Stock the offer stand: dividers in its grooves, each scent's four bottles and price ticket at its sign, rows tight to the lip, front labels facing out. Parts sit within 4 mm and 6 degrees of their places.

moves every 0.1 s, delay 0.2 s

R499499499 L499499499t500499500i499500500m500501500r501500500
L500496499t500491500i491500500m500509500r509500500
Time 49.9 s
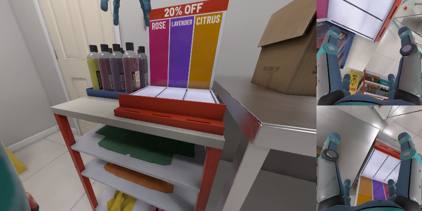C522 R555466294500600500422500563126t500427623i572500623m500572623r428500623e587426231 L484471344499600501578501437126t500573623i573500623m500427623r427500623e415431322 E539522

L500491499t500488500i488500500m500512500r512500500
L500490499t500489500i489500500m500511500r511500500
Lt500492500i489500500m500511500r511500500
Lt500494500i489500500m500511500r511500500
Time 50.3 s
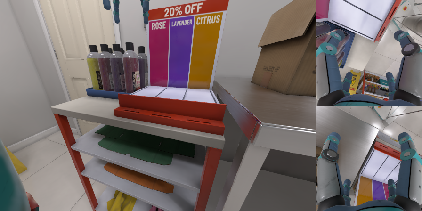C522 R555466294500600500422500563126t500427623i572500623m500572623r428500623e587426231 L484469344499600501578501437113t500563623i563500624m500437624r437500624e416431322 E539522

Lt500495500i489500500m500511500r511500500
Lt500495500i489500500m500511500r511500500
Lt500494500i491500500m500509500r509500500
Lt500492500i496500500m500504500r504500500
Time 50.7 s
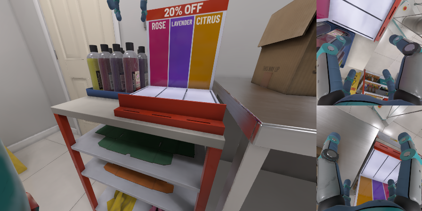C522 R555466294500600500422500563126t500427623i572500623m500572623r428500623e587426231 L484468344499600501578501437092t500555624i551500623m500449623r449500623e416430322 E539522

L499498499t500491500i497500500m500503500r503500500
L498497499t500499500i494500499m500506499r506500499
Lt500491499i479500496m500521496r521500496
Lt500497500i499500500m500501500r501500500
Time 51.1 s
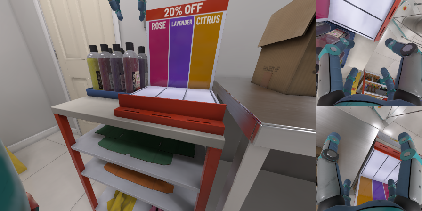C522 R555466294500600500422500563126t500427623i572500623m500572623r428500623e587426231 L484468344499600501578501437077t500546624i544500623m500456623r456500623e416430322 E539522

L500499499t500488498i490500498m500510498r510500498
Lt500501500i510500501m500490501r490500501
R500498499
R500495499e502501502 L499496499i509500501m500491501r491500501
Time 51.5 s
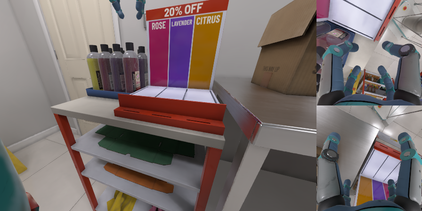C522 R555466294500600500422500563126t500427623i572500623m500572623r428500623e587426231 L484468344499600501578501437059t500538623i534500622m500466622r466500622e416430322 E539522

R499491499e504502504 L499491499e500499503
R499488499e504500505 L499488499e500498505
R499485500e503496504 L499485500e500493504
R499482499e502491503 L500481500e500488503
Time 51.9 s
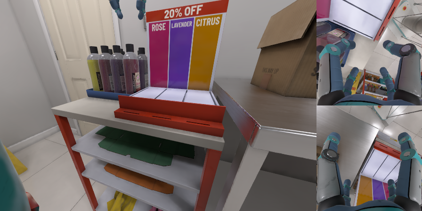C522 R555466294500600500422500563126t500427623i572500623m500572623r428500623e588428232 L484468344499600501578501437072t500543623i542500623m500458623r458500623e416432322 E539522

R500479499e501488503 L500478499e501485503
R500475499e500487503 L499476499e501483502
R499472499e498485503 L499473499e501482502
R499474499e499484502 L499474499e501482502
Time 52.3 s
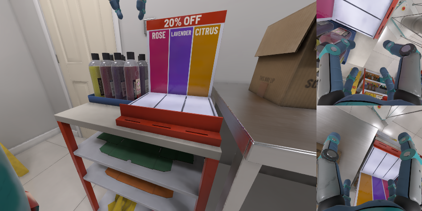C522 R555466294500600500422500563126t500427623i572500623m500572623r428500623e589433234 L484468344499600501578501437072t500543623i543500623m500457623r457500623e416435324 E539522

R499476499e499484502 L499476499501500500500e501482502
R500478500e500484501 L500478500e501482501
R500479500e500484501 L500479499e501482501
R499478499e500484501 L500478499e501482501
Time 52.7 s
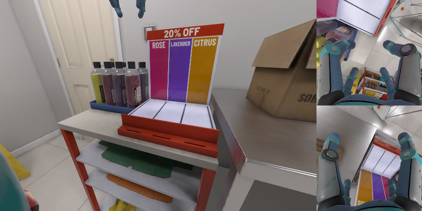C522 R555465294500600500422500563126t500427623i572500623m500572623r428500623e588436235 L484467344500600501578501437072t500543623i543500623m500457623r457500623e417437325 E539522

R499478499e500484501 L499477499e501482501
R499479499e500484501 L499478499e501482501
R500478499e500483501 L499479500e501482501
R500478500e500483501 L500479500e501482501
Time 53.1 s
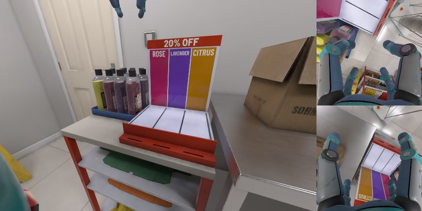C522 R555465295500600500422500563126t500427623i572500623m500572623r428500623e588438236 L484467344500600501578501437072t500543623i543500623m500457623r457500623e417438326 E539522

R499478500e499483501 L500478499e501482502
R499479499e500483501 L499478499e501482502
R499478499e500483501 L499477499e501482501
R499478499e500483501 L499478499e501482501
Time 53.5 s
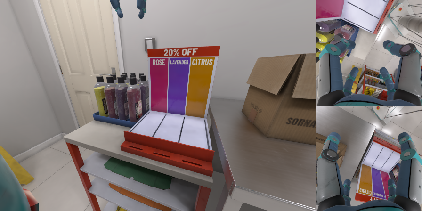C522 R555465295500600500422500563126t500427623i572500623m500572623r428500623e588440236 L484467344500600501578501437072t500543623i543500623m500457623r457500623e418440326 E539522

R500479499e500483501 L500479499e501482501
R500480499e501484501 L500480499e501483502
R500478499e500483502 L500478499e501482502
R499478499e500483501 L499479499e501482502
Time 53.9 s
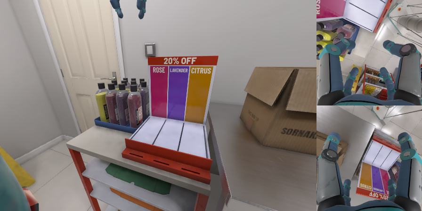C522 R555465295500600500422500563126t500427623i572500623m500572623r428500623e588441237 L484467344500600501578501437072t500543623i543500623m500457623r457500623e418441327 E539522

R499478500e499482501 L499478499e501482501
R499479500e500483501 L499479499e501483501
R499479499e500484502 L499479500e501483502
R500479499e501484502 L500478500e501482502
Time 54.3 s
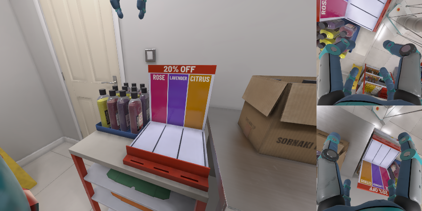C522 R555465295500600500422500563126t500427623i572500623m500572623r428500623e587442237 L484467344500600501578501437072t500543623i543500623m500457623r457500623e418442327 E539522

R500477499e500482501 L500477499e502481502
R499477499e500482501 L499478499e501482502
R499478499e500483502 L499478499e501482502
R499478499e500482502 L499477499e502482502
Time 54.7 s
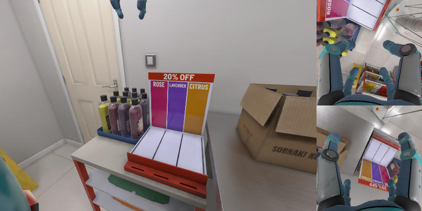C522 R555466295500600500422500563126t500427623i572500623m500572623r428500623e587444238 L484468344500600501578501437072t500543623i543500623m500457623r457500623e419443328 E539522

R500478499e500482501 L499477499e502482502
R500478499e500482501 L499478499e502483502
R499479499e500483501 L500480499e502484502
R498480499e500482501 L500481499e502485503
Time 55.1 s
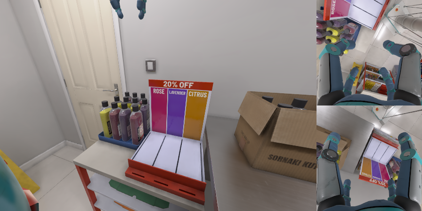C522 R556466295500600500422500563126t500427623i572500623m500572623r428500623e587445239 L484468344500600501578501437072t500543623i543500623m500457623r457500623e419445329 E539522

R499482499e502482500 L499482499e501485503
R500486499e503484500 L499485499e500487503
R500489499e502489500 L499489499e501492503
R499493499 L499494499e502498502
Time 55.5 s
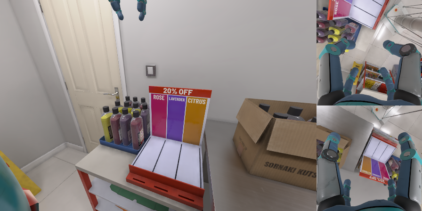C522 R555467295500600500422500563126t500427623i572500623m500572623r428500623e588446239 L484469344500600501578501437072t500543623i543500623m500457623r457500623e419447330 E539522

Le502500501
hold
L500497499500500500500
hold
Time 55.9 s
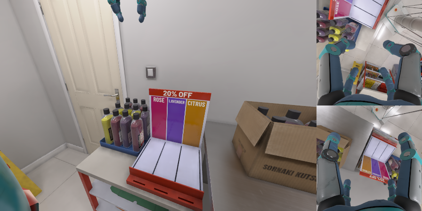C522 R555468295500600500422500563126t500427623i572500623m500572623r428500623e588446239 L484470344500600501578501437072t500543623i543500623m500457623r457500623e420448331 E539522

hold
B500500499
B500500493
B500500483
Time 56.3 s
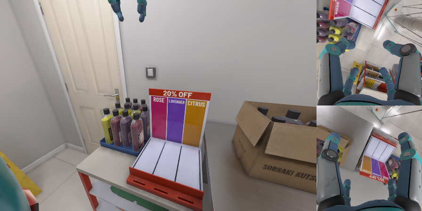C522 R555468295500600500422500563126t500427623i572500623m500572623r428500623e588446239 L484469344500600501578501437072t500543623i543500623m500457623r457500623e420448331 E539522

B499500470
B499499460
R500498498 L500498498 B499498452
L501499500 B499496445
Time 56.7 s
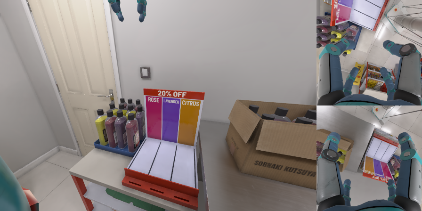C522 R555468295500600500422500563126t500427623i572500623m500572623r428500623e588446240 L484469344500600501578501437072t500543623i543500623m500457623r457500623e418448330 E539522

R502500501 B500495436
B500493429
L502499500 B499491427
B499489423
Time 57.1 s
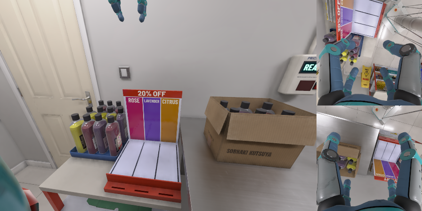C522 R556468295500600500422500563126t500427623i572500623m500572623r428500623e588446241 L484469344500600501578501437072t500543623i543500623m500457623r457500623e417448329 E539522

R499498498 B500486421
B500483421
B500481424
B500479427
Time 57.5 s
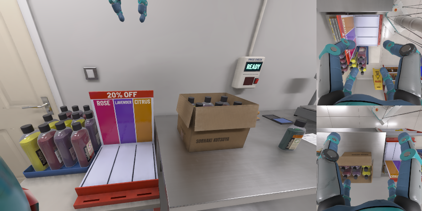C522 R556467295500600500422500563126t500427623i572500623m500572623r428500623e588446242 L485469344500600501578501437072t500543623i543500623m500457623r457500623e417448329 E539522

B500476435
B500473444
B500471451
B499469458
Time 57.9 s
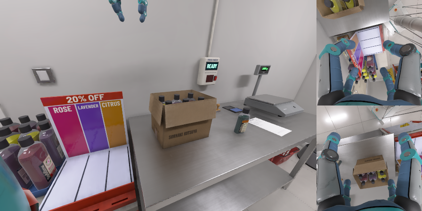C522 R556468295500600500422500563126t500427623i572500623m500572623r428500623e588446241 L485469344500600501578501437072t500543623i543500623m500457623r457500623e418448329 E539522

B498467467
R497498499 L497498498 B498466472
B498465479
R499498499 L499498498 B498463492
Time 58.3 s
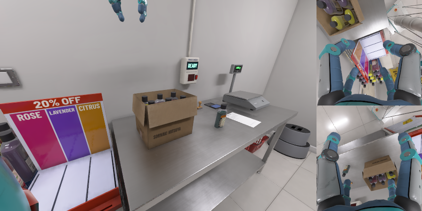C522 R556468295500600500422500563126t500427623i572500623m500572623r428500623e588446239 L485470344500600501578501437072t500543623i543500623m500457623r457500623e419447330 E539522

hold
hold
hold
hold
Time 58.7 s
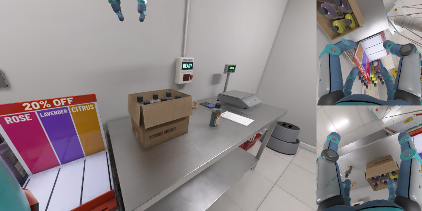C522 R556468295500600500422500563126t500427623i572500623m500572623r428500623e588446239 L484469344500600501578501437072t500543623i543500623m500457623r457500623e420447331 E539522

hold
hold
hold
hold
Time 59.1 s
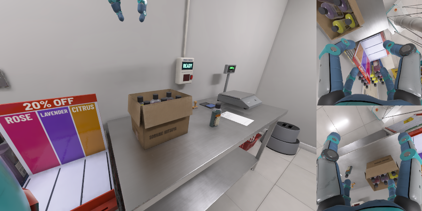C522 R556468295500600500422500563126t500427623i572500623m500572623r428500623e588446239 L484469344500600501578501437072t500543623i543500623m500457623r457500623e420447331 E539522

hold
B500500500
B497500497
B488500487
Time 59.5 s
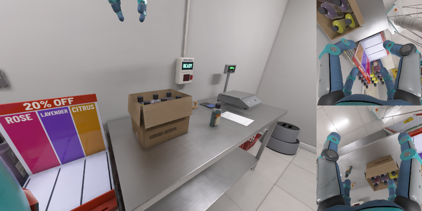C522 R556467295500600500422500563126t500427623i572500623m500572623r428500623e588446239 L484469344500600501578501437072t500543623i543500623m500457623r457500623e420448331 E539522

B480501478
L496496493 B474501467
B467501461
R499499498 B461501452
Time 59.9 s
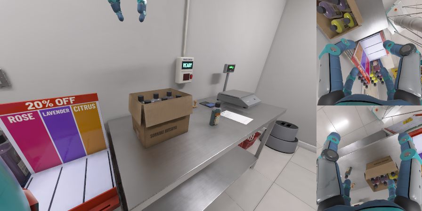C522 R556468295500600500422500563126t500427623i572500623m500572623r428500623e588446240 L484469344500600501578501437072t500543623i543500623m500457623r457500623e420447331 E539522

B455501445
L500499499 B449501439
R498497497 B445501434
R498497497 B440500428
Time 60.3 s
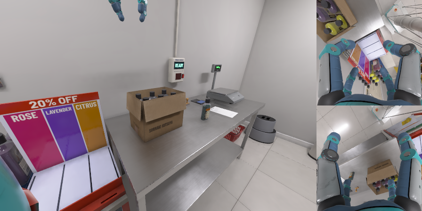C522 R556468295500600500422500563126t500427623i572500623m500572623r428500623e589446242 L485469344500600501578501437072t500543623i543500623m500457623r457500623e420447331 E539522

B436500423
L500499500 B433500418
B431500414
R500499500 B429499412
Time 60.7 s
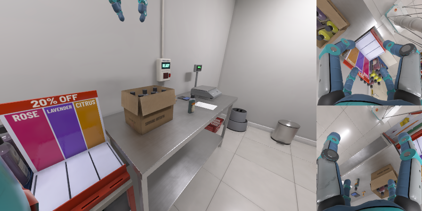C522 R556467294500600500422500563126t500427623i572500623m500572623r428500623e590446244 L485469344500600501578501437072t500543623i543500623m500457623r457500623e420448332 E539522

B428499410
B428498409
B429498409
B429498407
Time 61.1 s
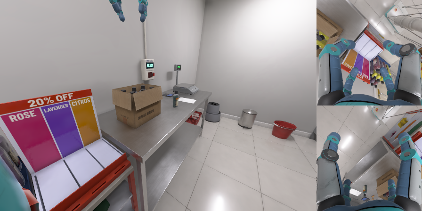C521 R556467294500600500422500563126t500427623i572500623m500572623r428500623e591446244 L485469344500600501578501437072t500543623i543500623m500457623r457500623e421448333 E539522

B431498408
B436497413
B440496417
B444496418
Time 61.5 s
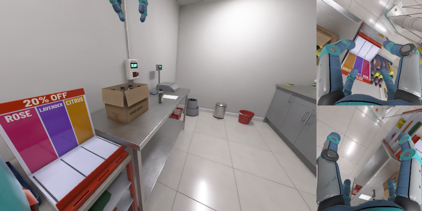C521 R556467294500600500422500563126t500427623i572500623m500572623r428500623e590446244 L485469344500600501578501437072t500543623i543500623m500457623r457500623e421448333 E539522

B449496422
B455495427
B462494434
B469494439
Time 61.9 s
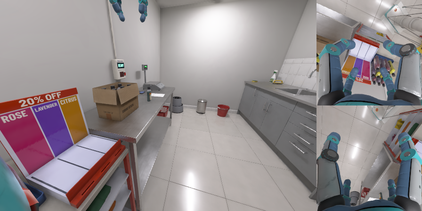C521 R556467294500600500422500563126t500427623i572500623m500572623r428500623e590446243 L485469344500600501578501437072t500543623i543500623m500457623r457500623e421448332 E539522

L501500502 B475494445
B481493451
B489492459
R499499501 L499499500
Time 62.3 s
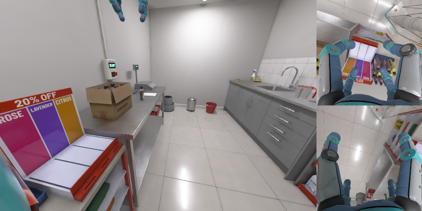C522 R556467294500600500422500563126t500427623i572500623m500572623r428500623e589446241 L485469344500600501578501437072t500543623i543500623m500457623r457500623e420448332 E539522

hold
hold
R497499500 L496499500
hold
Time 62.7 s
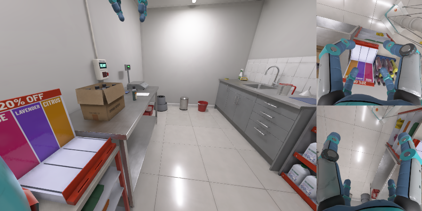C522 R556468295500600500422500563126t500427623i572500623m500572623r428500623e588446239 L485469344499600501578501437072t500543623i543500623m500457623r457500623e419447331 E539522

hold
hold
R502500502
hold
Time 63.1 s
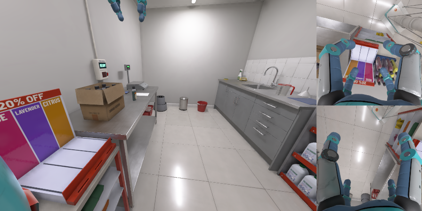C521 R556467295500600500422500563126t500427623i572500623m500572623r428500623e589446239 L484469344500600501578501437072t500543623i543500623m500457623r457500623e420448332 E539522

hold
B500500501
B499500506
B500500516
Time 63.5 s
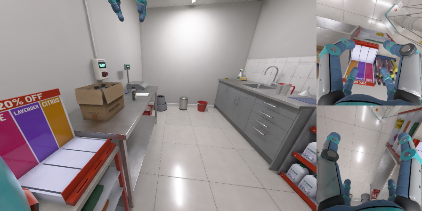C522 R556468295500600500422500563126t500427623i572500623m500572623r428500623e588446239 L484469344500600501578501437072t500543623i543500623m500457623r457500623e420448331 E539522

B500500529
B499501542
R497498499 L497498498 B497502549
L497499499 B496504557
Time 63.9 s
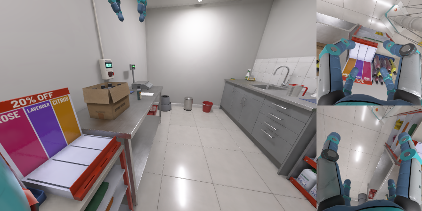C522 R556468295500600500422500563126t500427623i572500623m500572623r428500623e588446237 L484469344500600501578501437072t500543623i543500623m500457623r457500623e421448332 E539522

R499499500 B496506564
B495507572
L500499500 B495509577
L499498499 B495511580
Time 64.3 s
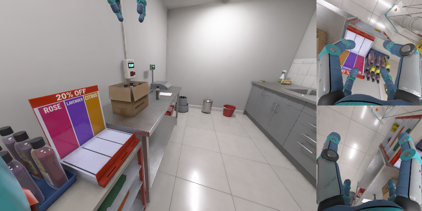C522 R555467295500600500422500563126t500427623i572500623m500572623r428500623e589446237 L484469344500600501578501437072t500543623i543500623m500457623r457500623e423448333 E539522

B494514581
B494517578
R500499501 B493519577
B493521569
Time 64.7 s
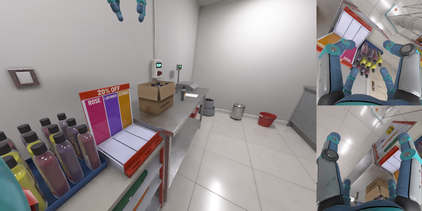C522 R555467295500600500422500563126t500427623i572500623m500572623r428500623e589446237 L484469344500600501578501437072t500543623i543500623m500457623r457500623e423448333 E539522

B493524561
B494526555
B495528547
B496529536
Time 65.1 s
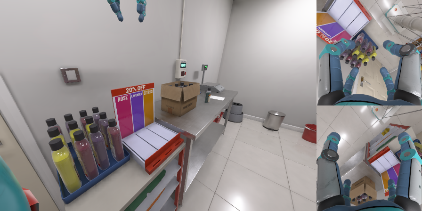C522 R555467295500600500422500563126t500427623i572500623m500572623r428500623e588446238 L484469344500600501578501437072t500543623i543500623m500457623r457500623e422448333 E539522

R501499499 B497531526
hold
L499498497
hold
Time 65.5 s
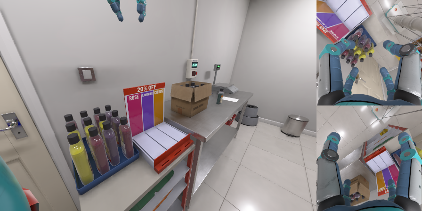C522 R556468295500600500422500563126t500427623i572500623m500572623r428500623e588446239 L484469344500600501578501437072t500543623i543500623m500457623r457500623e420448331 E539522

L500499500
hold
R500499499
hold
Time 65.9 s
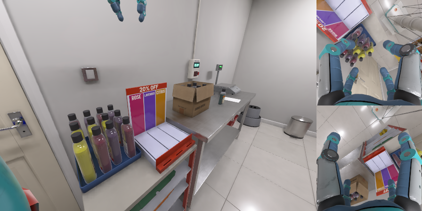C522 R555467295500600500422500563126t500427623i572500623m500572623r428500623e588446239 L484469344500600501578501437072t500543623i543500623m500457623r457500623e420448331 E539522

hold
hold
hold
B501500502
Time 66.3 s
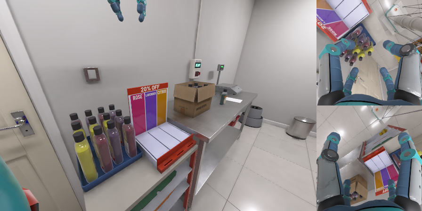C522 R555467295500600500422500563126t500427623i572500623m500572623r428500623e588446239 L484469344500600501578501437072t500543623i543500623m500457623r457500623e420448331 E539522

B509500510
B524501518
B529501518
B520499504
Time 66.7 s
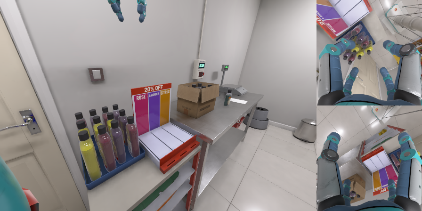C521 R555467295500600500422500563126t500427623i572500623m500572623r428500623e588446238 L484469344500600501578501438072t500543623i543500623m500457623r457500623e422448333 E539522

hold
hold
hold
hold
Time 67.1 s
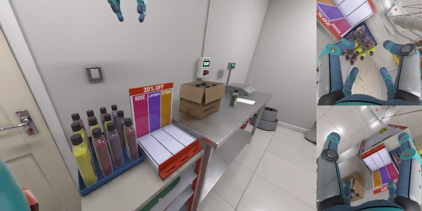C522 R555468295499600499422500563126t500427623i572500623m500572623r428500623e585446237 L484470344499600500578501437072t500543623i543500623m500457623r457500623e417447328 E539522

hold
hold
hold
hold
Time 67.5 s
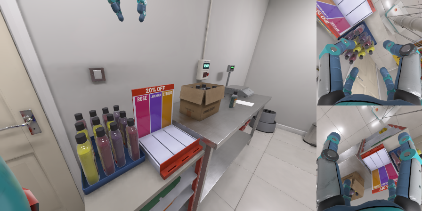C522 R556467295500600500422500563126t500427623i572500623m500572623r428500623e588446239 L484469344500600501578501437072t500543623i543500623m500457623r457500623e420448331 E539522

hold
hold
L503500502 B503500499
B512500494
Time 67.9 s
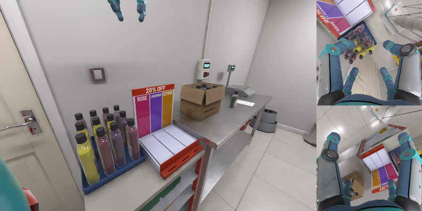C521 R555467295500600500422500563126t500427623i572500623m500572623r428500623e589446240 L484469344500600501578501437072t500543623i543500623m500457623r457500623e421448332 E539522

B524500487
B536499479
L503500502 B545498473
R504501502 B554498470
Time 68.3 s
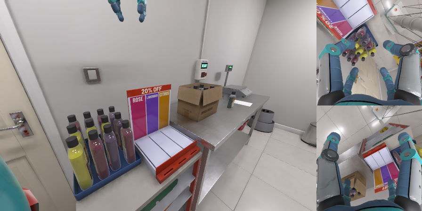C521 R555467295500600500422500563126t500427623i572500623m500572623r428500623e587446239 L484469344500600501578501437072t500543623i543500623m500457623r457500623e419448330 E539522

L503500502 B559498469
B562497469
B563496472
B560496478
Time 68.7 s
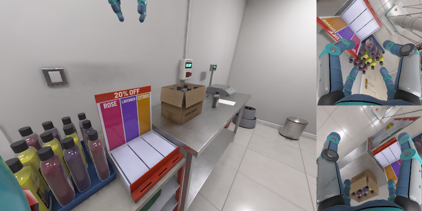C522 R556468295500600500422500563126t500427623i572500623m500572623r428500623e586446238 L484470344500600501578501437072t500543623i543500623m500457623r457500623e416448327 E539522

B555495484
L498498498 B547495489
B537494500
B524493510
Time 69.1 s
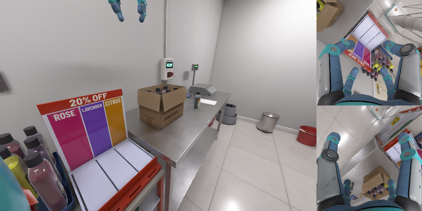C522 R556468295500600499422500563126t500427623i572500623m500572623r428500623e586446237 L484470344500600501578501437072t500543623i543500623m500457623r457500623e416448327 E539522

B511493517
R495497496
hold
hold
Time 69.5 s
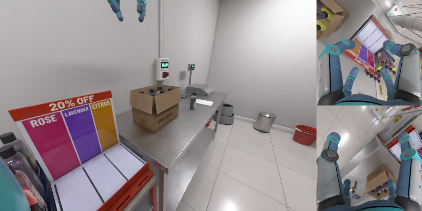C522 R555468295500600500422500563126t500427623i572500623m500572623r428500623e588446238 L484469344499600501578501438072t500543623i543500623m500457623r457500623e420447331 E539522

hold
hold
hold
hold
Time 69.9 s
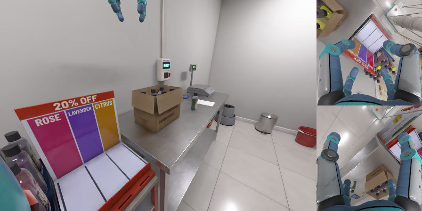C522 R556468295500600500422500563126t500427623i572500623m500572623r428500623e587446239 L484469344500600501578501437072t500543623i543500623m500457623r457500623e419448331 E539522

hold
hold
B500500500 E500501
E502514
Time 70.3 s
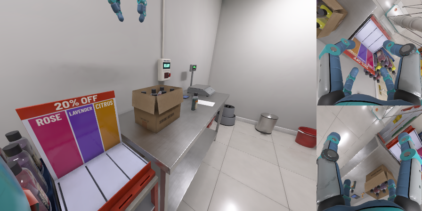C522 R556468295500600500422500563126t500427623i572500623m500572623r428500623e588446239 L484469344500600501578501437072t500543623i543500623m500457623r457500623e420448331 E539522

E507541
E512570
E514585
E513579
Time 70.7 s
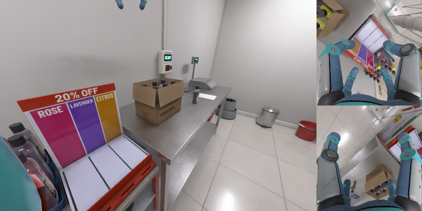C527 R557465294500600500423500564126t500427623i572500623m500572623r428500623e588444238 L486467345500600501577501436072t500543623i543500623m500457623r457500623e422445332 E540527

E508553
hold
hold
hold
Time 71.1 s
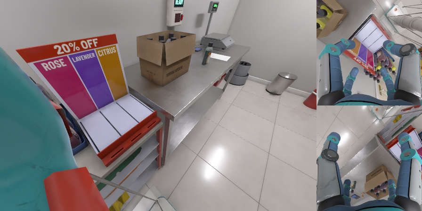C545 R560458293500600500427500568126t500427623i572500623m500572623r428500623e589437235 L492460347500600501574501432072t500543623i543500623m500457623r457500623e427438338 E543545

hold
hold
hold
hold
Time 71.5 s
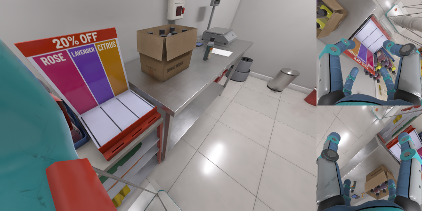C546 R560458293500600500427500568126t500427623i572500623m500572623r428500623e589436235 L492460347500600501573501432072t500543623i543500623m500457623r457500623e427438338 E543546

L500499498
L501500497498499499500
L502500495496498497500
L504501492495498496500
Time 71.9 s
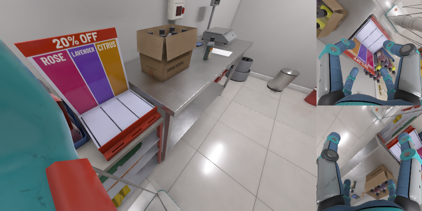C546 R560458293500600500427500568126t500427623i572500623m500572623r428500623e589436235 L493460347500600501574500432072t500543623i543500623m500457623r457500623e427438339 E543546

L505501489493497495500
L507501486491496494500e495499498
L509501484489494493500
L510499481486493492500
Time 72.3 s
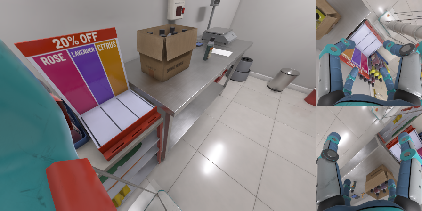C546 R560458293500600500427500568126t500427623i572500623m500572623r428500623e589436235 L495461343507599491576489436072t500543623i543500623m500457623r457500623e426439339 E543546

L511497479484491491500
L513495478481490491500e491500497
L514492476478488491500
L515487475476486491500
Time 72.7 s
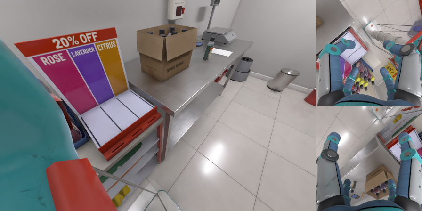C546 R560458293500600500427500568126t500427623i572500623m500572623r428500623e589436235 L500460335521594472580467450072t500543623i543500623m500457623r457500623e424439338 E543546

L515483476474484492500
L516478479471483492500e489502496
L516473483467481493500e488501495
L516468488464479495500e488503496
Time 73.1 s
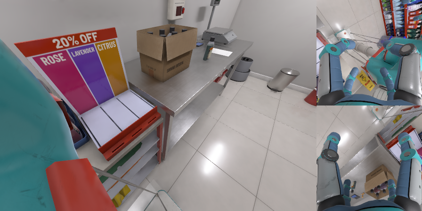C546 R560458293500600500427500568126t500427623i572500623m500572623r428500623e589436235 L508454324541574446582444486072t500543623i543500623m500457623r457500623e420440337 E543546

L516464494461478496500e488503496
L515461503459478497500e487503495
L514461513456477499500e488503495
L512462523453477501500e487503494
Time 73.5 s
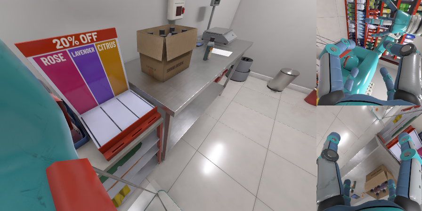C546 R560458293500600500427500568126t500427623i572500623m500572623r428500623e589436235 L516440320565535433573447543072t500543623i543500623m500457623r457500623e415441335 E543546

L509465533450477502500e486503493
L506471543448477502500e486503493
L502480552446477503500e486502492
L497490559445478504500
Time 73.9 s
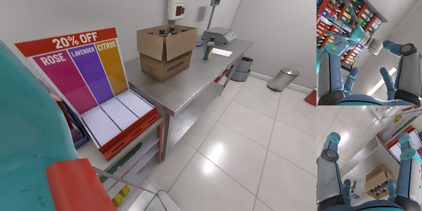C546 R560458293500600500427500568126t500427623i572500623m500572623r428500623e589436235 L522423332587492451549498587072t500543623i543500623m500457623r457500623e410442333 E543546

L492501562443479504500
L487514564441478503500
L482527561441479503500
L477538555441480503500
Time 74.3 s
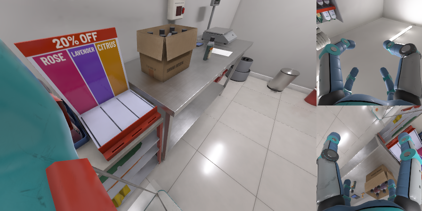C546 R560458293500600500427500568126t500427623i572500623m500572623r428500623e589436235 L520421360597475498519572567072t500543623i543500623m500457623r457500623e404443329 E543546

L472548548441479503500
L467557538442479503500
L462564527442478503500
L458567515443477504500
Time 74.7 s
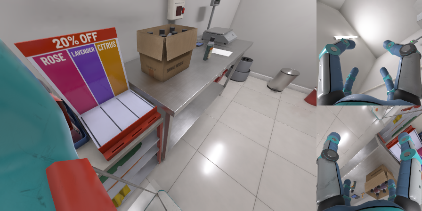C546 R560458293500600500427500568126t500427623i572500623m500572623r428500623e589436235 L510440384591500542505599489072t500543623i543500623m500457623r457500623e399444325 E543546

L455565504447477506500
L453558494454479508500
L452549488460481510500
L452540485467482512500
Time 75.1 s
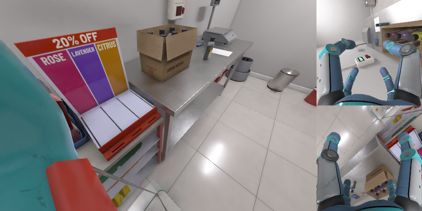C546 R560458293500600500427500568126t500427623i572500623m500572623r428500623e589436235 L491471390571547552516561422072t500543623i543500623m500457623r457500623e394443320 E543546

L452532484472484514500
L452523484477487514500
L452517484480489514500
L455512484484491514500e494501493
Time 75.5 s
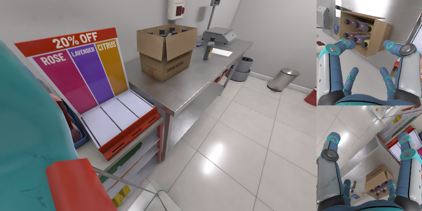C546 R560458293500600500427500568126t500427623i572500623m500572623r428500623e589436235 L469488383547580537531524408072t500543623i543500623m500457623r457500623e390441315 E543546

L457507485486491514500
L460504486487492513500
L463502486488493512500
L467499486490494511500
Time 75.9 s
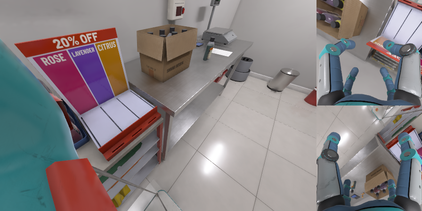C546 R560458293500600500427500568126t500427623i572500623m500572623r428500623e589436235 L449494376525594521542509410072t500543623i543500623m500457623r457500623e387441311 E543546

L470498487491495509500
L473498488492496508500
L478497489493496507500
L483497491495497506500
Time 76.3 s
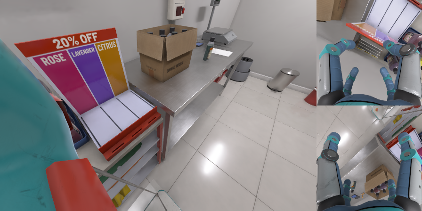C546 R560458293500600500427500568126t500427623i572500623m500572623r428500623e589436235 L434494370509599508549503413072t500543623i543500623m500457623r457500623e385440308 E543546

L487497493496498504500
L490497494497498503500
L494498496
hold
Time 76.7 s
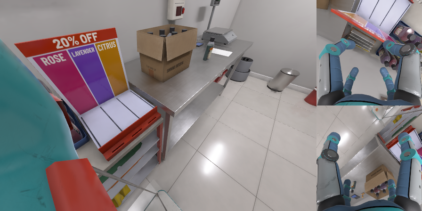C546 R560458293500600500427500568126t500427623i572500623m500572623r428500623e589436235 L427493367501600501552500415072t500543623i543500623m500457623r457500623e384439306 E543546

L499499499
hold
hold
hold
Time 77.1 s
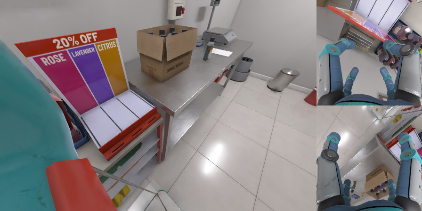C546 R560458293500600500427500568126t500427623i572500623m500572623r428500623e589436235 L426493366500600500553500415072t500543623i543500623m500457623r457500623e384439306 E543546

B507500500
B521500500
B532500500
L506501506499500501500 B532500501
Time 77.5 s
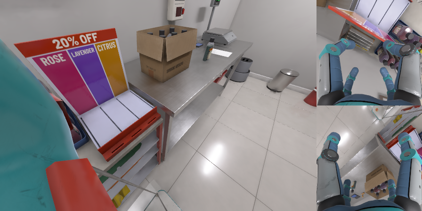C546 R560458293501600500427500568126t500427623i572500623m500572623r428500623e589436235 L426493366501600501553500415072t500543623i543500623m500457623r457500623e384439306 E543546

B522500501
hold
hold
hold
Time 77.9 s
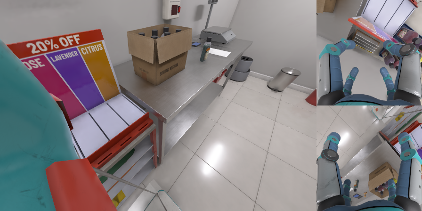C546 R560459293499600499427500568126t500427623i572500623m500572623r428500623e586436232 L426494366499600499553500415072t500543623i543500623m500457623r457500623e382439303 E543546

hold
hold
hold
hold
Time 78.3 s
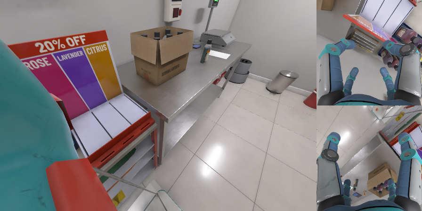C546 R560458293500600500427500568126t500427623i572500623m500572623r428500623e589436236 L426493366500600500553500415072t500543623i543500623m500457623r457500623e385439307 E543546

hold
hold
hold
L501510507500503500500t500492500i492500500m500508500r508500500
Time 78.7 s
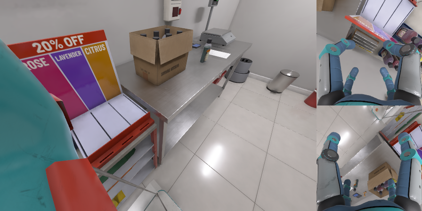C546 R560458293500600500427500568126t500427623i572500623m500572623r428500623e589436236 L426493366500600500553500415072t500543623i543500623m500457623r457500623e385439307 E543546

L499522510502507499500t500488500i488500500m500512500r512500500
L496534513503511498500t500488500i488500500m500512500r512500500
L493542516503514498500t500488500i488500500m500512500r512500500
L491547520504517498500t500494500i494500500m500506500r506500500
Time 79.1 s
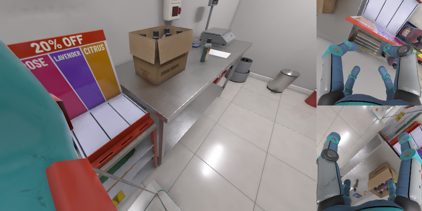C546 R560458293500600500427500568126t500427623i572500623m500572623r428500623e588436235 L426500369501600501547501412056t500534623i535500623m500465623r465500623e385440307 E543546

L489547521504517497500t500492498i489500497m500511497r511500497
L481539515504515498500t500497500i497500500m500503500r503500500
L474528509504514499500t500498500i497500500m500503500r503500500
L474517504504511499500t500490496i487500495m500513495r513500495
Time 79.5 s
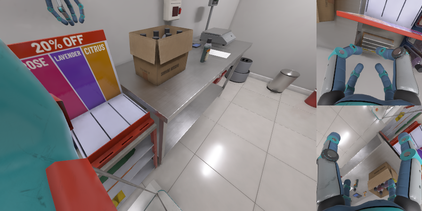C546 R560458293500600500427500568126t500427623i572500623m500572623r428500623e588436235 L422521377505600505524504403036t500524622i525500622m500475622r475500622e387442312 E543546

L477513502503508499500t500499501i498500501m500502501r502500501
L476522502502508499500t500493498i491500497m500509497r509500497
L477535503502508499500t500504502i505500503m500495503r495500503
L484545502
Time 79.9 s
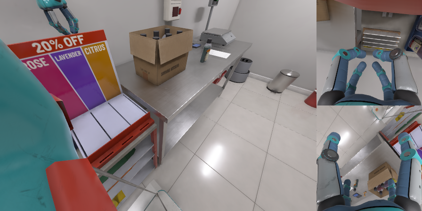C546 R560458293500600500427500568126t500427623i572500623m500572623r428500623e589436235 L411530380508599509509508401024t500519622i518500621m500482621r482500621e387443313 E543546

L493551500501502500500
L498554500
L500554500
L500555500
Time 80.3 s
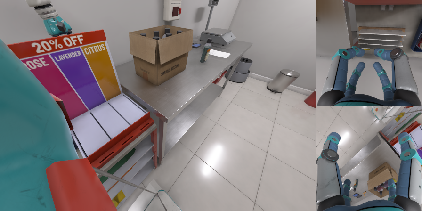C546 R560458293500600500427500568126t500427623i572500623m500572623r428500623e589436235 L406551380510599509502509400030t500522623i522500623m500478623r478500623e391448320 E543546

L499553500
L499551500
L500548500
L500539500
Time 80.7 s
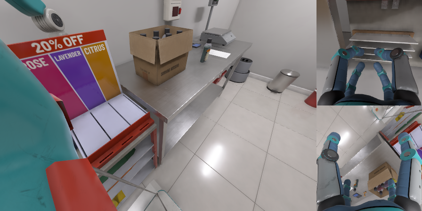C546 R560458293500600500427500568126t500427623i572500623m500572623r428500623e589436235 L406575380510599509502509400031t500522623i522500623m500478623r478500623e398462330 E543546

L500527500501500501500
L500513500
hold
hold
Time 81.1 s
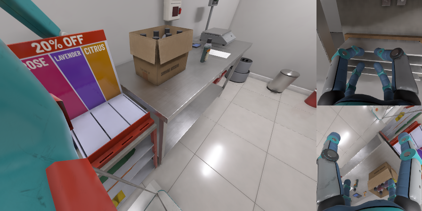C546 R560458293500600500427500568126t500427623i572500623m500572623r428500623e589436235 L406591380509599509502509400031t500522623i522500623m500478623r478500623e402477333 E543546

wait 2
L500499499
L500503498t500495500i495500500m500505500r505500500e496507497
L500511496
L500516496500501499500i495500500m500505500r505500500
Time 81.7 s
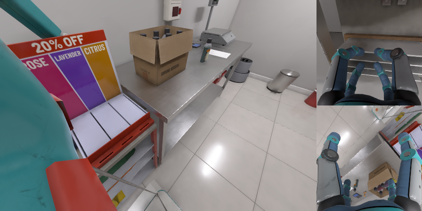C546 R560458293500600500427500568126t500427623i572500623m500572623r428500623e589436235 L406591380509599510502510400031t500522623i522500623m500478623r478500623e402478333 E543546

L501516498t500495500i494500500m500506500r506500500e500519496
L500512498i495500500m500505500r505500500e499515496
L500508498t500495500i494500500m500506500r506500500
L500503499t500495500i494500500m500506500r506500500
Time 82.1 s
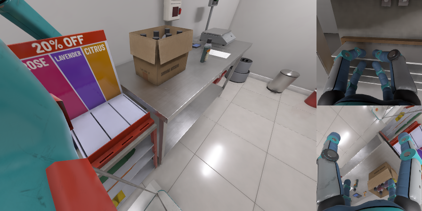C546 R560458293500600500427500568126t500427623i572500623m500572623r428500623e589436235 L406598379510599510502510400020t500517623i517500623m500483623r483500623e402485331 E543546

Lt500495500i494500500m500506500r506500500
Lt500495500i494500499m500506499r506500499
L500499500t500499499i496500498m500504498r504500498
Lt500496497i492500495m500508495r508500495
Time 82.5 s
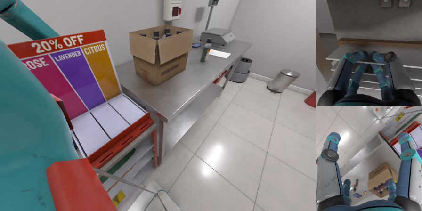C546 R560458293500600500427500568126t500427623i572500623m500572623r428500623e589436235 L406600379510599510502510400009t500511623i511500624m500489624r489500624e402487331 E543546

Lt500492495i487500492m500513492r513500492
Lt500491495i486500492m500514492r514500492
Lm500513493r513500493
L499495499
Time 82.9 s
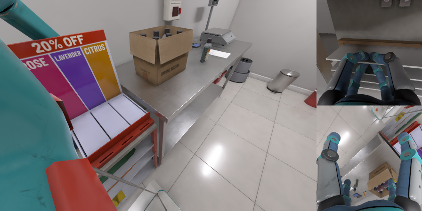C546 R560458293500600500427500568126t500427623i572500623m500572623r428500623e589436235 L406600379510599510502509400005t500510623i509500623m500491623r491500623e402488331 E543546

L499490499
L499481499
L500472499
L500465499
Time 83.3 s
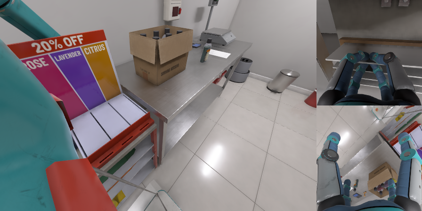C546 R560458293500600500427500568126t500427623i572500623m500572623r428500623e589436235 L406597379510599510502510400005t500509622i509500623m500491623r491500623e401486331 E543546

L500463499
L499466499
L499474499
L500483499
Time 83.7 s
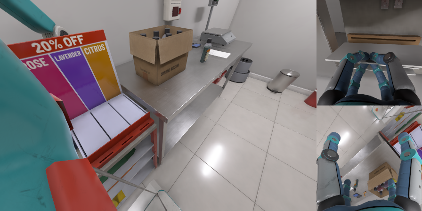C546 R560458293500600500427500568126t500427623i572500623m500572623r428500623e589436235 L406583379510599510502510401005t500509622i509500623m500491623r491500623e398473330 E543546

L500492499
hold
hold
hold
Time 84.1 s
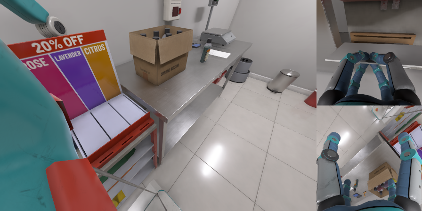C546 R560458293500600500427500568126t500427623i572500623m500572623r428500623e589436235 L406577379510599510502510400005t500509622i509500623m500491623r491500623e396467329 E543546

L499488501
L498475503
L496461509500502500500
L494454513500504501500
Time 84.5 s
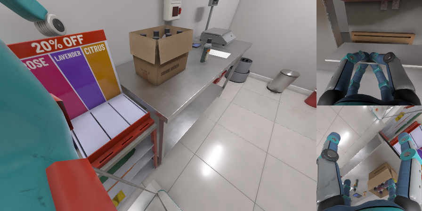C546 R560458293500600500427500568126t500427623i572500623m500572623r428500623e589436235 L406574379510599510502510400005t500509622i509500623m500491623r491500623e396465328 E543546

L494449517500504501500
L493448518500504500500
L493447518500505500500
L493447517500505500500
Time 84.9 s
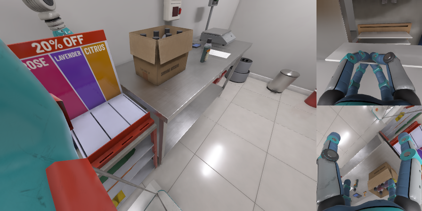C546 R560458293500600500427500568126t500427623i572500623m500572623r428500623e589436235 L404554386509599509496510401005t500509622i509500623m500491623r491500623e394456325 E543546

L493448517500505501500
L493448518500505501500
L495447517500505500500
L498447515500505500500
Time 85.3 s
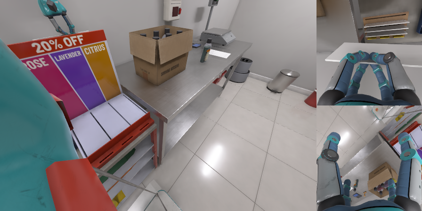C546 R560458293500600500427500568126t500427623i572500623m500572623r428500623e589436235 L401532394509599509489510401005t500509622i509500623m500491623r491500623e393450322 E543546

L507448509500506501500
L517450503500507501500
L528458494500507501500
L538467485500507501500
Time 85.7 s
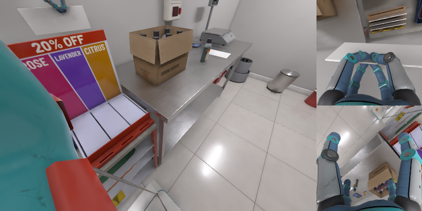C546 R560458293500600500427500568126t500427623i572500623m500572623r428500623e589436235 L402509399509599508480510402005t500509622i509500623m500491623r491500623e394448323 E543546

L544478478500507501500
L546486475500507500500
L548491473499506500500
L547493473499506500500
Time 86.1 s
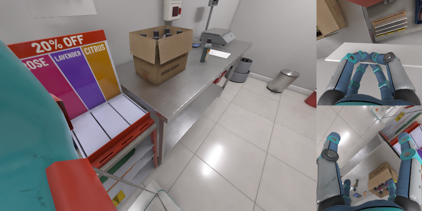C546 R560458293500600500427500568126t500427623i572500623m500572623r428500623e589436235 L419497393509599507470510405005t500509622i509500623m500491623r491500623e393444320 E543546

L547493473500506500500
L547493472500506500500i488501493r512501493
L547495471499507501500
L546499470499507501500i488501493r512501493
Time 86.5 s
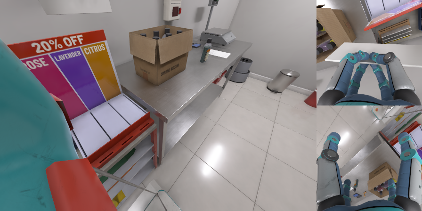C546 R560458293500600500427500568126t500427623i572500623m500572623r428500623e589436235 L440494381509599507461509408005t500509622i509500623m500491623r491500623e392442318 E543546

L541507468500507500500i488501493r512501493
L535516466500506500500i488501493r512501493
L526527465500506500500i488501493r512501493
L515536467500506500500i488501493r512501493
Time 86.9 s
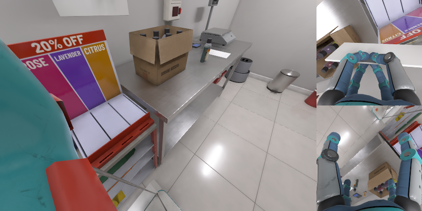C546 R560458293500600500427500568126t500427623i572500623m500572623r428500623e589436235 L459496368508600506452509413005t500509622i509500623m500491623r491500623e395444322 E543546

L505543470499505500500i488501493r512501493
L497546472499504500500i488501493r512501493
L493546474500504500500i488501493r512501493
L492547475500504500500i488501493r512501493
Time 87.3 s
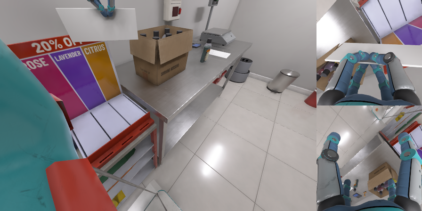C546 R560458293500600500427500568126t500427623i572500623m500572623r428500623e589436235 L465513354508600504445508417005t500509622i509500623m500491623r491500623e395445323 E543546

L491547476500503500500i488502493r512502493
L491547476500503501500i488502493r512502493
L491547475500504501500i488502493r512502493e504513509
L491546475500504500500i488502493r512502493
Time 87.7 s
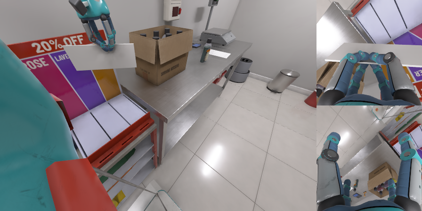C546 R560458293500600500427500568126t500427623i572500623m500572623r428500623e589436235 L462535344508600504441508420005t500509622i509500623m500491623r491500623e394448323 E543546

L490545475500505500500i488502493r512502493
L486545473500507501500t500492495i488502493r512502493
L481541471500510501500i488502493r512502493
L477535470500513501500i488502493r512502493
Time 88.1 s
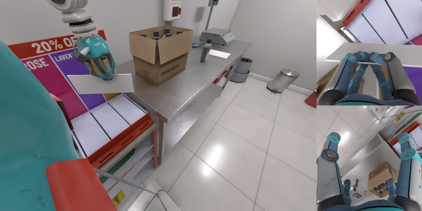C546 R560458293500600500427500568126t500427623i572500623m500572623r428500623e589436235 L458556332508600503435508424005t500509622i509500623m500491623r491500623e396455327 E543546

L474528470500517500500i488502493r512502493
L473520473500519500500i488502493r512502493
L472513475500519501500i488502493r512502493
L472509476500518501500i488502493r512502493
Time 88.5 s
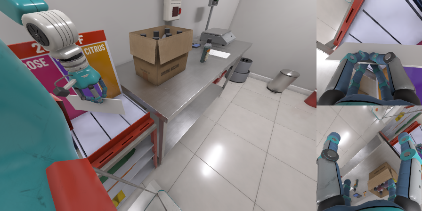C546 R560458293500600500427500568126t500427623i572500623m500572623r428500623e589436235 L448571319508600501420507440005t500509622i509500623m500491623r491500623e395463328 E543546

L473508477500518501500i488502493r512502493
L472508477500519501500i488502493r512502493
L472508477500519501500i488502493r512502493
L473508477499519501500i488502493r512502493
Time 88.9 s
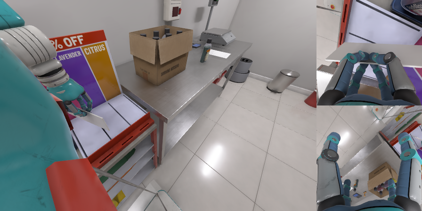C546 R560458293500600500427500568126t500427623i572500623m500572623r428500623e589436235 L436575309507600499407506465005t500509622i509500623m500491623r491500623e392463325 E543546

L475508478499517501500i488502493r512502493
L477508481500515500500i488502493r512502493
L485512488500510500500i488502493r512502493
L493515494500505501500i488502493r512502493
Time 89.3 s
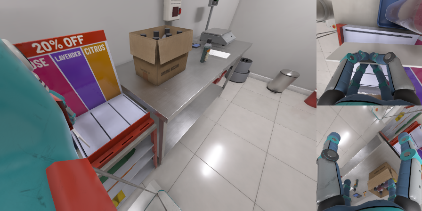C546 R560458293500600500427500568126t500427623i572500623m500572623r428500623e589436235 L425580299506600497401505491005t500509622i509500623m500491623r491500623e389464322 E543546

L497510498500502501500i488502493r512502493
L499502499i488502493r512502493
Li488502493r512502492
Li488502493r512502492
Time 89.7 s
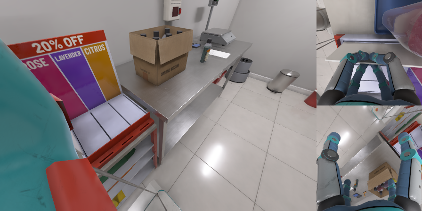C546 R560458293500600500427500568126t500427623i572500623m500572623r428500623e589436235 L421585297505600496400505499005t500509622i509500623m500491623r491500623e388469322 E543546

Li488502493r512502493
L501500499501500499500i488502493r512502493
L501502499i488502493r512502493e503505502
L501503498501500499500i488502493r512502493
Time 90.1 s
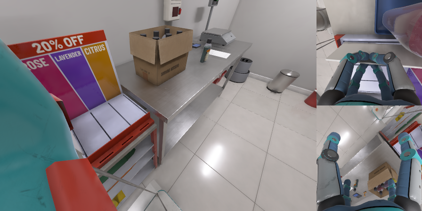C546 R560458293500600500427500568126t500427623i572500623m500572623r428500623e589436235 L422585297505600496400505499005t500509622i509500623m500491623r491500622e388469322 E543546

L502503498i488502493r512502493
L501503498i488502493r512502493
L500504500i488502493r512502493
L500504500i488502493r512502493
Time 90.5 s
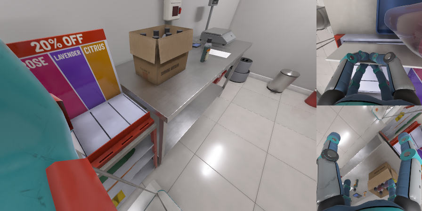C546 R560457293500600500427500568126t500427623i572500623m500572623r428500623e588436235 L422586296506600497400506499005t500509622i509500623m500491623r491500622e389470323 E543546

L500504499i488502493r512502493
L500504499i488502494r512502494
L501504498i488502494r512502494
L502502497500500499500i488502493r512502493
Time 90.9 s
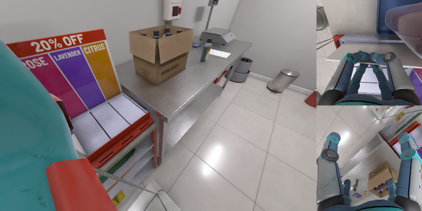C546 R560457293500600500427500568126t500427623i572500623m500572623r428500623e588436235 L422588296506600497400506499005t500509622i509500623m500491623r491500622e389473323 E543546

L502501498i488502493r512502493
L501501499499500499500i488502493r512502493
L499502500498500499500i488502493r512502493
L498502501498500498500i488502493r512502493
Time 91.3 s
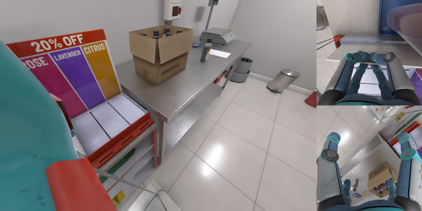C546 R560457293500600500427500568126t500427623i572500623m500572623r428500623e588436235 L423590295507600497400507499005t500509622i509500623m500491623r491500623e389475323 E543546

L498502502499500498500i488502493r512502493
L498501501499500499500i488502493r512502493
L498501501499500499500i488502493r512502493
Li488502493r512502493
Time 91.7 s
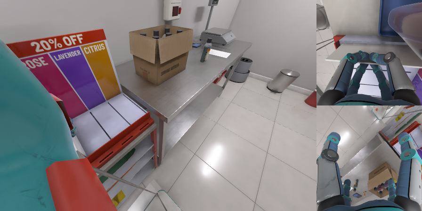C546 R560457293500600500427500568126t500427623i572500623m500572623r428500623e588436235 L423591296510599495400510499005t500509622i509500623m500491623r491500623e389475323 E543546

Li488502493r512502493
Li488502493r512502493
Li488502493r512502493
Lt500493497i489502494m501511494r511502494
L499499498t500494497i491502495m501509495r509502495
L498499497t500495498i492502496m501508496r508502496
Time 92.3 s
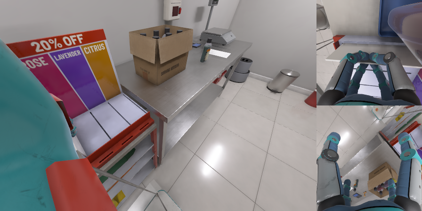C546 R560457293500600500427500568126t500427623i572500623m500572623r428500623e588436235 L423591296511599494401510499005t500509622i509500623m500491623r491500623e389475323 E543546

L498501498i493502496m501507496r507502496
L499502499t500496498i493502497m500506497r506502497
Li494502497r506502497
Li494502497m500505497r506502497
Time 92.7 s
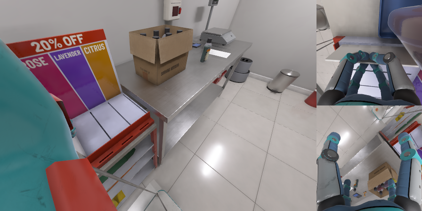C546 R560457293500600500427500568126t500427623i572500623m500572623r428500623e588436235 L422592296511599494401511499005t500509623i509500623m500491623r491500623e389475323 E543546

Li494502497r506502497
Li494502498r505502498
Li495502497m500505498r505502497
Lt500497498i495502497r505502497
Lt500502500i501500500m500499500r499500500
hold
Lt500502500i501500500r499500500
Lt500502500i501500500m500499500r499500500
Lt500502500i501500500m500499500
Lt500502500i501500500r499500500
Lt500502500i501500500m500499500r499500500
Lt500502500i501500500m500499500r499500500
Lt500502500i501500500m500499500r499500500
Lt500502500i501500500m500499500r499500500
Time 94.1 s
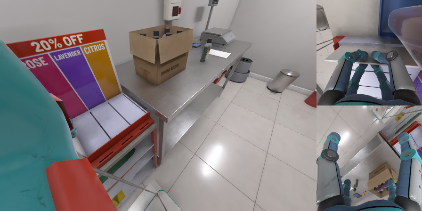C546 R560457293500600500427500568126t500427623i572500623m500572623r428500623e588436235 L422592296511599494401510499013t500515623i512500623m500488623r488500623e389476323 E543546

Lt500502500i501500500m500499500r499500500
Lt500502500i501500500m500499500r499500500
Lt500502500i501500500m500499500r499500500
Lt500505501i506500500m500493500r494500500
Li507500500r493500500
Li507500500m500493500r493500500
Lt500501500i505500500r495500500
hold
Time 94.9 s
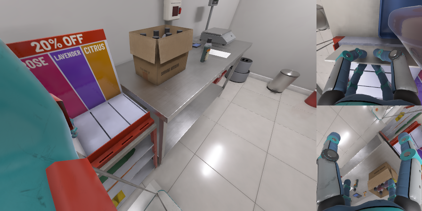C546 R560457293500600500427500568126t500427623i572500623m500572623r428500623e588436235 L422592296511599494401510499024t500521623i517500623m500483623r484500623e389476323 E543546

hold
hold
L500496500
L500493499
L500486499
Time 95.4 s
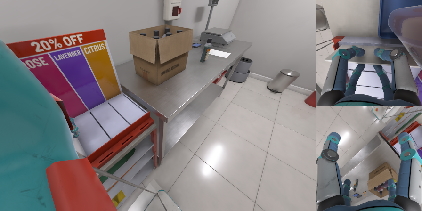C546 R560457293500600500427500568126t500427623i572500623m500572623r428500623e588436235 L422592296511599494401510499029t500521623i521500623m500479623r479500623e389476323 E543546

L499479499
L499474500
L500473499
L500483499
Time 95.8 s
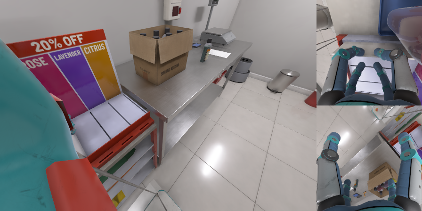C546 R560457293500600500427500568126t500427623i572500623m500572623r428500623e588436235 L422585296510599494401510499029t500521623i522500623m500479623r479500623e388470322 E543546

hold
L500499500
hold
hold
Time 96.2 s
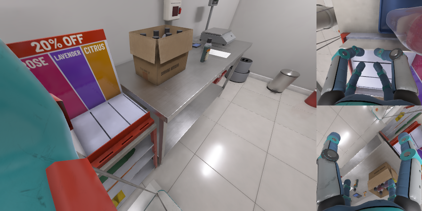C546 R560457293500600500427500568126t500427623i572500623m500572623r428500623e588436235 L422580296510599494401510499029t500521623i522500623m500479623r479500623e388463321 E543546

hold
L508500508t500501500i501500500m500498500r499500500
L517502517
L527503527
L533503534500499500500
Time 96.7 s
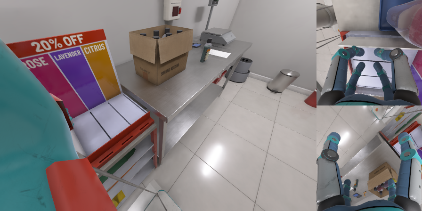C546 R560457293500600500427500568126t500427623i572500623m500572623r428500623e589436235 L425580298511599494401510499030t500522623i522500623m500478623r478500623e389463322 E543546

L536498538500498500500
L535490539500497500500e516497514
L528475534500494500500
L521462529500492501500
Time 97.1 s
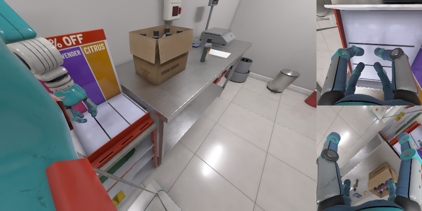C546 R560457293500600500427500568126t500427623i572500623m500572623r428500623e588436235 L439580313510599494401510497032t500522623i522500623m500477623r478500623e393466326 E543546

L513453522499490501500
L507448517499490500500
L504446516500489500500
L504446515500489501500
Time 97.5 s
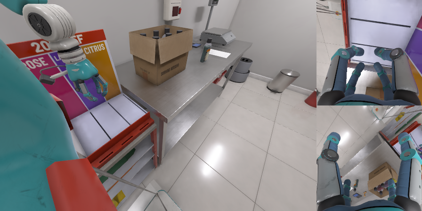C546 R560458293500600500427500568126t500427623i572500623m500572623r428500623e588436235 L447564325510599495402509485032t500522623i522500623m500477623r478500623e395457326 E543546

L504446515499490501500
L504447515499490501500
L504447516499489501500
L502448517499489501500
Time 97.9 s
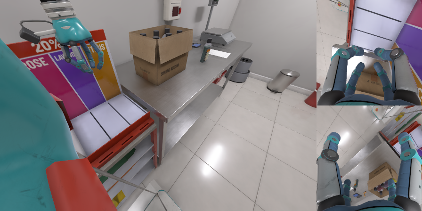C546 R560458293500600500427500568126t500427623i572500623m500572623r428500623e589436235 L449540333509600496405507470032t500522623i522500623m500477623r478500623e390444316 E543546

L498450521499487501500
L492454526500486501500
L483463533500484501500
L475475538500482501500
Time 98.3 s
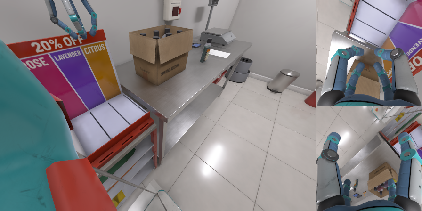C546 R560458293500600500427500568126t500427623i572500623m500572623r428500623e589436235 L449518342508600497412505453032t500522623i522500623m500477623r478500623e387439309 E543546

L468488540500483501500
L463500540500484501500e500504504
L461509539500485501500e501506508
L462513537500485501500e504506511
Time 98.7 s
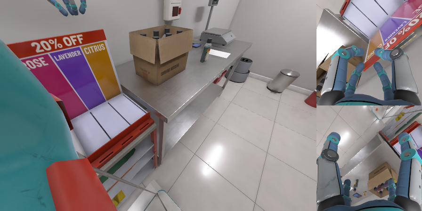C546 R560458293500600500427500568126t500427623i572500623m500572623r428500623e589436235 L437510358507600498427504432032t500522623i522500623m500477623r478500623e386437307 E543546

L462518534500484501500
L462523531501484501500
L464530525501483502500
L467537518501481502500
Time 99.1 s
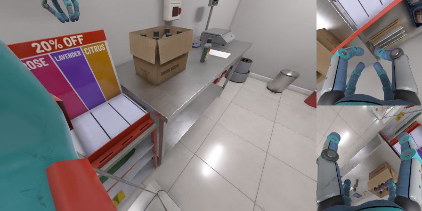C546 R560458293500600500427500568126t500427623i572500623m500572623r428500623e589436235 L420517374506600499445503417032t500522623i522500623m500477623r478500623e387440311 E543546

L472543510501480501500
L476547503501481501500
L480550497501482501500
L483551494501483500500
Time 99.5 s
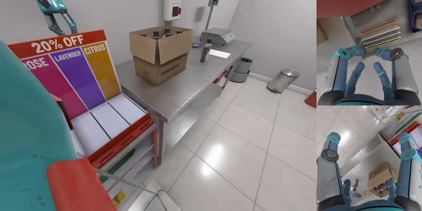C546 R560458293500600500427500568126t500427623i572500623m500572623r428500623e589436235 L407535381504600501470502405032t500522623i522500623m500477623r478500623e390445317 E543546

L486552494501485500500
L488553495500487501500
L491553496500491501500
L495553498501494500500
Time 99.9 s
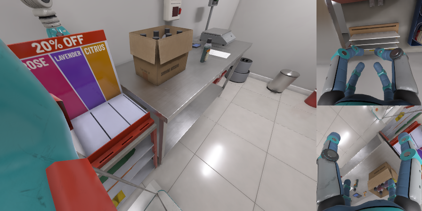C546 R560458293500600500427500568126t500427623i572500623m500572623r428500623e589436235 L400558379503600503494503400032t500522623i522500623m500477623r478500623e393453324 E543546

L497552499
L499548500e514541511
L500538500e514533508
L500526500e508526503
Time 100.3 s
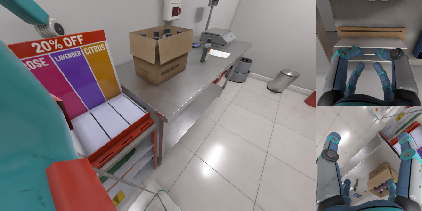C546 R560458293500600500427500568126t500427623i572500623m500572623r428500623e589436235 L398582378503600503502503400032t500522623i522500623m500477623r478500623e398469330 E543546

L500513499500500501500e502516500
Le500504499
hold
hold
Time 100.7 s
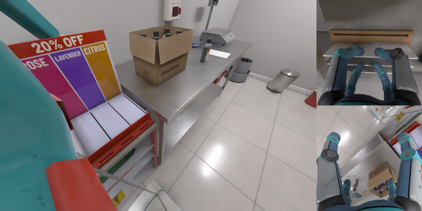C546 R560458293500600500427500568126t500427623i572500623m500572623r428500623e589436235 L398592378502600503502503400032t500522623i522500623m500477623r478500623e402481332 E543546

L500499500
hold
L499503501t500495500i495500500m500504500r505500500
L497510503
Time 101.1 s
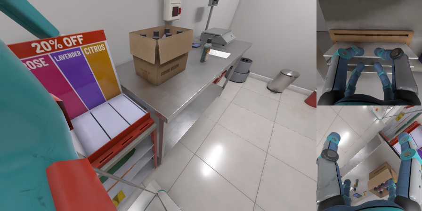C546 R560458293500600500427500568126t500427623i572500623m500572623r428500623e589436235 L398592378502600503502503400032t500522623i522500623m500477623r478500623e402480332 E543546

L497515503t500495500i495500500m500504500
L498515502t500495500i495500500m500505500r505500500e501522495
L499511501t500495500i495500500r505500500
L499506499t500495500i495500500m500505500r505500500
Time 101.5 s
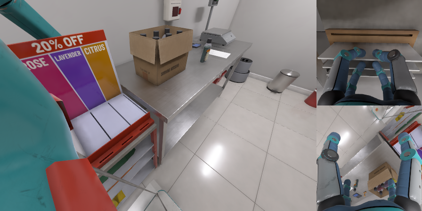C546 R560458293500600500427500568126t500427623i572500623m500572623r428500623e589436235 L397597379502600503502503400023t500517623i518500623m500481623r482500623e403486332 E543546

L500502499t500495500i495500500m500505500r505500500
Lt500495500i495500500m500505500r505500500
Lt500495500i495500500m500505500r505500500
Lt500498500i494500500m500505500r502500500
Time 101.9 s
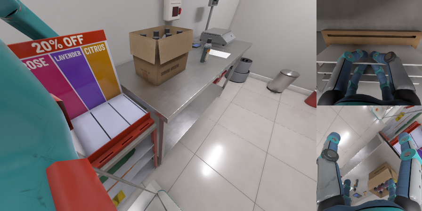C546 R560458293500600500427500568126t500427623i572500623m500572623r428500623e589436235 L397600379502600503502503400012t500511623i513500623m500486623r487500623e403491331 E543546

Lt500500499i494500499m500505499r500500499
Lt500495497i495500497m500505497r506500497
Lt500491496i491500494m500509495r512500494
L500499499t500489494i487500491m500513492r516500491
L500496499r515500492
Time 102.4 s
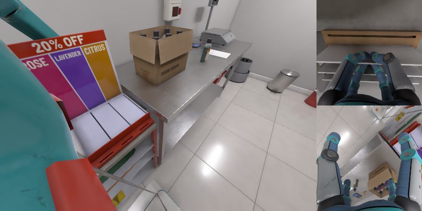C546 R560458293500600500427500568126t500427623i572500623m500572623r428500623e589436235 L397600379502600503502503400007t500510623i509500624m500489624r488500624e403491331 E543546

L500490500
L500481500t500491495i488500493
L499471499
L499465498
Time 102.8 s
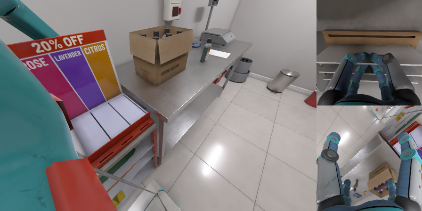C546 R560458293500600500427500568126t500427623i572500623m500572623r428500623e589436235 L398599379502600503502503400004t500508623i508500623m500490623r490500623e403489331 E543546

L500462498500500499500
L500466498
L500474499
L500483500
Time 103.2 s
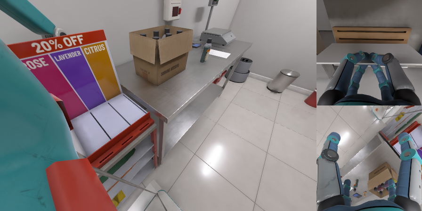C546 R560458293500600500427500568126t500427623i572500623m500572623r428500623e589436235 L397585379502600503502503400004t500508623i508500623m500490623r490500623e398475330 E543546

L500492500
hold
hold
L500487499
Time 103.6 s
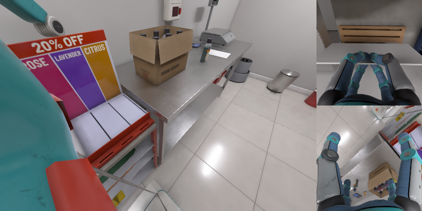C546 R560458293500600500427500568126t500427623i572500623m500572623r428500623e589436235 L398578379503600503502503400004t500508623i508500623m500490623r490500623e396469329 E543546

L500473499
L500459502500501500500
L502451506500502500500
L504448513500504500500
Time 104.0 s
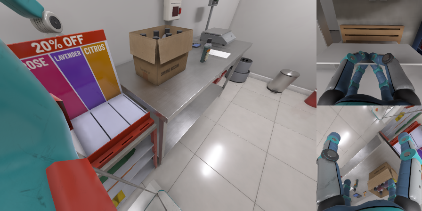C546 R560458293500600500427500568126t500427623i572500623m500572623r428500623e589436235 L398572379503600503502503400004t500508623i508500623m500490623r490500623e395465328 E543546

L506448520500506500500
L507449524500507500500
L508450525500508500500
L508451525500508501500
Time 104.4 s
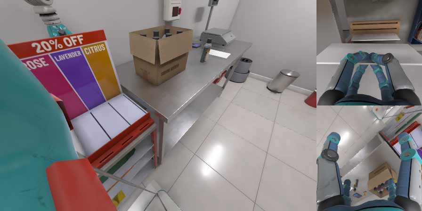C546 R560458293500600500427500568126t500427623i572500623m500572623r428500623e589436235 L399551385502600503496504400004t500508623i508500623m500490623r490500623e393454324 E543546

L509450524500508501500
L512450521500509500500
L517451517500509500500
L526454508500510500500
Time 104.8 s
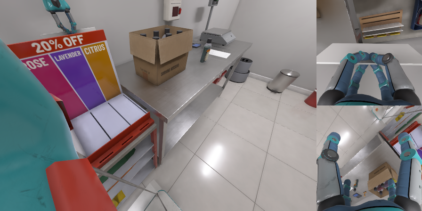C546 R560458293500600500427500568126t500427623i572500623m500572623r428500623e589436235 L403530396502600503484503401004t500508623i508500623m500490622r490500623e395452326 E543546

L533459497501511501500
L538467486501510501500
L542475477500510500500
L544483471500509500500i488501493m499512493r514501492
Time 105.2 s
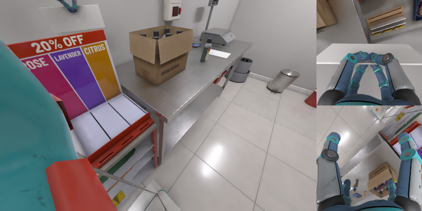C546 R560458293500600500427500568126t500427623i572500623m500572623r428500623e589436235 L414510400502600503469504405004t500508623i508500623m500490622r490500623e398450327 E543546

L544489468500508501500i488501493m499512493r514501492
L545491466499508500500i488501493m499512493r514501492
L544491466499508500500i488501493m499512493r514501492
L544492466500508500500i488501493m499512493r514501492
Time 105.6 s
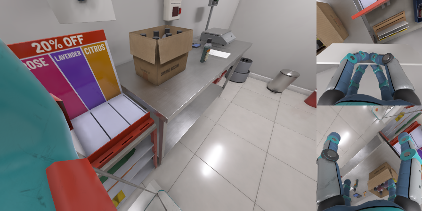C546 R560458293500600500427500568126t500427623i572500623m500572623r428500623e589436235 L433502389501600504456504410004t500508623i508500623m500490622r490500623e396446324 E543546

L543494466500509500500i488501493m499512493r514501492
L542499464500510500500i488501493m499512493r514501492
L540506463500511500500i488501493m499512493r514501492e509501508
L535516463499512500500i488502493m499511493r514502492e510502509
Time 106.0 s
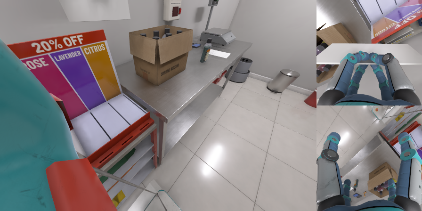C546 R560458293500600500427500568126t500427623i572500623m500572623r428500623e589436235 L453499374501600504445504416004t500508623i508500623m500490622r490500623e397446324 E543546

L530525463499513501500i488502493m499511493r514502492
L522534465500513501500i488502493m499511494r514502492
L516540468500513500500i488502493m498511494r514502492
L510544471500513500500i488502493m498511494r514502492
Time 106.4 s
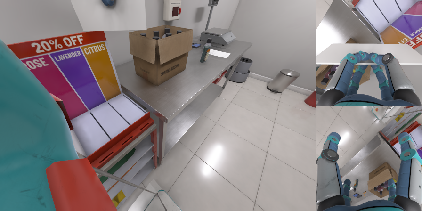C546 R560458293500600500427500568126t500427623i572500623m500572623r428500623e589436235 L468506358500600503431503428004t500508623i508500623m500490622r490500623e401447328 E543546

L505547472500513501500i488502493m498512494r514502492
L500547474500513501500i488502493m498511494r514502492
L495546474500513500500i488502493m498511494r514502492
L488546475500514500500i488502493m498511494r514502492
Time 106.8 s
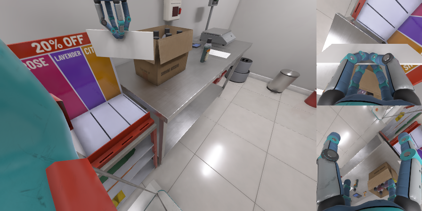C546 R560458293500600500427500568126t500427623i572500623m500572623r428500623e589436235 L474526345500600504418502443004t500508623i508500623m500490622r490500623e404453332 E543546

L481544476500514501500i488502493m498511494r514502492
L473541477500513501500i488502493m498511494r514502492
L468538479500513501500i488502493m498511494r514502492
L463535481500513501500i488502493m498511494r514502492
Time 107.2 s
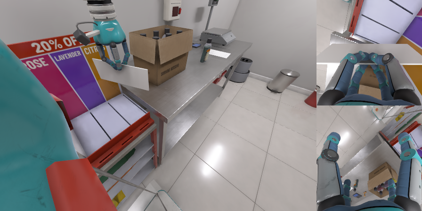C546 R560458293500600500427500568126t500427623i572500623m500572623r428500623e589436235 L469547334500600503408501461004t500508623i508500623m500490622r490500623e404460334 E543546

L460533482500512500500i488502493m498511494r514502492
L458532483500512500500i488502493m498511494r514502492
L459531483500512501500i488502493m498511494r514502492
L461532484500511501500i488502493m498511494r514502492
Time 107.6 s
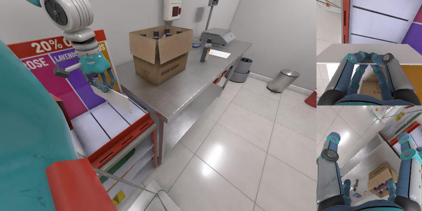C546 R560458293500600500427500568126t500427623i572500623m500572623r428500623e589436235 L454563326500600503402500479004t500508623i508500623m500490622r490500623e398463330 E543546

L466532486500510501500i488502493m498511494r514502492e497513498
L479529491500506501500i488502493m498511494r514502492e500516502
L492523496500502500500i488502493m498511494r514502492e503519503
L498513499i488502493m498511494r514502492e502511502
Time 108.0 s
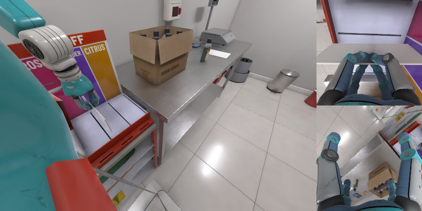C546 R560458293500600500427500568126t500427623i572500623m500572623r428500623e589436235 L437578319499600503400499496004t500508623i508500623m500490622r490500623e394466327 E543546

Li488502493m498511494r514502492
L500499500501500500500i488502493m498511494r514502492
Li488502493m498511494r514502492
Li488502493m498511494r514502492
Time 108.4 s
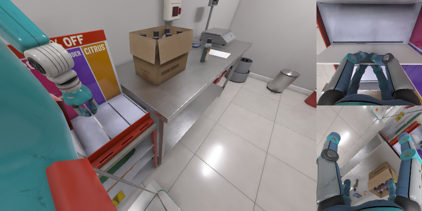C546 R560458293500600500427500568126t500427623i572500623m500572623r428500623e589436235 L435585318499600503400499498004t500508623i508500623m500490622r490500623e395471328 E543546

Li488502493m498511494r514502492
Li488502493m498511494r514502492
L500499500500500501500i488502493m498511494r514502492
L500501500i488502493m498511494r514502492
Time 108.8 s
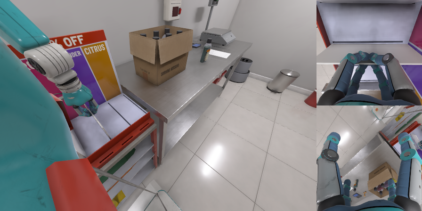C546 R560458293500600500427500568126t500427623i572500623m500572623r428500623e589436235 L435585318499600503400499498004t500508623i508500623m500490622r490500623e395472328 E543546

L500503501500501501500i488502493m498511494r514502492
L500504500i488502493m498511494r514502492
L500504500i488502493m498511494r514502492
L499504499t499491495i488502493m498511494r514502492
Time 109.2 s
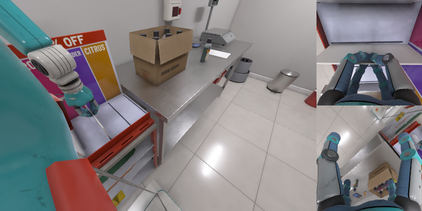C546 R560458293500600500427500568126t500427623i572500623m500572623r428500623e589436235 L435586319498600503400498499004t500508623i508500623m500490622r490500623e396473328 E543546

L500504499t499491495i488502493m498511494r514502492
L501504498t499491495i488502493m498511494r514502492
L502503497t499491495i488502493m498511494r514502492
L502502497t499491495i488502493m498511494r514502492
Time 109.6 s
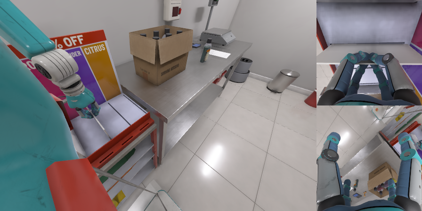C546 R560458293500600500427500568126t500427623i572500623m500572623r428500623e589436235 L435589318498600503400498499004t500508623i508500623m500490622r490500623e396475329 E543546

L501501498500500499500t499491495i488502493m498511494r514502492
L500501500499500498500t499491495i488502493m498511494r514502492
L499502502498500498500t499491495i488502493m498511494r514502492
L498503502498500498500t499491495i488502493m498511494r514502492
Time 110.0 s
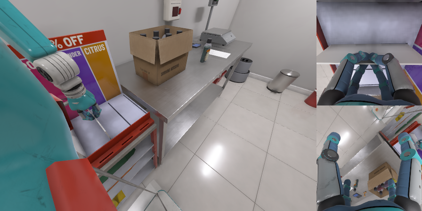C546 R560458293500600500427500568126t500427623i572500623m500572623r428500623e589436235 L436590317499600503400499499004t500508623i508500623m500490622r490500623e397477329 E543546

L498502501t499491495i489502493m498511494r514502492
L498502500499500499500t499491495i489502493m498511494r514502492
L498501500t499491495i489502493m498511494r514502492
Lt499491495i489502493m498511494r514502492
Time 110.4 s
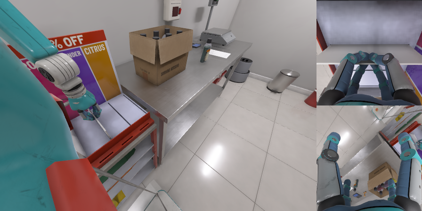C546 R560458293500600500427500568126t500427623i572500623m500572623r428500623e589436235 L436592318501600501400501499004t500508623i508500623m500490622r490500623e397477329 E543546

Lt499491495i489502493m498511494r514502492
Lt499491495i489502494m498511494r514502492
Lt499491495i489502494m498510494r514502492
Lt499492496i491502495m498508496r512502494
L499498498t499493497i492502496m498507497r510502495
L498499497t499494497i493502497m498505497r509502495
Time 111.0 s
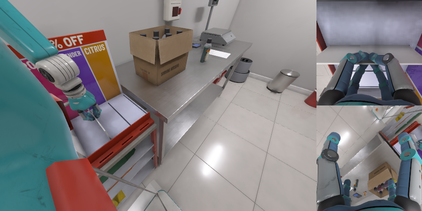C546 R560458293500600500427500568126t500427623i572500623m500572623r428500623e589436235 L435592318502600500400502499004t500508623i508500622m500490622r490500623e396477329 E543546

L499502498i494502497m498505497r509502495
Lt499495497i495502497m498504498r508502496
Li495502497m498504498r508502496
Li495502498m498504499r508502497
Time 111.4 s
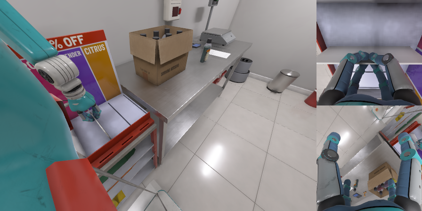C546 R560458293500600500427500568126t500427623i572500623m500572623r428500623e589436235 L435593318502600500400502499005t500508623i509500623m500490622r490500623e396477329 E543546

L499499500i495502498m498504499r507502497
Li495502498m498504498r507502496
Li495502498m498504498r507502496
Lt499495498i496502498m498504498r507502496
Li496502498m498504499r507502497
Lt500502500i501500500m500499500r499500500
hold
Li501500500m500499500r499500500
Lt500502500i501500500m500499500r499500500
Lt500502500i501500500m500499500
Lt500502500i501500500r499500500
Lt500502500i501500500m500499500r499500500
Lt500502500i501500500m500499500r499500500
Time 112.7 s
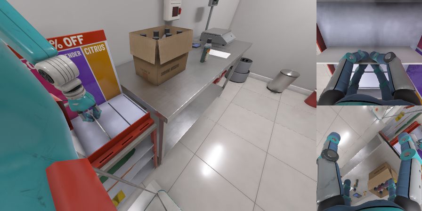C546 R560458293500600500427500568126t500427623i572500623m500572623r428500623e589436235 L435593318502600500400502499011t500512623i511500623m500488623r488500623e396477329 E543546

Lt500502500i501500500m500499500r499500500
Lt500502500i501500500m500499500r499500500
Lt500502500i501500500m500499500r499500500
Lt500502500i501500500m500499500r499500500
Lt500502500i501500500m500499500r499500500
Lt500506500i506500500m500493500r494500500
hold
Li506500500m500494500r493500500
Li505500500
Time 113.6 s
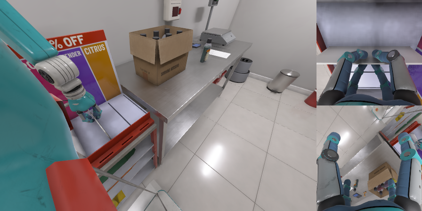C546 R560458293500600500427500568126t500427623i572500623m500572623r428500623e589436235 L435593318502600500400502499020t500518623i514500623m500485623r485500623e396477329 E543546

Li504500500m500498500
hold
hold
L500496499
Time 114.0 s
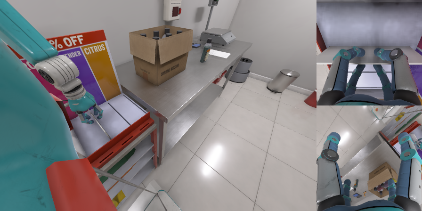C546 R560458293500600500427500568126t500427623i572500623m500572623r428500623e589436235 L435593318502600500400502499030t500522623i521500623m500479623r479500623e396477329 E543546

L500493499
L500486500
L500479500
L500474499
L499473499
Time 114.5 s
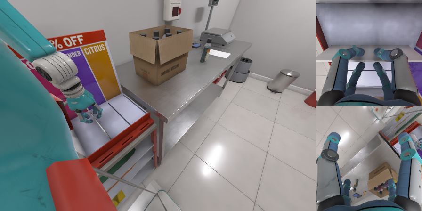C546 R560458293500600500427500568126t500427623i572500623m500572623r428500623e589436235 L435590318502600500400502499030t500522623i521500623m500478623r478500623e396475328 E543546

L499482499
hold
hold
hold
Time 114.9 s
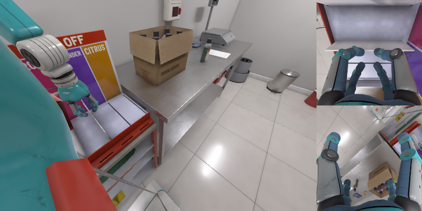C546 R560458293500600500427500568126t500427623i572500623m500572623r428500623e589436235 L435580318501600500400501499030t500522623i522500623m500478623r478500623e394466327 E543546

hold
L500488499t500501500i501500500m500499500r499500500
L502477502
L512474512
L521475523500499500500
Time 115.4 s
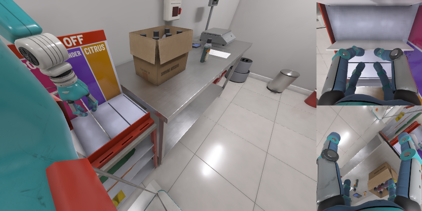C546 R560458293500600500427500568126t500427623i572500623m500572623r428500623e589436235 L435579318502600500400502499030t500522623i522500623m500478623r478500623e393465326 E543546

L524473530500496499500
L521467532500493499500
L510458525500488499500
L499451518500483499500
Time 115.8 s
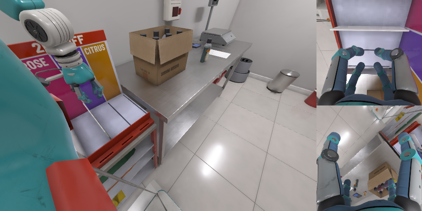C546 R560458293500600500427500568126t500427623i572500623m500572623r428500623e589436235 L442567327502600500400502496032t500522623i522500623m500478623r478500623e394458326 E543546

L493448515500481499500
L492448514500481500500
L493449514500482499500
L493449515500481499500e488482472
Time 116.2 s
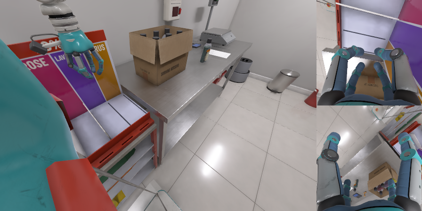C546 R560458293500600500427500568126t500427623i572500623m500572623r428500623e589436235 L444547337503600501404503474032t500522623i522500623m500478623r478500623e391445318 E543546

L491451515500481499500
L489455516500482499500
L485463519500482499500
L481471522500481499500
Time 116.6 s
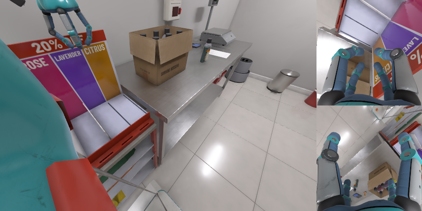C546 R560458293500600500427500568126t500427623i572500623m500572623r428500623e589436235 L440525343503600502415504448032t500522623i522500623m500478623r478500623e386436306 E543546

L475482525500481500500
L470492528500481499500
L465504529500482499500
L461512531501483499500
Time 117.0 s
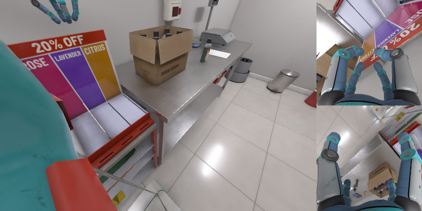C546 R560458293500600500427500568126t500427623i572500623m500572623r428500623e589436235 L432513353503600503433505426032t500522623i522500623m500478623r478500623e384433301 E543546

L461519531501483500500
L462525529501484500500
L465531526500484499500
L469535524500484499500
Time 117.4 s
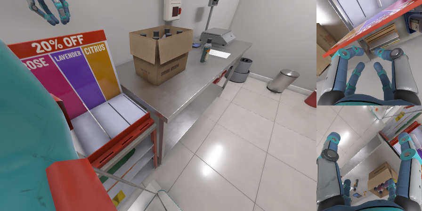C546 R560458293500600500427500568126t500427623i572500623m500572623r428500623e589436235 L416518367504600504455506411032t500522623i522500623m500478623r478500623e385435304 E543546

L473541520501485499500
L476544516501486499500
L480547514501486500500
L483549512500487500500
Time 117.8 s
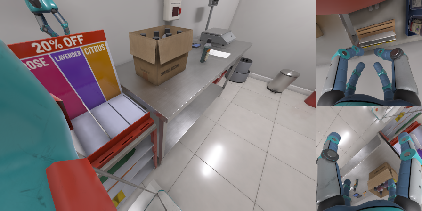C546 R560458293500600500427500568126t500427623i572500623m500572623r428500623e589436235 L403534377504600505477506403032t500522623i522500623m500478623r478500623e388442313 E543546

L486549509500490499500
L488550507501492500500
L492551505501495500500
L496552503501497500500
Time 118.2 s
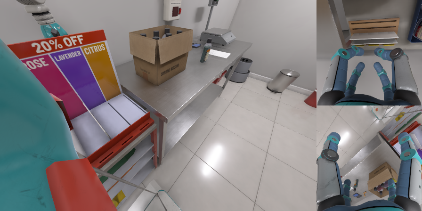C546 R560458293500600500427500568126t500427623i572500623m500572623r428500623e589436235 L395556382505600506496506400032t500522623i522500623m500478623r478500623e393454324 E543546

L498552502
L500548501
L500537500e505541500
L500525499e503530498
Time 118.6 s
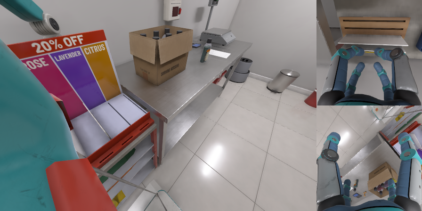C546 R560458293500600500427500568126t500427623i572500623m500572623r428500623e589436235 L393579384504600507502507400032t500522623i522500623m500478623r478500623e398473331 E543546

L498512499e502516498
Le501506500
hold
hold
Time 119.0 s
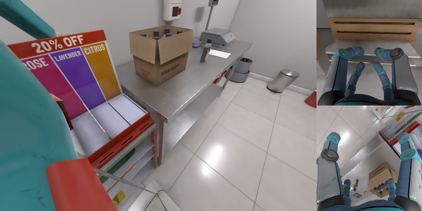C546 R560458293500600500427500568126t500427623i572500623m500572623r428500623e589436235 L393592384504600507502507400032t500522623i522500623m500478623r478500623e401486330 E543546

hold
hold
L499507499t500494500i494500500m500505500r506500500
L499515499e503521497
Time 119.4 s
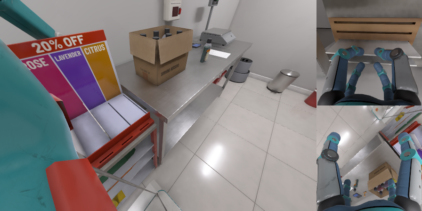C546 R560458293500600500427500568126t500427623i572500623m500572623r428500623e589436235 L393592384504600507502507400032t500522623i522500623m500478623r478500623e400486330 E543546

L499517499t500494500m500505500r506500500e504525497
L498514500t500494500i494500500m500505500r506500500e505521496
L500509499t500494500i494500500m500505500r506500500e503514497
L501505498t500494500i494500500m500505500r506500500e501508498
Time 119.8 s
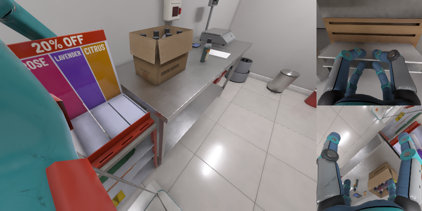C546 R560458293500600500427500568126t500427623i572500623m500572623r428500623e589436235 L392598384504600507502507400021t500516623i517500623m500482623r483500624e402492329 E543546

L501501498500500500500t500494500i494500500m500505500r506500500
L501499498t500494500i494500500m500505500r507500500
Lt500499499i494500499m500505500r502500499
Lt500498499i497500499m500502499r504500498
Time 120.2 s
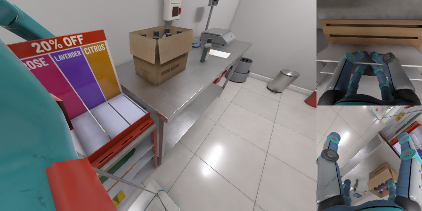C546 R560458293500600500427500568126t500427623i572500623m500572623r428500623e589436235 L393600383504600507502507400009t500510624i511500624m500487623r489500624e402496328 E543546

Lt500494497i493500496m500506497r509500495
L500499499t500490495i488500493m500511494r514500493
Lt500488494i485500491m500514492r517500491
Lt500489494i486500492
L499493499m500512493
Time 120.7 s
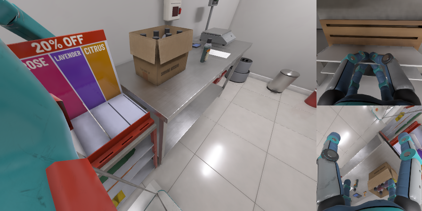C546 R560458293500600500427500568126t500427623i572500623m500572623r428500623e589436235 L393600383504600507502507400006t500508624i509500624m500489623r490500624e402496328 E543546

L500485499
L500476499
L500468499
L500463499
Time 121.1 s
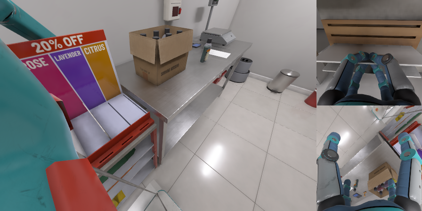C546 R560458293500600500427500568126t500427623i572500623m500572623r428500623e589436235 L393597383504600507502507400004t500508624i508500623m500490623r491500624e401492328 E543546

L500463498
L500470498
L500478499
L500488500
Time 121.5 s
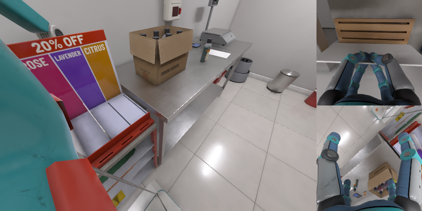C546 R560458293500600500427500568126t500427623i572500623m500572623r428500623e589436235 L393583383504600507502507400004t500508624i508500623m500490623r491500624e396477328 E543546

hold
hold
L500487499
L500474499
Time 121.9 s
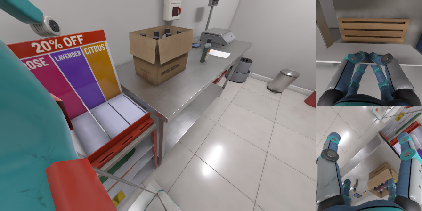C546 R560458293500600500427500568126t500427623i572500623m500572623r428500623e589436235 L393577383504600507502507400004t500508624i508500623m500490623r491500624e394472327 E543546

L501460503500502500500
L503452507499504500500
L506448513499507500500
L509448517500509501500
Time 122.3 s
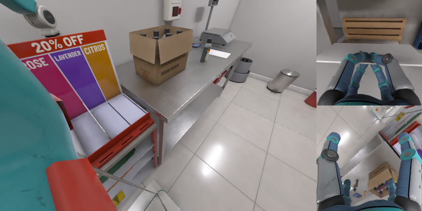C546 R560458293500600500427500568126t500427623i572500623m500572623r428500623e589436235 L393568383504600507501507400004t500508624i508500623m500490623r491500624e393465326 E543546

L509449519500510501500
L509448520500510500500
L509449519500510500500i487501492m499512493r515501491
L509449519500511501500i487501492m499512493r515501491
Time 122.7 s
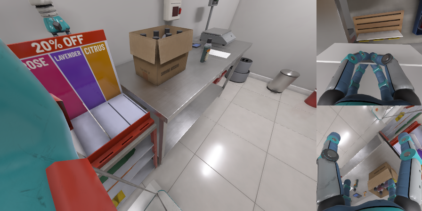C546 R560458293500600500427500568126t500427623i572500623m500572623r428500623e589436235 L397545391504600506488506401004t500508624i508500623m500490623r491500624e393455324 E543546

L512449517500511501500i487501492m499512493r515501491
L517450515500511501500i487501492m499511493r515501491
L525454510500511501500i487502492m499511493r515502491
L533458504500512501500i487502492r515502491
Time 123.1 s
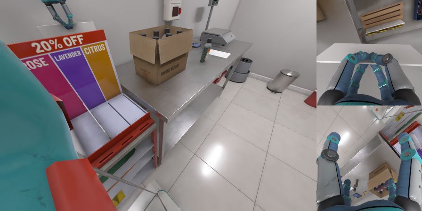C546 R560458293500600500427500568126t500427623i572500623m500572623r428500623e589436235 L401523399504600505473506404004t500508624i508500623m500490623r491500624e395453325 E543546

L540465497500512501500i487502493m499511494r515502492e507492503
L546473491500511500500i487502492m499511494r515502491e505492502
L549480486500509500500i487502492m499511494r515502491e504495502
L550487483500509500500i487502492m499511494r515502491e504497502
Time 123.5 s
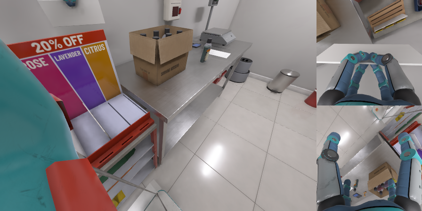C546 R560458293500600500427500568126t500427623i572500623m500572623r428500623e589436235 L415506402503600504456505410004t500508624i508500623m500490622r491500624e399451328 E543546

L550490481500509500500i487502493m499511494r515502491
L550491480499508500500i487502493m499511494r515502491
L551492480499508500500i487502493m499511494r515502491
L551492480500508500500i487502492m499511494r515502491
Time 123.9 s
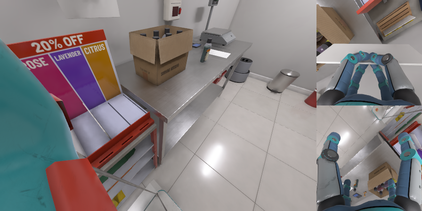C546 R560458293500600500427500568126t500427623i572500623m500572623r428500623e589436235 L437499395503600504444505417004t500508624i508500623m500490622r491500624e400449329 E543546

L550492480500508501500i487502493m499511495r515502492
L550492479500508500500i487502493m499511495r515502492
L549497477500509500500i487502493m499511494r515502491
L546505475499509500500i487502492m499511494r515502491
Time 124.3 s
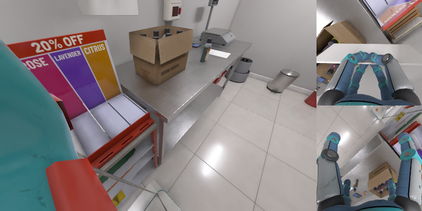C546 R560458293500600500427500568126t500427623i572500623m500572623r428500623e589436235 L460496387503600503434504425005t500508624i508500623m500490622r491500624e407452334 E543546

L541515472499509500500i487502492m499511494r515502491
L533525469500508500500i487502493m499511494r515502492
L523534469500507500500i487502493m499511494r515502492e506508504
L513541469500506500500i487502493m499511494r515502492
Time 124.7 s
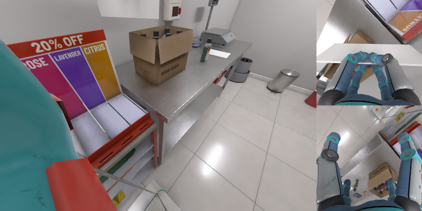C546 R560458293500600500427500568126t500427623i572500623m500572623r428500623e588436235 L480499376503600502425504434004t500508624i508500623m500490623r491500624e415455339 E543546

L505544471500506500500i487502492m499511494r515502491
L499546473500505500500i487502492m499511494r515502491
L496546474500505500500i487502493m499511494r515502491
L493547474499506500500i487502493m499511494r515502491
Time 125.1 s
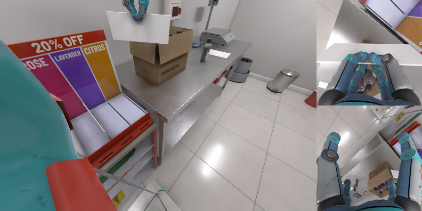C546 R560458293500600500427500568126t500427623i572500623m500572623r428500623e589436235 L487517363502600503418503442004t500508624i508500623m500490623r491500624e416460340 E543546

L489546476499507500500i487502493m499511494r515502491
L484546477500509500500i487502492m499511494r515502491
L478544479500511500500i487502492m499511494r515502491
L473541481500513500500i487502492m499511494r515502491
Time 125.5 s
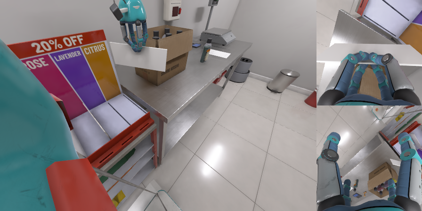C546 R560458293500600500427500568126t500427623i572500623m500572623r428500623e589436235 L485538352503600502414503450004t500508624i508500623m500490623r491500624e413467339 E543546

L468539483500514500500i487502493m499511494r515502491
L464537485500515501500i488502493m499511494r515502491
L462537486500517501500i488503493m499511494r515503491
L462535488500517500500i487503492m499511494r515503491
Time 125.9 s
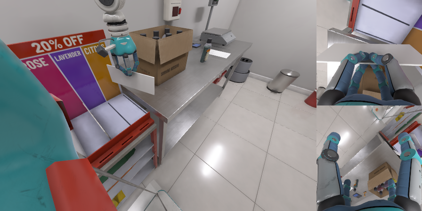C546 R560458293500600500427500568126t500427623i572500623m500572623r428500623e589436235 L474557344503600501406503467004t500508624i508500623m500490623r491500624e407471336 E543546

L464535488499515500500i487503492m499511494r515503491
L468534490500513501500i487503492m499511494r515503491
L480531493500509501500i488503493m499511494r515503491
L492524498i488503493m499510494r515503491e505514502
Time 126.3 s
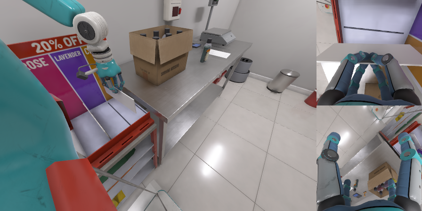C546 R560458293500600500427500568126t500427623i572500623m500572623r428500623e589436235 L458574338502600500400502491004t500508624i508500623m500490623r491500624e400473332 E543546

L499512499i488503493m499510494r515503491
L501502500i488503493m499510494r515503491
Li488503493m499510494r515503491
Lt500489494i488503493m499510495r515503492
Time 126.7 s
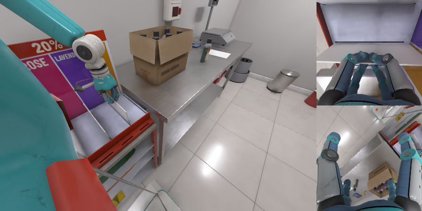C546 R560458293500600500427500568126t500427623i572500623m500572623r428500623e589436235 L452585336502600499400502499004t500508624i508500623m500490623r491500624e401478332 E543546

Li488503493m499510495r515503492
Li488503493m499510495r515503492
Li488503493m499511494r515503491
L500498500i488503493m499511494r515503491
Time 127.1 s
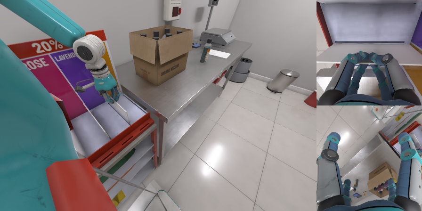C546 R560458293500600500427500568126t500427623i572500623m500572623r428500623e589436235 L452585336501600500400501499005t500508624i508500623m500490623r491500624e401479332 E543546

Li488503493m499510494r515503491
Li488503493m498510494r515503491
Li488503493m498510494r515503491
Li488503493m498510495r515503491
L500500500i488503493m498510495r515503491
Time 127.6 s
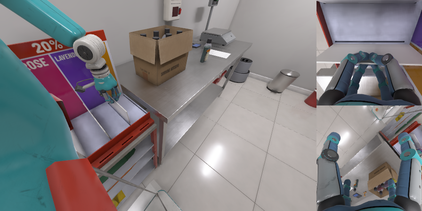C546 R560458293500600500427500568126t500427623i572500623m500572623r428500623e589436235 L453585336501600500400501499004t500508624i508500623m500490622r491500624e401478332 E543546

L499501500t500489493i488503493m498510495r515503491
L499502499501501501500i488503493m498510495r515503491
L499502499i488503493m498510495r515503491
L499503499500500501500i488503494m498510495r515503492
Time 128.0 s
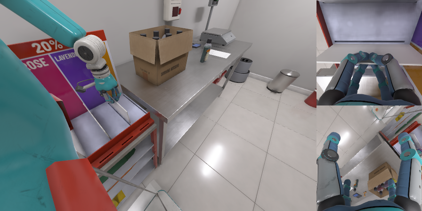C546 R560458293500600500427500568126t500427623i572500623m500572623r428500623e589436235 L453585337501600500400501499005t500508623i508500623m500490623r491500624e401479332 E543546

L499503500i488503494m498510495r515503492
L500504499i488503493m498510495r515503491
L500504499i488503493m498510495r515503491
L500504499i488503493m498510495r515503491
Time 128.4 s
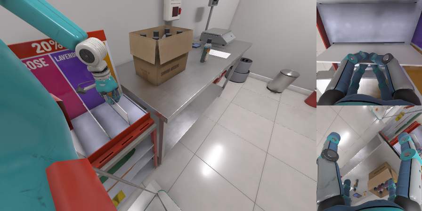C546 R560458293500600500427500568126t500427623i572500623m500572623r428500623e589436235 L452587337500600500400500499005t500508623i508500623m500490623r491500624e402480332 E543546

L501503498i488503493m498510495r515503491
L502503497i488503493m498510495r515503491
L502502497500500499500i488503493m498510495r515503491
L501501498499500499500i488503493m498510495r515503491
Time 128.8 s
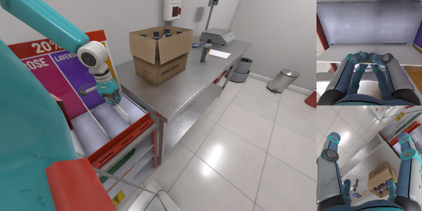C546 R560458293500600500427500568126t500427623i572500623m500572623r428500623e589436235 L453589336500600500400500499005t500508623i508500623m500490623r491500624e402483332 E543546

L499501500499500499500i488503493m498510495r515503491
L498502502499500498500i488503493m498510495r515503491
L497503502498500498500i488503493m498510495r515503491
L498502501498500498500i488503493m498510495r515503492
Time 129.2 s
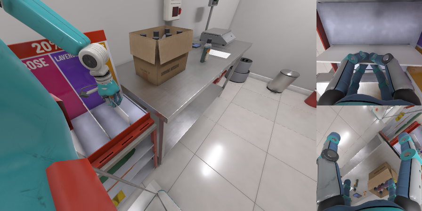C546 R560458293500600500427500568126t500427623i572500623m500572623r428500623e589436235 L453591336501600499400501499005t500508623i508500623m500490623r491500624e403484332 E543546

L497502501i488503493m498510495r515503492
Li488503493m498510495r515503492
L499499500i488503493m498510495r515503491
Li488503493m498510495r515503491
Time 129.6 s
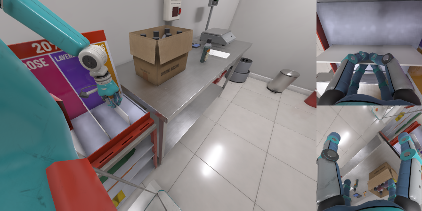C546 R560458293500600500427500568126t500427623i572500623m500572623r428500623e589436235 L452592336504600497400504499005t500508623i508500623m500490623r491500624e402484332 E543546

Li488503493m498510495r515503491
Li488503493m498510495r515503491
L500499501t499491495i491503495m498508496r513503493
L501499501t499492496i492503496m498506497r512503494
L502500501i493503496m498505497r511503494
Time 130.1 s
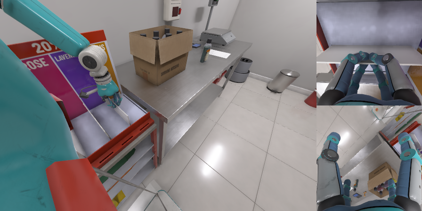C546 R560458293500600500427500568126t500427623i572500623m500572623r428500623e589436235 L452592336504600497400504499005t500508623i508500623m500490623r491500624e402484332 E543546

L501501501t499493496i494503497m498504498r510503495
L500501500i494503497m498504498r510503495
Li495502497m498504498r509502495
L499499499t499494497i495502498m498504499r509502496
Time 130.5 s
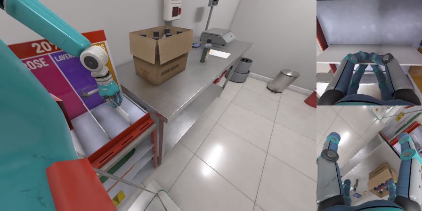C546 R560458293500600500427500568126t500427623i572500623m500572623r428500623e589436235 L453593337504600497400504499005t500508623i508500623m500489623r490500624e403485332 E543546

Li495502498m498504499r509502496
Li495502498m498504498r509502496
Li495502498m498504498r509502496
Li495502498m498504498r509502496
Lt500502500i501500500m500499500r499500500
hold
Li501500500m500499500r499500500
Lt500502500i501500500m500499500r499500500
Lt500502500i501500500m500499500
Lt500502500i501500500m500499500r499500500
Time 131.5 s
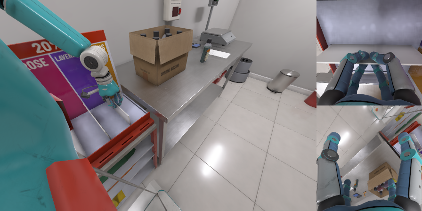C546 R560458293500600500427500568126t500427623i572500623m500572623r428500623e589436235 L453593337504600497400504499010t500511624i510500624m500488623r488500625e403484332 E543546

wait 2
Lt500502500i501500500m500499500r499500500
hold
Lt500502500i501500500m500499500r499500500
Lt500502500i501500500m500499500r499500500
Lt500502500i501500500m500499500r499500500
Lt500507500i506500500m500493500r494500500
hold
Li506500500m500494500r494500500
Li506500500r495500499
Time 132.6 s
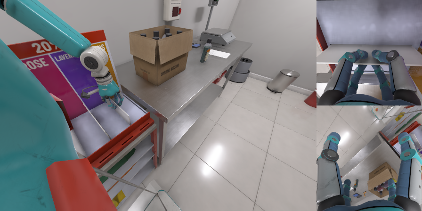C546 R560458293500600500427500568126t500427623i572500623m500572623r428500623e589436235 L453593337504600497400504499019t500517624i513500624m500485623r486500624e403485332 E543546

Lm500498500
hold
hold
L500497500
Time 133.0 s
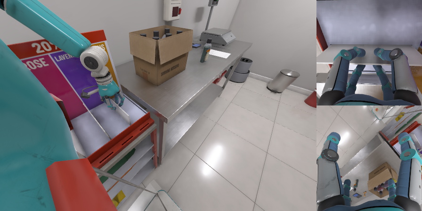C546 R560458293500600500427500568126t500427623i572500623m500572623r428500623e589436235 L453593337504600497400504499029t500522624i520500624m500479623r479500623e403485332 E543546

L500493500
L500486499
L499479499
L499474499
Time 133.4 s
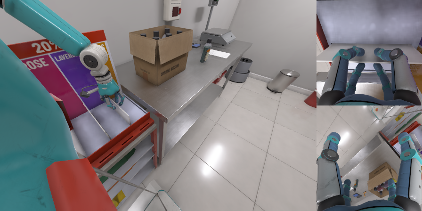C546 R560458293500600500427500568126t500427623i572500623m500572623r428500623e589436235 L453591337504600497400504499030t500522624i521500624m500479623r479500623e403484332 E543546

L499473499
L500483499
L500493499
hold
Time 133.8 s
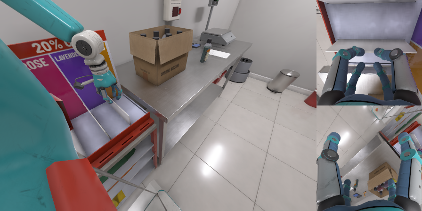C546 R560458293500600500427500568126t500427623i572500623m500572623r428500623e589436235 L453581337504600497400504499030t500522624i521500624m500479623r478500623e400476332 E543546

L500499500
L500498500t500501500i501500500m500499500r499500500
L501490502500498500500
L503480505500494500500
L504470509500489500500
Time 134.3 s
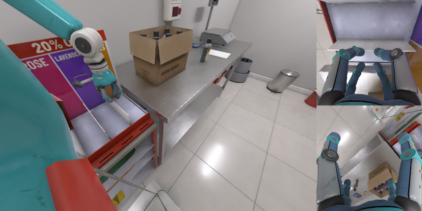C546 R560458293500600500427500568126t500427623i572500623m500572623r428500623e589436235 L453580337504600497400504499030t500522624i521500624m500478623r478500623e400475332 E543546

L505463512500485500500
L502454511500483500500
L498447509500483500500
L495445507500485500500
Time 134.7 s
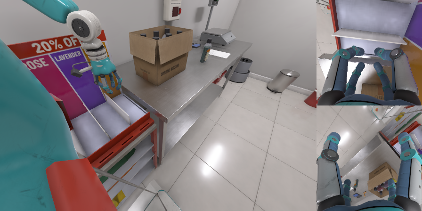C546 R560458293500600500427500568126t500427623i572500623m500572623r428500623e589436235 L455569341504600497401503484032t500523624i522500624m500478623r478500623e399467331 E543546

L494445506500485500500
L494445507499485500500
L493446508499485500500
L488448511500483500500
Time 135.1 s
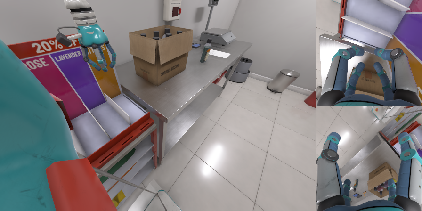C546 R560458293500600500427500568126t500427623i572500623m500572623r428500623e589436235 L453545345504600499408503461032t500523624i522500624m500478623r478500623e394451324 E543546

L482452514500482500500
L475460518500482500500
L468470522500481500500e493487480
L462479526500481500500e494492484
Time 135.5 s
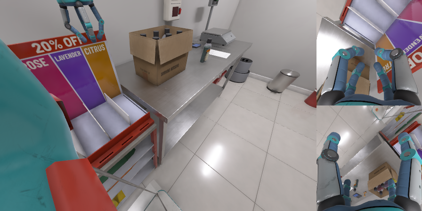C546 R560458293500600500427500568126t500427623i572500623m500572623r428500623e589436235 L448523350504600499421503439032t500523624i522500624m500478623r478500623e390438314 E543546

L458487528500481500500
L454495529500482500500
L453502528500483500500
L453508528501482500500
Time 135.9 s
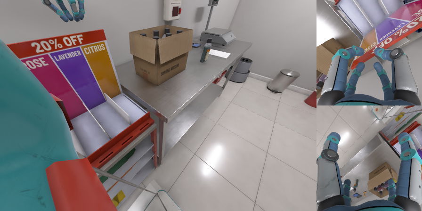C546 R560458293500600500427500568126t500427623i572500623m500572623r428500623e589436235 L432513361504600500441503419032t500523624i522500624m500478623r478500623e388433307 E543546

L455513528501483500500
L458521526500483500500
L461529524500484500500
L465536521501485501500
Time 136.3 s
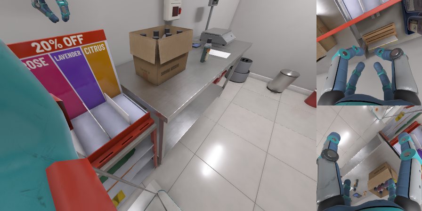C546 R560458293500600500427500568126t500427623i572500623m500572623r428500623e589436235 L412517374504600502465503406032t500523624i522500624m500478623r478500623e388435308 E543546

L469541518501486500500
L472544515500487500500
L476545514500489500500
L481548511501491500500
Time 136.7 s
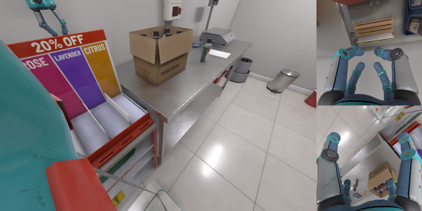C546 R560458293500600500427500568126t500427623i572500623m500572623r428500623e589436235 L397532383504600503487503401032t500523624i522500624m500478623r478500623e390444317 E543546

L486551508501494500500
L492552504501497501500
L497549501
L499538500
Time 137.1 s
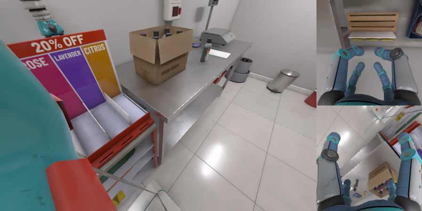C546 R560458293500600500427500568126t500427623i572500623m500572623r428500623e589436235 L388554388504600503501503400032t500523624i522500624m500478623r478500623e394460326 E543546

L500527500500500500500
L500513500
L500503499
hold
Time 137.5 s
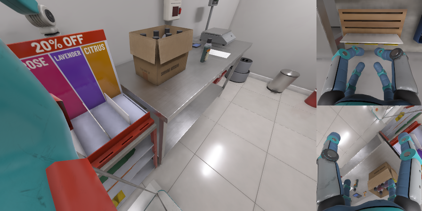C546 R560458293500600500427500568126t500427623i572500623m500572623r428500623e589436235 L388572388504600503502503400032t500523624i522500624m500478623r478500623e397474330 E543546

hold
L500499499
R499504499e500504500 L500504500e498507498
R499512499e501512500 L500511500e494519495
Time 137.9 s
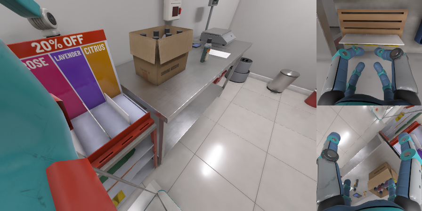C546 R560458293500600500427500568126t500427623i572500623m500572623r428500623e589436235 L388573388504600503502503400032t500523624i522500624m500478623r478500623e397475330 E543546

R500519499e501520500 L500519499e492528493
R499523500e502524500 L500524500e493533493
R499523499e502524500 L500524500e495533494
R499520499e501521500 L500520500e495529495
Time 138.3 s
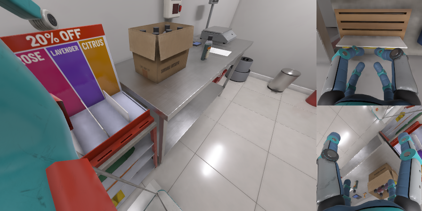C546 R560459293500600500427500568126t500427623i572500623m500572623r428500623e589435235 L388574388504600503502503400032t500523624i522500624m500478623r478500623e396476328 E543546

R500519499e500520500 L500518500e495528494
R500516499e499519500 L500517499e494527494
R499511499e497516500 L500512499e493523493
L500504500500501500500e495515494
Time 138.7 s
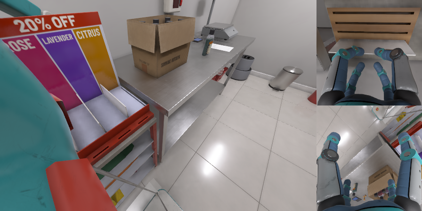C546 R560460293500600500427500568126t500427623i572500623m500572623r428500623e590436235 L388575388504600503503503400032t500523624i522500624m500478623r478500623e393481326 E543546

Le498506496
hold
hold
hold
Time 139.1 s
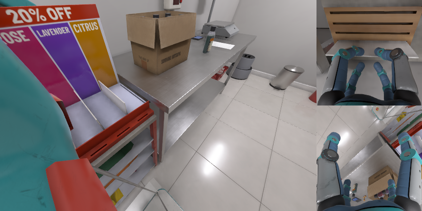C546 R560458293500600500427500568126t500427623i572500623m500572623r428500623e589436235 L388573388504600503502503400032t500523624i522500624m500478623r478500623e391483323 E543546

hold
L500499499e502495503
R500499499 Le504491505
Le505491506
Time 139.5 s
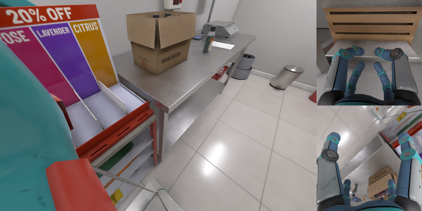C546 R560458293500600500427500568126t500427623i572500623m500572623r428500623e589436235 L388573388504600503502503400032t500523624i522500624m500478623r478500623e391484323 E543546

Le505492505
Le505493505
L499499499e505493505
L498498499500499500500e504495505
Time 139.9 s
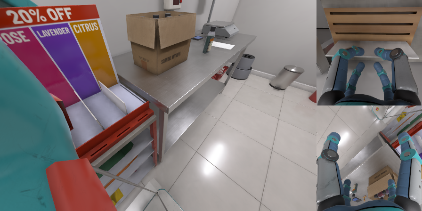C546 R560458293500600500427500568126t500427623i572500623m500572623r428500623e589436235 L388573388504600503502503400032t500523624i522500624m500478623r478500623e393480326 E543546

Le505494505
hold
Le505496505
hold
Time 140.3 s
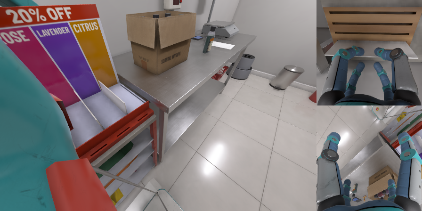C546 R560458293500600500427500568126t500427623i572500623m500572623r428500623e589436235 L388573388504600503502503400032t500523624i522500624m500478623r478500623e395477328 E543546

hold
hold
hold
L497508501t500494500i494500500m500505500r506500500
L496516502
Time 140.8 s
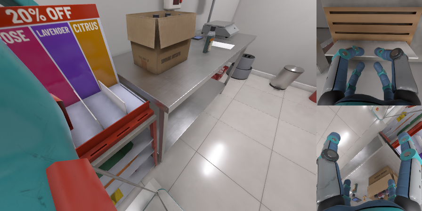C546 R560458293500600500427500568126t500427623i572500623m500572623r428500623e589436235 L388573388504600503502503400032t500523624i522500624m500478623r478500623e396475329 E543546

L497517502t500494500i494500500m500505500r506500500
L498514501t500494500i493500500m500505500r506500500
L500509499t500494500i493500500m500505500r506500500
L502505497t500494499i493500499m500505499r506500499
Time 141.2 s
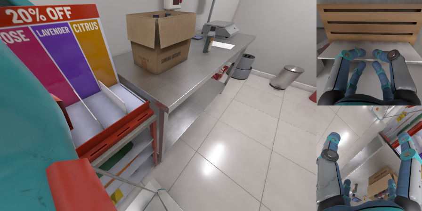C546 R560458293500600500427500568126t500427623i572500623m500572623r428500623e589436235 L387578389504600503502503400022t500517624i517500624m500482623r483500624e398482330 E543546

L502501497t500494499i493500499m500506500r507500499
L502499497t500494500i493500500m500505500r506500500
Lt500499500i499500500m500505500r501500500
L500499499t500498498i496500497m500503498r504500497
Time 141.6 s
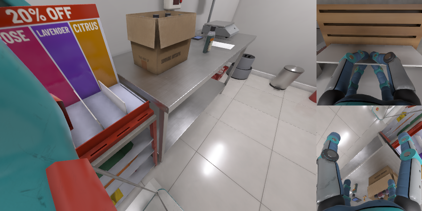C546 R560458293500600500427500568126t500427623i572500623m500572623r428500623e589436235 L387581388504600503502503400010t500510623i510500624m500487623r488500623e399484330 E543546

Lt500495496i491500494m500508495r510500494
Lt500491495i486500492m500512493r514500492
Lt500491495i485500492m500512493r514500492
L500497499t500491495i486500492
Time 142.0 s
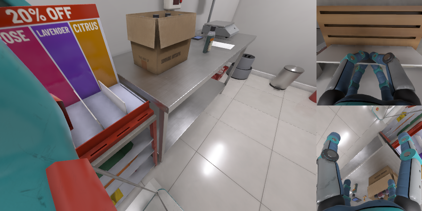C546 R560458293500600500427500568126t500427623i572500623m500572623r428500623e589436235 L388581388504600503502503400007t500509623i509500623m500489623r489500623e399484329 E543546

L500492499
L499486499
L499476499e496476500
L500468499
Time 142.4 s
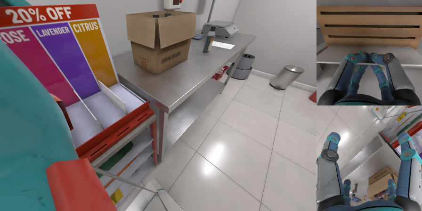C546 R560458293500600500427500568126t500427623i572500623m500572623r428500623e589436235 L388580388504600503502503400005t500508623i508500623m500490622r490500623e398483329 E543546

L500463500
L500464499
L499469499
L500478499
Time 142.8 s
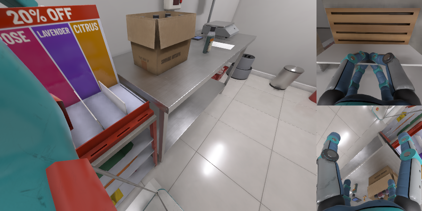C546 R560458293500600500427500568126t500427623i572500623m500572623r428500623e589436235 L388569388503600503502503400005t500508623i508500623m500490622r490500623e396471329 E543546

L500488500
L500495500
hold
hold
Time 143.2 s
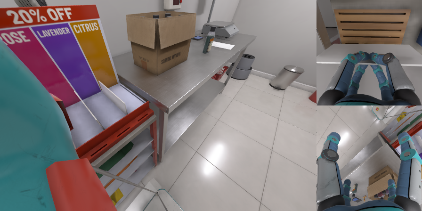C546 R560458293500600500427500568126t500427623i572500623m500572623r428500623e589436235 L388559388503600503502503400005t500508623i508500623m500490622r490500623e394464327 E543546

hold
R500494499e499496500 L500494499e498498498
R499486500e499488500 L500486500e496492497
R499478499e499480500 L499478499e495485496
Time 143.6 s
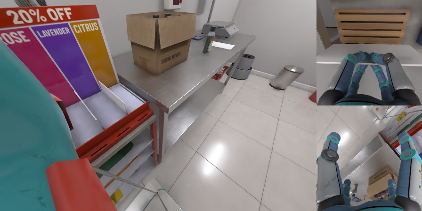C546 R560458293500600500427500568126t500427623i572500623m500572623r428500623e589436235 L388559388504600503502503400005t500508623i508500623m500490622r490500623e394464327 E543546

R499473499e498477500 L500473499i486501492m500511494r513501493e494481495
R500475499e499479500 L500475499e495483496
R499477499e500479500 L500477500i486501492r513501493e496483497
R500478499e500479500 L500479500i486501492r513501493e496485497
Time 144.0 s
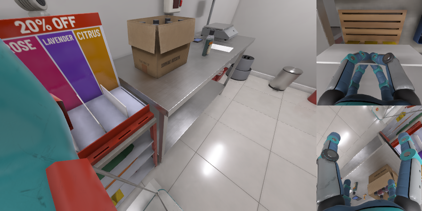C546 R560456293500600500427500568126t500427623i572500623m500572623r428500623e588435235 L388558388504600503502503400005t500508623i508500623m500490622r490500623e392465325 E543546

R500480499e501481500 L500480500i486501492r513501493e496487497
R499486499e503484500 L500485499i486501492r513501493e496492497
Li486501492r513502493e496500497
R500498500 Li486502492r513502493
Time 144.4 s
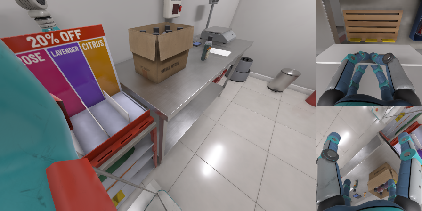C546 R560456293500600500427500568126t500427623i572500623m500572623r428500623e588435235 L388558388504600503502503400005t500508623i508500623m500490622r490500623e390467323 E543546

Li486502492r513502493
Li486502492r513502493
Li486502492r513502493
L500495499500501500500i486502492r513502493
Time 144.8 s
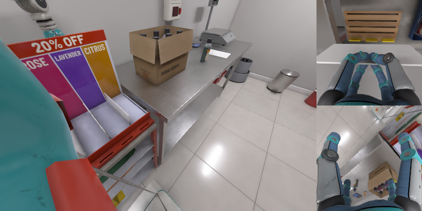C546 R560458293500600500427500568126t500427623i572500623m500572623r428500623e589436235 L388559388504600503503503400005t500508623i508500623m500490622r490500623e389470323 E543546

L500485500i486502492r513502493
L503473503500502500500i486502491r513502493
L509462508500505500500i486502491r513502493
L515455514500509500500i486502492r513502493
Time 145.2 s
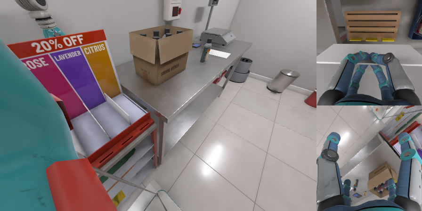C546 R560458293500600500427500568126t500427623i572500623m500572623r428500623e589436235 L388557388504600503502503400005t500508623i508500623m500490622r490500623e389468322 E543546

L517452517500511501500i486502492r513502493
L517451518500511501500i486502492r513502493
L517450518500511500500i486502492r513502493
L519451517500512500500i486502492m500510495r513502493
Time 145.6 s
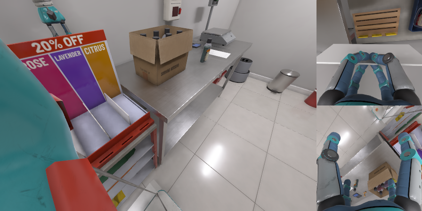C546 R560458293500600500427500568126t500427623i572500623m500572623r428500623e589436235 L393539394503600503490503401005t500508623i508500623m500490622r490500623e391461324 E543546

L521452514500512501500t500491495i486502492r513502493
L524452510501512501500i486502492r513502493
R500499499 L529456502500511500500i486502492r513502493
L534459494500511500500i486502492r513502493
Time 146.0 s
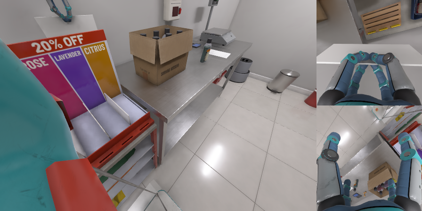C546 R560458293500600500427500568126t500427623i572500623m500572623r428500623e589436235 L402518401503600502472503404005t500508623i508500623m500490623r490500623e396460328 E543546

L538466485500510500500i486502492r513502493
L539473477500509501500i486502492r513502493
L540482470500508500500i486502492r513502493
L541488465500506500500i486502492r513502493
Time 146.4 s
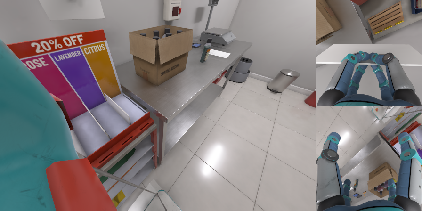C546 R560458293500600500427500568126t500427623i572500623m500572623r428500623e589436235 L417501400503600502457503410005t500508623i508500623m500490623r490500623e398456328 E543546

L541491463499505500500i486502492r513502493
L540494463499505500500i486502492r513502493
L540499463499506499500i486502492r513502493
L540504463500507499500i486502492r513502493
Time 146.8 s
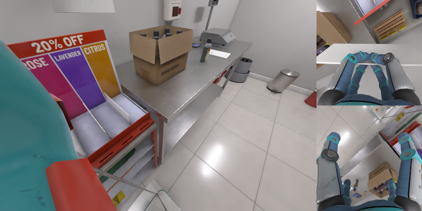C546 R560458293500600500427500568126t500427623i572500623m500572623r428500623e589436235 L435495386502600502448503415005t500508623i508500623m500490623r490500623e395448324 E543546

L539510464500508500500i486502492r513502493
L537517466500508500500i486502492r513503493
L534525469499509500500i486502492r513503493e506516512
L532531471499509500500i486503492r513503493
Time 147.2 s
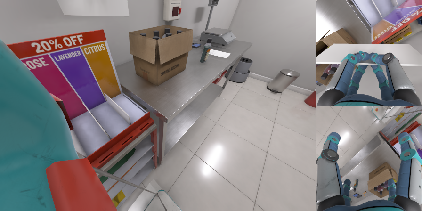C546 R560458293500600500427500568126t500427623i572500623m500572623r428500623e589436235 L452497370502600502439503420005t500508623i508500623m500490623r490500623e395447323 E543546

L528535474500509500500i486503492r513503493
L526540476500510500500i486503492r513503493
L523542478500510500500i486503492r513503493
L521544480500511500500i486503492r513503493
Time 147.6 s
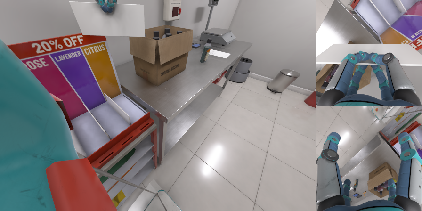C546 R560458293500600500427500568126t500427623i572500623m500572623r428500623e589436235 L467510358502600502429502429005t500508623i508500623m500490623r490500623e398456329 E543546

L518547483499513500500i486503492r513503493
L513549487499514500500i486503492r513503493
L506551493500516500500i486503492r513503493
L500551498500517500500i486503492r513503493
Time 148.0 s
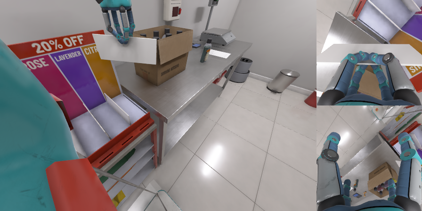C546 R560458293500600500427500568126t500427623i572500623m500572623r428500623e589436235 L476530349502600501418502442005t500508623i508500623m500490623r490500623e404471335 E543546

L494549504500518500500i486503492r513503493
L489547508500519500500i486503492r513503493
L486546510500519500500i486503492r513503493
L486545512500518500500i486503492r513503493
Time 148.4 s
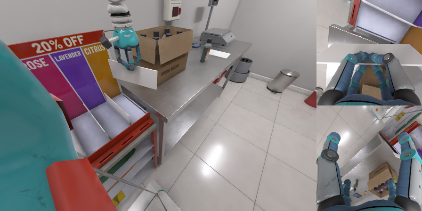C546 R560458293500600500427500568126t500427623i572500623m500572623r428500623e589436235 L477553348501600500406501465005t500508623i508500623m500490623r490500623e407484335 E543546

L486544512500517500500i486503492r513503493
L488541509500515500500i486503492r513503493
L493532505501509500500i486503492r513503493
L497521501i486503492r513503493
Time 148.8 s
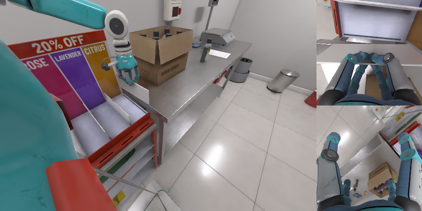C546 R560458293500600500427500568126t500427623i572500623m500572623r428500623e589436235 L471574353501600499400501492005t500508623i508500623m500490623r490500623e407492333 E543546

L499510500i486503492r513503493
L500502499500500500500i486503492r513503493
Li486503492r513503493
Li486503492r513503493
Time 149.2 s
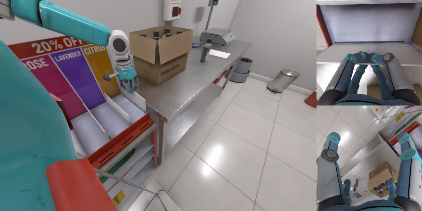C546 R560458293500600500427500568126t500427623i572500623m500572623r428500623e589436235 L469585354501600499400501500005t500508623i508500623m500490623r490500623e409498331 E543546

Li486503492r513503493
L499500501501500500500i486503492r513503493
L498503501i486503492r513503493
L498504500i486503492r513503493
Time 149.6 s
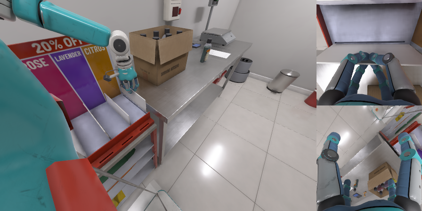C546 R560458293500600500427500568126t500427623i572500623m500572623r428500623e589436235 L470585354501600499400501500005t500508623i508500623m500490623r490500623e409498331 E543546

L499504500i487503492r513503493
L500504499i487503492r513503493
L500504499i486503492r513503493
L501503499i487503492r513503493
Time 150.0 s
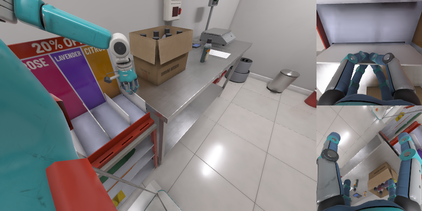C546 R560458293500600500427500568126t500427623i572500623m500572623r428500623e589436235 L469588355501600500400501500005t500508623i508500623m500490623r490500623e409499331 E543546

L502503498i487503492r513503493
L502502497500500499500i487503492r513503493
L502501497i487503492r513503493
L500501498499500499500i487503492r513503493
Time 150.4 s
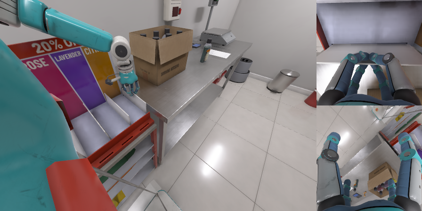C546 R560458293500600500427500568126t500427623i572500623m500572623r428500623e589436235 L470590354501600500400501500005t500508623i508500623m500490623r490500623e410501331 E543546

L499502500499500498500i487503492r513503493
L498502501498500498500i487503492r513503493
L497502501498500498500i487503492r513503493
L498502501i487503492r513503493
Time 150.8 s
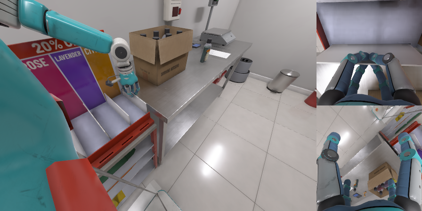C546 R560458293500600500427500568126t500427623i572500623m500572623r428500623e589436235 L470591354503600499400503500005t500508623i508500623m500490623r490500623e410502330 E543546

L498501501i487503493r513503493
Li487503493r513503493
Li487503493m500510495r513503493
Li487503492r513503493
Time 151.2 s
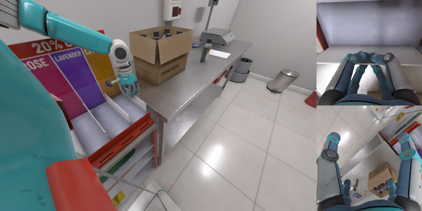C546 R560458293500600500427500568126t500427623i572500623m500572623r428500623e589436235 L469592355504600497400504500005t500508623i508500623m500490623r491500623e410502330 E543546

Li487503492r513503493
Li488503493m500508496r511503494
L500499500t500493496i490503494m500506497r510503495
L501499501t500494497i491503495m500505498r509503496
L501501501i492503496m500504498r508503496
L501502500t500495497i492503496r507503496
L500501499i493503496r507502496
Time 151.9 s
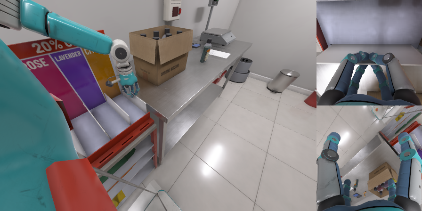C546 R560458293500600500427500568126t500427623i572500623m500572623r428500623e589436235 L470593355504600497400504500006t500508623i508500623m500489623r490500623e410502330 E543546

L499499499i493502497r507502497
Lt500495498i494502497m499504498r507502497
Li494502497r506502497
Lt500496498i494502497r506502497
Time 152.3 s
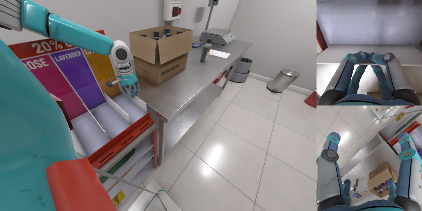C546 R560458293500600500427500568126t500427623i572500623m500572623r428500623e589436235 L470593355504600497400504500006t500508623i508500623m500489623r490500623e410503330 E543546

Li494502497r506502497
Lt500502500i501500500m500499500r499500500
hold
Lt500502500i501500500m500499500r499500500
Lt500502500i501500500m500499500r499500500
Lt500502500i501500500m500499500
Lt500502500i501500500m500499500r499500500
Lt500502500i501500500m500499500r499500500
L500499499499500499500t500502500i501500500m500499500r499500500
Lt500502500i501500500m500499500r499500500
L500498500500500500500t500502500i501500500m500499500r499500500
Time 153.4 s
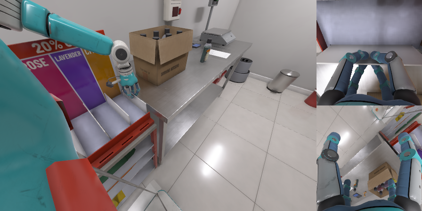C546 R560458293500600500427500568126t500427623i572500623m500572623r428500623e589436235 L470593355504600497400504500013t500513623i511500623m500487623r488500623e410503330 E543546

Lt500502500i501500500m500499500r499500500
Lt500502500i501500500m500499500r499500500
Lt500502500i501500500m500499500r499500500
Lt500506500i506500499m500493500r494500499
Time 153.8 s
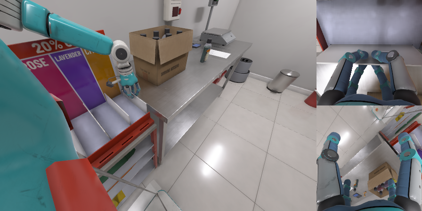C546 R560458293500600500427500568126t500427623i572500623m500572623r428500623e589436235 L470593355505600496400505500017t500516623i512500623m500486623r486500623e410503330 E543546

Lt500505500
Li506500500r493500500
Li506500500
hold
Li503500500m500499500
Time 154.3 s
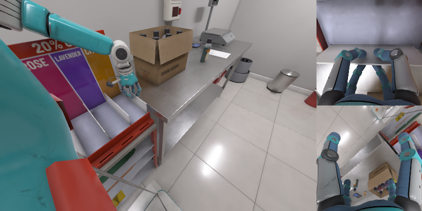C546 R560458293500600500427500568126t500427623i572500623m500572623r428500623e589436235 L470593355505600496400505500028t500521623i517500623m500480623r481500623e410503330 E543546

hold
hold
L499497499
L499494499
L499487499
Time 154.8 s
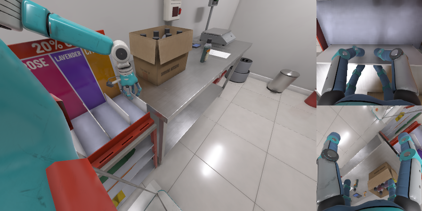C546 R560458293500600500427500568126t500427623i572500623m500572623r428500623e589436235 L470593355505600496400505500030t500521623i521500623m500479623r479500623e410503330 E543546

L500479499
L500474500
L500473499
L500481499
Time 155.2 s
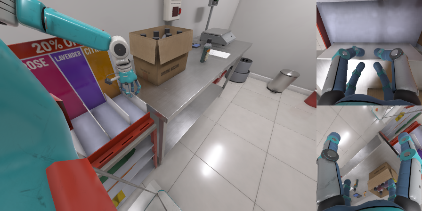C546 R560458293500600500427500568126t500427623i572500623m500572623r428500623e589436235 L470588355505600497400505500030t500521623i521500623m500478623r479500623e409500331 E543546

L499492499
hold
hold
hold
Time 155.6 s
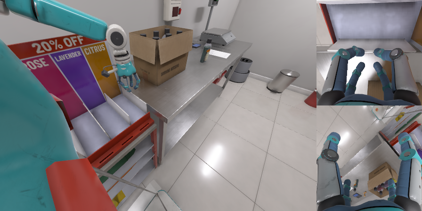C546 R560458293500600500427500568126t500427623i572500623m500572623r428500623e589436235 L470581355505600497400505500030t500521623i521500623m500478623r479500623e407495331 E543546

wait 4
L497491507500496500500t500501500i501500500m500499500r499500500
L493482516500492500500
L490472525500489501500
L488464530500485501500e498477506
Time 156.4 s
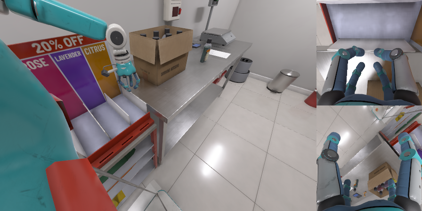C546 R560458293500600500427500568126t500427623i572500623m500572623r428500623e589436235 L469580356505600496400505497030t500522623i521500623m500478623r478500623e407495332 E543546

L489458528500482501500
L491457519500482501500
L495457507500482501500
L498457497500481501500
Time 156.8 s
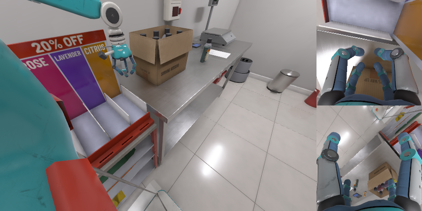C546 R560458293500600500427500568126t500427623i572500623m500572623r428500623e589436235 L465565368504600497403503476031t500522623i522500623m500478623r478500623e405485333 E543546

L501457491500480501500
L502457487500481501500
L503458486500481501500
L502457486500481501500
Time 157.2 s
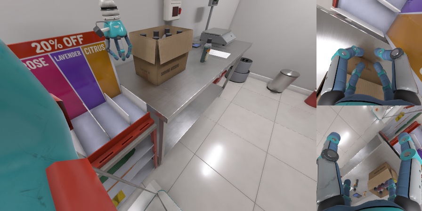C546 R560458293500600500427500568126t500427623i572500623m500572623r428500623e589436235 L464547369503600499414502449031t500522623i522500623m500478623r478500623e402475333 E543546

L501458486500481501500
L501459487500481501500
L498462488500481501500
L493466490500481501500
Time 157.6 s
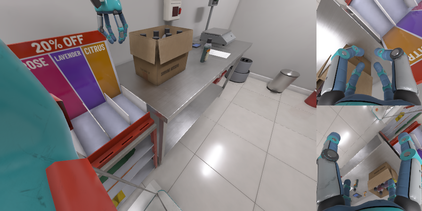C546 R560458293500600500427500568126t500427623i572500623m500572623r428500623e589436235 L465529363502600500432501427031t500522623i522500623m500478623r478500623e399464331 E543546

L488471492500481500500
L483476492500481500500
L478481494500481501500
L473485495500481501500
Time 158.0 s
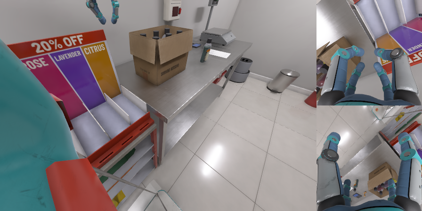C546 R560458293500600500427500568126t500427623i572500623m500572623r428500623e589436235 L462514359501600501455501411031t500522623i522500623m500478623r478500623e397453327 E543546

L468490497500481500500
L464493499501480500500
L460497500501481500500
L458499501501481500500
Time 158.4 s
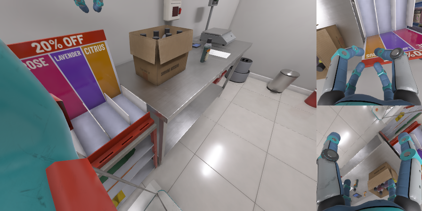C546 R560458293500600500427500568126t500427623i572500623m500572623r428500623e589436235 L451508357500600501483501401031t500522623i522500623m500478623r478500623e393436316 E543546

L457500501501481500500
L457500501501481501500
L458501501501481501500
L459502502501481500500
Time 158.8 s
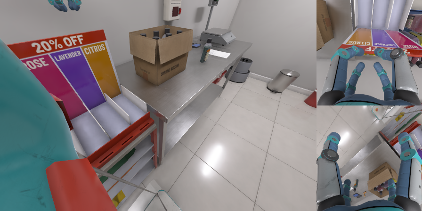C546 R560458293500600500427500568126t500427623i572500623m500572623r428500623e589436235 L433508358499600502512502401031t500522623i522500623m500478623r478500623e394423303 E543546

L461505503500481500500
L462509503501481501500
L463513504501481501500
L464516504501481500500
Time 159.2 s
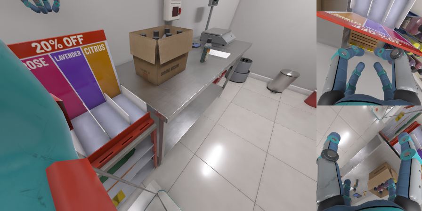C546 R560458293500600500427500568126t500427623i572500623m500572623r428500623e589436235 L415509359498600502540503409031t500522623i522500623m500478623r478500623e394420298 E543546

L466519505501481500500
L468522506501481500500
L470526507502481500500
L471528508502481500500
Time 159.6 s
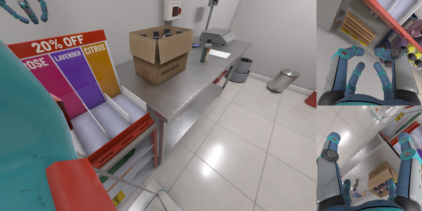C546 R560458293500600500427500568126t500427623i572500623m500572623r428500623e589436235 L400516361497600503565505424031t500522623i522500623m500478623r478500623e393421299 E543546

L471529508502481501500
L472530508502482500500
L472530508502482500500
L472529508501481500500
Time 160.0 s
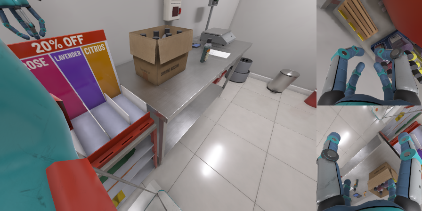C546 R560458293500600500427500568126t500427623i572500623m500572623r428500623e589436235 L387529364495600504584506446031t500522623i522500623m500478623r478500623e392428306 E543546

L472529508501481500500
L472530508502481500500
L472530508502481500500
L473530508502482500500
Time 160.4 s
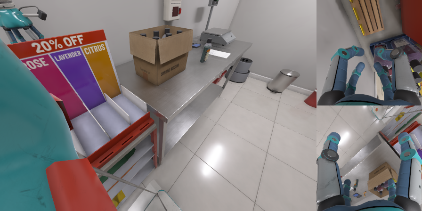C546 R560458293500600500427500568126t500427623i572500623m500572623r428500623e589436235 L375543368494600505596507472031t500522623i522500623m500478623r478500623e390439313 E543546

L479537506502486500500
L485542504501491501500
L492537502500495501500
L498526501
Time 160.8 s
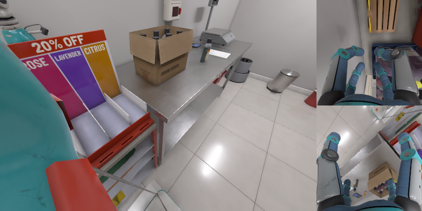C546 R560458293500600500427500568126t500427623i572500623m500572623r428500623e589436235 L364558371494600506600507498031t500522623i522500623m500478623r478500623e389454320 E543546

L500513500
L500503499
hold
hold
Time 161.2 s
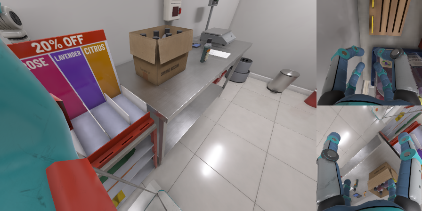C546 R560458293500600500427500568126t500427623i572500623m500572623r428500623e589436235 L362570371493600505600507503031t500522623i522500623m500478623r478500623e390465323 E543546

B501500500
B509500500
B520500500
B526500500
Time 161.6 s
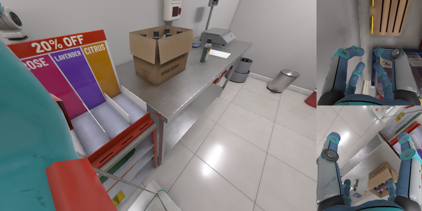C546 R560458293500600500427500568126t500427623i572500623m500572623r428500623e589436235 L362570371492600505600507502031t500522623i522500623m500478623r478500623e390465323 E543546

B522500500
hold
hold
hold
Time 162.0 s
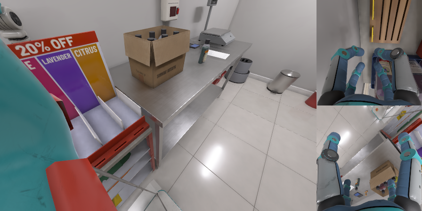C546 R560458293500600499427500568126t500427623i572500623m500572623r428500623e588436234 L361570371492600505600508502031t500522623i522500623m500478623r478500623e389465322 E543546

hold
hold
hold
hold
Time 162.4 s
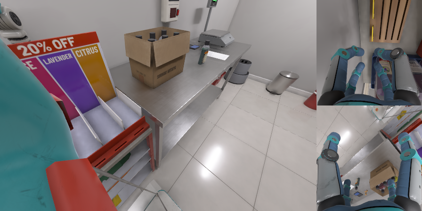C546 R560457293501600500427500568126t500427623i572500623m500572623r428500623e590436236 L362570372493600505600507502031t500522623i522500623m500478623r478500623e391465324 E543546

hold
R498499497 L498499498
R501505501e500506500 L501504501e498506498
R502512502e500513500 L502511501e496514497
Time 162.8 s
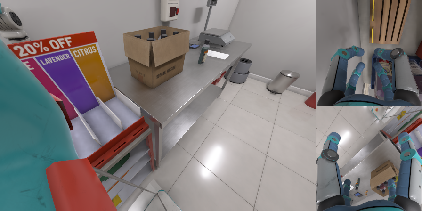C546 R560458293500600500427500568126t500427623i572500623m500572623r428500623e589436235 L362570371493600505600507502031t500522623i522500623m500478623r478500623e390465323 E543546

R500517500e500519500 L500518499e496521496
R498521498e501523500 L499523499e496526497
R498525498e502526500 L500526499e497529497
R500524500e502525500 L500524500e497527498
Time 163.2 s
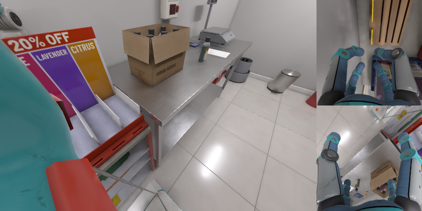C546 R560458293500600500427500568126t500427623i572500623m500572623r428500623e589436235 L362570371492600505600508502031t500522623i522500623m500478623r478500623e388465322 E543546

R501521500e501522500 L500520501e498523498
R500519499e500521500 L500519500e498522498
R499519499e500521500 L499520499e498523498
R499519499e500520500 L500520499e498522498
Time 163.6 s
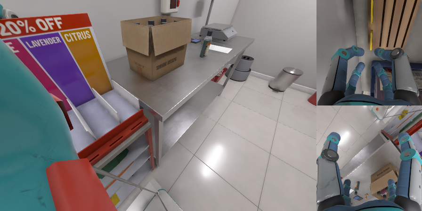C546 R560460293500600500427500568126t500427623i572500623m500572623r428500623e589437235 L362572371492600505600507503031t500522623i522500623m500478623r478500623e387467321 E543546

R499520499e500521500 L500520500e498523498
R500519500e500521500 L500519500e497523497
R500515500e499519500 L500515500e497519497
R499508499e498512500 L500508500e497512497
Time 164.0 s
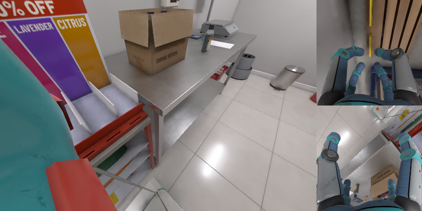C546 R560459293500600500427500568126t500427623i572500623m500572623r428500623e590437235 L362572371492600505600507503031t500522623i522500623m500478623r478500623e387468320 E543546

hold
L500499499
hold
hold
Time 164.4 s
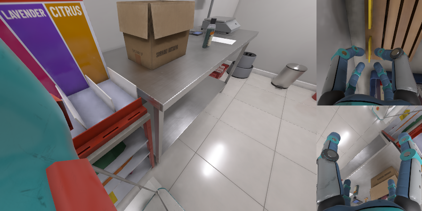C546 R560458293500600500427500568126t500427623i572500623m500572623r428500623e589436235 L362570371492600505600507503031t500522623i522500623m500478623r478500623e385467319 E543546

hold
L498507500500501500500t500495500i496500500m500505500r505500500
L497515500
L498517500t500495500i496500500m500505500r505500500
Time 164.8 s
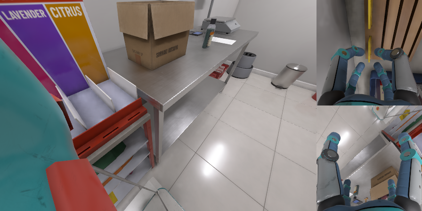C546 R560458293500600500427500568126t500427623i572500623m500572623r428500623e589436235 L362570371492600505600507503031t500522623i522500623m500478623r478500623e385467319 E543546

L499514500t500495500i496500500m500505500r505500500
L500509499t500495500i496500500m500505500r505500500
L501505499t500495500i496500500m500505500r505500500
L501502498t500495500i495500500m500505500r506500500
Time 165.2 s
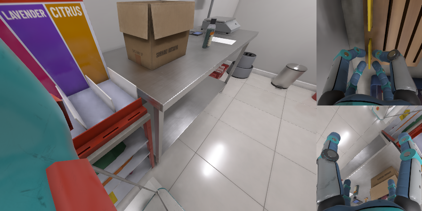C546 R560458293500600500427500568126t500427623i572500623m500572623r428500623e589436235 L361577371493600505600507502020t500516623i518500623m500483623r483500623e385474319 E543546

Lt500495500i495500500m500505500r506500500
Lt500495500i495500500m500506500r506500500
L500499499t500495500i495500500m500504500r506500500
Lt500498499i497500499m500504498r504500498
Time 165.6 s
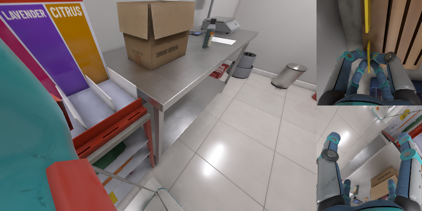C546 R560458293500600500427500568126t500427623i572500623m500572623r428500623e589436235 L362578371492600505600508502009t500510623i513500623m500488624r489500624e385475319 E543546

Lt500495496i492500495m500509494r509500494
Lt500492494i488500492m500514491r513500491
L500498499t500491494i487500492m500514491r514500491
L500493499i489500494m500513493r513500493
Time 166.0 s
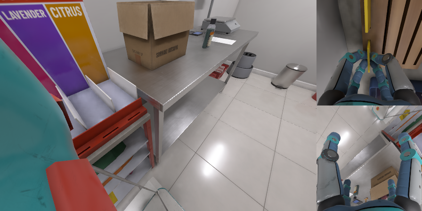C546 R560458293500600500427500568126t500427623i572500623m500572623r428500623e589436235 L362578371492600505600508502006t500509624i511500623m500489624r491500624e385475319 E543546

L501487499t500492496
L502480498
L501475498
L501476498
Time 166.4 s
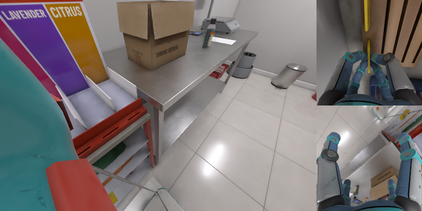C546 R560458293500600500427500568126t500427623i572500623m500572623r428500623e589436235 L362576371492600505600508502004t500508622i510500622m500490623r492500623e385472319 E543546

L501481499
L501490499
L500496499
hold
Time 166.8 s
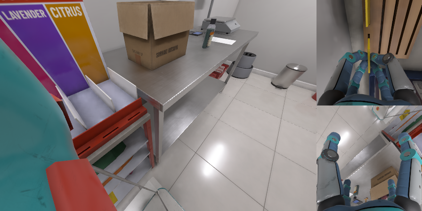C546 R560458293500600500427500568126t500427623i572500623m500572623r428500623e589436235 L362567370492600506600508502004t500508623i510500622m500490623r492500623e386463319 E543546

hold
hold
R500495499e500497500 L500495500e499498499
R499488499e500490500 L500489500e498492498
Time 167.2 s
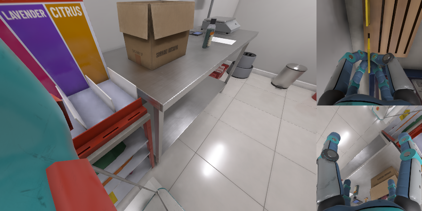C546 R560458293500600500427500568126t500427623i572500623m500572623r428500623e589436235 L363566370492600505600507502004t500508623i510500622m500490623r492500623e386462318 E543546

R499481499e500482500 L499481499e498484498
R499476499e499478500 L499476499e498479498
R500473499e498476500 L500473500e499476498
R500475500e498478500 L500476500e499479499
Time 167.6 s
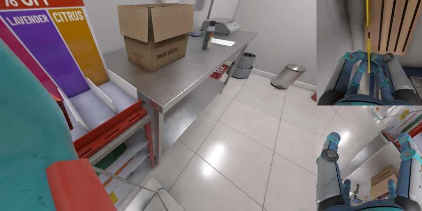C546 R560457293500600500427500568126t500427623i572500623m500572623r428500623e589436235 L362565370492600505600508502004t500508623i510500622m500490623r492500623e385462318 E543546

R499479500e499481500 L500479499e499481499
R499480500e500482500 L500480499e499482499
R499480499e501481500 L499480499e498483499
R500479499e501480500 L500479500e498482498
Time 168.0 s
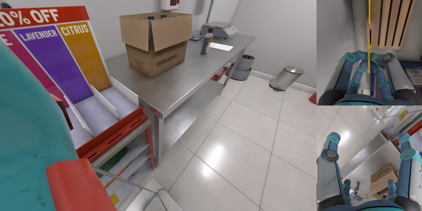C546 R560456293500600500427500568126t500427623i572500623m500572623r428500623e588435235 L363564370492600505600507502004t500508623i510500622m500490623r492500623e385461317 E543546

R500478499e500479500 L500478499e498481498
R500479500e500481500 L500480499e498483498
R500481500e501482500 L500481499e498484498
R499484499e503484500 L500484500e497488498
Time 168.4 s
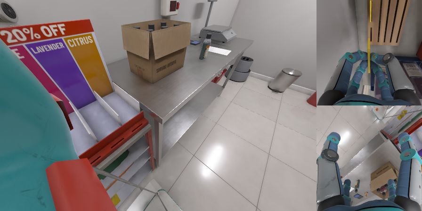C546 R560456293500600500427500568126t500427623i572500623m500572623r428500623e588435235 L362564370492600505600508502004t500508623i510500622m500490623r492500623e384461317 E543546

R499490499e503489500 L499490500e496494497
hold
hold
hold
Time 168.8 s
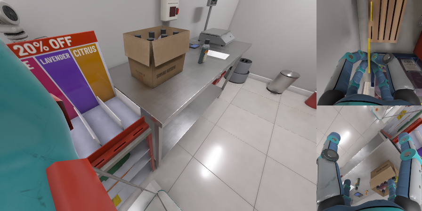C546 R560458293500600500427500568126t500427623i572500623m500572623r428500623e589436235 L362566370492600506600508502004t500508623i510500622m500490623r492500623e383464316 E543546

hold
R500498499
hold
Le504496503
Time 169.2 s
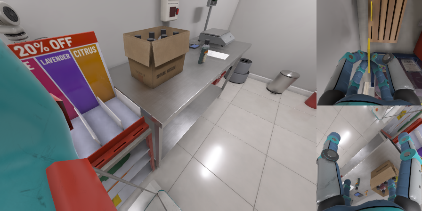C546 R560458293500600500427500568126t500427623i572500623m500572623r428500623e589436235 L362566370492600505600508502004t500508623i510500622m500490623r492500623e383464315 E543546

hold
Le506495505
hold
L499498500e506497507
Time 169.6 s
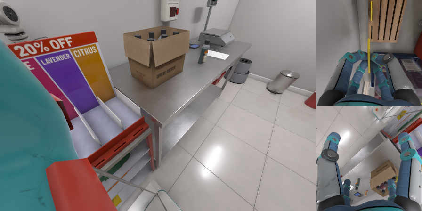C546 R560458293500600500427500568126t500427623i572500623m500572623r428500623e589436235 L363566370492600505600508502004t500508623i510500622m500490623r492500623e384463316 E543546

Le506497506
L499497500
Le504498505
Lt500492495i490501495r513501492
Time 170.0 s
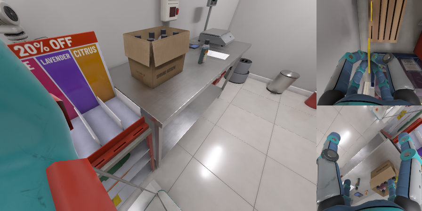C546 R560458293500600500427500568126t500427623i572500623m500572623r428500623e589436235 L363566370493600505600507502004t500508623i510500622m500490623r492500623e386462319 E543546

Le504498504
hold
hold
hold
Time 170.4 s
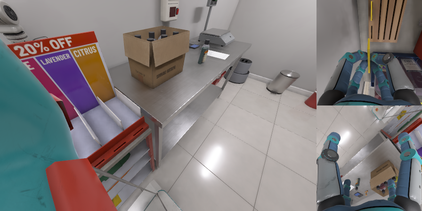C546 R560458293500600500427500568126t500427623i572500623m500572623r428500623e589436235 L363566370492600505600507502004t500508622i510500622m500490623r492500623e388461320 E543546

L499499499
hold
hold
L508492507500503500500
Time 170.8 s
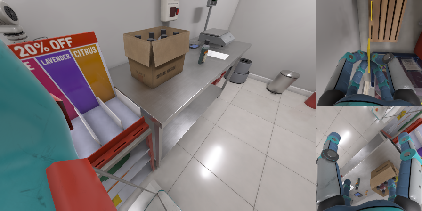C546 R560458293500600500427500568126t500427623i572500623m500572623r428500623e589436235 L362566370492600505600507502004t500508622i510500622m500490623r492500623e388461321 E543546

L518484516500508500500
L527476525499513500500
L534470531498516500500
L536468534498517500500
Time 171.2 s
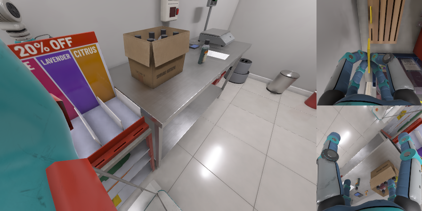C546 R560458293500600500427500568126t500427623i572500623m500572623r428500623e589436235 L366563374493600506600507496004t500508622i510500622m500490623r492500623e389460321 E543546

L536468534499517500500
L537468534499517500500
L537467534499518501500
L537467535499518501500e519511517
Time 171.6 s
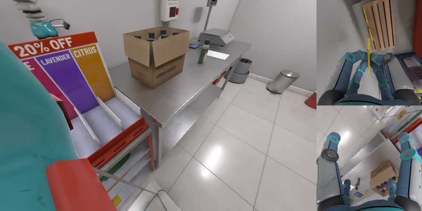C546 R560458293500600500427500568126t500427623i572500623m500572623r428500623e589436235 L382550388494600505595507471004t500508622i510500622m500490623r492500623e392459324 E543546

L538467535499518500500e526512523
L540468533499517500500
L541467529499516501500
L543467523499514501500
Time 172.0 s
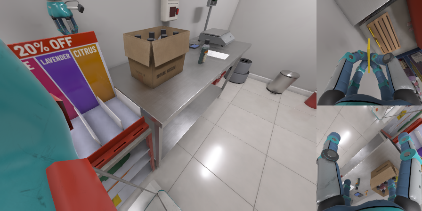C546 R560458293500600500427500568126t500427623i572500623m500572623r428500623e589436235 L398536404494600504584507446004t500508622i510500622m500490623r492500623e400463331 E543546

L547467518499513500500
L549469510499510500500
L551471502500508500500
L552473494500505500500
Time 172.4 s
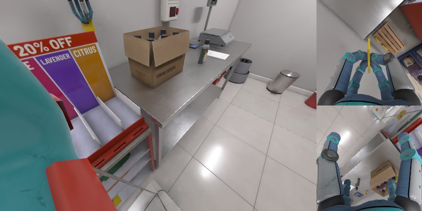C546 R560458293500600500427500568126t500427623i572500623m500572623r428500623e589436235 L418522415495600504570506429004t500508622i510500622m500490623r492500623e415465340 E543546

L553474488
L553476483500501500500
L552478481e508488502
L552479478
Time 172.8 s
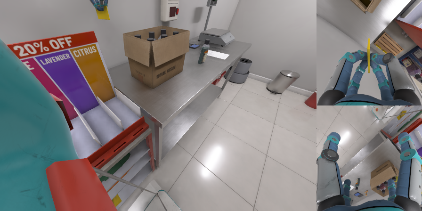C546 R560458293500600500427500568126t500427623i572500623m500572623r428500623e589436235 L441510413495600504564506424004t500508622i510500622m500490623r492500623e421460342 E543546

L552481475
L549488469499502500500
L543497463499505500500
L535508457499507499500
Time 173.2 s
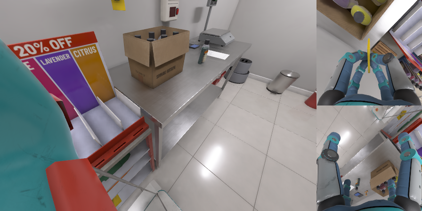C546 R560458293500600500427500568126t500427623i572500623m500572623r428500623e589436235 L464502404494600504564507423004t500508622i510500622m500490623r492500623e425456343 E543546

L526519453499509499500
L516527452499511500500e484504495
L508532451499511500500e483501494
L504536451499511500500e485504495
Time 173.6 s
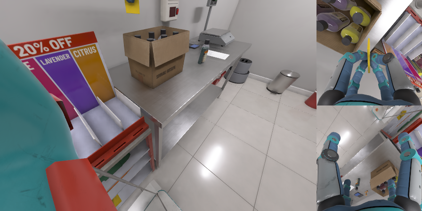C546 R560458293500600500427500568126t500427623i572500623m500572623r428500623e589436235 L480505387495600504556506417004t500508622i510500622m500490623r492500623e423458342 E543546

L502536452499512500500
L501537452498512500500
L500538452498512500500
L501537452499512500500
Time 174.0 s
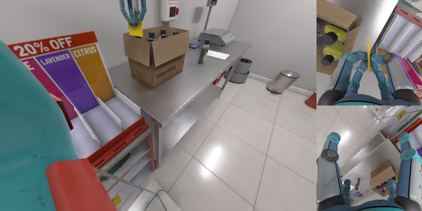C546 R560458293500600500427500568126t500427623i572500623m500572623r428500623e589436235 L483521366495600504541506409004t500508622i510500622m500490623r492500623e417459340 E543546

L501536453499512500500
L501537452499512500500
L501537452499512500500
L501537453499512500500
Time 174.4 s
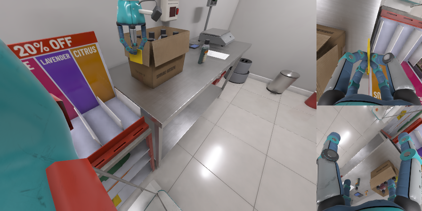C546 R560458293500600500427500568126t500427623i572500623m500572623r428500623e589436235 L484537345496600503523504403004t500508622i510500622m500490623r492500623e416465340 E543546

L500537454499512500500
L498535457499515500500
L495531462499518500500
L491522476499520500500e504514499
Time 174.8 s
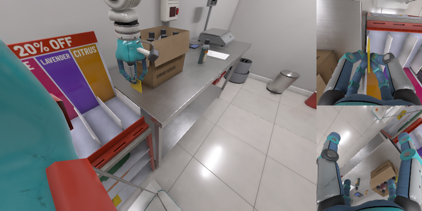C546 R560458293500600500427500568126t500427623i572500623m500572623r428500623e589436235 L484554324496600502505503400004t500508622i510500622m500490623r492500623e420477342 E543546

L487513488499521500500
L484504500499521500500i490501494r513501492
L482499508499520500500i490501494r513501492
L482496513499520499500i490501494r513501492
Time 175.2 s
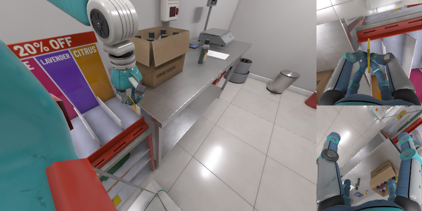C546 R560458293500600500427500568126t500427623i572500623m500572623r428500623e589436235 L481565313497600502476501403004t500508622i510500622m500490623r492500623e422484341 E543546

L482495513499521500500i490501495r513501492
L482494513499521500500
L482494514499521500500
L481494514500520500500i490501494r513501492
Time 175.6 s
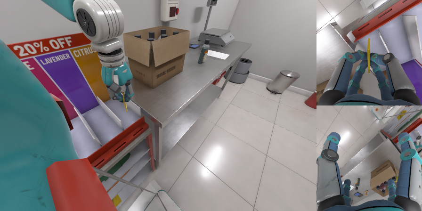C546 R560458293500600500427500568126t500427623i572500623m500572623r428500623e589436235 L473564318498600502447500415004t500508622i510500622m500490623r492500623e414477339 E543546

L481495514500520500500i490501494r513501492
L481495513499521499500i490501494r513501492
L482494513499521499500i490501495r513501493
L482494513499521500500i490501495r513501493
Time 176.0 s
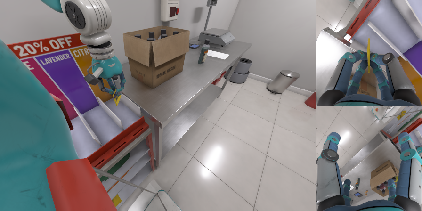C546 R560458293500600500427500568126t500427623i572500623m500572623r428500623e589436235 L465562324498600502424500435004t500508622i510500622m500490623r492500623e407468336 E543546

L482495514499521500500i490501495r513501492
L482495514499521500500i490501495r513501492
L482494514500521500500i490501495r513501492
L483494513500520500500i490501495r513501492
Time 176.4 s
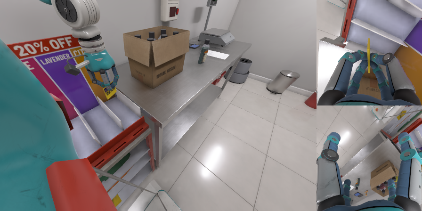C546 R560458293500600500427500568126t500427623i572500623m500572623r428500623e589436235 L458561330499600500407499462004t500508622i510500622m500490623r492500623e401461332 E543546

L485496511499518500500i490501495r513501492
L489503507499512500500i490501495r513501492
L494510504500507500500i490501495r513501493
L497508502i490501495r513501493
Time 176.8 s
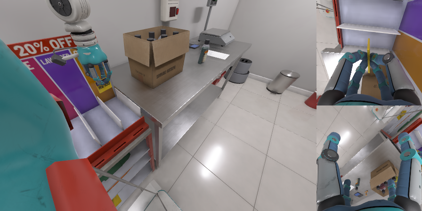C546 R560458293500600500427500568126t500427623i572500623m500572623r428500623e589436235 L450559336499600500400499491004t500508622i510500622m500490623r492500623e397456328 E543546

Li490501495r513501493
Li490501495r513501492
Li490501495r513501492
L501499498i490501495r513501492
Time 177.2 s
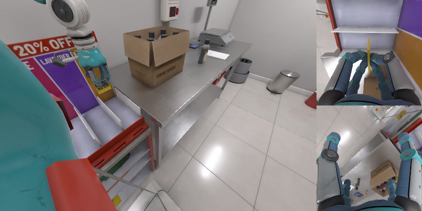C546 R560458293500600500427500568126t500427623i572500623m500572623r428500623e589436235 L449562337499600499400499497004t500508622i510500622m500490623r492500623e397458328 E543546

L508502492i490501495r513501492
L517506484i490501495r513501492
L527510475i490501495r513501492e518519516
L534513469i490501495r513501493
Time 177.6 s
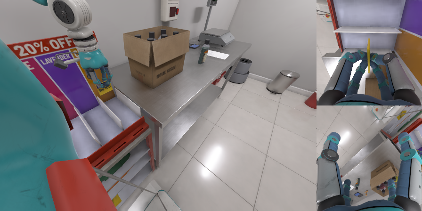C546 R560458293500600500427500568126t500427623i572500623m500572623r428500623e589436235 L451563335499600499400499497004t500508622i510500622m500490623r492500623e398459329 E543546

L539514466500501500500i490501495r513501493
L539514464i490501495r513501493
L539514464i490501495r513501492
L537516463i490501495r513501492
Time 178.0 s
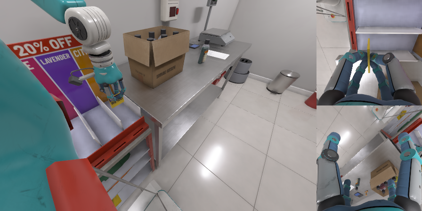C546 R560458293500600500427500568126t500427623i572500623m500572623r428500623e589436235 L467569322499600499400499498004t500508622i510500622m500490623r492500623e408470337 E543546

L527521462501500502500i490501495r513501492
L512527463502500504500i490501494r513501492
L489530469503501505500i490501494r513501492
L470532475504501506500i490501495r513501492
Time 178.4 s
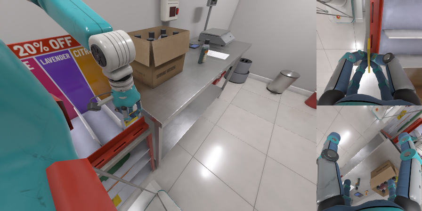C546 R560458293500600500427500568126t500427623i572500623m500572623r428500623e588436235 L480578305498600500400498498004t500508622i510500622m500490623r492500623e425489341 E543546

L462532481504501507500i490502495r513501492e495524488
L465531485503501507500i490502495r513501492
L479528492502501504500i490502495r513501492
L492524497i490502495r513502492
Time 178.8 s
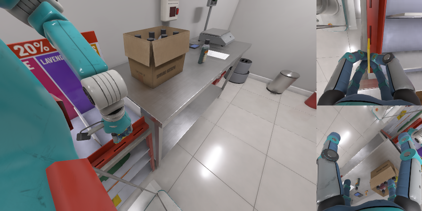C546 R560458293500600500427500568126t500427623i572500623m500572623r428500623e589436235 L469592295488599506401488498004t500508622i510500622m500490623r492500623e428504337 E543546

L498513499i490502495r513502492
Li490502495r513502493
Li490502495r513502493
Li490502495r513502493
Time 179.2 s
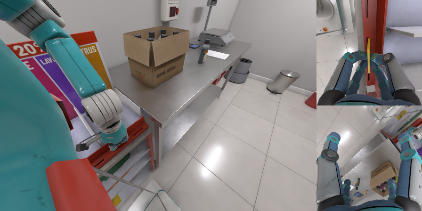C546 R560458293500600500427500568126t500427623i572500623m500572623r428500623e589436235 L465601294486599507401486499004t500508622i510500622m500490623r492500623e427510333 E543546

L500499500t500493496i491502495m501512493r512502492
L501501500499500500500t500494497i492502496m501510495r511501494
L501503500498500501500t500495497i493501496m501509495r509501494
L501503499498500501500t500495498i494501497m501508496r509501495
L501503499498499501500i494501497r508501495
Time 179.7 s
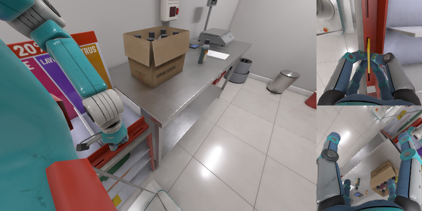C546 R560458293500600500427500568126t500427623i572500623m500572623r428500623e589436235 L465601294486599506401486499005t500508622i510500622m500490623r492500623e427510333 E543546

L500504500t500496498i495501498m501507497r508501496
L500504500500500500500i495501498r507501496
L500503500i495501498r507501497
L501502501i495501498r507501497
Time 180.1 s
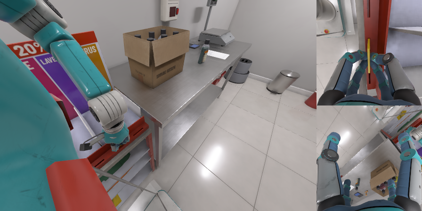C546 R560458293500600500427500568126t500427623i572500623m500572623r428500623e589436235 L465603294484599504401484499005t500508623i511500623m500490623r491500623e428510333 E543546

L501501502501500500500i495501498m501507497r507501497
L501500501502500499500i495501498r507501496
L499500500504501499500i495501498r507501496
L497501498506501499500i495501498r507501496
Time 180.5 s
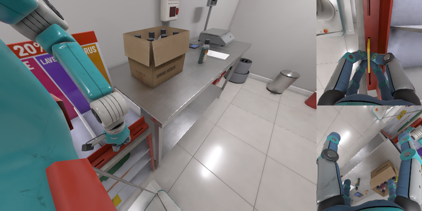C546 R560458293500600500427500568126t500427623i572500623m500572623r428500623e589436235 L466604295484599505401484499005t500509623i511500623m500490623r491500623e429511333 E543546

L497500498508501500500i495501497r507501496
L497499498509501501500i495501497r507501496
L497500499508501503500i495501498r507501497
L497500500507501505500i496501498r507501496
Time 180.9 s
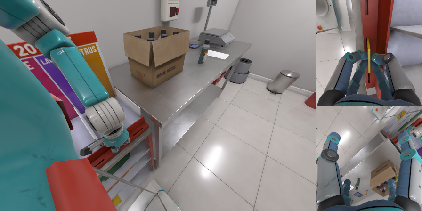C546 R560458293500600500427500568126t500427623i572500623m500572623r428500623e589436235 L465605295485598514401485499005t500509623i511500623m500490623r491500623e429514331 E543546

L497500501505500504500i496502498r507501496
L497500501502500502500i496502498m500506497r508502496
L497500502501500502500i496502498r508502496
L498500501502500503500i496502498r508502496
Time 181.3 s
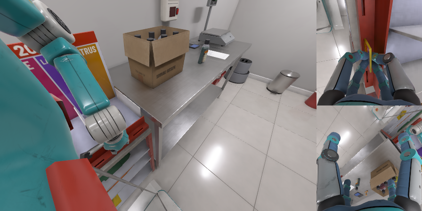C546 R560458293500600500427500568126t500427623i572500623m500572623r428500623e588436235 L464605295481596522402481498006t500509623i511500622m500490623r491500624e431517329 E543546

Li495502498r508502496
Li495502498r508502496
L499499501501500501500i495502498r508502496
Li495502498r508502496
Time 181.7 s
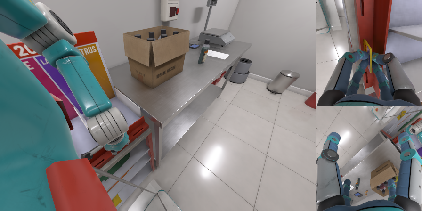C546 R560458293500600500427500568126t500427623i572500623m500572623r428500623e588436235 L464605295479595524402478498007t500509623i512500623m500489624r491500624e432518329 E543546

Li495502497r508502495
Lt500494497i494502497m501509496r509502495
L498497501t500491495i489502495m501514492r514502492
L498495501500500500500i489502495r514502492
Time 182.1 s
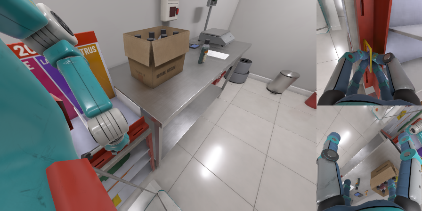C546 R560458293500600500427500568126t500427623i572500623m500572623r428500623e589436235 L464605295478595524402478498007t500509623i512500623m500489624r491500624e433519329 E543546

L498491501497499499500t500491495i488502495m501515492r514502492
L498488501493499497500i489502494m501514492r514502491
L500489500491499496500i490502495m501513493r513502492
L501493499490498496500i490502494r513502492
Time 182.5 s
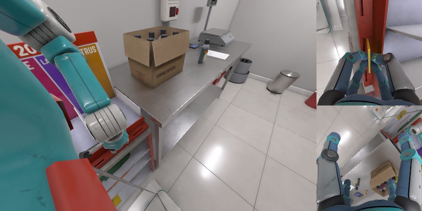C546 R560458293500600500427500568126t500427623i572500623m500572623r428500623e589436235 L464603295479596521402479498004t500508623i510500622m500491623r492500623e432517330 E543546

L501496499491498496500i490502495m501513493r513502493e493486507
L501497499493499497500i490502495m501513493r513502493
L500497499i490502495m501513493r513502493
L499498499499500499500i490502494r513502492
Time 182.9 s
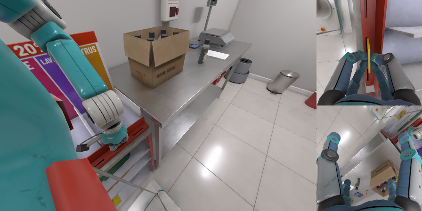C546 R560458293500600500427500568126t500427623i572500623m500572623r428500623e589436235 L465601295485599508401485498004t500508623i510500622m500491623r492500623e427510333 E543546

Li490502494r513502492
Li490502494r513502492
Lt500493496i491502495m501512493r512502493
L500501500501500502500i493502496m501510494r510502494
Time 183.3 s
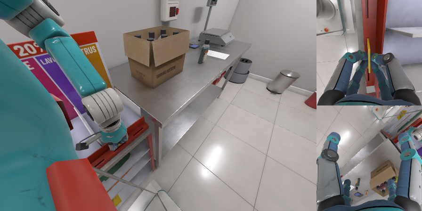C546 R560458293500600500427500568126t500427623i572500623m500572623r428500623e589436235 L465600294486599505401486498004t500508623i510500622m500491623r492500623e426509333 E543546

L501503499502500503500t500494497i494502497m501509495r509502495
L502503499502500504500t500495497i494502497m501508496r508502495
L501503499502500504500i495502498r508502496
L500504499i495502498m500507497r508502496
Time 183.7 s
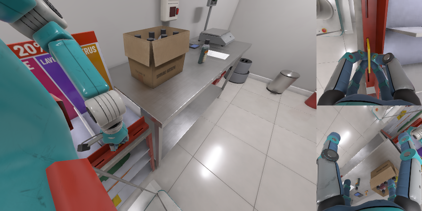C546 R560458293500600500427500568126t500427623i572500623m500572623r428500623e589436235 L465602294483598507401483498005t500508623i510500622m500490623r492500623e428510333 E543546

L500505499501500501500t500496498i495502498r507502497
L500504501i495502498r507502497
L501502502i495502497r507502496
L502501502i495502498r507502496
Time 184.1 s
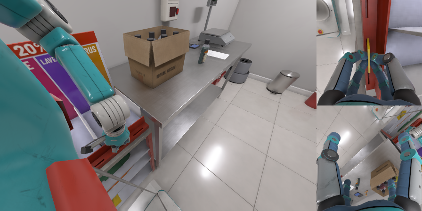C546 R560458293500600500427500568126t500427623i572500623m500572623r428500623e589436235 L465604294480598509402480498005t500508623i511500623m500490623r491500623e431513332 E543546

L502500501501500499500i496502498m500507497r507502496
L499500500503501499500i496502498r507502497
L497501498505501498500i496502498r507502497
L496501498506501498500i496502498r507502497
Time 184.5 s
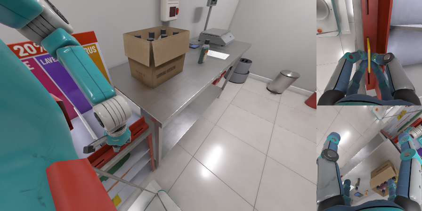C546 R560458293500600500427500568126t500427623i572500623m500572623r428500623e589436235 L466605295480598510402481498005t500509623i511500623m500490623r491500623e431513332 E543546

L496500498507501499500i496502498r507502496
L496500499507501501500i496502498r507502496
L497500500505501503500i496502498r507502496
L497499501503500502500i496502498r507502496
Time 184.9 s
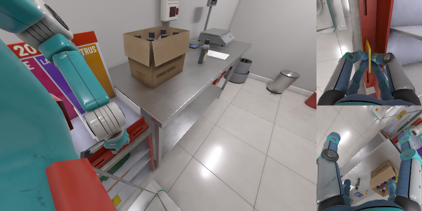C546 R560458293500600500427500568126t500427623i572500623m500572623r428500623e589436235 L465605294483597519402483498006t500509623i511500623m500490624r491500623e431516330 E543546

L496499502i496502498r507502496
Li496502498r507502496
L498500501501500502500i496502498m500507496r508502496
L499500501502500503500i496502498r508502495
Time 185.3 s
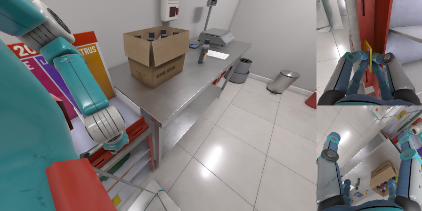C546 R560458293500600500427500568126t500427623i572500623m500572623r428500623e589436235 L464605295481596522402481497007t500509623i511500623m500490624r490500624e431517329 E543546

Li496502498r508502496
Li496502498r508502495
Li496502498r508502496
Lt500498498i499501499m500503498r504501497
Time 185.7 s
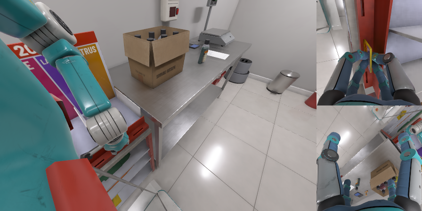C546 R560458293500600500427500568126t500427623i572500623m500572623r428500623e589436235 L464606295479595524402479497007t500509623i511500622m500489623r490500623e432518329 E543546

Lt500502500i501500500m500499500r499500500
hold
Lt500502500i501500500m500499500r499500500
Lt500502500i501500500m500499500r499500500
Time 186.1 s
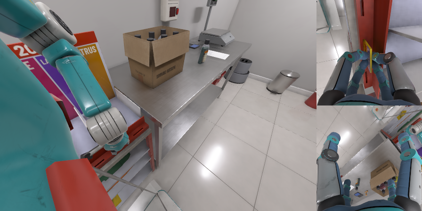C546 R560458293500600500427500568126t500427623i572500623m500572623r428500623e589436235 L464606295479595524402479497009t500511623i512500622m500488623r489500623e432518329 E543546

Lt500502500m500499500r499500500
Lt500502500i501500500m500499500
Lt500502500i501500500m500499500r498500500
Lt500502500m500499500
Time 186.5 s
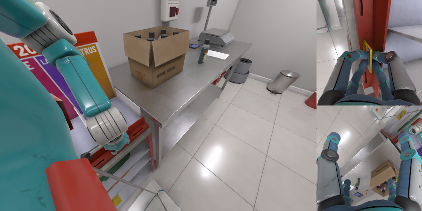C546 R560458293500600500427500568126t500427623i572500623m500572623r428500623e589436235 L464606295479595524402479497013t500513623i513500622m500487623r488500624e432518329 E543546

Lt500502500i501500500m500499500
Li501500500m500498500
Li501500500
Li502500500m500498500
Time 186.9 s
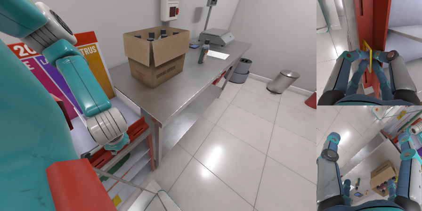C546 R560458293500600500427500568126t500427623i572500623m500572623r428500623e589436235 L464606295479595524402479497016t500516623i514500622m500486623r488500623e433518329 E543546

Lr496500500
Lr494500500
hold
Lr493500500
L499499500r491500501
Lr491500503
Lr493500503
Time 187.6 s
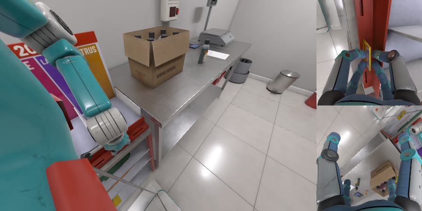C546 R560458293500600500427500568126t500427623i572500623m500572623r428500623e589436235 L464605295479595524402479497018t500516623i516500622m500484623r484500622e433518329 E543546

Lr498500502
L498498501r502500501
L498496501r505500501
L499492500r506500500
L499488500r504500500
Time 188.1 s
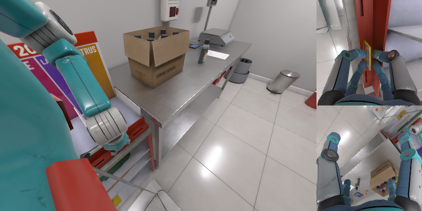C546 R560458293500600500427500568126t500427623i572500623m500572623r428500623e589436235 L464605295479595524402479497018t500516623i516500622m500484623r484500623e432518329 E543546

L500484499r499500500
L500481499r496500500
L500484499i501500501m500499500
Lt500501500
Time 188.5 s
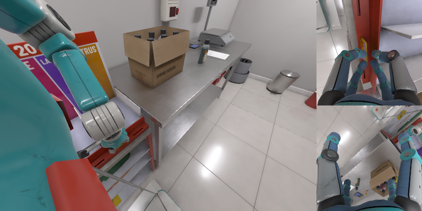C546 R560458293500600500427500568126t500427623i572500623m500572623r428500623e589436235 L464600295479595524402479497018t500516623i516500622m500484623r487500623e432516330 E543546

hold
Lr499500500
Lr499500500
L500492500t500506500i505500500m500494500r494500500
L501481501r494500500
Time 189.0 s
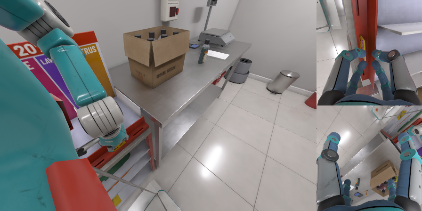C546 R560458293500600500427500568126t500427623i572500623m500572623r428500623e589436235 L464597295479595524402479497020t500517623i517500623m500483623r484500623e431514331 E543546

L511478507501497499500i505500500e506489508
L524484516501493498500e513489509
L536488524501490497500
L542490529502488497500
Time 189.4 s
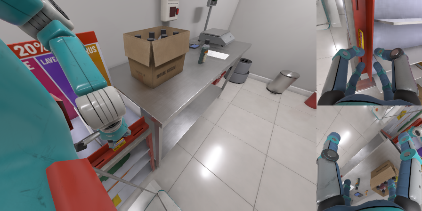C546 R560458293500600500427500568126t500427623i572500623m500572623r428500623e589436235 L467590297479595524402480494031t500522623i522500623m500478623r478500623e432512333 E543546

L542488531502486497500
L538483533502485496500
L529478533503483495500
L518474531503482495500
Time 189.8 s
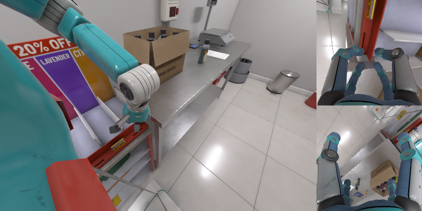C546 R560458293500600500427500568126t500427623i572500623m500572623r428500623e589436235 L485586310479595522405485475032t500523623i523500623m500478623r478500623e439508336 E543546

L509470529503482495500
L502467527503482496500
L497467525503482496500e487476508
L496466525503482496500
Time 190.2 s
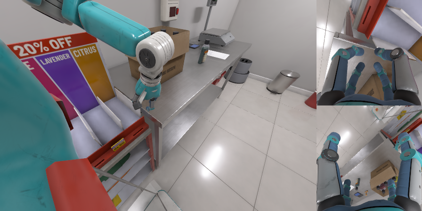C546 R560458293500600500427500568126t500427623i572500623m500572623r428500623e589436235 L492574324480596520414493449032t500523623i523500623m500478623r478500623e440501340 E543546

L497466524502482496500
L497467524502482496500
L496466525503481496500
L496466526503481496500
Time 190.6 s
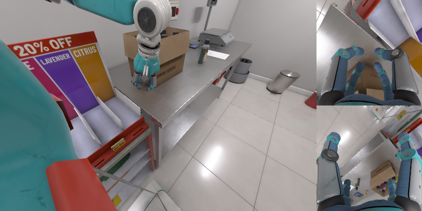C546 R560458293500600500427500568126t500427623i572500623m500572623r428500623e589436235 L491560335480596518431499428032t500523623i523500623m500478623r478500623e434491343 E543546

L497466525502482496500
L497467525502482496500
L496466525503482496500
L496466525503482496500
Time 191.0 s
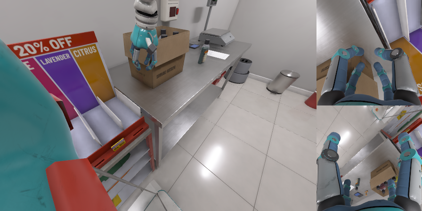C546 R560458293500600500427500568126t500427623i572500623m500572623r428500623e589436235 L490546347481597516454506411032t500523623i523500623m500478623r478500623e429482344 E543546

L496466525503482496500
L496466525503481496500
L495468525502481496500
L491471526502481496500
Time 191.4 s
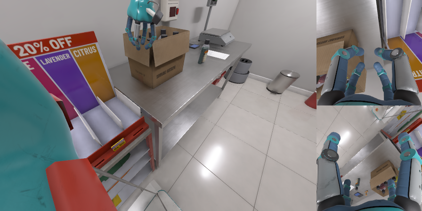C546 R560458293500600500427500568126t500427623i572500623m500572623r428500623e589436235 L488531358483597515481512403032t500523623i523500623m500478623r478500623e425475344 E543546

L485475526503482496500
L480478527503482496500
L473483528502482496500
L467489528502482497500
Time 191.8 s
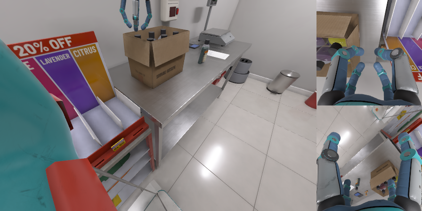C546 R560458293500600500427500568126t500427623i572500623m500572623r428500623e589436235 L483520370485598514510515402032t500523623i523500623m500478623r478500623e422469343 E543546

L461495528502482497500e480488491
L456499529502483497500
L452503527502483497500
L451506525501484497500
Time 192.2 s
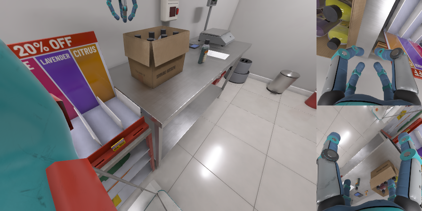C546 R560458293500600500427500568126t500427623i572500623m500572623r428500623e589436235 L468516383486598512537516409032t500523623i523500623m500478623r478500623e414464340 E543546

L450507522501484498500
L449509518502484498500
L448511512502484498500
L447513506502484497500
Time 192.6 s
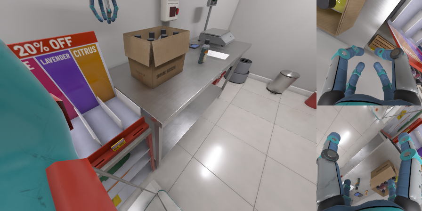C546 R560458293500600500427500568126t500427623i572500623m500572623r428500623e589436235 L447519393487599510559516421032t500523623i523500623m500478623r478500623e406461335 E543546

L448515500501484497500
L448516494501484498500
L450518487501485499500
L452519482501485498500
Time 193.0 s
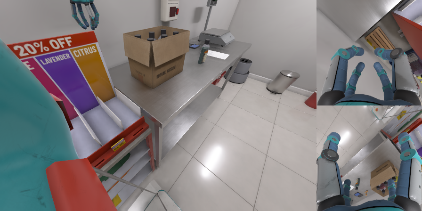C546 R560458293500600500427500568126t500427623i572500623m500572623r428500623e589436235 L424526395488599509577515438032t500523623i523500623m500478623r478500623e398457329 E543546

L452519480501485498500
L452519479501486499500
L452519478501486499500
L453519478500486498500
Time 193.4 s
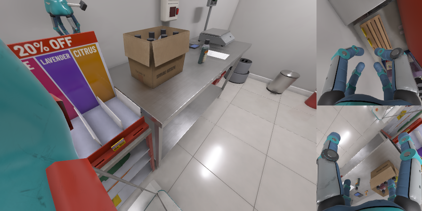C546 R560458293500600500427500568126t500427623i572500623m500572623r428500623e589436235 L402535388489599508589514457032t500523623i523500623m500478623r478500623e393449322 E543546

L454519478500486498500
L453519478501486498500
L453519479501486499500
L452520479501486499500
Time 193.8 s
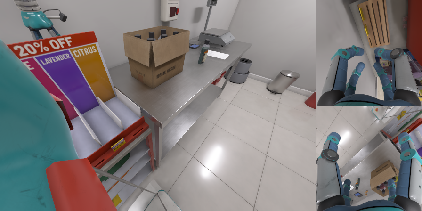C546 R560458293500600500427500568126t500427623i572500623m500572623r428500623e589436235 L382544378490599506597511477032t500523623i523500623m500478623r478500623e391445318 E543546

L457526480501487498500
L463534483501489499500
L475541489500493499500
L488547494500496499500
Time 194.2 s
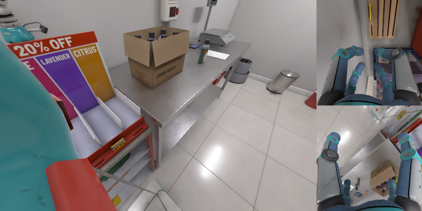C546 R560458293500600500427500568126t500427623i572500623m500572623r428500623e589436235 L363555369491599506600509498032t500523623i523500623m500478623r478500623e389449319 E543546

L496543498
L500533500
L500518500
L500506499
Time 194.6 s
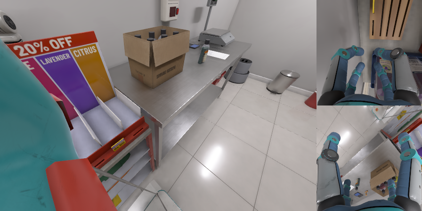C546 R560458293500600500427500568126t500427623i572500623m500572623r428500623e589436235 L358574367492600505600508503032t500523623i523500623m500478623r478500623e388466321 E543546

hold
hold
hold
L500499500 B506500500
B519500500
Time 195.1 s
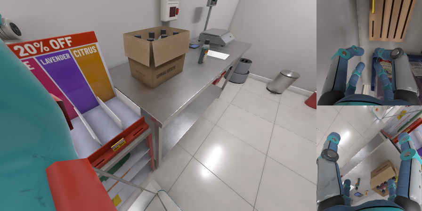C546 R560458293500600500427500568126t500427623i572500623m500572623r428500623e589436235 L358577367492600505600508503032t500523623i523500623m500478623r478500623e388470321 E543546

B533500500
B542500499
B545500499
B539500499
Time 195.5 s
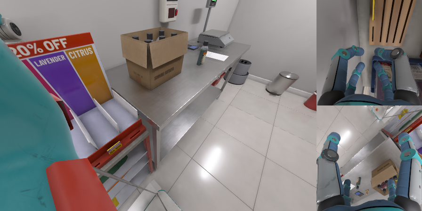C546 R560457293501600500427500568126t500427623i572500623m500572623r428500623e590436236 L358577367492600506600508503032t500523623i523500623m500478623r478500623e389471323 E543546

L497499496500500500500 B527500499
hold
hold
hold
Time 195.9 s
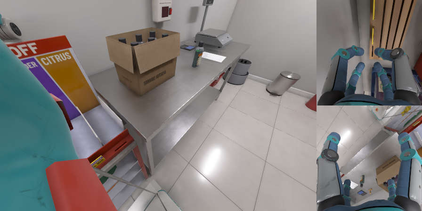C546 R560458293500600499427500568126t500427623i572500623m500572623r428500623e588436234 L357577367491599505600509503032t500523623i523500623m500478623r478500623e387470320 E543546

hold
hold
hold
hold
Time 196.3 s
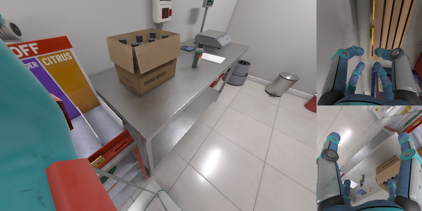C546 R560458293500600500427500568126t500427623i572500623m500572623r428500623e589436235 L358577367491599505600508503032t500523623i523500623m500478623r478500623e388471322 E543546

hold
hold
hold
R500500500 L500500500
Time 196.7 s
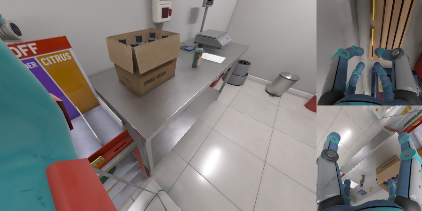C546 R560458293500600500427500568126t500427623i572500623m500572623r428500623e589436235 L358577367491599505600508503032t500523623i523500623m500478623r478500623e388471322 E543546

R499504499e500506500 L500505499e497507497
R499512499e500514500 L500512499e495516495
R500520499e501521500 L500520499e494524494
R500524500e502524500 L500524501e495529494
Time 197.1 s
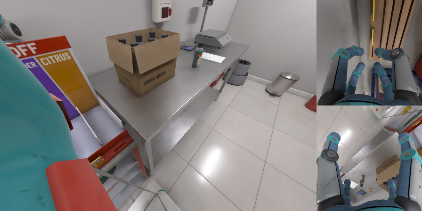C546 R560458293500600500427500568126t500427623i572500623m500572623r428500623e589436235 L358578367491599505600509503032t500523623i523500623m500478623r478500623e387471321 E543546

R500523500e502523500 L500523501e496527495
R499520499e501521500 L500520500e497524496
R499519499e501520500 L500519499e497523496
R499516499e500518500 L499517499e497520496
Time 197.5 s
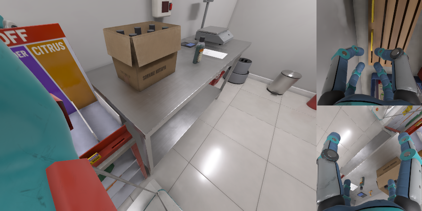C546 R560460293500600500427500568126t500427623i572500623m500572623r428500623e589437235 L358579367491599505600509503032t500523623i523500623m500478623r478500623e385473318 E543546

R500516499e500518500 L500517500e497520496
R500515499e499518500 L501516500e496520495
R500510499e497514500 L500511499e495516495
Le496508496
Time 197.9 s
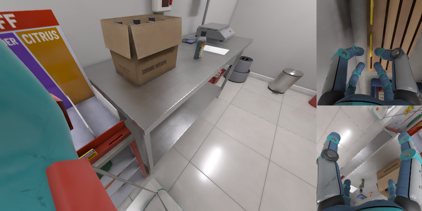C546 R560460293500600500427500568126t500427623i572500623m500572623r428500623e590437235 L358579367491599505600509503032t500523623i523500623m500478623r478500623e384475317 E543546

R499499499
L500498500
hold
hold
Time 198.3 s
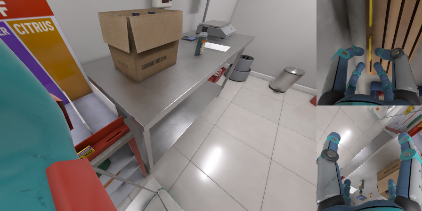C546 R560457293500600500427500568126t500427623i572500623m500572623r428500623e589436235 L358577367491599505600509503032t500523623i523500623m500478623r478500623e382474315 E543546

L500508500500501500500t500495500i494500500m500505500r506500500
L500515501
L500517501t500495500i494500500m500505500r506500500
L500514500t500495500i494500500m500506500r506500500
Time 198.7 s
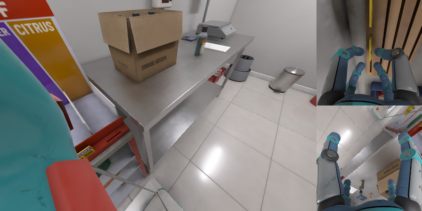C546 R560458293500600500427500568126t500427623i572500623m500572623r428500623e589436235 L358579367491599505600509503030t500522623i522500623m500478623r479500623e382475315 E543546

L501510499t500495500i494500500m500506500r506500500
L501505499t500495500i494500500m500506500r506500500
L501501499t500495500i494500500m500506500r506500500
L501500498t500495500i494500500m500506500r506500500
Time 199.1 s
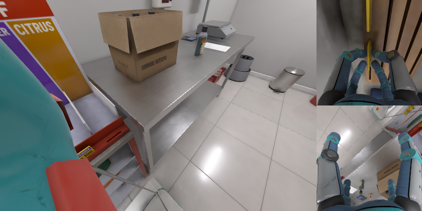C546 R560458293500600500427500568126t500427623i572500623m500572623r428500623e589436235 L358585367491599505600509502017t500515623i515500624m500485624r486500624e383483315 E543546

Lt500495499i493500499m500506499r507500499
Lt500498499i496500498m500504498r504500498
Lt500495497i491500494m500508495r509500494
Lt500492495i486500491m500513492r514500491
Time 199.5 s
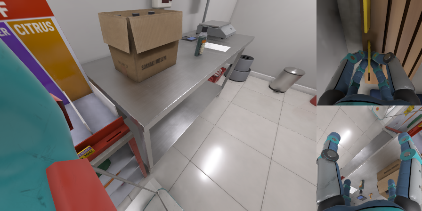C546 R560458293500600500427500568126t500427623i572500623m500572623r428500623e589436235 L359586367491599505600509502008t500510624i510500625m500489624r490500625e383483315 E543546

Lt500491495i485500491m500514492r515500491
L500497500
L500493499
L500488499
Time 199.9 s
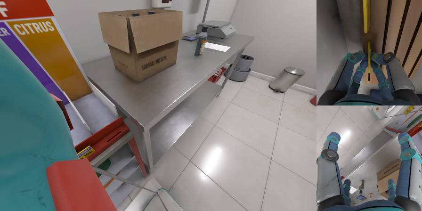C546 R560458293500600500427500568126t500427623i572500623m500572623r428500623e589436235 L359586367491599505600509502005t500509623i509500623m500491623r491500623e383483315 E543546

L501480498
L502475497
L502476498
L501481498
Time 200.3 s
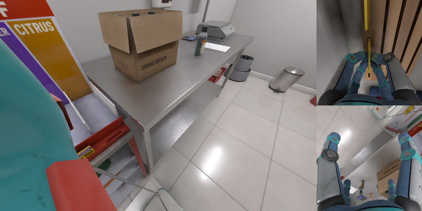C546 R560458293500600500427500568126t500427623i572500623m500572623r428500623e589436235 L359581366491599505600509502005t500509623i509500623m500491623r491500623e382477315 E543546

L501490499
hold
L500499499
R499499500 L499499499
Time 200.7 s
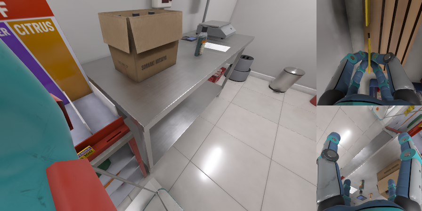C546 R560458293500600500427500568126t500427623i572500623m500572623r428500623e589436235 L360574366491599505600509502005t500509623i509500623m500491623r491500623e382468315 E543546

R499498500 L499498499
R499494500e500496500 L499494499e499497499
R500487499e500489500 L499487500e497491497
R500480499e500482500 L500480500e496485496
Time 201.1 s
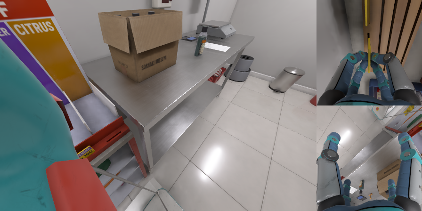C546 R560458293500600500427500568126t500427623i572500623m500572623r428500623e589436235 L359574366491599505600509502005t500509623i509500623m500491623r491500623e382468315 E543546

R500474499e499477500 L500474499e496479496
R499471499e498475500 L500472499e497477496
R499475499e499477500 L500475499e497480496
R499479500e500480500 L500479499e497483496
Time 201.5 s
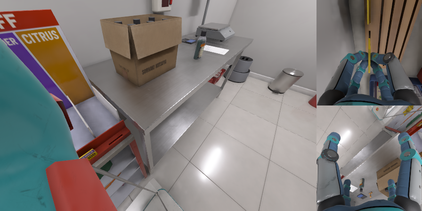C546 R560457293500600500427500568126t500427623i572500623m500572623r428500623e588436235 L359572366491599505600509503005t500509623i509500623m500491623r491500623e381468314 E543546

R500479500e500480500 L500480499e497484496
R500479499e500480500 L500479500e496485495
R500482499e502482500 L500482500e496489494
R499490499e503489500 L500490499e496497494
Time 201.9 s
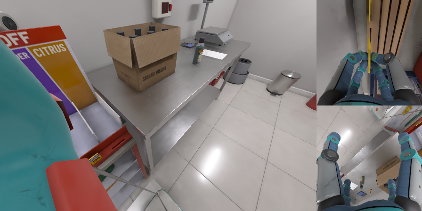C546 R560456293500600500427500568126t500427623i572500623m500572623r428500623e588435235 L359572366491599505600509503005t500509623i509500623m500491623r491500623e380469312 E543546

Le497502496
R500499500
hold
hold
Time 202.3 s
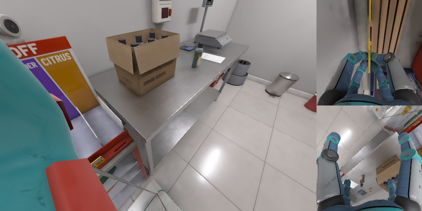C546 R560458293500600500427500568126t500427623i572500623m500572623r428500623e589436235 L359574366491599505600509503005t500509623i509500623m500491623r491500623e378473310 E543546

L500496500
L503489502
L509480506
L519471513
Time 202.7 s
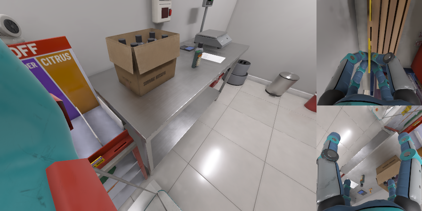C546 R560458293500600500427500568126t500427623i572500623m500572623r428500623e589436235 L359573366491599505600509503005t500509623i509500623m500491623r491500623e378473310 E543546

L529465519
L533462522
L533461522
L534460522
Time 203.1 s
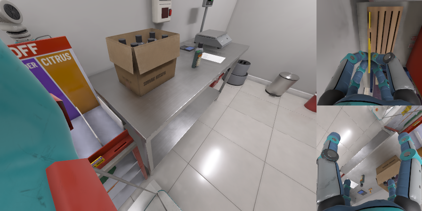C546 R560458293500600500427500568126t500427623i572500623m500572623r428500623e589436235 L367562372491599506600509503005t500509623i509500623m500491623r491500623e382462314 E543546

L533461523
L533461523
L533460523
L533460522499501500500
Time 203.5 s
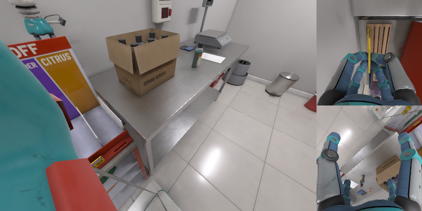C546 R560458293500600500427500568126t500427623i572500623m500572623r428500623e589436235 L382546382491599505600509503005t500509623i509500623m500491623r491500623e389452319 E543546

L534461520499503500500
L535462517500506500500
L536462514500509500500
L534468507499514500500
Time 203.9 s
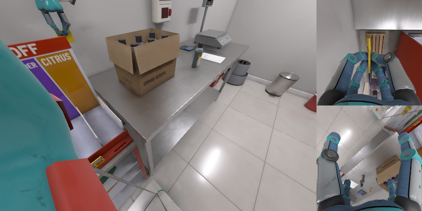C546 R560458293500600500427500568126t500427623i572500623m500572623r428500623e589436235 L397529392491599505600509501005t500509623i509500623m500491623r491500623e390455321 E543546

L531474500499518500500
L524482494499519500500
L518487491499519500500
L516491488498519500500
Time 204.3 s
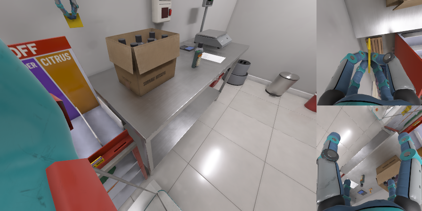C546 R560458293500600500427500568126t500427623i572500623m500572623r428500623e589436235 L412516395492600505598509481005t500509623i509500623m500491623r491500623e392458324 E543546

L515492488498519500500
L515492488499519500500
L515493488499519500500
L515492488498519500500
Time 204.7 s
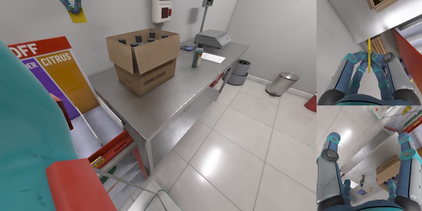C546 R560458293500600500427500568126t500427623i572500623m500572623r428500623e589436235 L420512391493600505588509453005t500509623i509500623m500491623r491500623e392454323 E543546

L515492488498519500500
L515492488499519500500
L514492488499519500500e506479495
L514492488499519500500
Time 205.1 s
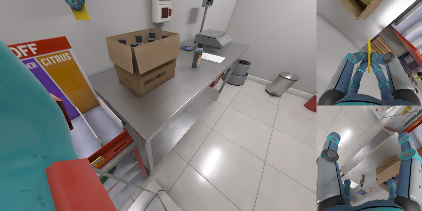C546 R560458293500600500427500568126t500427623i572500623m500572623r428500623e589436235 L427509387494600505571508430005t500509623i509500623m500491623r491500623e393448322 E543546

L515492488498519500500
L514493488498518501500
L515492488499519500500
L515492488499519500500
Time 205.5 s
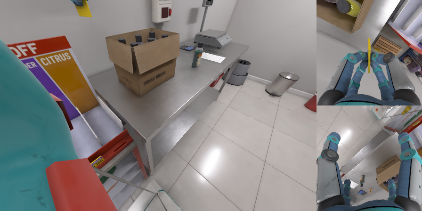C546 R560458293500600500427500568126t500427623i572500623m500572623r428500623e588436235 L433506382495600505548507412005t500509623i509500623m500491623r491500623e395441320 E543546

L515492488498519500500
L514492488498519500500
L514492488499519501500
L514492488499519501500
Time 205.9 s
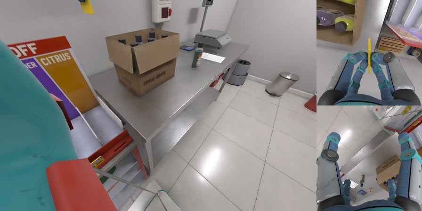C546 R560458293500600500427500568126t500427623i572500623m500572623r428500623e588436235 L440503377496600504521505402005t500509623i509500623m500491623r491500623e395442320 E543546

L514492488498519500500
L512494488498519500500
L510496488499519500500
L506499487499519500500i487501492m499512493r515501491
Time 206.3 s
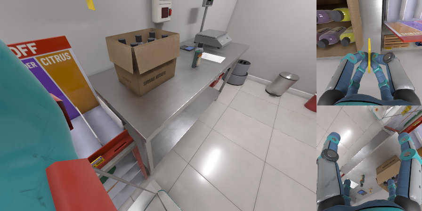C546 R560458293500600500427500568126t500427623i572500623m500572623r428500623e589436235 L447500372497600503491503400005t500509623i509500623m500491623r491500623e394449323 E543546

L503501487499519500500e497499497
L499504487499519500500e492518499
L494508487499519500500e489529499
L489512487499519500500
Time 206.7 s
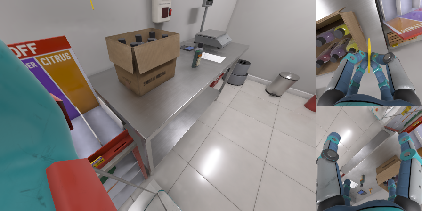C546 R560458293500600500427500568126t500427623i572500623m500572623r428500623e588436235 L450499367497600502463501407005t500509623i509500623m500491623r491500623e393449322 E543546

L486513486499519500500
L483515485499519500500e486530490
L481517485499519500500e484523485
L479519485499519500500e483524482
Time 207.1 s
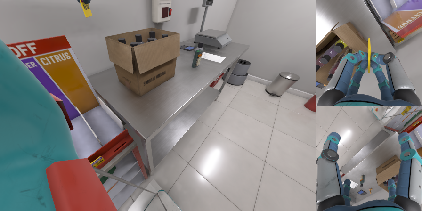C546 R560458293500600500427500568126t500427623i572500623m500572623r428500623e588436235 L446504361498600502438500421005t500509623i509500623m500491623r491500623e388464321 E543546

L479519486499519500500
L479518486499519500500
L481518485499519500500
L489517483499519500500
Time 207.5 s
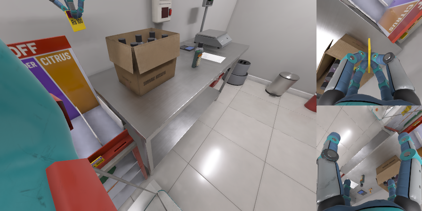C546 R560458293500600500427500568126t500427623i572500623m500572623r428500623e589436235 L437513355499600501418499442005t500509623i509500623m500491623r491500623e381475314 E543546

L499514480500519500500
L513510477500519499500
L524510474499519499500
L530517474499518500500
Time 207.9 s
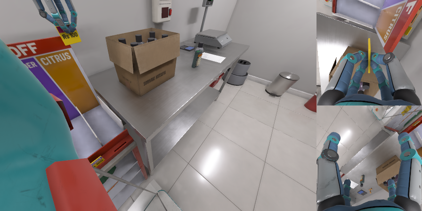C546 R560458293500600500427500568126t500427623i572500623m500572623r428500623e589436235 L432520348499600501405499468005t500509623i509500623m500491623r491500623e377483306 E543546

L529526476499515500500
L519538485499509499500
L508544494500504499500
L501538498
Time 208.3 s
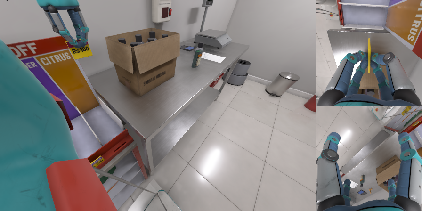C546 R560458293500600500427500568126t500427623i572500623m500572623r428500623e588436235 L444528337499600500400499494005t500509623i509500623m500491623r491500623e379483309 E543546

L499527499t500492495i487501493m499512493r514501491
L499513499
L500503499
hold
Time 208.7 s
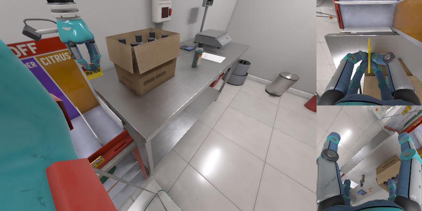C546 R560458293500600500427500568126t500427623i572500623m500572623r428500623e589436235 L447545335500600500400500498005t500509622i509500623m500491623r492500623e380488309 E543546

hold
hold
hold
R500499499 L500499500 B496500501
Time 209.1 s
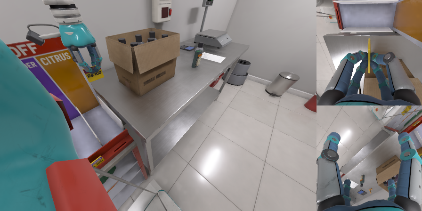C546 R560458293500600500427500568126t500427623i572500623m500572623r428500623e589436235 L447546335500600500400500498005t500509622i509500623m500491623r492500623e380489309 E543546

B484500501
B469500500
B457500498
B451500498
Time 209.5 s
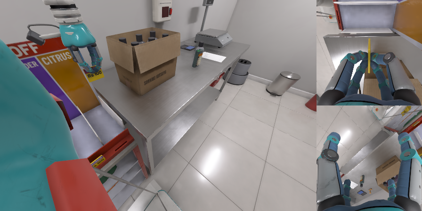C546 R561458293500600499427500568126t500427623i572500623m500572623r428500623e587436234 L446546335500600499400500498005t500509622i509500623m500491623r492500623e378489307 E543546

B451500498
B457501498
B469501498
B485501499
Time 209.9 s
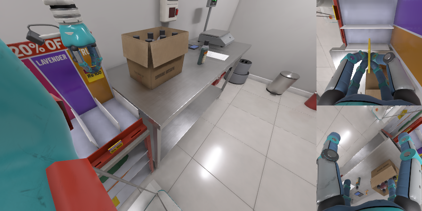C546 R560457293500600500427500568126t500427623i572500623m500572623r428500623e589436236 L447546335500600500400500498005t500509622i509500623m500491623r492500623e380489310 E543546

hold
hold
hold
Li487501493m499512493r514501492
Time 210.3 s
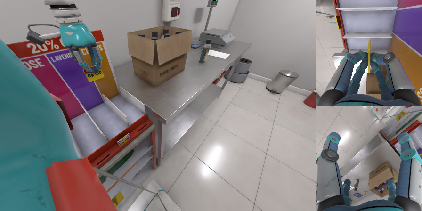C546 R560458293500600500427500568126t500427623i572500623m500572623r428500623e589436235 L447546335500600500400500498005t500509622i509500623m500491623r492500623e380489309 E543546

hold
hold
hold
hold
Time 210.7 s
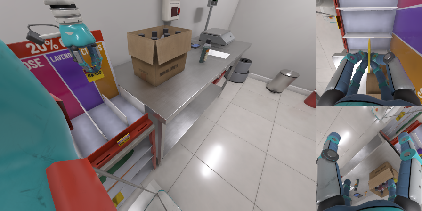C546 R560458293500600500427500568126t500427623i572500623m500572623r428500623e589436235 L447546335500600500400500498005t500509622i509500623m500491623r491500623e380489309 E543546

hold
L503505490 B500500500
L508513481
L513521472501500501500
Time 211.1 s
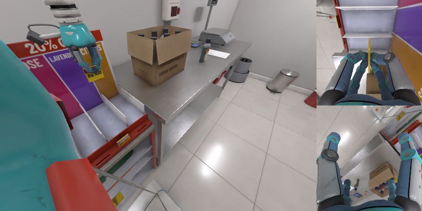C546 R560458293500600500427500568126t500427623i572500623m500572623r428500623e589436235 L447546335500600500400500498005t500509622i509500623m500491623r491500623e380489309 E543546

L516527465501500502500
L518530460
L517531459501499502500
L513532458501499502500
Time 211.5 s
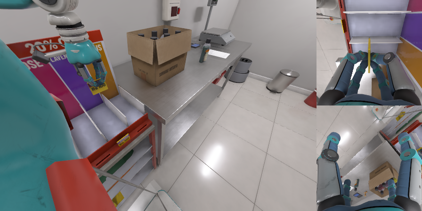C546 R560458293500600500427500568126t500427623i572500623m500572623r428500623e589436235 L452555324498600501400498498005t500509622i509500623m500491623r491500623e382496309 E543546

L508532457501500502500
L501533456501500503500
L495532456502500504500
L489532456502500505500
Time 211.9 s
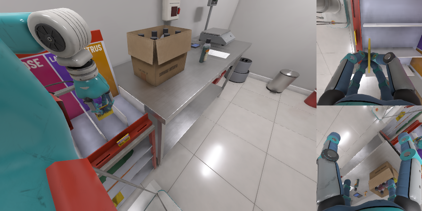C546 R560458293500600500427500568126t500427623i572500623m500572623r428500623e589436235 L458570306495600502400496497005t500509622i509500623m500491623r491500623e388512304 E543546

L486532459502499505500
L487536467502499504500
L490538476
L494534487501500501500
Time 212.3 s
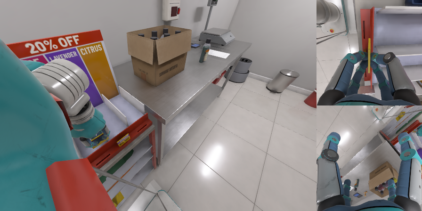C546 R560458293500600500427500568126t500427623i572500623m500572623r428500623e589436235 L454584287488599505401489496005t500509622i509500623m500491623r491500623e389522292 E543546

L498525496
L500513500
hold
hold
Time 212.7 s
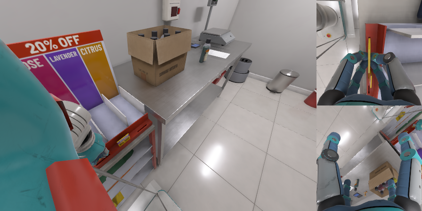C546 R560458293500600500427500568126t500427623i572500623m500572623r428500623e589436235 L452599280486599507401486495005t500509622i509500623m500491623r491500623e390526285 E543546

hold
hold
L500499500t500493496i488501493m499511494r513501493
L500501501499500501500t500494497i489501494m499510495r511501494
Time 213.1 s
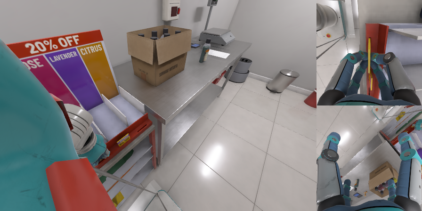C546 R560458293500600500427500568126t500427623i572500623m500572623r428500623e589436235 L452600280486599506401487495005t500509622i509500623m500491623r491500623e390526285 E543546

L499503502t500495498i490501495m499509496r510501495
L499504503499499501500i491501496m499508496r509501496
L499504502499499501500t500495498i492501496m499508496r509501496
L500504501i492501496m499507496r509501496
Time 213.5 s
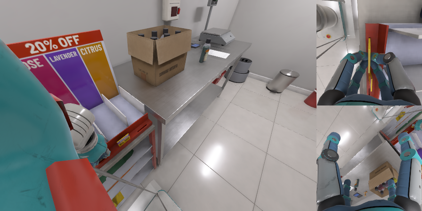C546 R560458293500600500427500568126t500427623i572500623m500572623r428500623e589436235 L452601281485599505401486496005t500509623i509500623m500491623r491500623e390526285 E543546

L500505500t500496498i492501496r508501496
L500504500i492501496r508501496
L501501501i492501496m499507497r508501496
L502500502501500500500i492501496m499506497r508501496
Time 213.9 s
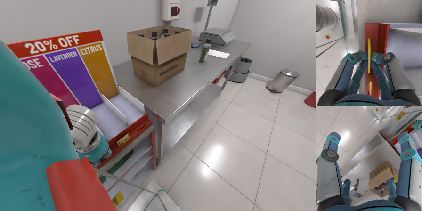C546 R560458293500600500427500568126t500427623i572500623m500572623r428500623e589436235 L452603282484599504401485495006t500509623i509500623m500491623r491500624e391527286 E543546

L501500501502500500500i493501496m499506497r508501496
L499501500504501499500i493501497m499507497r508501496
L498501499506501499500i493501497m499507497r508501496
L497502498507501500500
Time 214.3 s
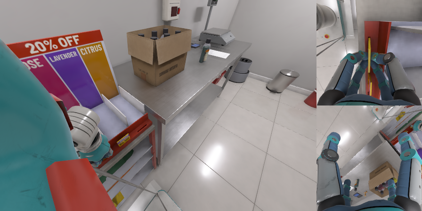C546 R560458293500600500427500568126t500427623i572500623m500572623r428500623e589436235 L452604282484599506401485495006t500509623i509500623m500490623r491500624e392528286 E543546

L496502497509501501500
L497501499509501503500i492501496r508501496
L498499500507501505500
L498498501504500504500
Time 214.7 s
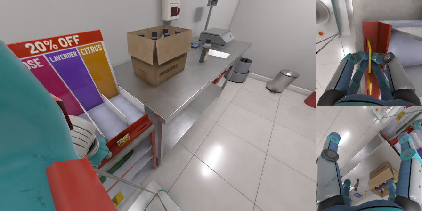C546 R560458293500600500427500568126t500427623i572500623m500572623r428500623e589436235 L451605282485597516401485495006t500510623i509500624m500490623r491500624e391528282 E543546

L497498502
L498499502502500502500i493501496m499506497r509501495
L499499501503500503500
Li493501496m499506497r509501495
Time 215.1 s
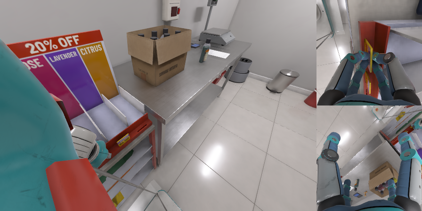C546 R560458293500600500427500568126t500427623i572500623m500572623r428500623e589436235 L450605282480595523402481494007t500511624i510500624m500490623r490500624e393530281 E543546

Li493501497m499506497r509501495
Li493501497m499506497r509501495
Li493501497m499506497r510501495
Lt500494496i492501496m499507496r511501494
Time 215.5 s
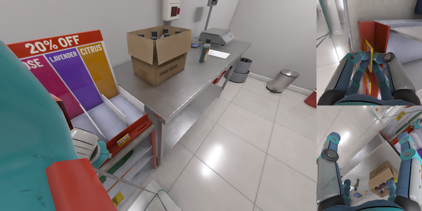C546 R560458293500600500427500568126t500427623i572500623m500572623r428500623e589436235 L451605282478595525402479494007t500511624i510500623m500490623r490500624e394531280 E543546

L498497501t500490495i487502493m499512494r516502491
L498495501t500490494i486502492m499512493r516502490
L498491502497500500500i486502492m499513493r516502490
L498487502493499498500i486502492m499513493r516502490
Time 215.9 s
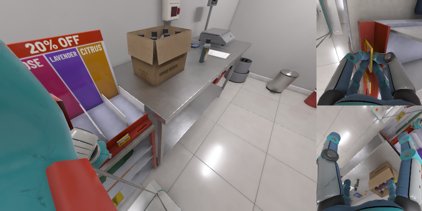C546 R560458293500600500427500568126t500427623i572500623m500572623r428500623e589436235 L451605282479595525402479494007t500510623i510500624m500490623r490500624e394531280 E543546

L499489500491499497500i487502493m499512493r515502491
L501493499490499496500i487502493m499512494r514502492
L501496499492499497500i487502493m499512494r514502492
L500497499494499498500i487502493m499512494r514502492
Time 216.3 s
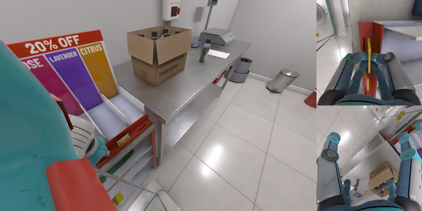C546 R560458293500600500427500568126t500427623i572500623m500572623r428500623e589436235 L450601282481597516402481495005t500509622i509500623m500491623r492500623e392529282 E543546

L500498499496499498500i487502493m499512493r514502492
Li487502493m499512493r514502492
L500499500i487502493m499512493r514502492
Li487502493m499512493r514502492
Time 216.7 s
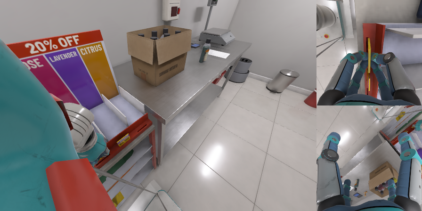C546 R560458293500600500427500568126t500427623i572500623m500572623r428500623e589436235 L451600282485599506401485495005t500509622i509500623m500491623r492500623e390526284 E543546

Lt500493496i488502493m499511494r513502492
L500500500501500501500t500494497i490501495m499509495r512501494
L501502499501500502500i491501495m499508496r511501494
L502504499501500503500t500495497i492501496m499507496r510501495
L501504499502500503500i492501496m499507496r510501494
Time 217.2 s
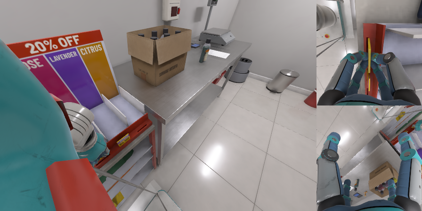C546 R560458293500600500427500568126t500427623i572500623m500572623r428500623e589436235 L451600282484599507401485495005t500509622i509500623m500491623r491500623e390526284 E543546

L501504499t500495498i493501497m499506497r509501495
L500504500t500496498i493501497m499506497r509501495
L500504501i493501497m499506497r509501496
L501502502i493501496m499506497r509501495
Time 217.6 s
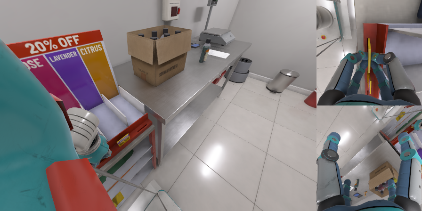C546 R560458293500600500427500568126t500427623i572500623m500572623r428500623e589436235 L451603282481598509402481494005t500509622i509500623m500491623r491500623e393529284 E543546

L502501502i493501496m499506497r508501495
L501501502502500500500i493501497m499505498r508501496
L500501500504501499500i493501497m499506498r508501496
L498501499505501498500i493501497m499506497r508501496
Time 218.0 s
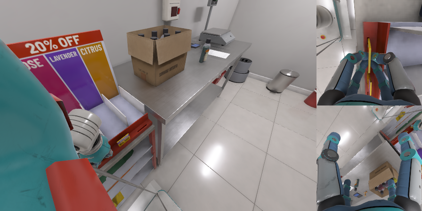C546 R560458293500600500427500568126t500427623i572500623m500572623r428500623e589436235 L452604282481598509402481494006t500509623i509500623m500490623r491500623e393530284 E543546

L496501498506501499500i493501497m499506497r508501496
L496502498507501500500i493501497m499506497r508501496
L497501499507501501500i493501497m499506497r508501496
L497499500506501503500i493501497m499506497r509501496
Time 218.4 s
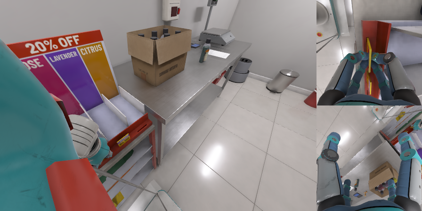C546 R560458293500600500427500568126t500427623i572500623m500572623r428500623e589436235 L451605282482597516402483494006t500510623i509500624m500490623r491500623e392529282 E543546

L497498501504500503500i493501496m499506497r509501495
L497498502i493502496m499505497r509502495
L497499502501500501500i493502496m499505497r509502495
L498499501502500503500i493502497m499505498r509502495
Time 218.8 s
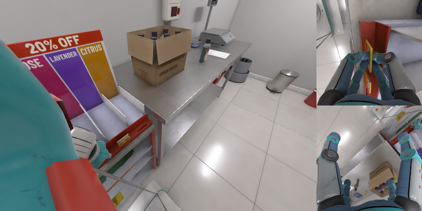C546 R560458293500600500427500568126t500427623i572500623m500572623r428500623e589436235 L451605282480595524402481494007t500511623i510500624m500490623r490500624e393531280 E543546

Li492502496m499506497r509502495
L499500501502500502500i492502496m499506497r509502495
Li492502496m499506497r509502495
L498499501i492502496m499506497r509502495
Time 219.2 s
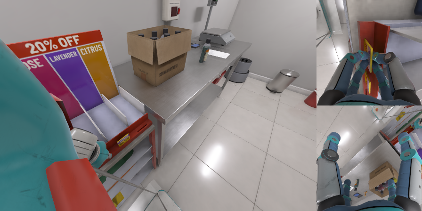C546 R560458293500600500427500568126t500427623i572500623m500572623r428500623e589436235 L450605282478594525402479493008t500511623i510500624m500490623r490500624e394531280 E543546

Li492502496m499506497r509502495
L498498502t500491495i487502493m499511494r514502491
L498495502t500490495i486502493m499513494r516502491
L498491501498500500500i485502492m499513493r516502490
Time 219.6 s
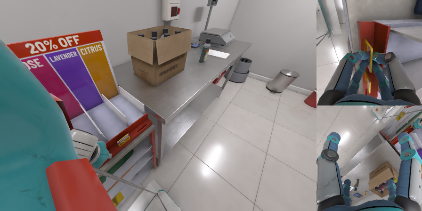C546 R560458293500600500427500568126t500427623i572500623m500572623r428500623e589436235 L451605282478594526402479493008t500511623i510500624m500490623r490500624e394532279 E543546

L498488501495499499500i485502492m499513493r516502491
L499489501492499499500i486502492m499513493r515502491
L501493499491499498500t500492495i487502493m499512494r514502492
L501495499493499498500i487502493m499512494r514502492
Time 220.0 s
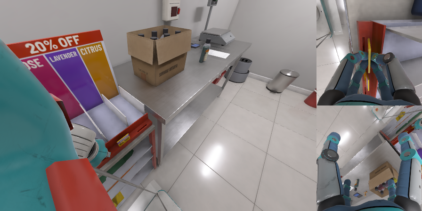C546 R560458293500600500427500568126t500427623i572500623m500572623r428500623e589436235 L450602282479595522402480493005t500509623i509500623m500491623r492500623e393530280 E543546

L501496499495499498500i487502493m499512494r514502492
L500497499496500499500i487502492m499512493r514502492
Li487502492m499512493r514502492
L500499500500500500500i487502493m499512493r514502492
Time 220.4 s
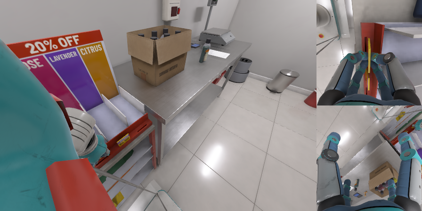C546 R560458293500600500427500568126t500427623i572500623m500572623r428500623e589436235 L451600282481598511402482494005t500509622i509500623m500491623r492500623e391528283 E543546

Li487502493m499512494r514502492
Li487502493m499512494r514502492
L500500499t500493496i488502493m499510494r512502493
L500502499499499500500t500494497i490502495m499509495r511502494
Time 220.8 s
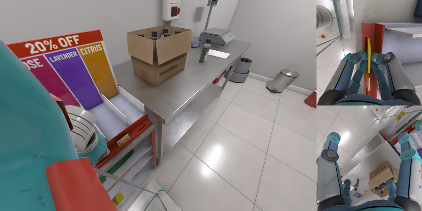C546 R560458293500600500427500568126t500427623i572500623m500572623r428500623e589436235 L451600282482598510402482495005t500509622i509500623m500491623r492500623e391528283 E543546

L501504499t500495498i491501496m499508496r510501495
L501504500499500499500i491501495m499507496r509501495
L501504499499500499500t500495498i492501496m499507497r509501496
L500504500i492501496r509501496
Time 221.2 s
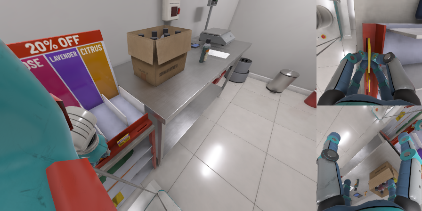C546 R560458293500600500427500568126t500427623i572500623m500572623r428500623e589436235 L451601282481598509402482494005t500509623i509500623m500491623r492500623e392528283 E543546

L500504500t500496497i492501496m499506497r508501495
L501502501i493501496r508501495
L502501502i493501496r508501495
L502500502502500500500t500496498i493501496m499506497r508501496
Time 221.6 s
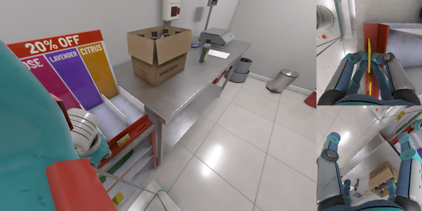C546 R560458293500600500427500568126t500427623i572500623m500572623r428500623e589436235 L451604282482598508402483494006t500509623i509500624m500490623r491500624e392529283 E543546

L500501500503500499500i493501496r508501496
L498501499505501499500i493501497r508501496
L496502498507501499500i493501497r508501496
L496502498508501499500i493501497r508501496
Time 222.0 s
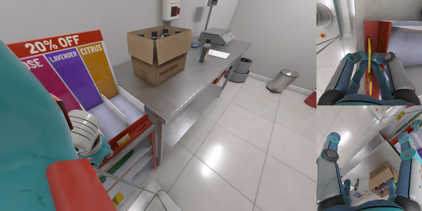C546 R560458293500600500427500568126t500427623i572500623m500572623r428500623e589436235 L452604282483598510402483494006t500509622i509500623m500490623r491500623e392529282 E543546

L496501498507501501500i493501496r508501496
L497499500506501504500i493501496r508501496
L497498501505500504500i493501497r508501496
L497498502i493501497m499506497r509501496
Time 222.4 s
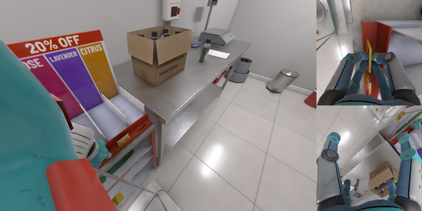C546 R560458293500600500427500568126t500427623i572500623m500572623r428500623e589436235 L451605282483596521401484494006t500510623i509500623m500490623r491500623e392529279 E543546

L497499502501500501500i493501497m499506497r509501496
L498499502502500502500i493502496m499506497r509502495
L499499501502500503500i493502496m499506497r509502495
Li493502497m499506497r509502495
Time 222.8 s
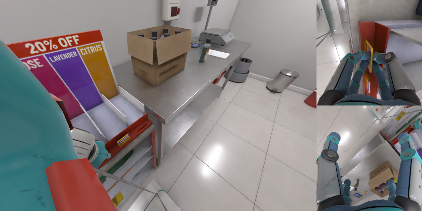C546 R560458293500600500427500568126t500427623i572500623m500572623r428500623e589436235 L450605282481595524402482493007t500511623i510500624m500490623r490500624e392530279 E543546

Li493502497m499506497r509502495
L498499501501500501500i493502497m499506497r509502495
Li493502497m499506497r509502495
Li493502497m499506497r509502495
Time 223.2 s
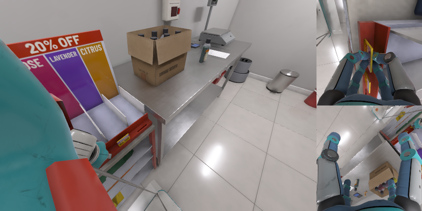C546 R560458293500600500427500568126t500427623i572500623m500572623r428500623e589436235 L450605282479594525402480493007t500511623i510500623m500490623r490500624e393531278 E543546

L498499502t500492495i489502494m499510494r513502492
L498496502t500490495i486502493m499513493r516502491
L498493502499500500500i486502493m499513493r516502491
L499489502496499499500i486502492m499513493r516502491
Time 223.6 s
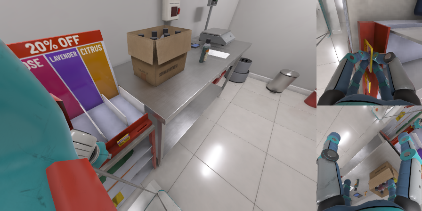C546 R560458293500600500427500568126t500427623i572500623m500572623r428500623e589436235 L450605282478594526402480493007t500510623i510500624m500490623r490500624e394531278 E543546

L499488501493499499500i486502492m499513493r515502491
L501492499491499498500t500492495i487502492m499512493r514502491
L501495499492499498500i487502493m499512494r514502492
L501496500494500498500i487502493m499512494r514502492
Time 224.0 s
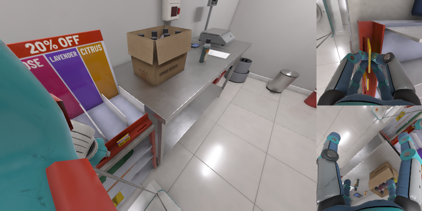C546 R560458293500600500427500568126t500427623i572500623m500572623r428500623e589436235 L450601282480596520402481493005t500509623i509500623m500491623r492500623e392530280 E543546

L501497500496500498500i487502493m499512494r514502492
Li487502493r514502492
Li487502493r514502492
Li487502493r514502492
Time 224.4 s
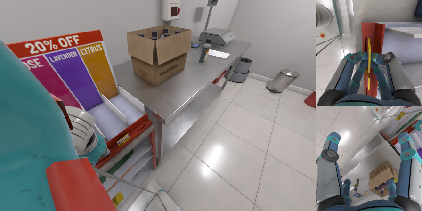C546 R560458293500600500427500568126t500427623i572500623m500572623r428500623e589436235 L451600282483598510402483494005t500509622i509500623m500491623r492500623e391528282 E543546

Li487502493r514502492
L500500500t500493496i489502494m499510494r512502493
L500502499500500501500t500494497i490502495m499509496r511502494
L501503499t500495497i491502495m499508496r510502494
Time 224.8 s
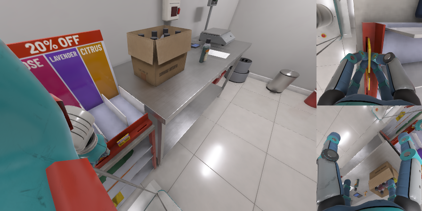C546 R560458293500600500427500568126t500427623i572500623m500572623r428500623e589436235 L451600282483598510402483494005t500509622i509500623m500491623r492500623e391528282 E543546

L501504499499499501500i491502496m499507497r509502495
L501504499499499501500t500496498i492502496r509501495
L500504500500500501500i492502496r509501496
L500504500i492501496m500506497r508501496
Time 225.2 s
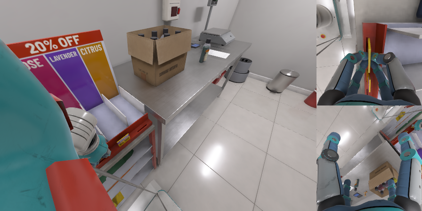C546 R560458293500600500427500568126t500427623i572500623m500572623r428500623e589436235 L451602282481598509402482494005t500509622i509500623m500491623r491500623e392529282 E543546

L501502501i493501496r508501496
L502501502i493502496r508501496
L501501502501500499500i493502496r508501496
L500502502503500499500t500496498i493502496r508501496
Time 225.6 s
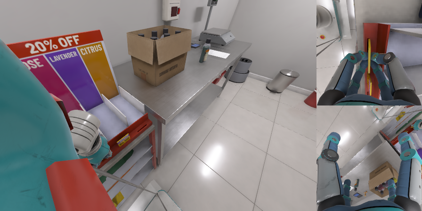C546 R560458293500600500427500568126t500427623i572500623m500572623r428500623e589436235 L452604282481598509402481494006t500509623i509500624m500491623r491500623e393530282 E543546

L498503501505501499500i493502496r508502496
L500499500499500500500i493502496r507502496
Li493502497r507502497
Li493502497r508502496
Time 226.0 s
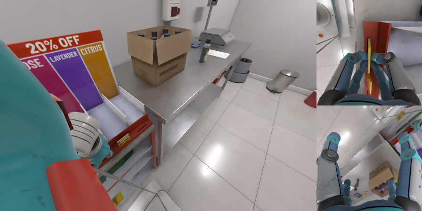C546 R560458293500600500427500568126t500427623i572500623m500572623r428500623e589436235 L452604282482597513402482494005t500509623i510500623m500491623r492500623e393530281 E543546

Li493502497r508502496
Li492502496r508502496
Li492502496r508502496
Lt500495497i491502495m500507496r509502495
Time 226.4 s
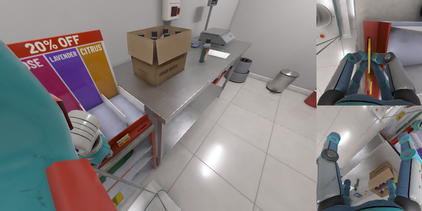C546 R560458293500600500427500568126t500427623i572500623m500572623r428500623e589436235 L452604282481598510402482494006t500509623i510500623m500491623r491500623e393530282 E543546

L500497500t500492496i486502493m500512494r513502493
L499495500i486502492m500512493r514502492
L499492499i486502492m500513493r514502492
L499490498i487502492r514502492
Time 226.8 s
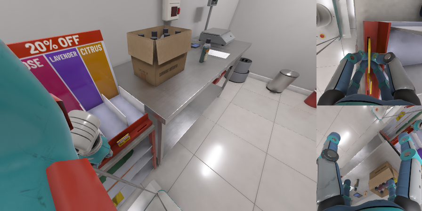C546 R560458293500600500427500568126t500427623i572500623m500572623r428500623e589436235 L452603282481598510402482494005t500509622i509500623m500491623r492500623e393530282 E543546

L498492498i487502492r514502492
L498496499501500499500t500492495i487502492r514502492
L499499499i487502492r514502492
Li487502492r513502492
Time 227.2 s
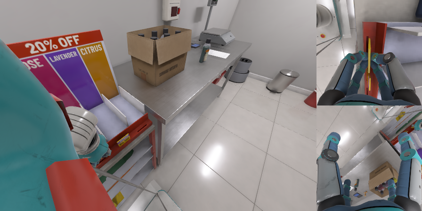C546 R560458293500600500427500568126t500427623i572500623m500572623r428500623e589436235 L452600282481598510402482494005t500509622i509500623m500491623r492500623e392529282 E543546

L499499499i487502493r513502493
Li487502493r513502493
Li487502493r513502493
Li487502492r513502492
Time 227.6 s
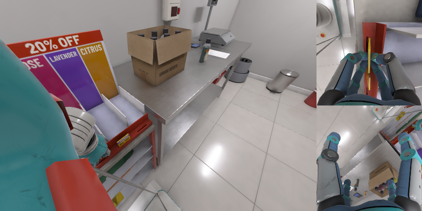C546 R560458293500600500427500568126t500427623i572500623m500572623r428500623e589436235 L451600282482598511402483494004t500509622i509500623m500491623r492500623e391528281 E543546

Lt500493496i488502493m500511493r513502493
L500501500499500500500t500494497i489502494m500510495r511502494
L500503500497500499500t500495498i490502495m500509496r510502495
L500503500496500498500i491502495m500508496r509502495
L500503500497500498500t500496498i491502496r509502496
L500504500498500499500i492502496m500507496r508501496
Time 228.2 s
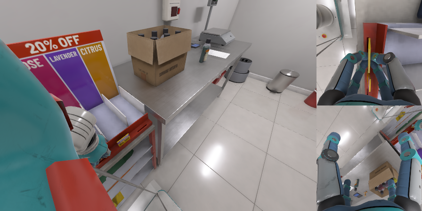C546 R560458293500600500427500568126t500427623i572500623m500572623r428500623e589436235 L451601282483598508402484494005t500509623i509500623m500491623r491500623e391528282 E543546

L500505500i492501496r508501496
L500503500i492501496r508501496
L501501501i492501496m500506497r508501496
L502501502501500500500t500496498i492501496r508501496
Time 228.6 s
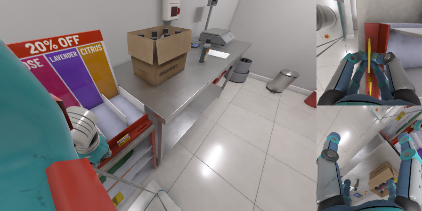C546 R560458293500600500427500568126t500427623i572500623m500572623r428500623e589436235 L451604282484599506401485494005t500509623i509500623m500490623r491500623e391528282 E543546

L502501501502500499500i492501496r507501496
L500501500504500499500i492501496r507501496
L498501499506501499500i492501496r507501496
L497501498507501500500i492501496r507501496
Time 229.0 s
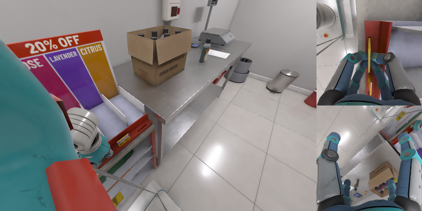C546 R560458293500600500427500568126t500427623i572500623m500572623r428500623e589436235 L452605282485599508401486494006t500509623i509500623m500490623r491500623e391528282 E543546

L496502498508501501500i492501496r507501497
L496501499508501503500i492501496r507501497
L497499500508501505500i492501496r507501497
L498498501505500504500i492501496r508501496
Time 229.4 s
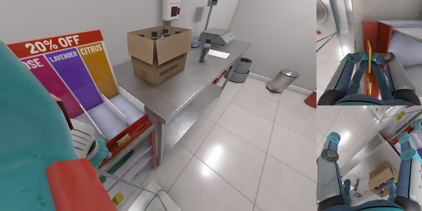C546 R560458293500600500427500568126t500427623i572500623m500572623r428500623e589436235 L451606282484597519401485494006t500509623i509500624m500490623r491500623e391529279 E543546

L497498502i492502496r508502496
L497499502502500502500i492502496r508502495
L498499501503500503500i492502496r509502495
L499499501i493502496r509502495
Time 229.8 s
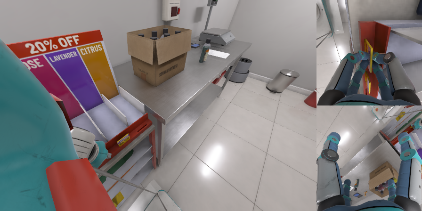C546 R560458293500600500427500568126t500427623i572500623m500572623r428500623e589436235 L450605282481595524402482493007t500511623i510500624m500490623r490500624e392531278 E543546

L499499501501500502500i493502496r509502495
L498499502i493502496m500505497r509502495
Li493502496r509502495
Lt500501499i499500499m500499500r502501499
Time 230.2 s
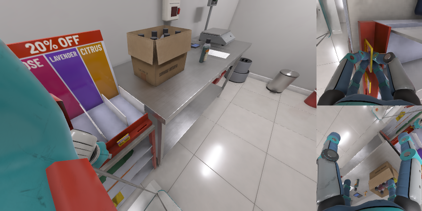C546 R560458293500600500427500568126t500427623i572500623m500572623r428500623e589436235 L451605282478594526402480493007t500511623i510500623m500490623r490500624e394532277 E543546

Lt500502500i501500500r499500500
Li501500500m500499500
Lt500502500i501500500m500499500r499500500
Lt500502500i501500500m500499500r499500500
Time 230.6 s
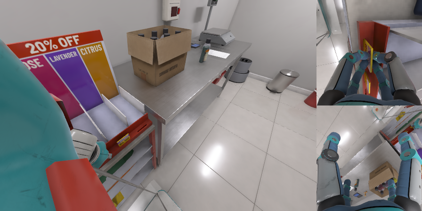C546 R560458293500600500427500568126t500427623i572500623m500572623r428500623e589436235 L450605282478594526402479493010t500512623i511500623m500489623r489500624e394532277 E543546

Lt500502500i501500500m500499500r499500500
Lt500502500i501500500m500499500r499500500
Lt500502500i501500500m500499500
Lt500502500i501500500m500499500
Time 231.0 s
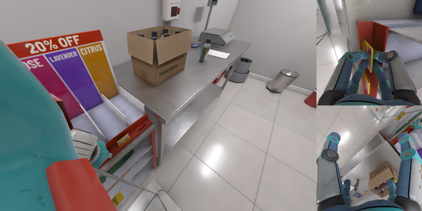C546 R560458293500600500427500568126t500427623i572500623m500572623r428500623e589436235 L450605282478594526403479493013t500515623i512500623m500488623r488500624e394532277 E543546

Li501500500m500499500r498500500
Li501500500m500499500
Li501500500m500499500
Li501500500m500499500
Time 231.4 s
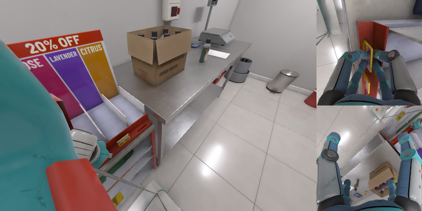C546 R560458293500600500427500568126t500427623i572500623m500572623r428500623e589436235 L450605282478594526403479493017t500517623i513500623m500487623r487500624e394532277 E543546

Li503500500m500497500r497500500
Lr495500500
Lr494500501
Lr493500501
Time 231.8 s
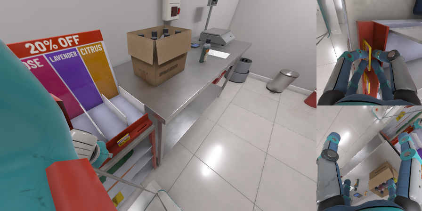C546 R560458293500600500427500568126t500427623i572500623m500572623r428500623e589436235 L450605282478594526403479493018t500517623i515500623m500485623r486500624e394532277 E543546

Lr493500502
Lr494500503
Lr498500502
Lr501500502
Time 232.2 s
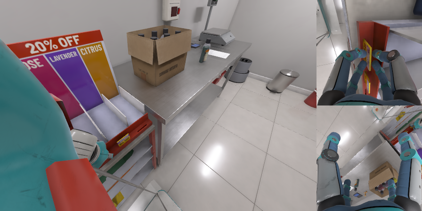C546 R560458293500600500427500568126t500427623i572500623m500572623r428500623e589436235 L450605282478594526402479493020t500517623i516500623m500484623r484500623e394532277 E543546

Lr502500501
L499499500r503500500
L499497500
L499493499r502500498
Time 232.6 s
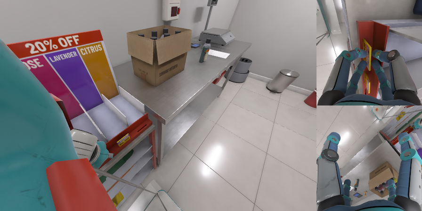C546 R560458293500600500427500568126t500427623i572500623m500572623r428500623e589436235 L450605282478594526402479493020t500517623i516500623m500484623r485500625e394532277 E543546

L500488499r499500499
L500485499r498500499
L500482500r497500500
L500483500
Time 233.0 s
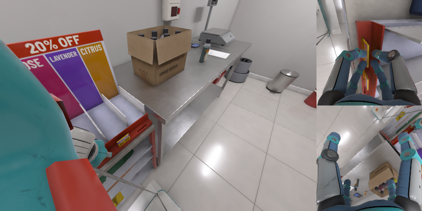C546 R560458293500600500427500568126t500427623i572500623m500572623r428500623e589436235 L450602282478594526403479493020t500517623i516500623m500484623r487500624e393531277 E543546

L500490500r498500500
hold
hold
L499499499
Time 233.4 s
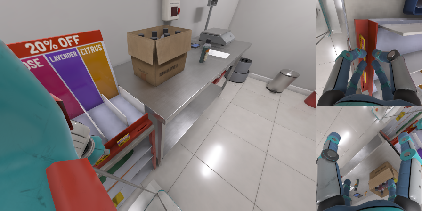C546 R560458293500600500427500568126t500427623i572500623m500572623r428500623e589436235 L450597282478594526402479493020t500517623i516500623m500484623r484500624e392530277 E543546

Le500499504
Le504498519
L500499500e508497534
Le511495539
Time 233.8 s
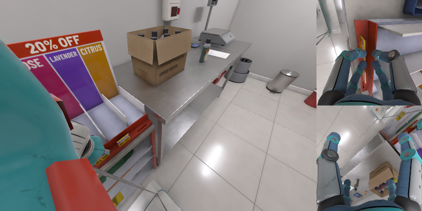C546 R560458293500600500427500568126t500427623i572500623m500572623r428500623e589436235 L450597282478594526402479493020t500517623i516500623m500484623r483500624e392530278 E543546

Le514494539
L499499500e516494537
Le518494535
L499499500e520494533
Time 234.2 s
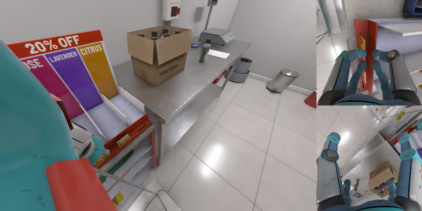C546 R560458293500600500427500568126t500427623i572500623m500572623r428500623e589436235 L450597282478594526402479493020t500517623i516500623m500484623r483500624e396528293 E543546

Le522493531
L499498500e524493529
L499498500500499501500e525493527
Le524494523
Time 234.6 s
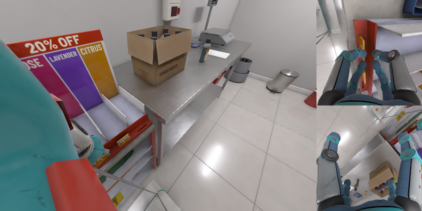C546 R560458293500600500427500568126t500427623i572500623m500572623r428500623e589436235 L450597282479594526402480493020t500517623i516500623m500484623r483500624e405525308 E543546

L500499500
hold
hold
L500488499t500503500i503500500m500497500r497500500
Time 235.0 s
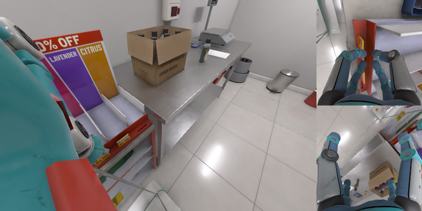C546 R560458293500600500427500568126t500427623i572500623m500572623r428500623e589436235 L450597282478594526403479493020t500517623i516500623m500484623r483500624e413523317 E543546

L502476502t500506500i506500500m500494500r494500500
L512474512e507491513
L523477521e516490518
L533481529
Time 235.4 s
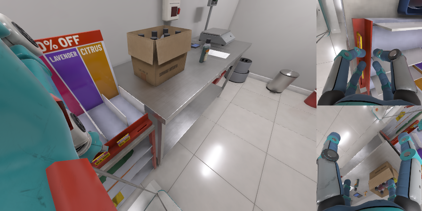C546 R560458293500600500427500568126t500427623i572500623m500572623r428500623e589436235 L451590283478594526403479493027t500521623i519500623m500480623r480500624e413521318 E543546

L537484535
L539485537
L538485537
L534480538501498499500
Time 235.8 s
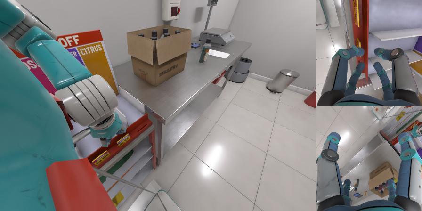C546 R560458293500600500427500568126t500427623i572500623m500572623r428500623e589436235 L465583297478594526403479493032t500523623i522500623m500478623r478500624e421517326 E543546

L527474539501496498500
L515467538501493498500
L503461536502491497500
L491457531502489496500
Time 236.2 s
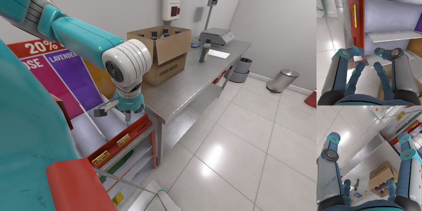C546 R560458293500600500427500568126t500427623i572500623m500572623r428500623e588436235 L479573314478594526403480489032t500523623i522500623m500478623r478500624e428510333 E543546

L483455528502488496500
L479455526502487496500
L477456524502487496500e470452499
L476455523502487497500
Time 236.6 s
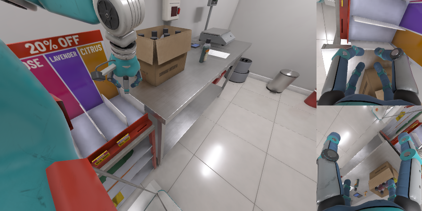C546 R560458293500600500427500568126t500427623i572500623m500572623r428500623e589436235 L475555328479595524405486472032t500523623i522500623m500478623r478500624e420494338 E543546

L477455523502487497500
L476455524503487496500
L476455524503487496500
L475456524502486496500
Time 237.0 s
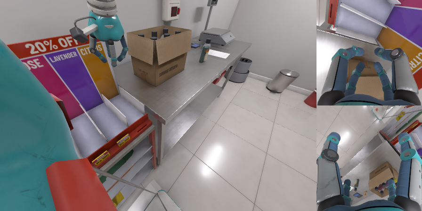C546 R560458293500600500427500568126t500427623i572500623m500572623r428500623e589436235 L465536339479595523412492453032t500523623i522500623m500478623r478500624e407473336 E543546

L475457524502486496500
L472459524502484495500
L470463522503483495500
L469471519503482496500
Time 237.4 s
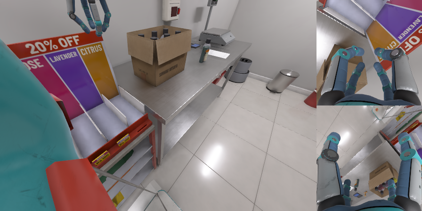C546 R560458293500600500427500568126t500427623i572500623m500572623r428500623e589436235 L454517350481596522423499436032t500523623i522500623m500478623r478500624e396450325 E543546

L469479516502482496500
L469486514502481495500
L470491511503481495500
L471496508503482496500
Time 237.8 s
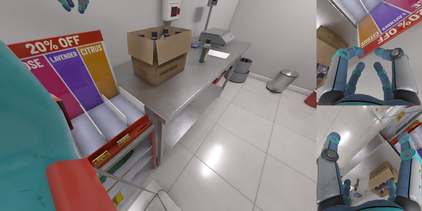C546 R560458293500600500427500568126t500427623i572500623m500572623r428500623e589436235 L441506358481596520444507417032t500523623i522500623m500478623r478500624e392434312 E543546

L470499507502482496500e497492485
L470501507502482496500
L471501506502481496500
L470501506502481496500
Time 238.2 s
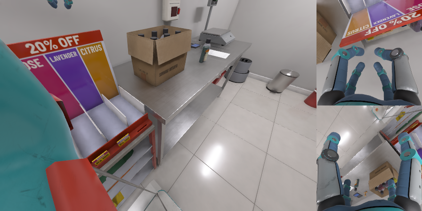C546 R560458293500600500427500568126t500427623i572500623m500572623r428500623e589436235 L428505362482597518470512406032t500523623i522500623m500478623r478500624e390427303 E543546

L470501506502482496500
L470501506502482496500
L471501507502482496500
L471501507503481496500
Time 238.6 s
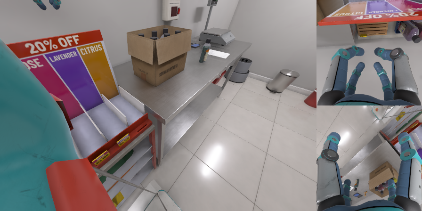C546 R560458293500600500427500568126t500427623i572500623m500572623r428500623e589436235 L415506365483597517498516401032t500523623i522500623m500478623r478500624e390424299 E543546

L471501506502482496500
L472502506502482496500
L473504506502482496500
L474507507502481496500
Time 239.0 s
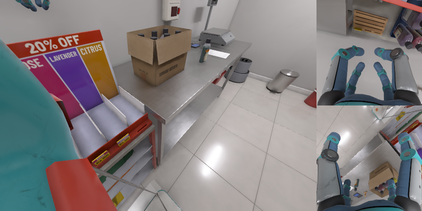C546 R560458293500600500427500568126t500427623i572500623m500572623r428500623e589436235 L402507368485598515526519405032t500523623i522500623m500478623r478500624e389424297 E543546

L477510507502481496500
L479513507502482496500
L480515507502482497500
L482517507501481497500
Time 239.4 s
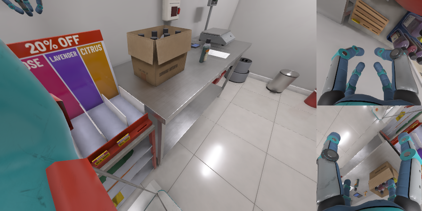C546 R560458293500600500427500568126t500427623i572500623m500572623r428500623e589436235 L392511371487598514553519417032t500523623i522500623m500478623r478500624e389425298 E543546

L484519507501481497500
L486522508501481497500
L487524507501482497500
L488525507501482497500
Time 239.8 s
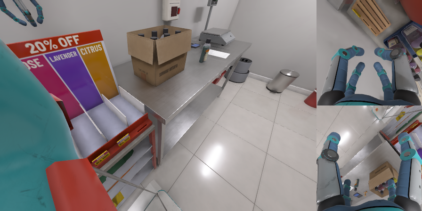C546 R560458293500600500427500568126t500427623i572500623m500572623r428500623e589436235 L384519374488599512575517436032t500523623i522500623m500478623r478500624e389429303 E543546

L487525507501481497500
L487524508502481497500
L487524508502482497500
L488524508501482497500
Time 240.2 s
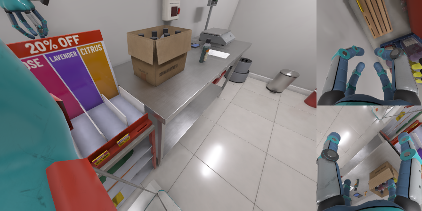C546 R560458293500600500427500568126t500427623i572500623m500572623r428500623e589436235 L379531377490599510591514460032t500523623i522500623m500478623r478500624e389436311 E543546

L488524507501482497500
L488527507501482497500
L489531507501483498500
L492539505501488499500
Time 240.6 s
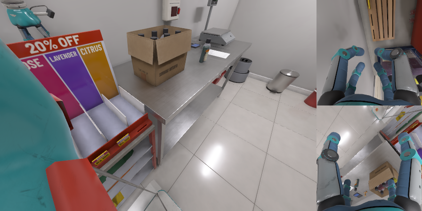C546 R560458293500600500427500568126t500427623i572500623m500572623r428500623e589436235 L374542381491599509599510487032t500523623i522500623m500478623r478500624e390445317 E543546

L495545503501494499500
L498538501
L499528499
L499513499
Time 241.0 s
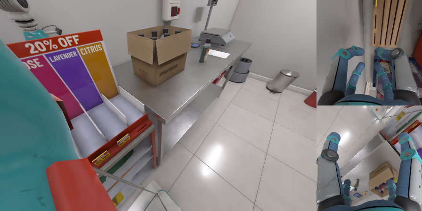C546 R560458293500600500427500568126t500427623i572500623m500572623r428500623e589436235 L371560383492599509600507503032t500523623i522500623m500478623r478500624e392459324 E543546

L500503499500500500500
hold
hold
B501500500
B509500500
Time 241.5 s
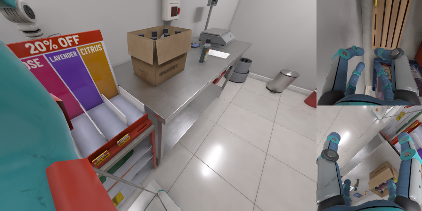C546 R560458293500600500427500568126t500427623i572500623m500572623r428500623e589436235 L371566383492599509600507503032t500523623i522500623m500478623r478500624e393465326 E543546

B524500500
B537500501
B546500501
B550500501
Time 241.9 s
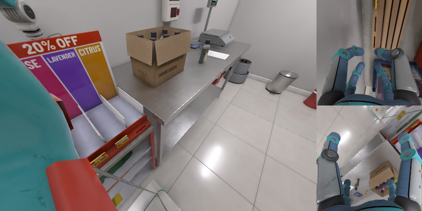C545 R560457293501600500427500568126t500427623i572500623m500572623r428500623e590436237 L371566383493599509600507503032t500523623i522500623m500478623r478500624e394465327 E543546

B546500502
B535500502
B521500501
hold
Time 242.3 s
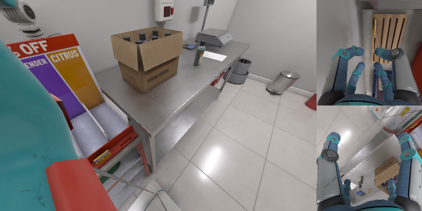C546 R561458293500600499427500568126t500427623i572500623m500572623r428500623e588436234 L371566382492599508600508503032t500523623i522500623m500478623r478500624e392465325 E543546

L497498497
hold
hold
hold
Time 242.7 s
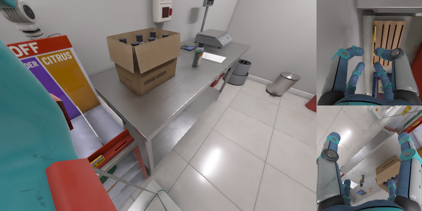C546 R560457293500600500427500568126t500427623i572500623m500572623r428500623e589436235 L371566383492599509600507503032t500523623i522500623m500478623r478500624e393465326 E543546

hold
hold
hold
R500502499e500504500 L500502500e498505499
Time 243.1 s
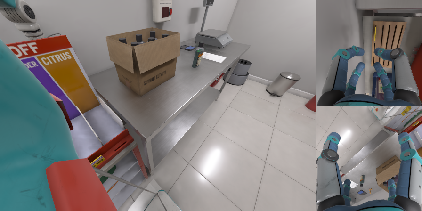C546 R560458293500600500427500568126t500427623i572500623m500572623r428500623e588436235 L371566383492599509600507503032t500523623i522500623m500478623r478500624e392465325 E543546

R501509500e500510500 L501509500e497512497
R500516500e500517500 L500516500e496520497
R499520499e501521500 L500521500e497524497
R499525499e503525500 L499525499e497528498
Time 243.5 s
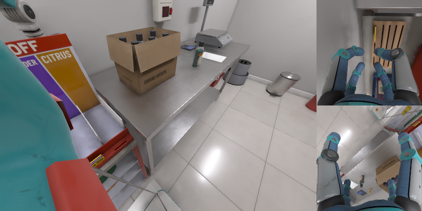C546 R561458293500600500427500568126t500427623i572500623m500572623r428500623e589436235 L371566383492599509600507503032t500523623i522500623m500478623r478500624e392465325 E543546

R500525500e503525500 L500524500e498527498
R500520500e500521500 L500519500e498523498
R499519499e500520500 L500519500e498522498
R499518499e500520500 L500519499e498522498
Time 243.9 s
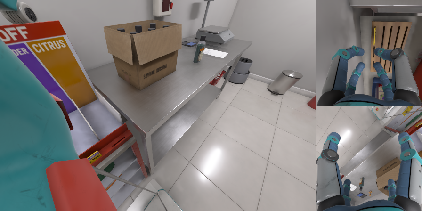C546 R561460293500600500427500568126t500427623i572500623m500572623r428500623e590437235 L371568383492599509600507503032t500523623i522500623m500478623r478500624e391468324 E543546

R499518499e500520500 L499519499e498522499
R499519499e500520500 L500519500e499522499
R500519499e500521500 L500519500e498523498
R500520499e500522500 L500520500e498524498
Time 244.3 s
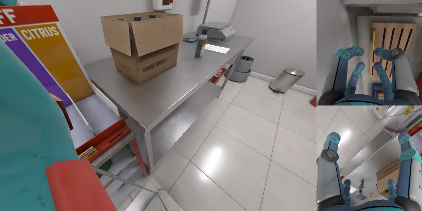C546 R560459293500600500427500568126t500427623i572500623m500572623r428500623e589437235 L371568383492599509600507503032t500523623i522500623m500478623r478500624e390468323 E543546

R499519499e500522501 L500519500e498523498
R499515500e499519501 L500515499e497519497
R500509500e498513500 L500509499e497514497
Le498506498
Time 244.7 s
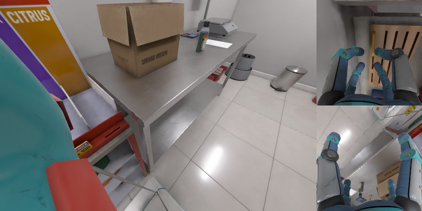C546 R560459293500600500427500568126t500427623i572500623m500572623r428500623e590437235 L371567383492599509600507503032t500523623i522500623m500478623r478500624e389469323 E543546

hold
hold
hold
hold
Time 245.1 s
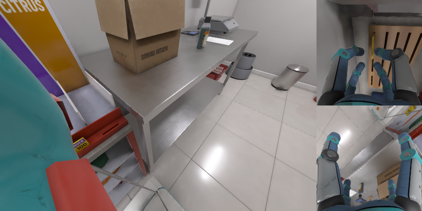C546 R560457293500600500427500568126t500427623i572500623m500572623r428500623e589436235 L371565383492599509600507503032t500523623i522500623m500478623r478500624e388468322 E543546

hold
hold
Le504498505
L499499500
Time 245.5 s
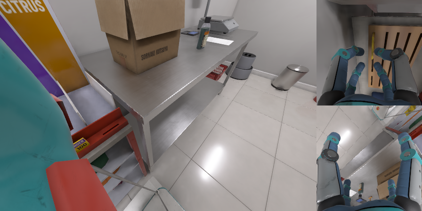C546 R560457293500600500427500568126t500427623i572500623m500572623r428500623e589436235 L371566383492599509600507503032t500523623i522500623m500478623r478500624e388468322 E543546

L499499500e505497505
R499499499 Le507496507
hold
L499498499e504497504
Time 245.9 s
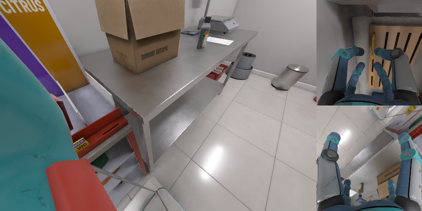C546 R560457293500600500427500568126t500427623i572500623m500572623r428500623e589436235 L371566383492599509600507503032t500523623i522500623m500478623r478500624e390467323 E543546

Le505497505
hold
hold
Le502499501
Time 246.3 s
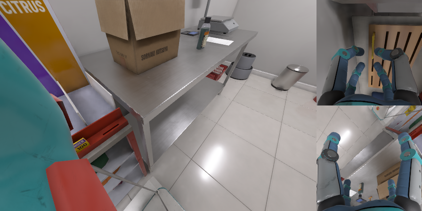C546 R560458293500600500427500568126t500427623i572500623m500572623r428500623e589436235 L371566383492599509600507503032t500523623i522500623m500478623r478500624e392465325 E543546

L499499499
hold
hold
hold
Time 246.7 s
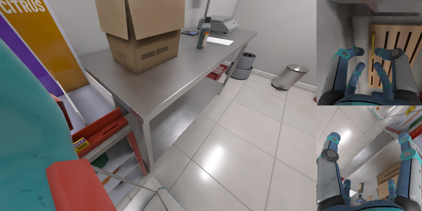C546 R560457293500600500427500568126t500427623i572500623m500572623r428500623e589436235 L371566383492599509600507503032t500523623i522500623m500478623r478500624e393465326 E543546

L504508501t500494500i494500500m500505500r506500500
L507516502
L506517501500501500500t500494500i494500500m500505500r506500500
L503514500t500494500i494500500m500505500r507500500
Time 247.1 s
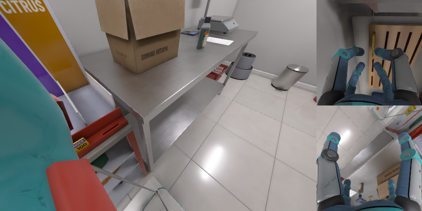C546 R560457293500600500427500568126t500427623i572500623m500572623r428500623e589436235 L371567383492599509600507503030t500522624i521500623m500478623r478500624e393466326 E543546

L502510499t500494500i494500500m500505500r507500500
L501505499t500494500i494500500m500505500r507500500
L501502499t500494500i494500500m500506500r507500499
L501500498t500494500i494500500m500506500r507500499
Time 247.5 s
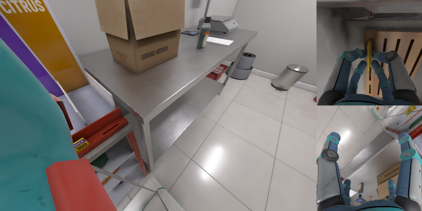C546 R560457293500600500427500568126t500427623i572500623m500572623r428500623e589436235 L373574383492599509600507502016t500514624i514500624m500484623r486500624e394471327 E543546

Lt500499499i499500499m500506499r503500499
L500499499t500497497i494500496m500504497r505500497
Lt500493495i488500493m500509494r510500494
Lt500489494i484500491m500513492r515500491
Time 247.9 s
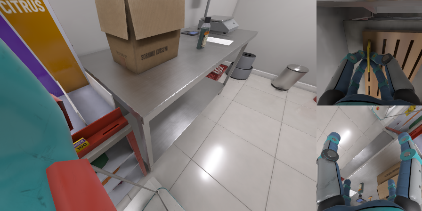C546 R560457293500600500427500568126t500427623i572500623m500572623r428500623e589436235 L374574383492599509600507502008t500509624i511500625m500489624r491500625e394471327 E543546

hold
L500498500
L500494499
L500487499
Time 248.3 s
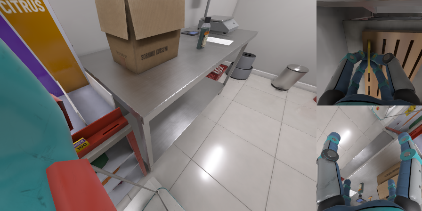C546 R560457293500600500427500568126t500427623i572500623m500572623r428500623e589436235 L374574383492599509600507502005t500508623i509500623m500490622r492500623e394471327 E543546

L501479498t500491495
L502475497
L501476497
L501481498
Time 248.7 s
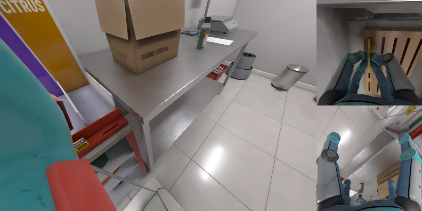C546 R560457293500600500427500568126t500427623i572500623m500572623r428500623e589436235 L374570382492599509600507502005t500508623i509500623m500490622r492500623e393467326 E543546

L500489499
hold
hold
hold
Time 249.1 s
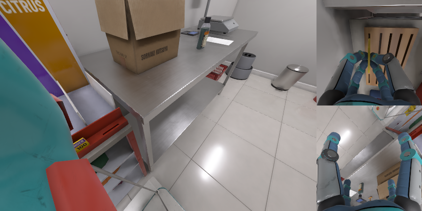C546 R560457293500600500427500568126t500427623i572500623m500572623r428500623e589436235 L375562382492599509600508502005t500508623i509500623m500490622r492500623e392460324 E543546

R500497499 L500497499
R500492499e500493500 L500492500e500494500
R499484499e500485500 L500485500e498487499
R499478499e500479500 L500478499e497482498
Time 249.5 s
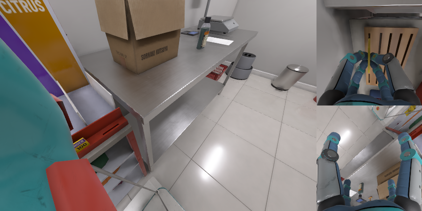C546 R560457293500600500427500568126t500427623i572500623m500572623r428500623e589436235 L375562382492599509600508502005t500508623i509500623m500490622r492500623e392460324 E543546

R499474499e498477500 L500474499e497478497
R500474499e498477500 L500474500e498478497
R500477500e499480500 L500478500e498481498
R500478500e500480500 L500478500e498481498
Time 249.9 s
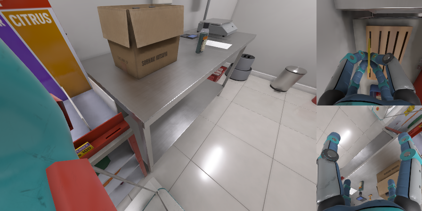C546 R560456293500600500427500568126t500427623i572500623m500572623r428500623e588435235 L375561382492599509600508502005t500508623i509500623m500490622r492500623e391460323 E543546

R499479499e500480500 L500478500i486501493r514501492e499481499
R499480499e500481500 L499479499e499482499
R500481499e501482500 L500481499e499483499
R500480500e501481500 L500481499i486501492m500511494r514501492e499483499
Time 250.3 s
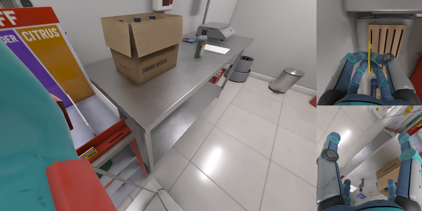C546 R560456293500600500427500568126t500427623i572500623m500572623r428500623e588435235 L375560382492599509600508502005t500508623i509500623m500490622r492500623e390460323 E543546

R499479500e500480500 L500479500e498482499
R499481499e501481500 L499481500i486501492r514501492e498484499
R499486499e503486500 L499487499i486501492r514501492e498489499
L500494499i486501492r514501492e498496499
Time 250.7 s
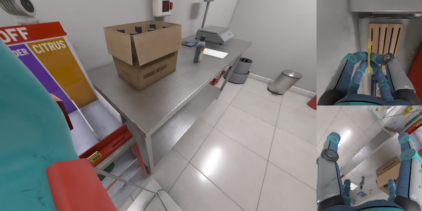C546 R560456293500600500427500568126t500427623i572500623m500572623r428500623e588435235 L375560382492599509600507502005t500508623i509500623m500490622r492500623e390460322 E543546

Li486501492r514501492
Li486501492r514501492
Li486502492r514502492
Li486502492r514502492
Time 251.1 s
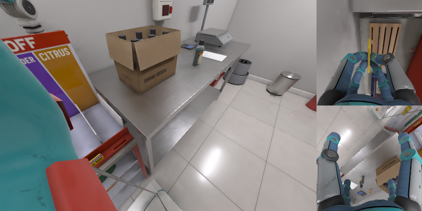C546 R560458293500600500427500568126t500427623i572500623m500572623r428500623e589436235 L375562382492599509600507502005t500508623i509500623m500490622r492500623e389462322 E543546

Li486502492r514502492
Li486502492r514502492
Li486502492r514502492e503497502
L499499499i486502492r514502492
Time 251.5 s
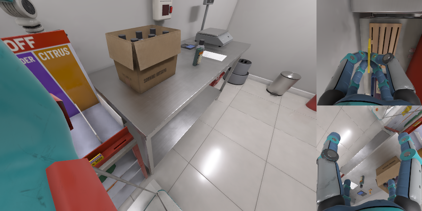C546 R560457293500600500427500568126t500427623i572500623m500572623r428500623e589436235 L375562382492599509600507502005t500508623i509500623m500490622r492500623e389462322 E543546

Li486502492r514502492e505496504
Li486502492r514502492
Li486502492r514502492e504497503
Li486502492r514502492
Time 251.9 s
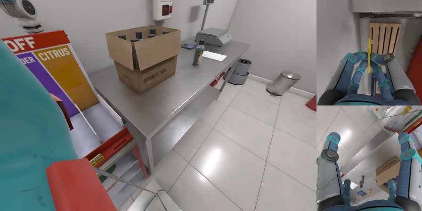C546 R560458293500600500427500568126t500427623i572500623m500572623r428500623e589436235 L375563382492599508600508502005t500508623i509500623m500490622r492500623e390461323 E543546

L499498499i486502492r514502492e504497503
Li486502492r514502492e504497503
Li486502492r514502492
Li486502492r514502492
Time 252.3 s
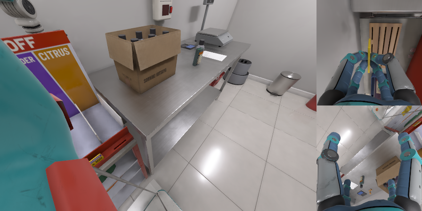C546 R560458293500600500427500568126t500427623i572500623m500572623r428500623e589436235 L375562382492599509600508502005t500508623i509500623m500490622r492500623e392460324 E543546

Li486502491r514502491
Li486502491r514502491
Li486502492r514502491
L500496500i486502492r514502492
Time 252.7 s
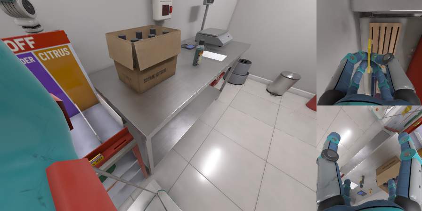C546 R560458293500600500427500568126t500427623i572500623m500572623r428500623e589436235 L375562382492599509600508502005t500508623i509500623m500490622r492500623e392460325 E543546

L500485500i486502492r514502492
L502473502500502500500i486502492r514502492
L507462509499506500500i486502492r514502492
L512454516499511501500i486502492r514502492
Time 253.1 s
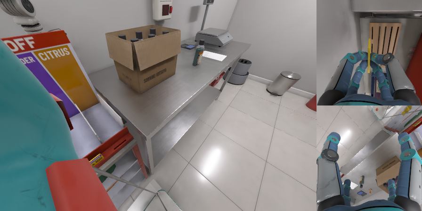C546 R560458293500600500427500568126t500427623i572500623m500572623r428500623e589436235 L375560382492599509600508502005t500508623i509500623m500490622r492500623e392458324 E543546

L514451521499514501500i486502492r514502492
L515452523498515501500i486502492r514502491
L515451523498515502500i486502492r514502491
L517452521498515502500i486502492r514502492
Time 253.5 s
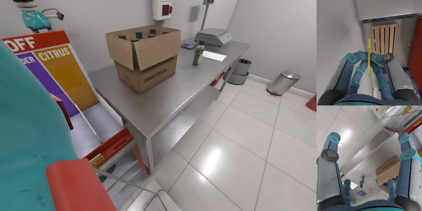C546 R560458293500600500427500568126t500427623i572500623m500572623r428500623e589436235 L379542388493599509599509487005t500508623i509500623m500490622r492500623e392451322 E543546

L520453518498516501500i486502492r514502492
L524456512498518501500i486502492r514502492
L527461504498519502500i486502492r514502492
L531467496498519502500i486502492r514502492
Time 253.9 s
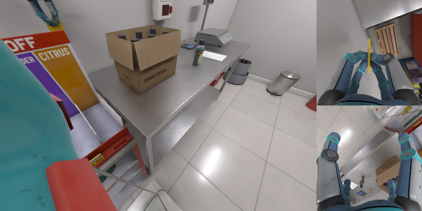C546 R560458293500600500427500568126t500427623i572500623m500572623r428500623e589436235 L387521398492599507593510464005t500508623i509500623m500490622r492500623e394450323 E543546

L533474488498518502500i486502492r514502492
L536480480497518501500i486502492r514502492
L539487473497519501500i486503492r514502491
L541491468498519501500i486503492r514503491
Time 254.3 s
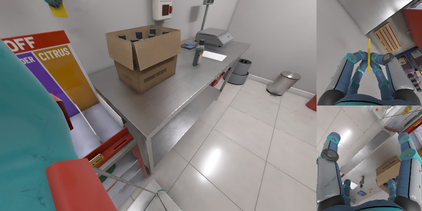C546 R560458293500600500427500568126t500427623i572500623m500572623r428500623e588436235 L400506397491599507579511439005t500508623i509500623m500490622r492500623e394446322 E543546

L541494465498518501500i486503492r514503491
L541496463497518501500i486503492r514503492
L541497463497518501500i486503492r514503492e496499495
L541496463497518501500i486503492r514503492
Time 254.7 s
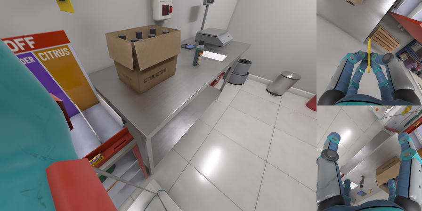C546 R560458293500600500427500568126t500427623i572500623m500572623r428500623e588436235 L418502384491599506558510419005t500508623i509500623m500490622r492500623e391441316 E543546

L542497464497518501500i486503492r514503492
L541500463497518502500i486503492r514503492
L541502463497518501500i486503492r514503492
L540506463497518501500i486503492r514503492
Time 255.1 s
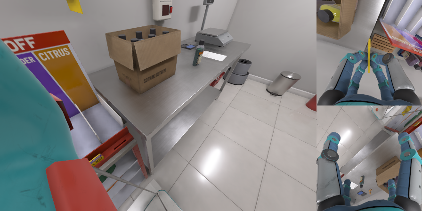C546 R560458293500600500427500568126t500427623i572500623m500572623r428500623e589436235 L436501368490599505534508406005t500508623i509500623m500490622r492500623e390440315 E543546

L539512464497518501500i486503492r514503492
L537517464497517501500i486503492r514503492
L536521465497516501500i486503492r514503492
L534525466497516501500i486503492m500510495r514503492
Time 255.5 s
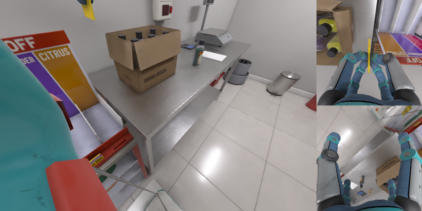C546 R560458293500600500427500568126t500427623i572500623m500572623r428500623e589436235 L454504353489599504507505400005t500508623i509500623m500490622r492500623e394443321 E543546

L532529468498515500500i486503492r514503492
L530532469498514500500i486503492r514503492
L529533469498514501500i486503492r514503492
L529534469497514501500i486503492r514503492
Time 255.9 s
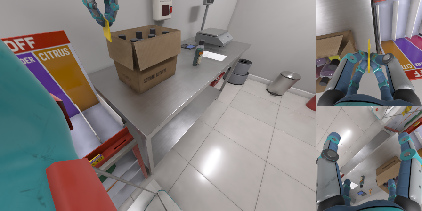C546 R560458293500600500427500568126t500427623i572500623m500572623r428500623e589436235 L470516338488599503482501402005t500508623i509500623m500490623r492500623e404451332 E543546

L529534470497514500500i486503492r514503492e542531519
L529533470498514500500i486503492r514503492
L530533469498514501500i486503492r514503492
L529533470498513501500i486503492r514503492
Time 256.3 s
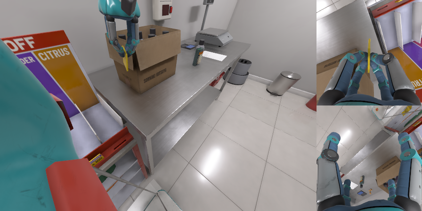C546 R560457293500600500427500568126t500427623i572500623m500572623r428500623e588436235 L483531324488599502462497408005t500508623i509500623m500490623r492500623e420464342 E543546

L527536469498515500500i486503492r514503492
L522537470498516500500i486503492r514503492
L512536473497517500500i486503492r514503492
L501535477497518500500i486503492r514503492
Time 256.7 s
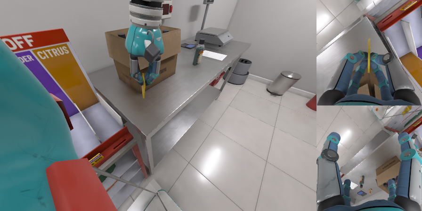C546 R560456293500600500427500568126t500427623i572500623m500572623r428500623e588435235 L496546311487599502443494418005t500508623i509500623m500490623r492500623e440480346 E543546

L490533482497519500500i486503492r514503492
L481531487497519501500i486503492r514503492
L472528490496519501500i486503492r514503492
L467526493496518500500i486503492r514503492
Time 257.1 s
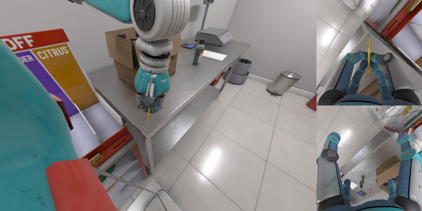C546 R560456293500600500427500568126t500427623i572500623m500572623r428500623e588435235 L497562301487599501423490437005t500508623i509500623m500490623r492500623e448492343 E543546

L464526494497518500500i486503492r514503492e475502497
L463526495497519500500i486503492r514503492
L463526495497519501500i486503492r514503492
L464527495497518501500i486503492r514503492
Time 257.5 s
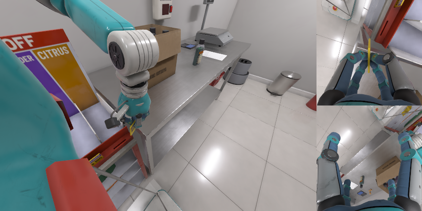C546 R560457293500600500427500568126t500427623i572500623m500572623r428500623e588436235 L484575297486599500409487462005t500508623i509500623m500490623r492500623e439496342 E543546

L467526496497516500500i486503492r514503492
L473526496497513500500i486503492r514503492
L485525497499507500500i486503492r514503492
L495521499500503500500i486503492r514503492
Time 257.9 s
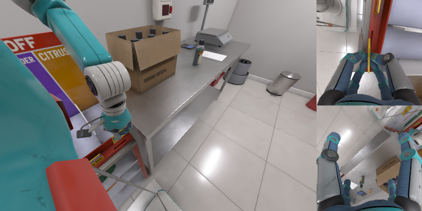C546 R560458293500600500427500568126t500427623i572500623m500572623r428500623e589436235 L469588295485599499402485489005t500508623i509500623m500490623r492500623e430499339 E543546

L499511500i486503492r514503492
Li486503493r514503492
Li486503493r514503492
Li486503492r514503492
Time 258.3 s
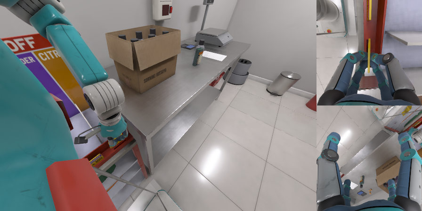C546 R560458293500600500427500568126t500427623i572500623m500572623r428500623e588436235 L465597295485599499401485496005t500508623i509500623m500490623r492500623e429503337 E543546

L500499499t500492496i488503493m500508496r512503493
L502501499501499501500t500493496i489503494m500507496r511503494
L503503499t500494497i490503495m500506497r510503495
L503503500501500501500i491503495m500505497r509503495
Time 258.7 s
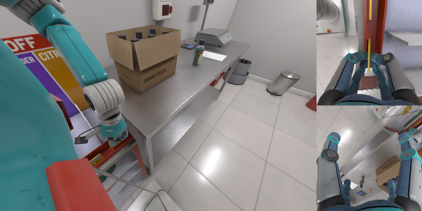C546 R560458293500600500427500568126t500427623i572500623m500572623r428500623e589436235 L465597295485599499401485496005t500508623i509500623m500490623r492500623e429503337 E543546

L503503500501500501500i491503495r509503495
L502504499i492503496m500505498r509503496
L501504499501500500500t500495497i492503496r508503496
L501503501i492503496m500505498r508503496
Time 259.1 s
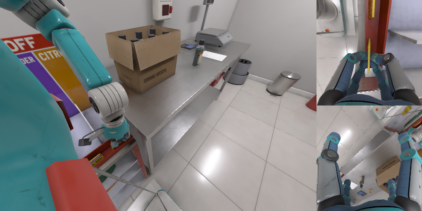C546 R560458293500600500427500568126t500427623i572500623m500572623r428500623e589436235 L466598295483599501402483495006t500508623i510500623m500489623r492500623e431505337 E543546

L501502502i492503496r508503496
L501500502501500500500t500495498i492503496r508503496
L501500501502500499500i492503496r508502496
L499500499504501499500i492503496r508502496
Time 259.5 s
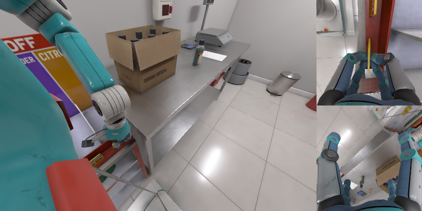C546 R560458293500600500427500568126t500427623i572500623m500572623r428500623e589436235 L467600295483599501402483495006t500509623i510500623m500489623r492500623e432506336 E543546

L497501498506501499500i492502497r508502496
L496501498507501499500i492502496r508502496
L496500498508501500500i492502496r508502496
L497499499507501502500i492502496r508502496
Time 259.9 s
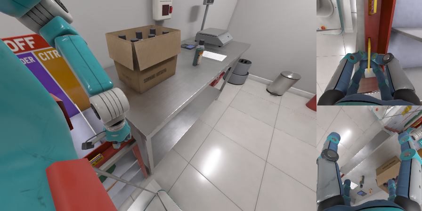C546 R560458293500600500427500568126t500427623i572500623m500572623r428500623e589436235 L467601295484599507401485494006t500509623i510500624m500489623r492500623e432508335 E543546

L497499500506501504500i493502496r508502496
L497499501503500503500i492503496m500504498r508502496
L497500502i492503496r508503495e504499501
L498500501501500502500i492503496r508503495
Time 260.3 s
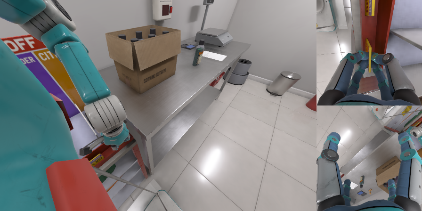C546 R560458293500600500427500568126t500427623i572500623m500572623r428500623e589436235 L465601295482597517402483494006t500509624i510500624m500489623r491500624e434512333 E543546

L499500500502500503500i492503496r509503495
L499499500502500502500i492503496r509503495
Li492503496r509503495
Li492503496r509503495
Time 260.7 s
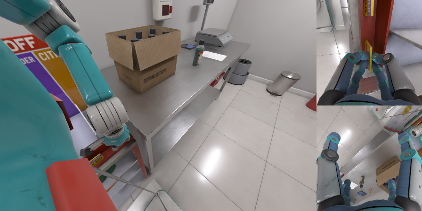C546 R560458293500600500427500568126t500427623i572500623m500572623r428500623e588436235 L465601295480596518402481494007t500509624i510500624m500489623r491500624e436512334 E543546

Li492503496r509503495
Lt500502500i501500500m500499500r499500500
hold
Li501500500r499500500
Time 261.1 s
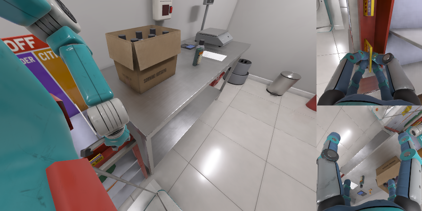C546 R560458293500600500427500568126t500427623i572500623m500572623r428500623e588436235 L465601295479596519402480494007t500509624i510500624m500489623r491500624e436512333 E543546

Lt500502500i501500500m500499500r499500500
L500499499t500502500r499500500
Lt500502500i501500500m500499500
Lt500502500i501500500m500499500r499500500
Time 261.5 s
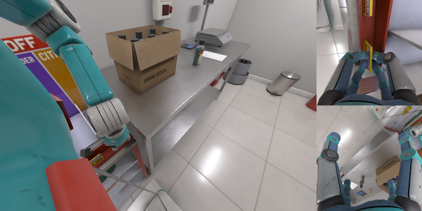C546 R560458293500600500427500568126t500427623i572500623m500572623r428500623e589436235 L465601296479596519402480494011t500512624i511500624m500488623r489500624e436512333 E543546

Lt500502500i501500500m500499500r499500500
Lt500502500i501500500m500499500
Lt500502500i501500500m500499500
Lt500502500i501500500m500499500r499500500
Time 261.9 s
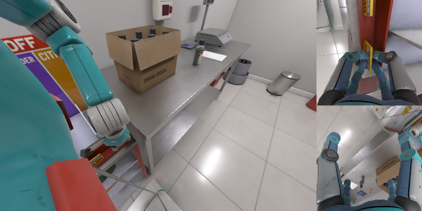C546 R560458293500600500427500568126t500427623i572500623m500572623r428500623e589436235 L465601296479596520402480494014t500515624i512500624m500487623r488500624e436512333 E543546

Lt500502500i502500500m500499500
Lm500498500
Lr494500500
hold
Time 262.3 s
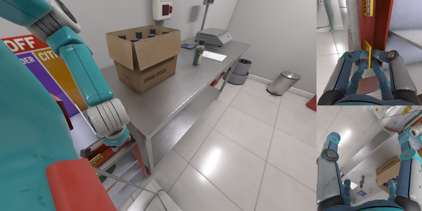C546 R560458293500600500427500568126t500427623i572500623m500572623r428500623e588436235 L465601296479596520402480494018t500517624i513500624m500486623r488500624e436512333 E543546

hold
Lr493500500
Lr493500501
Lr492500502
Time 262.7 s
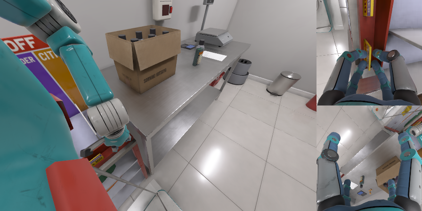C546 R560458293500600500427500568126t500427623i572500623m500572623r428500623e588436235 L465601295479596520402480494020t500518624i515500624m500485623r485500623e436513333 E543546

Lr494500503
Lr498500502
L499497501r501500501
L499495501r503500501
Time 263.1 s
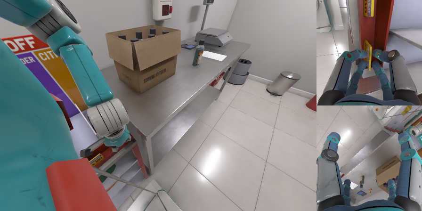C546 R560458293500600500427500568126t500427623i572500623m500572623r428500623e588436235 L465601295479596519402480494020t500518624i515500624m500484623r483500623e436513333 E543546

L499490500r504500501
L499486499
L499482499i501500500r500500499
L500481500t500499499m500499500r498500499
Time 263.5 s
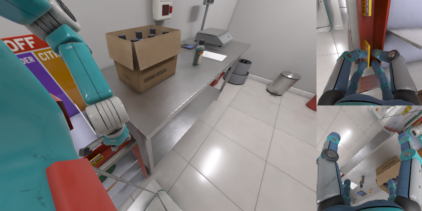C546 R560458293500600500427500568126t500427623i572500623m500572623r428500623e589436235 L465599295479596520402480494020t500518624i515500624m500484623r485500624e436511334 E543546

L500488500i502500500r497500499
L500495499
hold
Lr499500500
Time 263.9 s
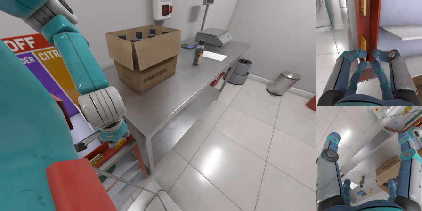C546 R560458293500600500427500568126t500427623i572500623m500572623r428500623e589436235 L465593296479596519402480494020t500517623i516500624m500484623r485500623e435508336 E543546

L500498500t500504500i504500500m500496500r495500500
L503489504500498499500t500512500i512500500m500487500r487500500
L508479509500496498500t500519500i519500500m500480500r480500500
L513467514500493498500
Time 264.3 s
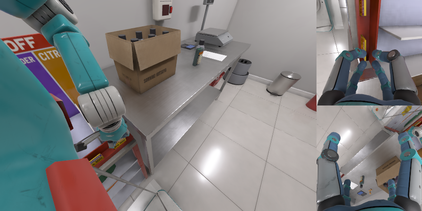C546 R560458293500600500427500568126t500427623i572500623m500572623r428500623e589436235 L465593296479596519402480494021t500517623i517500624m500483623r483500623e435508336 E543546

L516458517500491498500
L518453519501491497500m500496500e501465514
L518452520501491497500e500463513
L517452522500489497500
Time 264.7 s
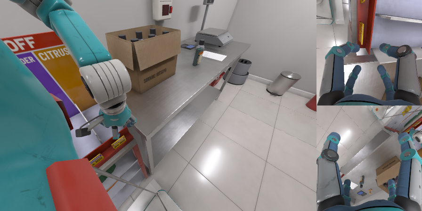C546 R560458293500600500427500568126t500427623i572500623m500572623r428500623e589436235 L470579302480596517403483484057t500535623i534500624m500465623r465500623e434499340 E543546

L515453523500488496500
L512452525500487496500
L510453526500485496500
L507454528500483496500
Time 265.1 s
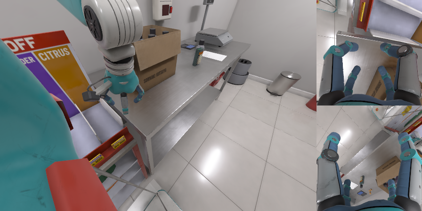C546 R560458293500600500427500568126t500427623i572500623m500572623r428500623e588436235 L478559311483597515406488469059t500536623i536500624m500464623r463500623e432483344 E543546

L504457529499482496500
L501460530499482495500
L498464529499482495500
L496466528499482496500
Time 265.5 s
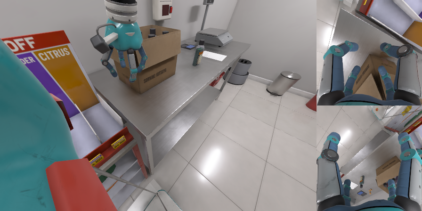C546 R560458293500600500427500568126t500427623i572500623m500572623r428500623e588436235 L481539324485598510416493447059t500536623i536500624m500464623r463500623e424467343 E543546

L496467528499482496500
L496467528499482496500
L496467528499482496500
L496467528499482496500
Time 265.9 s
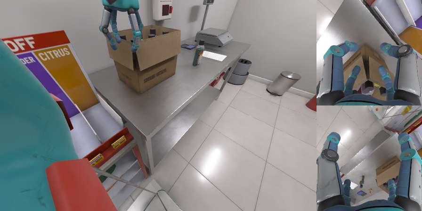C546 R560458293500600500427500568126t500427623i572500623m500572623r428500623e589436235 L481524337490599505433497426059t500536623i536500624m500464623r463500623e415457339 E543546

L496466528499481496500
L496467528499482496500
L497470526500484496500
L497476520500487497500
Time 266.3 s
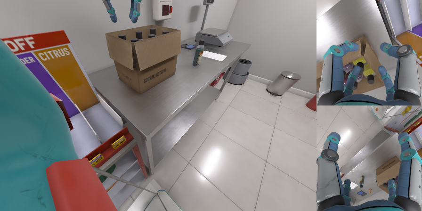C546 R560458293500600500427500568126t500427623i572500623m500572623r428500623e589436235 L479510349495600501457499410059t500536623i536500624m500464623r463500623e410451336 E543546

L498482514500490498500
L498490506
L499496501500499500500
hold
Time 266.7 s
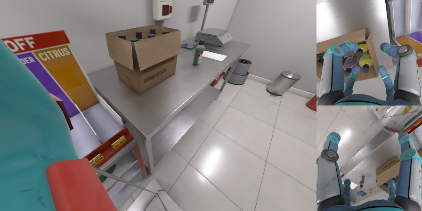C546 R560458293500600500427500568126t500427623i572500623m500572623r428500623e589436235 L478500359500600500476500403059t500536623i536500624m500464623r463500623e409449335 E543546

hold
R499497499 L500497499
R499492499e500493500 L500492499e500504503
R499488499e501488500 L500488499e500508505
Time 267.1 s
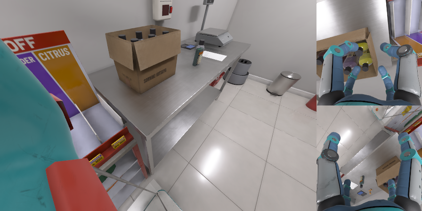C546 R560458293500600500427500568126t500427623i572500623m500572623r428500623e589436235 L478499359500600499477499403059t500536623i536500624m500464623r463500623e409449335 E543546

R499489499e501490500 L499490499e501510505
Le502513504
R500498499
L499499500
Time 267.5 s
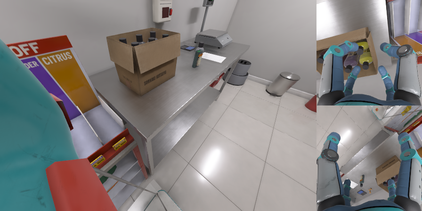C546 R560458293500600500427500568126t500427623i572500623m500572623r428500623e589436235 L478499359500600499477500403059t500536623i536500624m500464623r463500623e410456336 E543546

hold
hold
B499500500
B490500500
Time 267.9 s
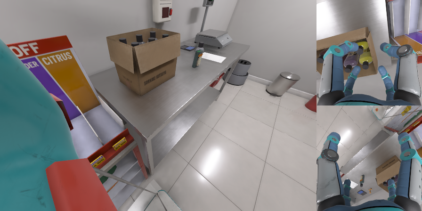C546 R560458293500600500427500568126t500427623i572500623m500572623r428500623e589436235 L478499359500600499477499403059t500536623i536500624m500464623r463500623e410458337 E543546

B476500501
B463500502
B452500503
B445499503
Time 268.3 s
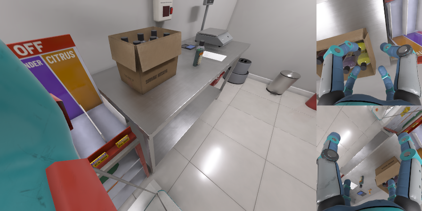C546 R560458293500600499427500568126t500427623i572500623m500572623r428500623e589436235 L478500359500600499477499403059t500536623i536500624m500464623r463500623e410457337 E543546

B443499503
R501500501 B446499502
B452500502
B462500502
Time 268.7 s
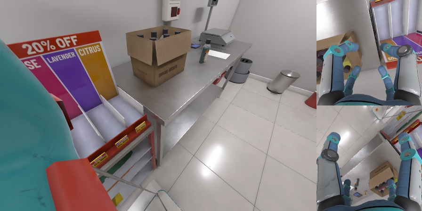C546 R560457293500600500427500568126t500427623i572500623m500572623r428500623e591436237 L478499359500600499477500403059t500536623i536500624m500464623r463500623e412458339 E543546

B476500502
hold
hold
hold
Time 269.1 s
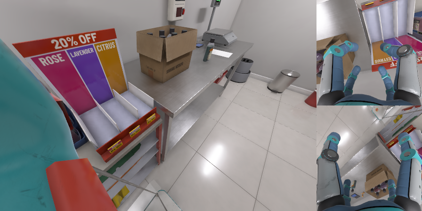C545 R560457293501600500427500568126t500427623i572500623m500572623r428500623e590436237 L478499359500600500477500403059t500536623i536500624m500464623r463500623e411458339 E543546

hold
hold
hold
hold
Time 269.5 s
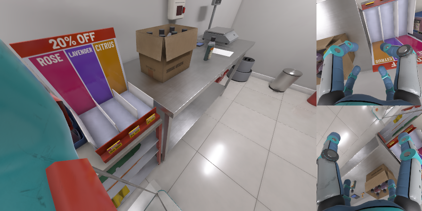C546 R560458293500600500427500568126t500427623i572500623m500572623r428500623e588436235 L478499359500600499477499403059t500536623i536500624m500464623r463500623e410458337 E543546

hold
hold
hold
B498500502
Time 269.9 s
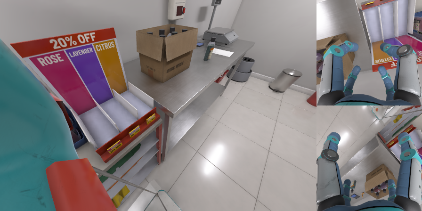C546 R560458293500600500427500568126t500427623i572500623m500572623r428500623e588436235 L478499359500600499477499403059t500536623i536500624m500464623r463500623e409458336 E543546

B489500513
B474499531
L495497496 B461499547
R490495492 L491496493 B453500556
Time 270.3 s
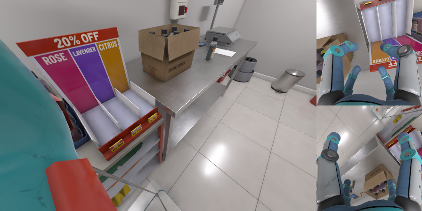C546 R561458293500600499427500568126t500427623i572500623m500572623r428500623e588436234 L478500359499600499477499403059t500536623i536500624m500464623r463500623e411457338 E543546

R493496494 L493496494 B450501562
B454503565
B463502563
B476502547
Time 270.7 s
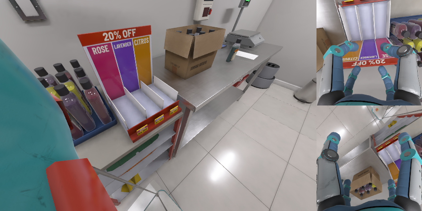C545 R560457293500600500427500568126t500427623i572500623m500572623r428500623e592436237 L478499359500600500477500403059t500536623i536500624m500464623r463500623e415458341 E543546

R502499500
hold
R504500502 L504500502
R502500502 L503501502
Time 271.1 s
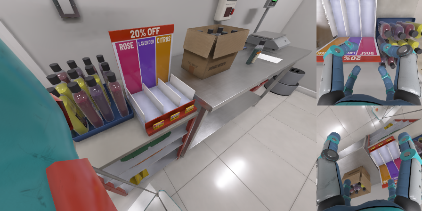C546 R560457293500600500427500568126t500427623i572500623m500572623r428500623e589436236 L478499359500600500477500403059t500536623i536500624m500464623r463500623e411458338 E543546

R498498497
hold
hold
hold
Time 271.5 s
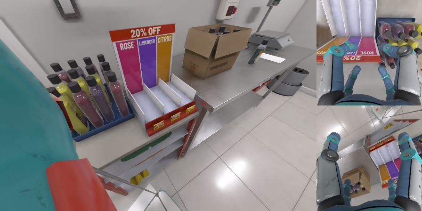C546 R560457293500600500427500568126t500427623i572500623m500572623r428500623e589436235 L478499359500600499477499403059t500536623i536500624m500464623r463500623e410458337 E543546

hold
hold
L497502497500496500500 B500500500
L495508496500492500500
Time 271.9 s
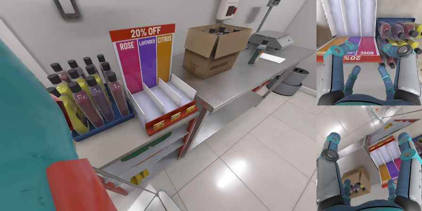C546 R561458293500600500427500568126t500427623i572500623m500572623r428500623e588436235 L478500359500600499477499403059t500536623i536500624m500464623r463500623e410458336 E543546

L492514496500488500500
L491518497500485500500
L491520496500483500500
L490520494500482500500
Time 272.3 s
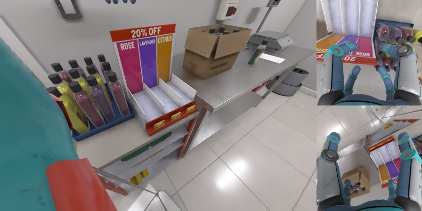C546 R560458293500600500427500568126t500427623i572500623m500572623r428500623e589436235 L476504358500600499491499400059t500536623i536500624m500464623r463500623e408458336 E543546

L490519494500483500500
L491517496500485500500
L493513497500488500500
L495511497500490500500
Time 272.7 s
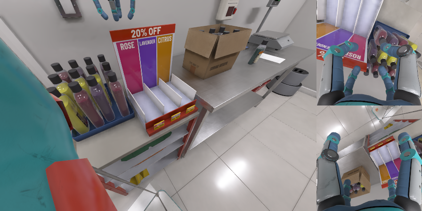C546 R560458293500600500427500568126t500427623i572500623m500572623r428500623e589436235 L472513356500600499516499401059t500536623i536500624m500464623r463500623e404457333 E543546

L494513496500488500500
L492516496501486500500
L491518496501485500500
L492517496500485500500
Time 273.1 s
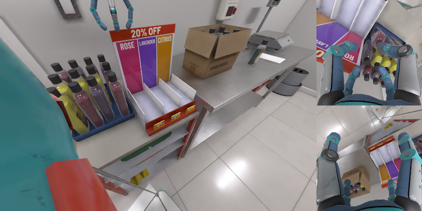C546 R560458293500600500427500568126t500427623i572500623m500572623r428500623e588436235 L470520355500600499534499406059t500536623i536500624m500464623r463500623e401457332 E543546

L493514496500487500500
L494511497500490500500
L493513497500489500500
L492516496500486500500
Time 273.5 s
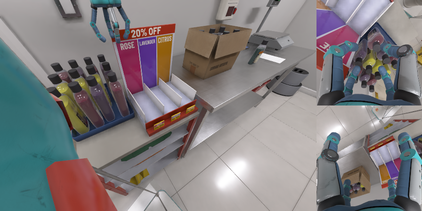C546 R560458293500600500427500568126t500427623i572500623m500572623r428500623e589436235 L466527354500600500552500415059t500536623i536500624m500464623r463500623e400457330 E543546

L492518495500484500500
L492518496500485500500
L493514497500488500500
L494511497500490500500
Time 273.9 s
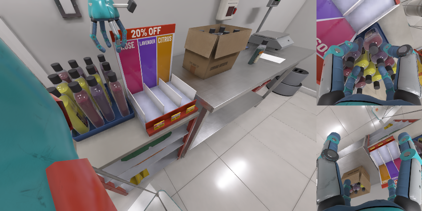C546 R560458293500600500427500568126t500427623i572500623m500572623r428500623e589436235 L463535352500600500569500428059t500536623i536500624m500464623r463500623e398458329 E543546

L494512496500488500500
L492516495500486500500
L491519496500484500500
L490520495500483500500
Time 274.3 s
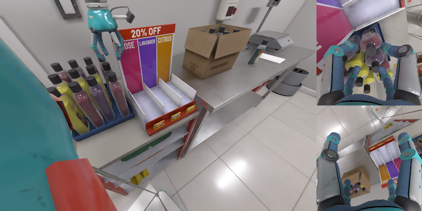C546 R560458293500600500427500568126t500427623i572500623m500572623r428500623e589436235 L461541351500600499581500442059t500536623i536500624m500464623r463500623e397459329 E543546

L491520496500483500500
L492518496500484500500
L493514496500487500500
L494510497500491500500
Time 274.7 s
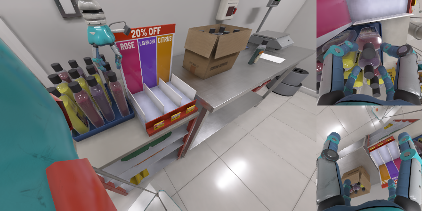C546 R560458293500600500427500568126t500427623i572500623m500572623r428500623e589436235 L457550349500600499593500464059t500536623i536500624m500464623r463500623e396461328 E543546

L497504499500495500500
L499500500
hold
hold
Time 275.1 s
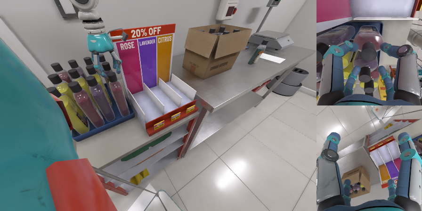C546 R560458293500600500427500568126t500427623i572500623m500572623r428500623e589436235 L455554349500600499597500476059t500536623i536500624m500464623r463500623e396463328 E543546

L499506499t500492500i491500500m500508500r509500500
L499514499t500488500i487500500m500512500r512500500
L499517500t500488500i487500500m500512500r512500500
L499515500t500488500i486500499m500512500r513500500
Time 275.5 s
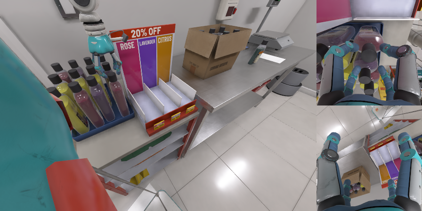C546 R560458293500600500427500568126t500427623i572500623m500572623r428500623e589436235 L455557349500600499597500475052t500533623i533500624m500467623r467500623e396464328 E543546

L499511499t500489500i491500499m500512500r513500500
L499506499t500500499i499500500m500505500r506500500
Lt500495497i491500496m500507496r508500496
Lt500485492i478500489m500520489r521500488
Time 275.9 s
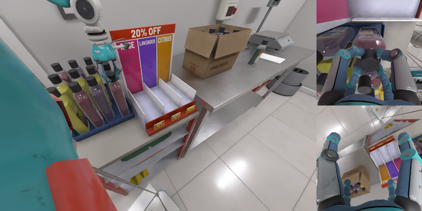C546 R560458293500600500427500568126t500427623i572500623m500572623r428500623e589436235 L455562349500600499597499475030t500521624i522500624m500478624r478500625e397469329 E543546

Lt500476487i467500479m500530480r531500479
L499501499t500475486i465500477m500532479r533500478
hold
hold
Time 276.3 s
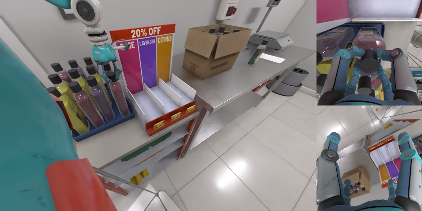C546 R560458293500600500427500568126t500427623i572500623m500572623r428500623e589436235 L455563349500600499597499475028t500521623i520500623m500479622r479500623e397469329 E543546

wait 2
L499498499
L499495499
L499489499
L500481500
L501476500
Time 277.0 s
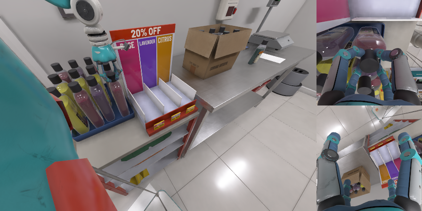C546 R560458293500600500427500568126t500427623i572500623m500572623r428500623e589436235 L455563348500600499597500476028t500520623i520500623m500479622r479500623e397469329 E543546

L500476499
L499480498
L499485499
L500491500
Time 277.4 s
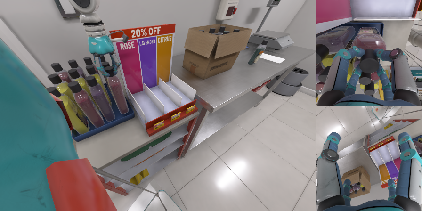C546 R560458293500600500427500568126t500427623i572500623m500572623r428500623e589436235 L455555349500600499597500475028t500520623i520500623m500479622r479500623e396464328 E543546

L500495499
hold
hold
L501492497501504500500
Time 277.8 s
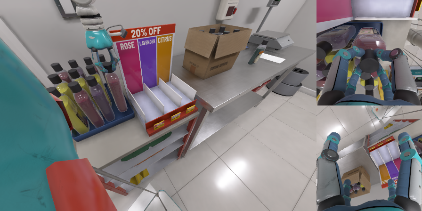C546 R560458293500600500427500568126t500427623i572500623m500572623r428500623e589436235 L455552349500600499597500475028t500520623i520500623m500479622r479500623e395461327 E543546

L503487493501508500500
L505482490500513500500
L507478488500516500500
L508476487500518500500
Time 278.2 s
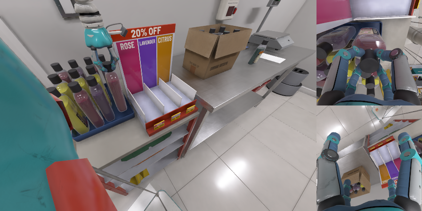C546 R560458293500600500427500568126t500427623i572500623m500572623r428500623e589436235 L455550347500600500595500470028t500520623i520500623m500479622r479500623e395460327 E543546

L508476486500518500500
L507478488500516500500
L506481489500515500500
L505484491500512500500
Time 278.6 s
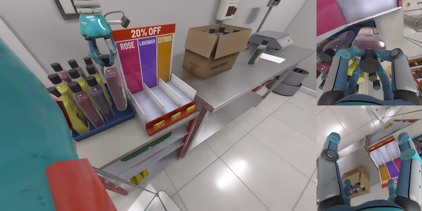C546 R560458293500600500427500568126t500427623i572500623m500572623r428500623e589436235 L459541342500600500584500446028t500520623i520500623m500479622r479500623e395456326 E543546

L505486493500510500500i466501478m501531480r533501478
L508485492500513500500i466501477m501531479r533501478
L511484490500516500500i466501477m501531479r533501478
L514484490500518500500i466501477m501531479r533501478
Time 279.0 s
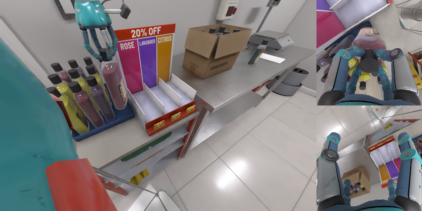C546 R560458293500600500427500568126t500427623i572500623m500572623r428500623e589436235 L461535339500600500572500431028t500520623i520500623m500479622r479500623e395453326 E543546

L516486491500518500500i466501478m501531480r533501478
L517489492500518500500i466501477m501531479r533501478
L519490494500519499500i466501477m502531480r533501478e514513512
L522492495500519500500i466501477m502531480r533501478e518515515
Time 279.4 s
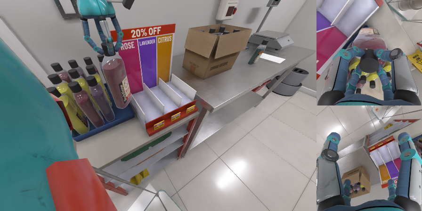C546 R560458293500600500427500568126t500427623i572500623m500572623r428500623e589436235 L467530335500600500552500415028t500520623i520500623m500479622r479500623e398456328 E543546

L524494496500518500500i466501477m502531479r533501478
L525495497500518500500i466501477m502531480r533501478
L525495498500518500500i466501477m502531480r533501478
L526496498500518499500i466501477m502531480r533501478
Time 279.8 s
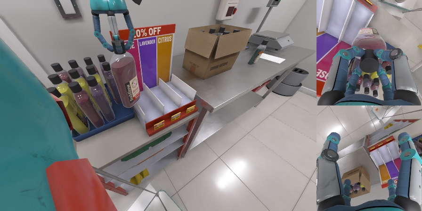C546 R560458293500600500427500568126t500427623i572500623m500572623r428500623e589436235 L477528333500600500526500403028t500520623i520500623m500479622r479500623e405464335 E543546

L527497498499519499500i466501477m502531480r533501478
L526497498499518500500i466501477m502531480r533501478
L525496498500517500500i466501477m502531480r533501478
L520496498500513499500i466501477m502531480r533501478
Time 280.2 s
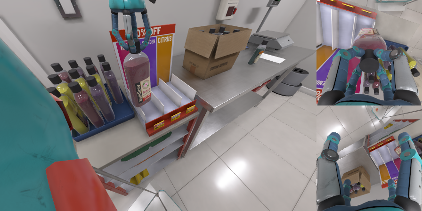C546 R560458293500600500427500568126t500427623i572500623m500572623r428500623e589436235 L489528333500600499498499400028t500520623i520500623m500479622r479500623e416472340 E543546

L513497499500509499500i466501477m502531480r533501478
L506500499500505500500i466501477m502531480r533501478
L501503499i466501477m502531480r533501478
L499503499i466501477m502531480r533501478
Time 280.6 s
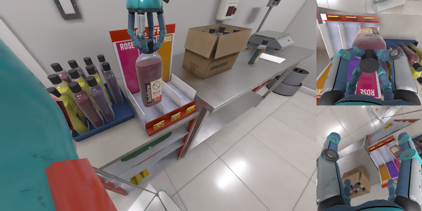C546 R561458293500600500427500568126t500427623i572500623m500572623r428500623e588436235 L497528332501600498478499402028t500520623i520500623m500479622r479500623e425476343 E543546

L499502499i466501477m502531480r533501478
L499500499i466501477m502531480r533501478
Li466501477m502531480r533501478
Li466501477m502531480r533501478
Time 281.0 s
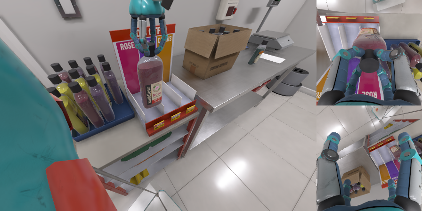C546 R560458293500600500427500568126t500427623i572500623m500572623r428500623e589436235 L498530333500600498477498403028t500520623i520500623m500479622r479500623e426477343 E543546

Li466501477m502531480r533501478
Li466501477m502531480r533501478
Li466501477m502531480r533501478
L499496498i466501477m502531480r533501478
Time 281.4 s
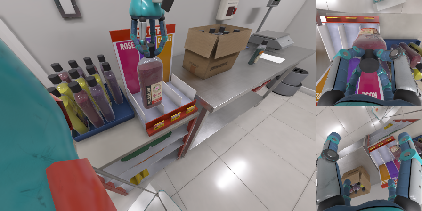C546 R560458293500600500427500568126t500427623i572500623m500572623r428500623e589436235 L498531333500600498477498403028t500520623i520500623m500479622r479500623e426477343 E543546

Li466501477m502531480r533501478
Li466501477m503531480r533501478
Li466502477m503531480r533502478
Li466502477m503531480r533502478
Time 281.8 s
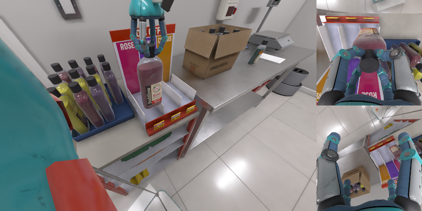C546 R560458293500600500427500568126t500427623i572500623m500572623r428500623e589436235 L498531332500600498477498403028t500520623i520500623m500479622r479500623e426477343 E543546

Li466502477m503531480r533502478
Li466502477m503531480r533502478
L499498498i466502477m503531480r533502478
L499502498i466502477m503531480r533502478
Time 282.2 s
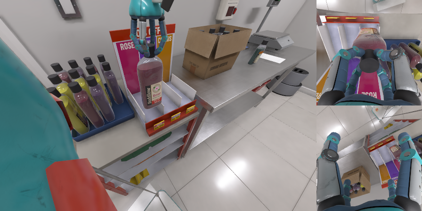C546 R560458293500600500427500568126t500427623i572500623m500572623r428500623e589436235 L498531332500600498477498403028t500520623i520500623m500479622r479500623e426477343 E543546

L499507497i466502477m503531480r533502478
L500510497i466502477m503531480r533502478
L500512498i466502477m503531480r533502478
L500514498i466502477m503531480r533502478
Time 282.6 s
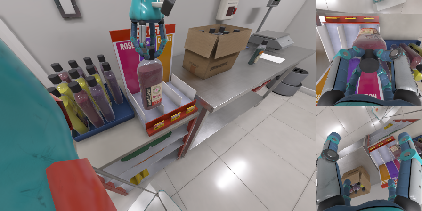C546 R560458293500600500427500568126t500427623i572500623m500572623r428500623e589436235 L498533332500600498477498403028t500520623i520500623m500479622r479500623e426479343 E543546

L500516497i466502477m503531480r533502478
L501516497i466502477m503531480r532502478
L501514497i466502477m503531480r532502478
L500512497i466502477m503531480r532502478
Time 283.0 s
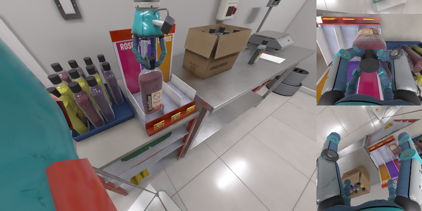C546 R560458293500600500427500568126t500427623i572500623m500572623r428500623e589436235 L498541331500600498477498403028t500520623i520500623m500479622r479500623e426483343 E543546

L500510497i466502477m503531480r532502478
L500508497i466502477m503531480r532502478
L500506498i466502477m503531480r532502478
L500503499i466502477m503531480r532502478
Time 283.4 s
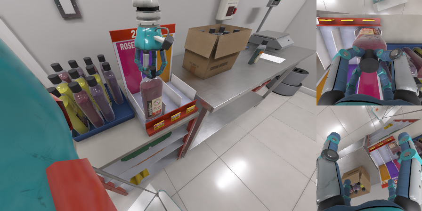C546 R560458293500600500427500568126t500427623i572500623m500572623r428500623e589436235 L499548330500600498477498403028t500520623i520500623m500479622r479500623e427487342 E543546

L500501499i466502477m503531480r532502478
L500499499i466502477m503531480r532502478
Li466502477m503531480r532502478
Li466502477m503531480r532502478
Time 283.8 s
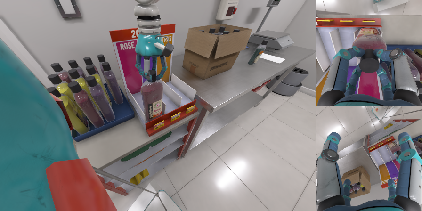C546 R560458293500600500427500568126t500427623i572500623m500572623r428500623e589436235 L499551330500600498477498403028t500520623i520500623m500479622r479500623e427489342 E543546

Li466502476m503531480r532502478
Lt501476486i466502476m503531480r532502478
Lt500506499i499500498m500498499r498500499
Lt500512499i506500499m500494499r494500499
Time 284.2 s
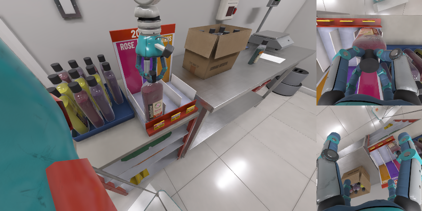C546 R560458293500600500427500568126t500427623i572500623m500572623r428500623e589436235 L499551330500600498477498403028t500520623i520500623m500479622r479500623e427489342 E543546

Lt500510498r494500499
Lt500513499i506500498m500494498r494500498
L499501499t500512500i509500500m500491500r491500500
L499502499t500508502i511500502m500488502r489500502
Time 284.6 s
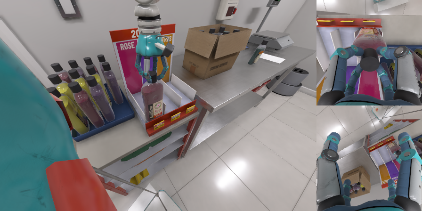C546 R560458293500600500427500568126t500427623i572500623m500572623r428500623e589436235 L499551330501600498477499403040t500529621i524500622m500476621r475500622e427489342 E543546

Li512500502m500488502r489500502
hold
hold
hold
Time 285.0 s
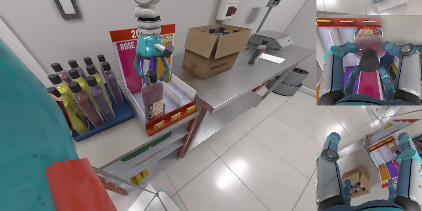C546 R560458293500600500427500568126t500427623i572500623m500572623r428500623e589436235 L499551330500600498477499403062t500540623i535500623m500464622r465500623e427489342 E543546

hold
L499493499500503500500t500496500i496500500m500504500r504500500
L499487499500508500500t500495500i495500500r505500500
L500481499501512500500t500495500i495500500r505500500
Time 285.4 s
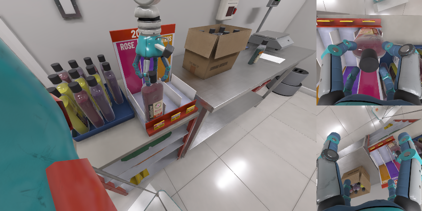C546 R560458293500600500427500568126t500427623i572500623m500572623r428500623e589436235 L499551330500600498477498403066t500540623i539500623m500461623r461500623e427489342 E543546

L498477500501515500500t500495500i496500500m500504500r504500500
L492475505500517500500t500497500i495500499m500504500r505500499
L485476509500518500500t500489497i484500495m500516496r516500495
L476477515500518500500t500498500i496500500m500503500r504500500
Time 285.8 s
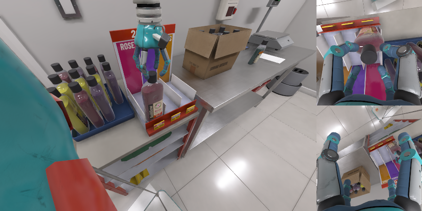C546 R560458293500600500427500568126t500427623i572500623m500572623r428500623e589436235 L499544330500600499461499408057t500534623i535500623m500464623r466500623e427485343 E543546

L468478520500518500500t500501501i503500501m500499501r497500501
L462481524500518500500m500494502
L460484524500518500500
L458486524500518499500t500501500
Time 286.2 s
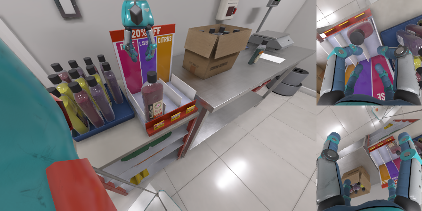C546 R560458293500600500427500568126t500427623i572500623m500572623r428500623e589436235 L489534337500600499437500422045t500530623i528500622m500471622r473500622e416474341 E543546

L458488523500518499500
L457492522500518500500
L459496520500518500500
L462501518500518500500
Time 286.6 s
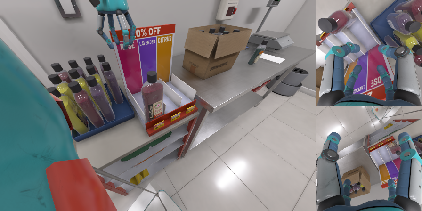C546 R560458293500600500427500568126t500427623i572500623m500572623r428500623e589436235 L471529348501600499419500442051t500532623i532500623m500468623r468500623e401460332 E543546

L464506517500519500500
L467512515500519500500
L471517514501518500500
L475521514501518500500
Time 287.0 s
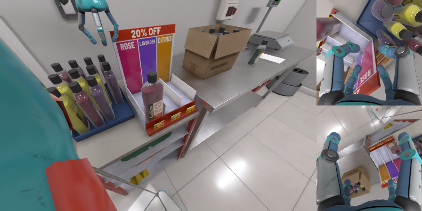C546 R560458293500600500427500568126t500427623i572500623m500572623r428500623e589436235 L454530356500600499406500466051t500532623i532500623m500468623r468500623e395449324 E543546

L479523515500519500500
L486524516500519500500
L491526517500518501500
L495526518501517500500
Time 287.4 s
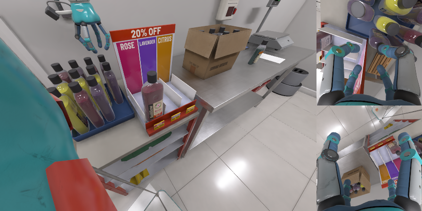C546 R560458293500600500427500568126t500427623i572500623m500572623r428500623e589436235 L443539363501600499400500493051t500532623i532500623m500468623r468500623e393450323 E543546

L497525516501516500500
L498520513500513500500
L499514509500509500500e506513507
L499506505501505500500
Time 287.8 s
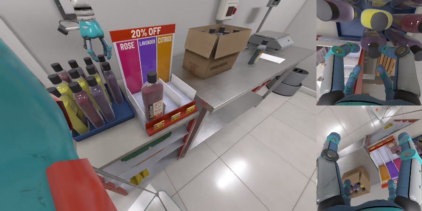C546 R560458293500600500427500568126t500427623i572500623m500572623r428500623e589436235 L440551370500600499402500519051t500532623i532500623m500468623r468500623e395460327 E543546

L500500501
hold
hold
L500507499t500496500i496500500m500504500r504500500
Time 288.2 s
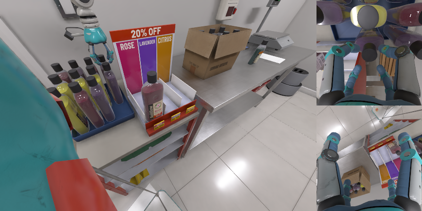C546 R560458293500600500427500568126t500427623i572500623m500572623r428500623e589436235 L440555373500600499404500528051t500532623i532500623m500468623r468500623e397463329 E543546

L500514500t500488500i488500500m500512500r512500500
L499516500t500488500
L499514501t500488500i488500500m500512500r512500500
L500511500t500498499i497500499m500503499r503500499
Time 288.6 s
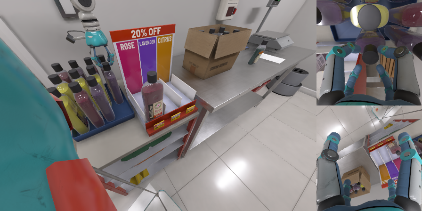C546 R560458293500600500427500568126t500427623i572500623m500572623r428500623e589436235 L440558373500600499404500527043t500528623i529500623m500471623r471500623e397465329 E543546

L500507499t500490494i486500493m500515493r515500493
L500505498t500481488i474500484m500527483r526500484
Lt500477486i470500480m500531480r531500480
Lm500530481
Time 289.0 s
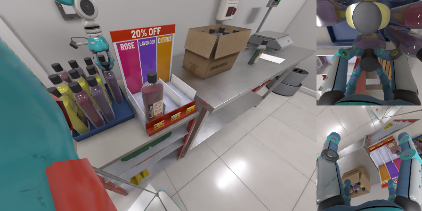C546 R560458293500600500427500568126t500427623i572500623m500572623r428500623e589436235 L440563374500600500404500527030t500522623i521500623m500478623r478500623e398469330 E543546

Li472500482
hold
hold
hold
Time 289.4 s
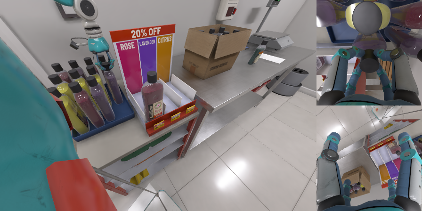C546 R560458293500600500427500568126t500427623i572500623m500572623r428500623e589436235 L440563374500600500404500527028t500520622i520500621m500479622r479500622e398469330 E543546

hold
L500500499
L500496499
L501490499
L501483500
L500476500
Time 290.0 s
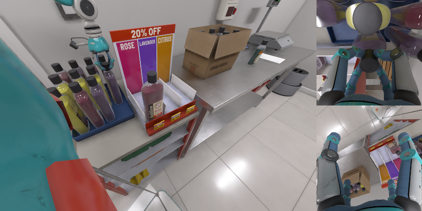C546 R560458293500600500427500568126t500427623i572500623m500572623r428500623e589436235 L440563373500600499404500527028t500520622i520500621m500479622r479500622e398468330 E543546

L500475499
L500478498
L499484499
hold
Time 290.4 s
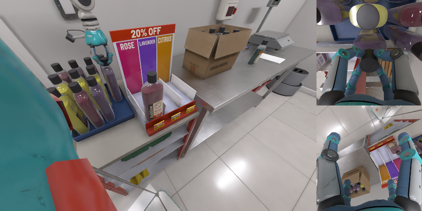C546 R560458293500600500427500568126t500427623i572500623m500572623r428500623e589436235 L440556373500600500404500527028t500520622i520500621m500479622r479500622e397464329 E543546

hold
L500496499
hold
L500495498
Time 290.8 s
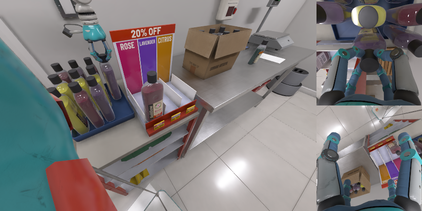C546 R560458293500600500427500568126t500427623i572500623m500572623r428500623e589436235 L440553373500600499404500527028t500520622i520500621m500479622r479500622e396462328 E543546

L502487494500499500500
L506477489500498500500
L510466481500495500500
L513459475500492500500
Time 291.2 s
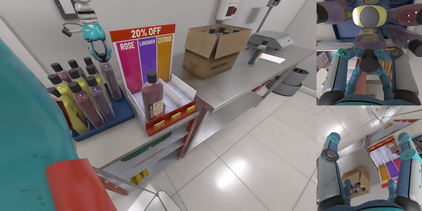C546 R560458293500600500427500568126t500427623i572500623m500572623r428500623e589436235 L441551372500600499404500527028t500520622i520500621m500479622r479500622e396460328 E543546

L515462474500488500500
L516470475499484500500
L518477478499482500500i472501483r530501480
L518482481499481500500
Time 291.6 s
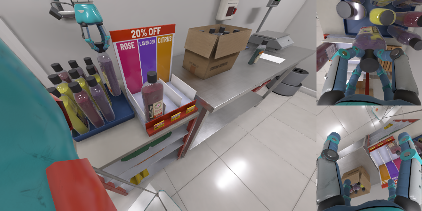C546 R560458293500600500427500568126t500427623i572500623m500572623r428500623e589436235 L446537364500600500401500515028t500520622i520500621m500479622r479500622e394451324 E543546

L519486484500481500500
L520489486500482500500
L522493488500482500500
L524495492500481500500
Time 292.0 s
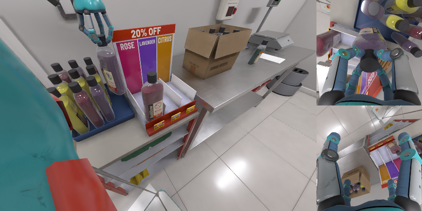C546 R560458293500600500427500568126t500427623i572500623m500572623r428500623e589436235 L454529355500600499401500487028t500520622i520500622m500479622r479500622e394449323 E543546

L529496496500481500500
L533496500500481500500
L538497505500482500500e528525523
L542496510500482500500
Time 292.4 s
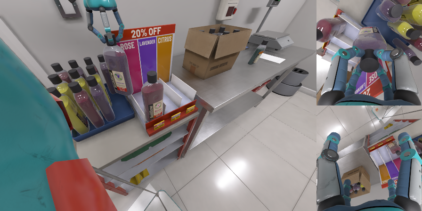C546 R560458293500600500427500568126t500427623i572500623m500572623r428500623e589436235 L465528352500600499408500460028t500520622i520500622m500479622r479500622e399456329 E543546

L546496515501482500500
L549496516501481499500
L549496512500481499500
L545496505500482500500t500479488i472501483m499530480r530501480
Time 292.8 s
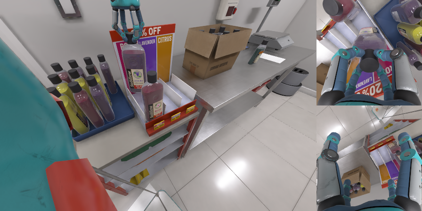C546 R560458293500600500427500568126t500427623i572500623m500572623r428500623e589436235 L483528356500600499423499437028t500520622i520500622m500479622r479500622e413468339 E543546

L542495493501482501500i472501483r530501480
L538495483501481501500i472501483r530501480
L534495473501482500500i472501483r530501480
L529495468501483500500i472501483m499530481r530501481
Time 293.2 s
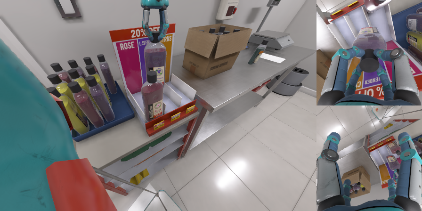C546 R560458293500600500427500568126t500427623i572500623m500572623r428500623e588436235 L504528359499600499443499418028t500521622i520500622m500479622r479500622e432475345 E543546

L522495472501486500500i472501483r530501480
L515496480500491500500i472501483r530501480
L507500489500495500500i472501483m499530480r530501480
L501503496i472502483m499530480r530501480
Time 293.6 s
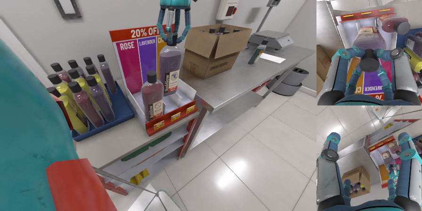C546 R560458293500600500427500568126t500427623i572500623m500572623r428500623e588436235 L517527348499600500465500406028t500521622i520500622m500479622r479500622e445478346 E543546

L499503499i472502483m499530480r530502480
L499502499i472502483m499530480r530502480
Li472502483m499530480r530502480
Li472502483m499530480r530502480
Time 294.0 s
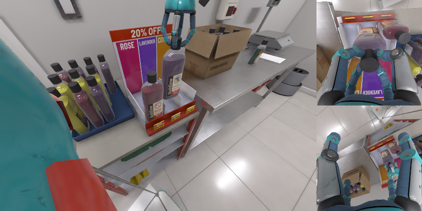C546 R560458293500600500427500568126t500427623i572500623m500572623r428500623e589436235 L519529345499600500470500405028t500521622i520500622m500479622r479500622e447480346 E543546

Li472502483m499530480r530502480
Li472502483m499530480r530502480
L499497499500501500500i472502483m499530480r530502480
L499497499500504500500i472502483m499530480r530502480
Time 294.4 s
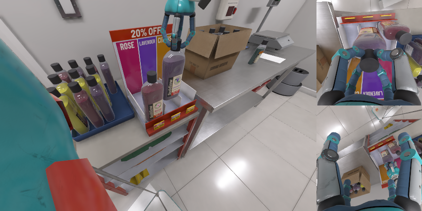C546 R560458293500600500427500568126t500427623i572500623m500572623r428500623e588436235 L519530345499600500470500405028t500521622i520500622m500479622r479500622e447480346 E543546

L499496499500508500500i472502483m499530480r530502480
L498496500500513500500i472502483m499530480r530502480
L498496500500516500500i472502483m499530480r530502480
L498496500500518500500i472502483m499530480r530502480e498494501
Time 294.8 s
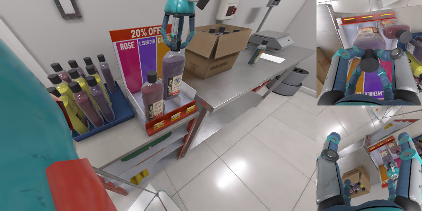C546 R560458293500600500427500568126t500427623i572500623m500572623r428500623e588436235 L519530345499600500464500407028t500521622i520500622m500479622r479500622e447480346 E543546

L498496501500519500500i472502483m499530480r530502480
L498496501500519500500i472502483m499530480r530502480
L498496500500519499500i472502483m499530480r530502480
L498496500500518499500i472502483m499530480r530502480
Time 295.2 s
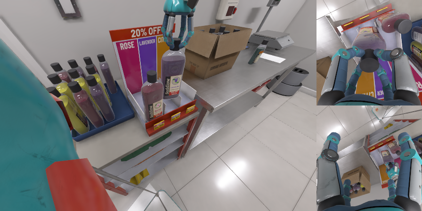C546 R561457293500600500427500568126t500427623i572500623m500572623r428500623e588436235 L518530346499600500441499420028t500521622i520500622m500479622r479500622e446479346 E543546

L498496500500518500500i472502483m499530480r530502480
L498496500500519500500i472502483m499530480r530502480
L498496500500519500500i472502483m499530480r530502480
L498496500500519500500i472502483m499530480r530502480
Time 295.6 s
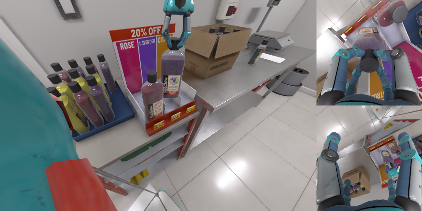C546 R560457293500600500427500568126t500427623i572500623m500572623r428500623e588436235 L518530347500600500420500439028t500521622i520500622m500479622r479500622e445478346 E543546

L497496501500519500500i472502483m499530480r530502480
L497496501500519500500i472502483m499530480r530502480
L498496500500518499500i472502483m499530480r530502480
L498496500500517499500i472502483m499530480r530502480
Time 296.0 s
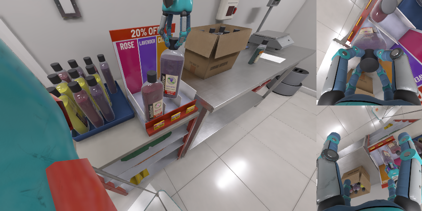C546 R560457293500600500427500568126t500427623i572500623m500572623r428500623e588436235 L517530347500600500406500465028t500521622i520500622m500479622r479500622e445478346 E543546

L498498500500515500500i472502483m499530480r530502480
L499506500500511500500i472502483m499530480r530502480
L499515499500506500500i472502483m499530480r530502480
L499519498500501500500i472503483m499530480r530502480
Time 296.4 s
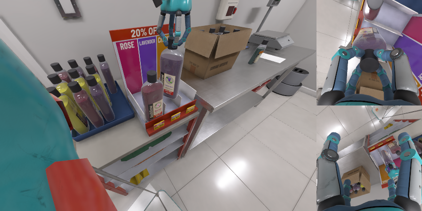C546 R560457293500600500427500568126t500427623i572500623m500572623r428500623e588436235 L517530348500600500400500490028t500521622i520500622m500479622r479500622e444478346 E543546

L499517498500496500500i472503483m499530480r530502480
L500510498500490500500i472503483m499530480r530502480
L500502498501485500500i472503483m499530480r530502480
L500498498501482500500i472503483m499530480r530503480
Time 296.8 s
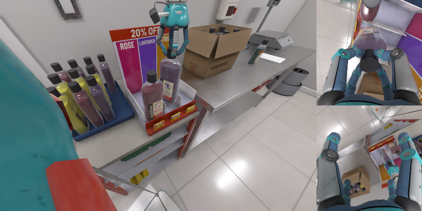C546 R560457293500600500427500568126t500427623i572500623m500572623r428500623e588436235 L517539348500600500400500493028t500521622i520500622m500479622r479500622e444482345 E543546

L500498498500481500500i472503483m499530480r530503480e501499500
L500499498500481500500i472503483m499530480r530503480
L500499498500481500500i472503483m499530480r530503480
L500499498500481500500i472503483m499530480r530503480
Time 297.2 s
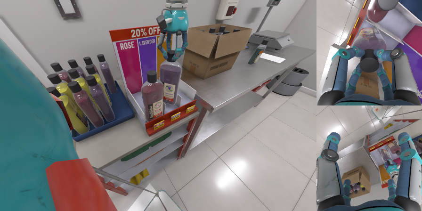C546 R560458293500600500427500568126t500427623i572500623m500572623r428500623e588436235 L517541348500600500405500468028t500521622i520500622m500479622r479500622e444483345 E543546

L500498499500482500500i472503483m499530480r530503480
L499498498500484500500i472503483m499530480r530503480
L499498498500486500500i473503483m499530480r530503480
L500498498500489500500i473503483m499530480r530503480
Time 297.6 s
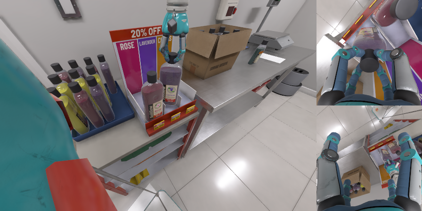C546 R560458293500600500427500568126t500427623i572500623m500572623r428500623e589436235 L517542347500600500418500443028t500521622i520500622m500479622r479500622e445485345 E543546

L501497498501492500500i472503483m499530480r530503480
L500497498501493500500i473503483m499530480r530503480
L500497497500493500500i473503483m499530480r530503479
L500497497500493500500i473503483m499530480r530503479
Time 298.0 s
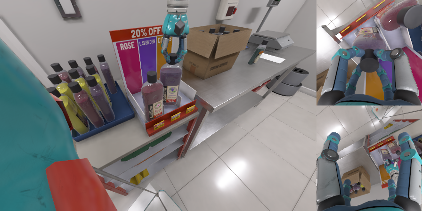C546 R560458293500600500427500568126t500427623i572500623m500572623r428500623e589436235 L518543347500600500429500430028t500521622i520500622m500479622r479500622e445486345 E543546

L500497497500494500500i473503483m499530480r530503480
L500497498500494500500i472503483m499530480r530503480
L500498498500493500500i472503483m499530480r530503480
L500498497500493499500i473503483m499530480r530503480
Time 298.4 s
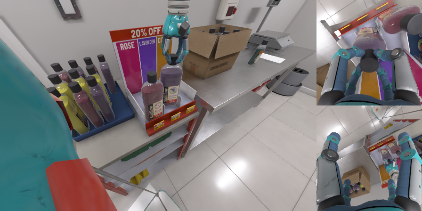C546 R560458293500600500427500568126t500427623i572500623m500572623r428500623e589436235 L518543346499600500437500423028t500521622i520500622m500479622r479500622e445486345 E543546

L500497497500493499500i473503484m499530480r530503480
L500497498500493500500i473503483m499530480r530503480
L500497498500493500500i473503484m499530480r530503480
L500497498500493500500i473503484m499530480r530503480
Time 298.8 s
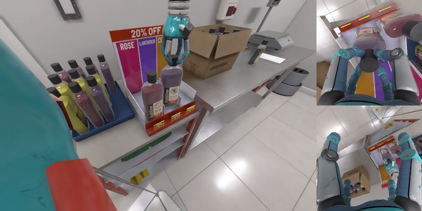C546 R560458293500600500427500568126t500427623i572500623m500572623r428500623e589436235 L518543346500600500445500416028t500521622i520500622m500479622r479500622e445487344 E543546

L500497497501493500500i473503484m499530480r530503480
L500497497501493500500i472503484m499530480r530503480
L500497497500493500500i473503484m499530480r530503480
L501497498500493500500i472503483m499530480r530503480
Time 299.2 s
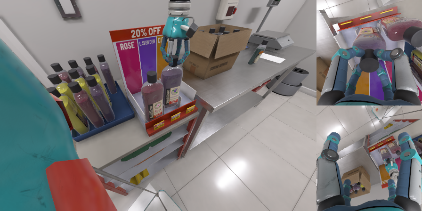C546 R560458293500600500427500568126t500427623i572500623m500572623r428500623e589436235 L518544345500600500455500411028t500521622i520500622m500479622r479500622e446488344 E543546

L501498498500493500500i472503483m499530480r530503480
L500497498500494500500i472503483m499530480r530503480
L500497498500495500500i472503483m499530480r530503480
L499497498500497500500i472503483m499530480r530503480
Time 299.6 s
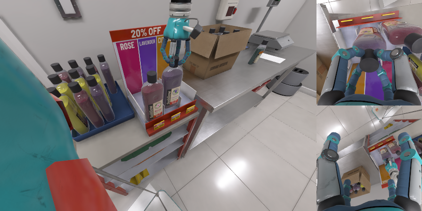C546 R560458293500600500427500568126t500427623i572500623m500572623r428500623e589436235 L519544345500600500464500407028t500521622i520500622m500479622r479500622e446488344 E543546

Li472503483m499530480r530503480
L499496499i472503483m499530480r530503480
Li472503483m499530480r530503480
Li472503483m499530480r530503480
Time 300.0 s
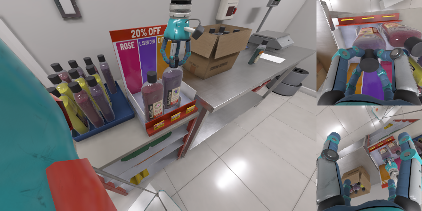C546 R560458293500600500427500568126t500427623i572500623m500572623r428500623e589436235 L519545345500600500469500405028t500521622i520500622m500479622r479500622e446489344 E543546

Li472503483m499530480r530503480
L500497497i472503483m499530480r530503480
L501500495500499500500i472503483m499530480r530503480
L502503495i472504483m499530480r530503480
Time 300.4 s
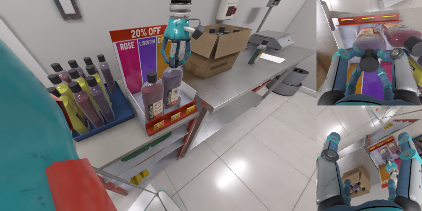C546 R560458293500600500427500568126t500427623i572500623m500572623r428500623e589436235 L519545345500600500469500405028t500521622i520500622m500479622r479500622e446489344 E543546

L501506496i472504483m499530480r530503480
L500507497i472504483m499530480r530503480
L500507498i472504483m499530480r530503480
L500504498i472504483m499530480r530503480
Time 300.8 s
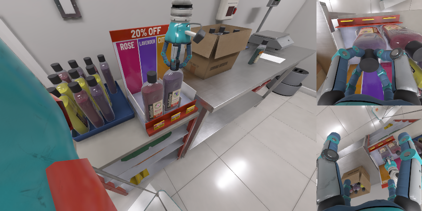C546 R560458293500600500427500568126t500427623i572500623m500572623r428500623e589436235 L520547343499600500470499405028t500521622i520500622m500479622r479500622e447490344 E543546

L500501498i472504483m499530480r530503480
L499499499i472504483m499530480r530503480
L499498499i472504483m499530480r530503480
L499497499i472504483m499530480r530503480
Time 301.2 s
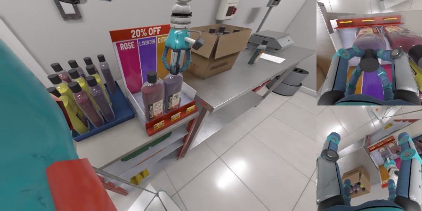C546 R560458293500600500427500568126t500427623i572500623m500572623r428500623e589436235 L520551343499600500470499405028t500521622i520500622m500479622r479500622e448492343 E543546

Li472504483m499530480r530503480
Li472504483m499530480r530504480
Lt500502499i499501498m500503497r504501497
Lt500513500i506500499m500494499r494500499
Lt500511499
Lt500513499i506500498m500494498r494500498
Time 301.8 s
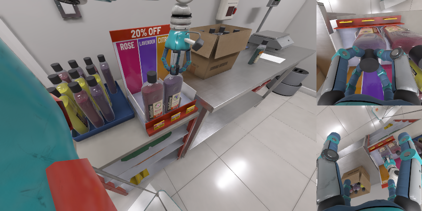C546 R560458293500600500427500568126t500427623i572500623m500572623r428500623e589436235 L520551343499600500470499405029t500521622i521500622m500479622r479500622e448492343 E543546

L499501499t500510500i509500500m500491500r493500499
Lt500507501i511500501m500488501r489500501
L499500499t500503502i512500503m500488503r487500503
Lr491500502
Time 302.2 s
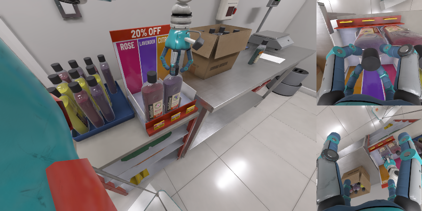C546 R560458293500600500427500568126t500427623i572500623m500572623r428500623e589436235 L520551343500600500470500405050t500536621i528500620m500472620r472500620e448492343 E543546

Lt500500501r495500501
hold
Lr499500501
hold
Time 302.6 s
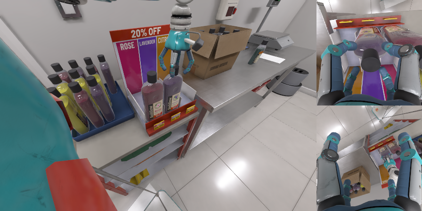C546 R560458293500600500427500568126t500427623i572500623m500572623r428500623e589436235 L520551343499600500470500405065t500539623i539500623m500461623r460500623e448492343 E543546

hold
L498493499500504499500
L496488498500508499500e496490503
L494481498500512500500
L491478497500516500500
L484479498500518500500
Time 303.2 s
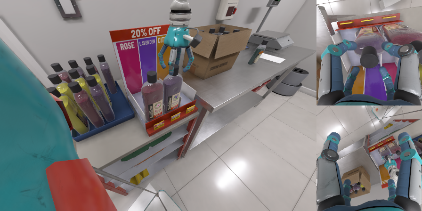C546 R560458293500600500427500568126t500427623i572500623m500572623r428500623e589436235 L519548343500600500462500407065t500539623i539500623m500461623r460500623e447490344 E543546

L475482498500518500500
L463487498499518500500
L454492498499519500500
L449496498500519500500
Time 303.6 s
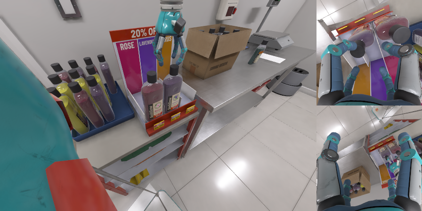C546 R560458293500600500427500568126t500427623i572500623m500572623r428500623e588436235 L511540342500600500439500421065t500539623i539500623m500461623r460500623e440484345 E543546

L447498498500518500500
L447500498500518500500
L446501498500519500500
L447502498499519500500
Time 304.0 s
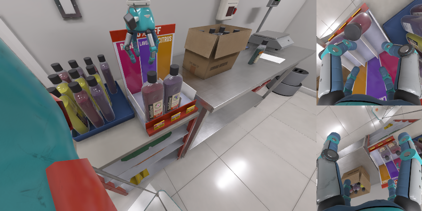C546 R560458293500600500427500568126t500427623i572500623m500572623r428500623e589436235 L489539342500600500419500441065t500539623i539500623m500461623r460500623e419477342 E543546

L448504498499518500500
L450505498500518500500
L452506498500519500500
L456507499500519500500
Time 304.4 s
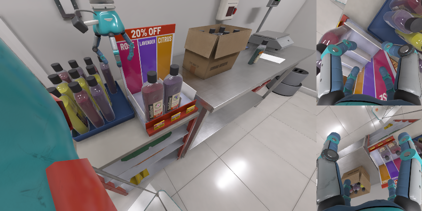C546 R560458293500600500427500568126t500427623i572500623m500572623r428500623e589436235 L466541341501600499406500466065t500539623i539500623m500461623r460500623e400463332 E543546

L459508499500518500500
L465511499500518500500
L469513499500519500500
L476516499500518500500
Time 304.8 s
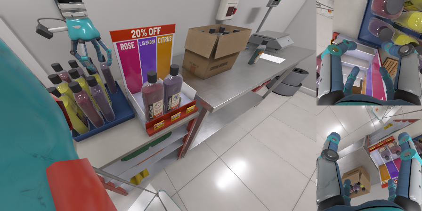C546 R560458293500600500427500568126t500427623i572500623m500572623r428500623e589436235 L447545341500600499400500493065t500539623i539500623m500461623r460500623e393448322 E543546

L482518499500517500500
L488515499500513500500
L492510500501509500500
L496505500501505500500
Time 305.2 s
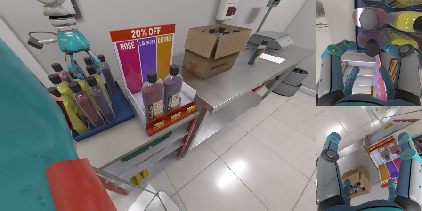C546 R560458293500600500427500568126t500427623i572500623m500572623r428500623e589436235 L438552340500600499402501519065t500539623i539500623m500461623r460500623e392446319 E543546

hold
hold
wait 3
L500499500
hold
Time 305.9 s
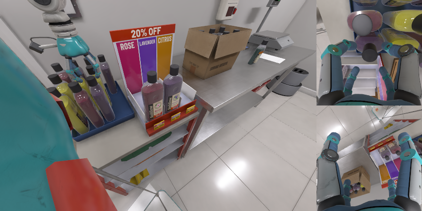C546 R560458293500600500427500568126t500427623i572500623m500572623r428500623e589436235 L436555341500600500403500526065t500539623i539500623m500461623r460500623e392447320 E543546

L500499500
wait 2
L500506500t500496500i496500500m500504500r505500500
L500514500t500488500i488500500m500512500r512500500
L500516500t500488500i488500500r512500500
L500514500t500488500i488500500m500512500r513500500
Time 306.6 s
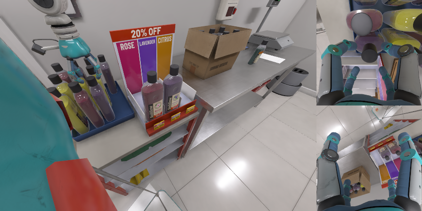C546 R560458293500600500427500568126t500427623i572500623m500572623r428500623e589436235 L437557341500600500403500526062t500537623i538500623m500462623r462500624e392448321 E543546

L500510499t500488500i488500500m500512500r513500500
L499506499t500488500i488500500m500512500r513500500
L499503499t500497499i495500499m500505499r505500499
Lt500494496i491500495m500509495r510500494
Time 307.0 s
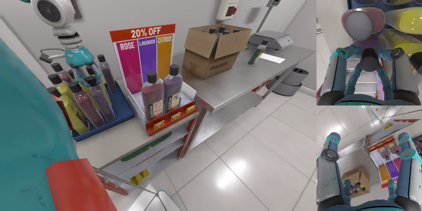C546 R560458293500600500427500568126t500427623i572500623m500572623r428500623e589436235 L437563341500600500403500525033t500522624i524500624m500476623r477500624e392454323 E543546

Lt500485490i479500487m500521487r523500486
Lt500477486i469500479m500530480r532500478
Li471500481r531500480
Lm500529482
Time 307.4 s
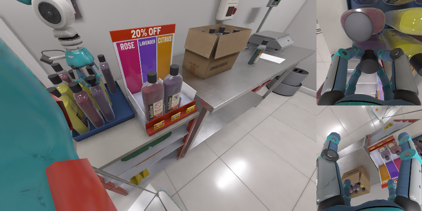C546 R560458293500600500427500568126t500427623i572500623m500572623r428500623e589436235 L437563341500600500403500525028t500521622i521500622m500479622r479500622e392455323 E543546

Lt500479488r530500481
L500498499
L500496499
L500493500
L500487500
L500481500500500500500
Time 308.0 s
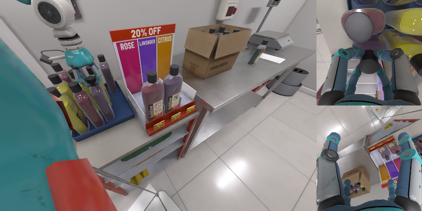C546 R560458293500600500427500568126t500427623i572500623m500572623r428500623e589436235 L437563341500600499403500525028t500520622i521500622m500479622r479500622e392455323 E543546

L500477499
L500475499
L500479499
L500486499
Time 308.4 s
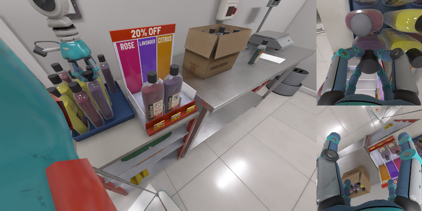C546 R560458293500600500427500568126t500427623i572500623m500572623r428500623e589436235 L437556341500600499403500525028t500520622i521500622m500479622r479500622e392450321 E543546

L500493499
hold
hold
L504491500500496500500
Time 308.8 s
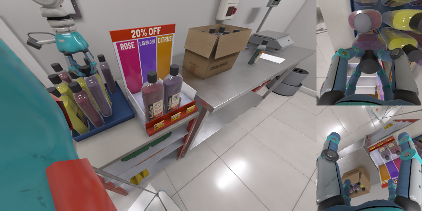C546 R560458293500600500427500568126t500427623i572500623m500572623r428500623e589436235 L437552341500600499403500525028t500520622i521500622m500479622r479500622e392445319 E543546

L510484501500491500500
L516478502500487500500
L521474503500484500500
L523472504500482500500
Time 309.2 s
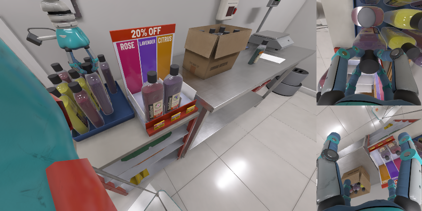C546 R560458293500600500427500568126t500427623i572500623m500572623r428500623e589436235 L440548342500600499401500517028t500520622i521500622m500479622r479500622e392444319 E543546

L523473504500482500500
L525474504500481500500
L526475504500481500500
L527477505500481500500
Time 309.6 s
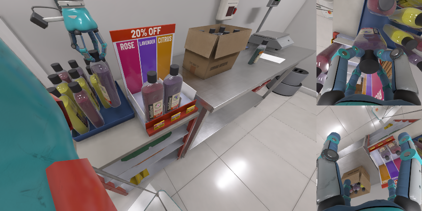C546 R560458293500600500427500568126t500427623i572500623m500572623r428500623e589436235 L450538344500600499401500490028t500520622i521500622m500479622r479500622e393445320 E543546

L528480506500481500500
L529482506500481500500
L530484506500481500500e517520519
L531487507500482500500i472501482m499529482r530501481
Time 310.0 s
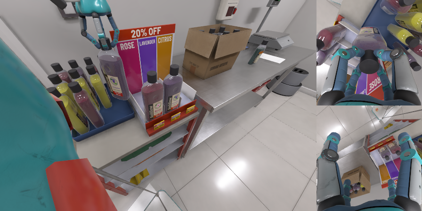C546 R560458293500600500427500568126t500427623i572500623m500572623r428500623e589436235 L462530346500600499408500461028t500520622i521500622m500479622r479500622e395451325 E543546

L532489507500482500500i472501482m499529482r530501481
L531492507501482500500i472501482m499529482r530501481
L529493507501483500500i472501482m499529482r530501481
L524495505500486500500i472501482m499529482r530501481
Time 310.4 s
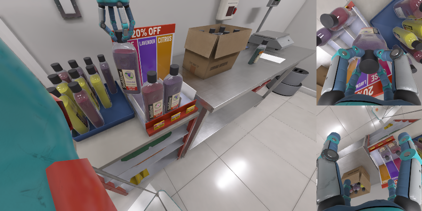C546 R560458293500600500427500568126t500427623i572500623m500572623r428500623e589436235 L476526350500600499422499437028t500520622i521500622m500479622r479500622e404461333 E543546

L519496503500489500500i472501482m499529482r530501481
L520497504500489500500i472501482m499529482r530501481
L524498505501487500500i472501482m499529482r530501481
L531499507501485500500i472501482m499529482r530501481
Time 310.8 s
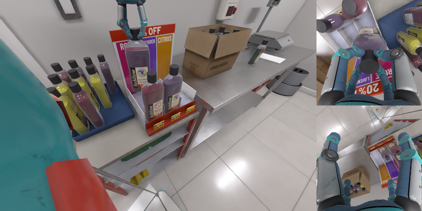C546 R560458293500600500427500568126t500427623i572500623m500572623r428500623e589436235 L486525352500600499437499423028t500520622i521500622m500479622r479500622e413468339 E543546

L535500508501483500500i472502482m499529482r530502481
L536501508501482500500i472502482m499529482r530502481
L533502508501482500500i472502482m499529482r530502481
L526501506501486500500i472502482m499529482r530502481
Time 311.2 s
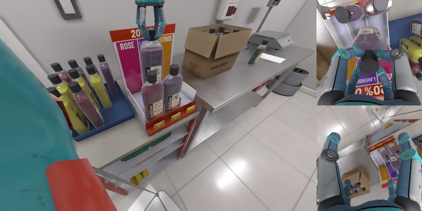C546 R560458293500600500427500568126t500427623i572500623m500572623r428500623e588436235 L500526356499600500457499410028t500520622i521500622m500479622r479500622e426474344 E543546

L518500503501490500500i472502482m499529482r530502481
L509501501i472502482m499529482r530502481
L502502499i472502482m499529482r530502481
L499503499500500499500i472502482m499529482r530502481
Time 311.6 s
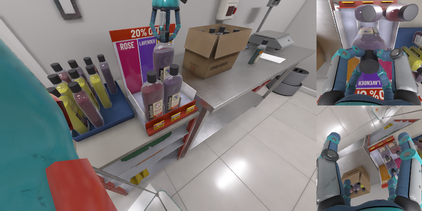C546 R560458293500600500427500568126t500427623i572500623m500572623r428500623e588436235 L511529359499600500475500403028t500520622i521500622m500479622r479500622e439478346 E543546

L499502498i472502482m499529482r530502481
L499499498i472502482m499529482r530502481
Li472502482m499529482r530502481
L499496499i472502482m499529482r530502481
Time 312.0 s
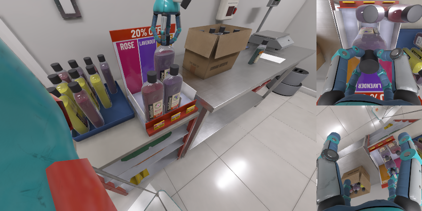C546 R560458293500600500427500568126t500427623i572500623m500572623r428500623e589436235 L511531359500600500475500403028t500520622i521500622m500479622r479500622e439479346 E543546

Li472502482m499529482r530502481
Li472502482m499529482r530502481
Li472502482m499529482r530502481
L499496498i472502482m499529482r530502481
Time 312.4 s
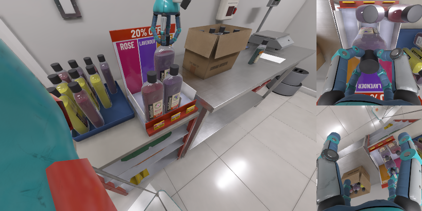C546 R560458293500600500427500568126t500427623i572500623m500572623r428500623e589436235 L511531359500600500475500403028t500520622i521500622m500479622r479500622e439479346 E543546

Li472502482m499529482r530502481
Li472502482m499529482r530502481
Li472502482m499529482r530502481
L499496498i472502482m499529482r530502481
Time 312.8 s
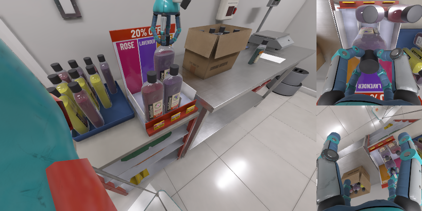C546 R560458293500600500427500568126t500427623i572500623m500572623r428500623e588436235 L511531359500600500475500403028t500520622i521500622m500479622r479500622e439479346 E543546

Li472502482m499529482r530502481
L499497499i472502482m499529482r530502481
L499499499i472502482m499529482r530502481
L500502498i472502482m499529482r530502481
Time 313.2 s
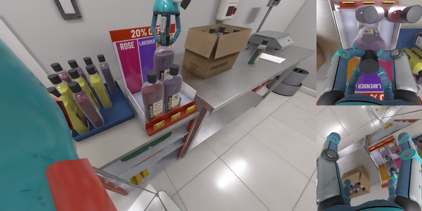C546 R560458293500600500427500568126t500427623i572500623m500572623r428500623e588436235 L511531358500600500475500403028t500520622i521500622m500479622r479500622e439479346 E543546

L501506497i472502482m499529482r530502481
L501510496i472503482m499529482r530502481
L501512495i472503482m499529482r530503481
L501514495i472503482m499529482r530503480
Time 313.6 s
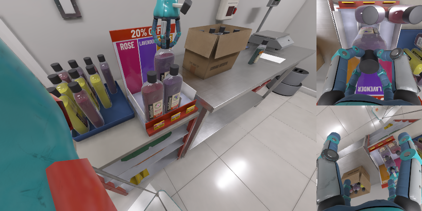C546 R560458293500600500427500568126t500427623i572500623m500572623r428500623e589436235 L511534358500600500475500403028t500520622i521500622m500479622r479500622e439480345 E543546

L502515495i472503482m498529482r530503480
L502515494i472503482m498529482r530503480
L502514494i472503482m498529482r530503480
L502512495i472503483m498529482r530503481
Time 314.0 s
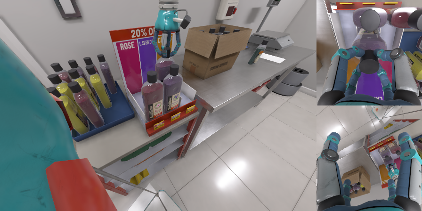C546 R560458293500600500427500568126t500427623i572500623m500572623r428500623e589436235 L512542356500600500475500403028t500520622i521500622m500479622r479500622e440484345 E543546

L501511495i472503483m498529482r530503481
L501508496i472503482m498529482r530503480e502504499
L501505496i472503482m498529482r530503480e502501500
L500502497i472503482m498529482r530503480e502501500
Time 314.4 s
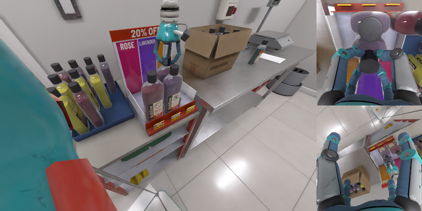C546 R560458293500600500427500568126t500427623i572500623m500572623r428500623e589436235 L513549355500600500475500403028t500520622i521500622m500479622r479500622e441488344 E543546

L500501498i472503483m498529482r530503481e501501500
Li472503482m498529482r530503480
L499497499i472503482m498529482r530503480
Li472503482m498529482r530503480
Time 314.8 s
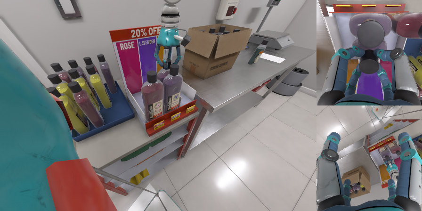C546 R561458293500600500427500568126t500427623i572500623m500572623r428500623e588436235 L513552354500600500475500403028t500520622i521500622m500479622r479500622e442489344 E543546

Li472503482m498529482r530503480
Li472503482m498529482r530503480
Lt500509500i505500499m500495499r497500499
Lt500513500i506500499m500494499r494500499
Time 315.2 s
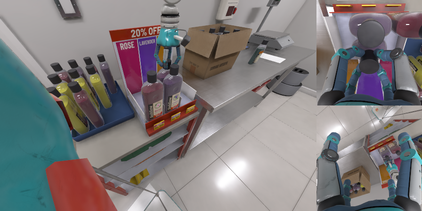C546 R560457293500600500427500568126t500427623i572500623m500572623r428500623e588436235 L513552354500600500475500403028t500520622i521500622m500479622r479500622e442489344 E543546

Lt500511499
Lt500514499i507500499m500493499r494500498
L499502499t500509501i510500501m500490501r492500500
L499502499i512500502m500488502r489500502
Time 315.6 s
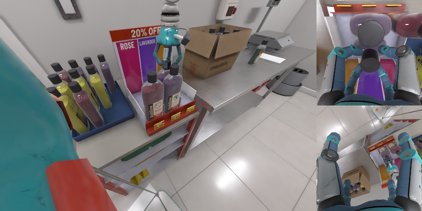C546 R560457293500600500427500568126t500427623i572500623m500572623r428500623e589436235 L514551354500600501475501403044t500532621i525500621m500474621r474500621e442489344 E543546

Li511500502m500489502r488500502
Lt500500501r492500502
Lm500496501
hold
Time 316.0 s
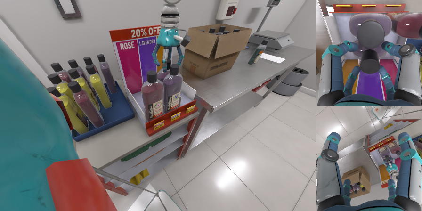C546 R560457293500600500427500568126t500427623i572500623m500572623r428500623e588436235 L513552354500600500475500403064t500540623i537500622m500463622r463500622e442489344 E543546

hold
hold
Li500500501
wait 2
L499491500500503500500
L497482501500508500500
L494472501500513500500
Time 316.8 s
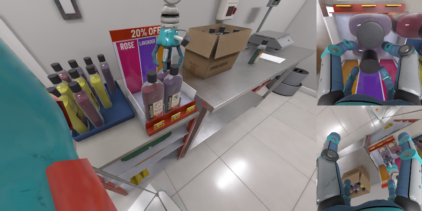C546 R560457293500600500427500568126t500427623i572500623m500572623r428500623e588436235 L513552354500600500475500403066t500539623i540500623m500460623r461500623e442489344 E543546

L490468500499516500500
L481472497499518500500
L471479493499519500500
L460486489500519500500
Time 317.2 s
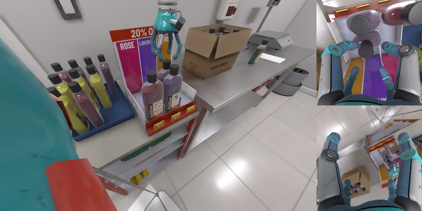C546 R560457293500600500427500568126t500427623i572500623m500572623r428500623e588436235 L510540355500600500456500410066t500539623i540500623m500460623r461500623e439483345 E543546

L454492487500518500500
L450496486500518500500
L450497486500518500500
L450499486499519500500
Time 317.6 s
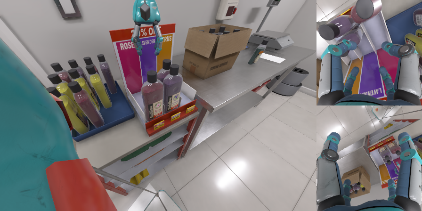C546 R560457293500600500427500568126t500427623i572500623m500572623r428500623e589436235 L493535350500600500432500426066t500539623i540500623m500460623r461500623e423476343 E543546

L450501486499519500500
L449504487500518500500
L450506488500518500500
L454507488499517500500
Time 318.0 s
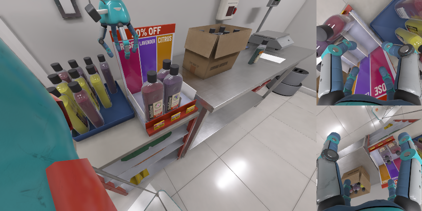C546 R560457293500600500427500568126t500427623i572500623m500572623r428500623e589436235 L471536345500600500414500449066t500539623i540500623m500460623r461500623e404464334 E543546

L459508489500516500500
L468508493500513500500
L476507495500510500500
L476508494500510500500
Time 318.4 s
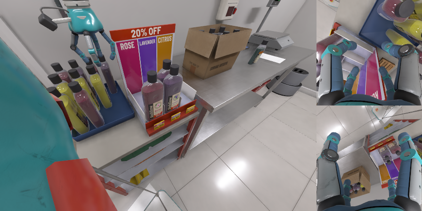C546 R560457293500600500427500568126t500427623i572500623m500572623r428500623e589436235 L452540340500600500404500472066t500539623i540500623m500460623r461500623e393448322 E543546

L471511492500513500500
L468514489500515500500
L467516488500517500500
L469517488500518500500
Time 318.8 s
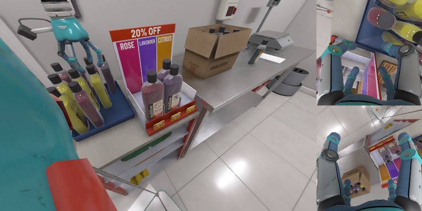C546 R560457293500600500427500568126t500427623i572500623m500572623r428500623e588436235 L440545337500600499401500489066t500539623i540500623m500460623r461500623e392441317 E543546

L473517488500517500500
L480514490500513500500
L486509493500509501500
L493504496500505501500
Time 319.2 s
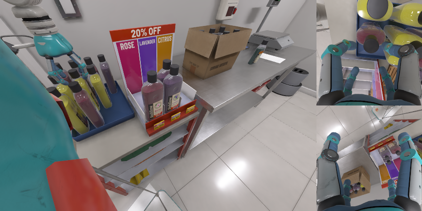C546 R560457293500600500427500568126t500427623i572500623m500572623r428500623e589436235 L428552332501600499401501515066t500539623i540500623m500460623r461500623e392437314 E543546

L498500498500502500500
hold
hold
L499507500t500496500i495500500m500504500r504500500
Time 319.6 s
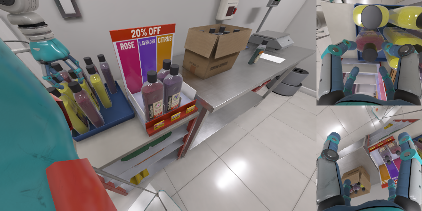C546 R560457293500600500427500568126t500427623i572500623m500572623r428500623e589436235 L425554330500600499402500521066t500539623i540500623m500460623r461500623e392438315 E543546

L499515500t500488500i488500500m500512500r512500500
L500517500t500488500i487500500m500512500r512500500
L500515500t500488500i487500500m500512500r512500500
L500510500t500488500i487500500m500512500r512500500
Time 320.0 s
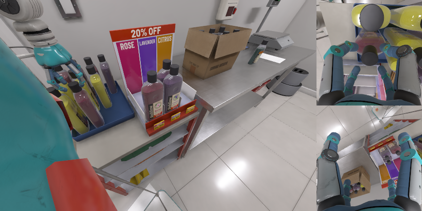C546 R560457293500600500427500568126t500427623i572500623m500572623r428500623e589436235 L425559330500600499402500521053t500532623i533500624m500466623r467500623e391441316 E543546

L499506500t500488500i487500500m500512500r512500500
Lt500497500i493500500m500511500r508500500
L500501499t500495498i492500497m500506498r507500498
Lt500485492i479500488m500519490r520500489
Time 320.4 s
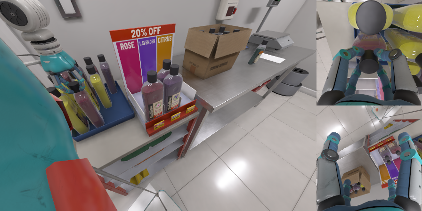C546 R560457293500600500427500568126t500427623i572500623m500572623r428500623e589436235 L425563331500600499402500521030t500521624i521500625m500477624r478500624e391446318 E543546

Lt500476486i468500479m500529481r531500480
Lt500474484i466500475m500533477r534500476
Lt500475485i466500476m500532478
Li467500477m500532479r533500478
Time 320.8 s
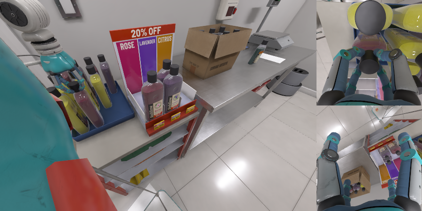C546 R560457293500600500427500568126t500427623i572500623m500572623r428500623e589436235 L425563331500600499402500521028t500520623i520500623m500479623r479500623e391446318 E543546

Lt500476486
L501497499
L501494498
L501488499
L500481499
L500477499
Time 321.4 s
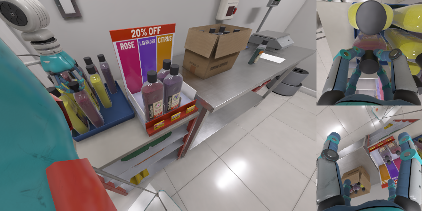C546 R560457293500600500427500568126t500427623i572500623m500572623r428500623e589436235 L425563330500600499402500521028t500520623i520500623m500479623r479500623e391446318 E543546

L500475499
L500480499
L500486500
hold
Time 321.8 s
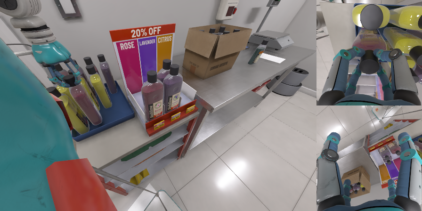C546 R560457293500600500427500568126t500427623i572500623m500572623r428500623e589436235 L425555330500600499402500521028t500520623i520500623m500479623r479500623e392438315 E543546

hold
hold
hold
L504493501500496500500
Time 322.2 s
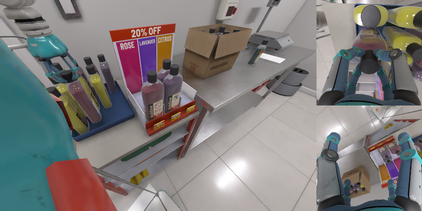C546 R560457293500600500427500568126t500427623i572500623m500572623r428500623e589436235 L425552331500600499402500521028t500520623i520500623m500479623r479500623e392435314 E543546

L509488504501492500500
L514483507501487500500
L519480509500484500500
L522478510500482500500e497504499
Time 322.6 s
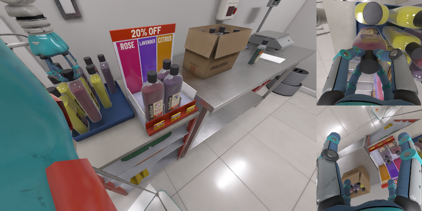C546 R560457293500600500427500568126t500427623i572500623m500572623r428500623e589436235 L427550332500600500401500516028t500520623i520500623m500479623r479500623e393435313 E543546

L524477510500481500500i467501478r533501478e497505501
L525476511500482500500i467501478r533501478
L526477511500482500500t500476485i467501477r533501478
L528479510500481500500i467501478r533501478
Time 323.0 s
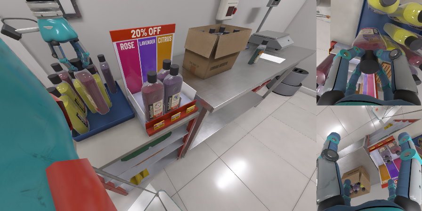C546 R560458293500600500427500568126t500427623i572500623m500572623r428500623e589436235 L436542336500600500401500489028t500520623i520500623m500479623r479500623e392436313 E543546

L528481510500482500500i467501478r533501478
L529483509500482500500i467501478r533501478
L530485509501481500500t500476486i467502478r533502478
L529488508501481500500i467502477r533502478
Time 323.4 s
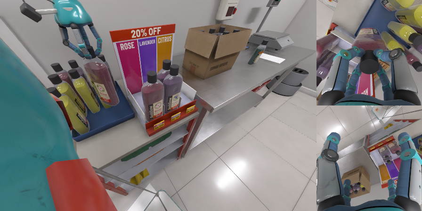C546 R560458293500600500427500568126t500427623i572500623m500572623r428500623e589436235 L448535341499600499407499462028t500520623i520500623m500479623r479500623e392441317 E543546

L529489507500481500500i467502477r533502478
L530491506500482500500i467502478r533502478
L530492504500482500500i467502478r533502478
L529494503501481500500i467502478r533502478
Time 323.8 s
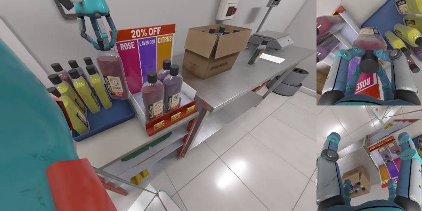C546 R560458293500600500427500568126t500427623i572500623m500572623r428500623e589436235 L461530345499600499422499437028t500520623i520500623m500479623r479500623e396452326 E543546

L528494502501481499500i467502478r533502478
L528495499500482499500i467502478r533502478
L527495497500482500500i467502477r533502478
L526496496501482500500i467502478r533502478
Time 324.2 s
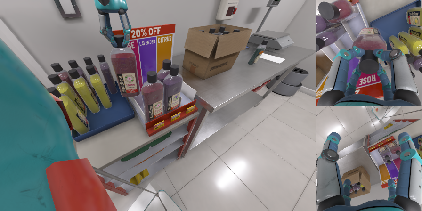C546 R560458293500600500427500568126t500427623i572500623m500572623r428500623e589436235 L474529347500600500443499418028t500520623i520500623m500479623r479500623e404463334 E543546

L524496496501483499500i467502478r533502478
L519496496501486499500i467502478r533502478
L512497496500491500500i467502478r533502478
L505500498500495500500i467502478r533502478
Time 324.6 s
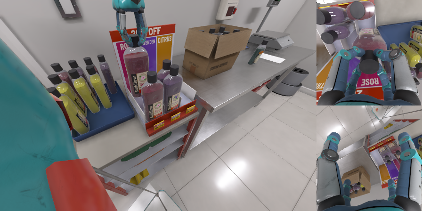C546 R560458293500600500427500568126t500427623i572500623m500572623r428500623e589436235 L486528346500600500467500406028t500520623i520500623m500479623r479500623e413470339 E543546

L501503499i467502478r533502478
L500503499i467502478r533502478
L499502498i467502478r533502478
L499500498i467502478r533502478
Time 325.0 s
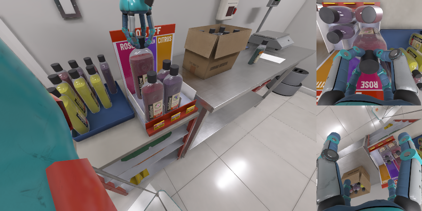C546 R560458293500600500427500568126t500427623i572500623m500572623r428500623e589436235 L489530346500600500476500403028t500520623i520500623m500479623r479500623e416473341 E543546

Li467502478r533502478
Li467502478r533502478
Li467502478r533502478
Li467503478r533503478
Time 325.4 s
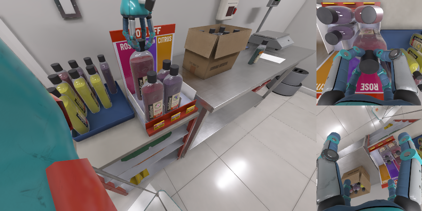C546 R560458293500600500427500568126t500427623i572500623m500572623r428500623e589436235 L489531346501600500475500403028t500520623i520500623m500479623r479500623e416474341 E543546

L500497499i467503478r533503478
L500500500i467503478r533503478
L500504499i467503478r533503478
L500508497i467503478r533503478
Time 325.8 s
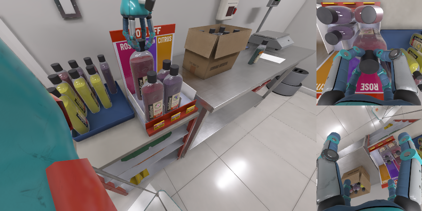C546 R560458293500600500427500568126t500427623i572500623m500572623r428500623e589436235 L489531346501600500475500403028t500520623i520500623m500479623r479500623e416474341 E543546

L501511496i467503478r533503478
L502513495i467503478r533503478
L502515495i467503478r533503478
L502516494i467503478r533503478
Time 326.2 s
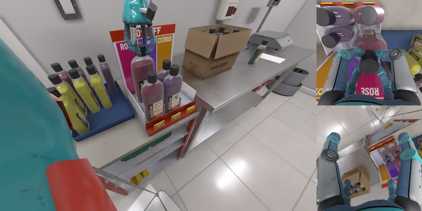C546 R560458293500600500427500568126t500427623i572500623m500572623r428500623e589436235 L490536345501600500475500403028t500520623i520500623m500479623r479500623e417476341 E543546

L502515494i467503478r533503478
L502513494i467503478r533503478
L502511495i467503478r533503478
L502509495i467503478r533503478
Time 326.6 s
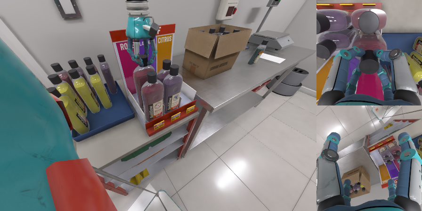C546 R560458293500600500427500568126t500427623i572500623m500572623r428500623e589436235 L491544343501600500475500403028t500520623i520500623m500479623r479500623e419481341 E543546

L501507496i467503478r533503478e502504500
L500505497i467503478r533503478e503500501
L500502498i467503478r533503478
L500499498i467503478m499532479r533503478
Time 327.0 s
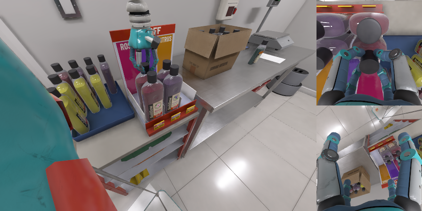C546 R560458293500600500427500568126t500427623i572500623m500572623r428500623e589436235 L492550342501600500475500403028t500520623i520500623m500479623r479500623e420484340 E543546

L500498498i467503478m499532479r533503478
Li467503477m499532479r533503477
Li467503477m499532479r533503477
Li467503477m499532479r533503477
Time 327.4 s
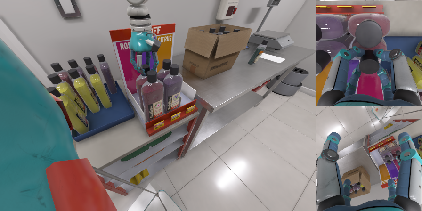C546 R561457293500600500427500568126t500427623i572500623m500572623r428500623e588436235 L492552341501600500475500403028t500520623i520500623m500479623r479500623e420484341 E543546

Lt500491495i482502491m500516492r518502491
Lt500512499i506500499m500494499r493500499
Lt500509498r494500499
Lt500508497i506500499m500494499r494500499
L499500499t500515500i508500500m500492500r492500500
Lt500512502i510500501m500490501r490500501
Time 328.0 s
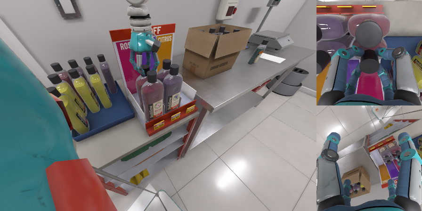C546 R560457293500600500427500568126t500427623i572500623m500572623r428500623e588436235 L492551341501600500475500403038t500527622i523500622m500476622r475500622e420484341 E543546

Lt500508502i511500501m500489501r489500501
Li510500501m500491501r491500501
Li507500500
hold
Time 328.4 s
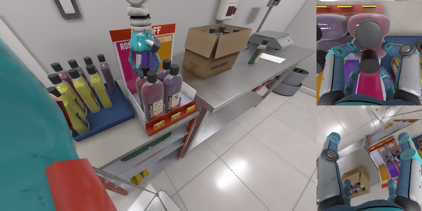C546 R560457293500600500427500568126t500427623i572500623m500572623r428500623e589436235 L492551341501600500475500403060t500540622i533500623m500466623r466500623e420484341 E543546

Lt500500501
hold
hold
L498491500499497500500
L497483501499492500500
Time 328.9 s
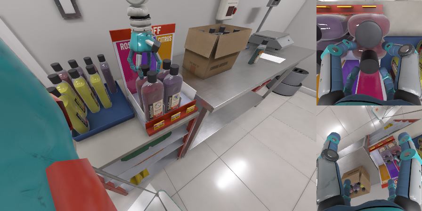C546 R560457293500600500427500568126t500427623i572500623m500572623r428500623e589436235 L492552341501600500475500403066t500540623i540500623m500461623r460500623e420484341 E543546

L496475503500487500500
L493471503500484500500
L486474503500482500500
L478481501500481501500
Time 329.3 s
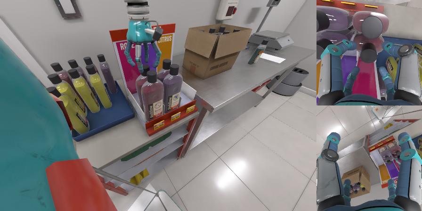C546 R560457293500600500427500568126t500427623i572500623m500572623r428500623e589436235 L491544342501600499490500401066t500540624i540500623m500461623r460500623e419481341 E543546

L468491500500480501500
L460500499499481500500
L454506498500481500500
L452509496500481500500
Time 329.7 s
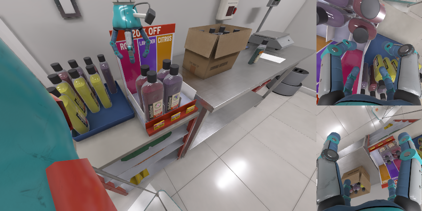C546 R560457293500600500427500568126t500427623i572500623m500572623r428500623e588436235 L480538343500600499519499402066t500540624i540500623m500461623r460500623e410473338 E543546

L452510494500481500500
L454509492500481500500
L455509491500481500500
L456509490500481500500
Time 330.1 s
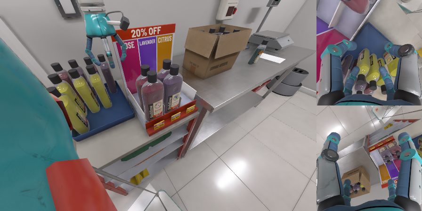C546 R560457293500600500427500568126t500427623i572500623m500572623r428500623e589436235 L459542341500600499546499411066t500540624i540500623m500461623r460500623e396459328 E543546

L455507488500481500500
L455504488500481500500
L455501487500481500500
L456500486500481500500
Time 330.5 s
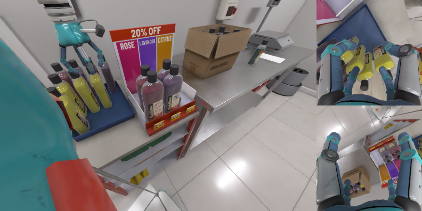C546 R560457293500600500427500568126t500427623i572500623m500572623r428500623e589436235 L440546337501600499569499428066t500540624i540500623m500461623r460500623e392442318 E543546

L459503485500481500500
L463507483500481501500
L469511480500482501500
L475513479500483500500
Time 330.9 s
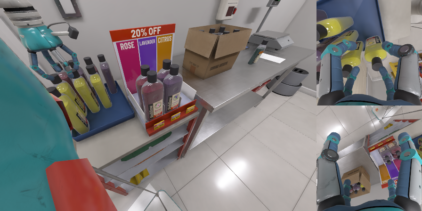C546 R560457293500600500427500568126t500427623i572500623m500572623r428500623e588436235 L421548331501600499587499451066t500540624i540500623m500461623r460500623e394430311 E543546

L481512481500486500500
L487509486500491500500
L493504493500495500500
L498500498
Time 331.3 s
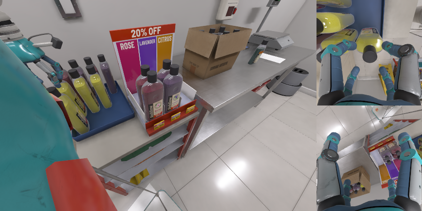C546 R560457293500600500427500568126t500427623i572500623m500572623r428500623e589436235 L411553322500600499596499472066t500540624i540500623m500461623r460500623e394429311 E543546

hold
hold
L498507500t500495500i496500500m500504500r504500500
L497515501t500487500i488500500m500512500r512500500
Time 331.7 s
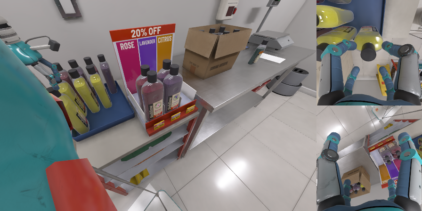C546 R560457293500600500427500568126t500427623i572500623m500572623r428500623e588436235 L410554321500600499597499475066t500540624i540500623m500461623r460500623e394430311 E543546

L498517501t500487500i488500500m500512500r512500500
L499515500t500487500i488500500m500512500r513500500
L499511500t500487500i488500500m500512500r513500500
L500506500t500488500i488500500m500512500r513500500
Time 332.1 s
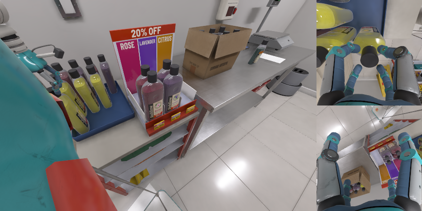C546 R560457293500600500427500568126t500427623i572500623m500572623r428500623e589436235 L410560321500600499597499475044t500528624i530500623m500471623r470500623e392435313 E543546

L499502499t500498499i495500499m500505499r505500499
Lt500491494i489500494m500512493r513500493
L498501500t500481488i477500485m500525484r525500484
Lt500476485i470500480m500531479r532500478
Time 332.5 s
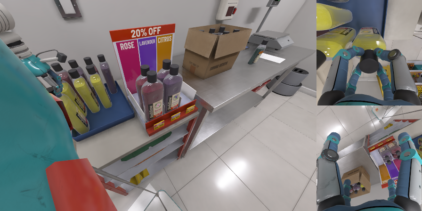C546 R560457293500600500427500568126t500427623i572500623m500572623r428500623e588436235 L410563322500600500597499475031t500522624i522500624m500477624r478500624e391439314 E543546

Lt500482491i478500488m500523488r523500487
Lt500484492i481500490m500521489r521500488
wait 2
L500496499
L500493499
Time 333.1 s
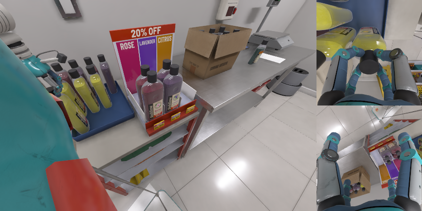C546 R560457293500600500427500568126t500427623i572500623m500572623r428500623e589436235 L410563322500600499597499475028t500520622i521500622m500479622r479500622e391439314 E543546

L500487500t500483491i479500489m500523488r523500488
L500481499t500481489i476500486m500526485r526500485
L501476499t500478487i473500483m500529482r529500482
L501476499i472500482m500530481r530500480
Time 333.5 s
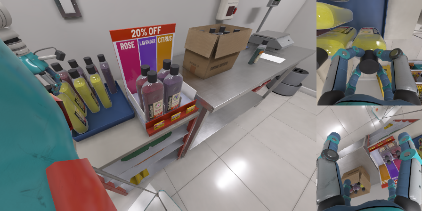C546 R560457293500600500427500568126t500427623i572500623m500572623r428500623e589436235 L410560322500600499597499475028t500520623i521500622m500479622r479500622e391437313 E543546

L500481499t500478487
L500487499r530500481
L500493499
L500496499
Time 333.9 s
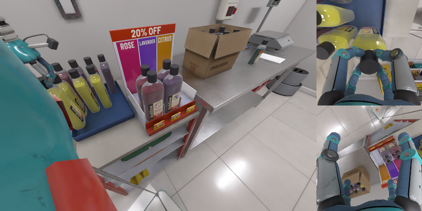C546 R560457293500600500427500568126t500427623i572500623m500572623r428500623e589436235 L410552322500600499597500475028t500520622i520500622m500479622r479500622e394429310 E543546

hold
hold
L509495505500503500500
L519492512500507500500
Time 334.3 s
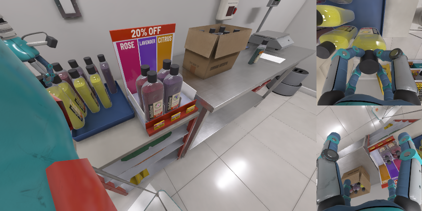C546 R560457293500600500427500568126t500427623i572500623m500572623r428500623e589436235 L410552322500600499597499475028t500520622i520500622m500479622r479500622e395428310 E543546

L531489519500511500500
L539487524500514500500
L543484526500516500500
L542480526500516500500
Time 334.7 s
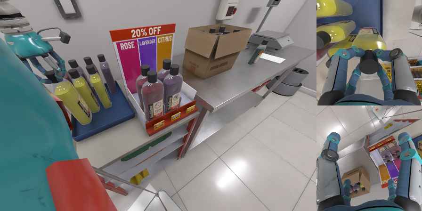C546 R560457293500600500427500568126t500427623i572500623m500572623r428500623e589436235 L420549328500600499593500463028t500520622i520500622m500479622r479500622e395428311 E543546

L541474525500516500500
L540470523500516499500
L540469522500516499500
L541470523500515500500
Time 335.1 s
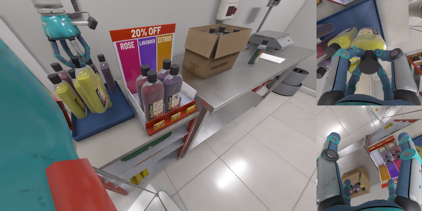C546 R560457293500600500427500568126t500427623i572500623m500572623r428500623e589436235 L438541340500600499581500442028t500520622i520500622m500479622r479500622e394434314 E543546

L542475524500515500500
L543480525501514500500e510547529
L544485526501513500500e520550532
L546489526500513500500e532546533
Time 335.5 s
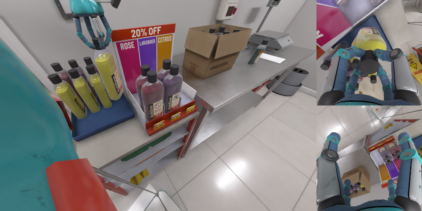C546 R560457293500600500427500568126t500427623i572500623m500572623r428500623e589436235 L456530350500600499566499425028t500520622i520500622m500479622r479500622e394447322 E543546

L546491525500513500500
L547491524501513499500
L548493523501512499500
L548494522501512500500
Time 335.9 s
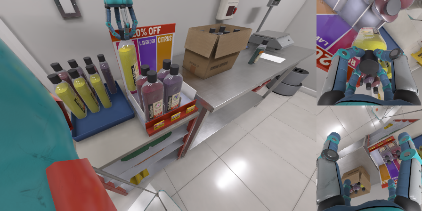C546 R561457293500600500427500568126t500427623i572500623m500572623r428500623e589436235 L476527362500600499550499413028t500520622i520500622m500479622r479500622e406467335 E543546

L549494520501512500500
L549495518501512499500
L550496516500513499500
L550497515500513500500
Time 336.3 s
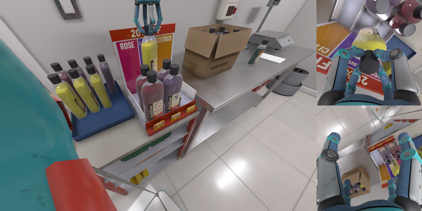C546 R560457293500600500427500568126t500427623i572500623m500572623r428500623e588436235 L498526372500600499533499406028t500520622i520500622m500479622r479500622e428477344 E543546

L552498511501513500500
L552498505501514499500
L545498491501516499500
L538498475501518499500e530499494
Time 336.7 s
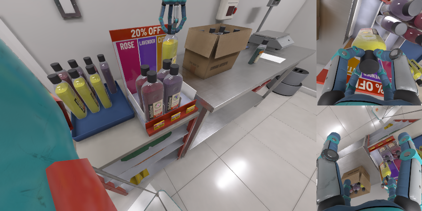C546 R560457293500600500427500568126t500427623i572500623m500572623r428500623e588436235 L521527378499600498514499401028t500520622i520500622m500479622r479500622e453479346 E543546

L528499463501518500500i472501483m499530481r530501481e517500496
L521499458500517500500e510502497
L515499464500513500500
L510499474500509500500
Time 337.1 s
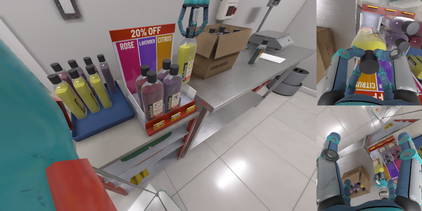C546 R560457293500600500427500568126t500427623i572500623m500572623r428500623e588436235 L536528367499600499487499401028t500520622i520500622m500479622r479500622e468479343 E543546

L504501487
L500503495500501500500
L499503499
L499502499
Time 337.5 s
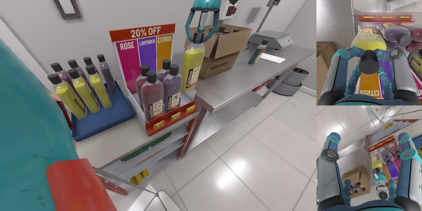C546 R560458293500600500427500568126t500427623i572500623m500572623r428500623e588436235 L540530358499600499476499403028t500520622i520500622m500479622r479500622e470481342 E543546

hold
hold
L499496499
Li472501483m499530481r530501481
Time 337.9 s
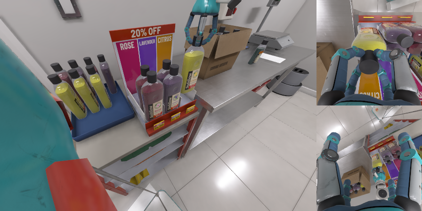C546 R560458293500600500427500568126t500427623i572500623m500572623r428500623e588436235 L540532358499600499476499403028t500520622i520500622m500479622r479500622e470482342 E543546

L499496499500501500500i473501483m499530481r530501481
L499496499500504500500i473501483m499530481r530501481
L498496499500508500500i473501483m499530481r530501481
L497496500500513500500i473501484m499530481r530501481
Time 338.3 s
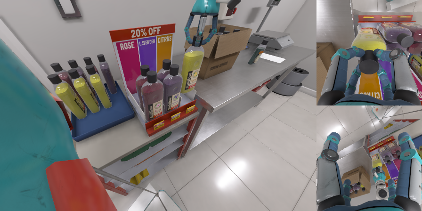C546 R560458293500600500427500568126t500427623i572500623m500572623r428500623e588436235 L540532358499600499475499403028t500520622i520500622m500479622r479500622e470482342 E543546

L497496500500517500500i473501484m499530481r530501481
L497495500500518499500i473501484m499530481r530501481
L497495500500519499500i472501483m499530481r530501481
L497496500500519500500i472501483m499530481r530501481
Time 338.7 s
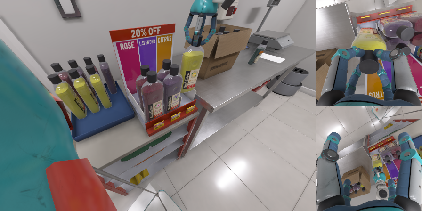C546 R560458293500600500427500568126t500427623i572500623m500572623r428500623e588436235 L540532358499600499455499411028t500520622i520500622m500479622r479500622e469482342 E543546

L497496500500519500500i473501484m499530481r530501481
L497495500500519500500i473501484m499530481r530501481
L497495500500519500500i473501484m499530481r530501481
L497496500500518500500i473501484m499530481r530501481
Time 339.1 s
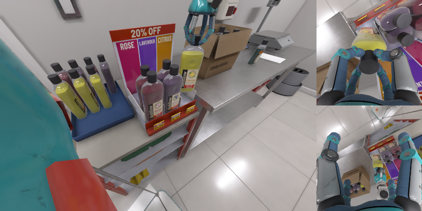C546 R560458293500600500427500568126t500427623i572500623m500572623r428500623e588436235 L539531359499600499431499427028t500520622i520500622m500479622r479500622e468481343 E543546

L497496500500518500500i473501484m499530481r530501481
L497495500500519500500i473501484m499530481r530501481
L497496500501518499500i473501484m499530481r530501481
L497498500501515499500i473502484m499530481r530501481e497496502
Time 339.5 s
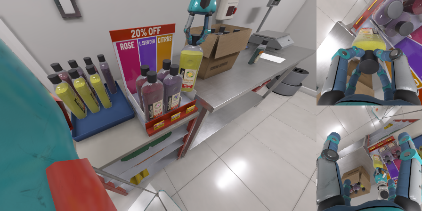C546 R560458293500600500427500568126t500427623i572500623m500572623r428500623e588436235 L538531359499600499414499450028t500520622i520500622m500479622r479500622e467481343 E543546

L497503500500511500500i473502484m499530481r530501481
L498513499500506500500i473502484m499530481r530501481
L499523498500501500500i473502484m499530481r530502481
L500519499500495500500i473502484m499530481r530502481
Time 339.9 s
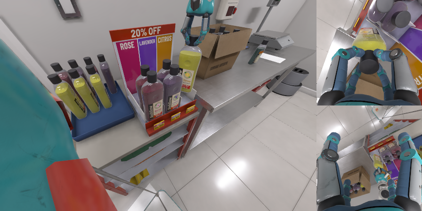C546 R560457293500600500427500568126t500427623i572500623m500572623r428500623e588436235 L537533360499600500405499468028t500520622i520500622m500479622r479500622e466480343 E543546

L501508499500490500500i473502484m498530481r530502481
L501501498500486500500i473502484m498530481r530502481
L501499498500483500500i473502484m498530481r530502481
L501499498500481500500i473502484m498530481r530502481
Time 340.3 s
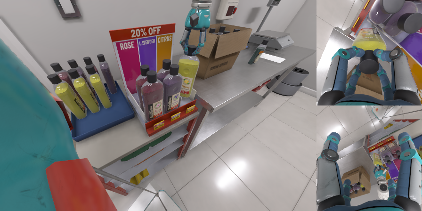C546 R560457293500600500427500568126t500427623i572500623m500572623r428500623e588436235 L537541360499600500409499459028t500520622i520500622m500479622r479500622e467484342 E543546

L501500499501481500500i473502484m498530481r530502481
L501499499501483500500i473502484m498530481r530502481
L501498498500486500500i473502484m498530481r530502481
L500498497500489500500i473502484m498530481r530502481
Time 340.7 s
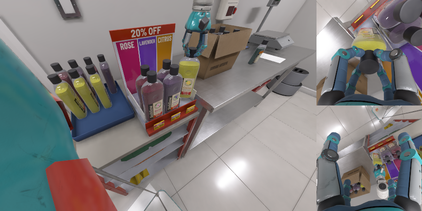C546 R560457293500600500427500568126t500427623i572500623m500572623r428500623e588436235 L538543360499600500423499436028t500520622i520500622m500479622r479500622e468486342 E543546

L500498497500492500500i473502484m498530481r530502481
L500497498500493500500i473502484m498530481r530502481
L500497498500493500500i473502484m498530481r530502481
L500497498500493500500i473502484m498530481r530502481
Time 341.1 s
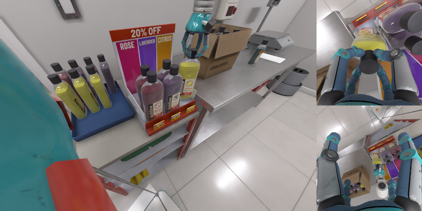C546 R560457293500600500427500568126t500427623i572500623m500572623r428500623e588436235 L539543359499600499434499425028t500520622i520500622m500479622r479500622e468487341 E543546

L500497498500493500500i473502484m498530481r530502481
L500497498500493500500i473502484m498530481r530502481
L500497497500493500500i473502484m498530481r530502481
L500497497501493500500i473502484m498530481r530502481
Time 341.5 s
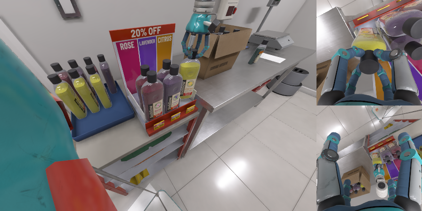C546 R560457293500600500427500568126t500427623i572500623m500572623r428500623e588436235 L539544359499600499443498418028t500520622i520500622m500479622r479500622e469488341 E543546

L500497498501494500500i473502484m498530481r530502481
L500497498500494499500i473502484m498530481r530502481
L500497498500493499500i473502484m498530481r530502481
L500497498500493500500i473502484m498530481r530502481
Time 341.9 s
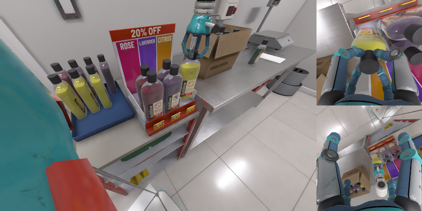C546 R560457293500600500427500568126t500427623i572500623m500572623r428500623e588436235 L539544359499600499451499413028t500520622i520500622m500479622r479500622e469488341 E543546

L500497497500493500500i473502484m498530481r530502481
L500496497500493500500i473502484m498530481r530502481
L500497497500493500500i473502484m498530481r530502481e502496501
L501497498500493500500i473502484m498530481r530502481
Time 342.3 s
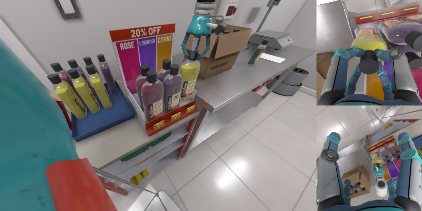C546 R560457293500600500427500568126t500427623i572500623m500572623r428500623e588436235 L539545358499600499461499408028t500520622i520500622m500479622r479500622e469489340 E543546

L500497498500493500500i473502484m498530481r530502481
L500497498500493500500i473502484m498530481r530502481
L500497498500494500500i473502484m498530481r530502481
Li473502484m498530481r530502481
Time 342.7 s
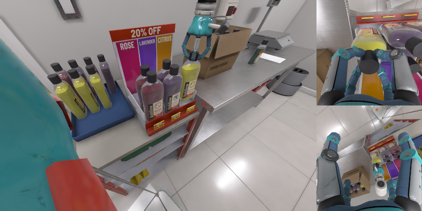C546 R560458293500600500427500568126t500427623i572500623m500572623r428500623e588436235 L540545357499600499471498404028t500520622i520500622m500479622r479500622e470488340 E543546

Li473502484m498530481r530502481
Li473502484m498530481r530502481
Li473502484m498530481r530502481
Li473502484m498530481r530502481
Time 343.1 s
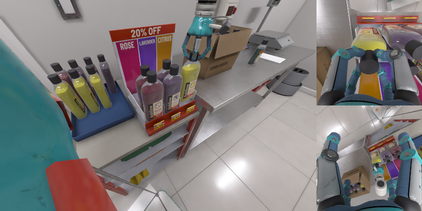C546 R560458293500600500427500568126t500427623i572500623m500572623r428500623e588436235 L540545357499600499475498403028t500520622i520500622m500479622r479500622e470489340 E543546

Li473502484m498530481r530502481
L499496498i473502484m498530481r530502481
Li473502484m498530481r530502481
Li473502484m498530481r530502481
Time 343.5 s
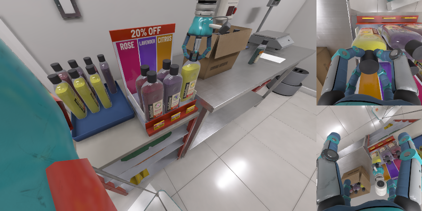C546 R560458293500600500427500568126t500427623i572500623m500572623r428500623e588436235 L540545357499600499475498403028t500520622i520500622m500479622r479500622e470489340 E543546

Li473502484m498530481r530502481
Li473502484m498530481r530502481
Li473502484m498530481r530502481
L500497497i473502484m498530481r530502480
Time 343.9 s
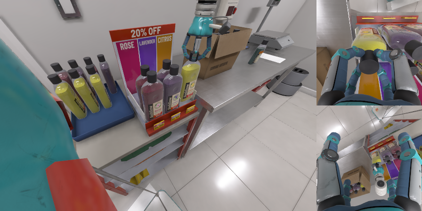C546 R560458293500600500427500568126t500427623i572500623m500572623r428500623e588436235 L540545357499600499475498403028t500520622i520500622m500479622r479500622e470489340 E543546

L502500496501499500500i473502484m498530481r530502480
L503504495i473502484m498530481r530502480
L502507496i473502484m498530481r530502481
L500507497500500499500i473502484m498530481r530502481
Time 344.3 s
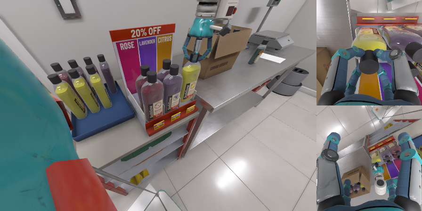C546 R560458293500600500427500568126t500427623i572500623m500572623r428500623e588436235 L541547356499600499476499403028t500520622i520500622m500479622r479500622e470489340 E543546

L499506498i473502484m498530481r530502480
L499503498i473502484m498530481r530502480
L500501498i473502484m498530481r530502480
L500499499i473502484m498530481r530502481
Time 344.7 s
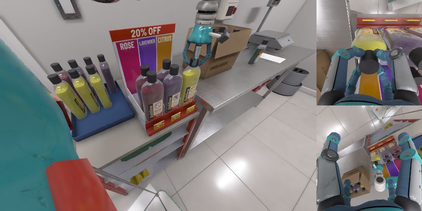C546 R560458293500600500427500568126t500427623i572500623m500572623r428500623e588436235 L541551356499600499476499403028t500520622i520500622m500479622r479500622e471491339 E543546

Li473502484m498530481r530502481
L499496499i473502484m498530480r530502480
Li473502484m498530481r530502480
Li473502484m498530481r530502481
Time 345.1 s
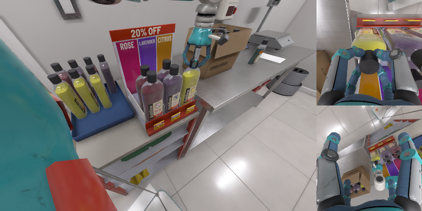C546 R560458293500600500427500568126t500427623i572500623m500572623r428500623e588436235 L541552356500600499476499403028t500520622i521500622m500479622r479500622e471492339 E543546

Lt500508500i507500500m500496499r497500499
Lt500512499i506500499m500494499r494500499
Lt500510498
Lt500513499i506500499m500493500r494500499
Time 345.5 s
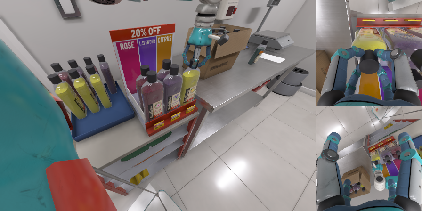C546 R560458293500600500427500568126t500427623i572500623m500572623r428500623e588436235 L541552356500600499476499403032t500523622i523500622m500478622r478500622e471492339 E543546

L499501499t500511501i510500501m500490501r491500500
L499502499t500508502i512500502m500488502r489500502
Li511500502m500490502r488500502
hold
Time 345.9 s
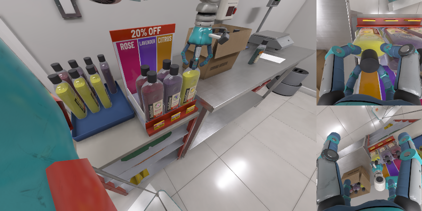C546 R560458293500600500427500568126t500427623i572500623m500572623r428500623e588436235 L542552356500600499476499403056t500538622i531500621m500469621r470500621e471492339 E543546

Lr496500501
hold
Lm500499500
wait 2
L498488500500497500500
L497476500500493500500
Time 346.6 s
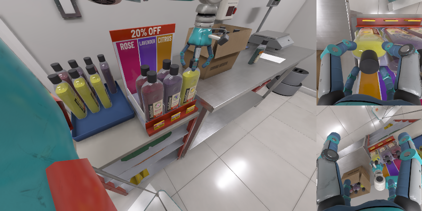C546 R560458293500600500427500568126t500427623i572500623m500572623r428500623e588436235 L541552356500600499476499403066t500540623i539500623m500461623r460500623e471492339 E543546

L495464500500488500500
L490458501500485500500
L478461500500484500500
L464469499500483500500
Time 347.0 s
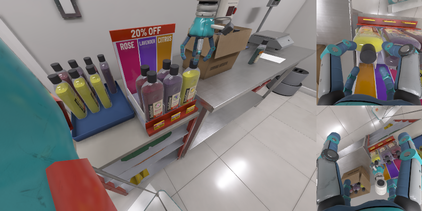C546 R560458293500600500427500568126t500427623i572500623m500572623r428500623e588436235 L540543356500600499486499401066t500540623i540500623m500461623r460500623e469489341 E543546

L454481498500484500500
L449488497500486500500
L448492496500487501500
L449493496500487501500e451490500
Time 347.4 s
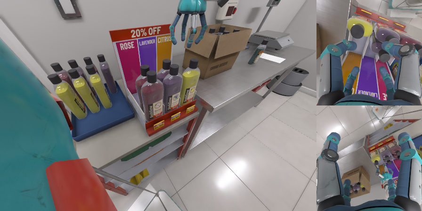C546 R560458293500600500427500568126t500427623i572500623m500572623r428500623e588436235 L527530356500600500511499401066t500540623i540500623m500461623r460500623e455484345 E543546

L448494496499486500500
L447495496499486500500
L448496496500487500500
L448497496500487501500
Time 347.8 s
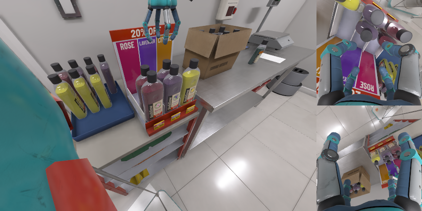C546 R561457293500600500427500568126t500427623i572500623m500572623r428500623e588436235 L504527355500600500531500405066t500540623i540500623m500461623r460500623e432481345 E543546

L449499496500486501500
L448500496500486500500
L448502496499486500500
L448505497499485500500
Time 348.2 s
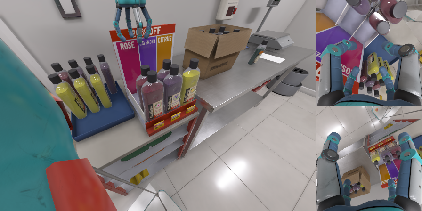C546 R560457293500600500427500568126t500427623i572500623m500572623r428500623e588436235 L482527354500600500550500413066t500540623i540500623m500461623r460500623e411473338 E543546

L450509499500484500500
L451512501500484500500
L452516504500484500500
L453520507500483500500
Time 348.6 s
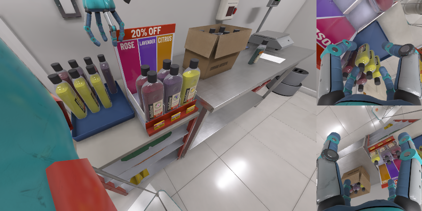C546 R560457293500600500427500568126t500427623i572500623m500572623r428500623e589436235 L459530353500600499568499427066t500540623i540500623m500461623r460500623e395455326 E543546

L457524510500483500500
L462528514500483500500
L467530517501483501500
L473531518501484501500
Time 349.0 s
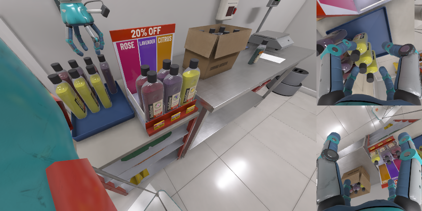C546 R560457293500600500427500568126t500427623i572500623m500572623r428500623e589436235 L439539356500600499584499446066t500540623i540500623m500461623r460500623e393442319 E543546

L480525514500488500500
L486517510500492500500
L492508505500496500500
hold
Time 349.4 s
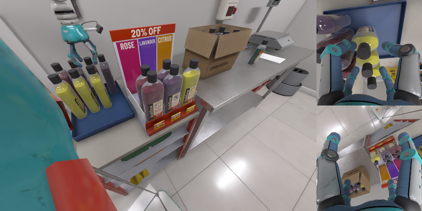C546 R560457293500600500427500568126t500427623i572500623m500572623r428500623e589436235 L427552363500600499594500467066t500540623i540500623m500461623r460500623e392450321 E543546

hold
hold
hold
hold
L501499500
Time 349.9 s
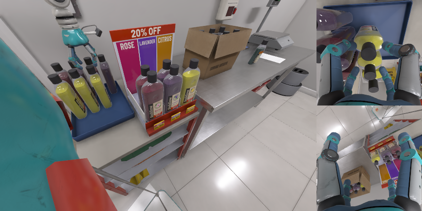C546 R560457293500600500427500568126t500427623i572500623m500572623r428500623e589436235 L425554364500600499595500470066t500540623i540500623m500461623r460500623e391452322 E543546

hold
L500499500
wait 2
L499506500t500496500i496500500m500504500r504500500
L498514500t500488500i488500500m500512500r512500500
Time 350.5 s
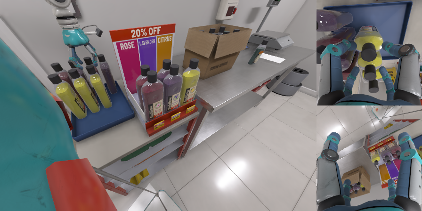C546 R560457293500600500427500568126t500427623i572500623m500572623r428500623e589436235 L425554364500600499595500470066t500540623i540500623m500461623r460500623e391452322 E543546

L498517499r512500500
L498515499t500488500i488500500m500512500r513500500
L499510499t500488500i489500500m500512500r513500500
L500506499t500489500i489500500m500512500r513500500
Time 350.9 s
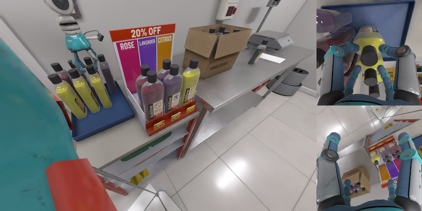C546 R560457293500600500427500568126t500427623i572500623m500572623r428500623e589436235 L425559364500600499595500470049t500531623i531500623m500469623r469500624e391457323 E543546

L500503500t500494500i489500500m500511500r506500499
Lt500499499i499500499m500502499
Lt500489495i487500493m500514493r516500492
Lt500480489i475500485m500526484r529500483
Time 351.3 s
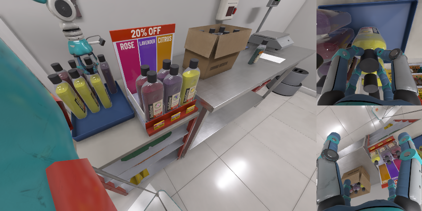C546 R560457293500600500427500568126t500427623i572500623m500572623r428500623e588436235 L425563365500600499595500470030t500522624i522500624m500478624r478500625e391460323 E543546

Lt500474485i467500478m500534477r535500476
Li468500479m500533478r534500477
Lt500476486
Li469500480
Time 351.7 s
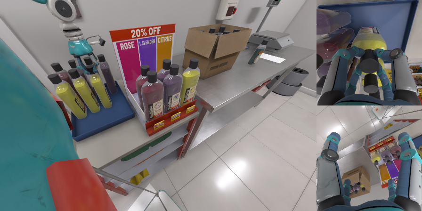C546 R560457293500600500427500568126t500427623i572500623m500572623r428500623e588436235 L425563364500600499595500470028t500521623i521500622m500480623r480500623e391460323 E543546

L499497499
L499494499
L499487500
L500480500
L501477499
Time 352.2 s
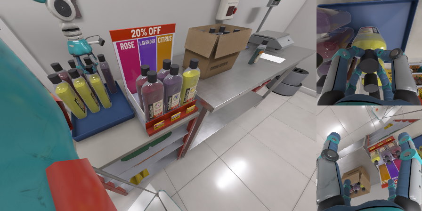C546 R560457293500600500427500568126t500427623i572500623m500572623r428500623e589436235 L424562364500600499596500470028t500521623i521500622m500480623r480500623e391459323 E543546

L501475499
L500479500
L500485500
hold
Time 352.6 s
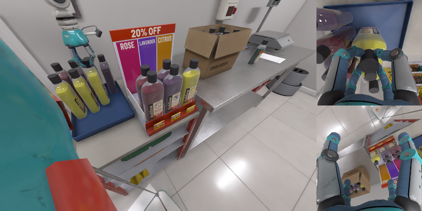C546 R560457293500600500427500568126t500427623i572500623m500572623r428500623e589436235 L425554364500600499595500470028t500521623i521500622m500479623r480500623e391452322 E543546

hold
hold
hold
L505490493501503500500
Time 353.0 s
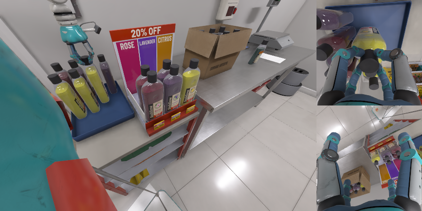C546 R560457293500600500427500568126t500427623i572500623m500572623r428500623e589436235 L425552364500600499595500470028t500521623i521500622m500479623r480500623e392450321 E543546

L512482487501507500500
L520474481500511500500
L527469478500515500500
L533468480500517500500
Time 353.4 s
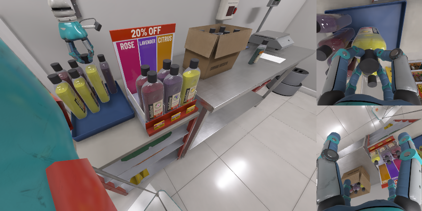C546 R560457293500600500427500568126t500427623i572500623m500572623r428500623e589436235 L428548361500600500593500463028t500521623i521500622m500479623r480500623e392447320 E543546

L537469484500518500500
L542473491499517500500
L545477497499517500500
L548480503500517499500
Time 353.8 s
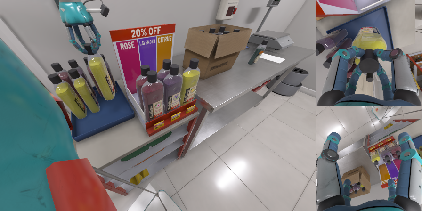C546 R560457293500600500427500568126t500427623i572500623m500572623r428500623e589436235 L443535354499600500581501441028t500521623i521500622m500479623r480500623e394441318 E543546

L549482507500517499500e516550528
L548484511500517500500i469501480r533501478
L548486514500517500500
L548488517500517500500
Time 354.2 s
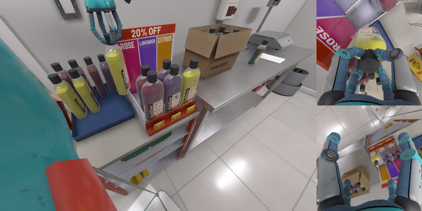C546 R560457293500600500427500568126t500427623i572500623m500572623r428500623e589436235 L464528356500600499563499422028t500521623i521500622m500480623r480500623e396459328 E543546

L547490519501517499500
L546491520501517499500
L545491521501516500500
L545492522500516500500
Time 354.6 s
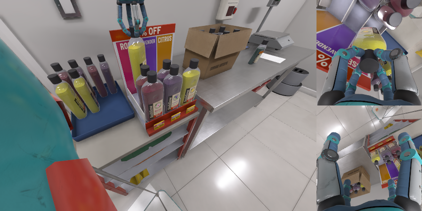C546 R560457293500600500427500568126t500427623i572500623m500572623r428500623e589436235 L485525364500600499541499409028t500521623i521500622m500480623r480500623e414475339 E543546

L545493523500517499500i469501480r533501478
L545493523501517499500i469501480r533501478
L544494522501517499500i469501480r533501478
L542497514501517499500i469501480r533501478
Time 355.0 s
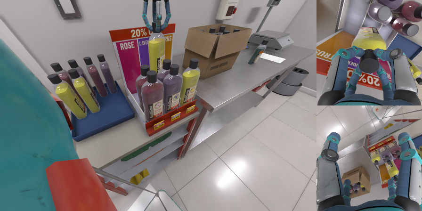C546 R560457293500600500427500568126t500427623i572500623m500572623r428500623e588436235 L505524374500600498517499402028t500521623i521500622m500480623r480500623e437480345 E543546

L539500503501518499500i469501480r533501478
L533504490500517500500i469501480r533501478
L528506480500516500500i469501480r533501478e522500496
L521505479500512500500i469502480r533502478
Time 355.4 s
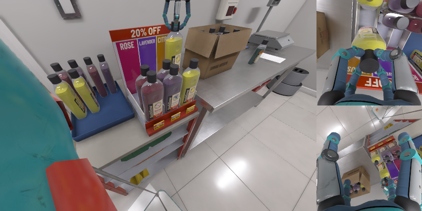C546 R560458293500600500427500568126t500427623i572500623m500572623r428500623e588436235 L523525379500600499491499400028t500521623i521500622m500480623r480500623e458479345 E543546

L514503484500508500500i469502480r533502478
L506503491500504500500i469502480m499533478r533502478
L501503496i469502480m499533478r533502478
L499503498i469502480m499533478r533502478
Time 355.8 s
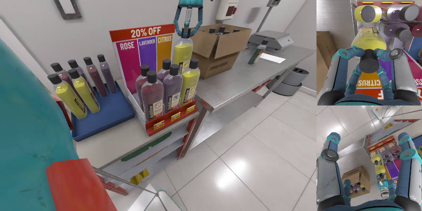C546 R560458293500600500427500568126t500427623i572500623m500572623r428500623e588436235 L532528372499600498475498403028t500521623i521500622m500480623r480500623e466480343 E543546

L499502499i469502480m499533478r533502478
Li469502480m499533478r533502478
Li469502480m499533478r533502478
Li469502480m499533478r533502478
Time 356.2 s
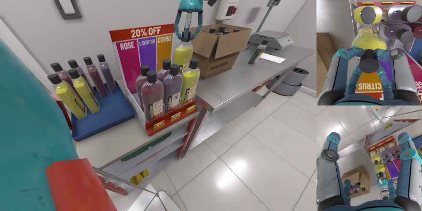C546 R560458293500600500427500568126t500427623i572500623m500572623r428500623e588436235 L532531371499600498474498403028t500521623i521500622m500480623r480500623e466482343 E543546

Li469502480m499533478r533502478
Li469502480m499533478r533502478
Li469502480m499533478r533502478
L499496498i469502480m499533478r533502478
L498496498i469502480m499533478r533502478
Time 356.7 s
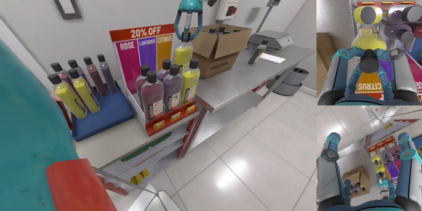C546 R560458293500600500427500568126t500427623i572500623m500572623r428500623e588436235 L532531371499600498474498403028t500521623i521500622m500480623r480500623e466482343 E543546

L498496498i469502480m499533478r533502478
Li469502480m499533478r533502478
Li469502480m499533478r533502479
Li469502480m499533478r533502479
L500496498501501499500i469502480m499533478r533502478
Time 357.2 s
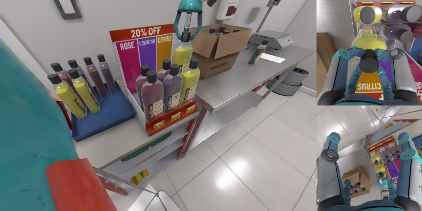C546 R560458293500600500427500568126t500427623i572500623m500572623r428500623e589436235 L532531371499600498475498403028t500521623i521500622m500480623r480500623e465482343 E543546

L500496499i469502480m499533478r533502478
L500497500i469502480r533502478
L500498499i469502480r533502478
L500502498i469502480m499533478r533502479
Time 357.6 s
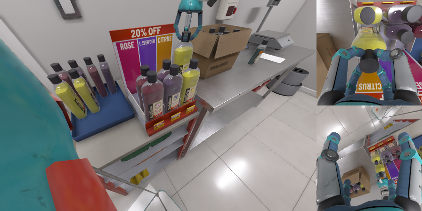C546 R560458293500600500427500568126t500427623i572500623m500572623r428500623e588436235 L532531371500600499474499404028t500521623i521500622m500480623r480500623e465482343 E543546

L500506497i469502480m499533478r533502479
L501509496i469502480m499533477r533502478
L501512496i469502480m499533477r533502478
L501514495i469502480m499533477r533502478
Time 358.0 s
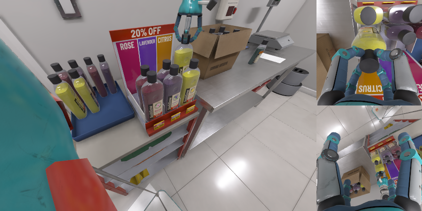C546 R560458293500600500427500568126t500427623i572500623m500572623r428500623e588436235 L532534371500600499474499404028t500521623i521500622m500480623r480500623e465483343 E543546

L501515494i469502480m499533478r533502478
L502515494t500476485i469503480m499533478r533503478
L502514495i469503480m499533478r533503478
L502512495i469503480m499533478r533503478
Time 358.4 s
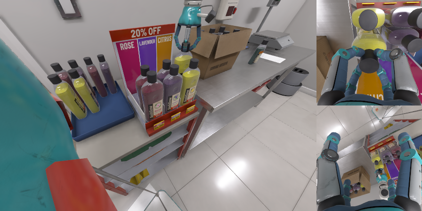C546 R560458293500600500427500568126t500427623i572500623m500572623r428500623e588436235 L533541369500600499474499404028t500521623i521500622m500480623r480500623e466487342 E543546

L501510495t500476486i469503481m499533478r533503479
L501507496i469503480m499533478r533503479
L500505497i469503480m499533478r533503478
L500503497i469503480m499533478r533503478
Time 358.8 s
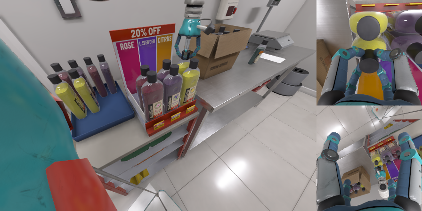C546 R560458293500600500427500568126t500427623i572500623m500572623r428500623e588436235 L534549368500600499474499404028t500520623i521500622m500480623r480500623e467491341 E543546

L500501497i469503480m499533478r533503478
L500499498i469503481m499533478r533503479
Li469503481m499533478r533503479
Li469503481m499533478r533503479
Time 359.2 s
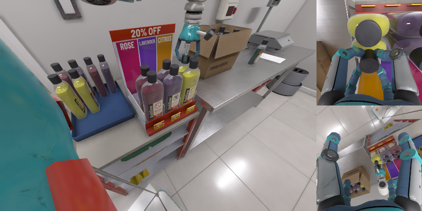C546 R560458293500600500427500568126t500427623i572500623m500572623r428500623e588436235 L535552367500600499474499404028t500520623i521500622m500480623r480500623e467492340 E543546

Li469503480m499533478r533503478
Li469503481m499533478r533503479
Lt500506499i502500499m500499498r500501498
Lt500512499i506500499m500494499r494500499
Lt500510498
Lt500513499i506500499m500494499r494500499
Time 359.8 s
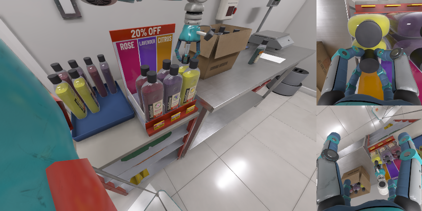C546 R560458293500600500427500568126t500427623i572500623m500572623r428500623e588436235 L535552367500600499474499404031t500523622i522500622m500479622r479500623e468493340 E543546

L499501499t500512501i509500500m500490501r491500501
L499501499t500508501i511500501m500489501r489500501
Lt500503501i511500501m500488501r489500501
Lt500500501i507500501m500492501r491500500
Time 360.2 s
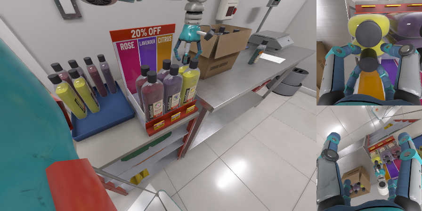C546 R560458293500600500427500568126t500427623i572500623m500572623r428500623e589436235 L535552367500600499474499404055t500538622i531500621m500470622r471500622e468492340 E543546

Li504500501r494500500
hold
hold
hold
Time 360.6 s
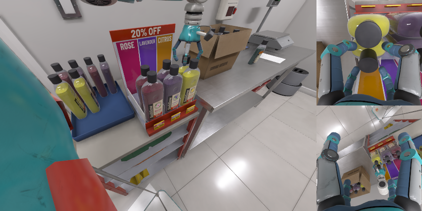C546 R560458293500600500427500568126t500427623i572500623m500572623r428500623e589436235 L535552367500600499474499404066t500540623i540500623m500461623r461500623e468493340 E543546

hold
L499499500
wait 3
L499488501500496500500
L498475502500492500500
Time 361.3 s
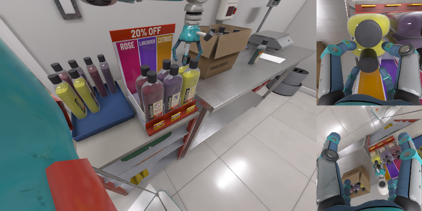C546 R560458293500600500427500568126t500427623i572500623m500572623r428500623e589436235 L535552367500600499474499404066t500539623i540500623m500461623r460500623e468493340 E543546

L496462505500488500500
L492455507500485500500
L482456509500483500500e483478509
L469462510500483500500e472482510
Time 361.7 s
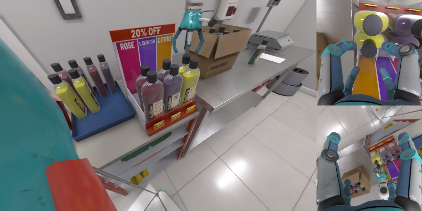C546 R560458293500600500427500568126t500427623i572500623m500572623r428500623e588436235 L534541369500600499487499401066t500539623i540500623m500461623r460500623e467489341 E543546

L459470511500484500500
L452478511500486500500
L450483511500487500500
L450485511500487500500
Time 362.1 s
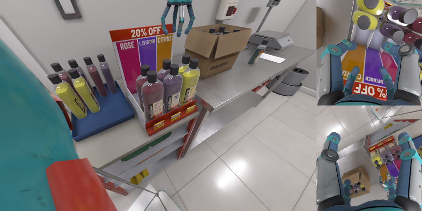C546 R560457293500600500427500568126t500427623i572500623m500572623r428500623e588436235 L520526374500600499512499401066t500539623i540500623m500461623r460500623e456481345 E543546

L450486512500486501500
L449488513499486501500
L449491513499486500500
L449493513500486500500
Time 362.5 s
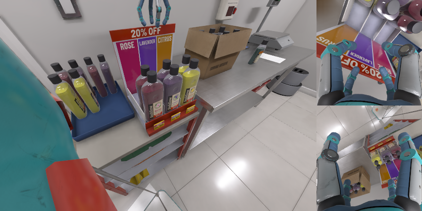C546 R560457293500600500427500568126t500427623i572500623m500572623r428500623e588436235 L498520380500600500533500405066t500539623i540500623m500461623r460500623e437478346 E543546

L449496514500486500500
L449498515500485500500e468486490
L449503515500484500500e471489489
L450509513500484500500e473494488
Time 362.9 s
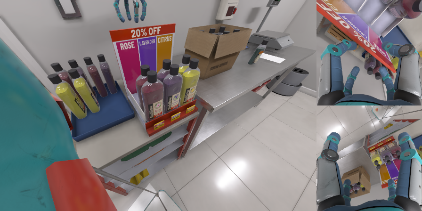C546 R560457293500600500427500568126t500427623i572500623m500572623r428500623e589436235 L476518386500600499552499415066t500539623i540500623m500461623r460500623e421474342 E543546

L452517512500484501500e476496488
L455523510500485501500
L457529509500485500500
L460532508501484500500
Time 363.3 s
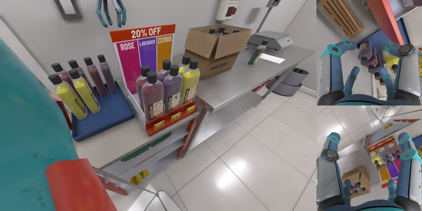C546 R561458293500600500427500568126t500427623i572500623m500572623r428500623e589436235 L454524392500600499571499430066t500539623i540500623m500461623r460500623e409471337 E543546

L462535508501484500500
L464536507500485500500
L467538506500486500500
L471537505500487500500
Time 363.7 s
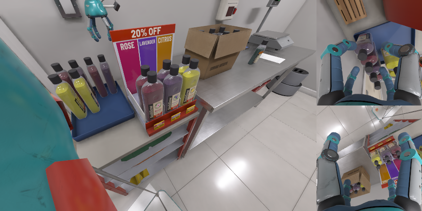C546 R560458293500600500427500568126t500427623i572500623m500572623r428500623e589436235 L437539396500600499586500448066t500539623i540500623m500461623r460500623e403473334 E543546

L477528504500490501500
L484519502500493501500
L491509501501496500500
hold
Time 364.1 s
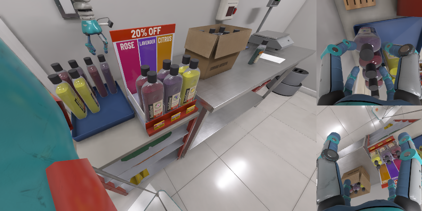C546 R560458293500600500427500568126t500427623i572500623m500572623r428500623e589436235 L425553398500600499593500464066t500539623i540500623m500461623r460500623e402480332 E543546

hold
hold
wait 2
L500506500t500492500i492500500m500508500r508500500
L499514500t500488500i488500500m500512500r512500500
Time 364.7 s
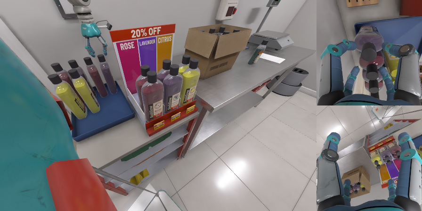C546 R560458293500600500427500568126t500427623i572500623m500572623r428500623e589436235 L424555398500600499594500466066t500539623i540500623m500461623r460500623e402481332 E543546

L499516500t500488500i488500500m500512500r512500500
L499515500t500488500i488500500m500512500r512500500
L500510499t500488500i488500500m500512500r511500500
L500506499t500489500i488500500m500512500r511500500
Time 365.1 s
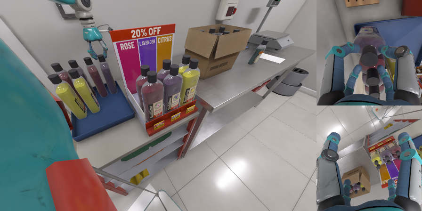C546 R560458293500600500427500568126t500427623i572500623m500572623r428500623e589436235 L424560398500600499594500466046t500529623i530500623m500470623r469500623e403484333 E543546

Lt500500499i496500499m500502499r504500499
Lt500492495i488500494m500513493r512500494
L498502500t500482489i476500485m500526484r524500485
Lt500476486i469500479m500532479r531500480
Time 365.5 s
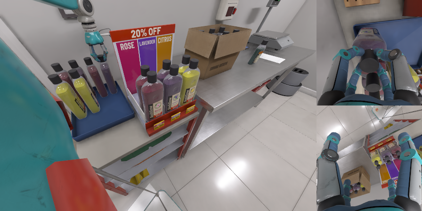C546 R560458293500600500427500568126t500427623i572500623m500572623r428500623e588436235 L424563398500600499594500466031t500521624i522500624m500477624r477500624e404486333 E543546

Lt500478487
Li471500481
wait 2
L499497499
L499494499
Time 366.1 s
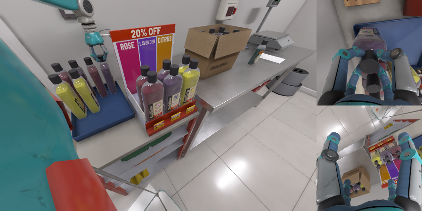C546 R560458293500600500427500568126t500427623i572500623m500572623r428500623e589436235 L424564398500600499594500466028t500520622i520500622m500479622r479500622e404486333 E543546

L500488500
L500480500
L500475499
L500473498
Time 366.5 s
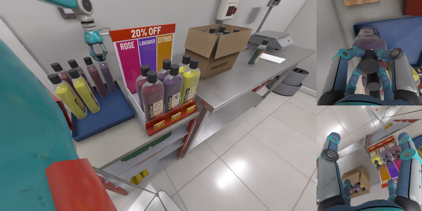C546 R560458293500600500427500568126t500427623i572500623m500572623r428500623e589436235 L424562398500600499594500466028t500520622i520500622m500479622r479500622e404485332 E543546

L500479499
L500485500
hold
hold
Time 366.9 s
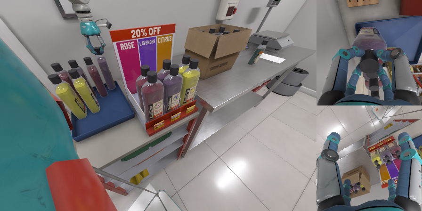C546 R560458293500600500427500568126t500427623i572500623m500572623r428500623e589436235 L424553398500600499594500466028t500520622i520500622m500479622r479500622e402480332 E543546

L500496498
hold
hold
L505490493500504500500
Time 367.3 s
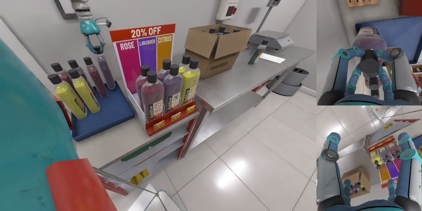C546 R560458293500600500427500568126t500427623i572500623m500572623r428500623e589436235 L424553398500600499594500466028t500520622i520500622m500479622r479500622e401480332 E543546

L511482486500508500500
L516474478500512500500
L519470471500515500500
L518471463500517500500e485462487
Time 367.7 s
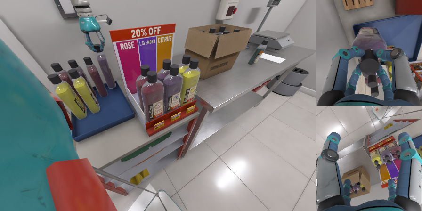C546 R560458293500600500427500568126t500427623i572500623m500572623r428500623e589436235 L427549394500600499591500459028t500520622i520500622m500479622r479500622e399477331 E543546

L515473457499517500500e488456486
L512476454499517500500
L513478454500518499500
L517480457500518499500
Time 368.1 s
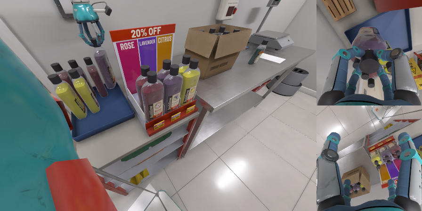C546 R560458293500600500427500568126t500427623i572500623m500572623r428500623e589436235 L435538379499600499578500437028t500520622i520500622m500479622r479500622e393461326 E543546

L521483463499517500500
L521487471499515500500
L520490480500512500500
L519492486500510500500
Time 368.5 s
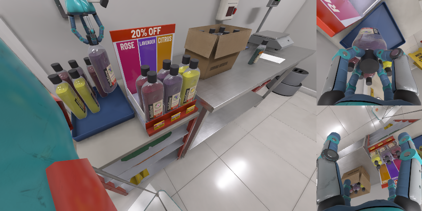C546 R560458293500600500427500568126t500427623i572500623m500572623r428500623e589436235 L443531362499600499558500419028t500520622i520500622m500479622r479500622e394444320 E543546

L519493489500509499500
L526494490499512499500
L534493492499515500500
L541494500500517500500e514556525
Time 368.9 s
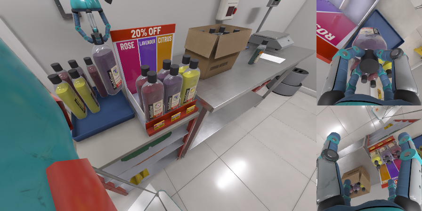C546 R560458293500600500427500568126t500427623i572500623m500572623r428500623e589436235 L451529356500600500545500411028t500520622i520500622m500479622r479500622e394446321 E543546

L544495508501518500500e527552528
L547496513500518500500e538545528
L548496516500518500500e543535525
L548497517500518499500e548526522
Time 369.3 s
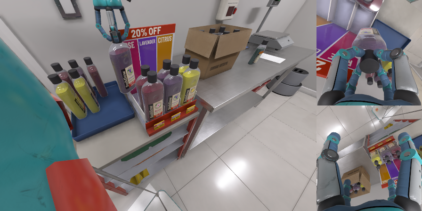C546 R560458293500600500427500568126t500427623i572500623m500572623r428500623e589436235 L470528357500600499520499402028t500520622i520500622m500479622r479500622e400469331 E543546

L547496517501517499500t500479488i471501481m499531480r530501481
L546496516501517500500i471501481m499531480r530501481
L543496514501516500500i471501481m499531480r530501481
L533496511500513500500i471501481m499531480r530501481
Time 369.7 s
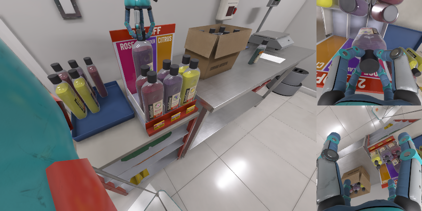C546 R560458293500600500427500568126t500427623i572500623m500572623r428500623e589436235 L491528365500600499494499400028t500520622i520500622m500479622r479500622e420481341 E543546

L522497507500509499500i471501481m499531480r530501481
L510499502i471501481m499531480r530501481
L502502500501501500500i471501481m499531480r530501481
L499503499i471502481m499531480r530502481
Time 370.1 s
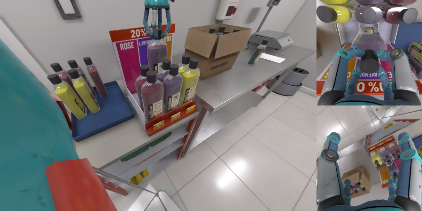C546 R560458293500600500427500568126t500427623i572500623m500572623r428500623e588436235 L504529369499600498477498403028t500520622i520500622m500479622r479500622e436484344 E543546

L499502498i471502481m499531480r530502481
L500499498i471502481m499531480r530502481
Li471502481m499531480r530502481
Li471502481m499531480r530502481
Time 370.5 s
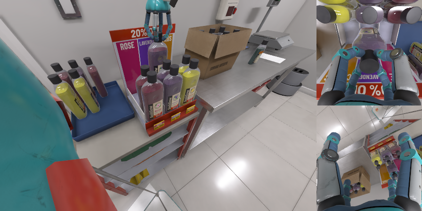C546 R560458293500600500427500568126t500427623i572500623m500572623r428500623e589436235 L504531370499600499477499403028t500520622i520500622m500479622r479500622e437485344 E543546

Li471502481m499531480r530502481
Li471502481m499531480r530502481
Li471502481m499531480r530502481
L499497499i471502481m499531480r530502481
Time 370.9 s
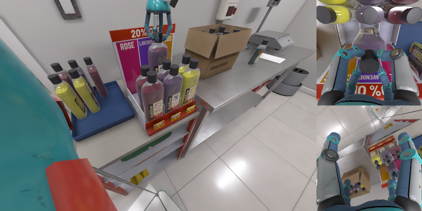C546 R560458293500600500427500568126t500427623i572500623m500572623r428500623e589436235 L504531370499600499477499403028t500520622i520500622m500479622r479500622e437486344 E543546

L499499499i471502481m499531480r530502481
L500502498i471502481m499531480r530502481
L500506497i471502481m499531480r530502481
L500510496i471502481m499531480r530502481
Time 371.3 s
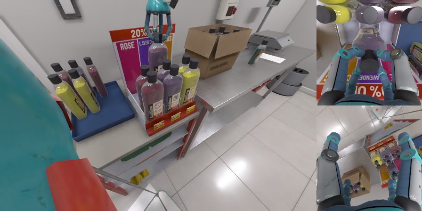C546 R560458293500600500427500568126t500427623i572500623m500572623r428500623e589436235 L504532370499600499477499403028t500520622i520500622m500479622r479500622e437486344 E543546

L501512496i471502481m499531480r530502481
L502514495i471502481m499531480r530502481
L502515495501500499500i471502481m498531480r530502481
L501515495i471502481m498531480r530502481
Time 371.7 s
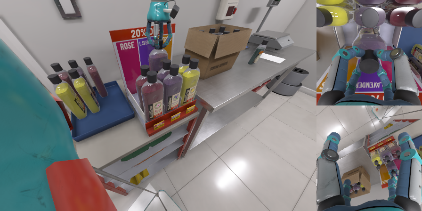C546 R560458293500600500427500568126t500427623i572500623m500572623r428500623e589436235 L505538369499600499477499403028t500520622i520500622m500479622r479500622e437488344 E543546

L501514494i471502481m498531480r530502480
L502512494500500500500i471502481m498531480r530502480
L502510495i471502481m498531480r530502481
L501508496i471502481m498531480r530502481
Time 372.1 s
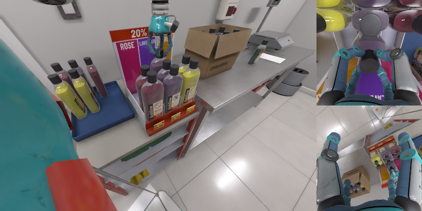C546 R560458293500600500427500568126t500427623i572500623m500572623r428500623e589436235 L506546367500600500477500403028t500520622i520500622m500479622r479500622e437493342 E543546

L500505497i471502481m498531480r530502481
L500503498i471502481m498531480r530502481
L500501498i471502481m498531480r530502481
L500499498i471502481m498531480r530502481
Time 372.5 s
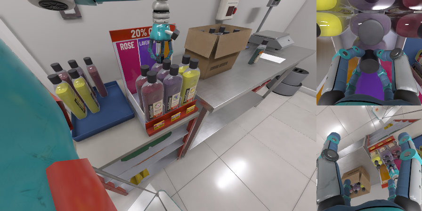C546 R560458293500600500427500568126t500427623i572500623m500572623r428500623e589436235 L507551366500600500477500403028t500520622i520500622m500479622r479500622e438495342 E543546

Li471502481m498531480r530502480
Li471502481m498531480r530502480
Li471502481m498531480r530502481
Li471502481m498531480r530502481
Lt500509500i505500499m500497499r496500499
Lt500513500i506500499m500494499r494500499
Lt500511499i506500499
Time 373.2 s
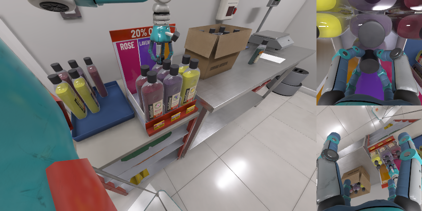C546 R560458293500600500427500568126t500427623i572500623m500572623r428500623e589436235 L507552365500600500477500403028t500520622i520500622m500479622r479500622e438496342 E543546

Lt500514500i506500499m500494499r494500499
L499501499t500508500i509500500m500491500r491500500
Lt500506501i511500501m500489501r488500501
Lt500502501i512500502m500489502r489500502
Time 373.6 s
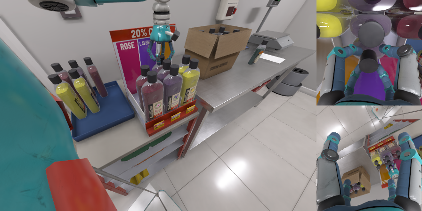C546 R560458293500600500427500568126t500427623i572500623m500572623r428500623e589436235 L507551365500600500477500403049t500535621i527500621m500473621r473500621e438496342 E543546

L499499499t500501501i508500502
hold
hold
hold
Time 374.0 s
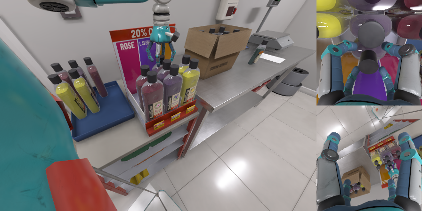C546 R560458293500600500427500568126t500427623i572500623m500572623r428500623e589436235 L507552365500600500477500403065t500539623i539500623m500461623r461500622e438496342 E543546

L497488500500503500500
L495476500500508500500
L493464501500512500500
L491456502500515500500
L485455504500517500500
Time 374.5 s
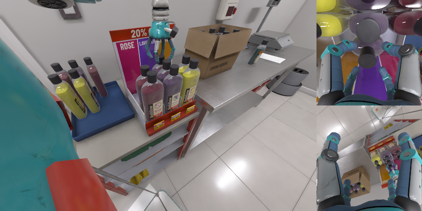C546 R560458293500600500427500568126t500427623i572500623m500572623r428500623e589436235 L506547366500600500471500404065t500539623i539500623m500461623r461500622e437494342 E543546

L478459504499518500500
L468466505499518500500e473475499
L461472506500518500500
L455478507500518500500
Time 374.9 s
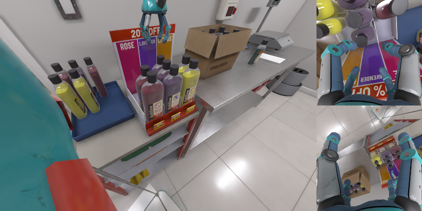C546 R560458293500600500427500568126t500427623i572500623m500572623r428500623e588436235 L500529367500600499449499414065t500539623i539500623m500461623r461500622e431484344 E543546

L451483508500517500500
L449488508500517500500
L449493508500518500500
L448499508499518500500
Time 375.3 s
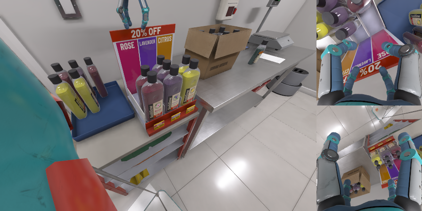C546 R560458293500600500427500568126t500427623i572500623m500572623r428500623e589436235 L481520371500600500428500431065t500539623i539500623m500461623r461500622e416474340 E543546

L449504508499517500500
L450509509500516500500
L451513510501516500500
L454519510500517500500
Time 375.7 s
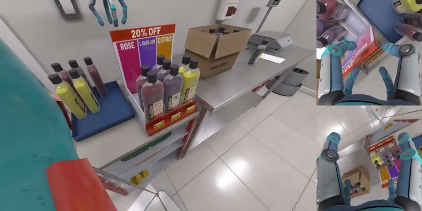C546 R560458293500600500427500568126t500427623i572500623m500572623r428500623e589436235 L458519375500600499412499452065t500539623i539500623m500461623r461500622e400464332 E543546

L457524510500517500500
L459529511500517500500
L461531512500517500500
L463534512500517500500
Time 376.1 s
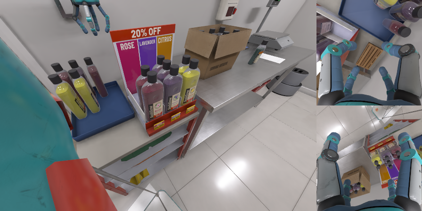C546 R560458293500600500427500568126t500427623i572500623m500572623r428500623e589436235 L438528379500600499403500476065t500539623i539500623m500461623r461500622e394456325 E543546

L464534512501517500500
L465533512501516500500
L467531511500514500500
L475524509500511500500
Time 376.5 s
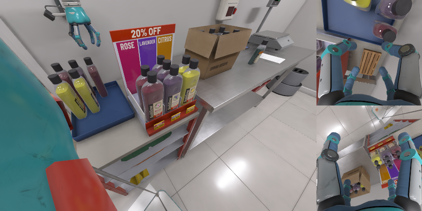C546 R560458293500600500427500568126t500427623i572500623m500572623r428500623e589436235 L422543385500600499400500501065t500539623i539500623m500461623r461500622e392462325 E543546

L483516506501508501500
L492507503501504501500
L498501500
hold
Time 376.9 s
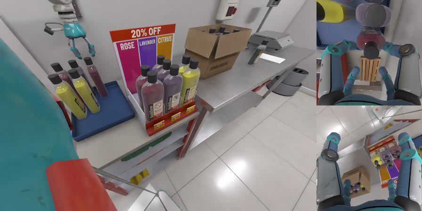C546 R560458293500600500427500568126t500427623i572500623m500572623r428500623e589436235 L410554389500600499402500518065t500539623i539500623m500461623r461500622e392471325 E543546

hold
L500506500t500496500i496500500m500504500r503500500
L500513500t500489500i488500500m500512500r511500500
L500516500t500489500i488500500
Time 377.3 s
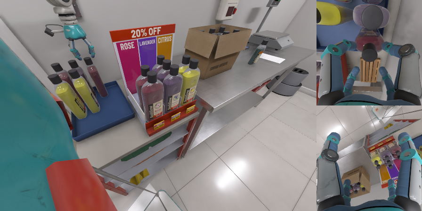C546 R560458293500600500427500568126t500427623i572500623m500572623r428500623e589436235 L410555389499600499402500519065t500539623i539500623m500461623r461500622e392472326 E543546

L500515500t500489500i488500500m500512500r511500500
L500511499t500489500i488500500m500512500r511500500
L499506499t500489500i488500500m500512500r511500500
Lt500490500i489500500m500511500r511500500
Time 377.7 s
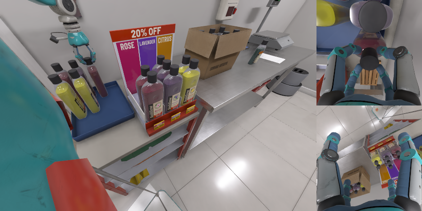C546 R560458293500600500427500568126t500427623i572500623m500572623r428500623e589436235 L410563389499600499402500519040t500526623i527500623m500473623r472500623e393477326 E543546

L500500499t500499500i498500499m500502499r503500500
Lt500491495i485500492m500516492r512500494
L500501500t500481489i473500483m500528483r524500485
Lt500476485i466500477m500534477r531500479
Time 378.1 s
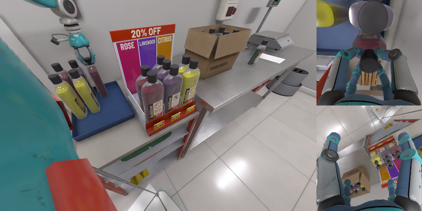C546 R560458293500600500427500568126t500427623i572500623m500572623r428500623e589436235 L410563389499600499402499519031t500522624i522500624m500478624r478500624e393478326 E543546

hold
Lt500480488i470500481m500530481r527500484
Lt500484492i476500487m500524486r521500489
L500497500
L500493500
L499487500t500483491i474500486m500526485r523500488
L499480500t500480489i472500482m500529482r526500485
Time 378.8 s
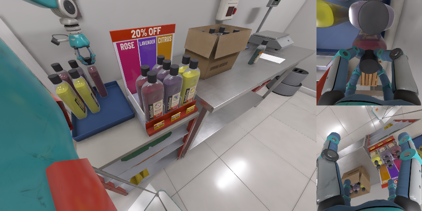C546 R560458293500600500427500568126t500427623i572500623m500572623r428500623e589436235 L410564389499600499402500519028t500521623i521500623m500479623r479500622e393478326 E543546

L500476499t500478487i469500479m500532479r528500482
L500474498t500477486i467500478m500533478r530500481
L500479499
L500486499i468500479
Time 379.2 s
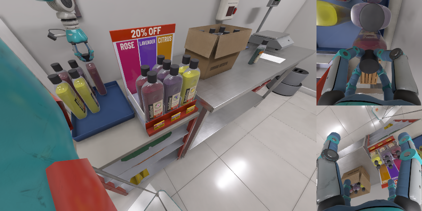C546 R560458293500600500427500568126t500427623i572500623m500572623r428500623e589436235 L410558389499600499402500518028t500521623i520500623m500479623r479500622e393474326 E543546

L500492499
hold
hold
hold
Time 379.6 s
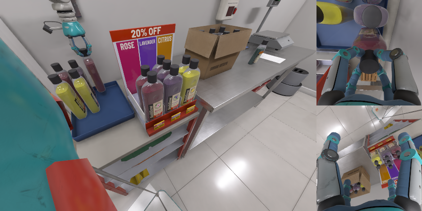C546 R560458293500600500427500568126t500427623i572500623m500572623r428500623e589436235 L410553389499600499402500519028t500520622i520500623m500479623r479500622e392470325 E543546

L506492493500497500500
L513486487500492500500
L520479481500487500500
L525475477500484499500
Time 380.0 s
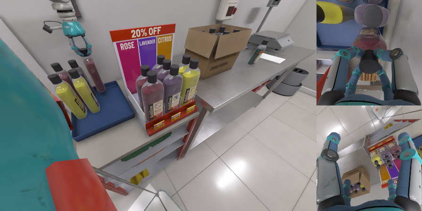C546 R560458293500600500427500568126t500427623i572500623m500572623r428500623e589436235 L411552388499600499401500517028t500520622i520500623m500479623r479500622e392469325 E543546

L527474475500483499500
L526475474500482500500
L525477473500481500500
L524478473500481500500
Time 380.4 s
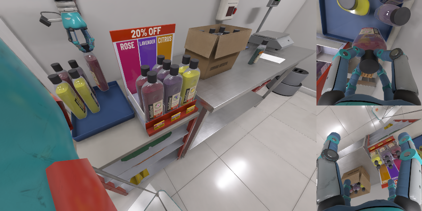C546 R560458293500600500427500568126t500427623i572500623m500572623r428500623e589436235 L421543380500600499400500495028t500520622i520500623m500479623r479500622e391456322 E543546

L525479474500481500500
L526481476499481500500
L527484479499482500500
L527486481500484500500
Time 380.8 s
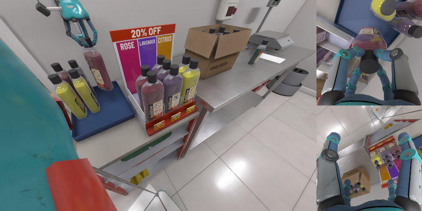C546 R560458293500600500427500568126t500427623i572500623m500572623r428500623e589436235 L432535368500600500406500467028t500520622i520500623m500479623r479500622e394443320 E543546

L524489485500488499500
L520491489500490499500
L521492490500489500500
L526492489500487500500e496531510
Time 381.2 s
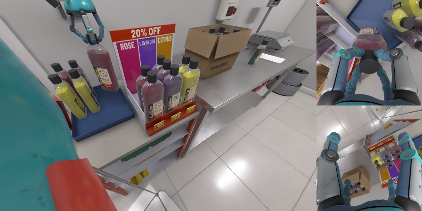C546 R560458293500600500427500568126t500427623i572500623m500572623r428500623e589436235 L444530361500600499416500446028t500520622i520500623m500479623r479500622e394442320 E543546

L532493490500484500500e500542515
L535494492500482500500e509547520
L536495496500482500500e515545521
L534496499500482500500e520538520
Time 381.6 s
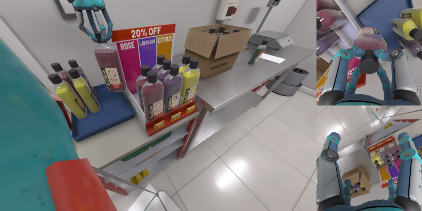C546 R560457293500600500427500568126t500427623i572500623m500572623r428500623e589436235 L455528357500600499428500431028t500520622i520500623m500479623r479500622e393455324 E543546

L532497500500481500500e523529518
L529497500501481500500
L527497500501482500500
L525496501501483500500t500478487m501533477
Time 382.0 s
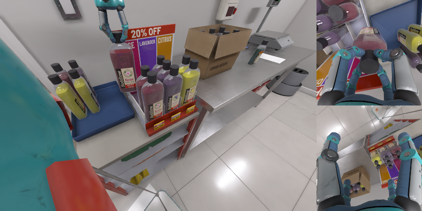C546 R560458293500600500427500568126t500427623i572500623m500572623r428500623e589436235 L470528356500600499450499413028t500520622i520500623m500479623r479500622e402472333 E543546

L519497500501487499500
L513497500501491499500
L505500499500495500500
L501503499
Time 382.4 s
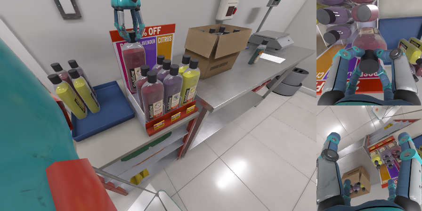C546 R561458293500600500427500568126t500427623i572500623m500572623r428500623e589436235 L481528357500600501472501404028t500520622i520500623m500479623r479500622e411479337 E543546

L499504499
L499502499
hold
hold
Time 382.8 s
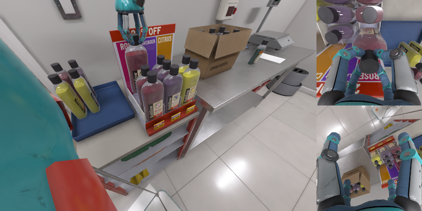C546 R560458293500600500427500568126t500427623i572500623m500572623r428500623e589436235 L483530357500600500477500403028t500520622i520500623m500479623r479500622e413481338 E543546

hold
L499499499
L499501499500499499500
L499505497m501533477
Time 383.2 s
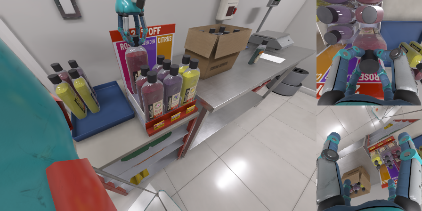C546 R560458293500600500427500568126t500427623i572500623m500572623r428500623e589436235 L483531357500600500477500403028t500520622i520500623m500479623r479500622e412481338 E543546

L500508497m501533477
L501511496m501533477
L502513495m501533477
L503515494m501533477
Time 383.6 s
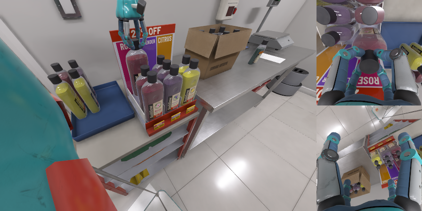C546 R560458293500600500427500568126t500427623i572500623m500572623r428500623e589436235 L483535357501600500477501403028t500520622i520500623m500479623r479500622e412483337 E543546

L502515494m501533477
L502515494m501533477
L502513494m501533477
L502511495m501533477
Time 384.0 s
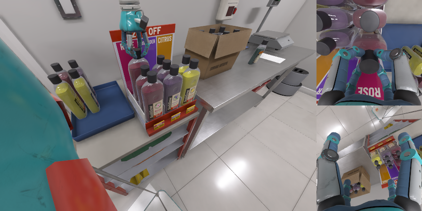C546 R560458293500600500427500568126t500427623i572500623m500572623r428500623e589436235 L484542355501600500477500403028t500520622i520500623m500479623r479500622e413487337 E543546

L502509496m501533477
L501507496m502533477
L500504497m502533477
L500502498m502533477
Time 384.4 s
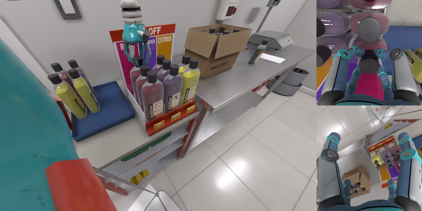C546 R560458293500600500427500568126t500427623i572500623m500572623r428500623e589436235 L485549353501600500477500403028t500520622i520500623m500479623r479500622e414491336 E543546

L500501498m502533477
Lm502533477
Lm502533477
Lm502533477
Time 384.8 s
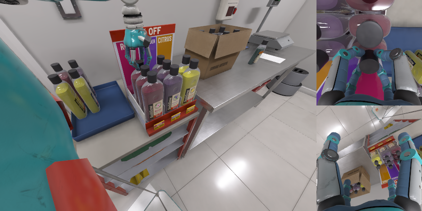C546 R560458293500600500427500568126t500427623i572500623m500572623r428500623e589436235 L485552352501600500478501403028t500520622i520500623m500479623r479500622e414492336 E543546

Lm502533477
Lt500493496i484500492m501518491r514500493
Lt500513499i506500499m500493499r494500499
Lt500510498m500494499
Lt500510498i506500499r494500499
Lt500514500i507500499m500493499r492500500
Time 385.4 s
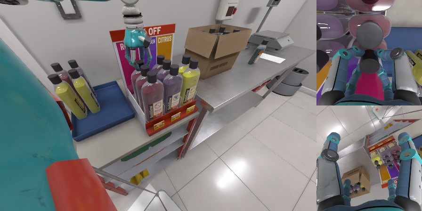C546 R560458293500600500427500568126t500427623i572500623m500572623r428500623e589436235 L485552352501600500477501403031t500523622i521500623m500479623r478500622e414492336 E543546

L499501499t500509501i510500500m500491500r490500501
Lt500505502i511500501m500489501r488500501
Lt500501502i510500502m500490502
Lr494500501
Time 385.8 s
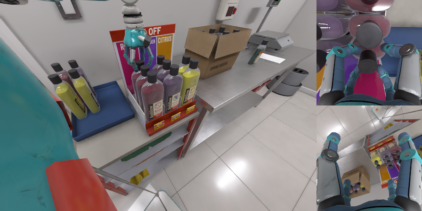C546 R560458293500600500427500568126t500427623i572500623m500572623r428500623e589436235 L485552352501600500477501403055t500539621i530500621m500470622r470500621e414492336 E543546

hold
hold
Le501494502
Le501485505
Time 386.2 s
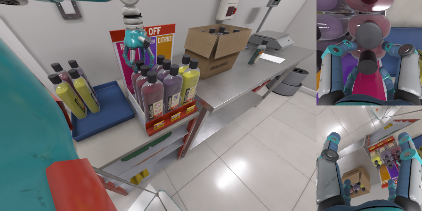C546 R560458293500600500427500568126t500427623i572500623m500572623r428500623e589436235 L485552352501600500477501403065t500540623i539500623m500461623r461500623e414492336 E543546

Le501480506
Le502478506
Le503477506
Le504480505
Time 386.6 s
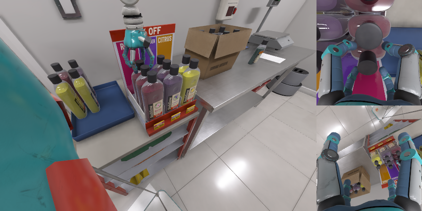C546 R561458293500600500427500568126t500427623i572500623m500572623r428500623e589436235 L485552352501600500477501403066t500540623i539500623m500461623r460500623e414487338 E543546

L499498500e504483504
hold
hold
hold
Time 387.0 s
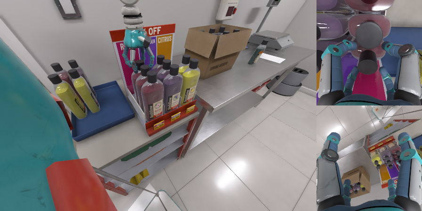C546 R560457293500600500427500568126t500427623i572500623m500572623r428500623e589436235 L485552352501600501477501403066t500540623i539500623m500461623r460500623e416478340 E543546

L497489499500496500500
L496478499500492500500
L494466499499488500500
L492459499499484501500
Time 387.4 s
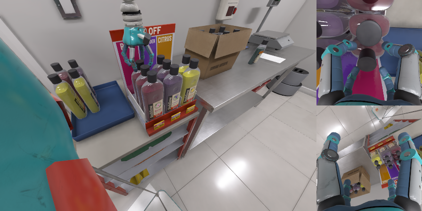C546 R560457293500600500427500568126t500427623i572500623m500572623r428500623e588436235 L485549352501600500481501402066t500540623i539500623m500461623r460500623e415477340 E543546

L486459499499482501500
L480465500500483500500
L474474500500484500500
L472484499499486500500
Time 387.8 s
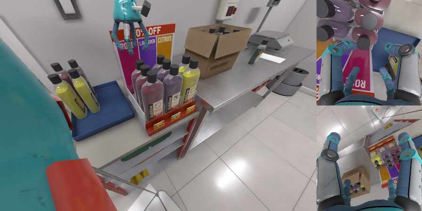C546 R560457293500600500427500568126t500427623i572500623m500572623r428500623e588436235 L480533353500600500505500400066t500540623i539500623m500461623r460500623e411468338 E543546

L474491499499489500500
L476495500500491500500
L470497501500489501500
L462498501500486501500
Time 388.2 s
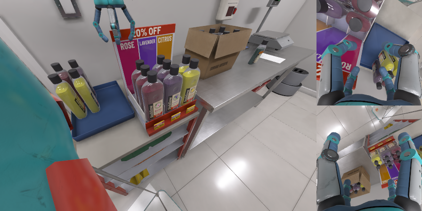C546 R560457293500600500427500568126t500427623i572500623m500572623r428500623e589436235 L469527353500600499524499403066t500540623i539500623m500461623r460500623e402458332 E543546

L455501501500483500500
L454504500500482500500
L455507501500482500500
L458510502500482500500
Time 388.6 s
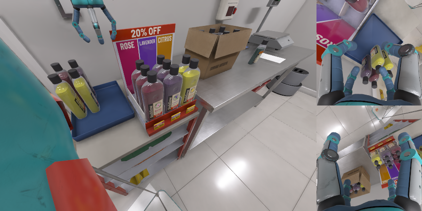C546 R560457293500600500427500568126t500427623i572500623m500572623r428500623e589436235 L452527353500600499545499411066t500540623i539500623m500461623r460500623e394447322 E543546

L460514502500481500500
L462517502500481500500
L465519502500482500500
L467521501500482500500
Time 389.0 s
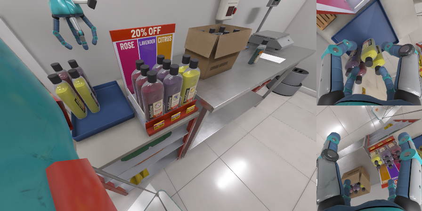C546 R560457293500600500427500568126t500427623i572500623m500572623r428500623e588436235 L434533354500600499568499427066t500540623i539500623m500461623r460500623e391437314 E543546

L469523501500482501500
L471525501501482501500
L475526501501483500500
L477525501500484500500
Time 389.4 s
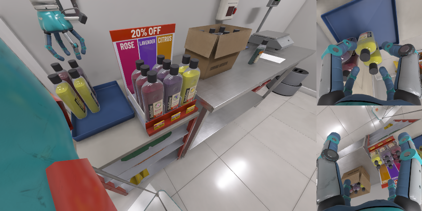C546 R560457293500600500427500568126t500427623i572500623m500572623r428500623e589436235 L420543355500600499585499448066t500540623i539500623m500461623r460500623e391437313 E543546

L483519500500487500500
L488513500500491500500
L494506500500495500500
hold
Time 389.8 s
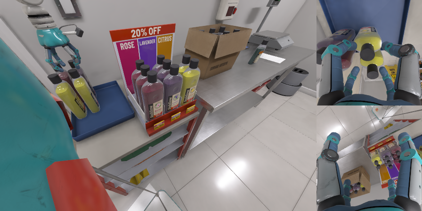C546 R560457293500600500427500568126t500427623i572500623m500572623r428500623e589436235 L411553355500600499595499468066t500540623i539500623m500461623r460500623e391441316 E543546

hold
L499506499t500496500i496500500m500505500r504500500
L498514500t500488500i488500500m500512500r512500500
L498516500t500488500i488500500m500513500
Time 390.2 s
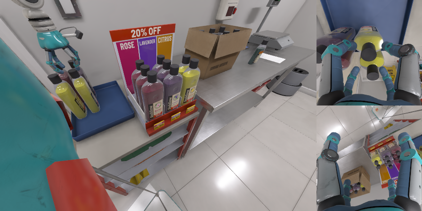C546 R560457293500600500427500568126t500427623i572500623m500572623r428500623e589436235 L410555355500600499596499471065t500539623i539500623m500461623r460500623e390442316 E543546

L499515500t500488500i487500500m500513500r512500500
L500511500t500488500i487500499m500513499r512500500
L500506500t500488500i487500499m500513499r512500500
Lt500496500i494500500m500506500r511500500
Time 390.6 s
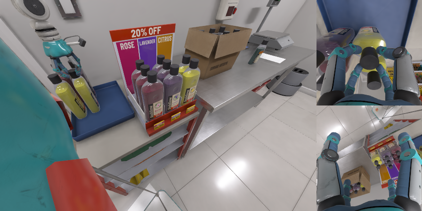C546 R560457293500600500427500568126t500427623i572500623m500572623r428500623e589436235 L410562355500600499596499471038t500526623i526500624m500474624r473500623e391447319 E543546

L499500499t500495497i493500497m500507497r505500497
Lt500485492i480500489m500521489r518500490
Lt500476486i469500479m500531479r529500480
Lt500477487i470500481r529500482
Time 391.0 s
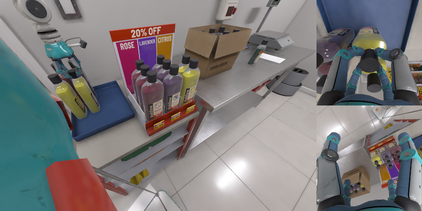C546 R560457293500600500427500568126t500427623i572500623m500572623r428500623e588436235 L410563356500600499596499471030t500522624i522500624m500479624r478500624e390449320 E543546

Lt500477486i469500480m500531479r530500481
Lt500482491i477500487m500524486r522500488
hold
L499497500
L499494500
L500488500t500481490i475500486m500526485r524500487
L500481499t500479488i472500483m500529482r527500484
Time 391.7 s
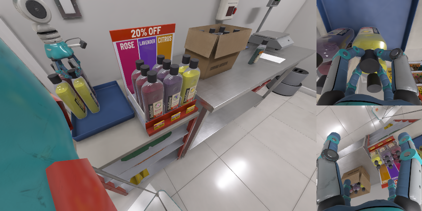C546 R560457293500600500427500568126t500427623i572500623m500572623r428500623e589436235 L410563355500600499596499471028t500521623i520500623m500480623r479500622e391449319 E543546

L500477499t500477486i469500480m500531479r529500481
L500474499t500476486i468500479m500533478r531500480
L500479499
L500486499
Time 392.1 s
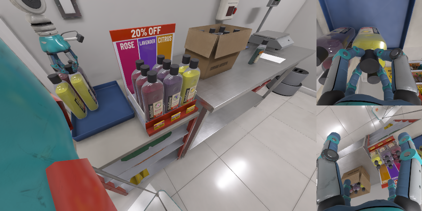C546 R560457293500600500427500568126t500427623i572500623m500572623r428500623e589436235 L410556355500600499596499471028t500521623i520500623m500480623r479500622e390444317 E543546

L500492499
hold
hold
hold
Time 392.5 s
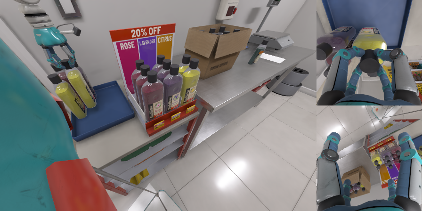C546 R560457293500600500427500568126t500427623i572500623m500572623r428500623e589436235 L410552355500600499596499471028t500521623i520500623m500480623r479500622e391440315 E543546

L503493496500503500500
L507488492500508500500
L510482487501512500500
L513479483500516500500
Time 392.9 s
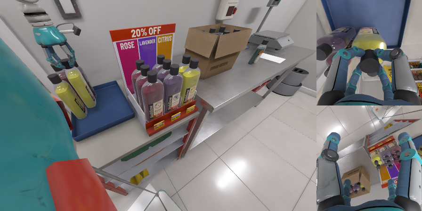C546 R560457293500600500427500568126t500427623i572500623m500572623r428500623e589436235 L410551354500600499595499468028t500521623i520500623m500480623r479500622e391440315 E543546

L514477482500518500500
L515477482500518500500
L518477485500518500500
L521478489500518500500e498493491
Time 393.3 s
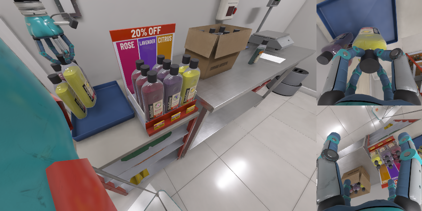C546 R560457293500600500427500568126t500427623i572500623m500572623r428500623e589436235 L416543348500600499584500446028t500521623i520500623m500480623r479500622e391433310 E543546

L524479493500517500500
L526480496500517500500
L523484498500514500500
L519487500500511499500
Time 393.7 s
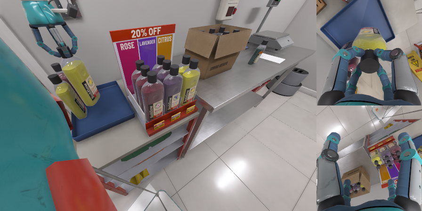C546 R560458293500600500427500568126t500427623i572500623m500572623r428500623e589436235 L426535344499600500567500426028t500521623i520500623m500480623r479500622e391429306 E543546

L519488502499510499500
L523487504500511500500
L529486508500514500500
L535486512500517500500
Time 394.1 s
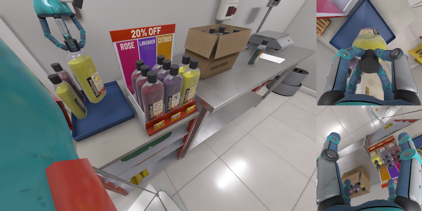C546 R560458293500600500427500568126t500427623i572500623m500572623r428500623e589436235 L435530345500600499552499415028t500521623i520500623m500480623r479500622e391431308 E543546

L539487517500518500500
L541489521500518500500
L542491525500517499500
L543493527500517499500
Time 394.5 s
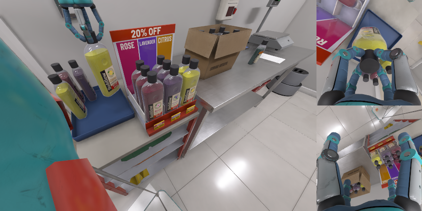C546 R560458293500600500427500568126t500427623i572500623m500572623r428500623e589436235 L451526351499600499529499404028t500521623i520500623m500480623r479500622e392440317 E543546

L544494528501516500500
L544495528501514500500
L544496527500511500500e542529527
L544497527500509500500e545523523
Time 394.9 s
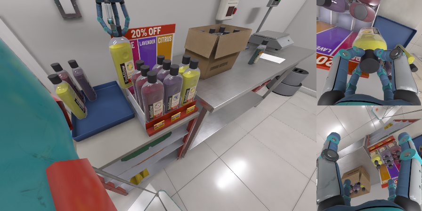C546 R560458293500600500427500568126t500427623i572500623m500572623r428500623e589436235 L470524364500600499505499400028t500521623i520500623m500480623r479500622e402459332 E543546

L545497527501508499500e549520520
L544497526501507499500e550514516
L544497527501506500500e552509512
L544498527501506500500e557508509
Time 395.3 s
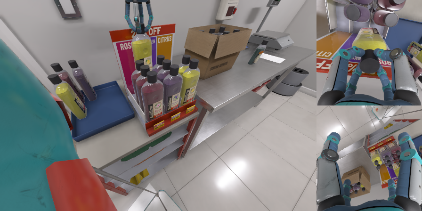C546 R560458293500600500427500568126t500427623i572500623m500572623r428500623e589436235 L489525376500600499492499400028t500521623i520500623m500480623r479500622e422471342 E543546

L545497526501506499500e558506504
L545498522501506499500e559502499
L543501505501506500500m501533478e550500496
L538502489500505500500m501533477e535502494
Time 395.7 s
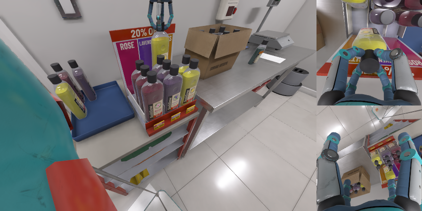C546 R560458293500600500427500568126t500427623i572500623m500572623r428500623e588436235 L509526388500600499482499402028t500521623i520500623m500480623r479500622e446475346 E543546

L528502482500504499500m501533478e519503496
L518502483500503499500m501533478e509504497
L508502490m501533477e505503499
L501504496m501533478e501501500
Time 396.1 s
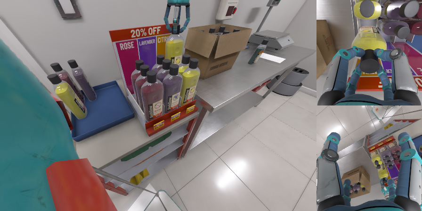C546 R560458293500600500427500568126t500427623i572500623m500572623r428500623e588436235 L524528384500600498475498403028t500521623i520500623m500480623r479500622e463475345 E543546

L499503498m501533478r530501481
L499501499i468501479m501533478r530501481
L499499498i468501479m501533478r530501481
Li468501479m501533477
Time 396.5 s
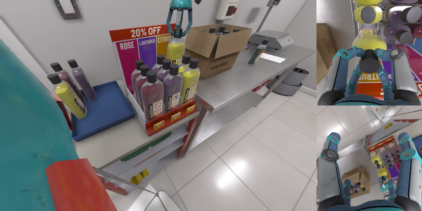C546 R560457293500600500427500568126t500427623i572500623m500572623r428500623e588436235 L526531382500600498474498403028t500521623i520500623m500480623r479500622e464477344 E543546

L499496499i468501479m501533477
Li468501479m501533478r530501481
Li468501479m501533478r530501481
L499497498i468501479m501533478r530501481
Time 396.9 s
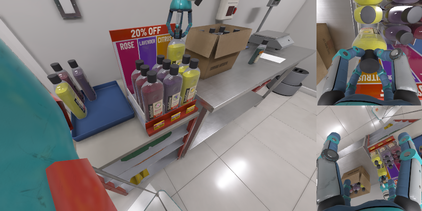C546 R560457293500600500427500568126t500427623i572500623m500572623r428500623e588436235 L526532382500600498474498403028t500521623i520500623m500480623r479500622e464477344 E543546

L499499498i468501479m502533477
L500503497i468501479m502533477
L501507496i468501479m502533477
L501511496i468501479m502533478r530501481
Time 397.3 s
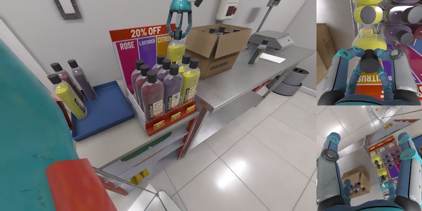C546 R560457293500600500427500568126t500427623i572500623m500572623r428500623e588436235 L526532382500600498474498403028t500521623i520500623m500480623r479500622e464477344 E543546

L501513496i468501479m502533478r530501481
L501515495i468501479m502533478r530501481
L502515494i468501479m502533478r530501481
L502514494i468501479m502533478r530501481
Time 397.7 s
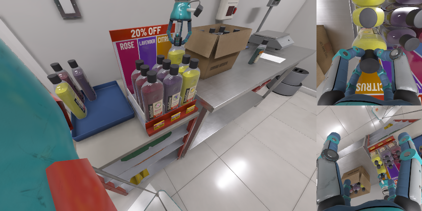C546 R560457293500600500427500568126t500427623i572500623m500572623r428500623e588436235 L526539381500600498474498403028t500521623i520500623m500480623r479500622e464480344 E543546

L501513494i468501479m502533478r530501481
L501511495i468501479m502533478r530501481
L501509496501500500500i468501479m502533478r530501481
L501506496i468501479m502533477r530501481
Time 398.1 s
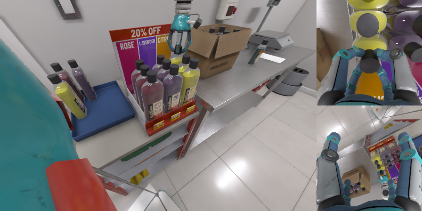C546 R560457293500600500427500568126t500427623i572500623m500572623r428500623e588436235 L527547379500600498474498403028t500521623i520500623m500480623r479500622e465485343 E543546

L500504497i468501479m502533477
L500502498i468501479m502533478r530501481
L500500498i468501479m502533478r530501481
Li468501479m502533478r530501481
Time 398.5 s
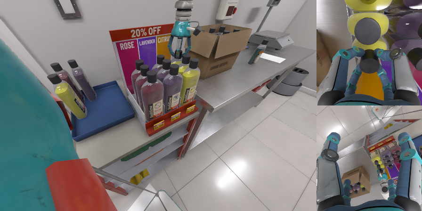C546 R560457293500600500427500568126t500427623i572500623m500572623r428500623e588436235 L528551378500600499474499403028t500521623i520500623m500480623r479500622e466487342 E543546

Li468501479m502533478r530501481
Li468501479m502533477r530501481
Li468501479m502533477r530501481
Lt500491495i484501491m501518490r514501493
Lt500513499i506500499m500494499r493500499
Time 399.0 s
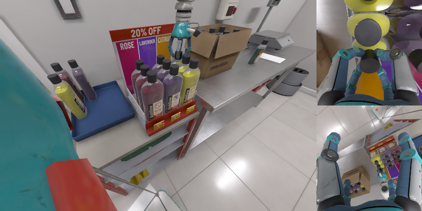C546 R560457293500600500427500568126t500427623i572500623m500572623r428500623e588436235 L528552378500600499474499403028t500521623i520500623m500480623r479500622e466488342 E543546

Lt500510498r494500499
Lt500510498i506500499m500494499r494500499
Lt500514500i506500499m500493499r492500500
L499501499t500510502i510500501m500490501r489500501
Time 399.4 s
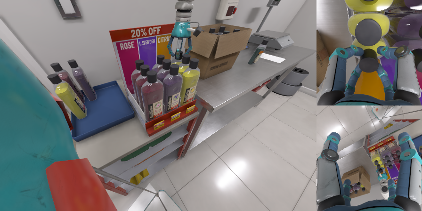C546 R560457293500600500427500568126t500427623i572500623m500572623r428500623e588436235 L528551378500600499474499403041t500530621i525500622m500476622r475500621e466487342 E543546

Lt500506502i512500501m500488501r488500501
Li511500501m500489501r491500501
Li507500501m500493501r495500501
hold
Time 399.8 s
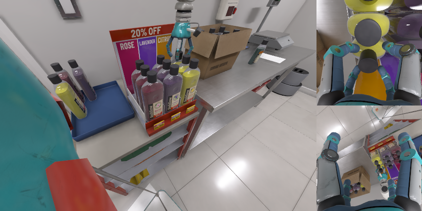C546 R560457293500600500427500568126t500427623i572500623m500572623r428500623e588436235 L528552378500600499474499403062t500540623i535500622m500465622r464500622e466488342 E543546

L499499499
hold
hold
L498487498500496500500
L496474498500492500500
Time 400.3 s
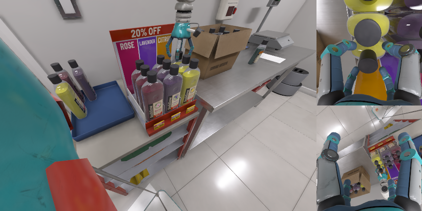C546 R560457293500600500427500568126t500427623i572500623m500572623r428500623e588436235 L528552378500600499474499403067t500540623i540500623m500460623r460500623e466488342 E543546

L493461497500487500500
L488454496500484500500
L477456494500483500500e470479508
L465463491500483500500
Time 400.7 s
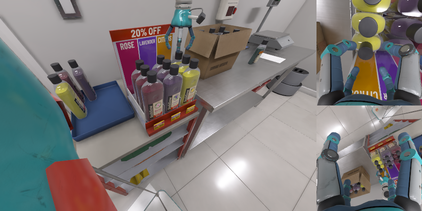C546 R560457293500600500427500568126t500427623i572500623m500572623r428500623e588436235 L526540377500600499489499401067t500540623i540500623m500460623r460500623e463484344 E543546

L455473489500485500500
L449481488499486500500
L448484488499487500500
L448485488500488501500
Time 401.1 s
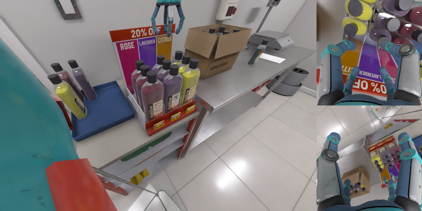C546 R560458293500600500427500568126t500427623i572500623m500572623r428500623e589436235 L510526374500600500513500401067t500540623i540500623m500460623r460500623e446476346 E543546

L448487488500487501500
L448490487499487500500
L447493486499487500500
L447495486500487500500
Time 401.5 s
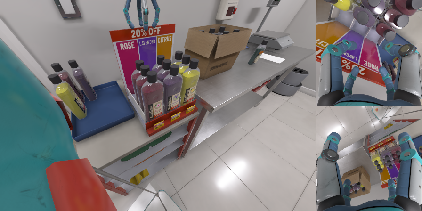C546 R561458293500600500427500568126t500427623i572500623m500572623r428500623e589436235 L488520369500600500532500405067t500540623i540500623m500460623r460500623e423471343 E543546

L447497486500486500500
L447500486499486500500
L447503485499486500500
L448506486500487500500
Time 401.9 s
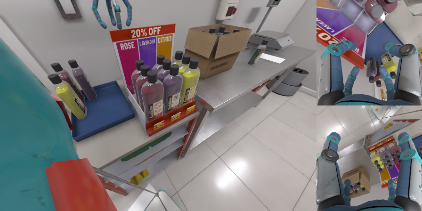C546 R560458293500600500427500568126t500427623i572500623m500572623r428500623e589436235 L465519363501600500551499414067t500540623i540500623m500460623r460500623e402459332 E543546

L449511486500487501500
L450515486500486501500
L452520487500486500500e496476477
L453524488500486500500
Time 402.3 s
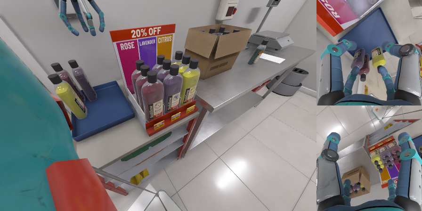C546 R560458293500600500427500568126t500427623i572500623m500572623r428500623e589436235 L442523357500600499567500426067t500540623i540500623m500460623r460500623e393439317 E543546

L455526488500486500500
L455528487500486500500
L457529488500487500500
L457530488500487500500
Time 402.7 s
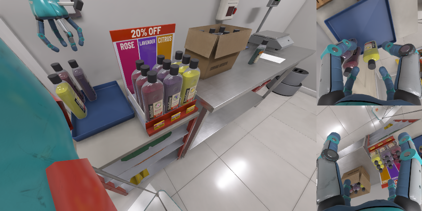C546 R560457293500600500427500568126t500427623i572500623m500572623r428500623e589436235 L422534352500600499581499442067t500540623i540500623m500460623r460500623e392431309 E543546

L459531489500486501500
L462529490501487501500
L470523492501490500500
L478515494500493500500
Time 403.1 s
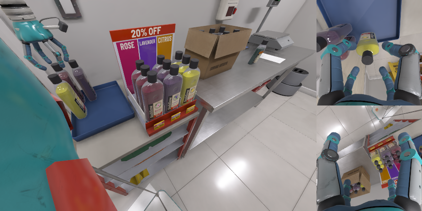C546 R560457293500600500427500568126t500427623i572500623m500572623r428500623e589436235 L404548347500600499592500460067t500540623i540500623m500460623r460500623e391432309 E543546

L489507496
hold
L500499499
hold
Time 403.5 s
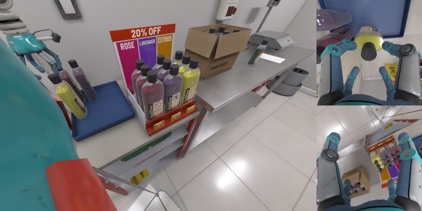C546 R560457293500600500427500568126t500427623i572500623m500572623r428500623e589436235 L396554344500600499595500468067t500540623i540500623m500460623r460500623e390436311 E543546

hold
hold
L500499500
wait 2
L500507500t500496500i496500500m500504500r504500500
L499515501t500488500i488500500m500512500r512500500
L499517501i488500500m500512500r512500500
L499515500t500488500i488500500m500512500r512500500
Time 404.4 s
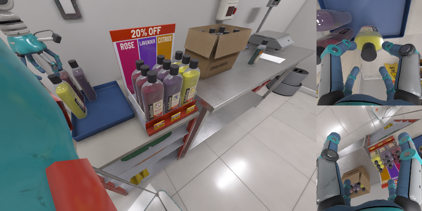C546 R560457293500600500427500568126t500427623i572500623m500572623r428500623e589436235 L396556345500600499595500468065t500539623i539500623m500461623r461500623e390437312 E543546

L500510500t500488500i488500500m500512500r512500500
L499505500t500489500i488500500m500512500r512500500
L499502499t500495500i495500500m500505500r505500500
Lt500494496i491500495m500510495r510500495
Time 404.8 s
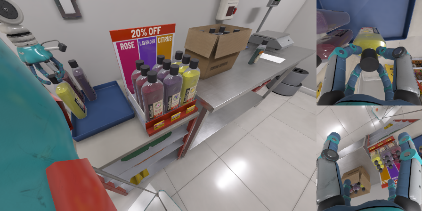C546 R560457293500600500427500568126t500427623i572500623m500572623r428500623e589436235 L396562345500600499595500468037t500525623i526500623m500474623r474500623e390442315 E543546

Lt500485491i478500487m500522487r522500487
Lt500478486i468500478m500532478r532500478
Lt500484492i477500487m500523487r524500487
L500499499t500486493i479500489m500521489r521500489
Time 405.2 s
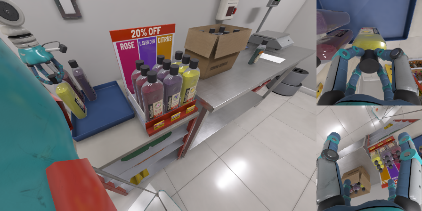C546 R560457293500600500427500568126t500427623i572500623m500572623r428500623e589436235 L396563345500600499595500468029t500521622i521500622m500479623r479500623e390443316 E543546

hold
hold
L500497499
L500493499t500483491i476500486m500524486r524500486
L499487500t500484492i478500488m500523487r523500487
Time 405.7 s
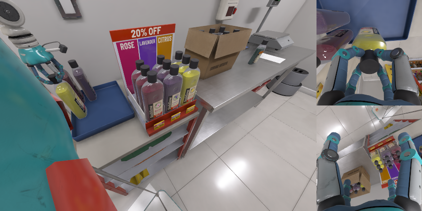C546 R560457293500600500427500568126t500427623i572500623m500572623r428500623e589436235 L396563345500600499595500468028t500521622i521500622m500479622r479500622e390443316 E543546

L499481500t500482490i475500485m500526484r526500484
L500478499t500480489i472500483m500529482r529500482
L501475499t500479488i471500481m500530480r530500480
L501479500
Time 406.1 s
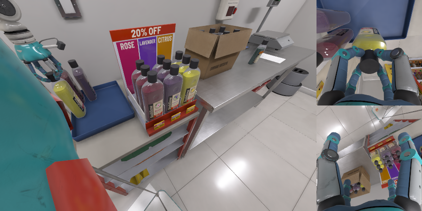C546 R560457293500600500427500568126t500427623i572500623m500572623r428500623e589436235 L396559345500600499595500468028t500521622i521500622m500479622r479500622e390440314 E543546

L500486500
L500492499
hold
hold
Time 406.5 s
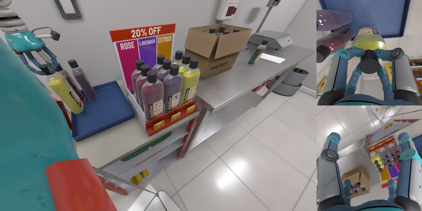C546 R560457293500600500427500568126t500427623i572500623m500572623r428500623e589436235 L396552345500600499595500468028t500521622i520500622m500479622r479500622e390434311 E543546

hold
L510493502500504500500
L521489504500508500500
L533484507500512500500
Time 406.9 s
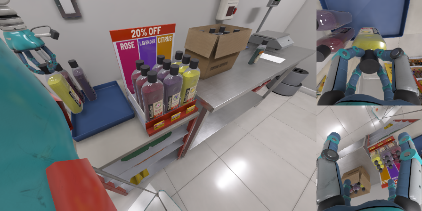C546 R560457293500600500427500568126t500427623i572500623m500572623r428500623e589436235 L396552345500600499595500468028t500521622i520500622m500479622r479500622e391434310 E543546

L543481508500516500500
L547479508500518500500
L548478506500519499500
L546478503500518499500
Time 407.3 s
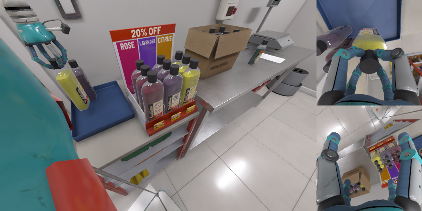C546 R560457293500600500427500568126t500427623i572500623m500572623r428500623e589436235 L409547348500600499587500452028t500521622i520500622m500480622r479500622e392433311 E543546

L542479499500517500500i471501481m500529481r530501481
L534483497500514500500
L526486497500511500500
L523487496500510500500i471501481r530501481
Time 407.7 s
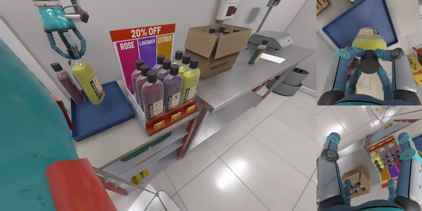C546 R560457293500600500427500568126t500427623i572500623m500572623r428500623e589436235 L429539350500600499571500430028t500521622i520500622m500480622r479500622e392435312 E543546

L525486497500512499500i471501481r530501481
L530484500500515499500i471501481r530501481
L535482504500517500500i471501481r530501481
L535482511500518500500i471501481r530501481
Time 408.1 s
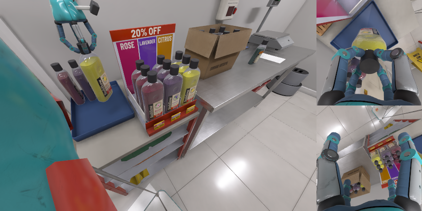C546 R560457293500600500427500568126t500427623i572500623m500572623r428500623e589436235 L441534349500600499558500419028t500521622i520500622m500480622r479500622e392438315 E543546

L534483516500519500500i471501481r530501481
L534485521500519500500i471502481r530501481
L535487524500518499500i471502481r530502481e521533527
L539489527500518499500i471502481r530502481e530533529
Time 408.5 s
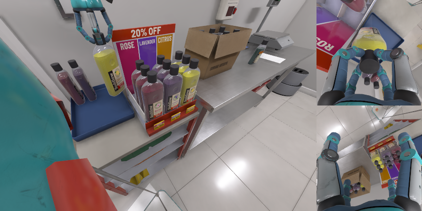C546 R560457293500600500427500568126t500427623i572500623m500572623r428500623e589436235 L456528354500600499534499406028t500521622i520500622m500480622r479500622e395449323 E543546

L543491528501518500500i471502481r530502481e537532529
L545494529501516500500i471502481r530502481e544528527
L545495529500514499500i471502481r530502481
L546497528500513499500i471502482r530502481
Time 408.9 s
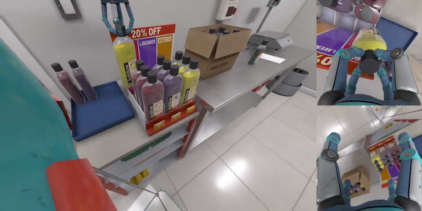C546 R560458293500600500427500568126t500427623i572500623m500572623r428500623e589436235 L473525366500600499507499400028t500521622i520500622m500480622r479500622e407464336 E543546

L545498527501512500500i471502481r530502481
L546500526501509500500i471502481r530502481
L546502526501507500500i471502481r530502481
L545503526501505499500i471502481r530502481
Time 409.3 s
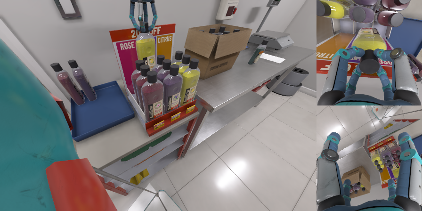C546 R560458293500600500427500568126t500427623i572500623m500572623r428500623e589436235 L493525378500600498487498401028t500521622i520500622m500480622r479500622e429473344 E543546

L542503524501504499500i471502481r530502481
L533502519501503499500i471502482r530502481
L522500513i471502482r530502481
L510501506i471502482r530502481
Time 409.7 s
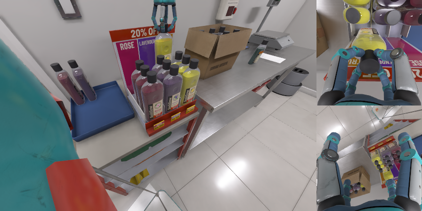C546 R560458293500600500427500568126t500427623i572500623m500572623r428500623e588436235 L513528390500600498478498402028t500521622i520500622m500480622r479500622e455476346 E543546

L502503501501500500500i471502481r530502481
L498503499i471502481r530502481
L499502499i471502482r530502481
Li471502482r530502481
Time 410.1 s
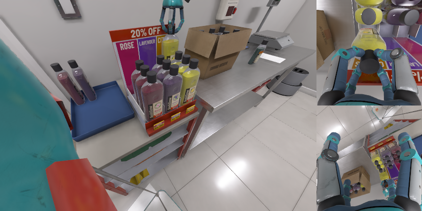C546 R560458293500600500427500568126t500427623i572500623m500572623r428500623e588436235 L519531393500600498477498403028t500521622i520500622m500480622r479500622e466476344 E543546

Li471502481r530502481
Li471502481r530502481
L498496499i471502482r530502481
Li471503482r530503481
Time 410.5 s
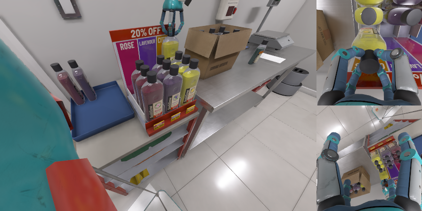C546 R560458293500600500427500568126t500427623i572500623m500572623r428500623e588436235 L519532393500600499476499403028t500521622i520500622m500480622r479500622e466477344 E543546

L499497498i471503482r530503481
L499499497i471503481r530503481
L499503496i471503482r530503481
L500507496i471503482r530503481
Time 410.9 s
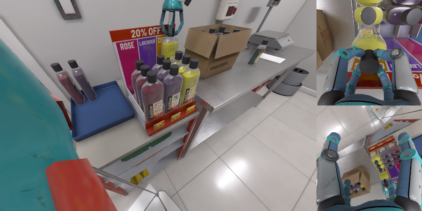C546 R560458293500600500427500568126t500427623i572500623m500572623r428500623e589436235 L519532393500600499477499403028t500521622i520500622m500480622r479500622e466477344 E543546

L501511496i471503482r530503481
L501513496i471503482r530503481
L501514495i471503482r530503481
L502515494i471503482r530503481
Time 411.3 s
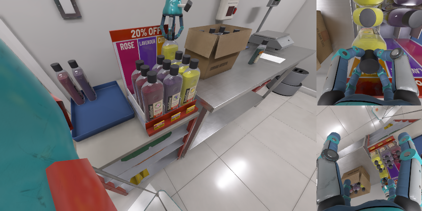C546 R560458293500600500427500568126t500427623i572500623m500572623r428500623e589436235 L519537392500600499477499403028t500521622i520500622m500480622r479500622e466480343 E543546

L502514494i471503482r530503481
L502513494i471503482r530503481
L501511495i471503482r530503481
L501509496i471503482r530503481
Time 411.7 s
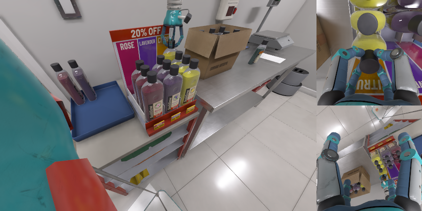C546 R560458293500600500427500568126t500427623i572500623m500572623r428500623e589436235 L520545390500600499477499403028t500521622i520500622m500480622r479500622e466484343 E543546

L501506496i471503482r530503481e503501500
L500504497i471503482r530503481
L500501498i471503482r530503481
L500500498i471503482r530503481
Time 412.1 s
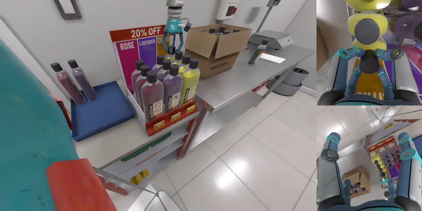C546 R560458293500600500427500568126t500427623i572500623m500572623r428500623e589436235 L521551389500600498477498403028t500521622i520500622m500480622r479500622e467486342 E543546

Li471503482r530503481
Li471503482r530503481
Li471503482r530503481
Li471503482r530503481
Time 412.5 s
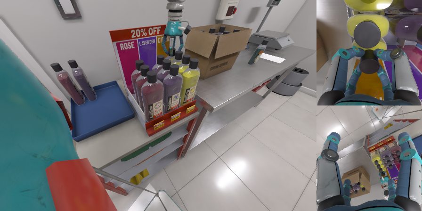C546 R560458293500600500427500568126t500427623i572500623m500572623r428500623e589436235 L521552389500600499477499403028t500521622i520500622m500480622r479500622e467487342 E543546

Li471503482m500529482r530503481
Li471503482r530503481
L499496498i471503482r530503481
L498496498i471503482r530503481
Li471503482r530503481
Li471503482r530503481
Li471503482r530503481
Li471504482r530503481
Lt500509500i505500499m500495499r496500499
Lt500513500i506500499m500494499r494500499
Lt500511499
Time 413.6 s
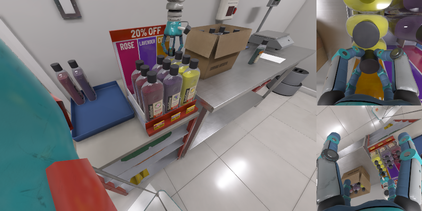C546 R560458293500600500427500568126t500427623i572500623m500572623r428500623e588436235 L521552389500600499477499403028t500521622i520500622m500480622r479500622e467487342 E543546

Lt500514499i506500498m500494498r494500498
L499501498t500508500i508500499m500491500r491500500
L499501499t500505502i511500502m500489502r488500502
Lt500502502i512500503m500488503r488500503
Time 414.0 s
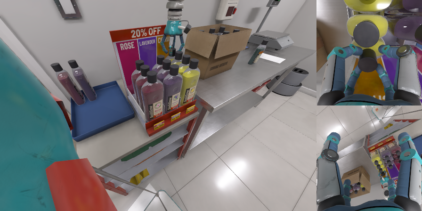C546 R560458293500600500427500568126t500427623i572500623m500572623r428500623e589436235 L521552389500600499477499403046t500534621i526500621m500474621r474500621e467487342 E543546

Li508500502m500492502r492500502
Li504500501
hold
hold
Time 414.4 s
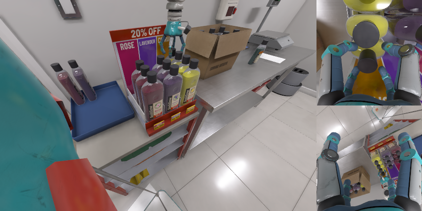C546 R560458293500600500427500568126t500427623i572500623m500572623r428500623e589436235 L521552389500600499477499403064t500539623i538500623m500462623r462500623e467487342 E543546

L500488499500499500500
L499476499500497501500
L494464496500495501500
L488458492500494500500
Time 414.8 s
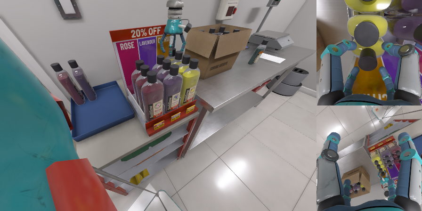C546 R560458293500600500427500568126t500427623i572500623m500572623r428500623e589436235 L521549389500600499478499403066t500539623i540500623m500460623r460500623e467486342 E543546

L476460486500493500500
L466468479500492500500e449486507
L459473476500491500500
L457474477500491500500
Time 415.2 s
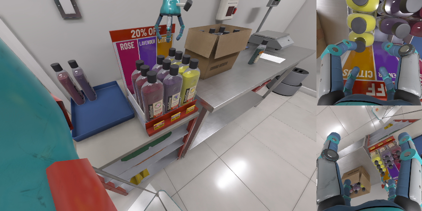C546 R560458293500600500427500568126t500427623i572500623m500572623r428500623e588436235 L514533385499600499487499401066t500539623i540500623m500460623r460500623e456480345 E543546

L456477480499490500500
L454480484499488500500
L451483488499486501500
L450487491499485501500
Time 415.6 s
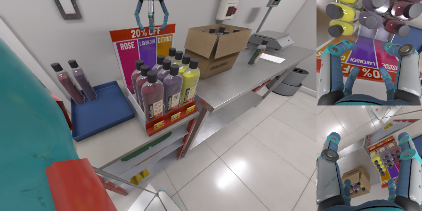C546 R560458293500600500427500568126t500427623i572500623m500572623r428500623e589436235 L496523376500600500502500400066t500539623i540500623m500460623r460500623e433474345 E543546

L448491495500484500500
L448495499500483500500
L448499501500483500500
L449503503500483500500
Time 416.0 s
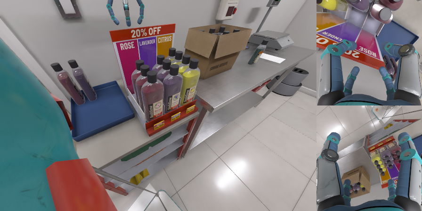C546 R560458293500600500427500568126t500427623i572500623m500572623r428500623e589436235 L473518373500600500526500403066t500539623i540500623m500460623r460500623e412466339 E543546

L449507505500482500500
L450512507499482500500
L451516509500482500500
L453519509500482500500
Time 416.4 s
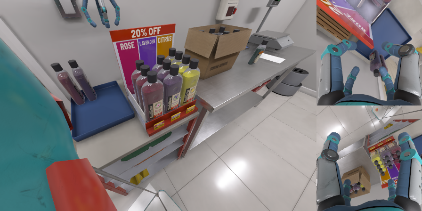C546 R560458293500600500427500568126t500427623i572500623m500572623r428500623e589436235 L451521375500600499550500414066t500539623i540500623m500460623r460500623e398455329 E543546

L453521508500482500500
L454523507500482501500
L454524505500483501500
L455527503501483500500
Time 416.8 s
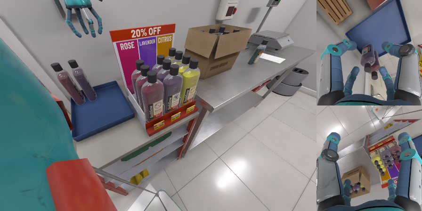C546 R560458293500600500427500568126t500427623i572500623m500572623r428500623e589436235 L430530379500600499572499430066t500539623i540500623m500460623r460500623e394449323 E543546

L457528502501483500500
L457529501500482500500
L459529500500483500500
L462527499500485501500
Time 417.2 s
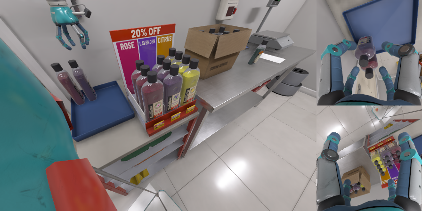C546 R560458293500600500427500568126t500427623i572500623m500572623r428500623e589436235 L411542380500600499588500452066t500539623i540500623m500460623r460500623e392449322 E543546

L471521499500488501500
L480514499501492500500
L489507499501496500500
hold
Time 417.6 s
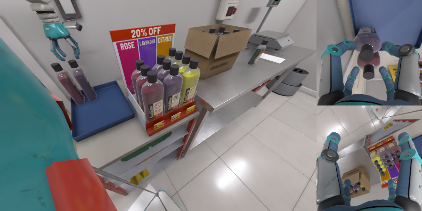C546 R560458293500600500427500568126t500427623i572500623m500572623r428500623e589436235 L397553380500600499596500471066t500539623i540500623m500460623r460500623e391455323 E543546

hold
hold
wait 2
L501499500
hold
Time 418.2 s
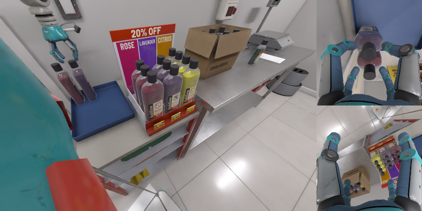C546 R560458293500600500427500568126t500427623i572500623m500572623r428500623e589436235 L395555380499600499596500473066t500539623i540500623m500460623r460500623e391456323 E543546

hold
L500499500
hold
L499500500t500496500i496500500m500504500r504500500
L499507499t500488500i488500500m500512500r512500500
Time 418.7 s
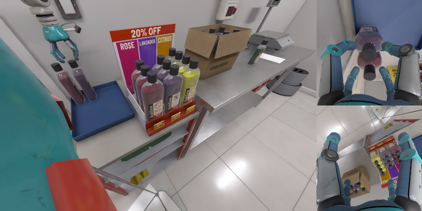C546 R560458293500600500427500568126t500427623i572500623m500572623r428500623e589436235 L395555380499600499596500473066t500539623i540500623m500460623r460500623e391457323 E543546

L498514499t500488500i488500500m500512500
L498516500t500488500i488500500m500512500r512500500
L498515500t500488500i488500500m500512500r512500500
L499511499t500488500i488500500m500512500r512500500
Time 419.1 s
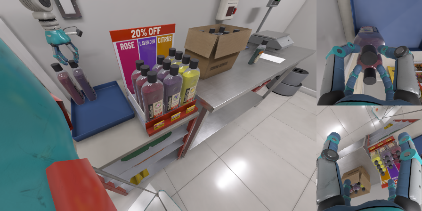C546 R560458293500600500427500568126t500427623i572500623m500572623r428500623e589436235 L395559380499600499596500473045t500529623i530500623m500470623r470500623e391459323 E543546

L500506499t500496500i493500500m500507500r507500500
Lt500495496i492500495m500509495r508500495
L499502500t500485491i480500487m500521487r521500487
Lt500477485i469500478m500531478r531500478
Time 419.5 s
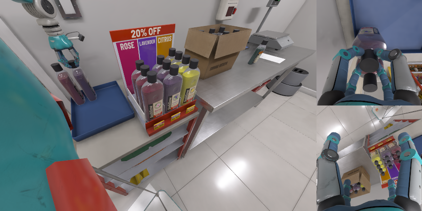C546 R560458293500600500427500568126t500427623i572500623m500572623r428500623e588436235 L395563380499600499596500473031t500522624i522500624m500478624r478500624e391463324 E543546

Lt500478487i471500481m500530481r530500481
Li472500482r529500482
Lt500479488m500529482
Lt500485492i479500489m500522488r522500489
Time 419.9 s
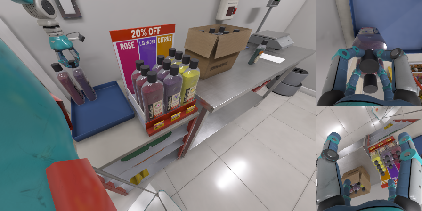C546 R560458293500600500427500568126t500427623i572500623m500572623r428500623e589436235 L395563380500600499596500473028t500520622i520500622m500479622r479500622e391463324 E543546

hold
L499497499t500482490i476500486m500525485r525500486
L499494499t500480489i473500484m500528483r528500483
L499488500t500482491i476500487m500525486r525500486
L500481500t500480489i473500484m500528483r528500483
L500476500t500479488i472500482m500529482r529500482
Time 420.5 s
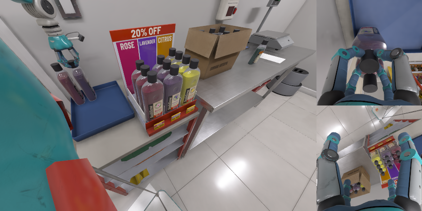C546 R560458293500600500427500568126t500427623i572500623m500572623r428500623e589436235 L395563380500600499596500473028t500520622i520500622m500479622r479500622e391463324 E543546

L500474499
L500479499
L500485499
hold
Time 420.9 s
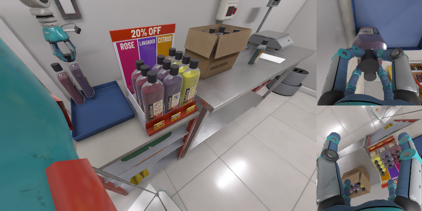C546 R560458293500600500427500568126t500427623i572500623m500572623r428500623e589436235 L395554380499600499596500473028t500520622i520500622m500479622r479500622e391457323 E543546

hold
L500496499
hold
hold
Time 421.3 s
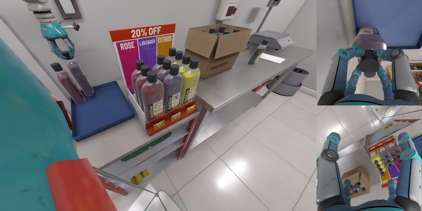C546 R560458293500600500427500568126t500427623i572500623m500572623r428500623e589436235 L395553380499600499596500473028t500520622i520500622m500479622r479500622e391455322 E543546

hold
L508493496500503500500
L518490491500508500500
L529486487500512500500
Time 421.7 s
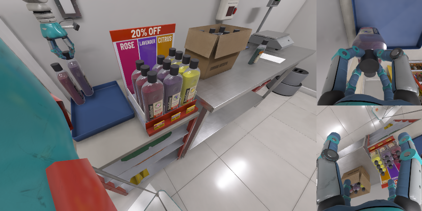C546 R560458293500600500427500568126t500427623i572500623m500572623r428500623e589436235 L395552380499600499596500473028t500520622i520500622m500479622r479500622e391455322 E543546

L537483483500515499500
L541481480500518499500
L542481479499518500500
L541482477499518500500
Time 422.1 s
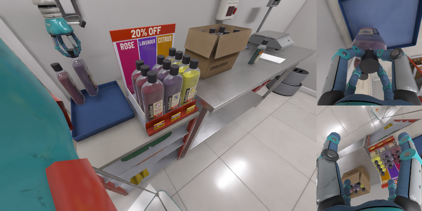C546 R560458293500600500427500568126t500427623i572500623m500572623r428500623e589436235 L409547374500600499589500454028t500520622i520500622m500479622r479500622e392449320 E543546

L541481476500518500500i472501483r529501482
L541481475500518499500i472501483r529501482
L541480474500518499500i472501483r529501482
L539481477500518500500i472501483r529501482
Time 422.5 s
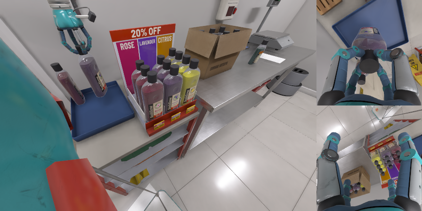C546 R560458293500600500427500568126t500427623i572500623m500572623r428500623e589436235 L427541365499600499573500432028t500520622i520500622m500479622r479500622e392443318 E543546

L537481481499518500500i472501483r529501482
L535480487499518500500i472501483r529501482
L533479492500518499500i472501483r529501482
L532480498500518499500i472501483r529501482
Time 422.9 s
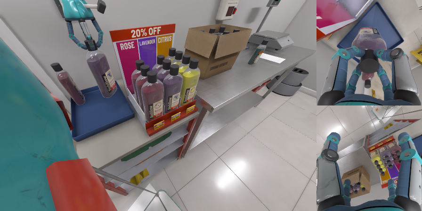C546 R560458293500600500427500568126t500427623i572500623m500572623r428500623e589436235 L444533356499600499551499414028t500520622i520500622m500479622r479500622e393443319 E543546

L532481504500518500500i472502483r529502482e509525518
L534483511500519500500i472502483r529502482e515530523
L536485518500519500500i472502483r529502482e522532526
L538488524500518499500i472502483r529502482
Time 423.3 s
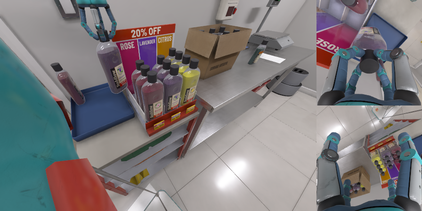C546 R560458293500600500427500568126t500427623i572500623m500572623r428500623e589436235 L458526357499600499526499403028t500520622i520500622m500479622r479500622e395451324 E543546

L540490528500517499500i472502483r529502482
L541495529500516500500i472502483r529502482
L543500528501515500500i472502483r529502482
L543506525501513500500i472502483m499529482r529502482
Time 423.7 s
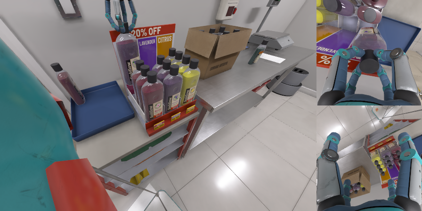C546 R560458293500600500427500568126t500427623i572500623m500572623r428500623e589436235 L475523368500600498499498400028t500520622i520500622m500479622r479500622e407465336 E543546

L540509521501511500500i472502483m499529482r529502482
L531508515501508500500i472502483m499529482r529502482
L521505510501505499500i472502483m499529482r529502482
L509503505i472502483m499529482r529502482
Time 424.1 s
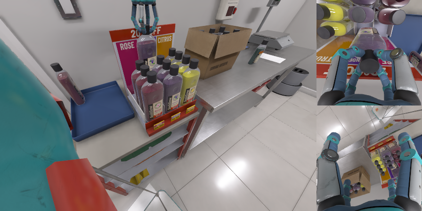C546 R561458293500600500427500568126t500427623i572500623m500572623r428500623e588436235 L493527378499600499481498402028t500520622i520500622m500479622r479500622e428476344 E543546

L502503501500501500500i472502483m499529482r529502482
L499503499i472502483m499529482r529502482
L499503498i472502483m499529482r529502482
Li472502483m499529482r529502482
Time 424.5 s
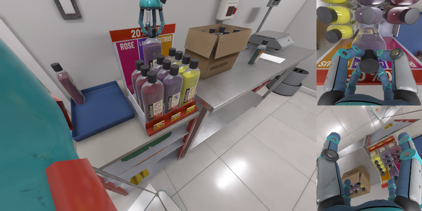C546 R560458293500600500427500568126t500427623i572500623m500572623r428500623e589436235 L498530381499600499477498403028t500520622i520500622m500479622r479500622e435478345 E543546

Li472502483m499529482r529502482
Li472502483m499529482r529502482
L499496499i472502483m499529482r529502482
Li472502483m499529482r529502482
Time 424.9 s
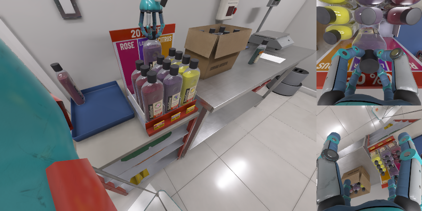C546 R560458293500600500427500568126t500427623i572500623m500572623r428500623e589436235 L498532381499600499477498403028t500520622i520500622m500479622r479500622e435479345 E543546

L499497498501500499500i472502483m499529482r529502482
L499499498i472502483m499529482r529502482
L499503497i472502483m499529482r529502482
L500507497i472503483m499529482r529502482
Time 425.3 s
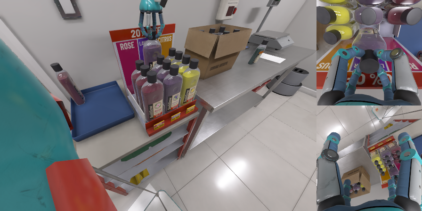C546 R560458293500600500427500568126t500427623i572500623m500572623r428500623e588436235 L497532381500600499477499403028t500520622i520500622m500479622r479500622e434479345 E543546

L501511496i472503483m499529482r529503482
L502514495i472503483m499529482r529503482
L502515495i472503483m499529482r529503482
L502515495i472503483m499529482r529503482e501506499
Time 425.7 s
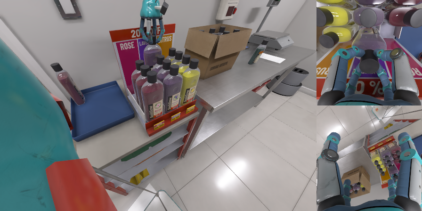C546 R560458293500600500427500568126t500427623i572500623m500572623r428500623e589436235 L498537380500600499477499403028t500520622i520500622m500479622r479500622e434481345 E543546

L501514495i472503483m499529482r529503482e501506499
L501513495i472503483m499529482r529503482e501506499
L501511495i472503483m499529482r529503482e501506499
L502509495i472503483m499529482r529503482e502505499
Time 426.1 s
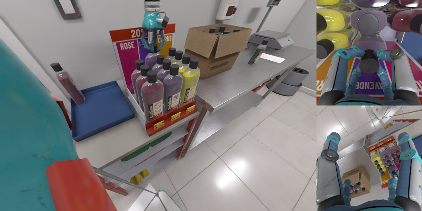C546 R560458293500600500427500568126t500427623i572500623m500572623r428500623e588436235 L499545378500600499477499403028t500520622i520500622m500479622r479500622e435485344 E543546

L501506496i472503483m499529482r529503482
L500504497i472503483m499529482r529503482
L500502498i472503483m499529482r529503482
L500500498i472503483m499529482r529503482
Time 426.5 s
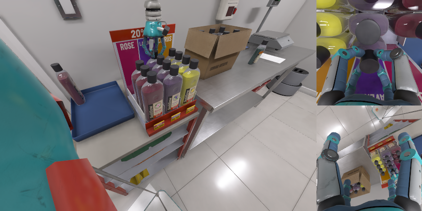C546 R560458293500600500427500568126t500427623i572500623m500572623r428500623e589436235 L500551377500600499477499403028t500520622i520500622m500479622r479500622e435488344 E543546

Li472503483m499529482r529503482
Li472503483m499529482r529503482
Lt500479487i472503483m499529481r529503481
Li472503483m499529481r529503481
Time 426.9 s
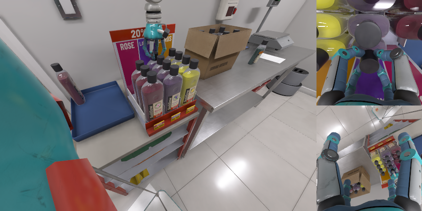C546 R560458293500600500427500568126t500427623i572500623m500572623r428500623e589436235 L500552376500600500477500403028t500520622i520500622m500479622r479500622e436488343 E543546

Lt500494496i488502494m499513493r513502493
Lt500514500i506500499m500494499r494500499
Lt500513500
Lt500514500i506500499m500494499r494500499
Lt500512500i506500498m500493499r492500500
L499501499t500506501i509500501m500490501r490500501
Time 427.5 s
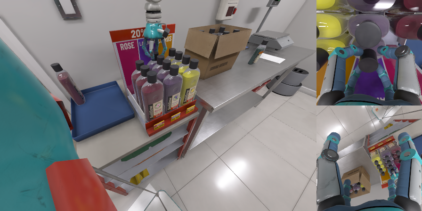C546 R560458293500600500427500568126t500427623i572500623m500572623r428500623e589436235 L500552377500600500477500403043t500531622i525500621m500475621r475500621e436488344 E543546

Li512500502m500487502r488500502
Lt500500501
Lt500500501i507500502
Lm500498501r497500501
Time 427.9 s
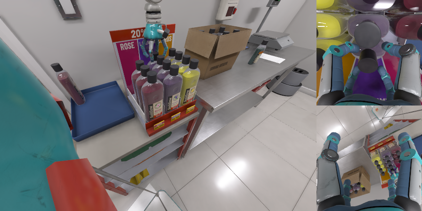C546 R560458293500600500427500568126t500427623i572500623m500572623r428500623e589436235 L500552377500600500477500403062t500539622i535500622m500464622r464500622e436488344 E543546

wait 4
L499499499
hold
hold
L499498499
hold
L499497499
L499488499500498500500
L500475499500496500500
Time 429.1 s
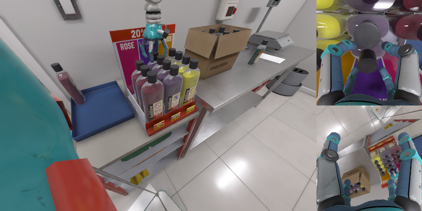C546 R560458293500600500427500568126t500427623i572500623m500572623r428500623e589436235 L500552376500600500477500403066t500539623i540500623m500460623r460500623e436488344 E543546

L498461497500494500500
L493454494500492500500
L481456489500490500500
L468462484500488500500
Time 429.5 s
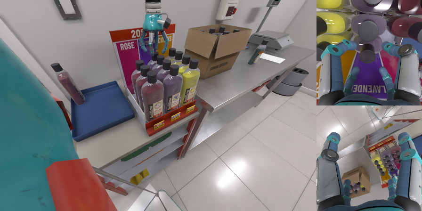C546 R560458293500600500427500568126t500427623i572500623m500572623r428500623e589436235 L499543376500600500482500402066t500539623i540500623m500460623r460500623e434484344 E543546

L459470480500487500500
L455474479500487500500
L453480480499487501500
L451485483499485501500
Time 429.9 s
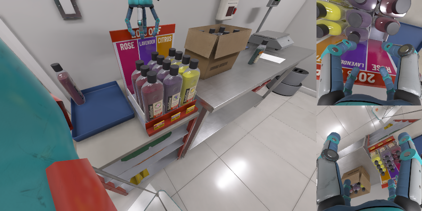C546 R560458293500600500427500568126t500427623i572500623m500572623r428500623e589436235 L487526370500600500500500400066t500539623i540500623m500460623r460500623e420475342 E543546

L452490487499485500500
L455495490500486500500
L463498493500488500500
L472500496500491500500
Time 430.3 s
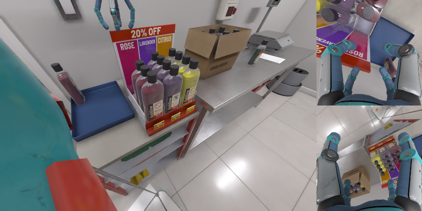C546 R560458293500600500427500568126t500427623i572500623m500572623r428500623e589436235 L467520363500600500521500402066t500539623i540500623m500460623r460500623e401461332 E543546

L471503498499490500500
L464506498499488500500
L456510499500485500500
L451514500501483500500e496474479
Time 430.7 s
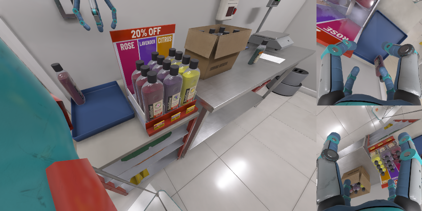C546 R560458293500600500427500568126t500427623i572500623m500572623r428500623e589436235 L452520361500600499537499407066t500539623i540500623m500460623r460500623e394447322 E543546

L450519503500482500500e498484486
L451522506500482500500e499492493
L452524508500482501500
L453525509500483500500
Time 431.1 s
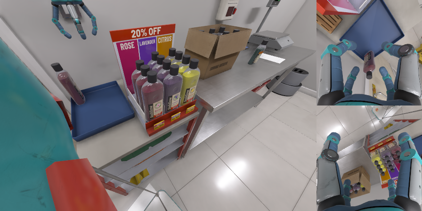C546 R561458293500600500427500568126t500427623i572500623m500572623r428500623e589436235 L432527362500600499558499419066t500539623i540500623m500460623r460500623e393435314 E543546

L452525508500483500500
L453524508501482501500
L453524509501482501500
L453524509500482500500
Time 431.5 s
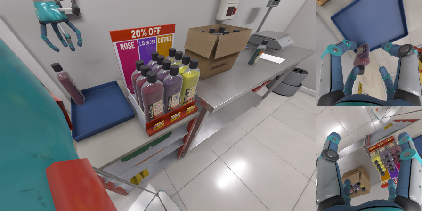C546 R560458293500600500427500568126t500427623i572500623m500572623r428500623e589436235 L411538365500600499578499437066t500539623i540500623m500460623r460500623e392437314 E543546

L454523509500483500500
L457521508500484500500
L466516506500487500500
L476511504501491501500
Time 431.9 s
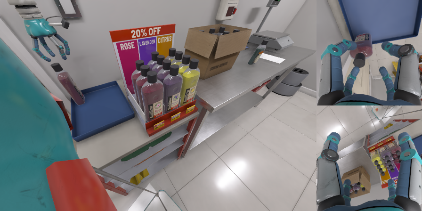C546 R560458293500600500427500568126t500427623i572500623m500572623r428500623e589436235 L391549369500600499592500461066t500539623i540500623m500460623r460500623e391444318 E543546

L487505501501495501500
hold
hold
hold
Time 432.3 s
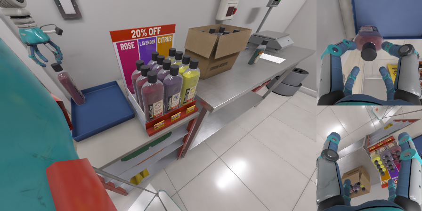C546 R560458293500600500427500568126t500427623i572500623m500572623r428500623e589436235 L380555371500600499597500474066t500539623i540500623m500460623r460500623e390451320 E543546

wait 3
L501499500
hold
L500499500
hold
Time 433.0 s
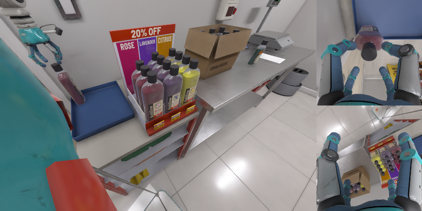C546 R560458293500600500427500568126t500427623i572500623m500572623r428500623e589436235 L380555371499600499597500475066t500539623i540500623m500460623r460500623e390451320 E543546

hold
L499506499t500492500i491500500m500508500r508500500
L499514499t500488500i488500500m500512500r512500500
L498517499t500488500i488500500m500512500r512500500
L498515500t500488500i487500500m500512500r512500500
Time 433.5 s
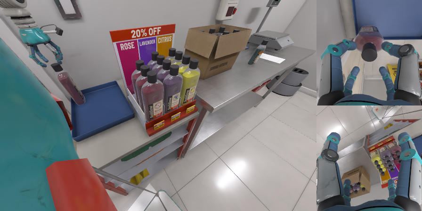C546 R560458293500600500427500568126t500427623i572500623m500572623r428500623e589436235 L380556371499600499597500475063t500538623i539500623m500462623r461500623e390451320 E543546

L499510499t500488500i487500500m500512500r512500500
L499506499t500489500i487500500m500512500r512500500
L499502499t500498499i497500499m500503499r503500499
Lt500490494i485500492m500515492r514500493
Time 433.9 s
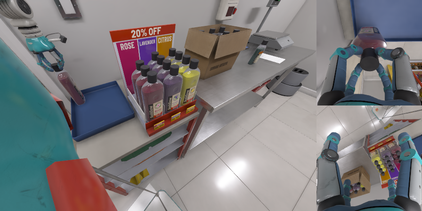C546 R560458293500600500427500568126t500427623i572500623m500572623r428500623e589436235 L380563371500600499597500475033t500523624i524500624m500476623r475500623e390457322 E543546

Lt500481488i473500482m500527483r526500483
Lt500477486i468500478m500531479r531500480
Li470500479
Lt500481489i473500483m500527484r526500484
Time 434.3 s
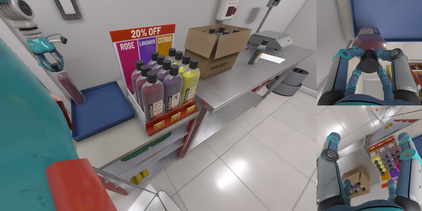C546 R560458293500600500427500568126t500427623i572500623m500572623r428500623e589436235 L380563371500600499597500475028t500520623i521500623m500479622r479500623e390457322 E543546

Lt500485492i479500488m500521489r520500489
hold
L499497499
L499494500
L500488500t500484491i477500487m500523487r522500488
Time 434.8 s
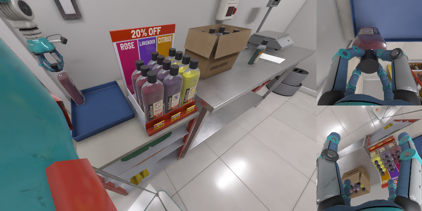C546 R560458293500600500427500568126t500427623i572500623m500572623r428500623e589436235 L380563371499600499597500475028t500520622i520500622m500479622r479500622e390457322 E543546

L500481500500500500500t500481490i474500485m500526485r525500486
L500476499t500479488i471500482m500529482r528500483
L500474499t500478487i470500480m500530480r529500481
L500478500
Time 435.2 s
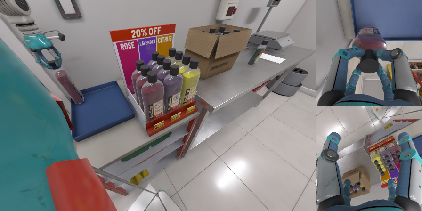C546 R560458293500600500427500568126t500427623i572500623m500572623r428500623e589436235 L380559371499600499597500475028t500520622i520500622m500479622r479500622e390454321 E543546

L500485500
L500492499
hold
hold
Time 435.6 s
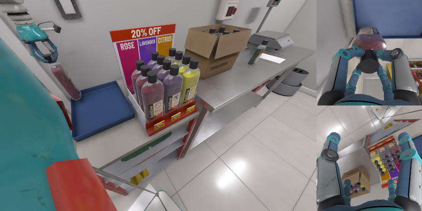C546 R560458293500600500427500568126t500427623i572500623m500572623r428500623e589436235 L380553371499600499597500475028t500520622i520500622m500479622r479500622e390449319 E543546

L510493496500504500500
L523490493500508500500
L536486490500513500500
L545483488500516499500
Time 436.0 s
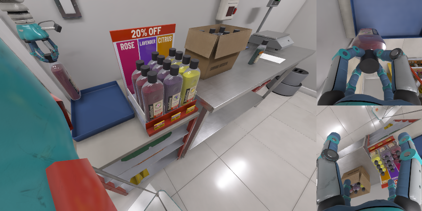C546 R560458293500600500427500568126t500427623i572500623m500572623r428500623e589436235 L383552370499600499596500470028t500520622i520500622m500479622r479500622e390448318 E543546

L548481486500518499500
L549481485500519499500
L550482485500519500500
L549482486500518500500
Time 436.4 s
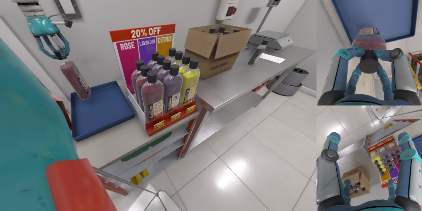C546 R560458293500600500427500568126t500427623i572500623m500572623r428500623e589436235 L402546365500600499585500448028t500520622i520500622m500479622r479500622e391440316 E543546

L549482486499518499500
L548482486499519499500
L547483486500519500500
L545483487500519500500
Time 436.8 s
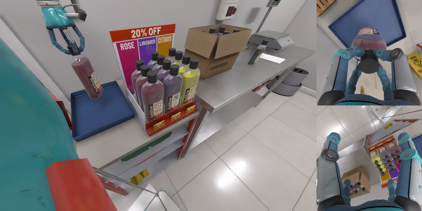C546 R560458293500600500427500568126t500427623i572500623m500572623r428500623e589436235 L424539359500600499567499426028t500520622i520500622m500479622r479500622e392437315 E543546

L544482488500519500500
L542482490500519499500
L540483494500519499500
L537484500500519500500
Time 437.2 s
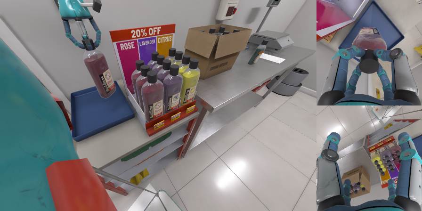C546 R560458293500600500427500568126t500427623i572500623m500572623r428500623e589436235 L443533355499600499544500410028t500520622i520500622m500479622r479500622e393440317 E543546

L533486506500519500500
L529488512500518500500
L528491515500519499500
L527494517500519499500e521525520
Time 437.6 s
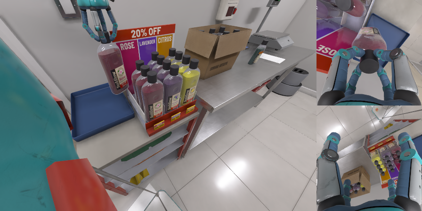C546 R560458293500600500427500568126t500427623i572500623m500572623r428500623e589436235 L459527356500600499516499401028t500520622i520500622m500479622r479500622e395452325 E543546

L527498518500518499500
L525501517501517499500
L520501513501514500500
L513500509501509500500
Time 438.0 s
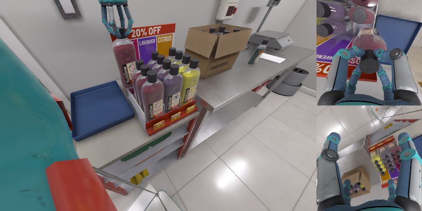C546 R561457293500600500427500568126t500427623i572500623m500572623r428500623e588436235 L471526364501600499488499401028t500520622i520500622m500479622r479500622e403464334 E543546

L506502504501505500500
L501504500i470501481m501530481r529501482
L500503498
L500502498
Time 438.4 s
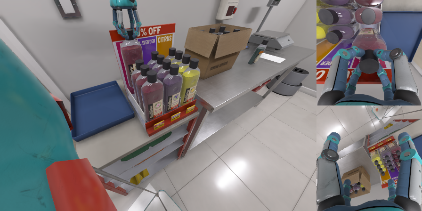C546 R560457293500600500427500568126t500427623i572500623m500572623r428500623e588436235 L476529368500600500476500403028t500520622i520500622m500479622r479500622e410470338 E543546

hold
L499497499
hold
hold
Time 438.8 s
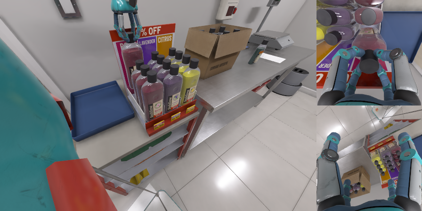C546 R560457293500600500427500568126t500427623i572500623m500572623r428500623e588436235 L476531368500600500476500403028t500520622i520500622m500479622r479500622e410471338 E543546

hold
Li470501480m501530481r529501482
L499496498i470501480m501530481r529501482
Li470501480m501530481r529501482
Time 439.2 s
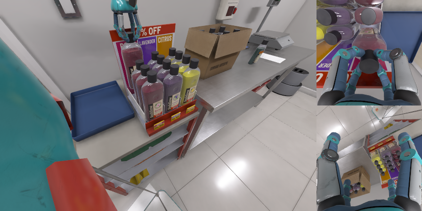C546 R560457293500600500427500568126t500427623i572500623m500572623r428500623e588436235 L476531368500600500476500403028t500520622i520500622m500479622r479500622e410471338 E543546

L499496498i470501481m501530481r529501482
Li470501481m501530481r529501482
Li470501481m501530481r529501482
Li470501480m501530481r529501482
L500497499i470501480m501530481r529501482
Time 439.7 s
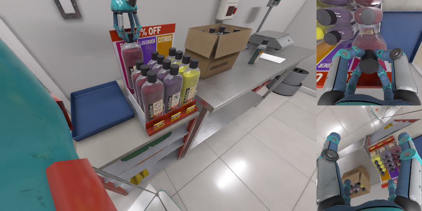C546 R560457293500600500427500568126t500427623i572500623m500572623r428500623e588436235 L476531367500600500476500403028t500520622i520500622m500479622r479500622e410470337 E543546

L500499499500499500500i470501481m501530481r529501482
L500502498i470501481m501530481r529502482
L500506497i470502481m501530481r529502482
L500510497i470502480m501530481r529502482
L501512496i470502480m501530481r529502482
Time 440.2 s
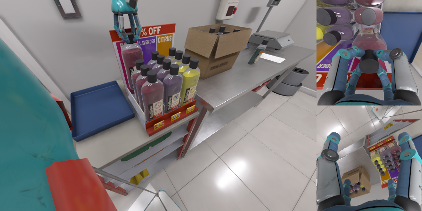C546 R560457293500600500427500568126t500427623i572500623m500572623r428500623e588436235 L476532367500600500477500403028t500520622i520500622m500479622r479500622e410471338 E543546

L502514495500500500500i470502480m501530481r529502482
L502516494i470502481m501530481r529502482
L502515495i470502480m501530481r529502482
L502513495i470502481m501530481r529502482
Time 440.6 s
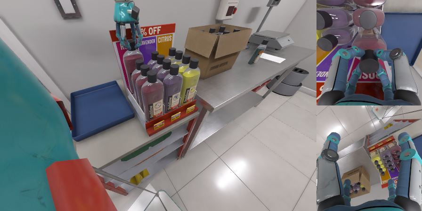C546 R560457293500600500427500568126t500427623i572500623m500572623r428500623e588436235 L477539366500600500477500403028t500520622i520500622m500479622r479500622e410474338 E543546

L502512495i470502481m501530481r529502482
L501511495i470502480m501530481r529502482
L501508496i470502480m501530481r529502482
L501506496i470502481m501530481r529502482
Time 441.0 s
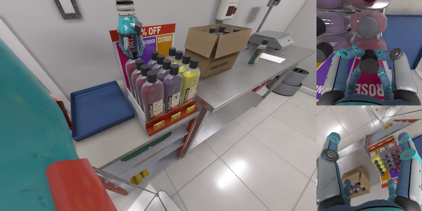C546 R560457293500600500427500568126t500427623i572500623m500572623r428500623e588436235 L478547364500600500477500403028t500520622i520500622m500479622r479500622e411479338 E543546

L501503497i470502480m501530481r529502482
L500501498i470502480m501530481r529502482
Li470502480m501530481r529502482
Li470502481m501530481r529502482
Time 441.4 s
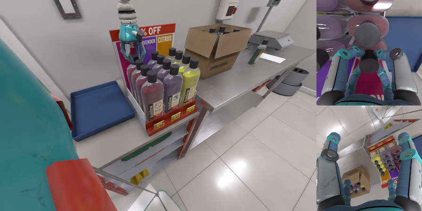C546 R560457293500600500427500568126t500427623i572500623m500572623r428500623e588436235 L479551363500600500477500403028t500520622i520500622m500479622r479500622e412481338 E543546

Li470502480m501530481r529502482
Li470502480m501530481r529502482
Li470502480m501530481r529502482
Lt500509499i504500499m500496499r495500499
Lt500511499i506500499m500494499r494500499
Lt500510498
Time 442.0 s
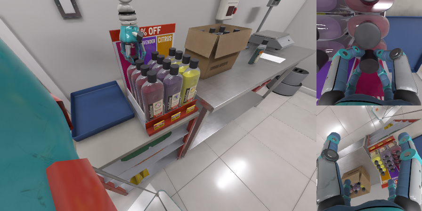C546 R560457293500600500427500568126t500427623i572500623m500572623r428500623e588436235 L479551363500600500477500403028t500520622i520500622m500479622r479500622e412481338 E543546

L499498498t500515500i506500499m500494499r494500499
L499502499t500512501i509500500m500490501r490500501
L499502499t500508502i511500502m500488502r488500502
Lt500502502i512500502m500489502r489500502
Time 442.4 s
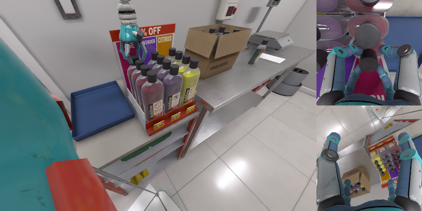C546 R560457293500600500427500568126t500427623i572500623m500572623r428500623e588436235 L479551363500600500477500403049t500535621i527500621m500473621r473500621e412481338 E543546

hold
hold
Li502500500
hold
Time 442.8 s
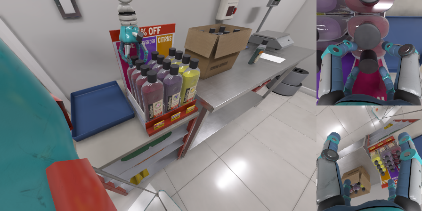C546 R560457293500600500427500568126t500427623i572500623m500572623r428500623e588436235 L479552363500600500477500403065t500540623i539500623m500461623r461500623e412481338 E543546

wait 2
L500488500
L500476500
L501466495
L503460487
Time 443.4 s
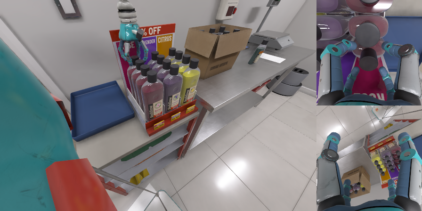C546 R560457293500600500427500568126t500427623i572500623m500572623r428500623e588436235 L479548363500600500477500403066t500539623i540500623m500461623r460500623e412481338 E543546

L505461474
L505466462
L505470457
L505471458
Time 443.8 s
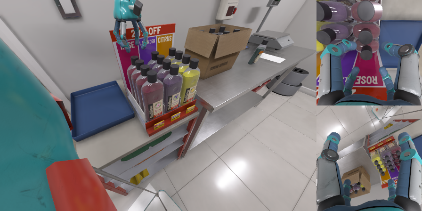C546 R560457293500600500427500568126t500427623i572500623m500572623r428500623e588436235 L481533356500600500477500403066t500539623i540500623m500461623r460500623e410473338 E543546

L506472459
L505475462
L504480470
L502485479
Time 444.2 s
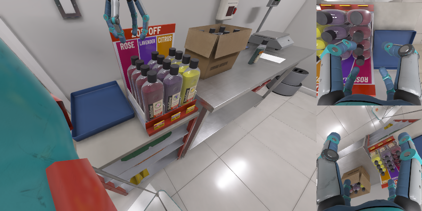C546 R560457293500600500427500568126t500427623i572500623m500572623r428500623e588436235 L483521338501600500477500403066t500539623i540500623m500461623r460500623e410468338 E543546

L501492489
L500497496
hold
hold
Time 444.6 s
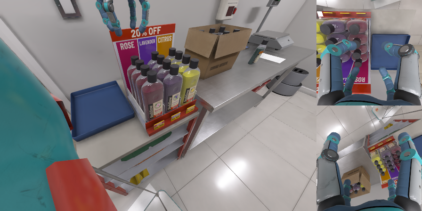C546 R560457293500600500427500568126t500427623i572500623m500572623r428500623e588436235 L484516330501600500477500403066t500539623i540500623m500461623r460500623e412466339 E543546

hold
hold
hold
L500500500
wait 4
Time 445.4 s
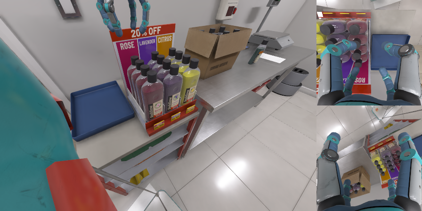C546 R560457293500600500427500568126t500427623i572500623m500572623r428500623e588436235 L484516330501600500477500403066t500539623i540500623m500461623r460500623e412467339 E543546

hold
hold
hold
hold
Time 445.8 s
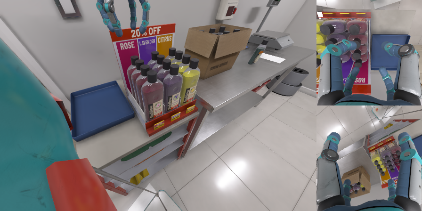C546 R560457293500600500427500568126t500427623i572500623m500572623r428500623e588436235 L484516330501600500477500403066t500539623i540500623m500461623r460500623e412467339 E543546

hold
hold
hold
hold
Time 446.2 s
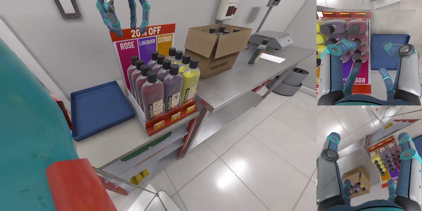C546 R560457293500600500427500568126t500427623i572500623m500572623r428500623e588436235 L484516330501600500477500403066t500539623i540500623m500461623r460500623e412467339 E543546

done
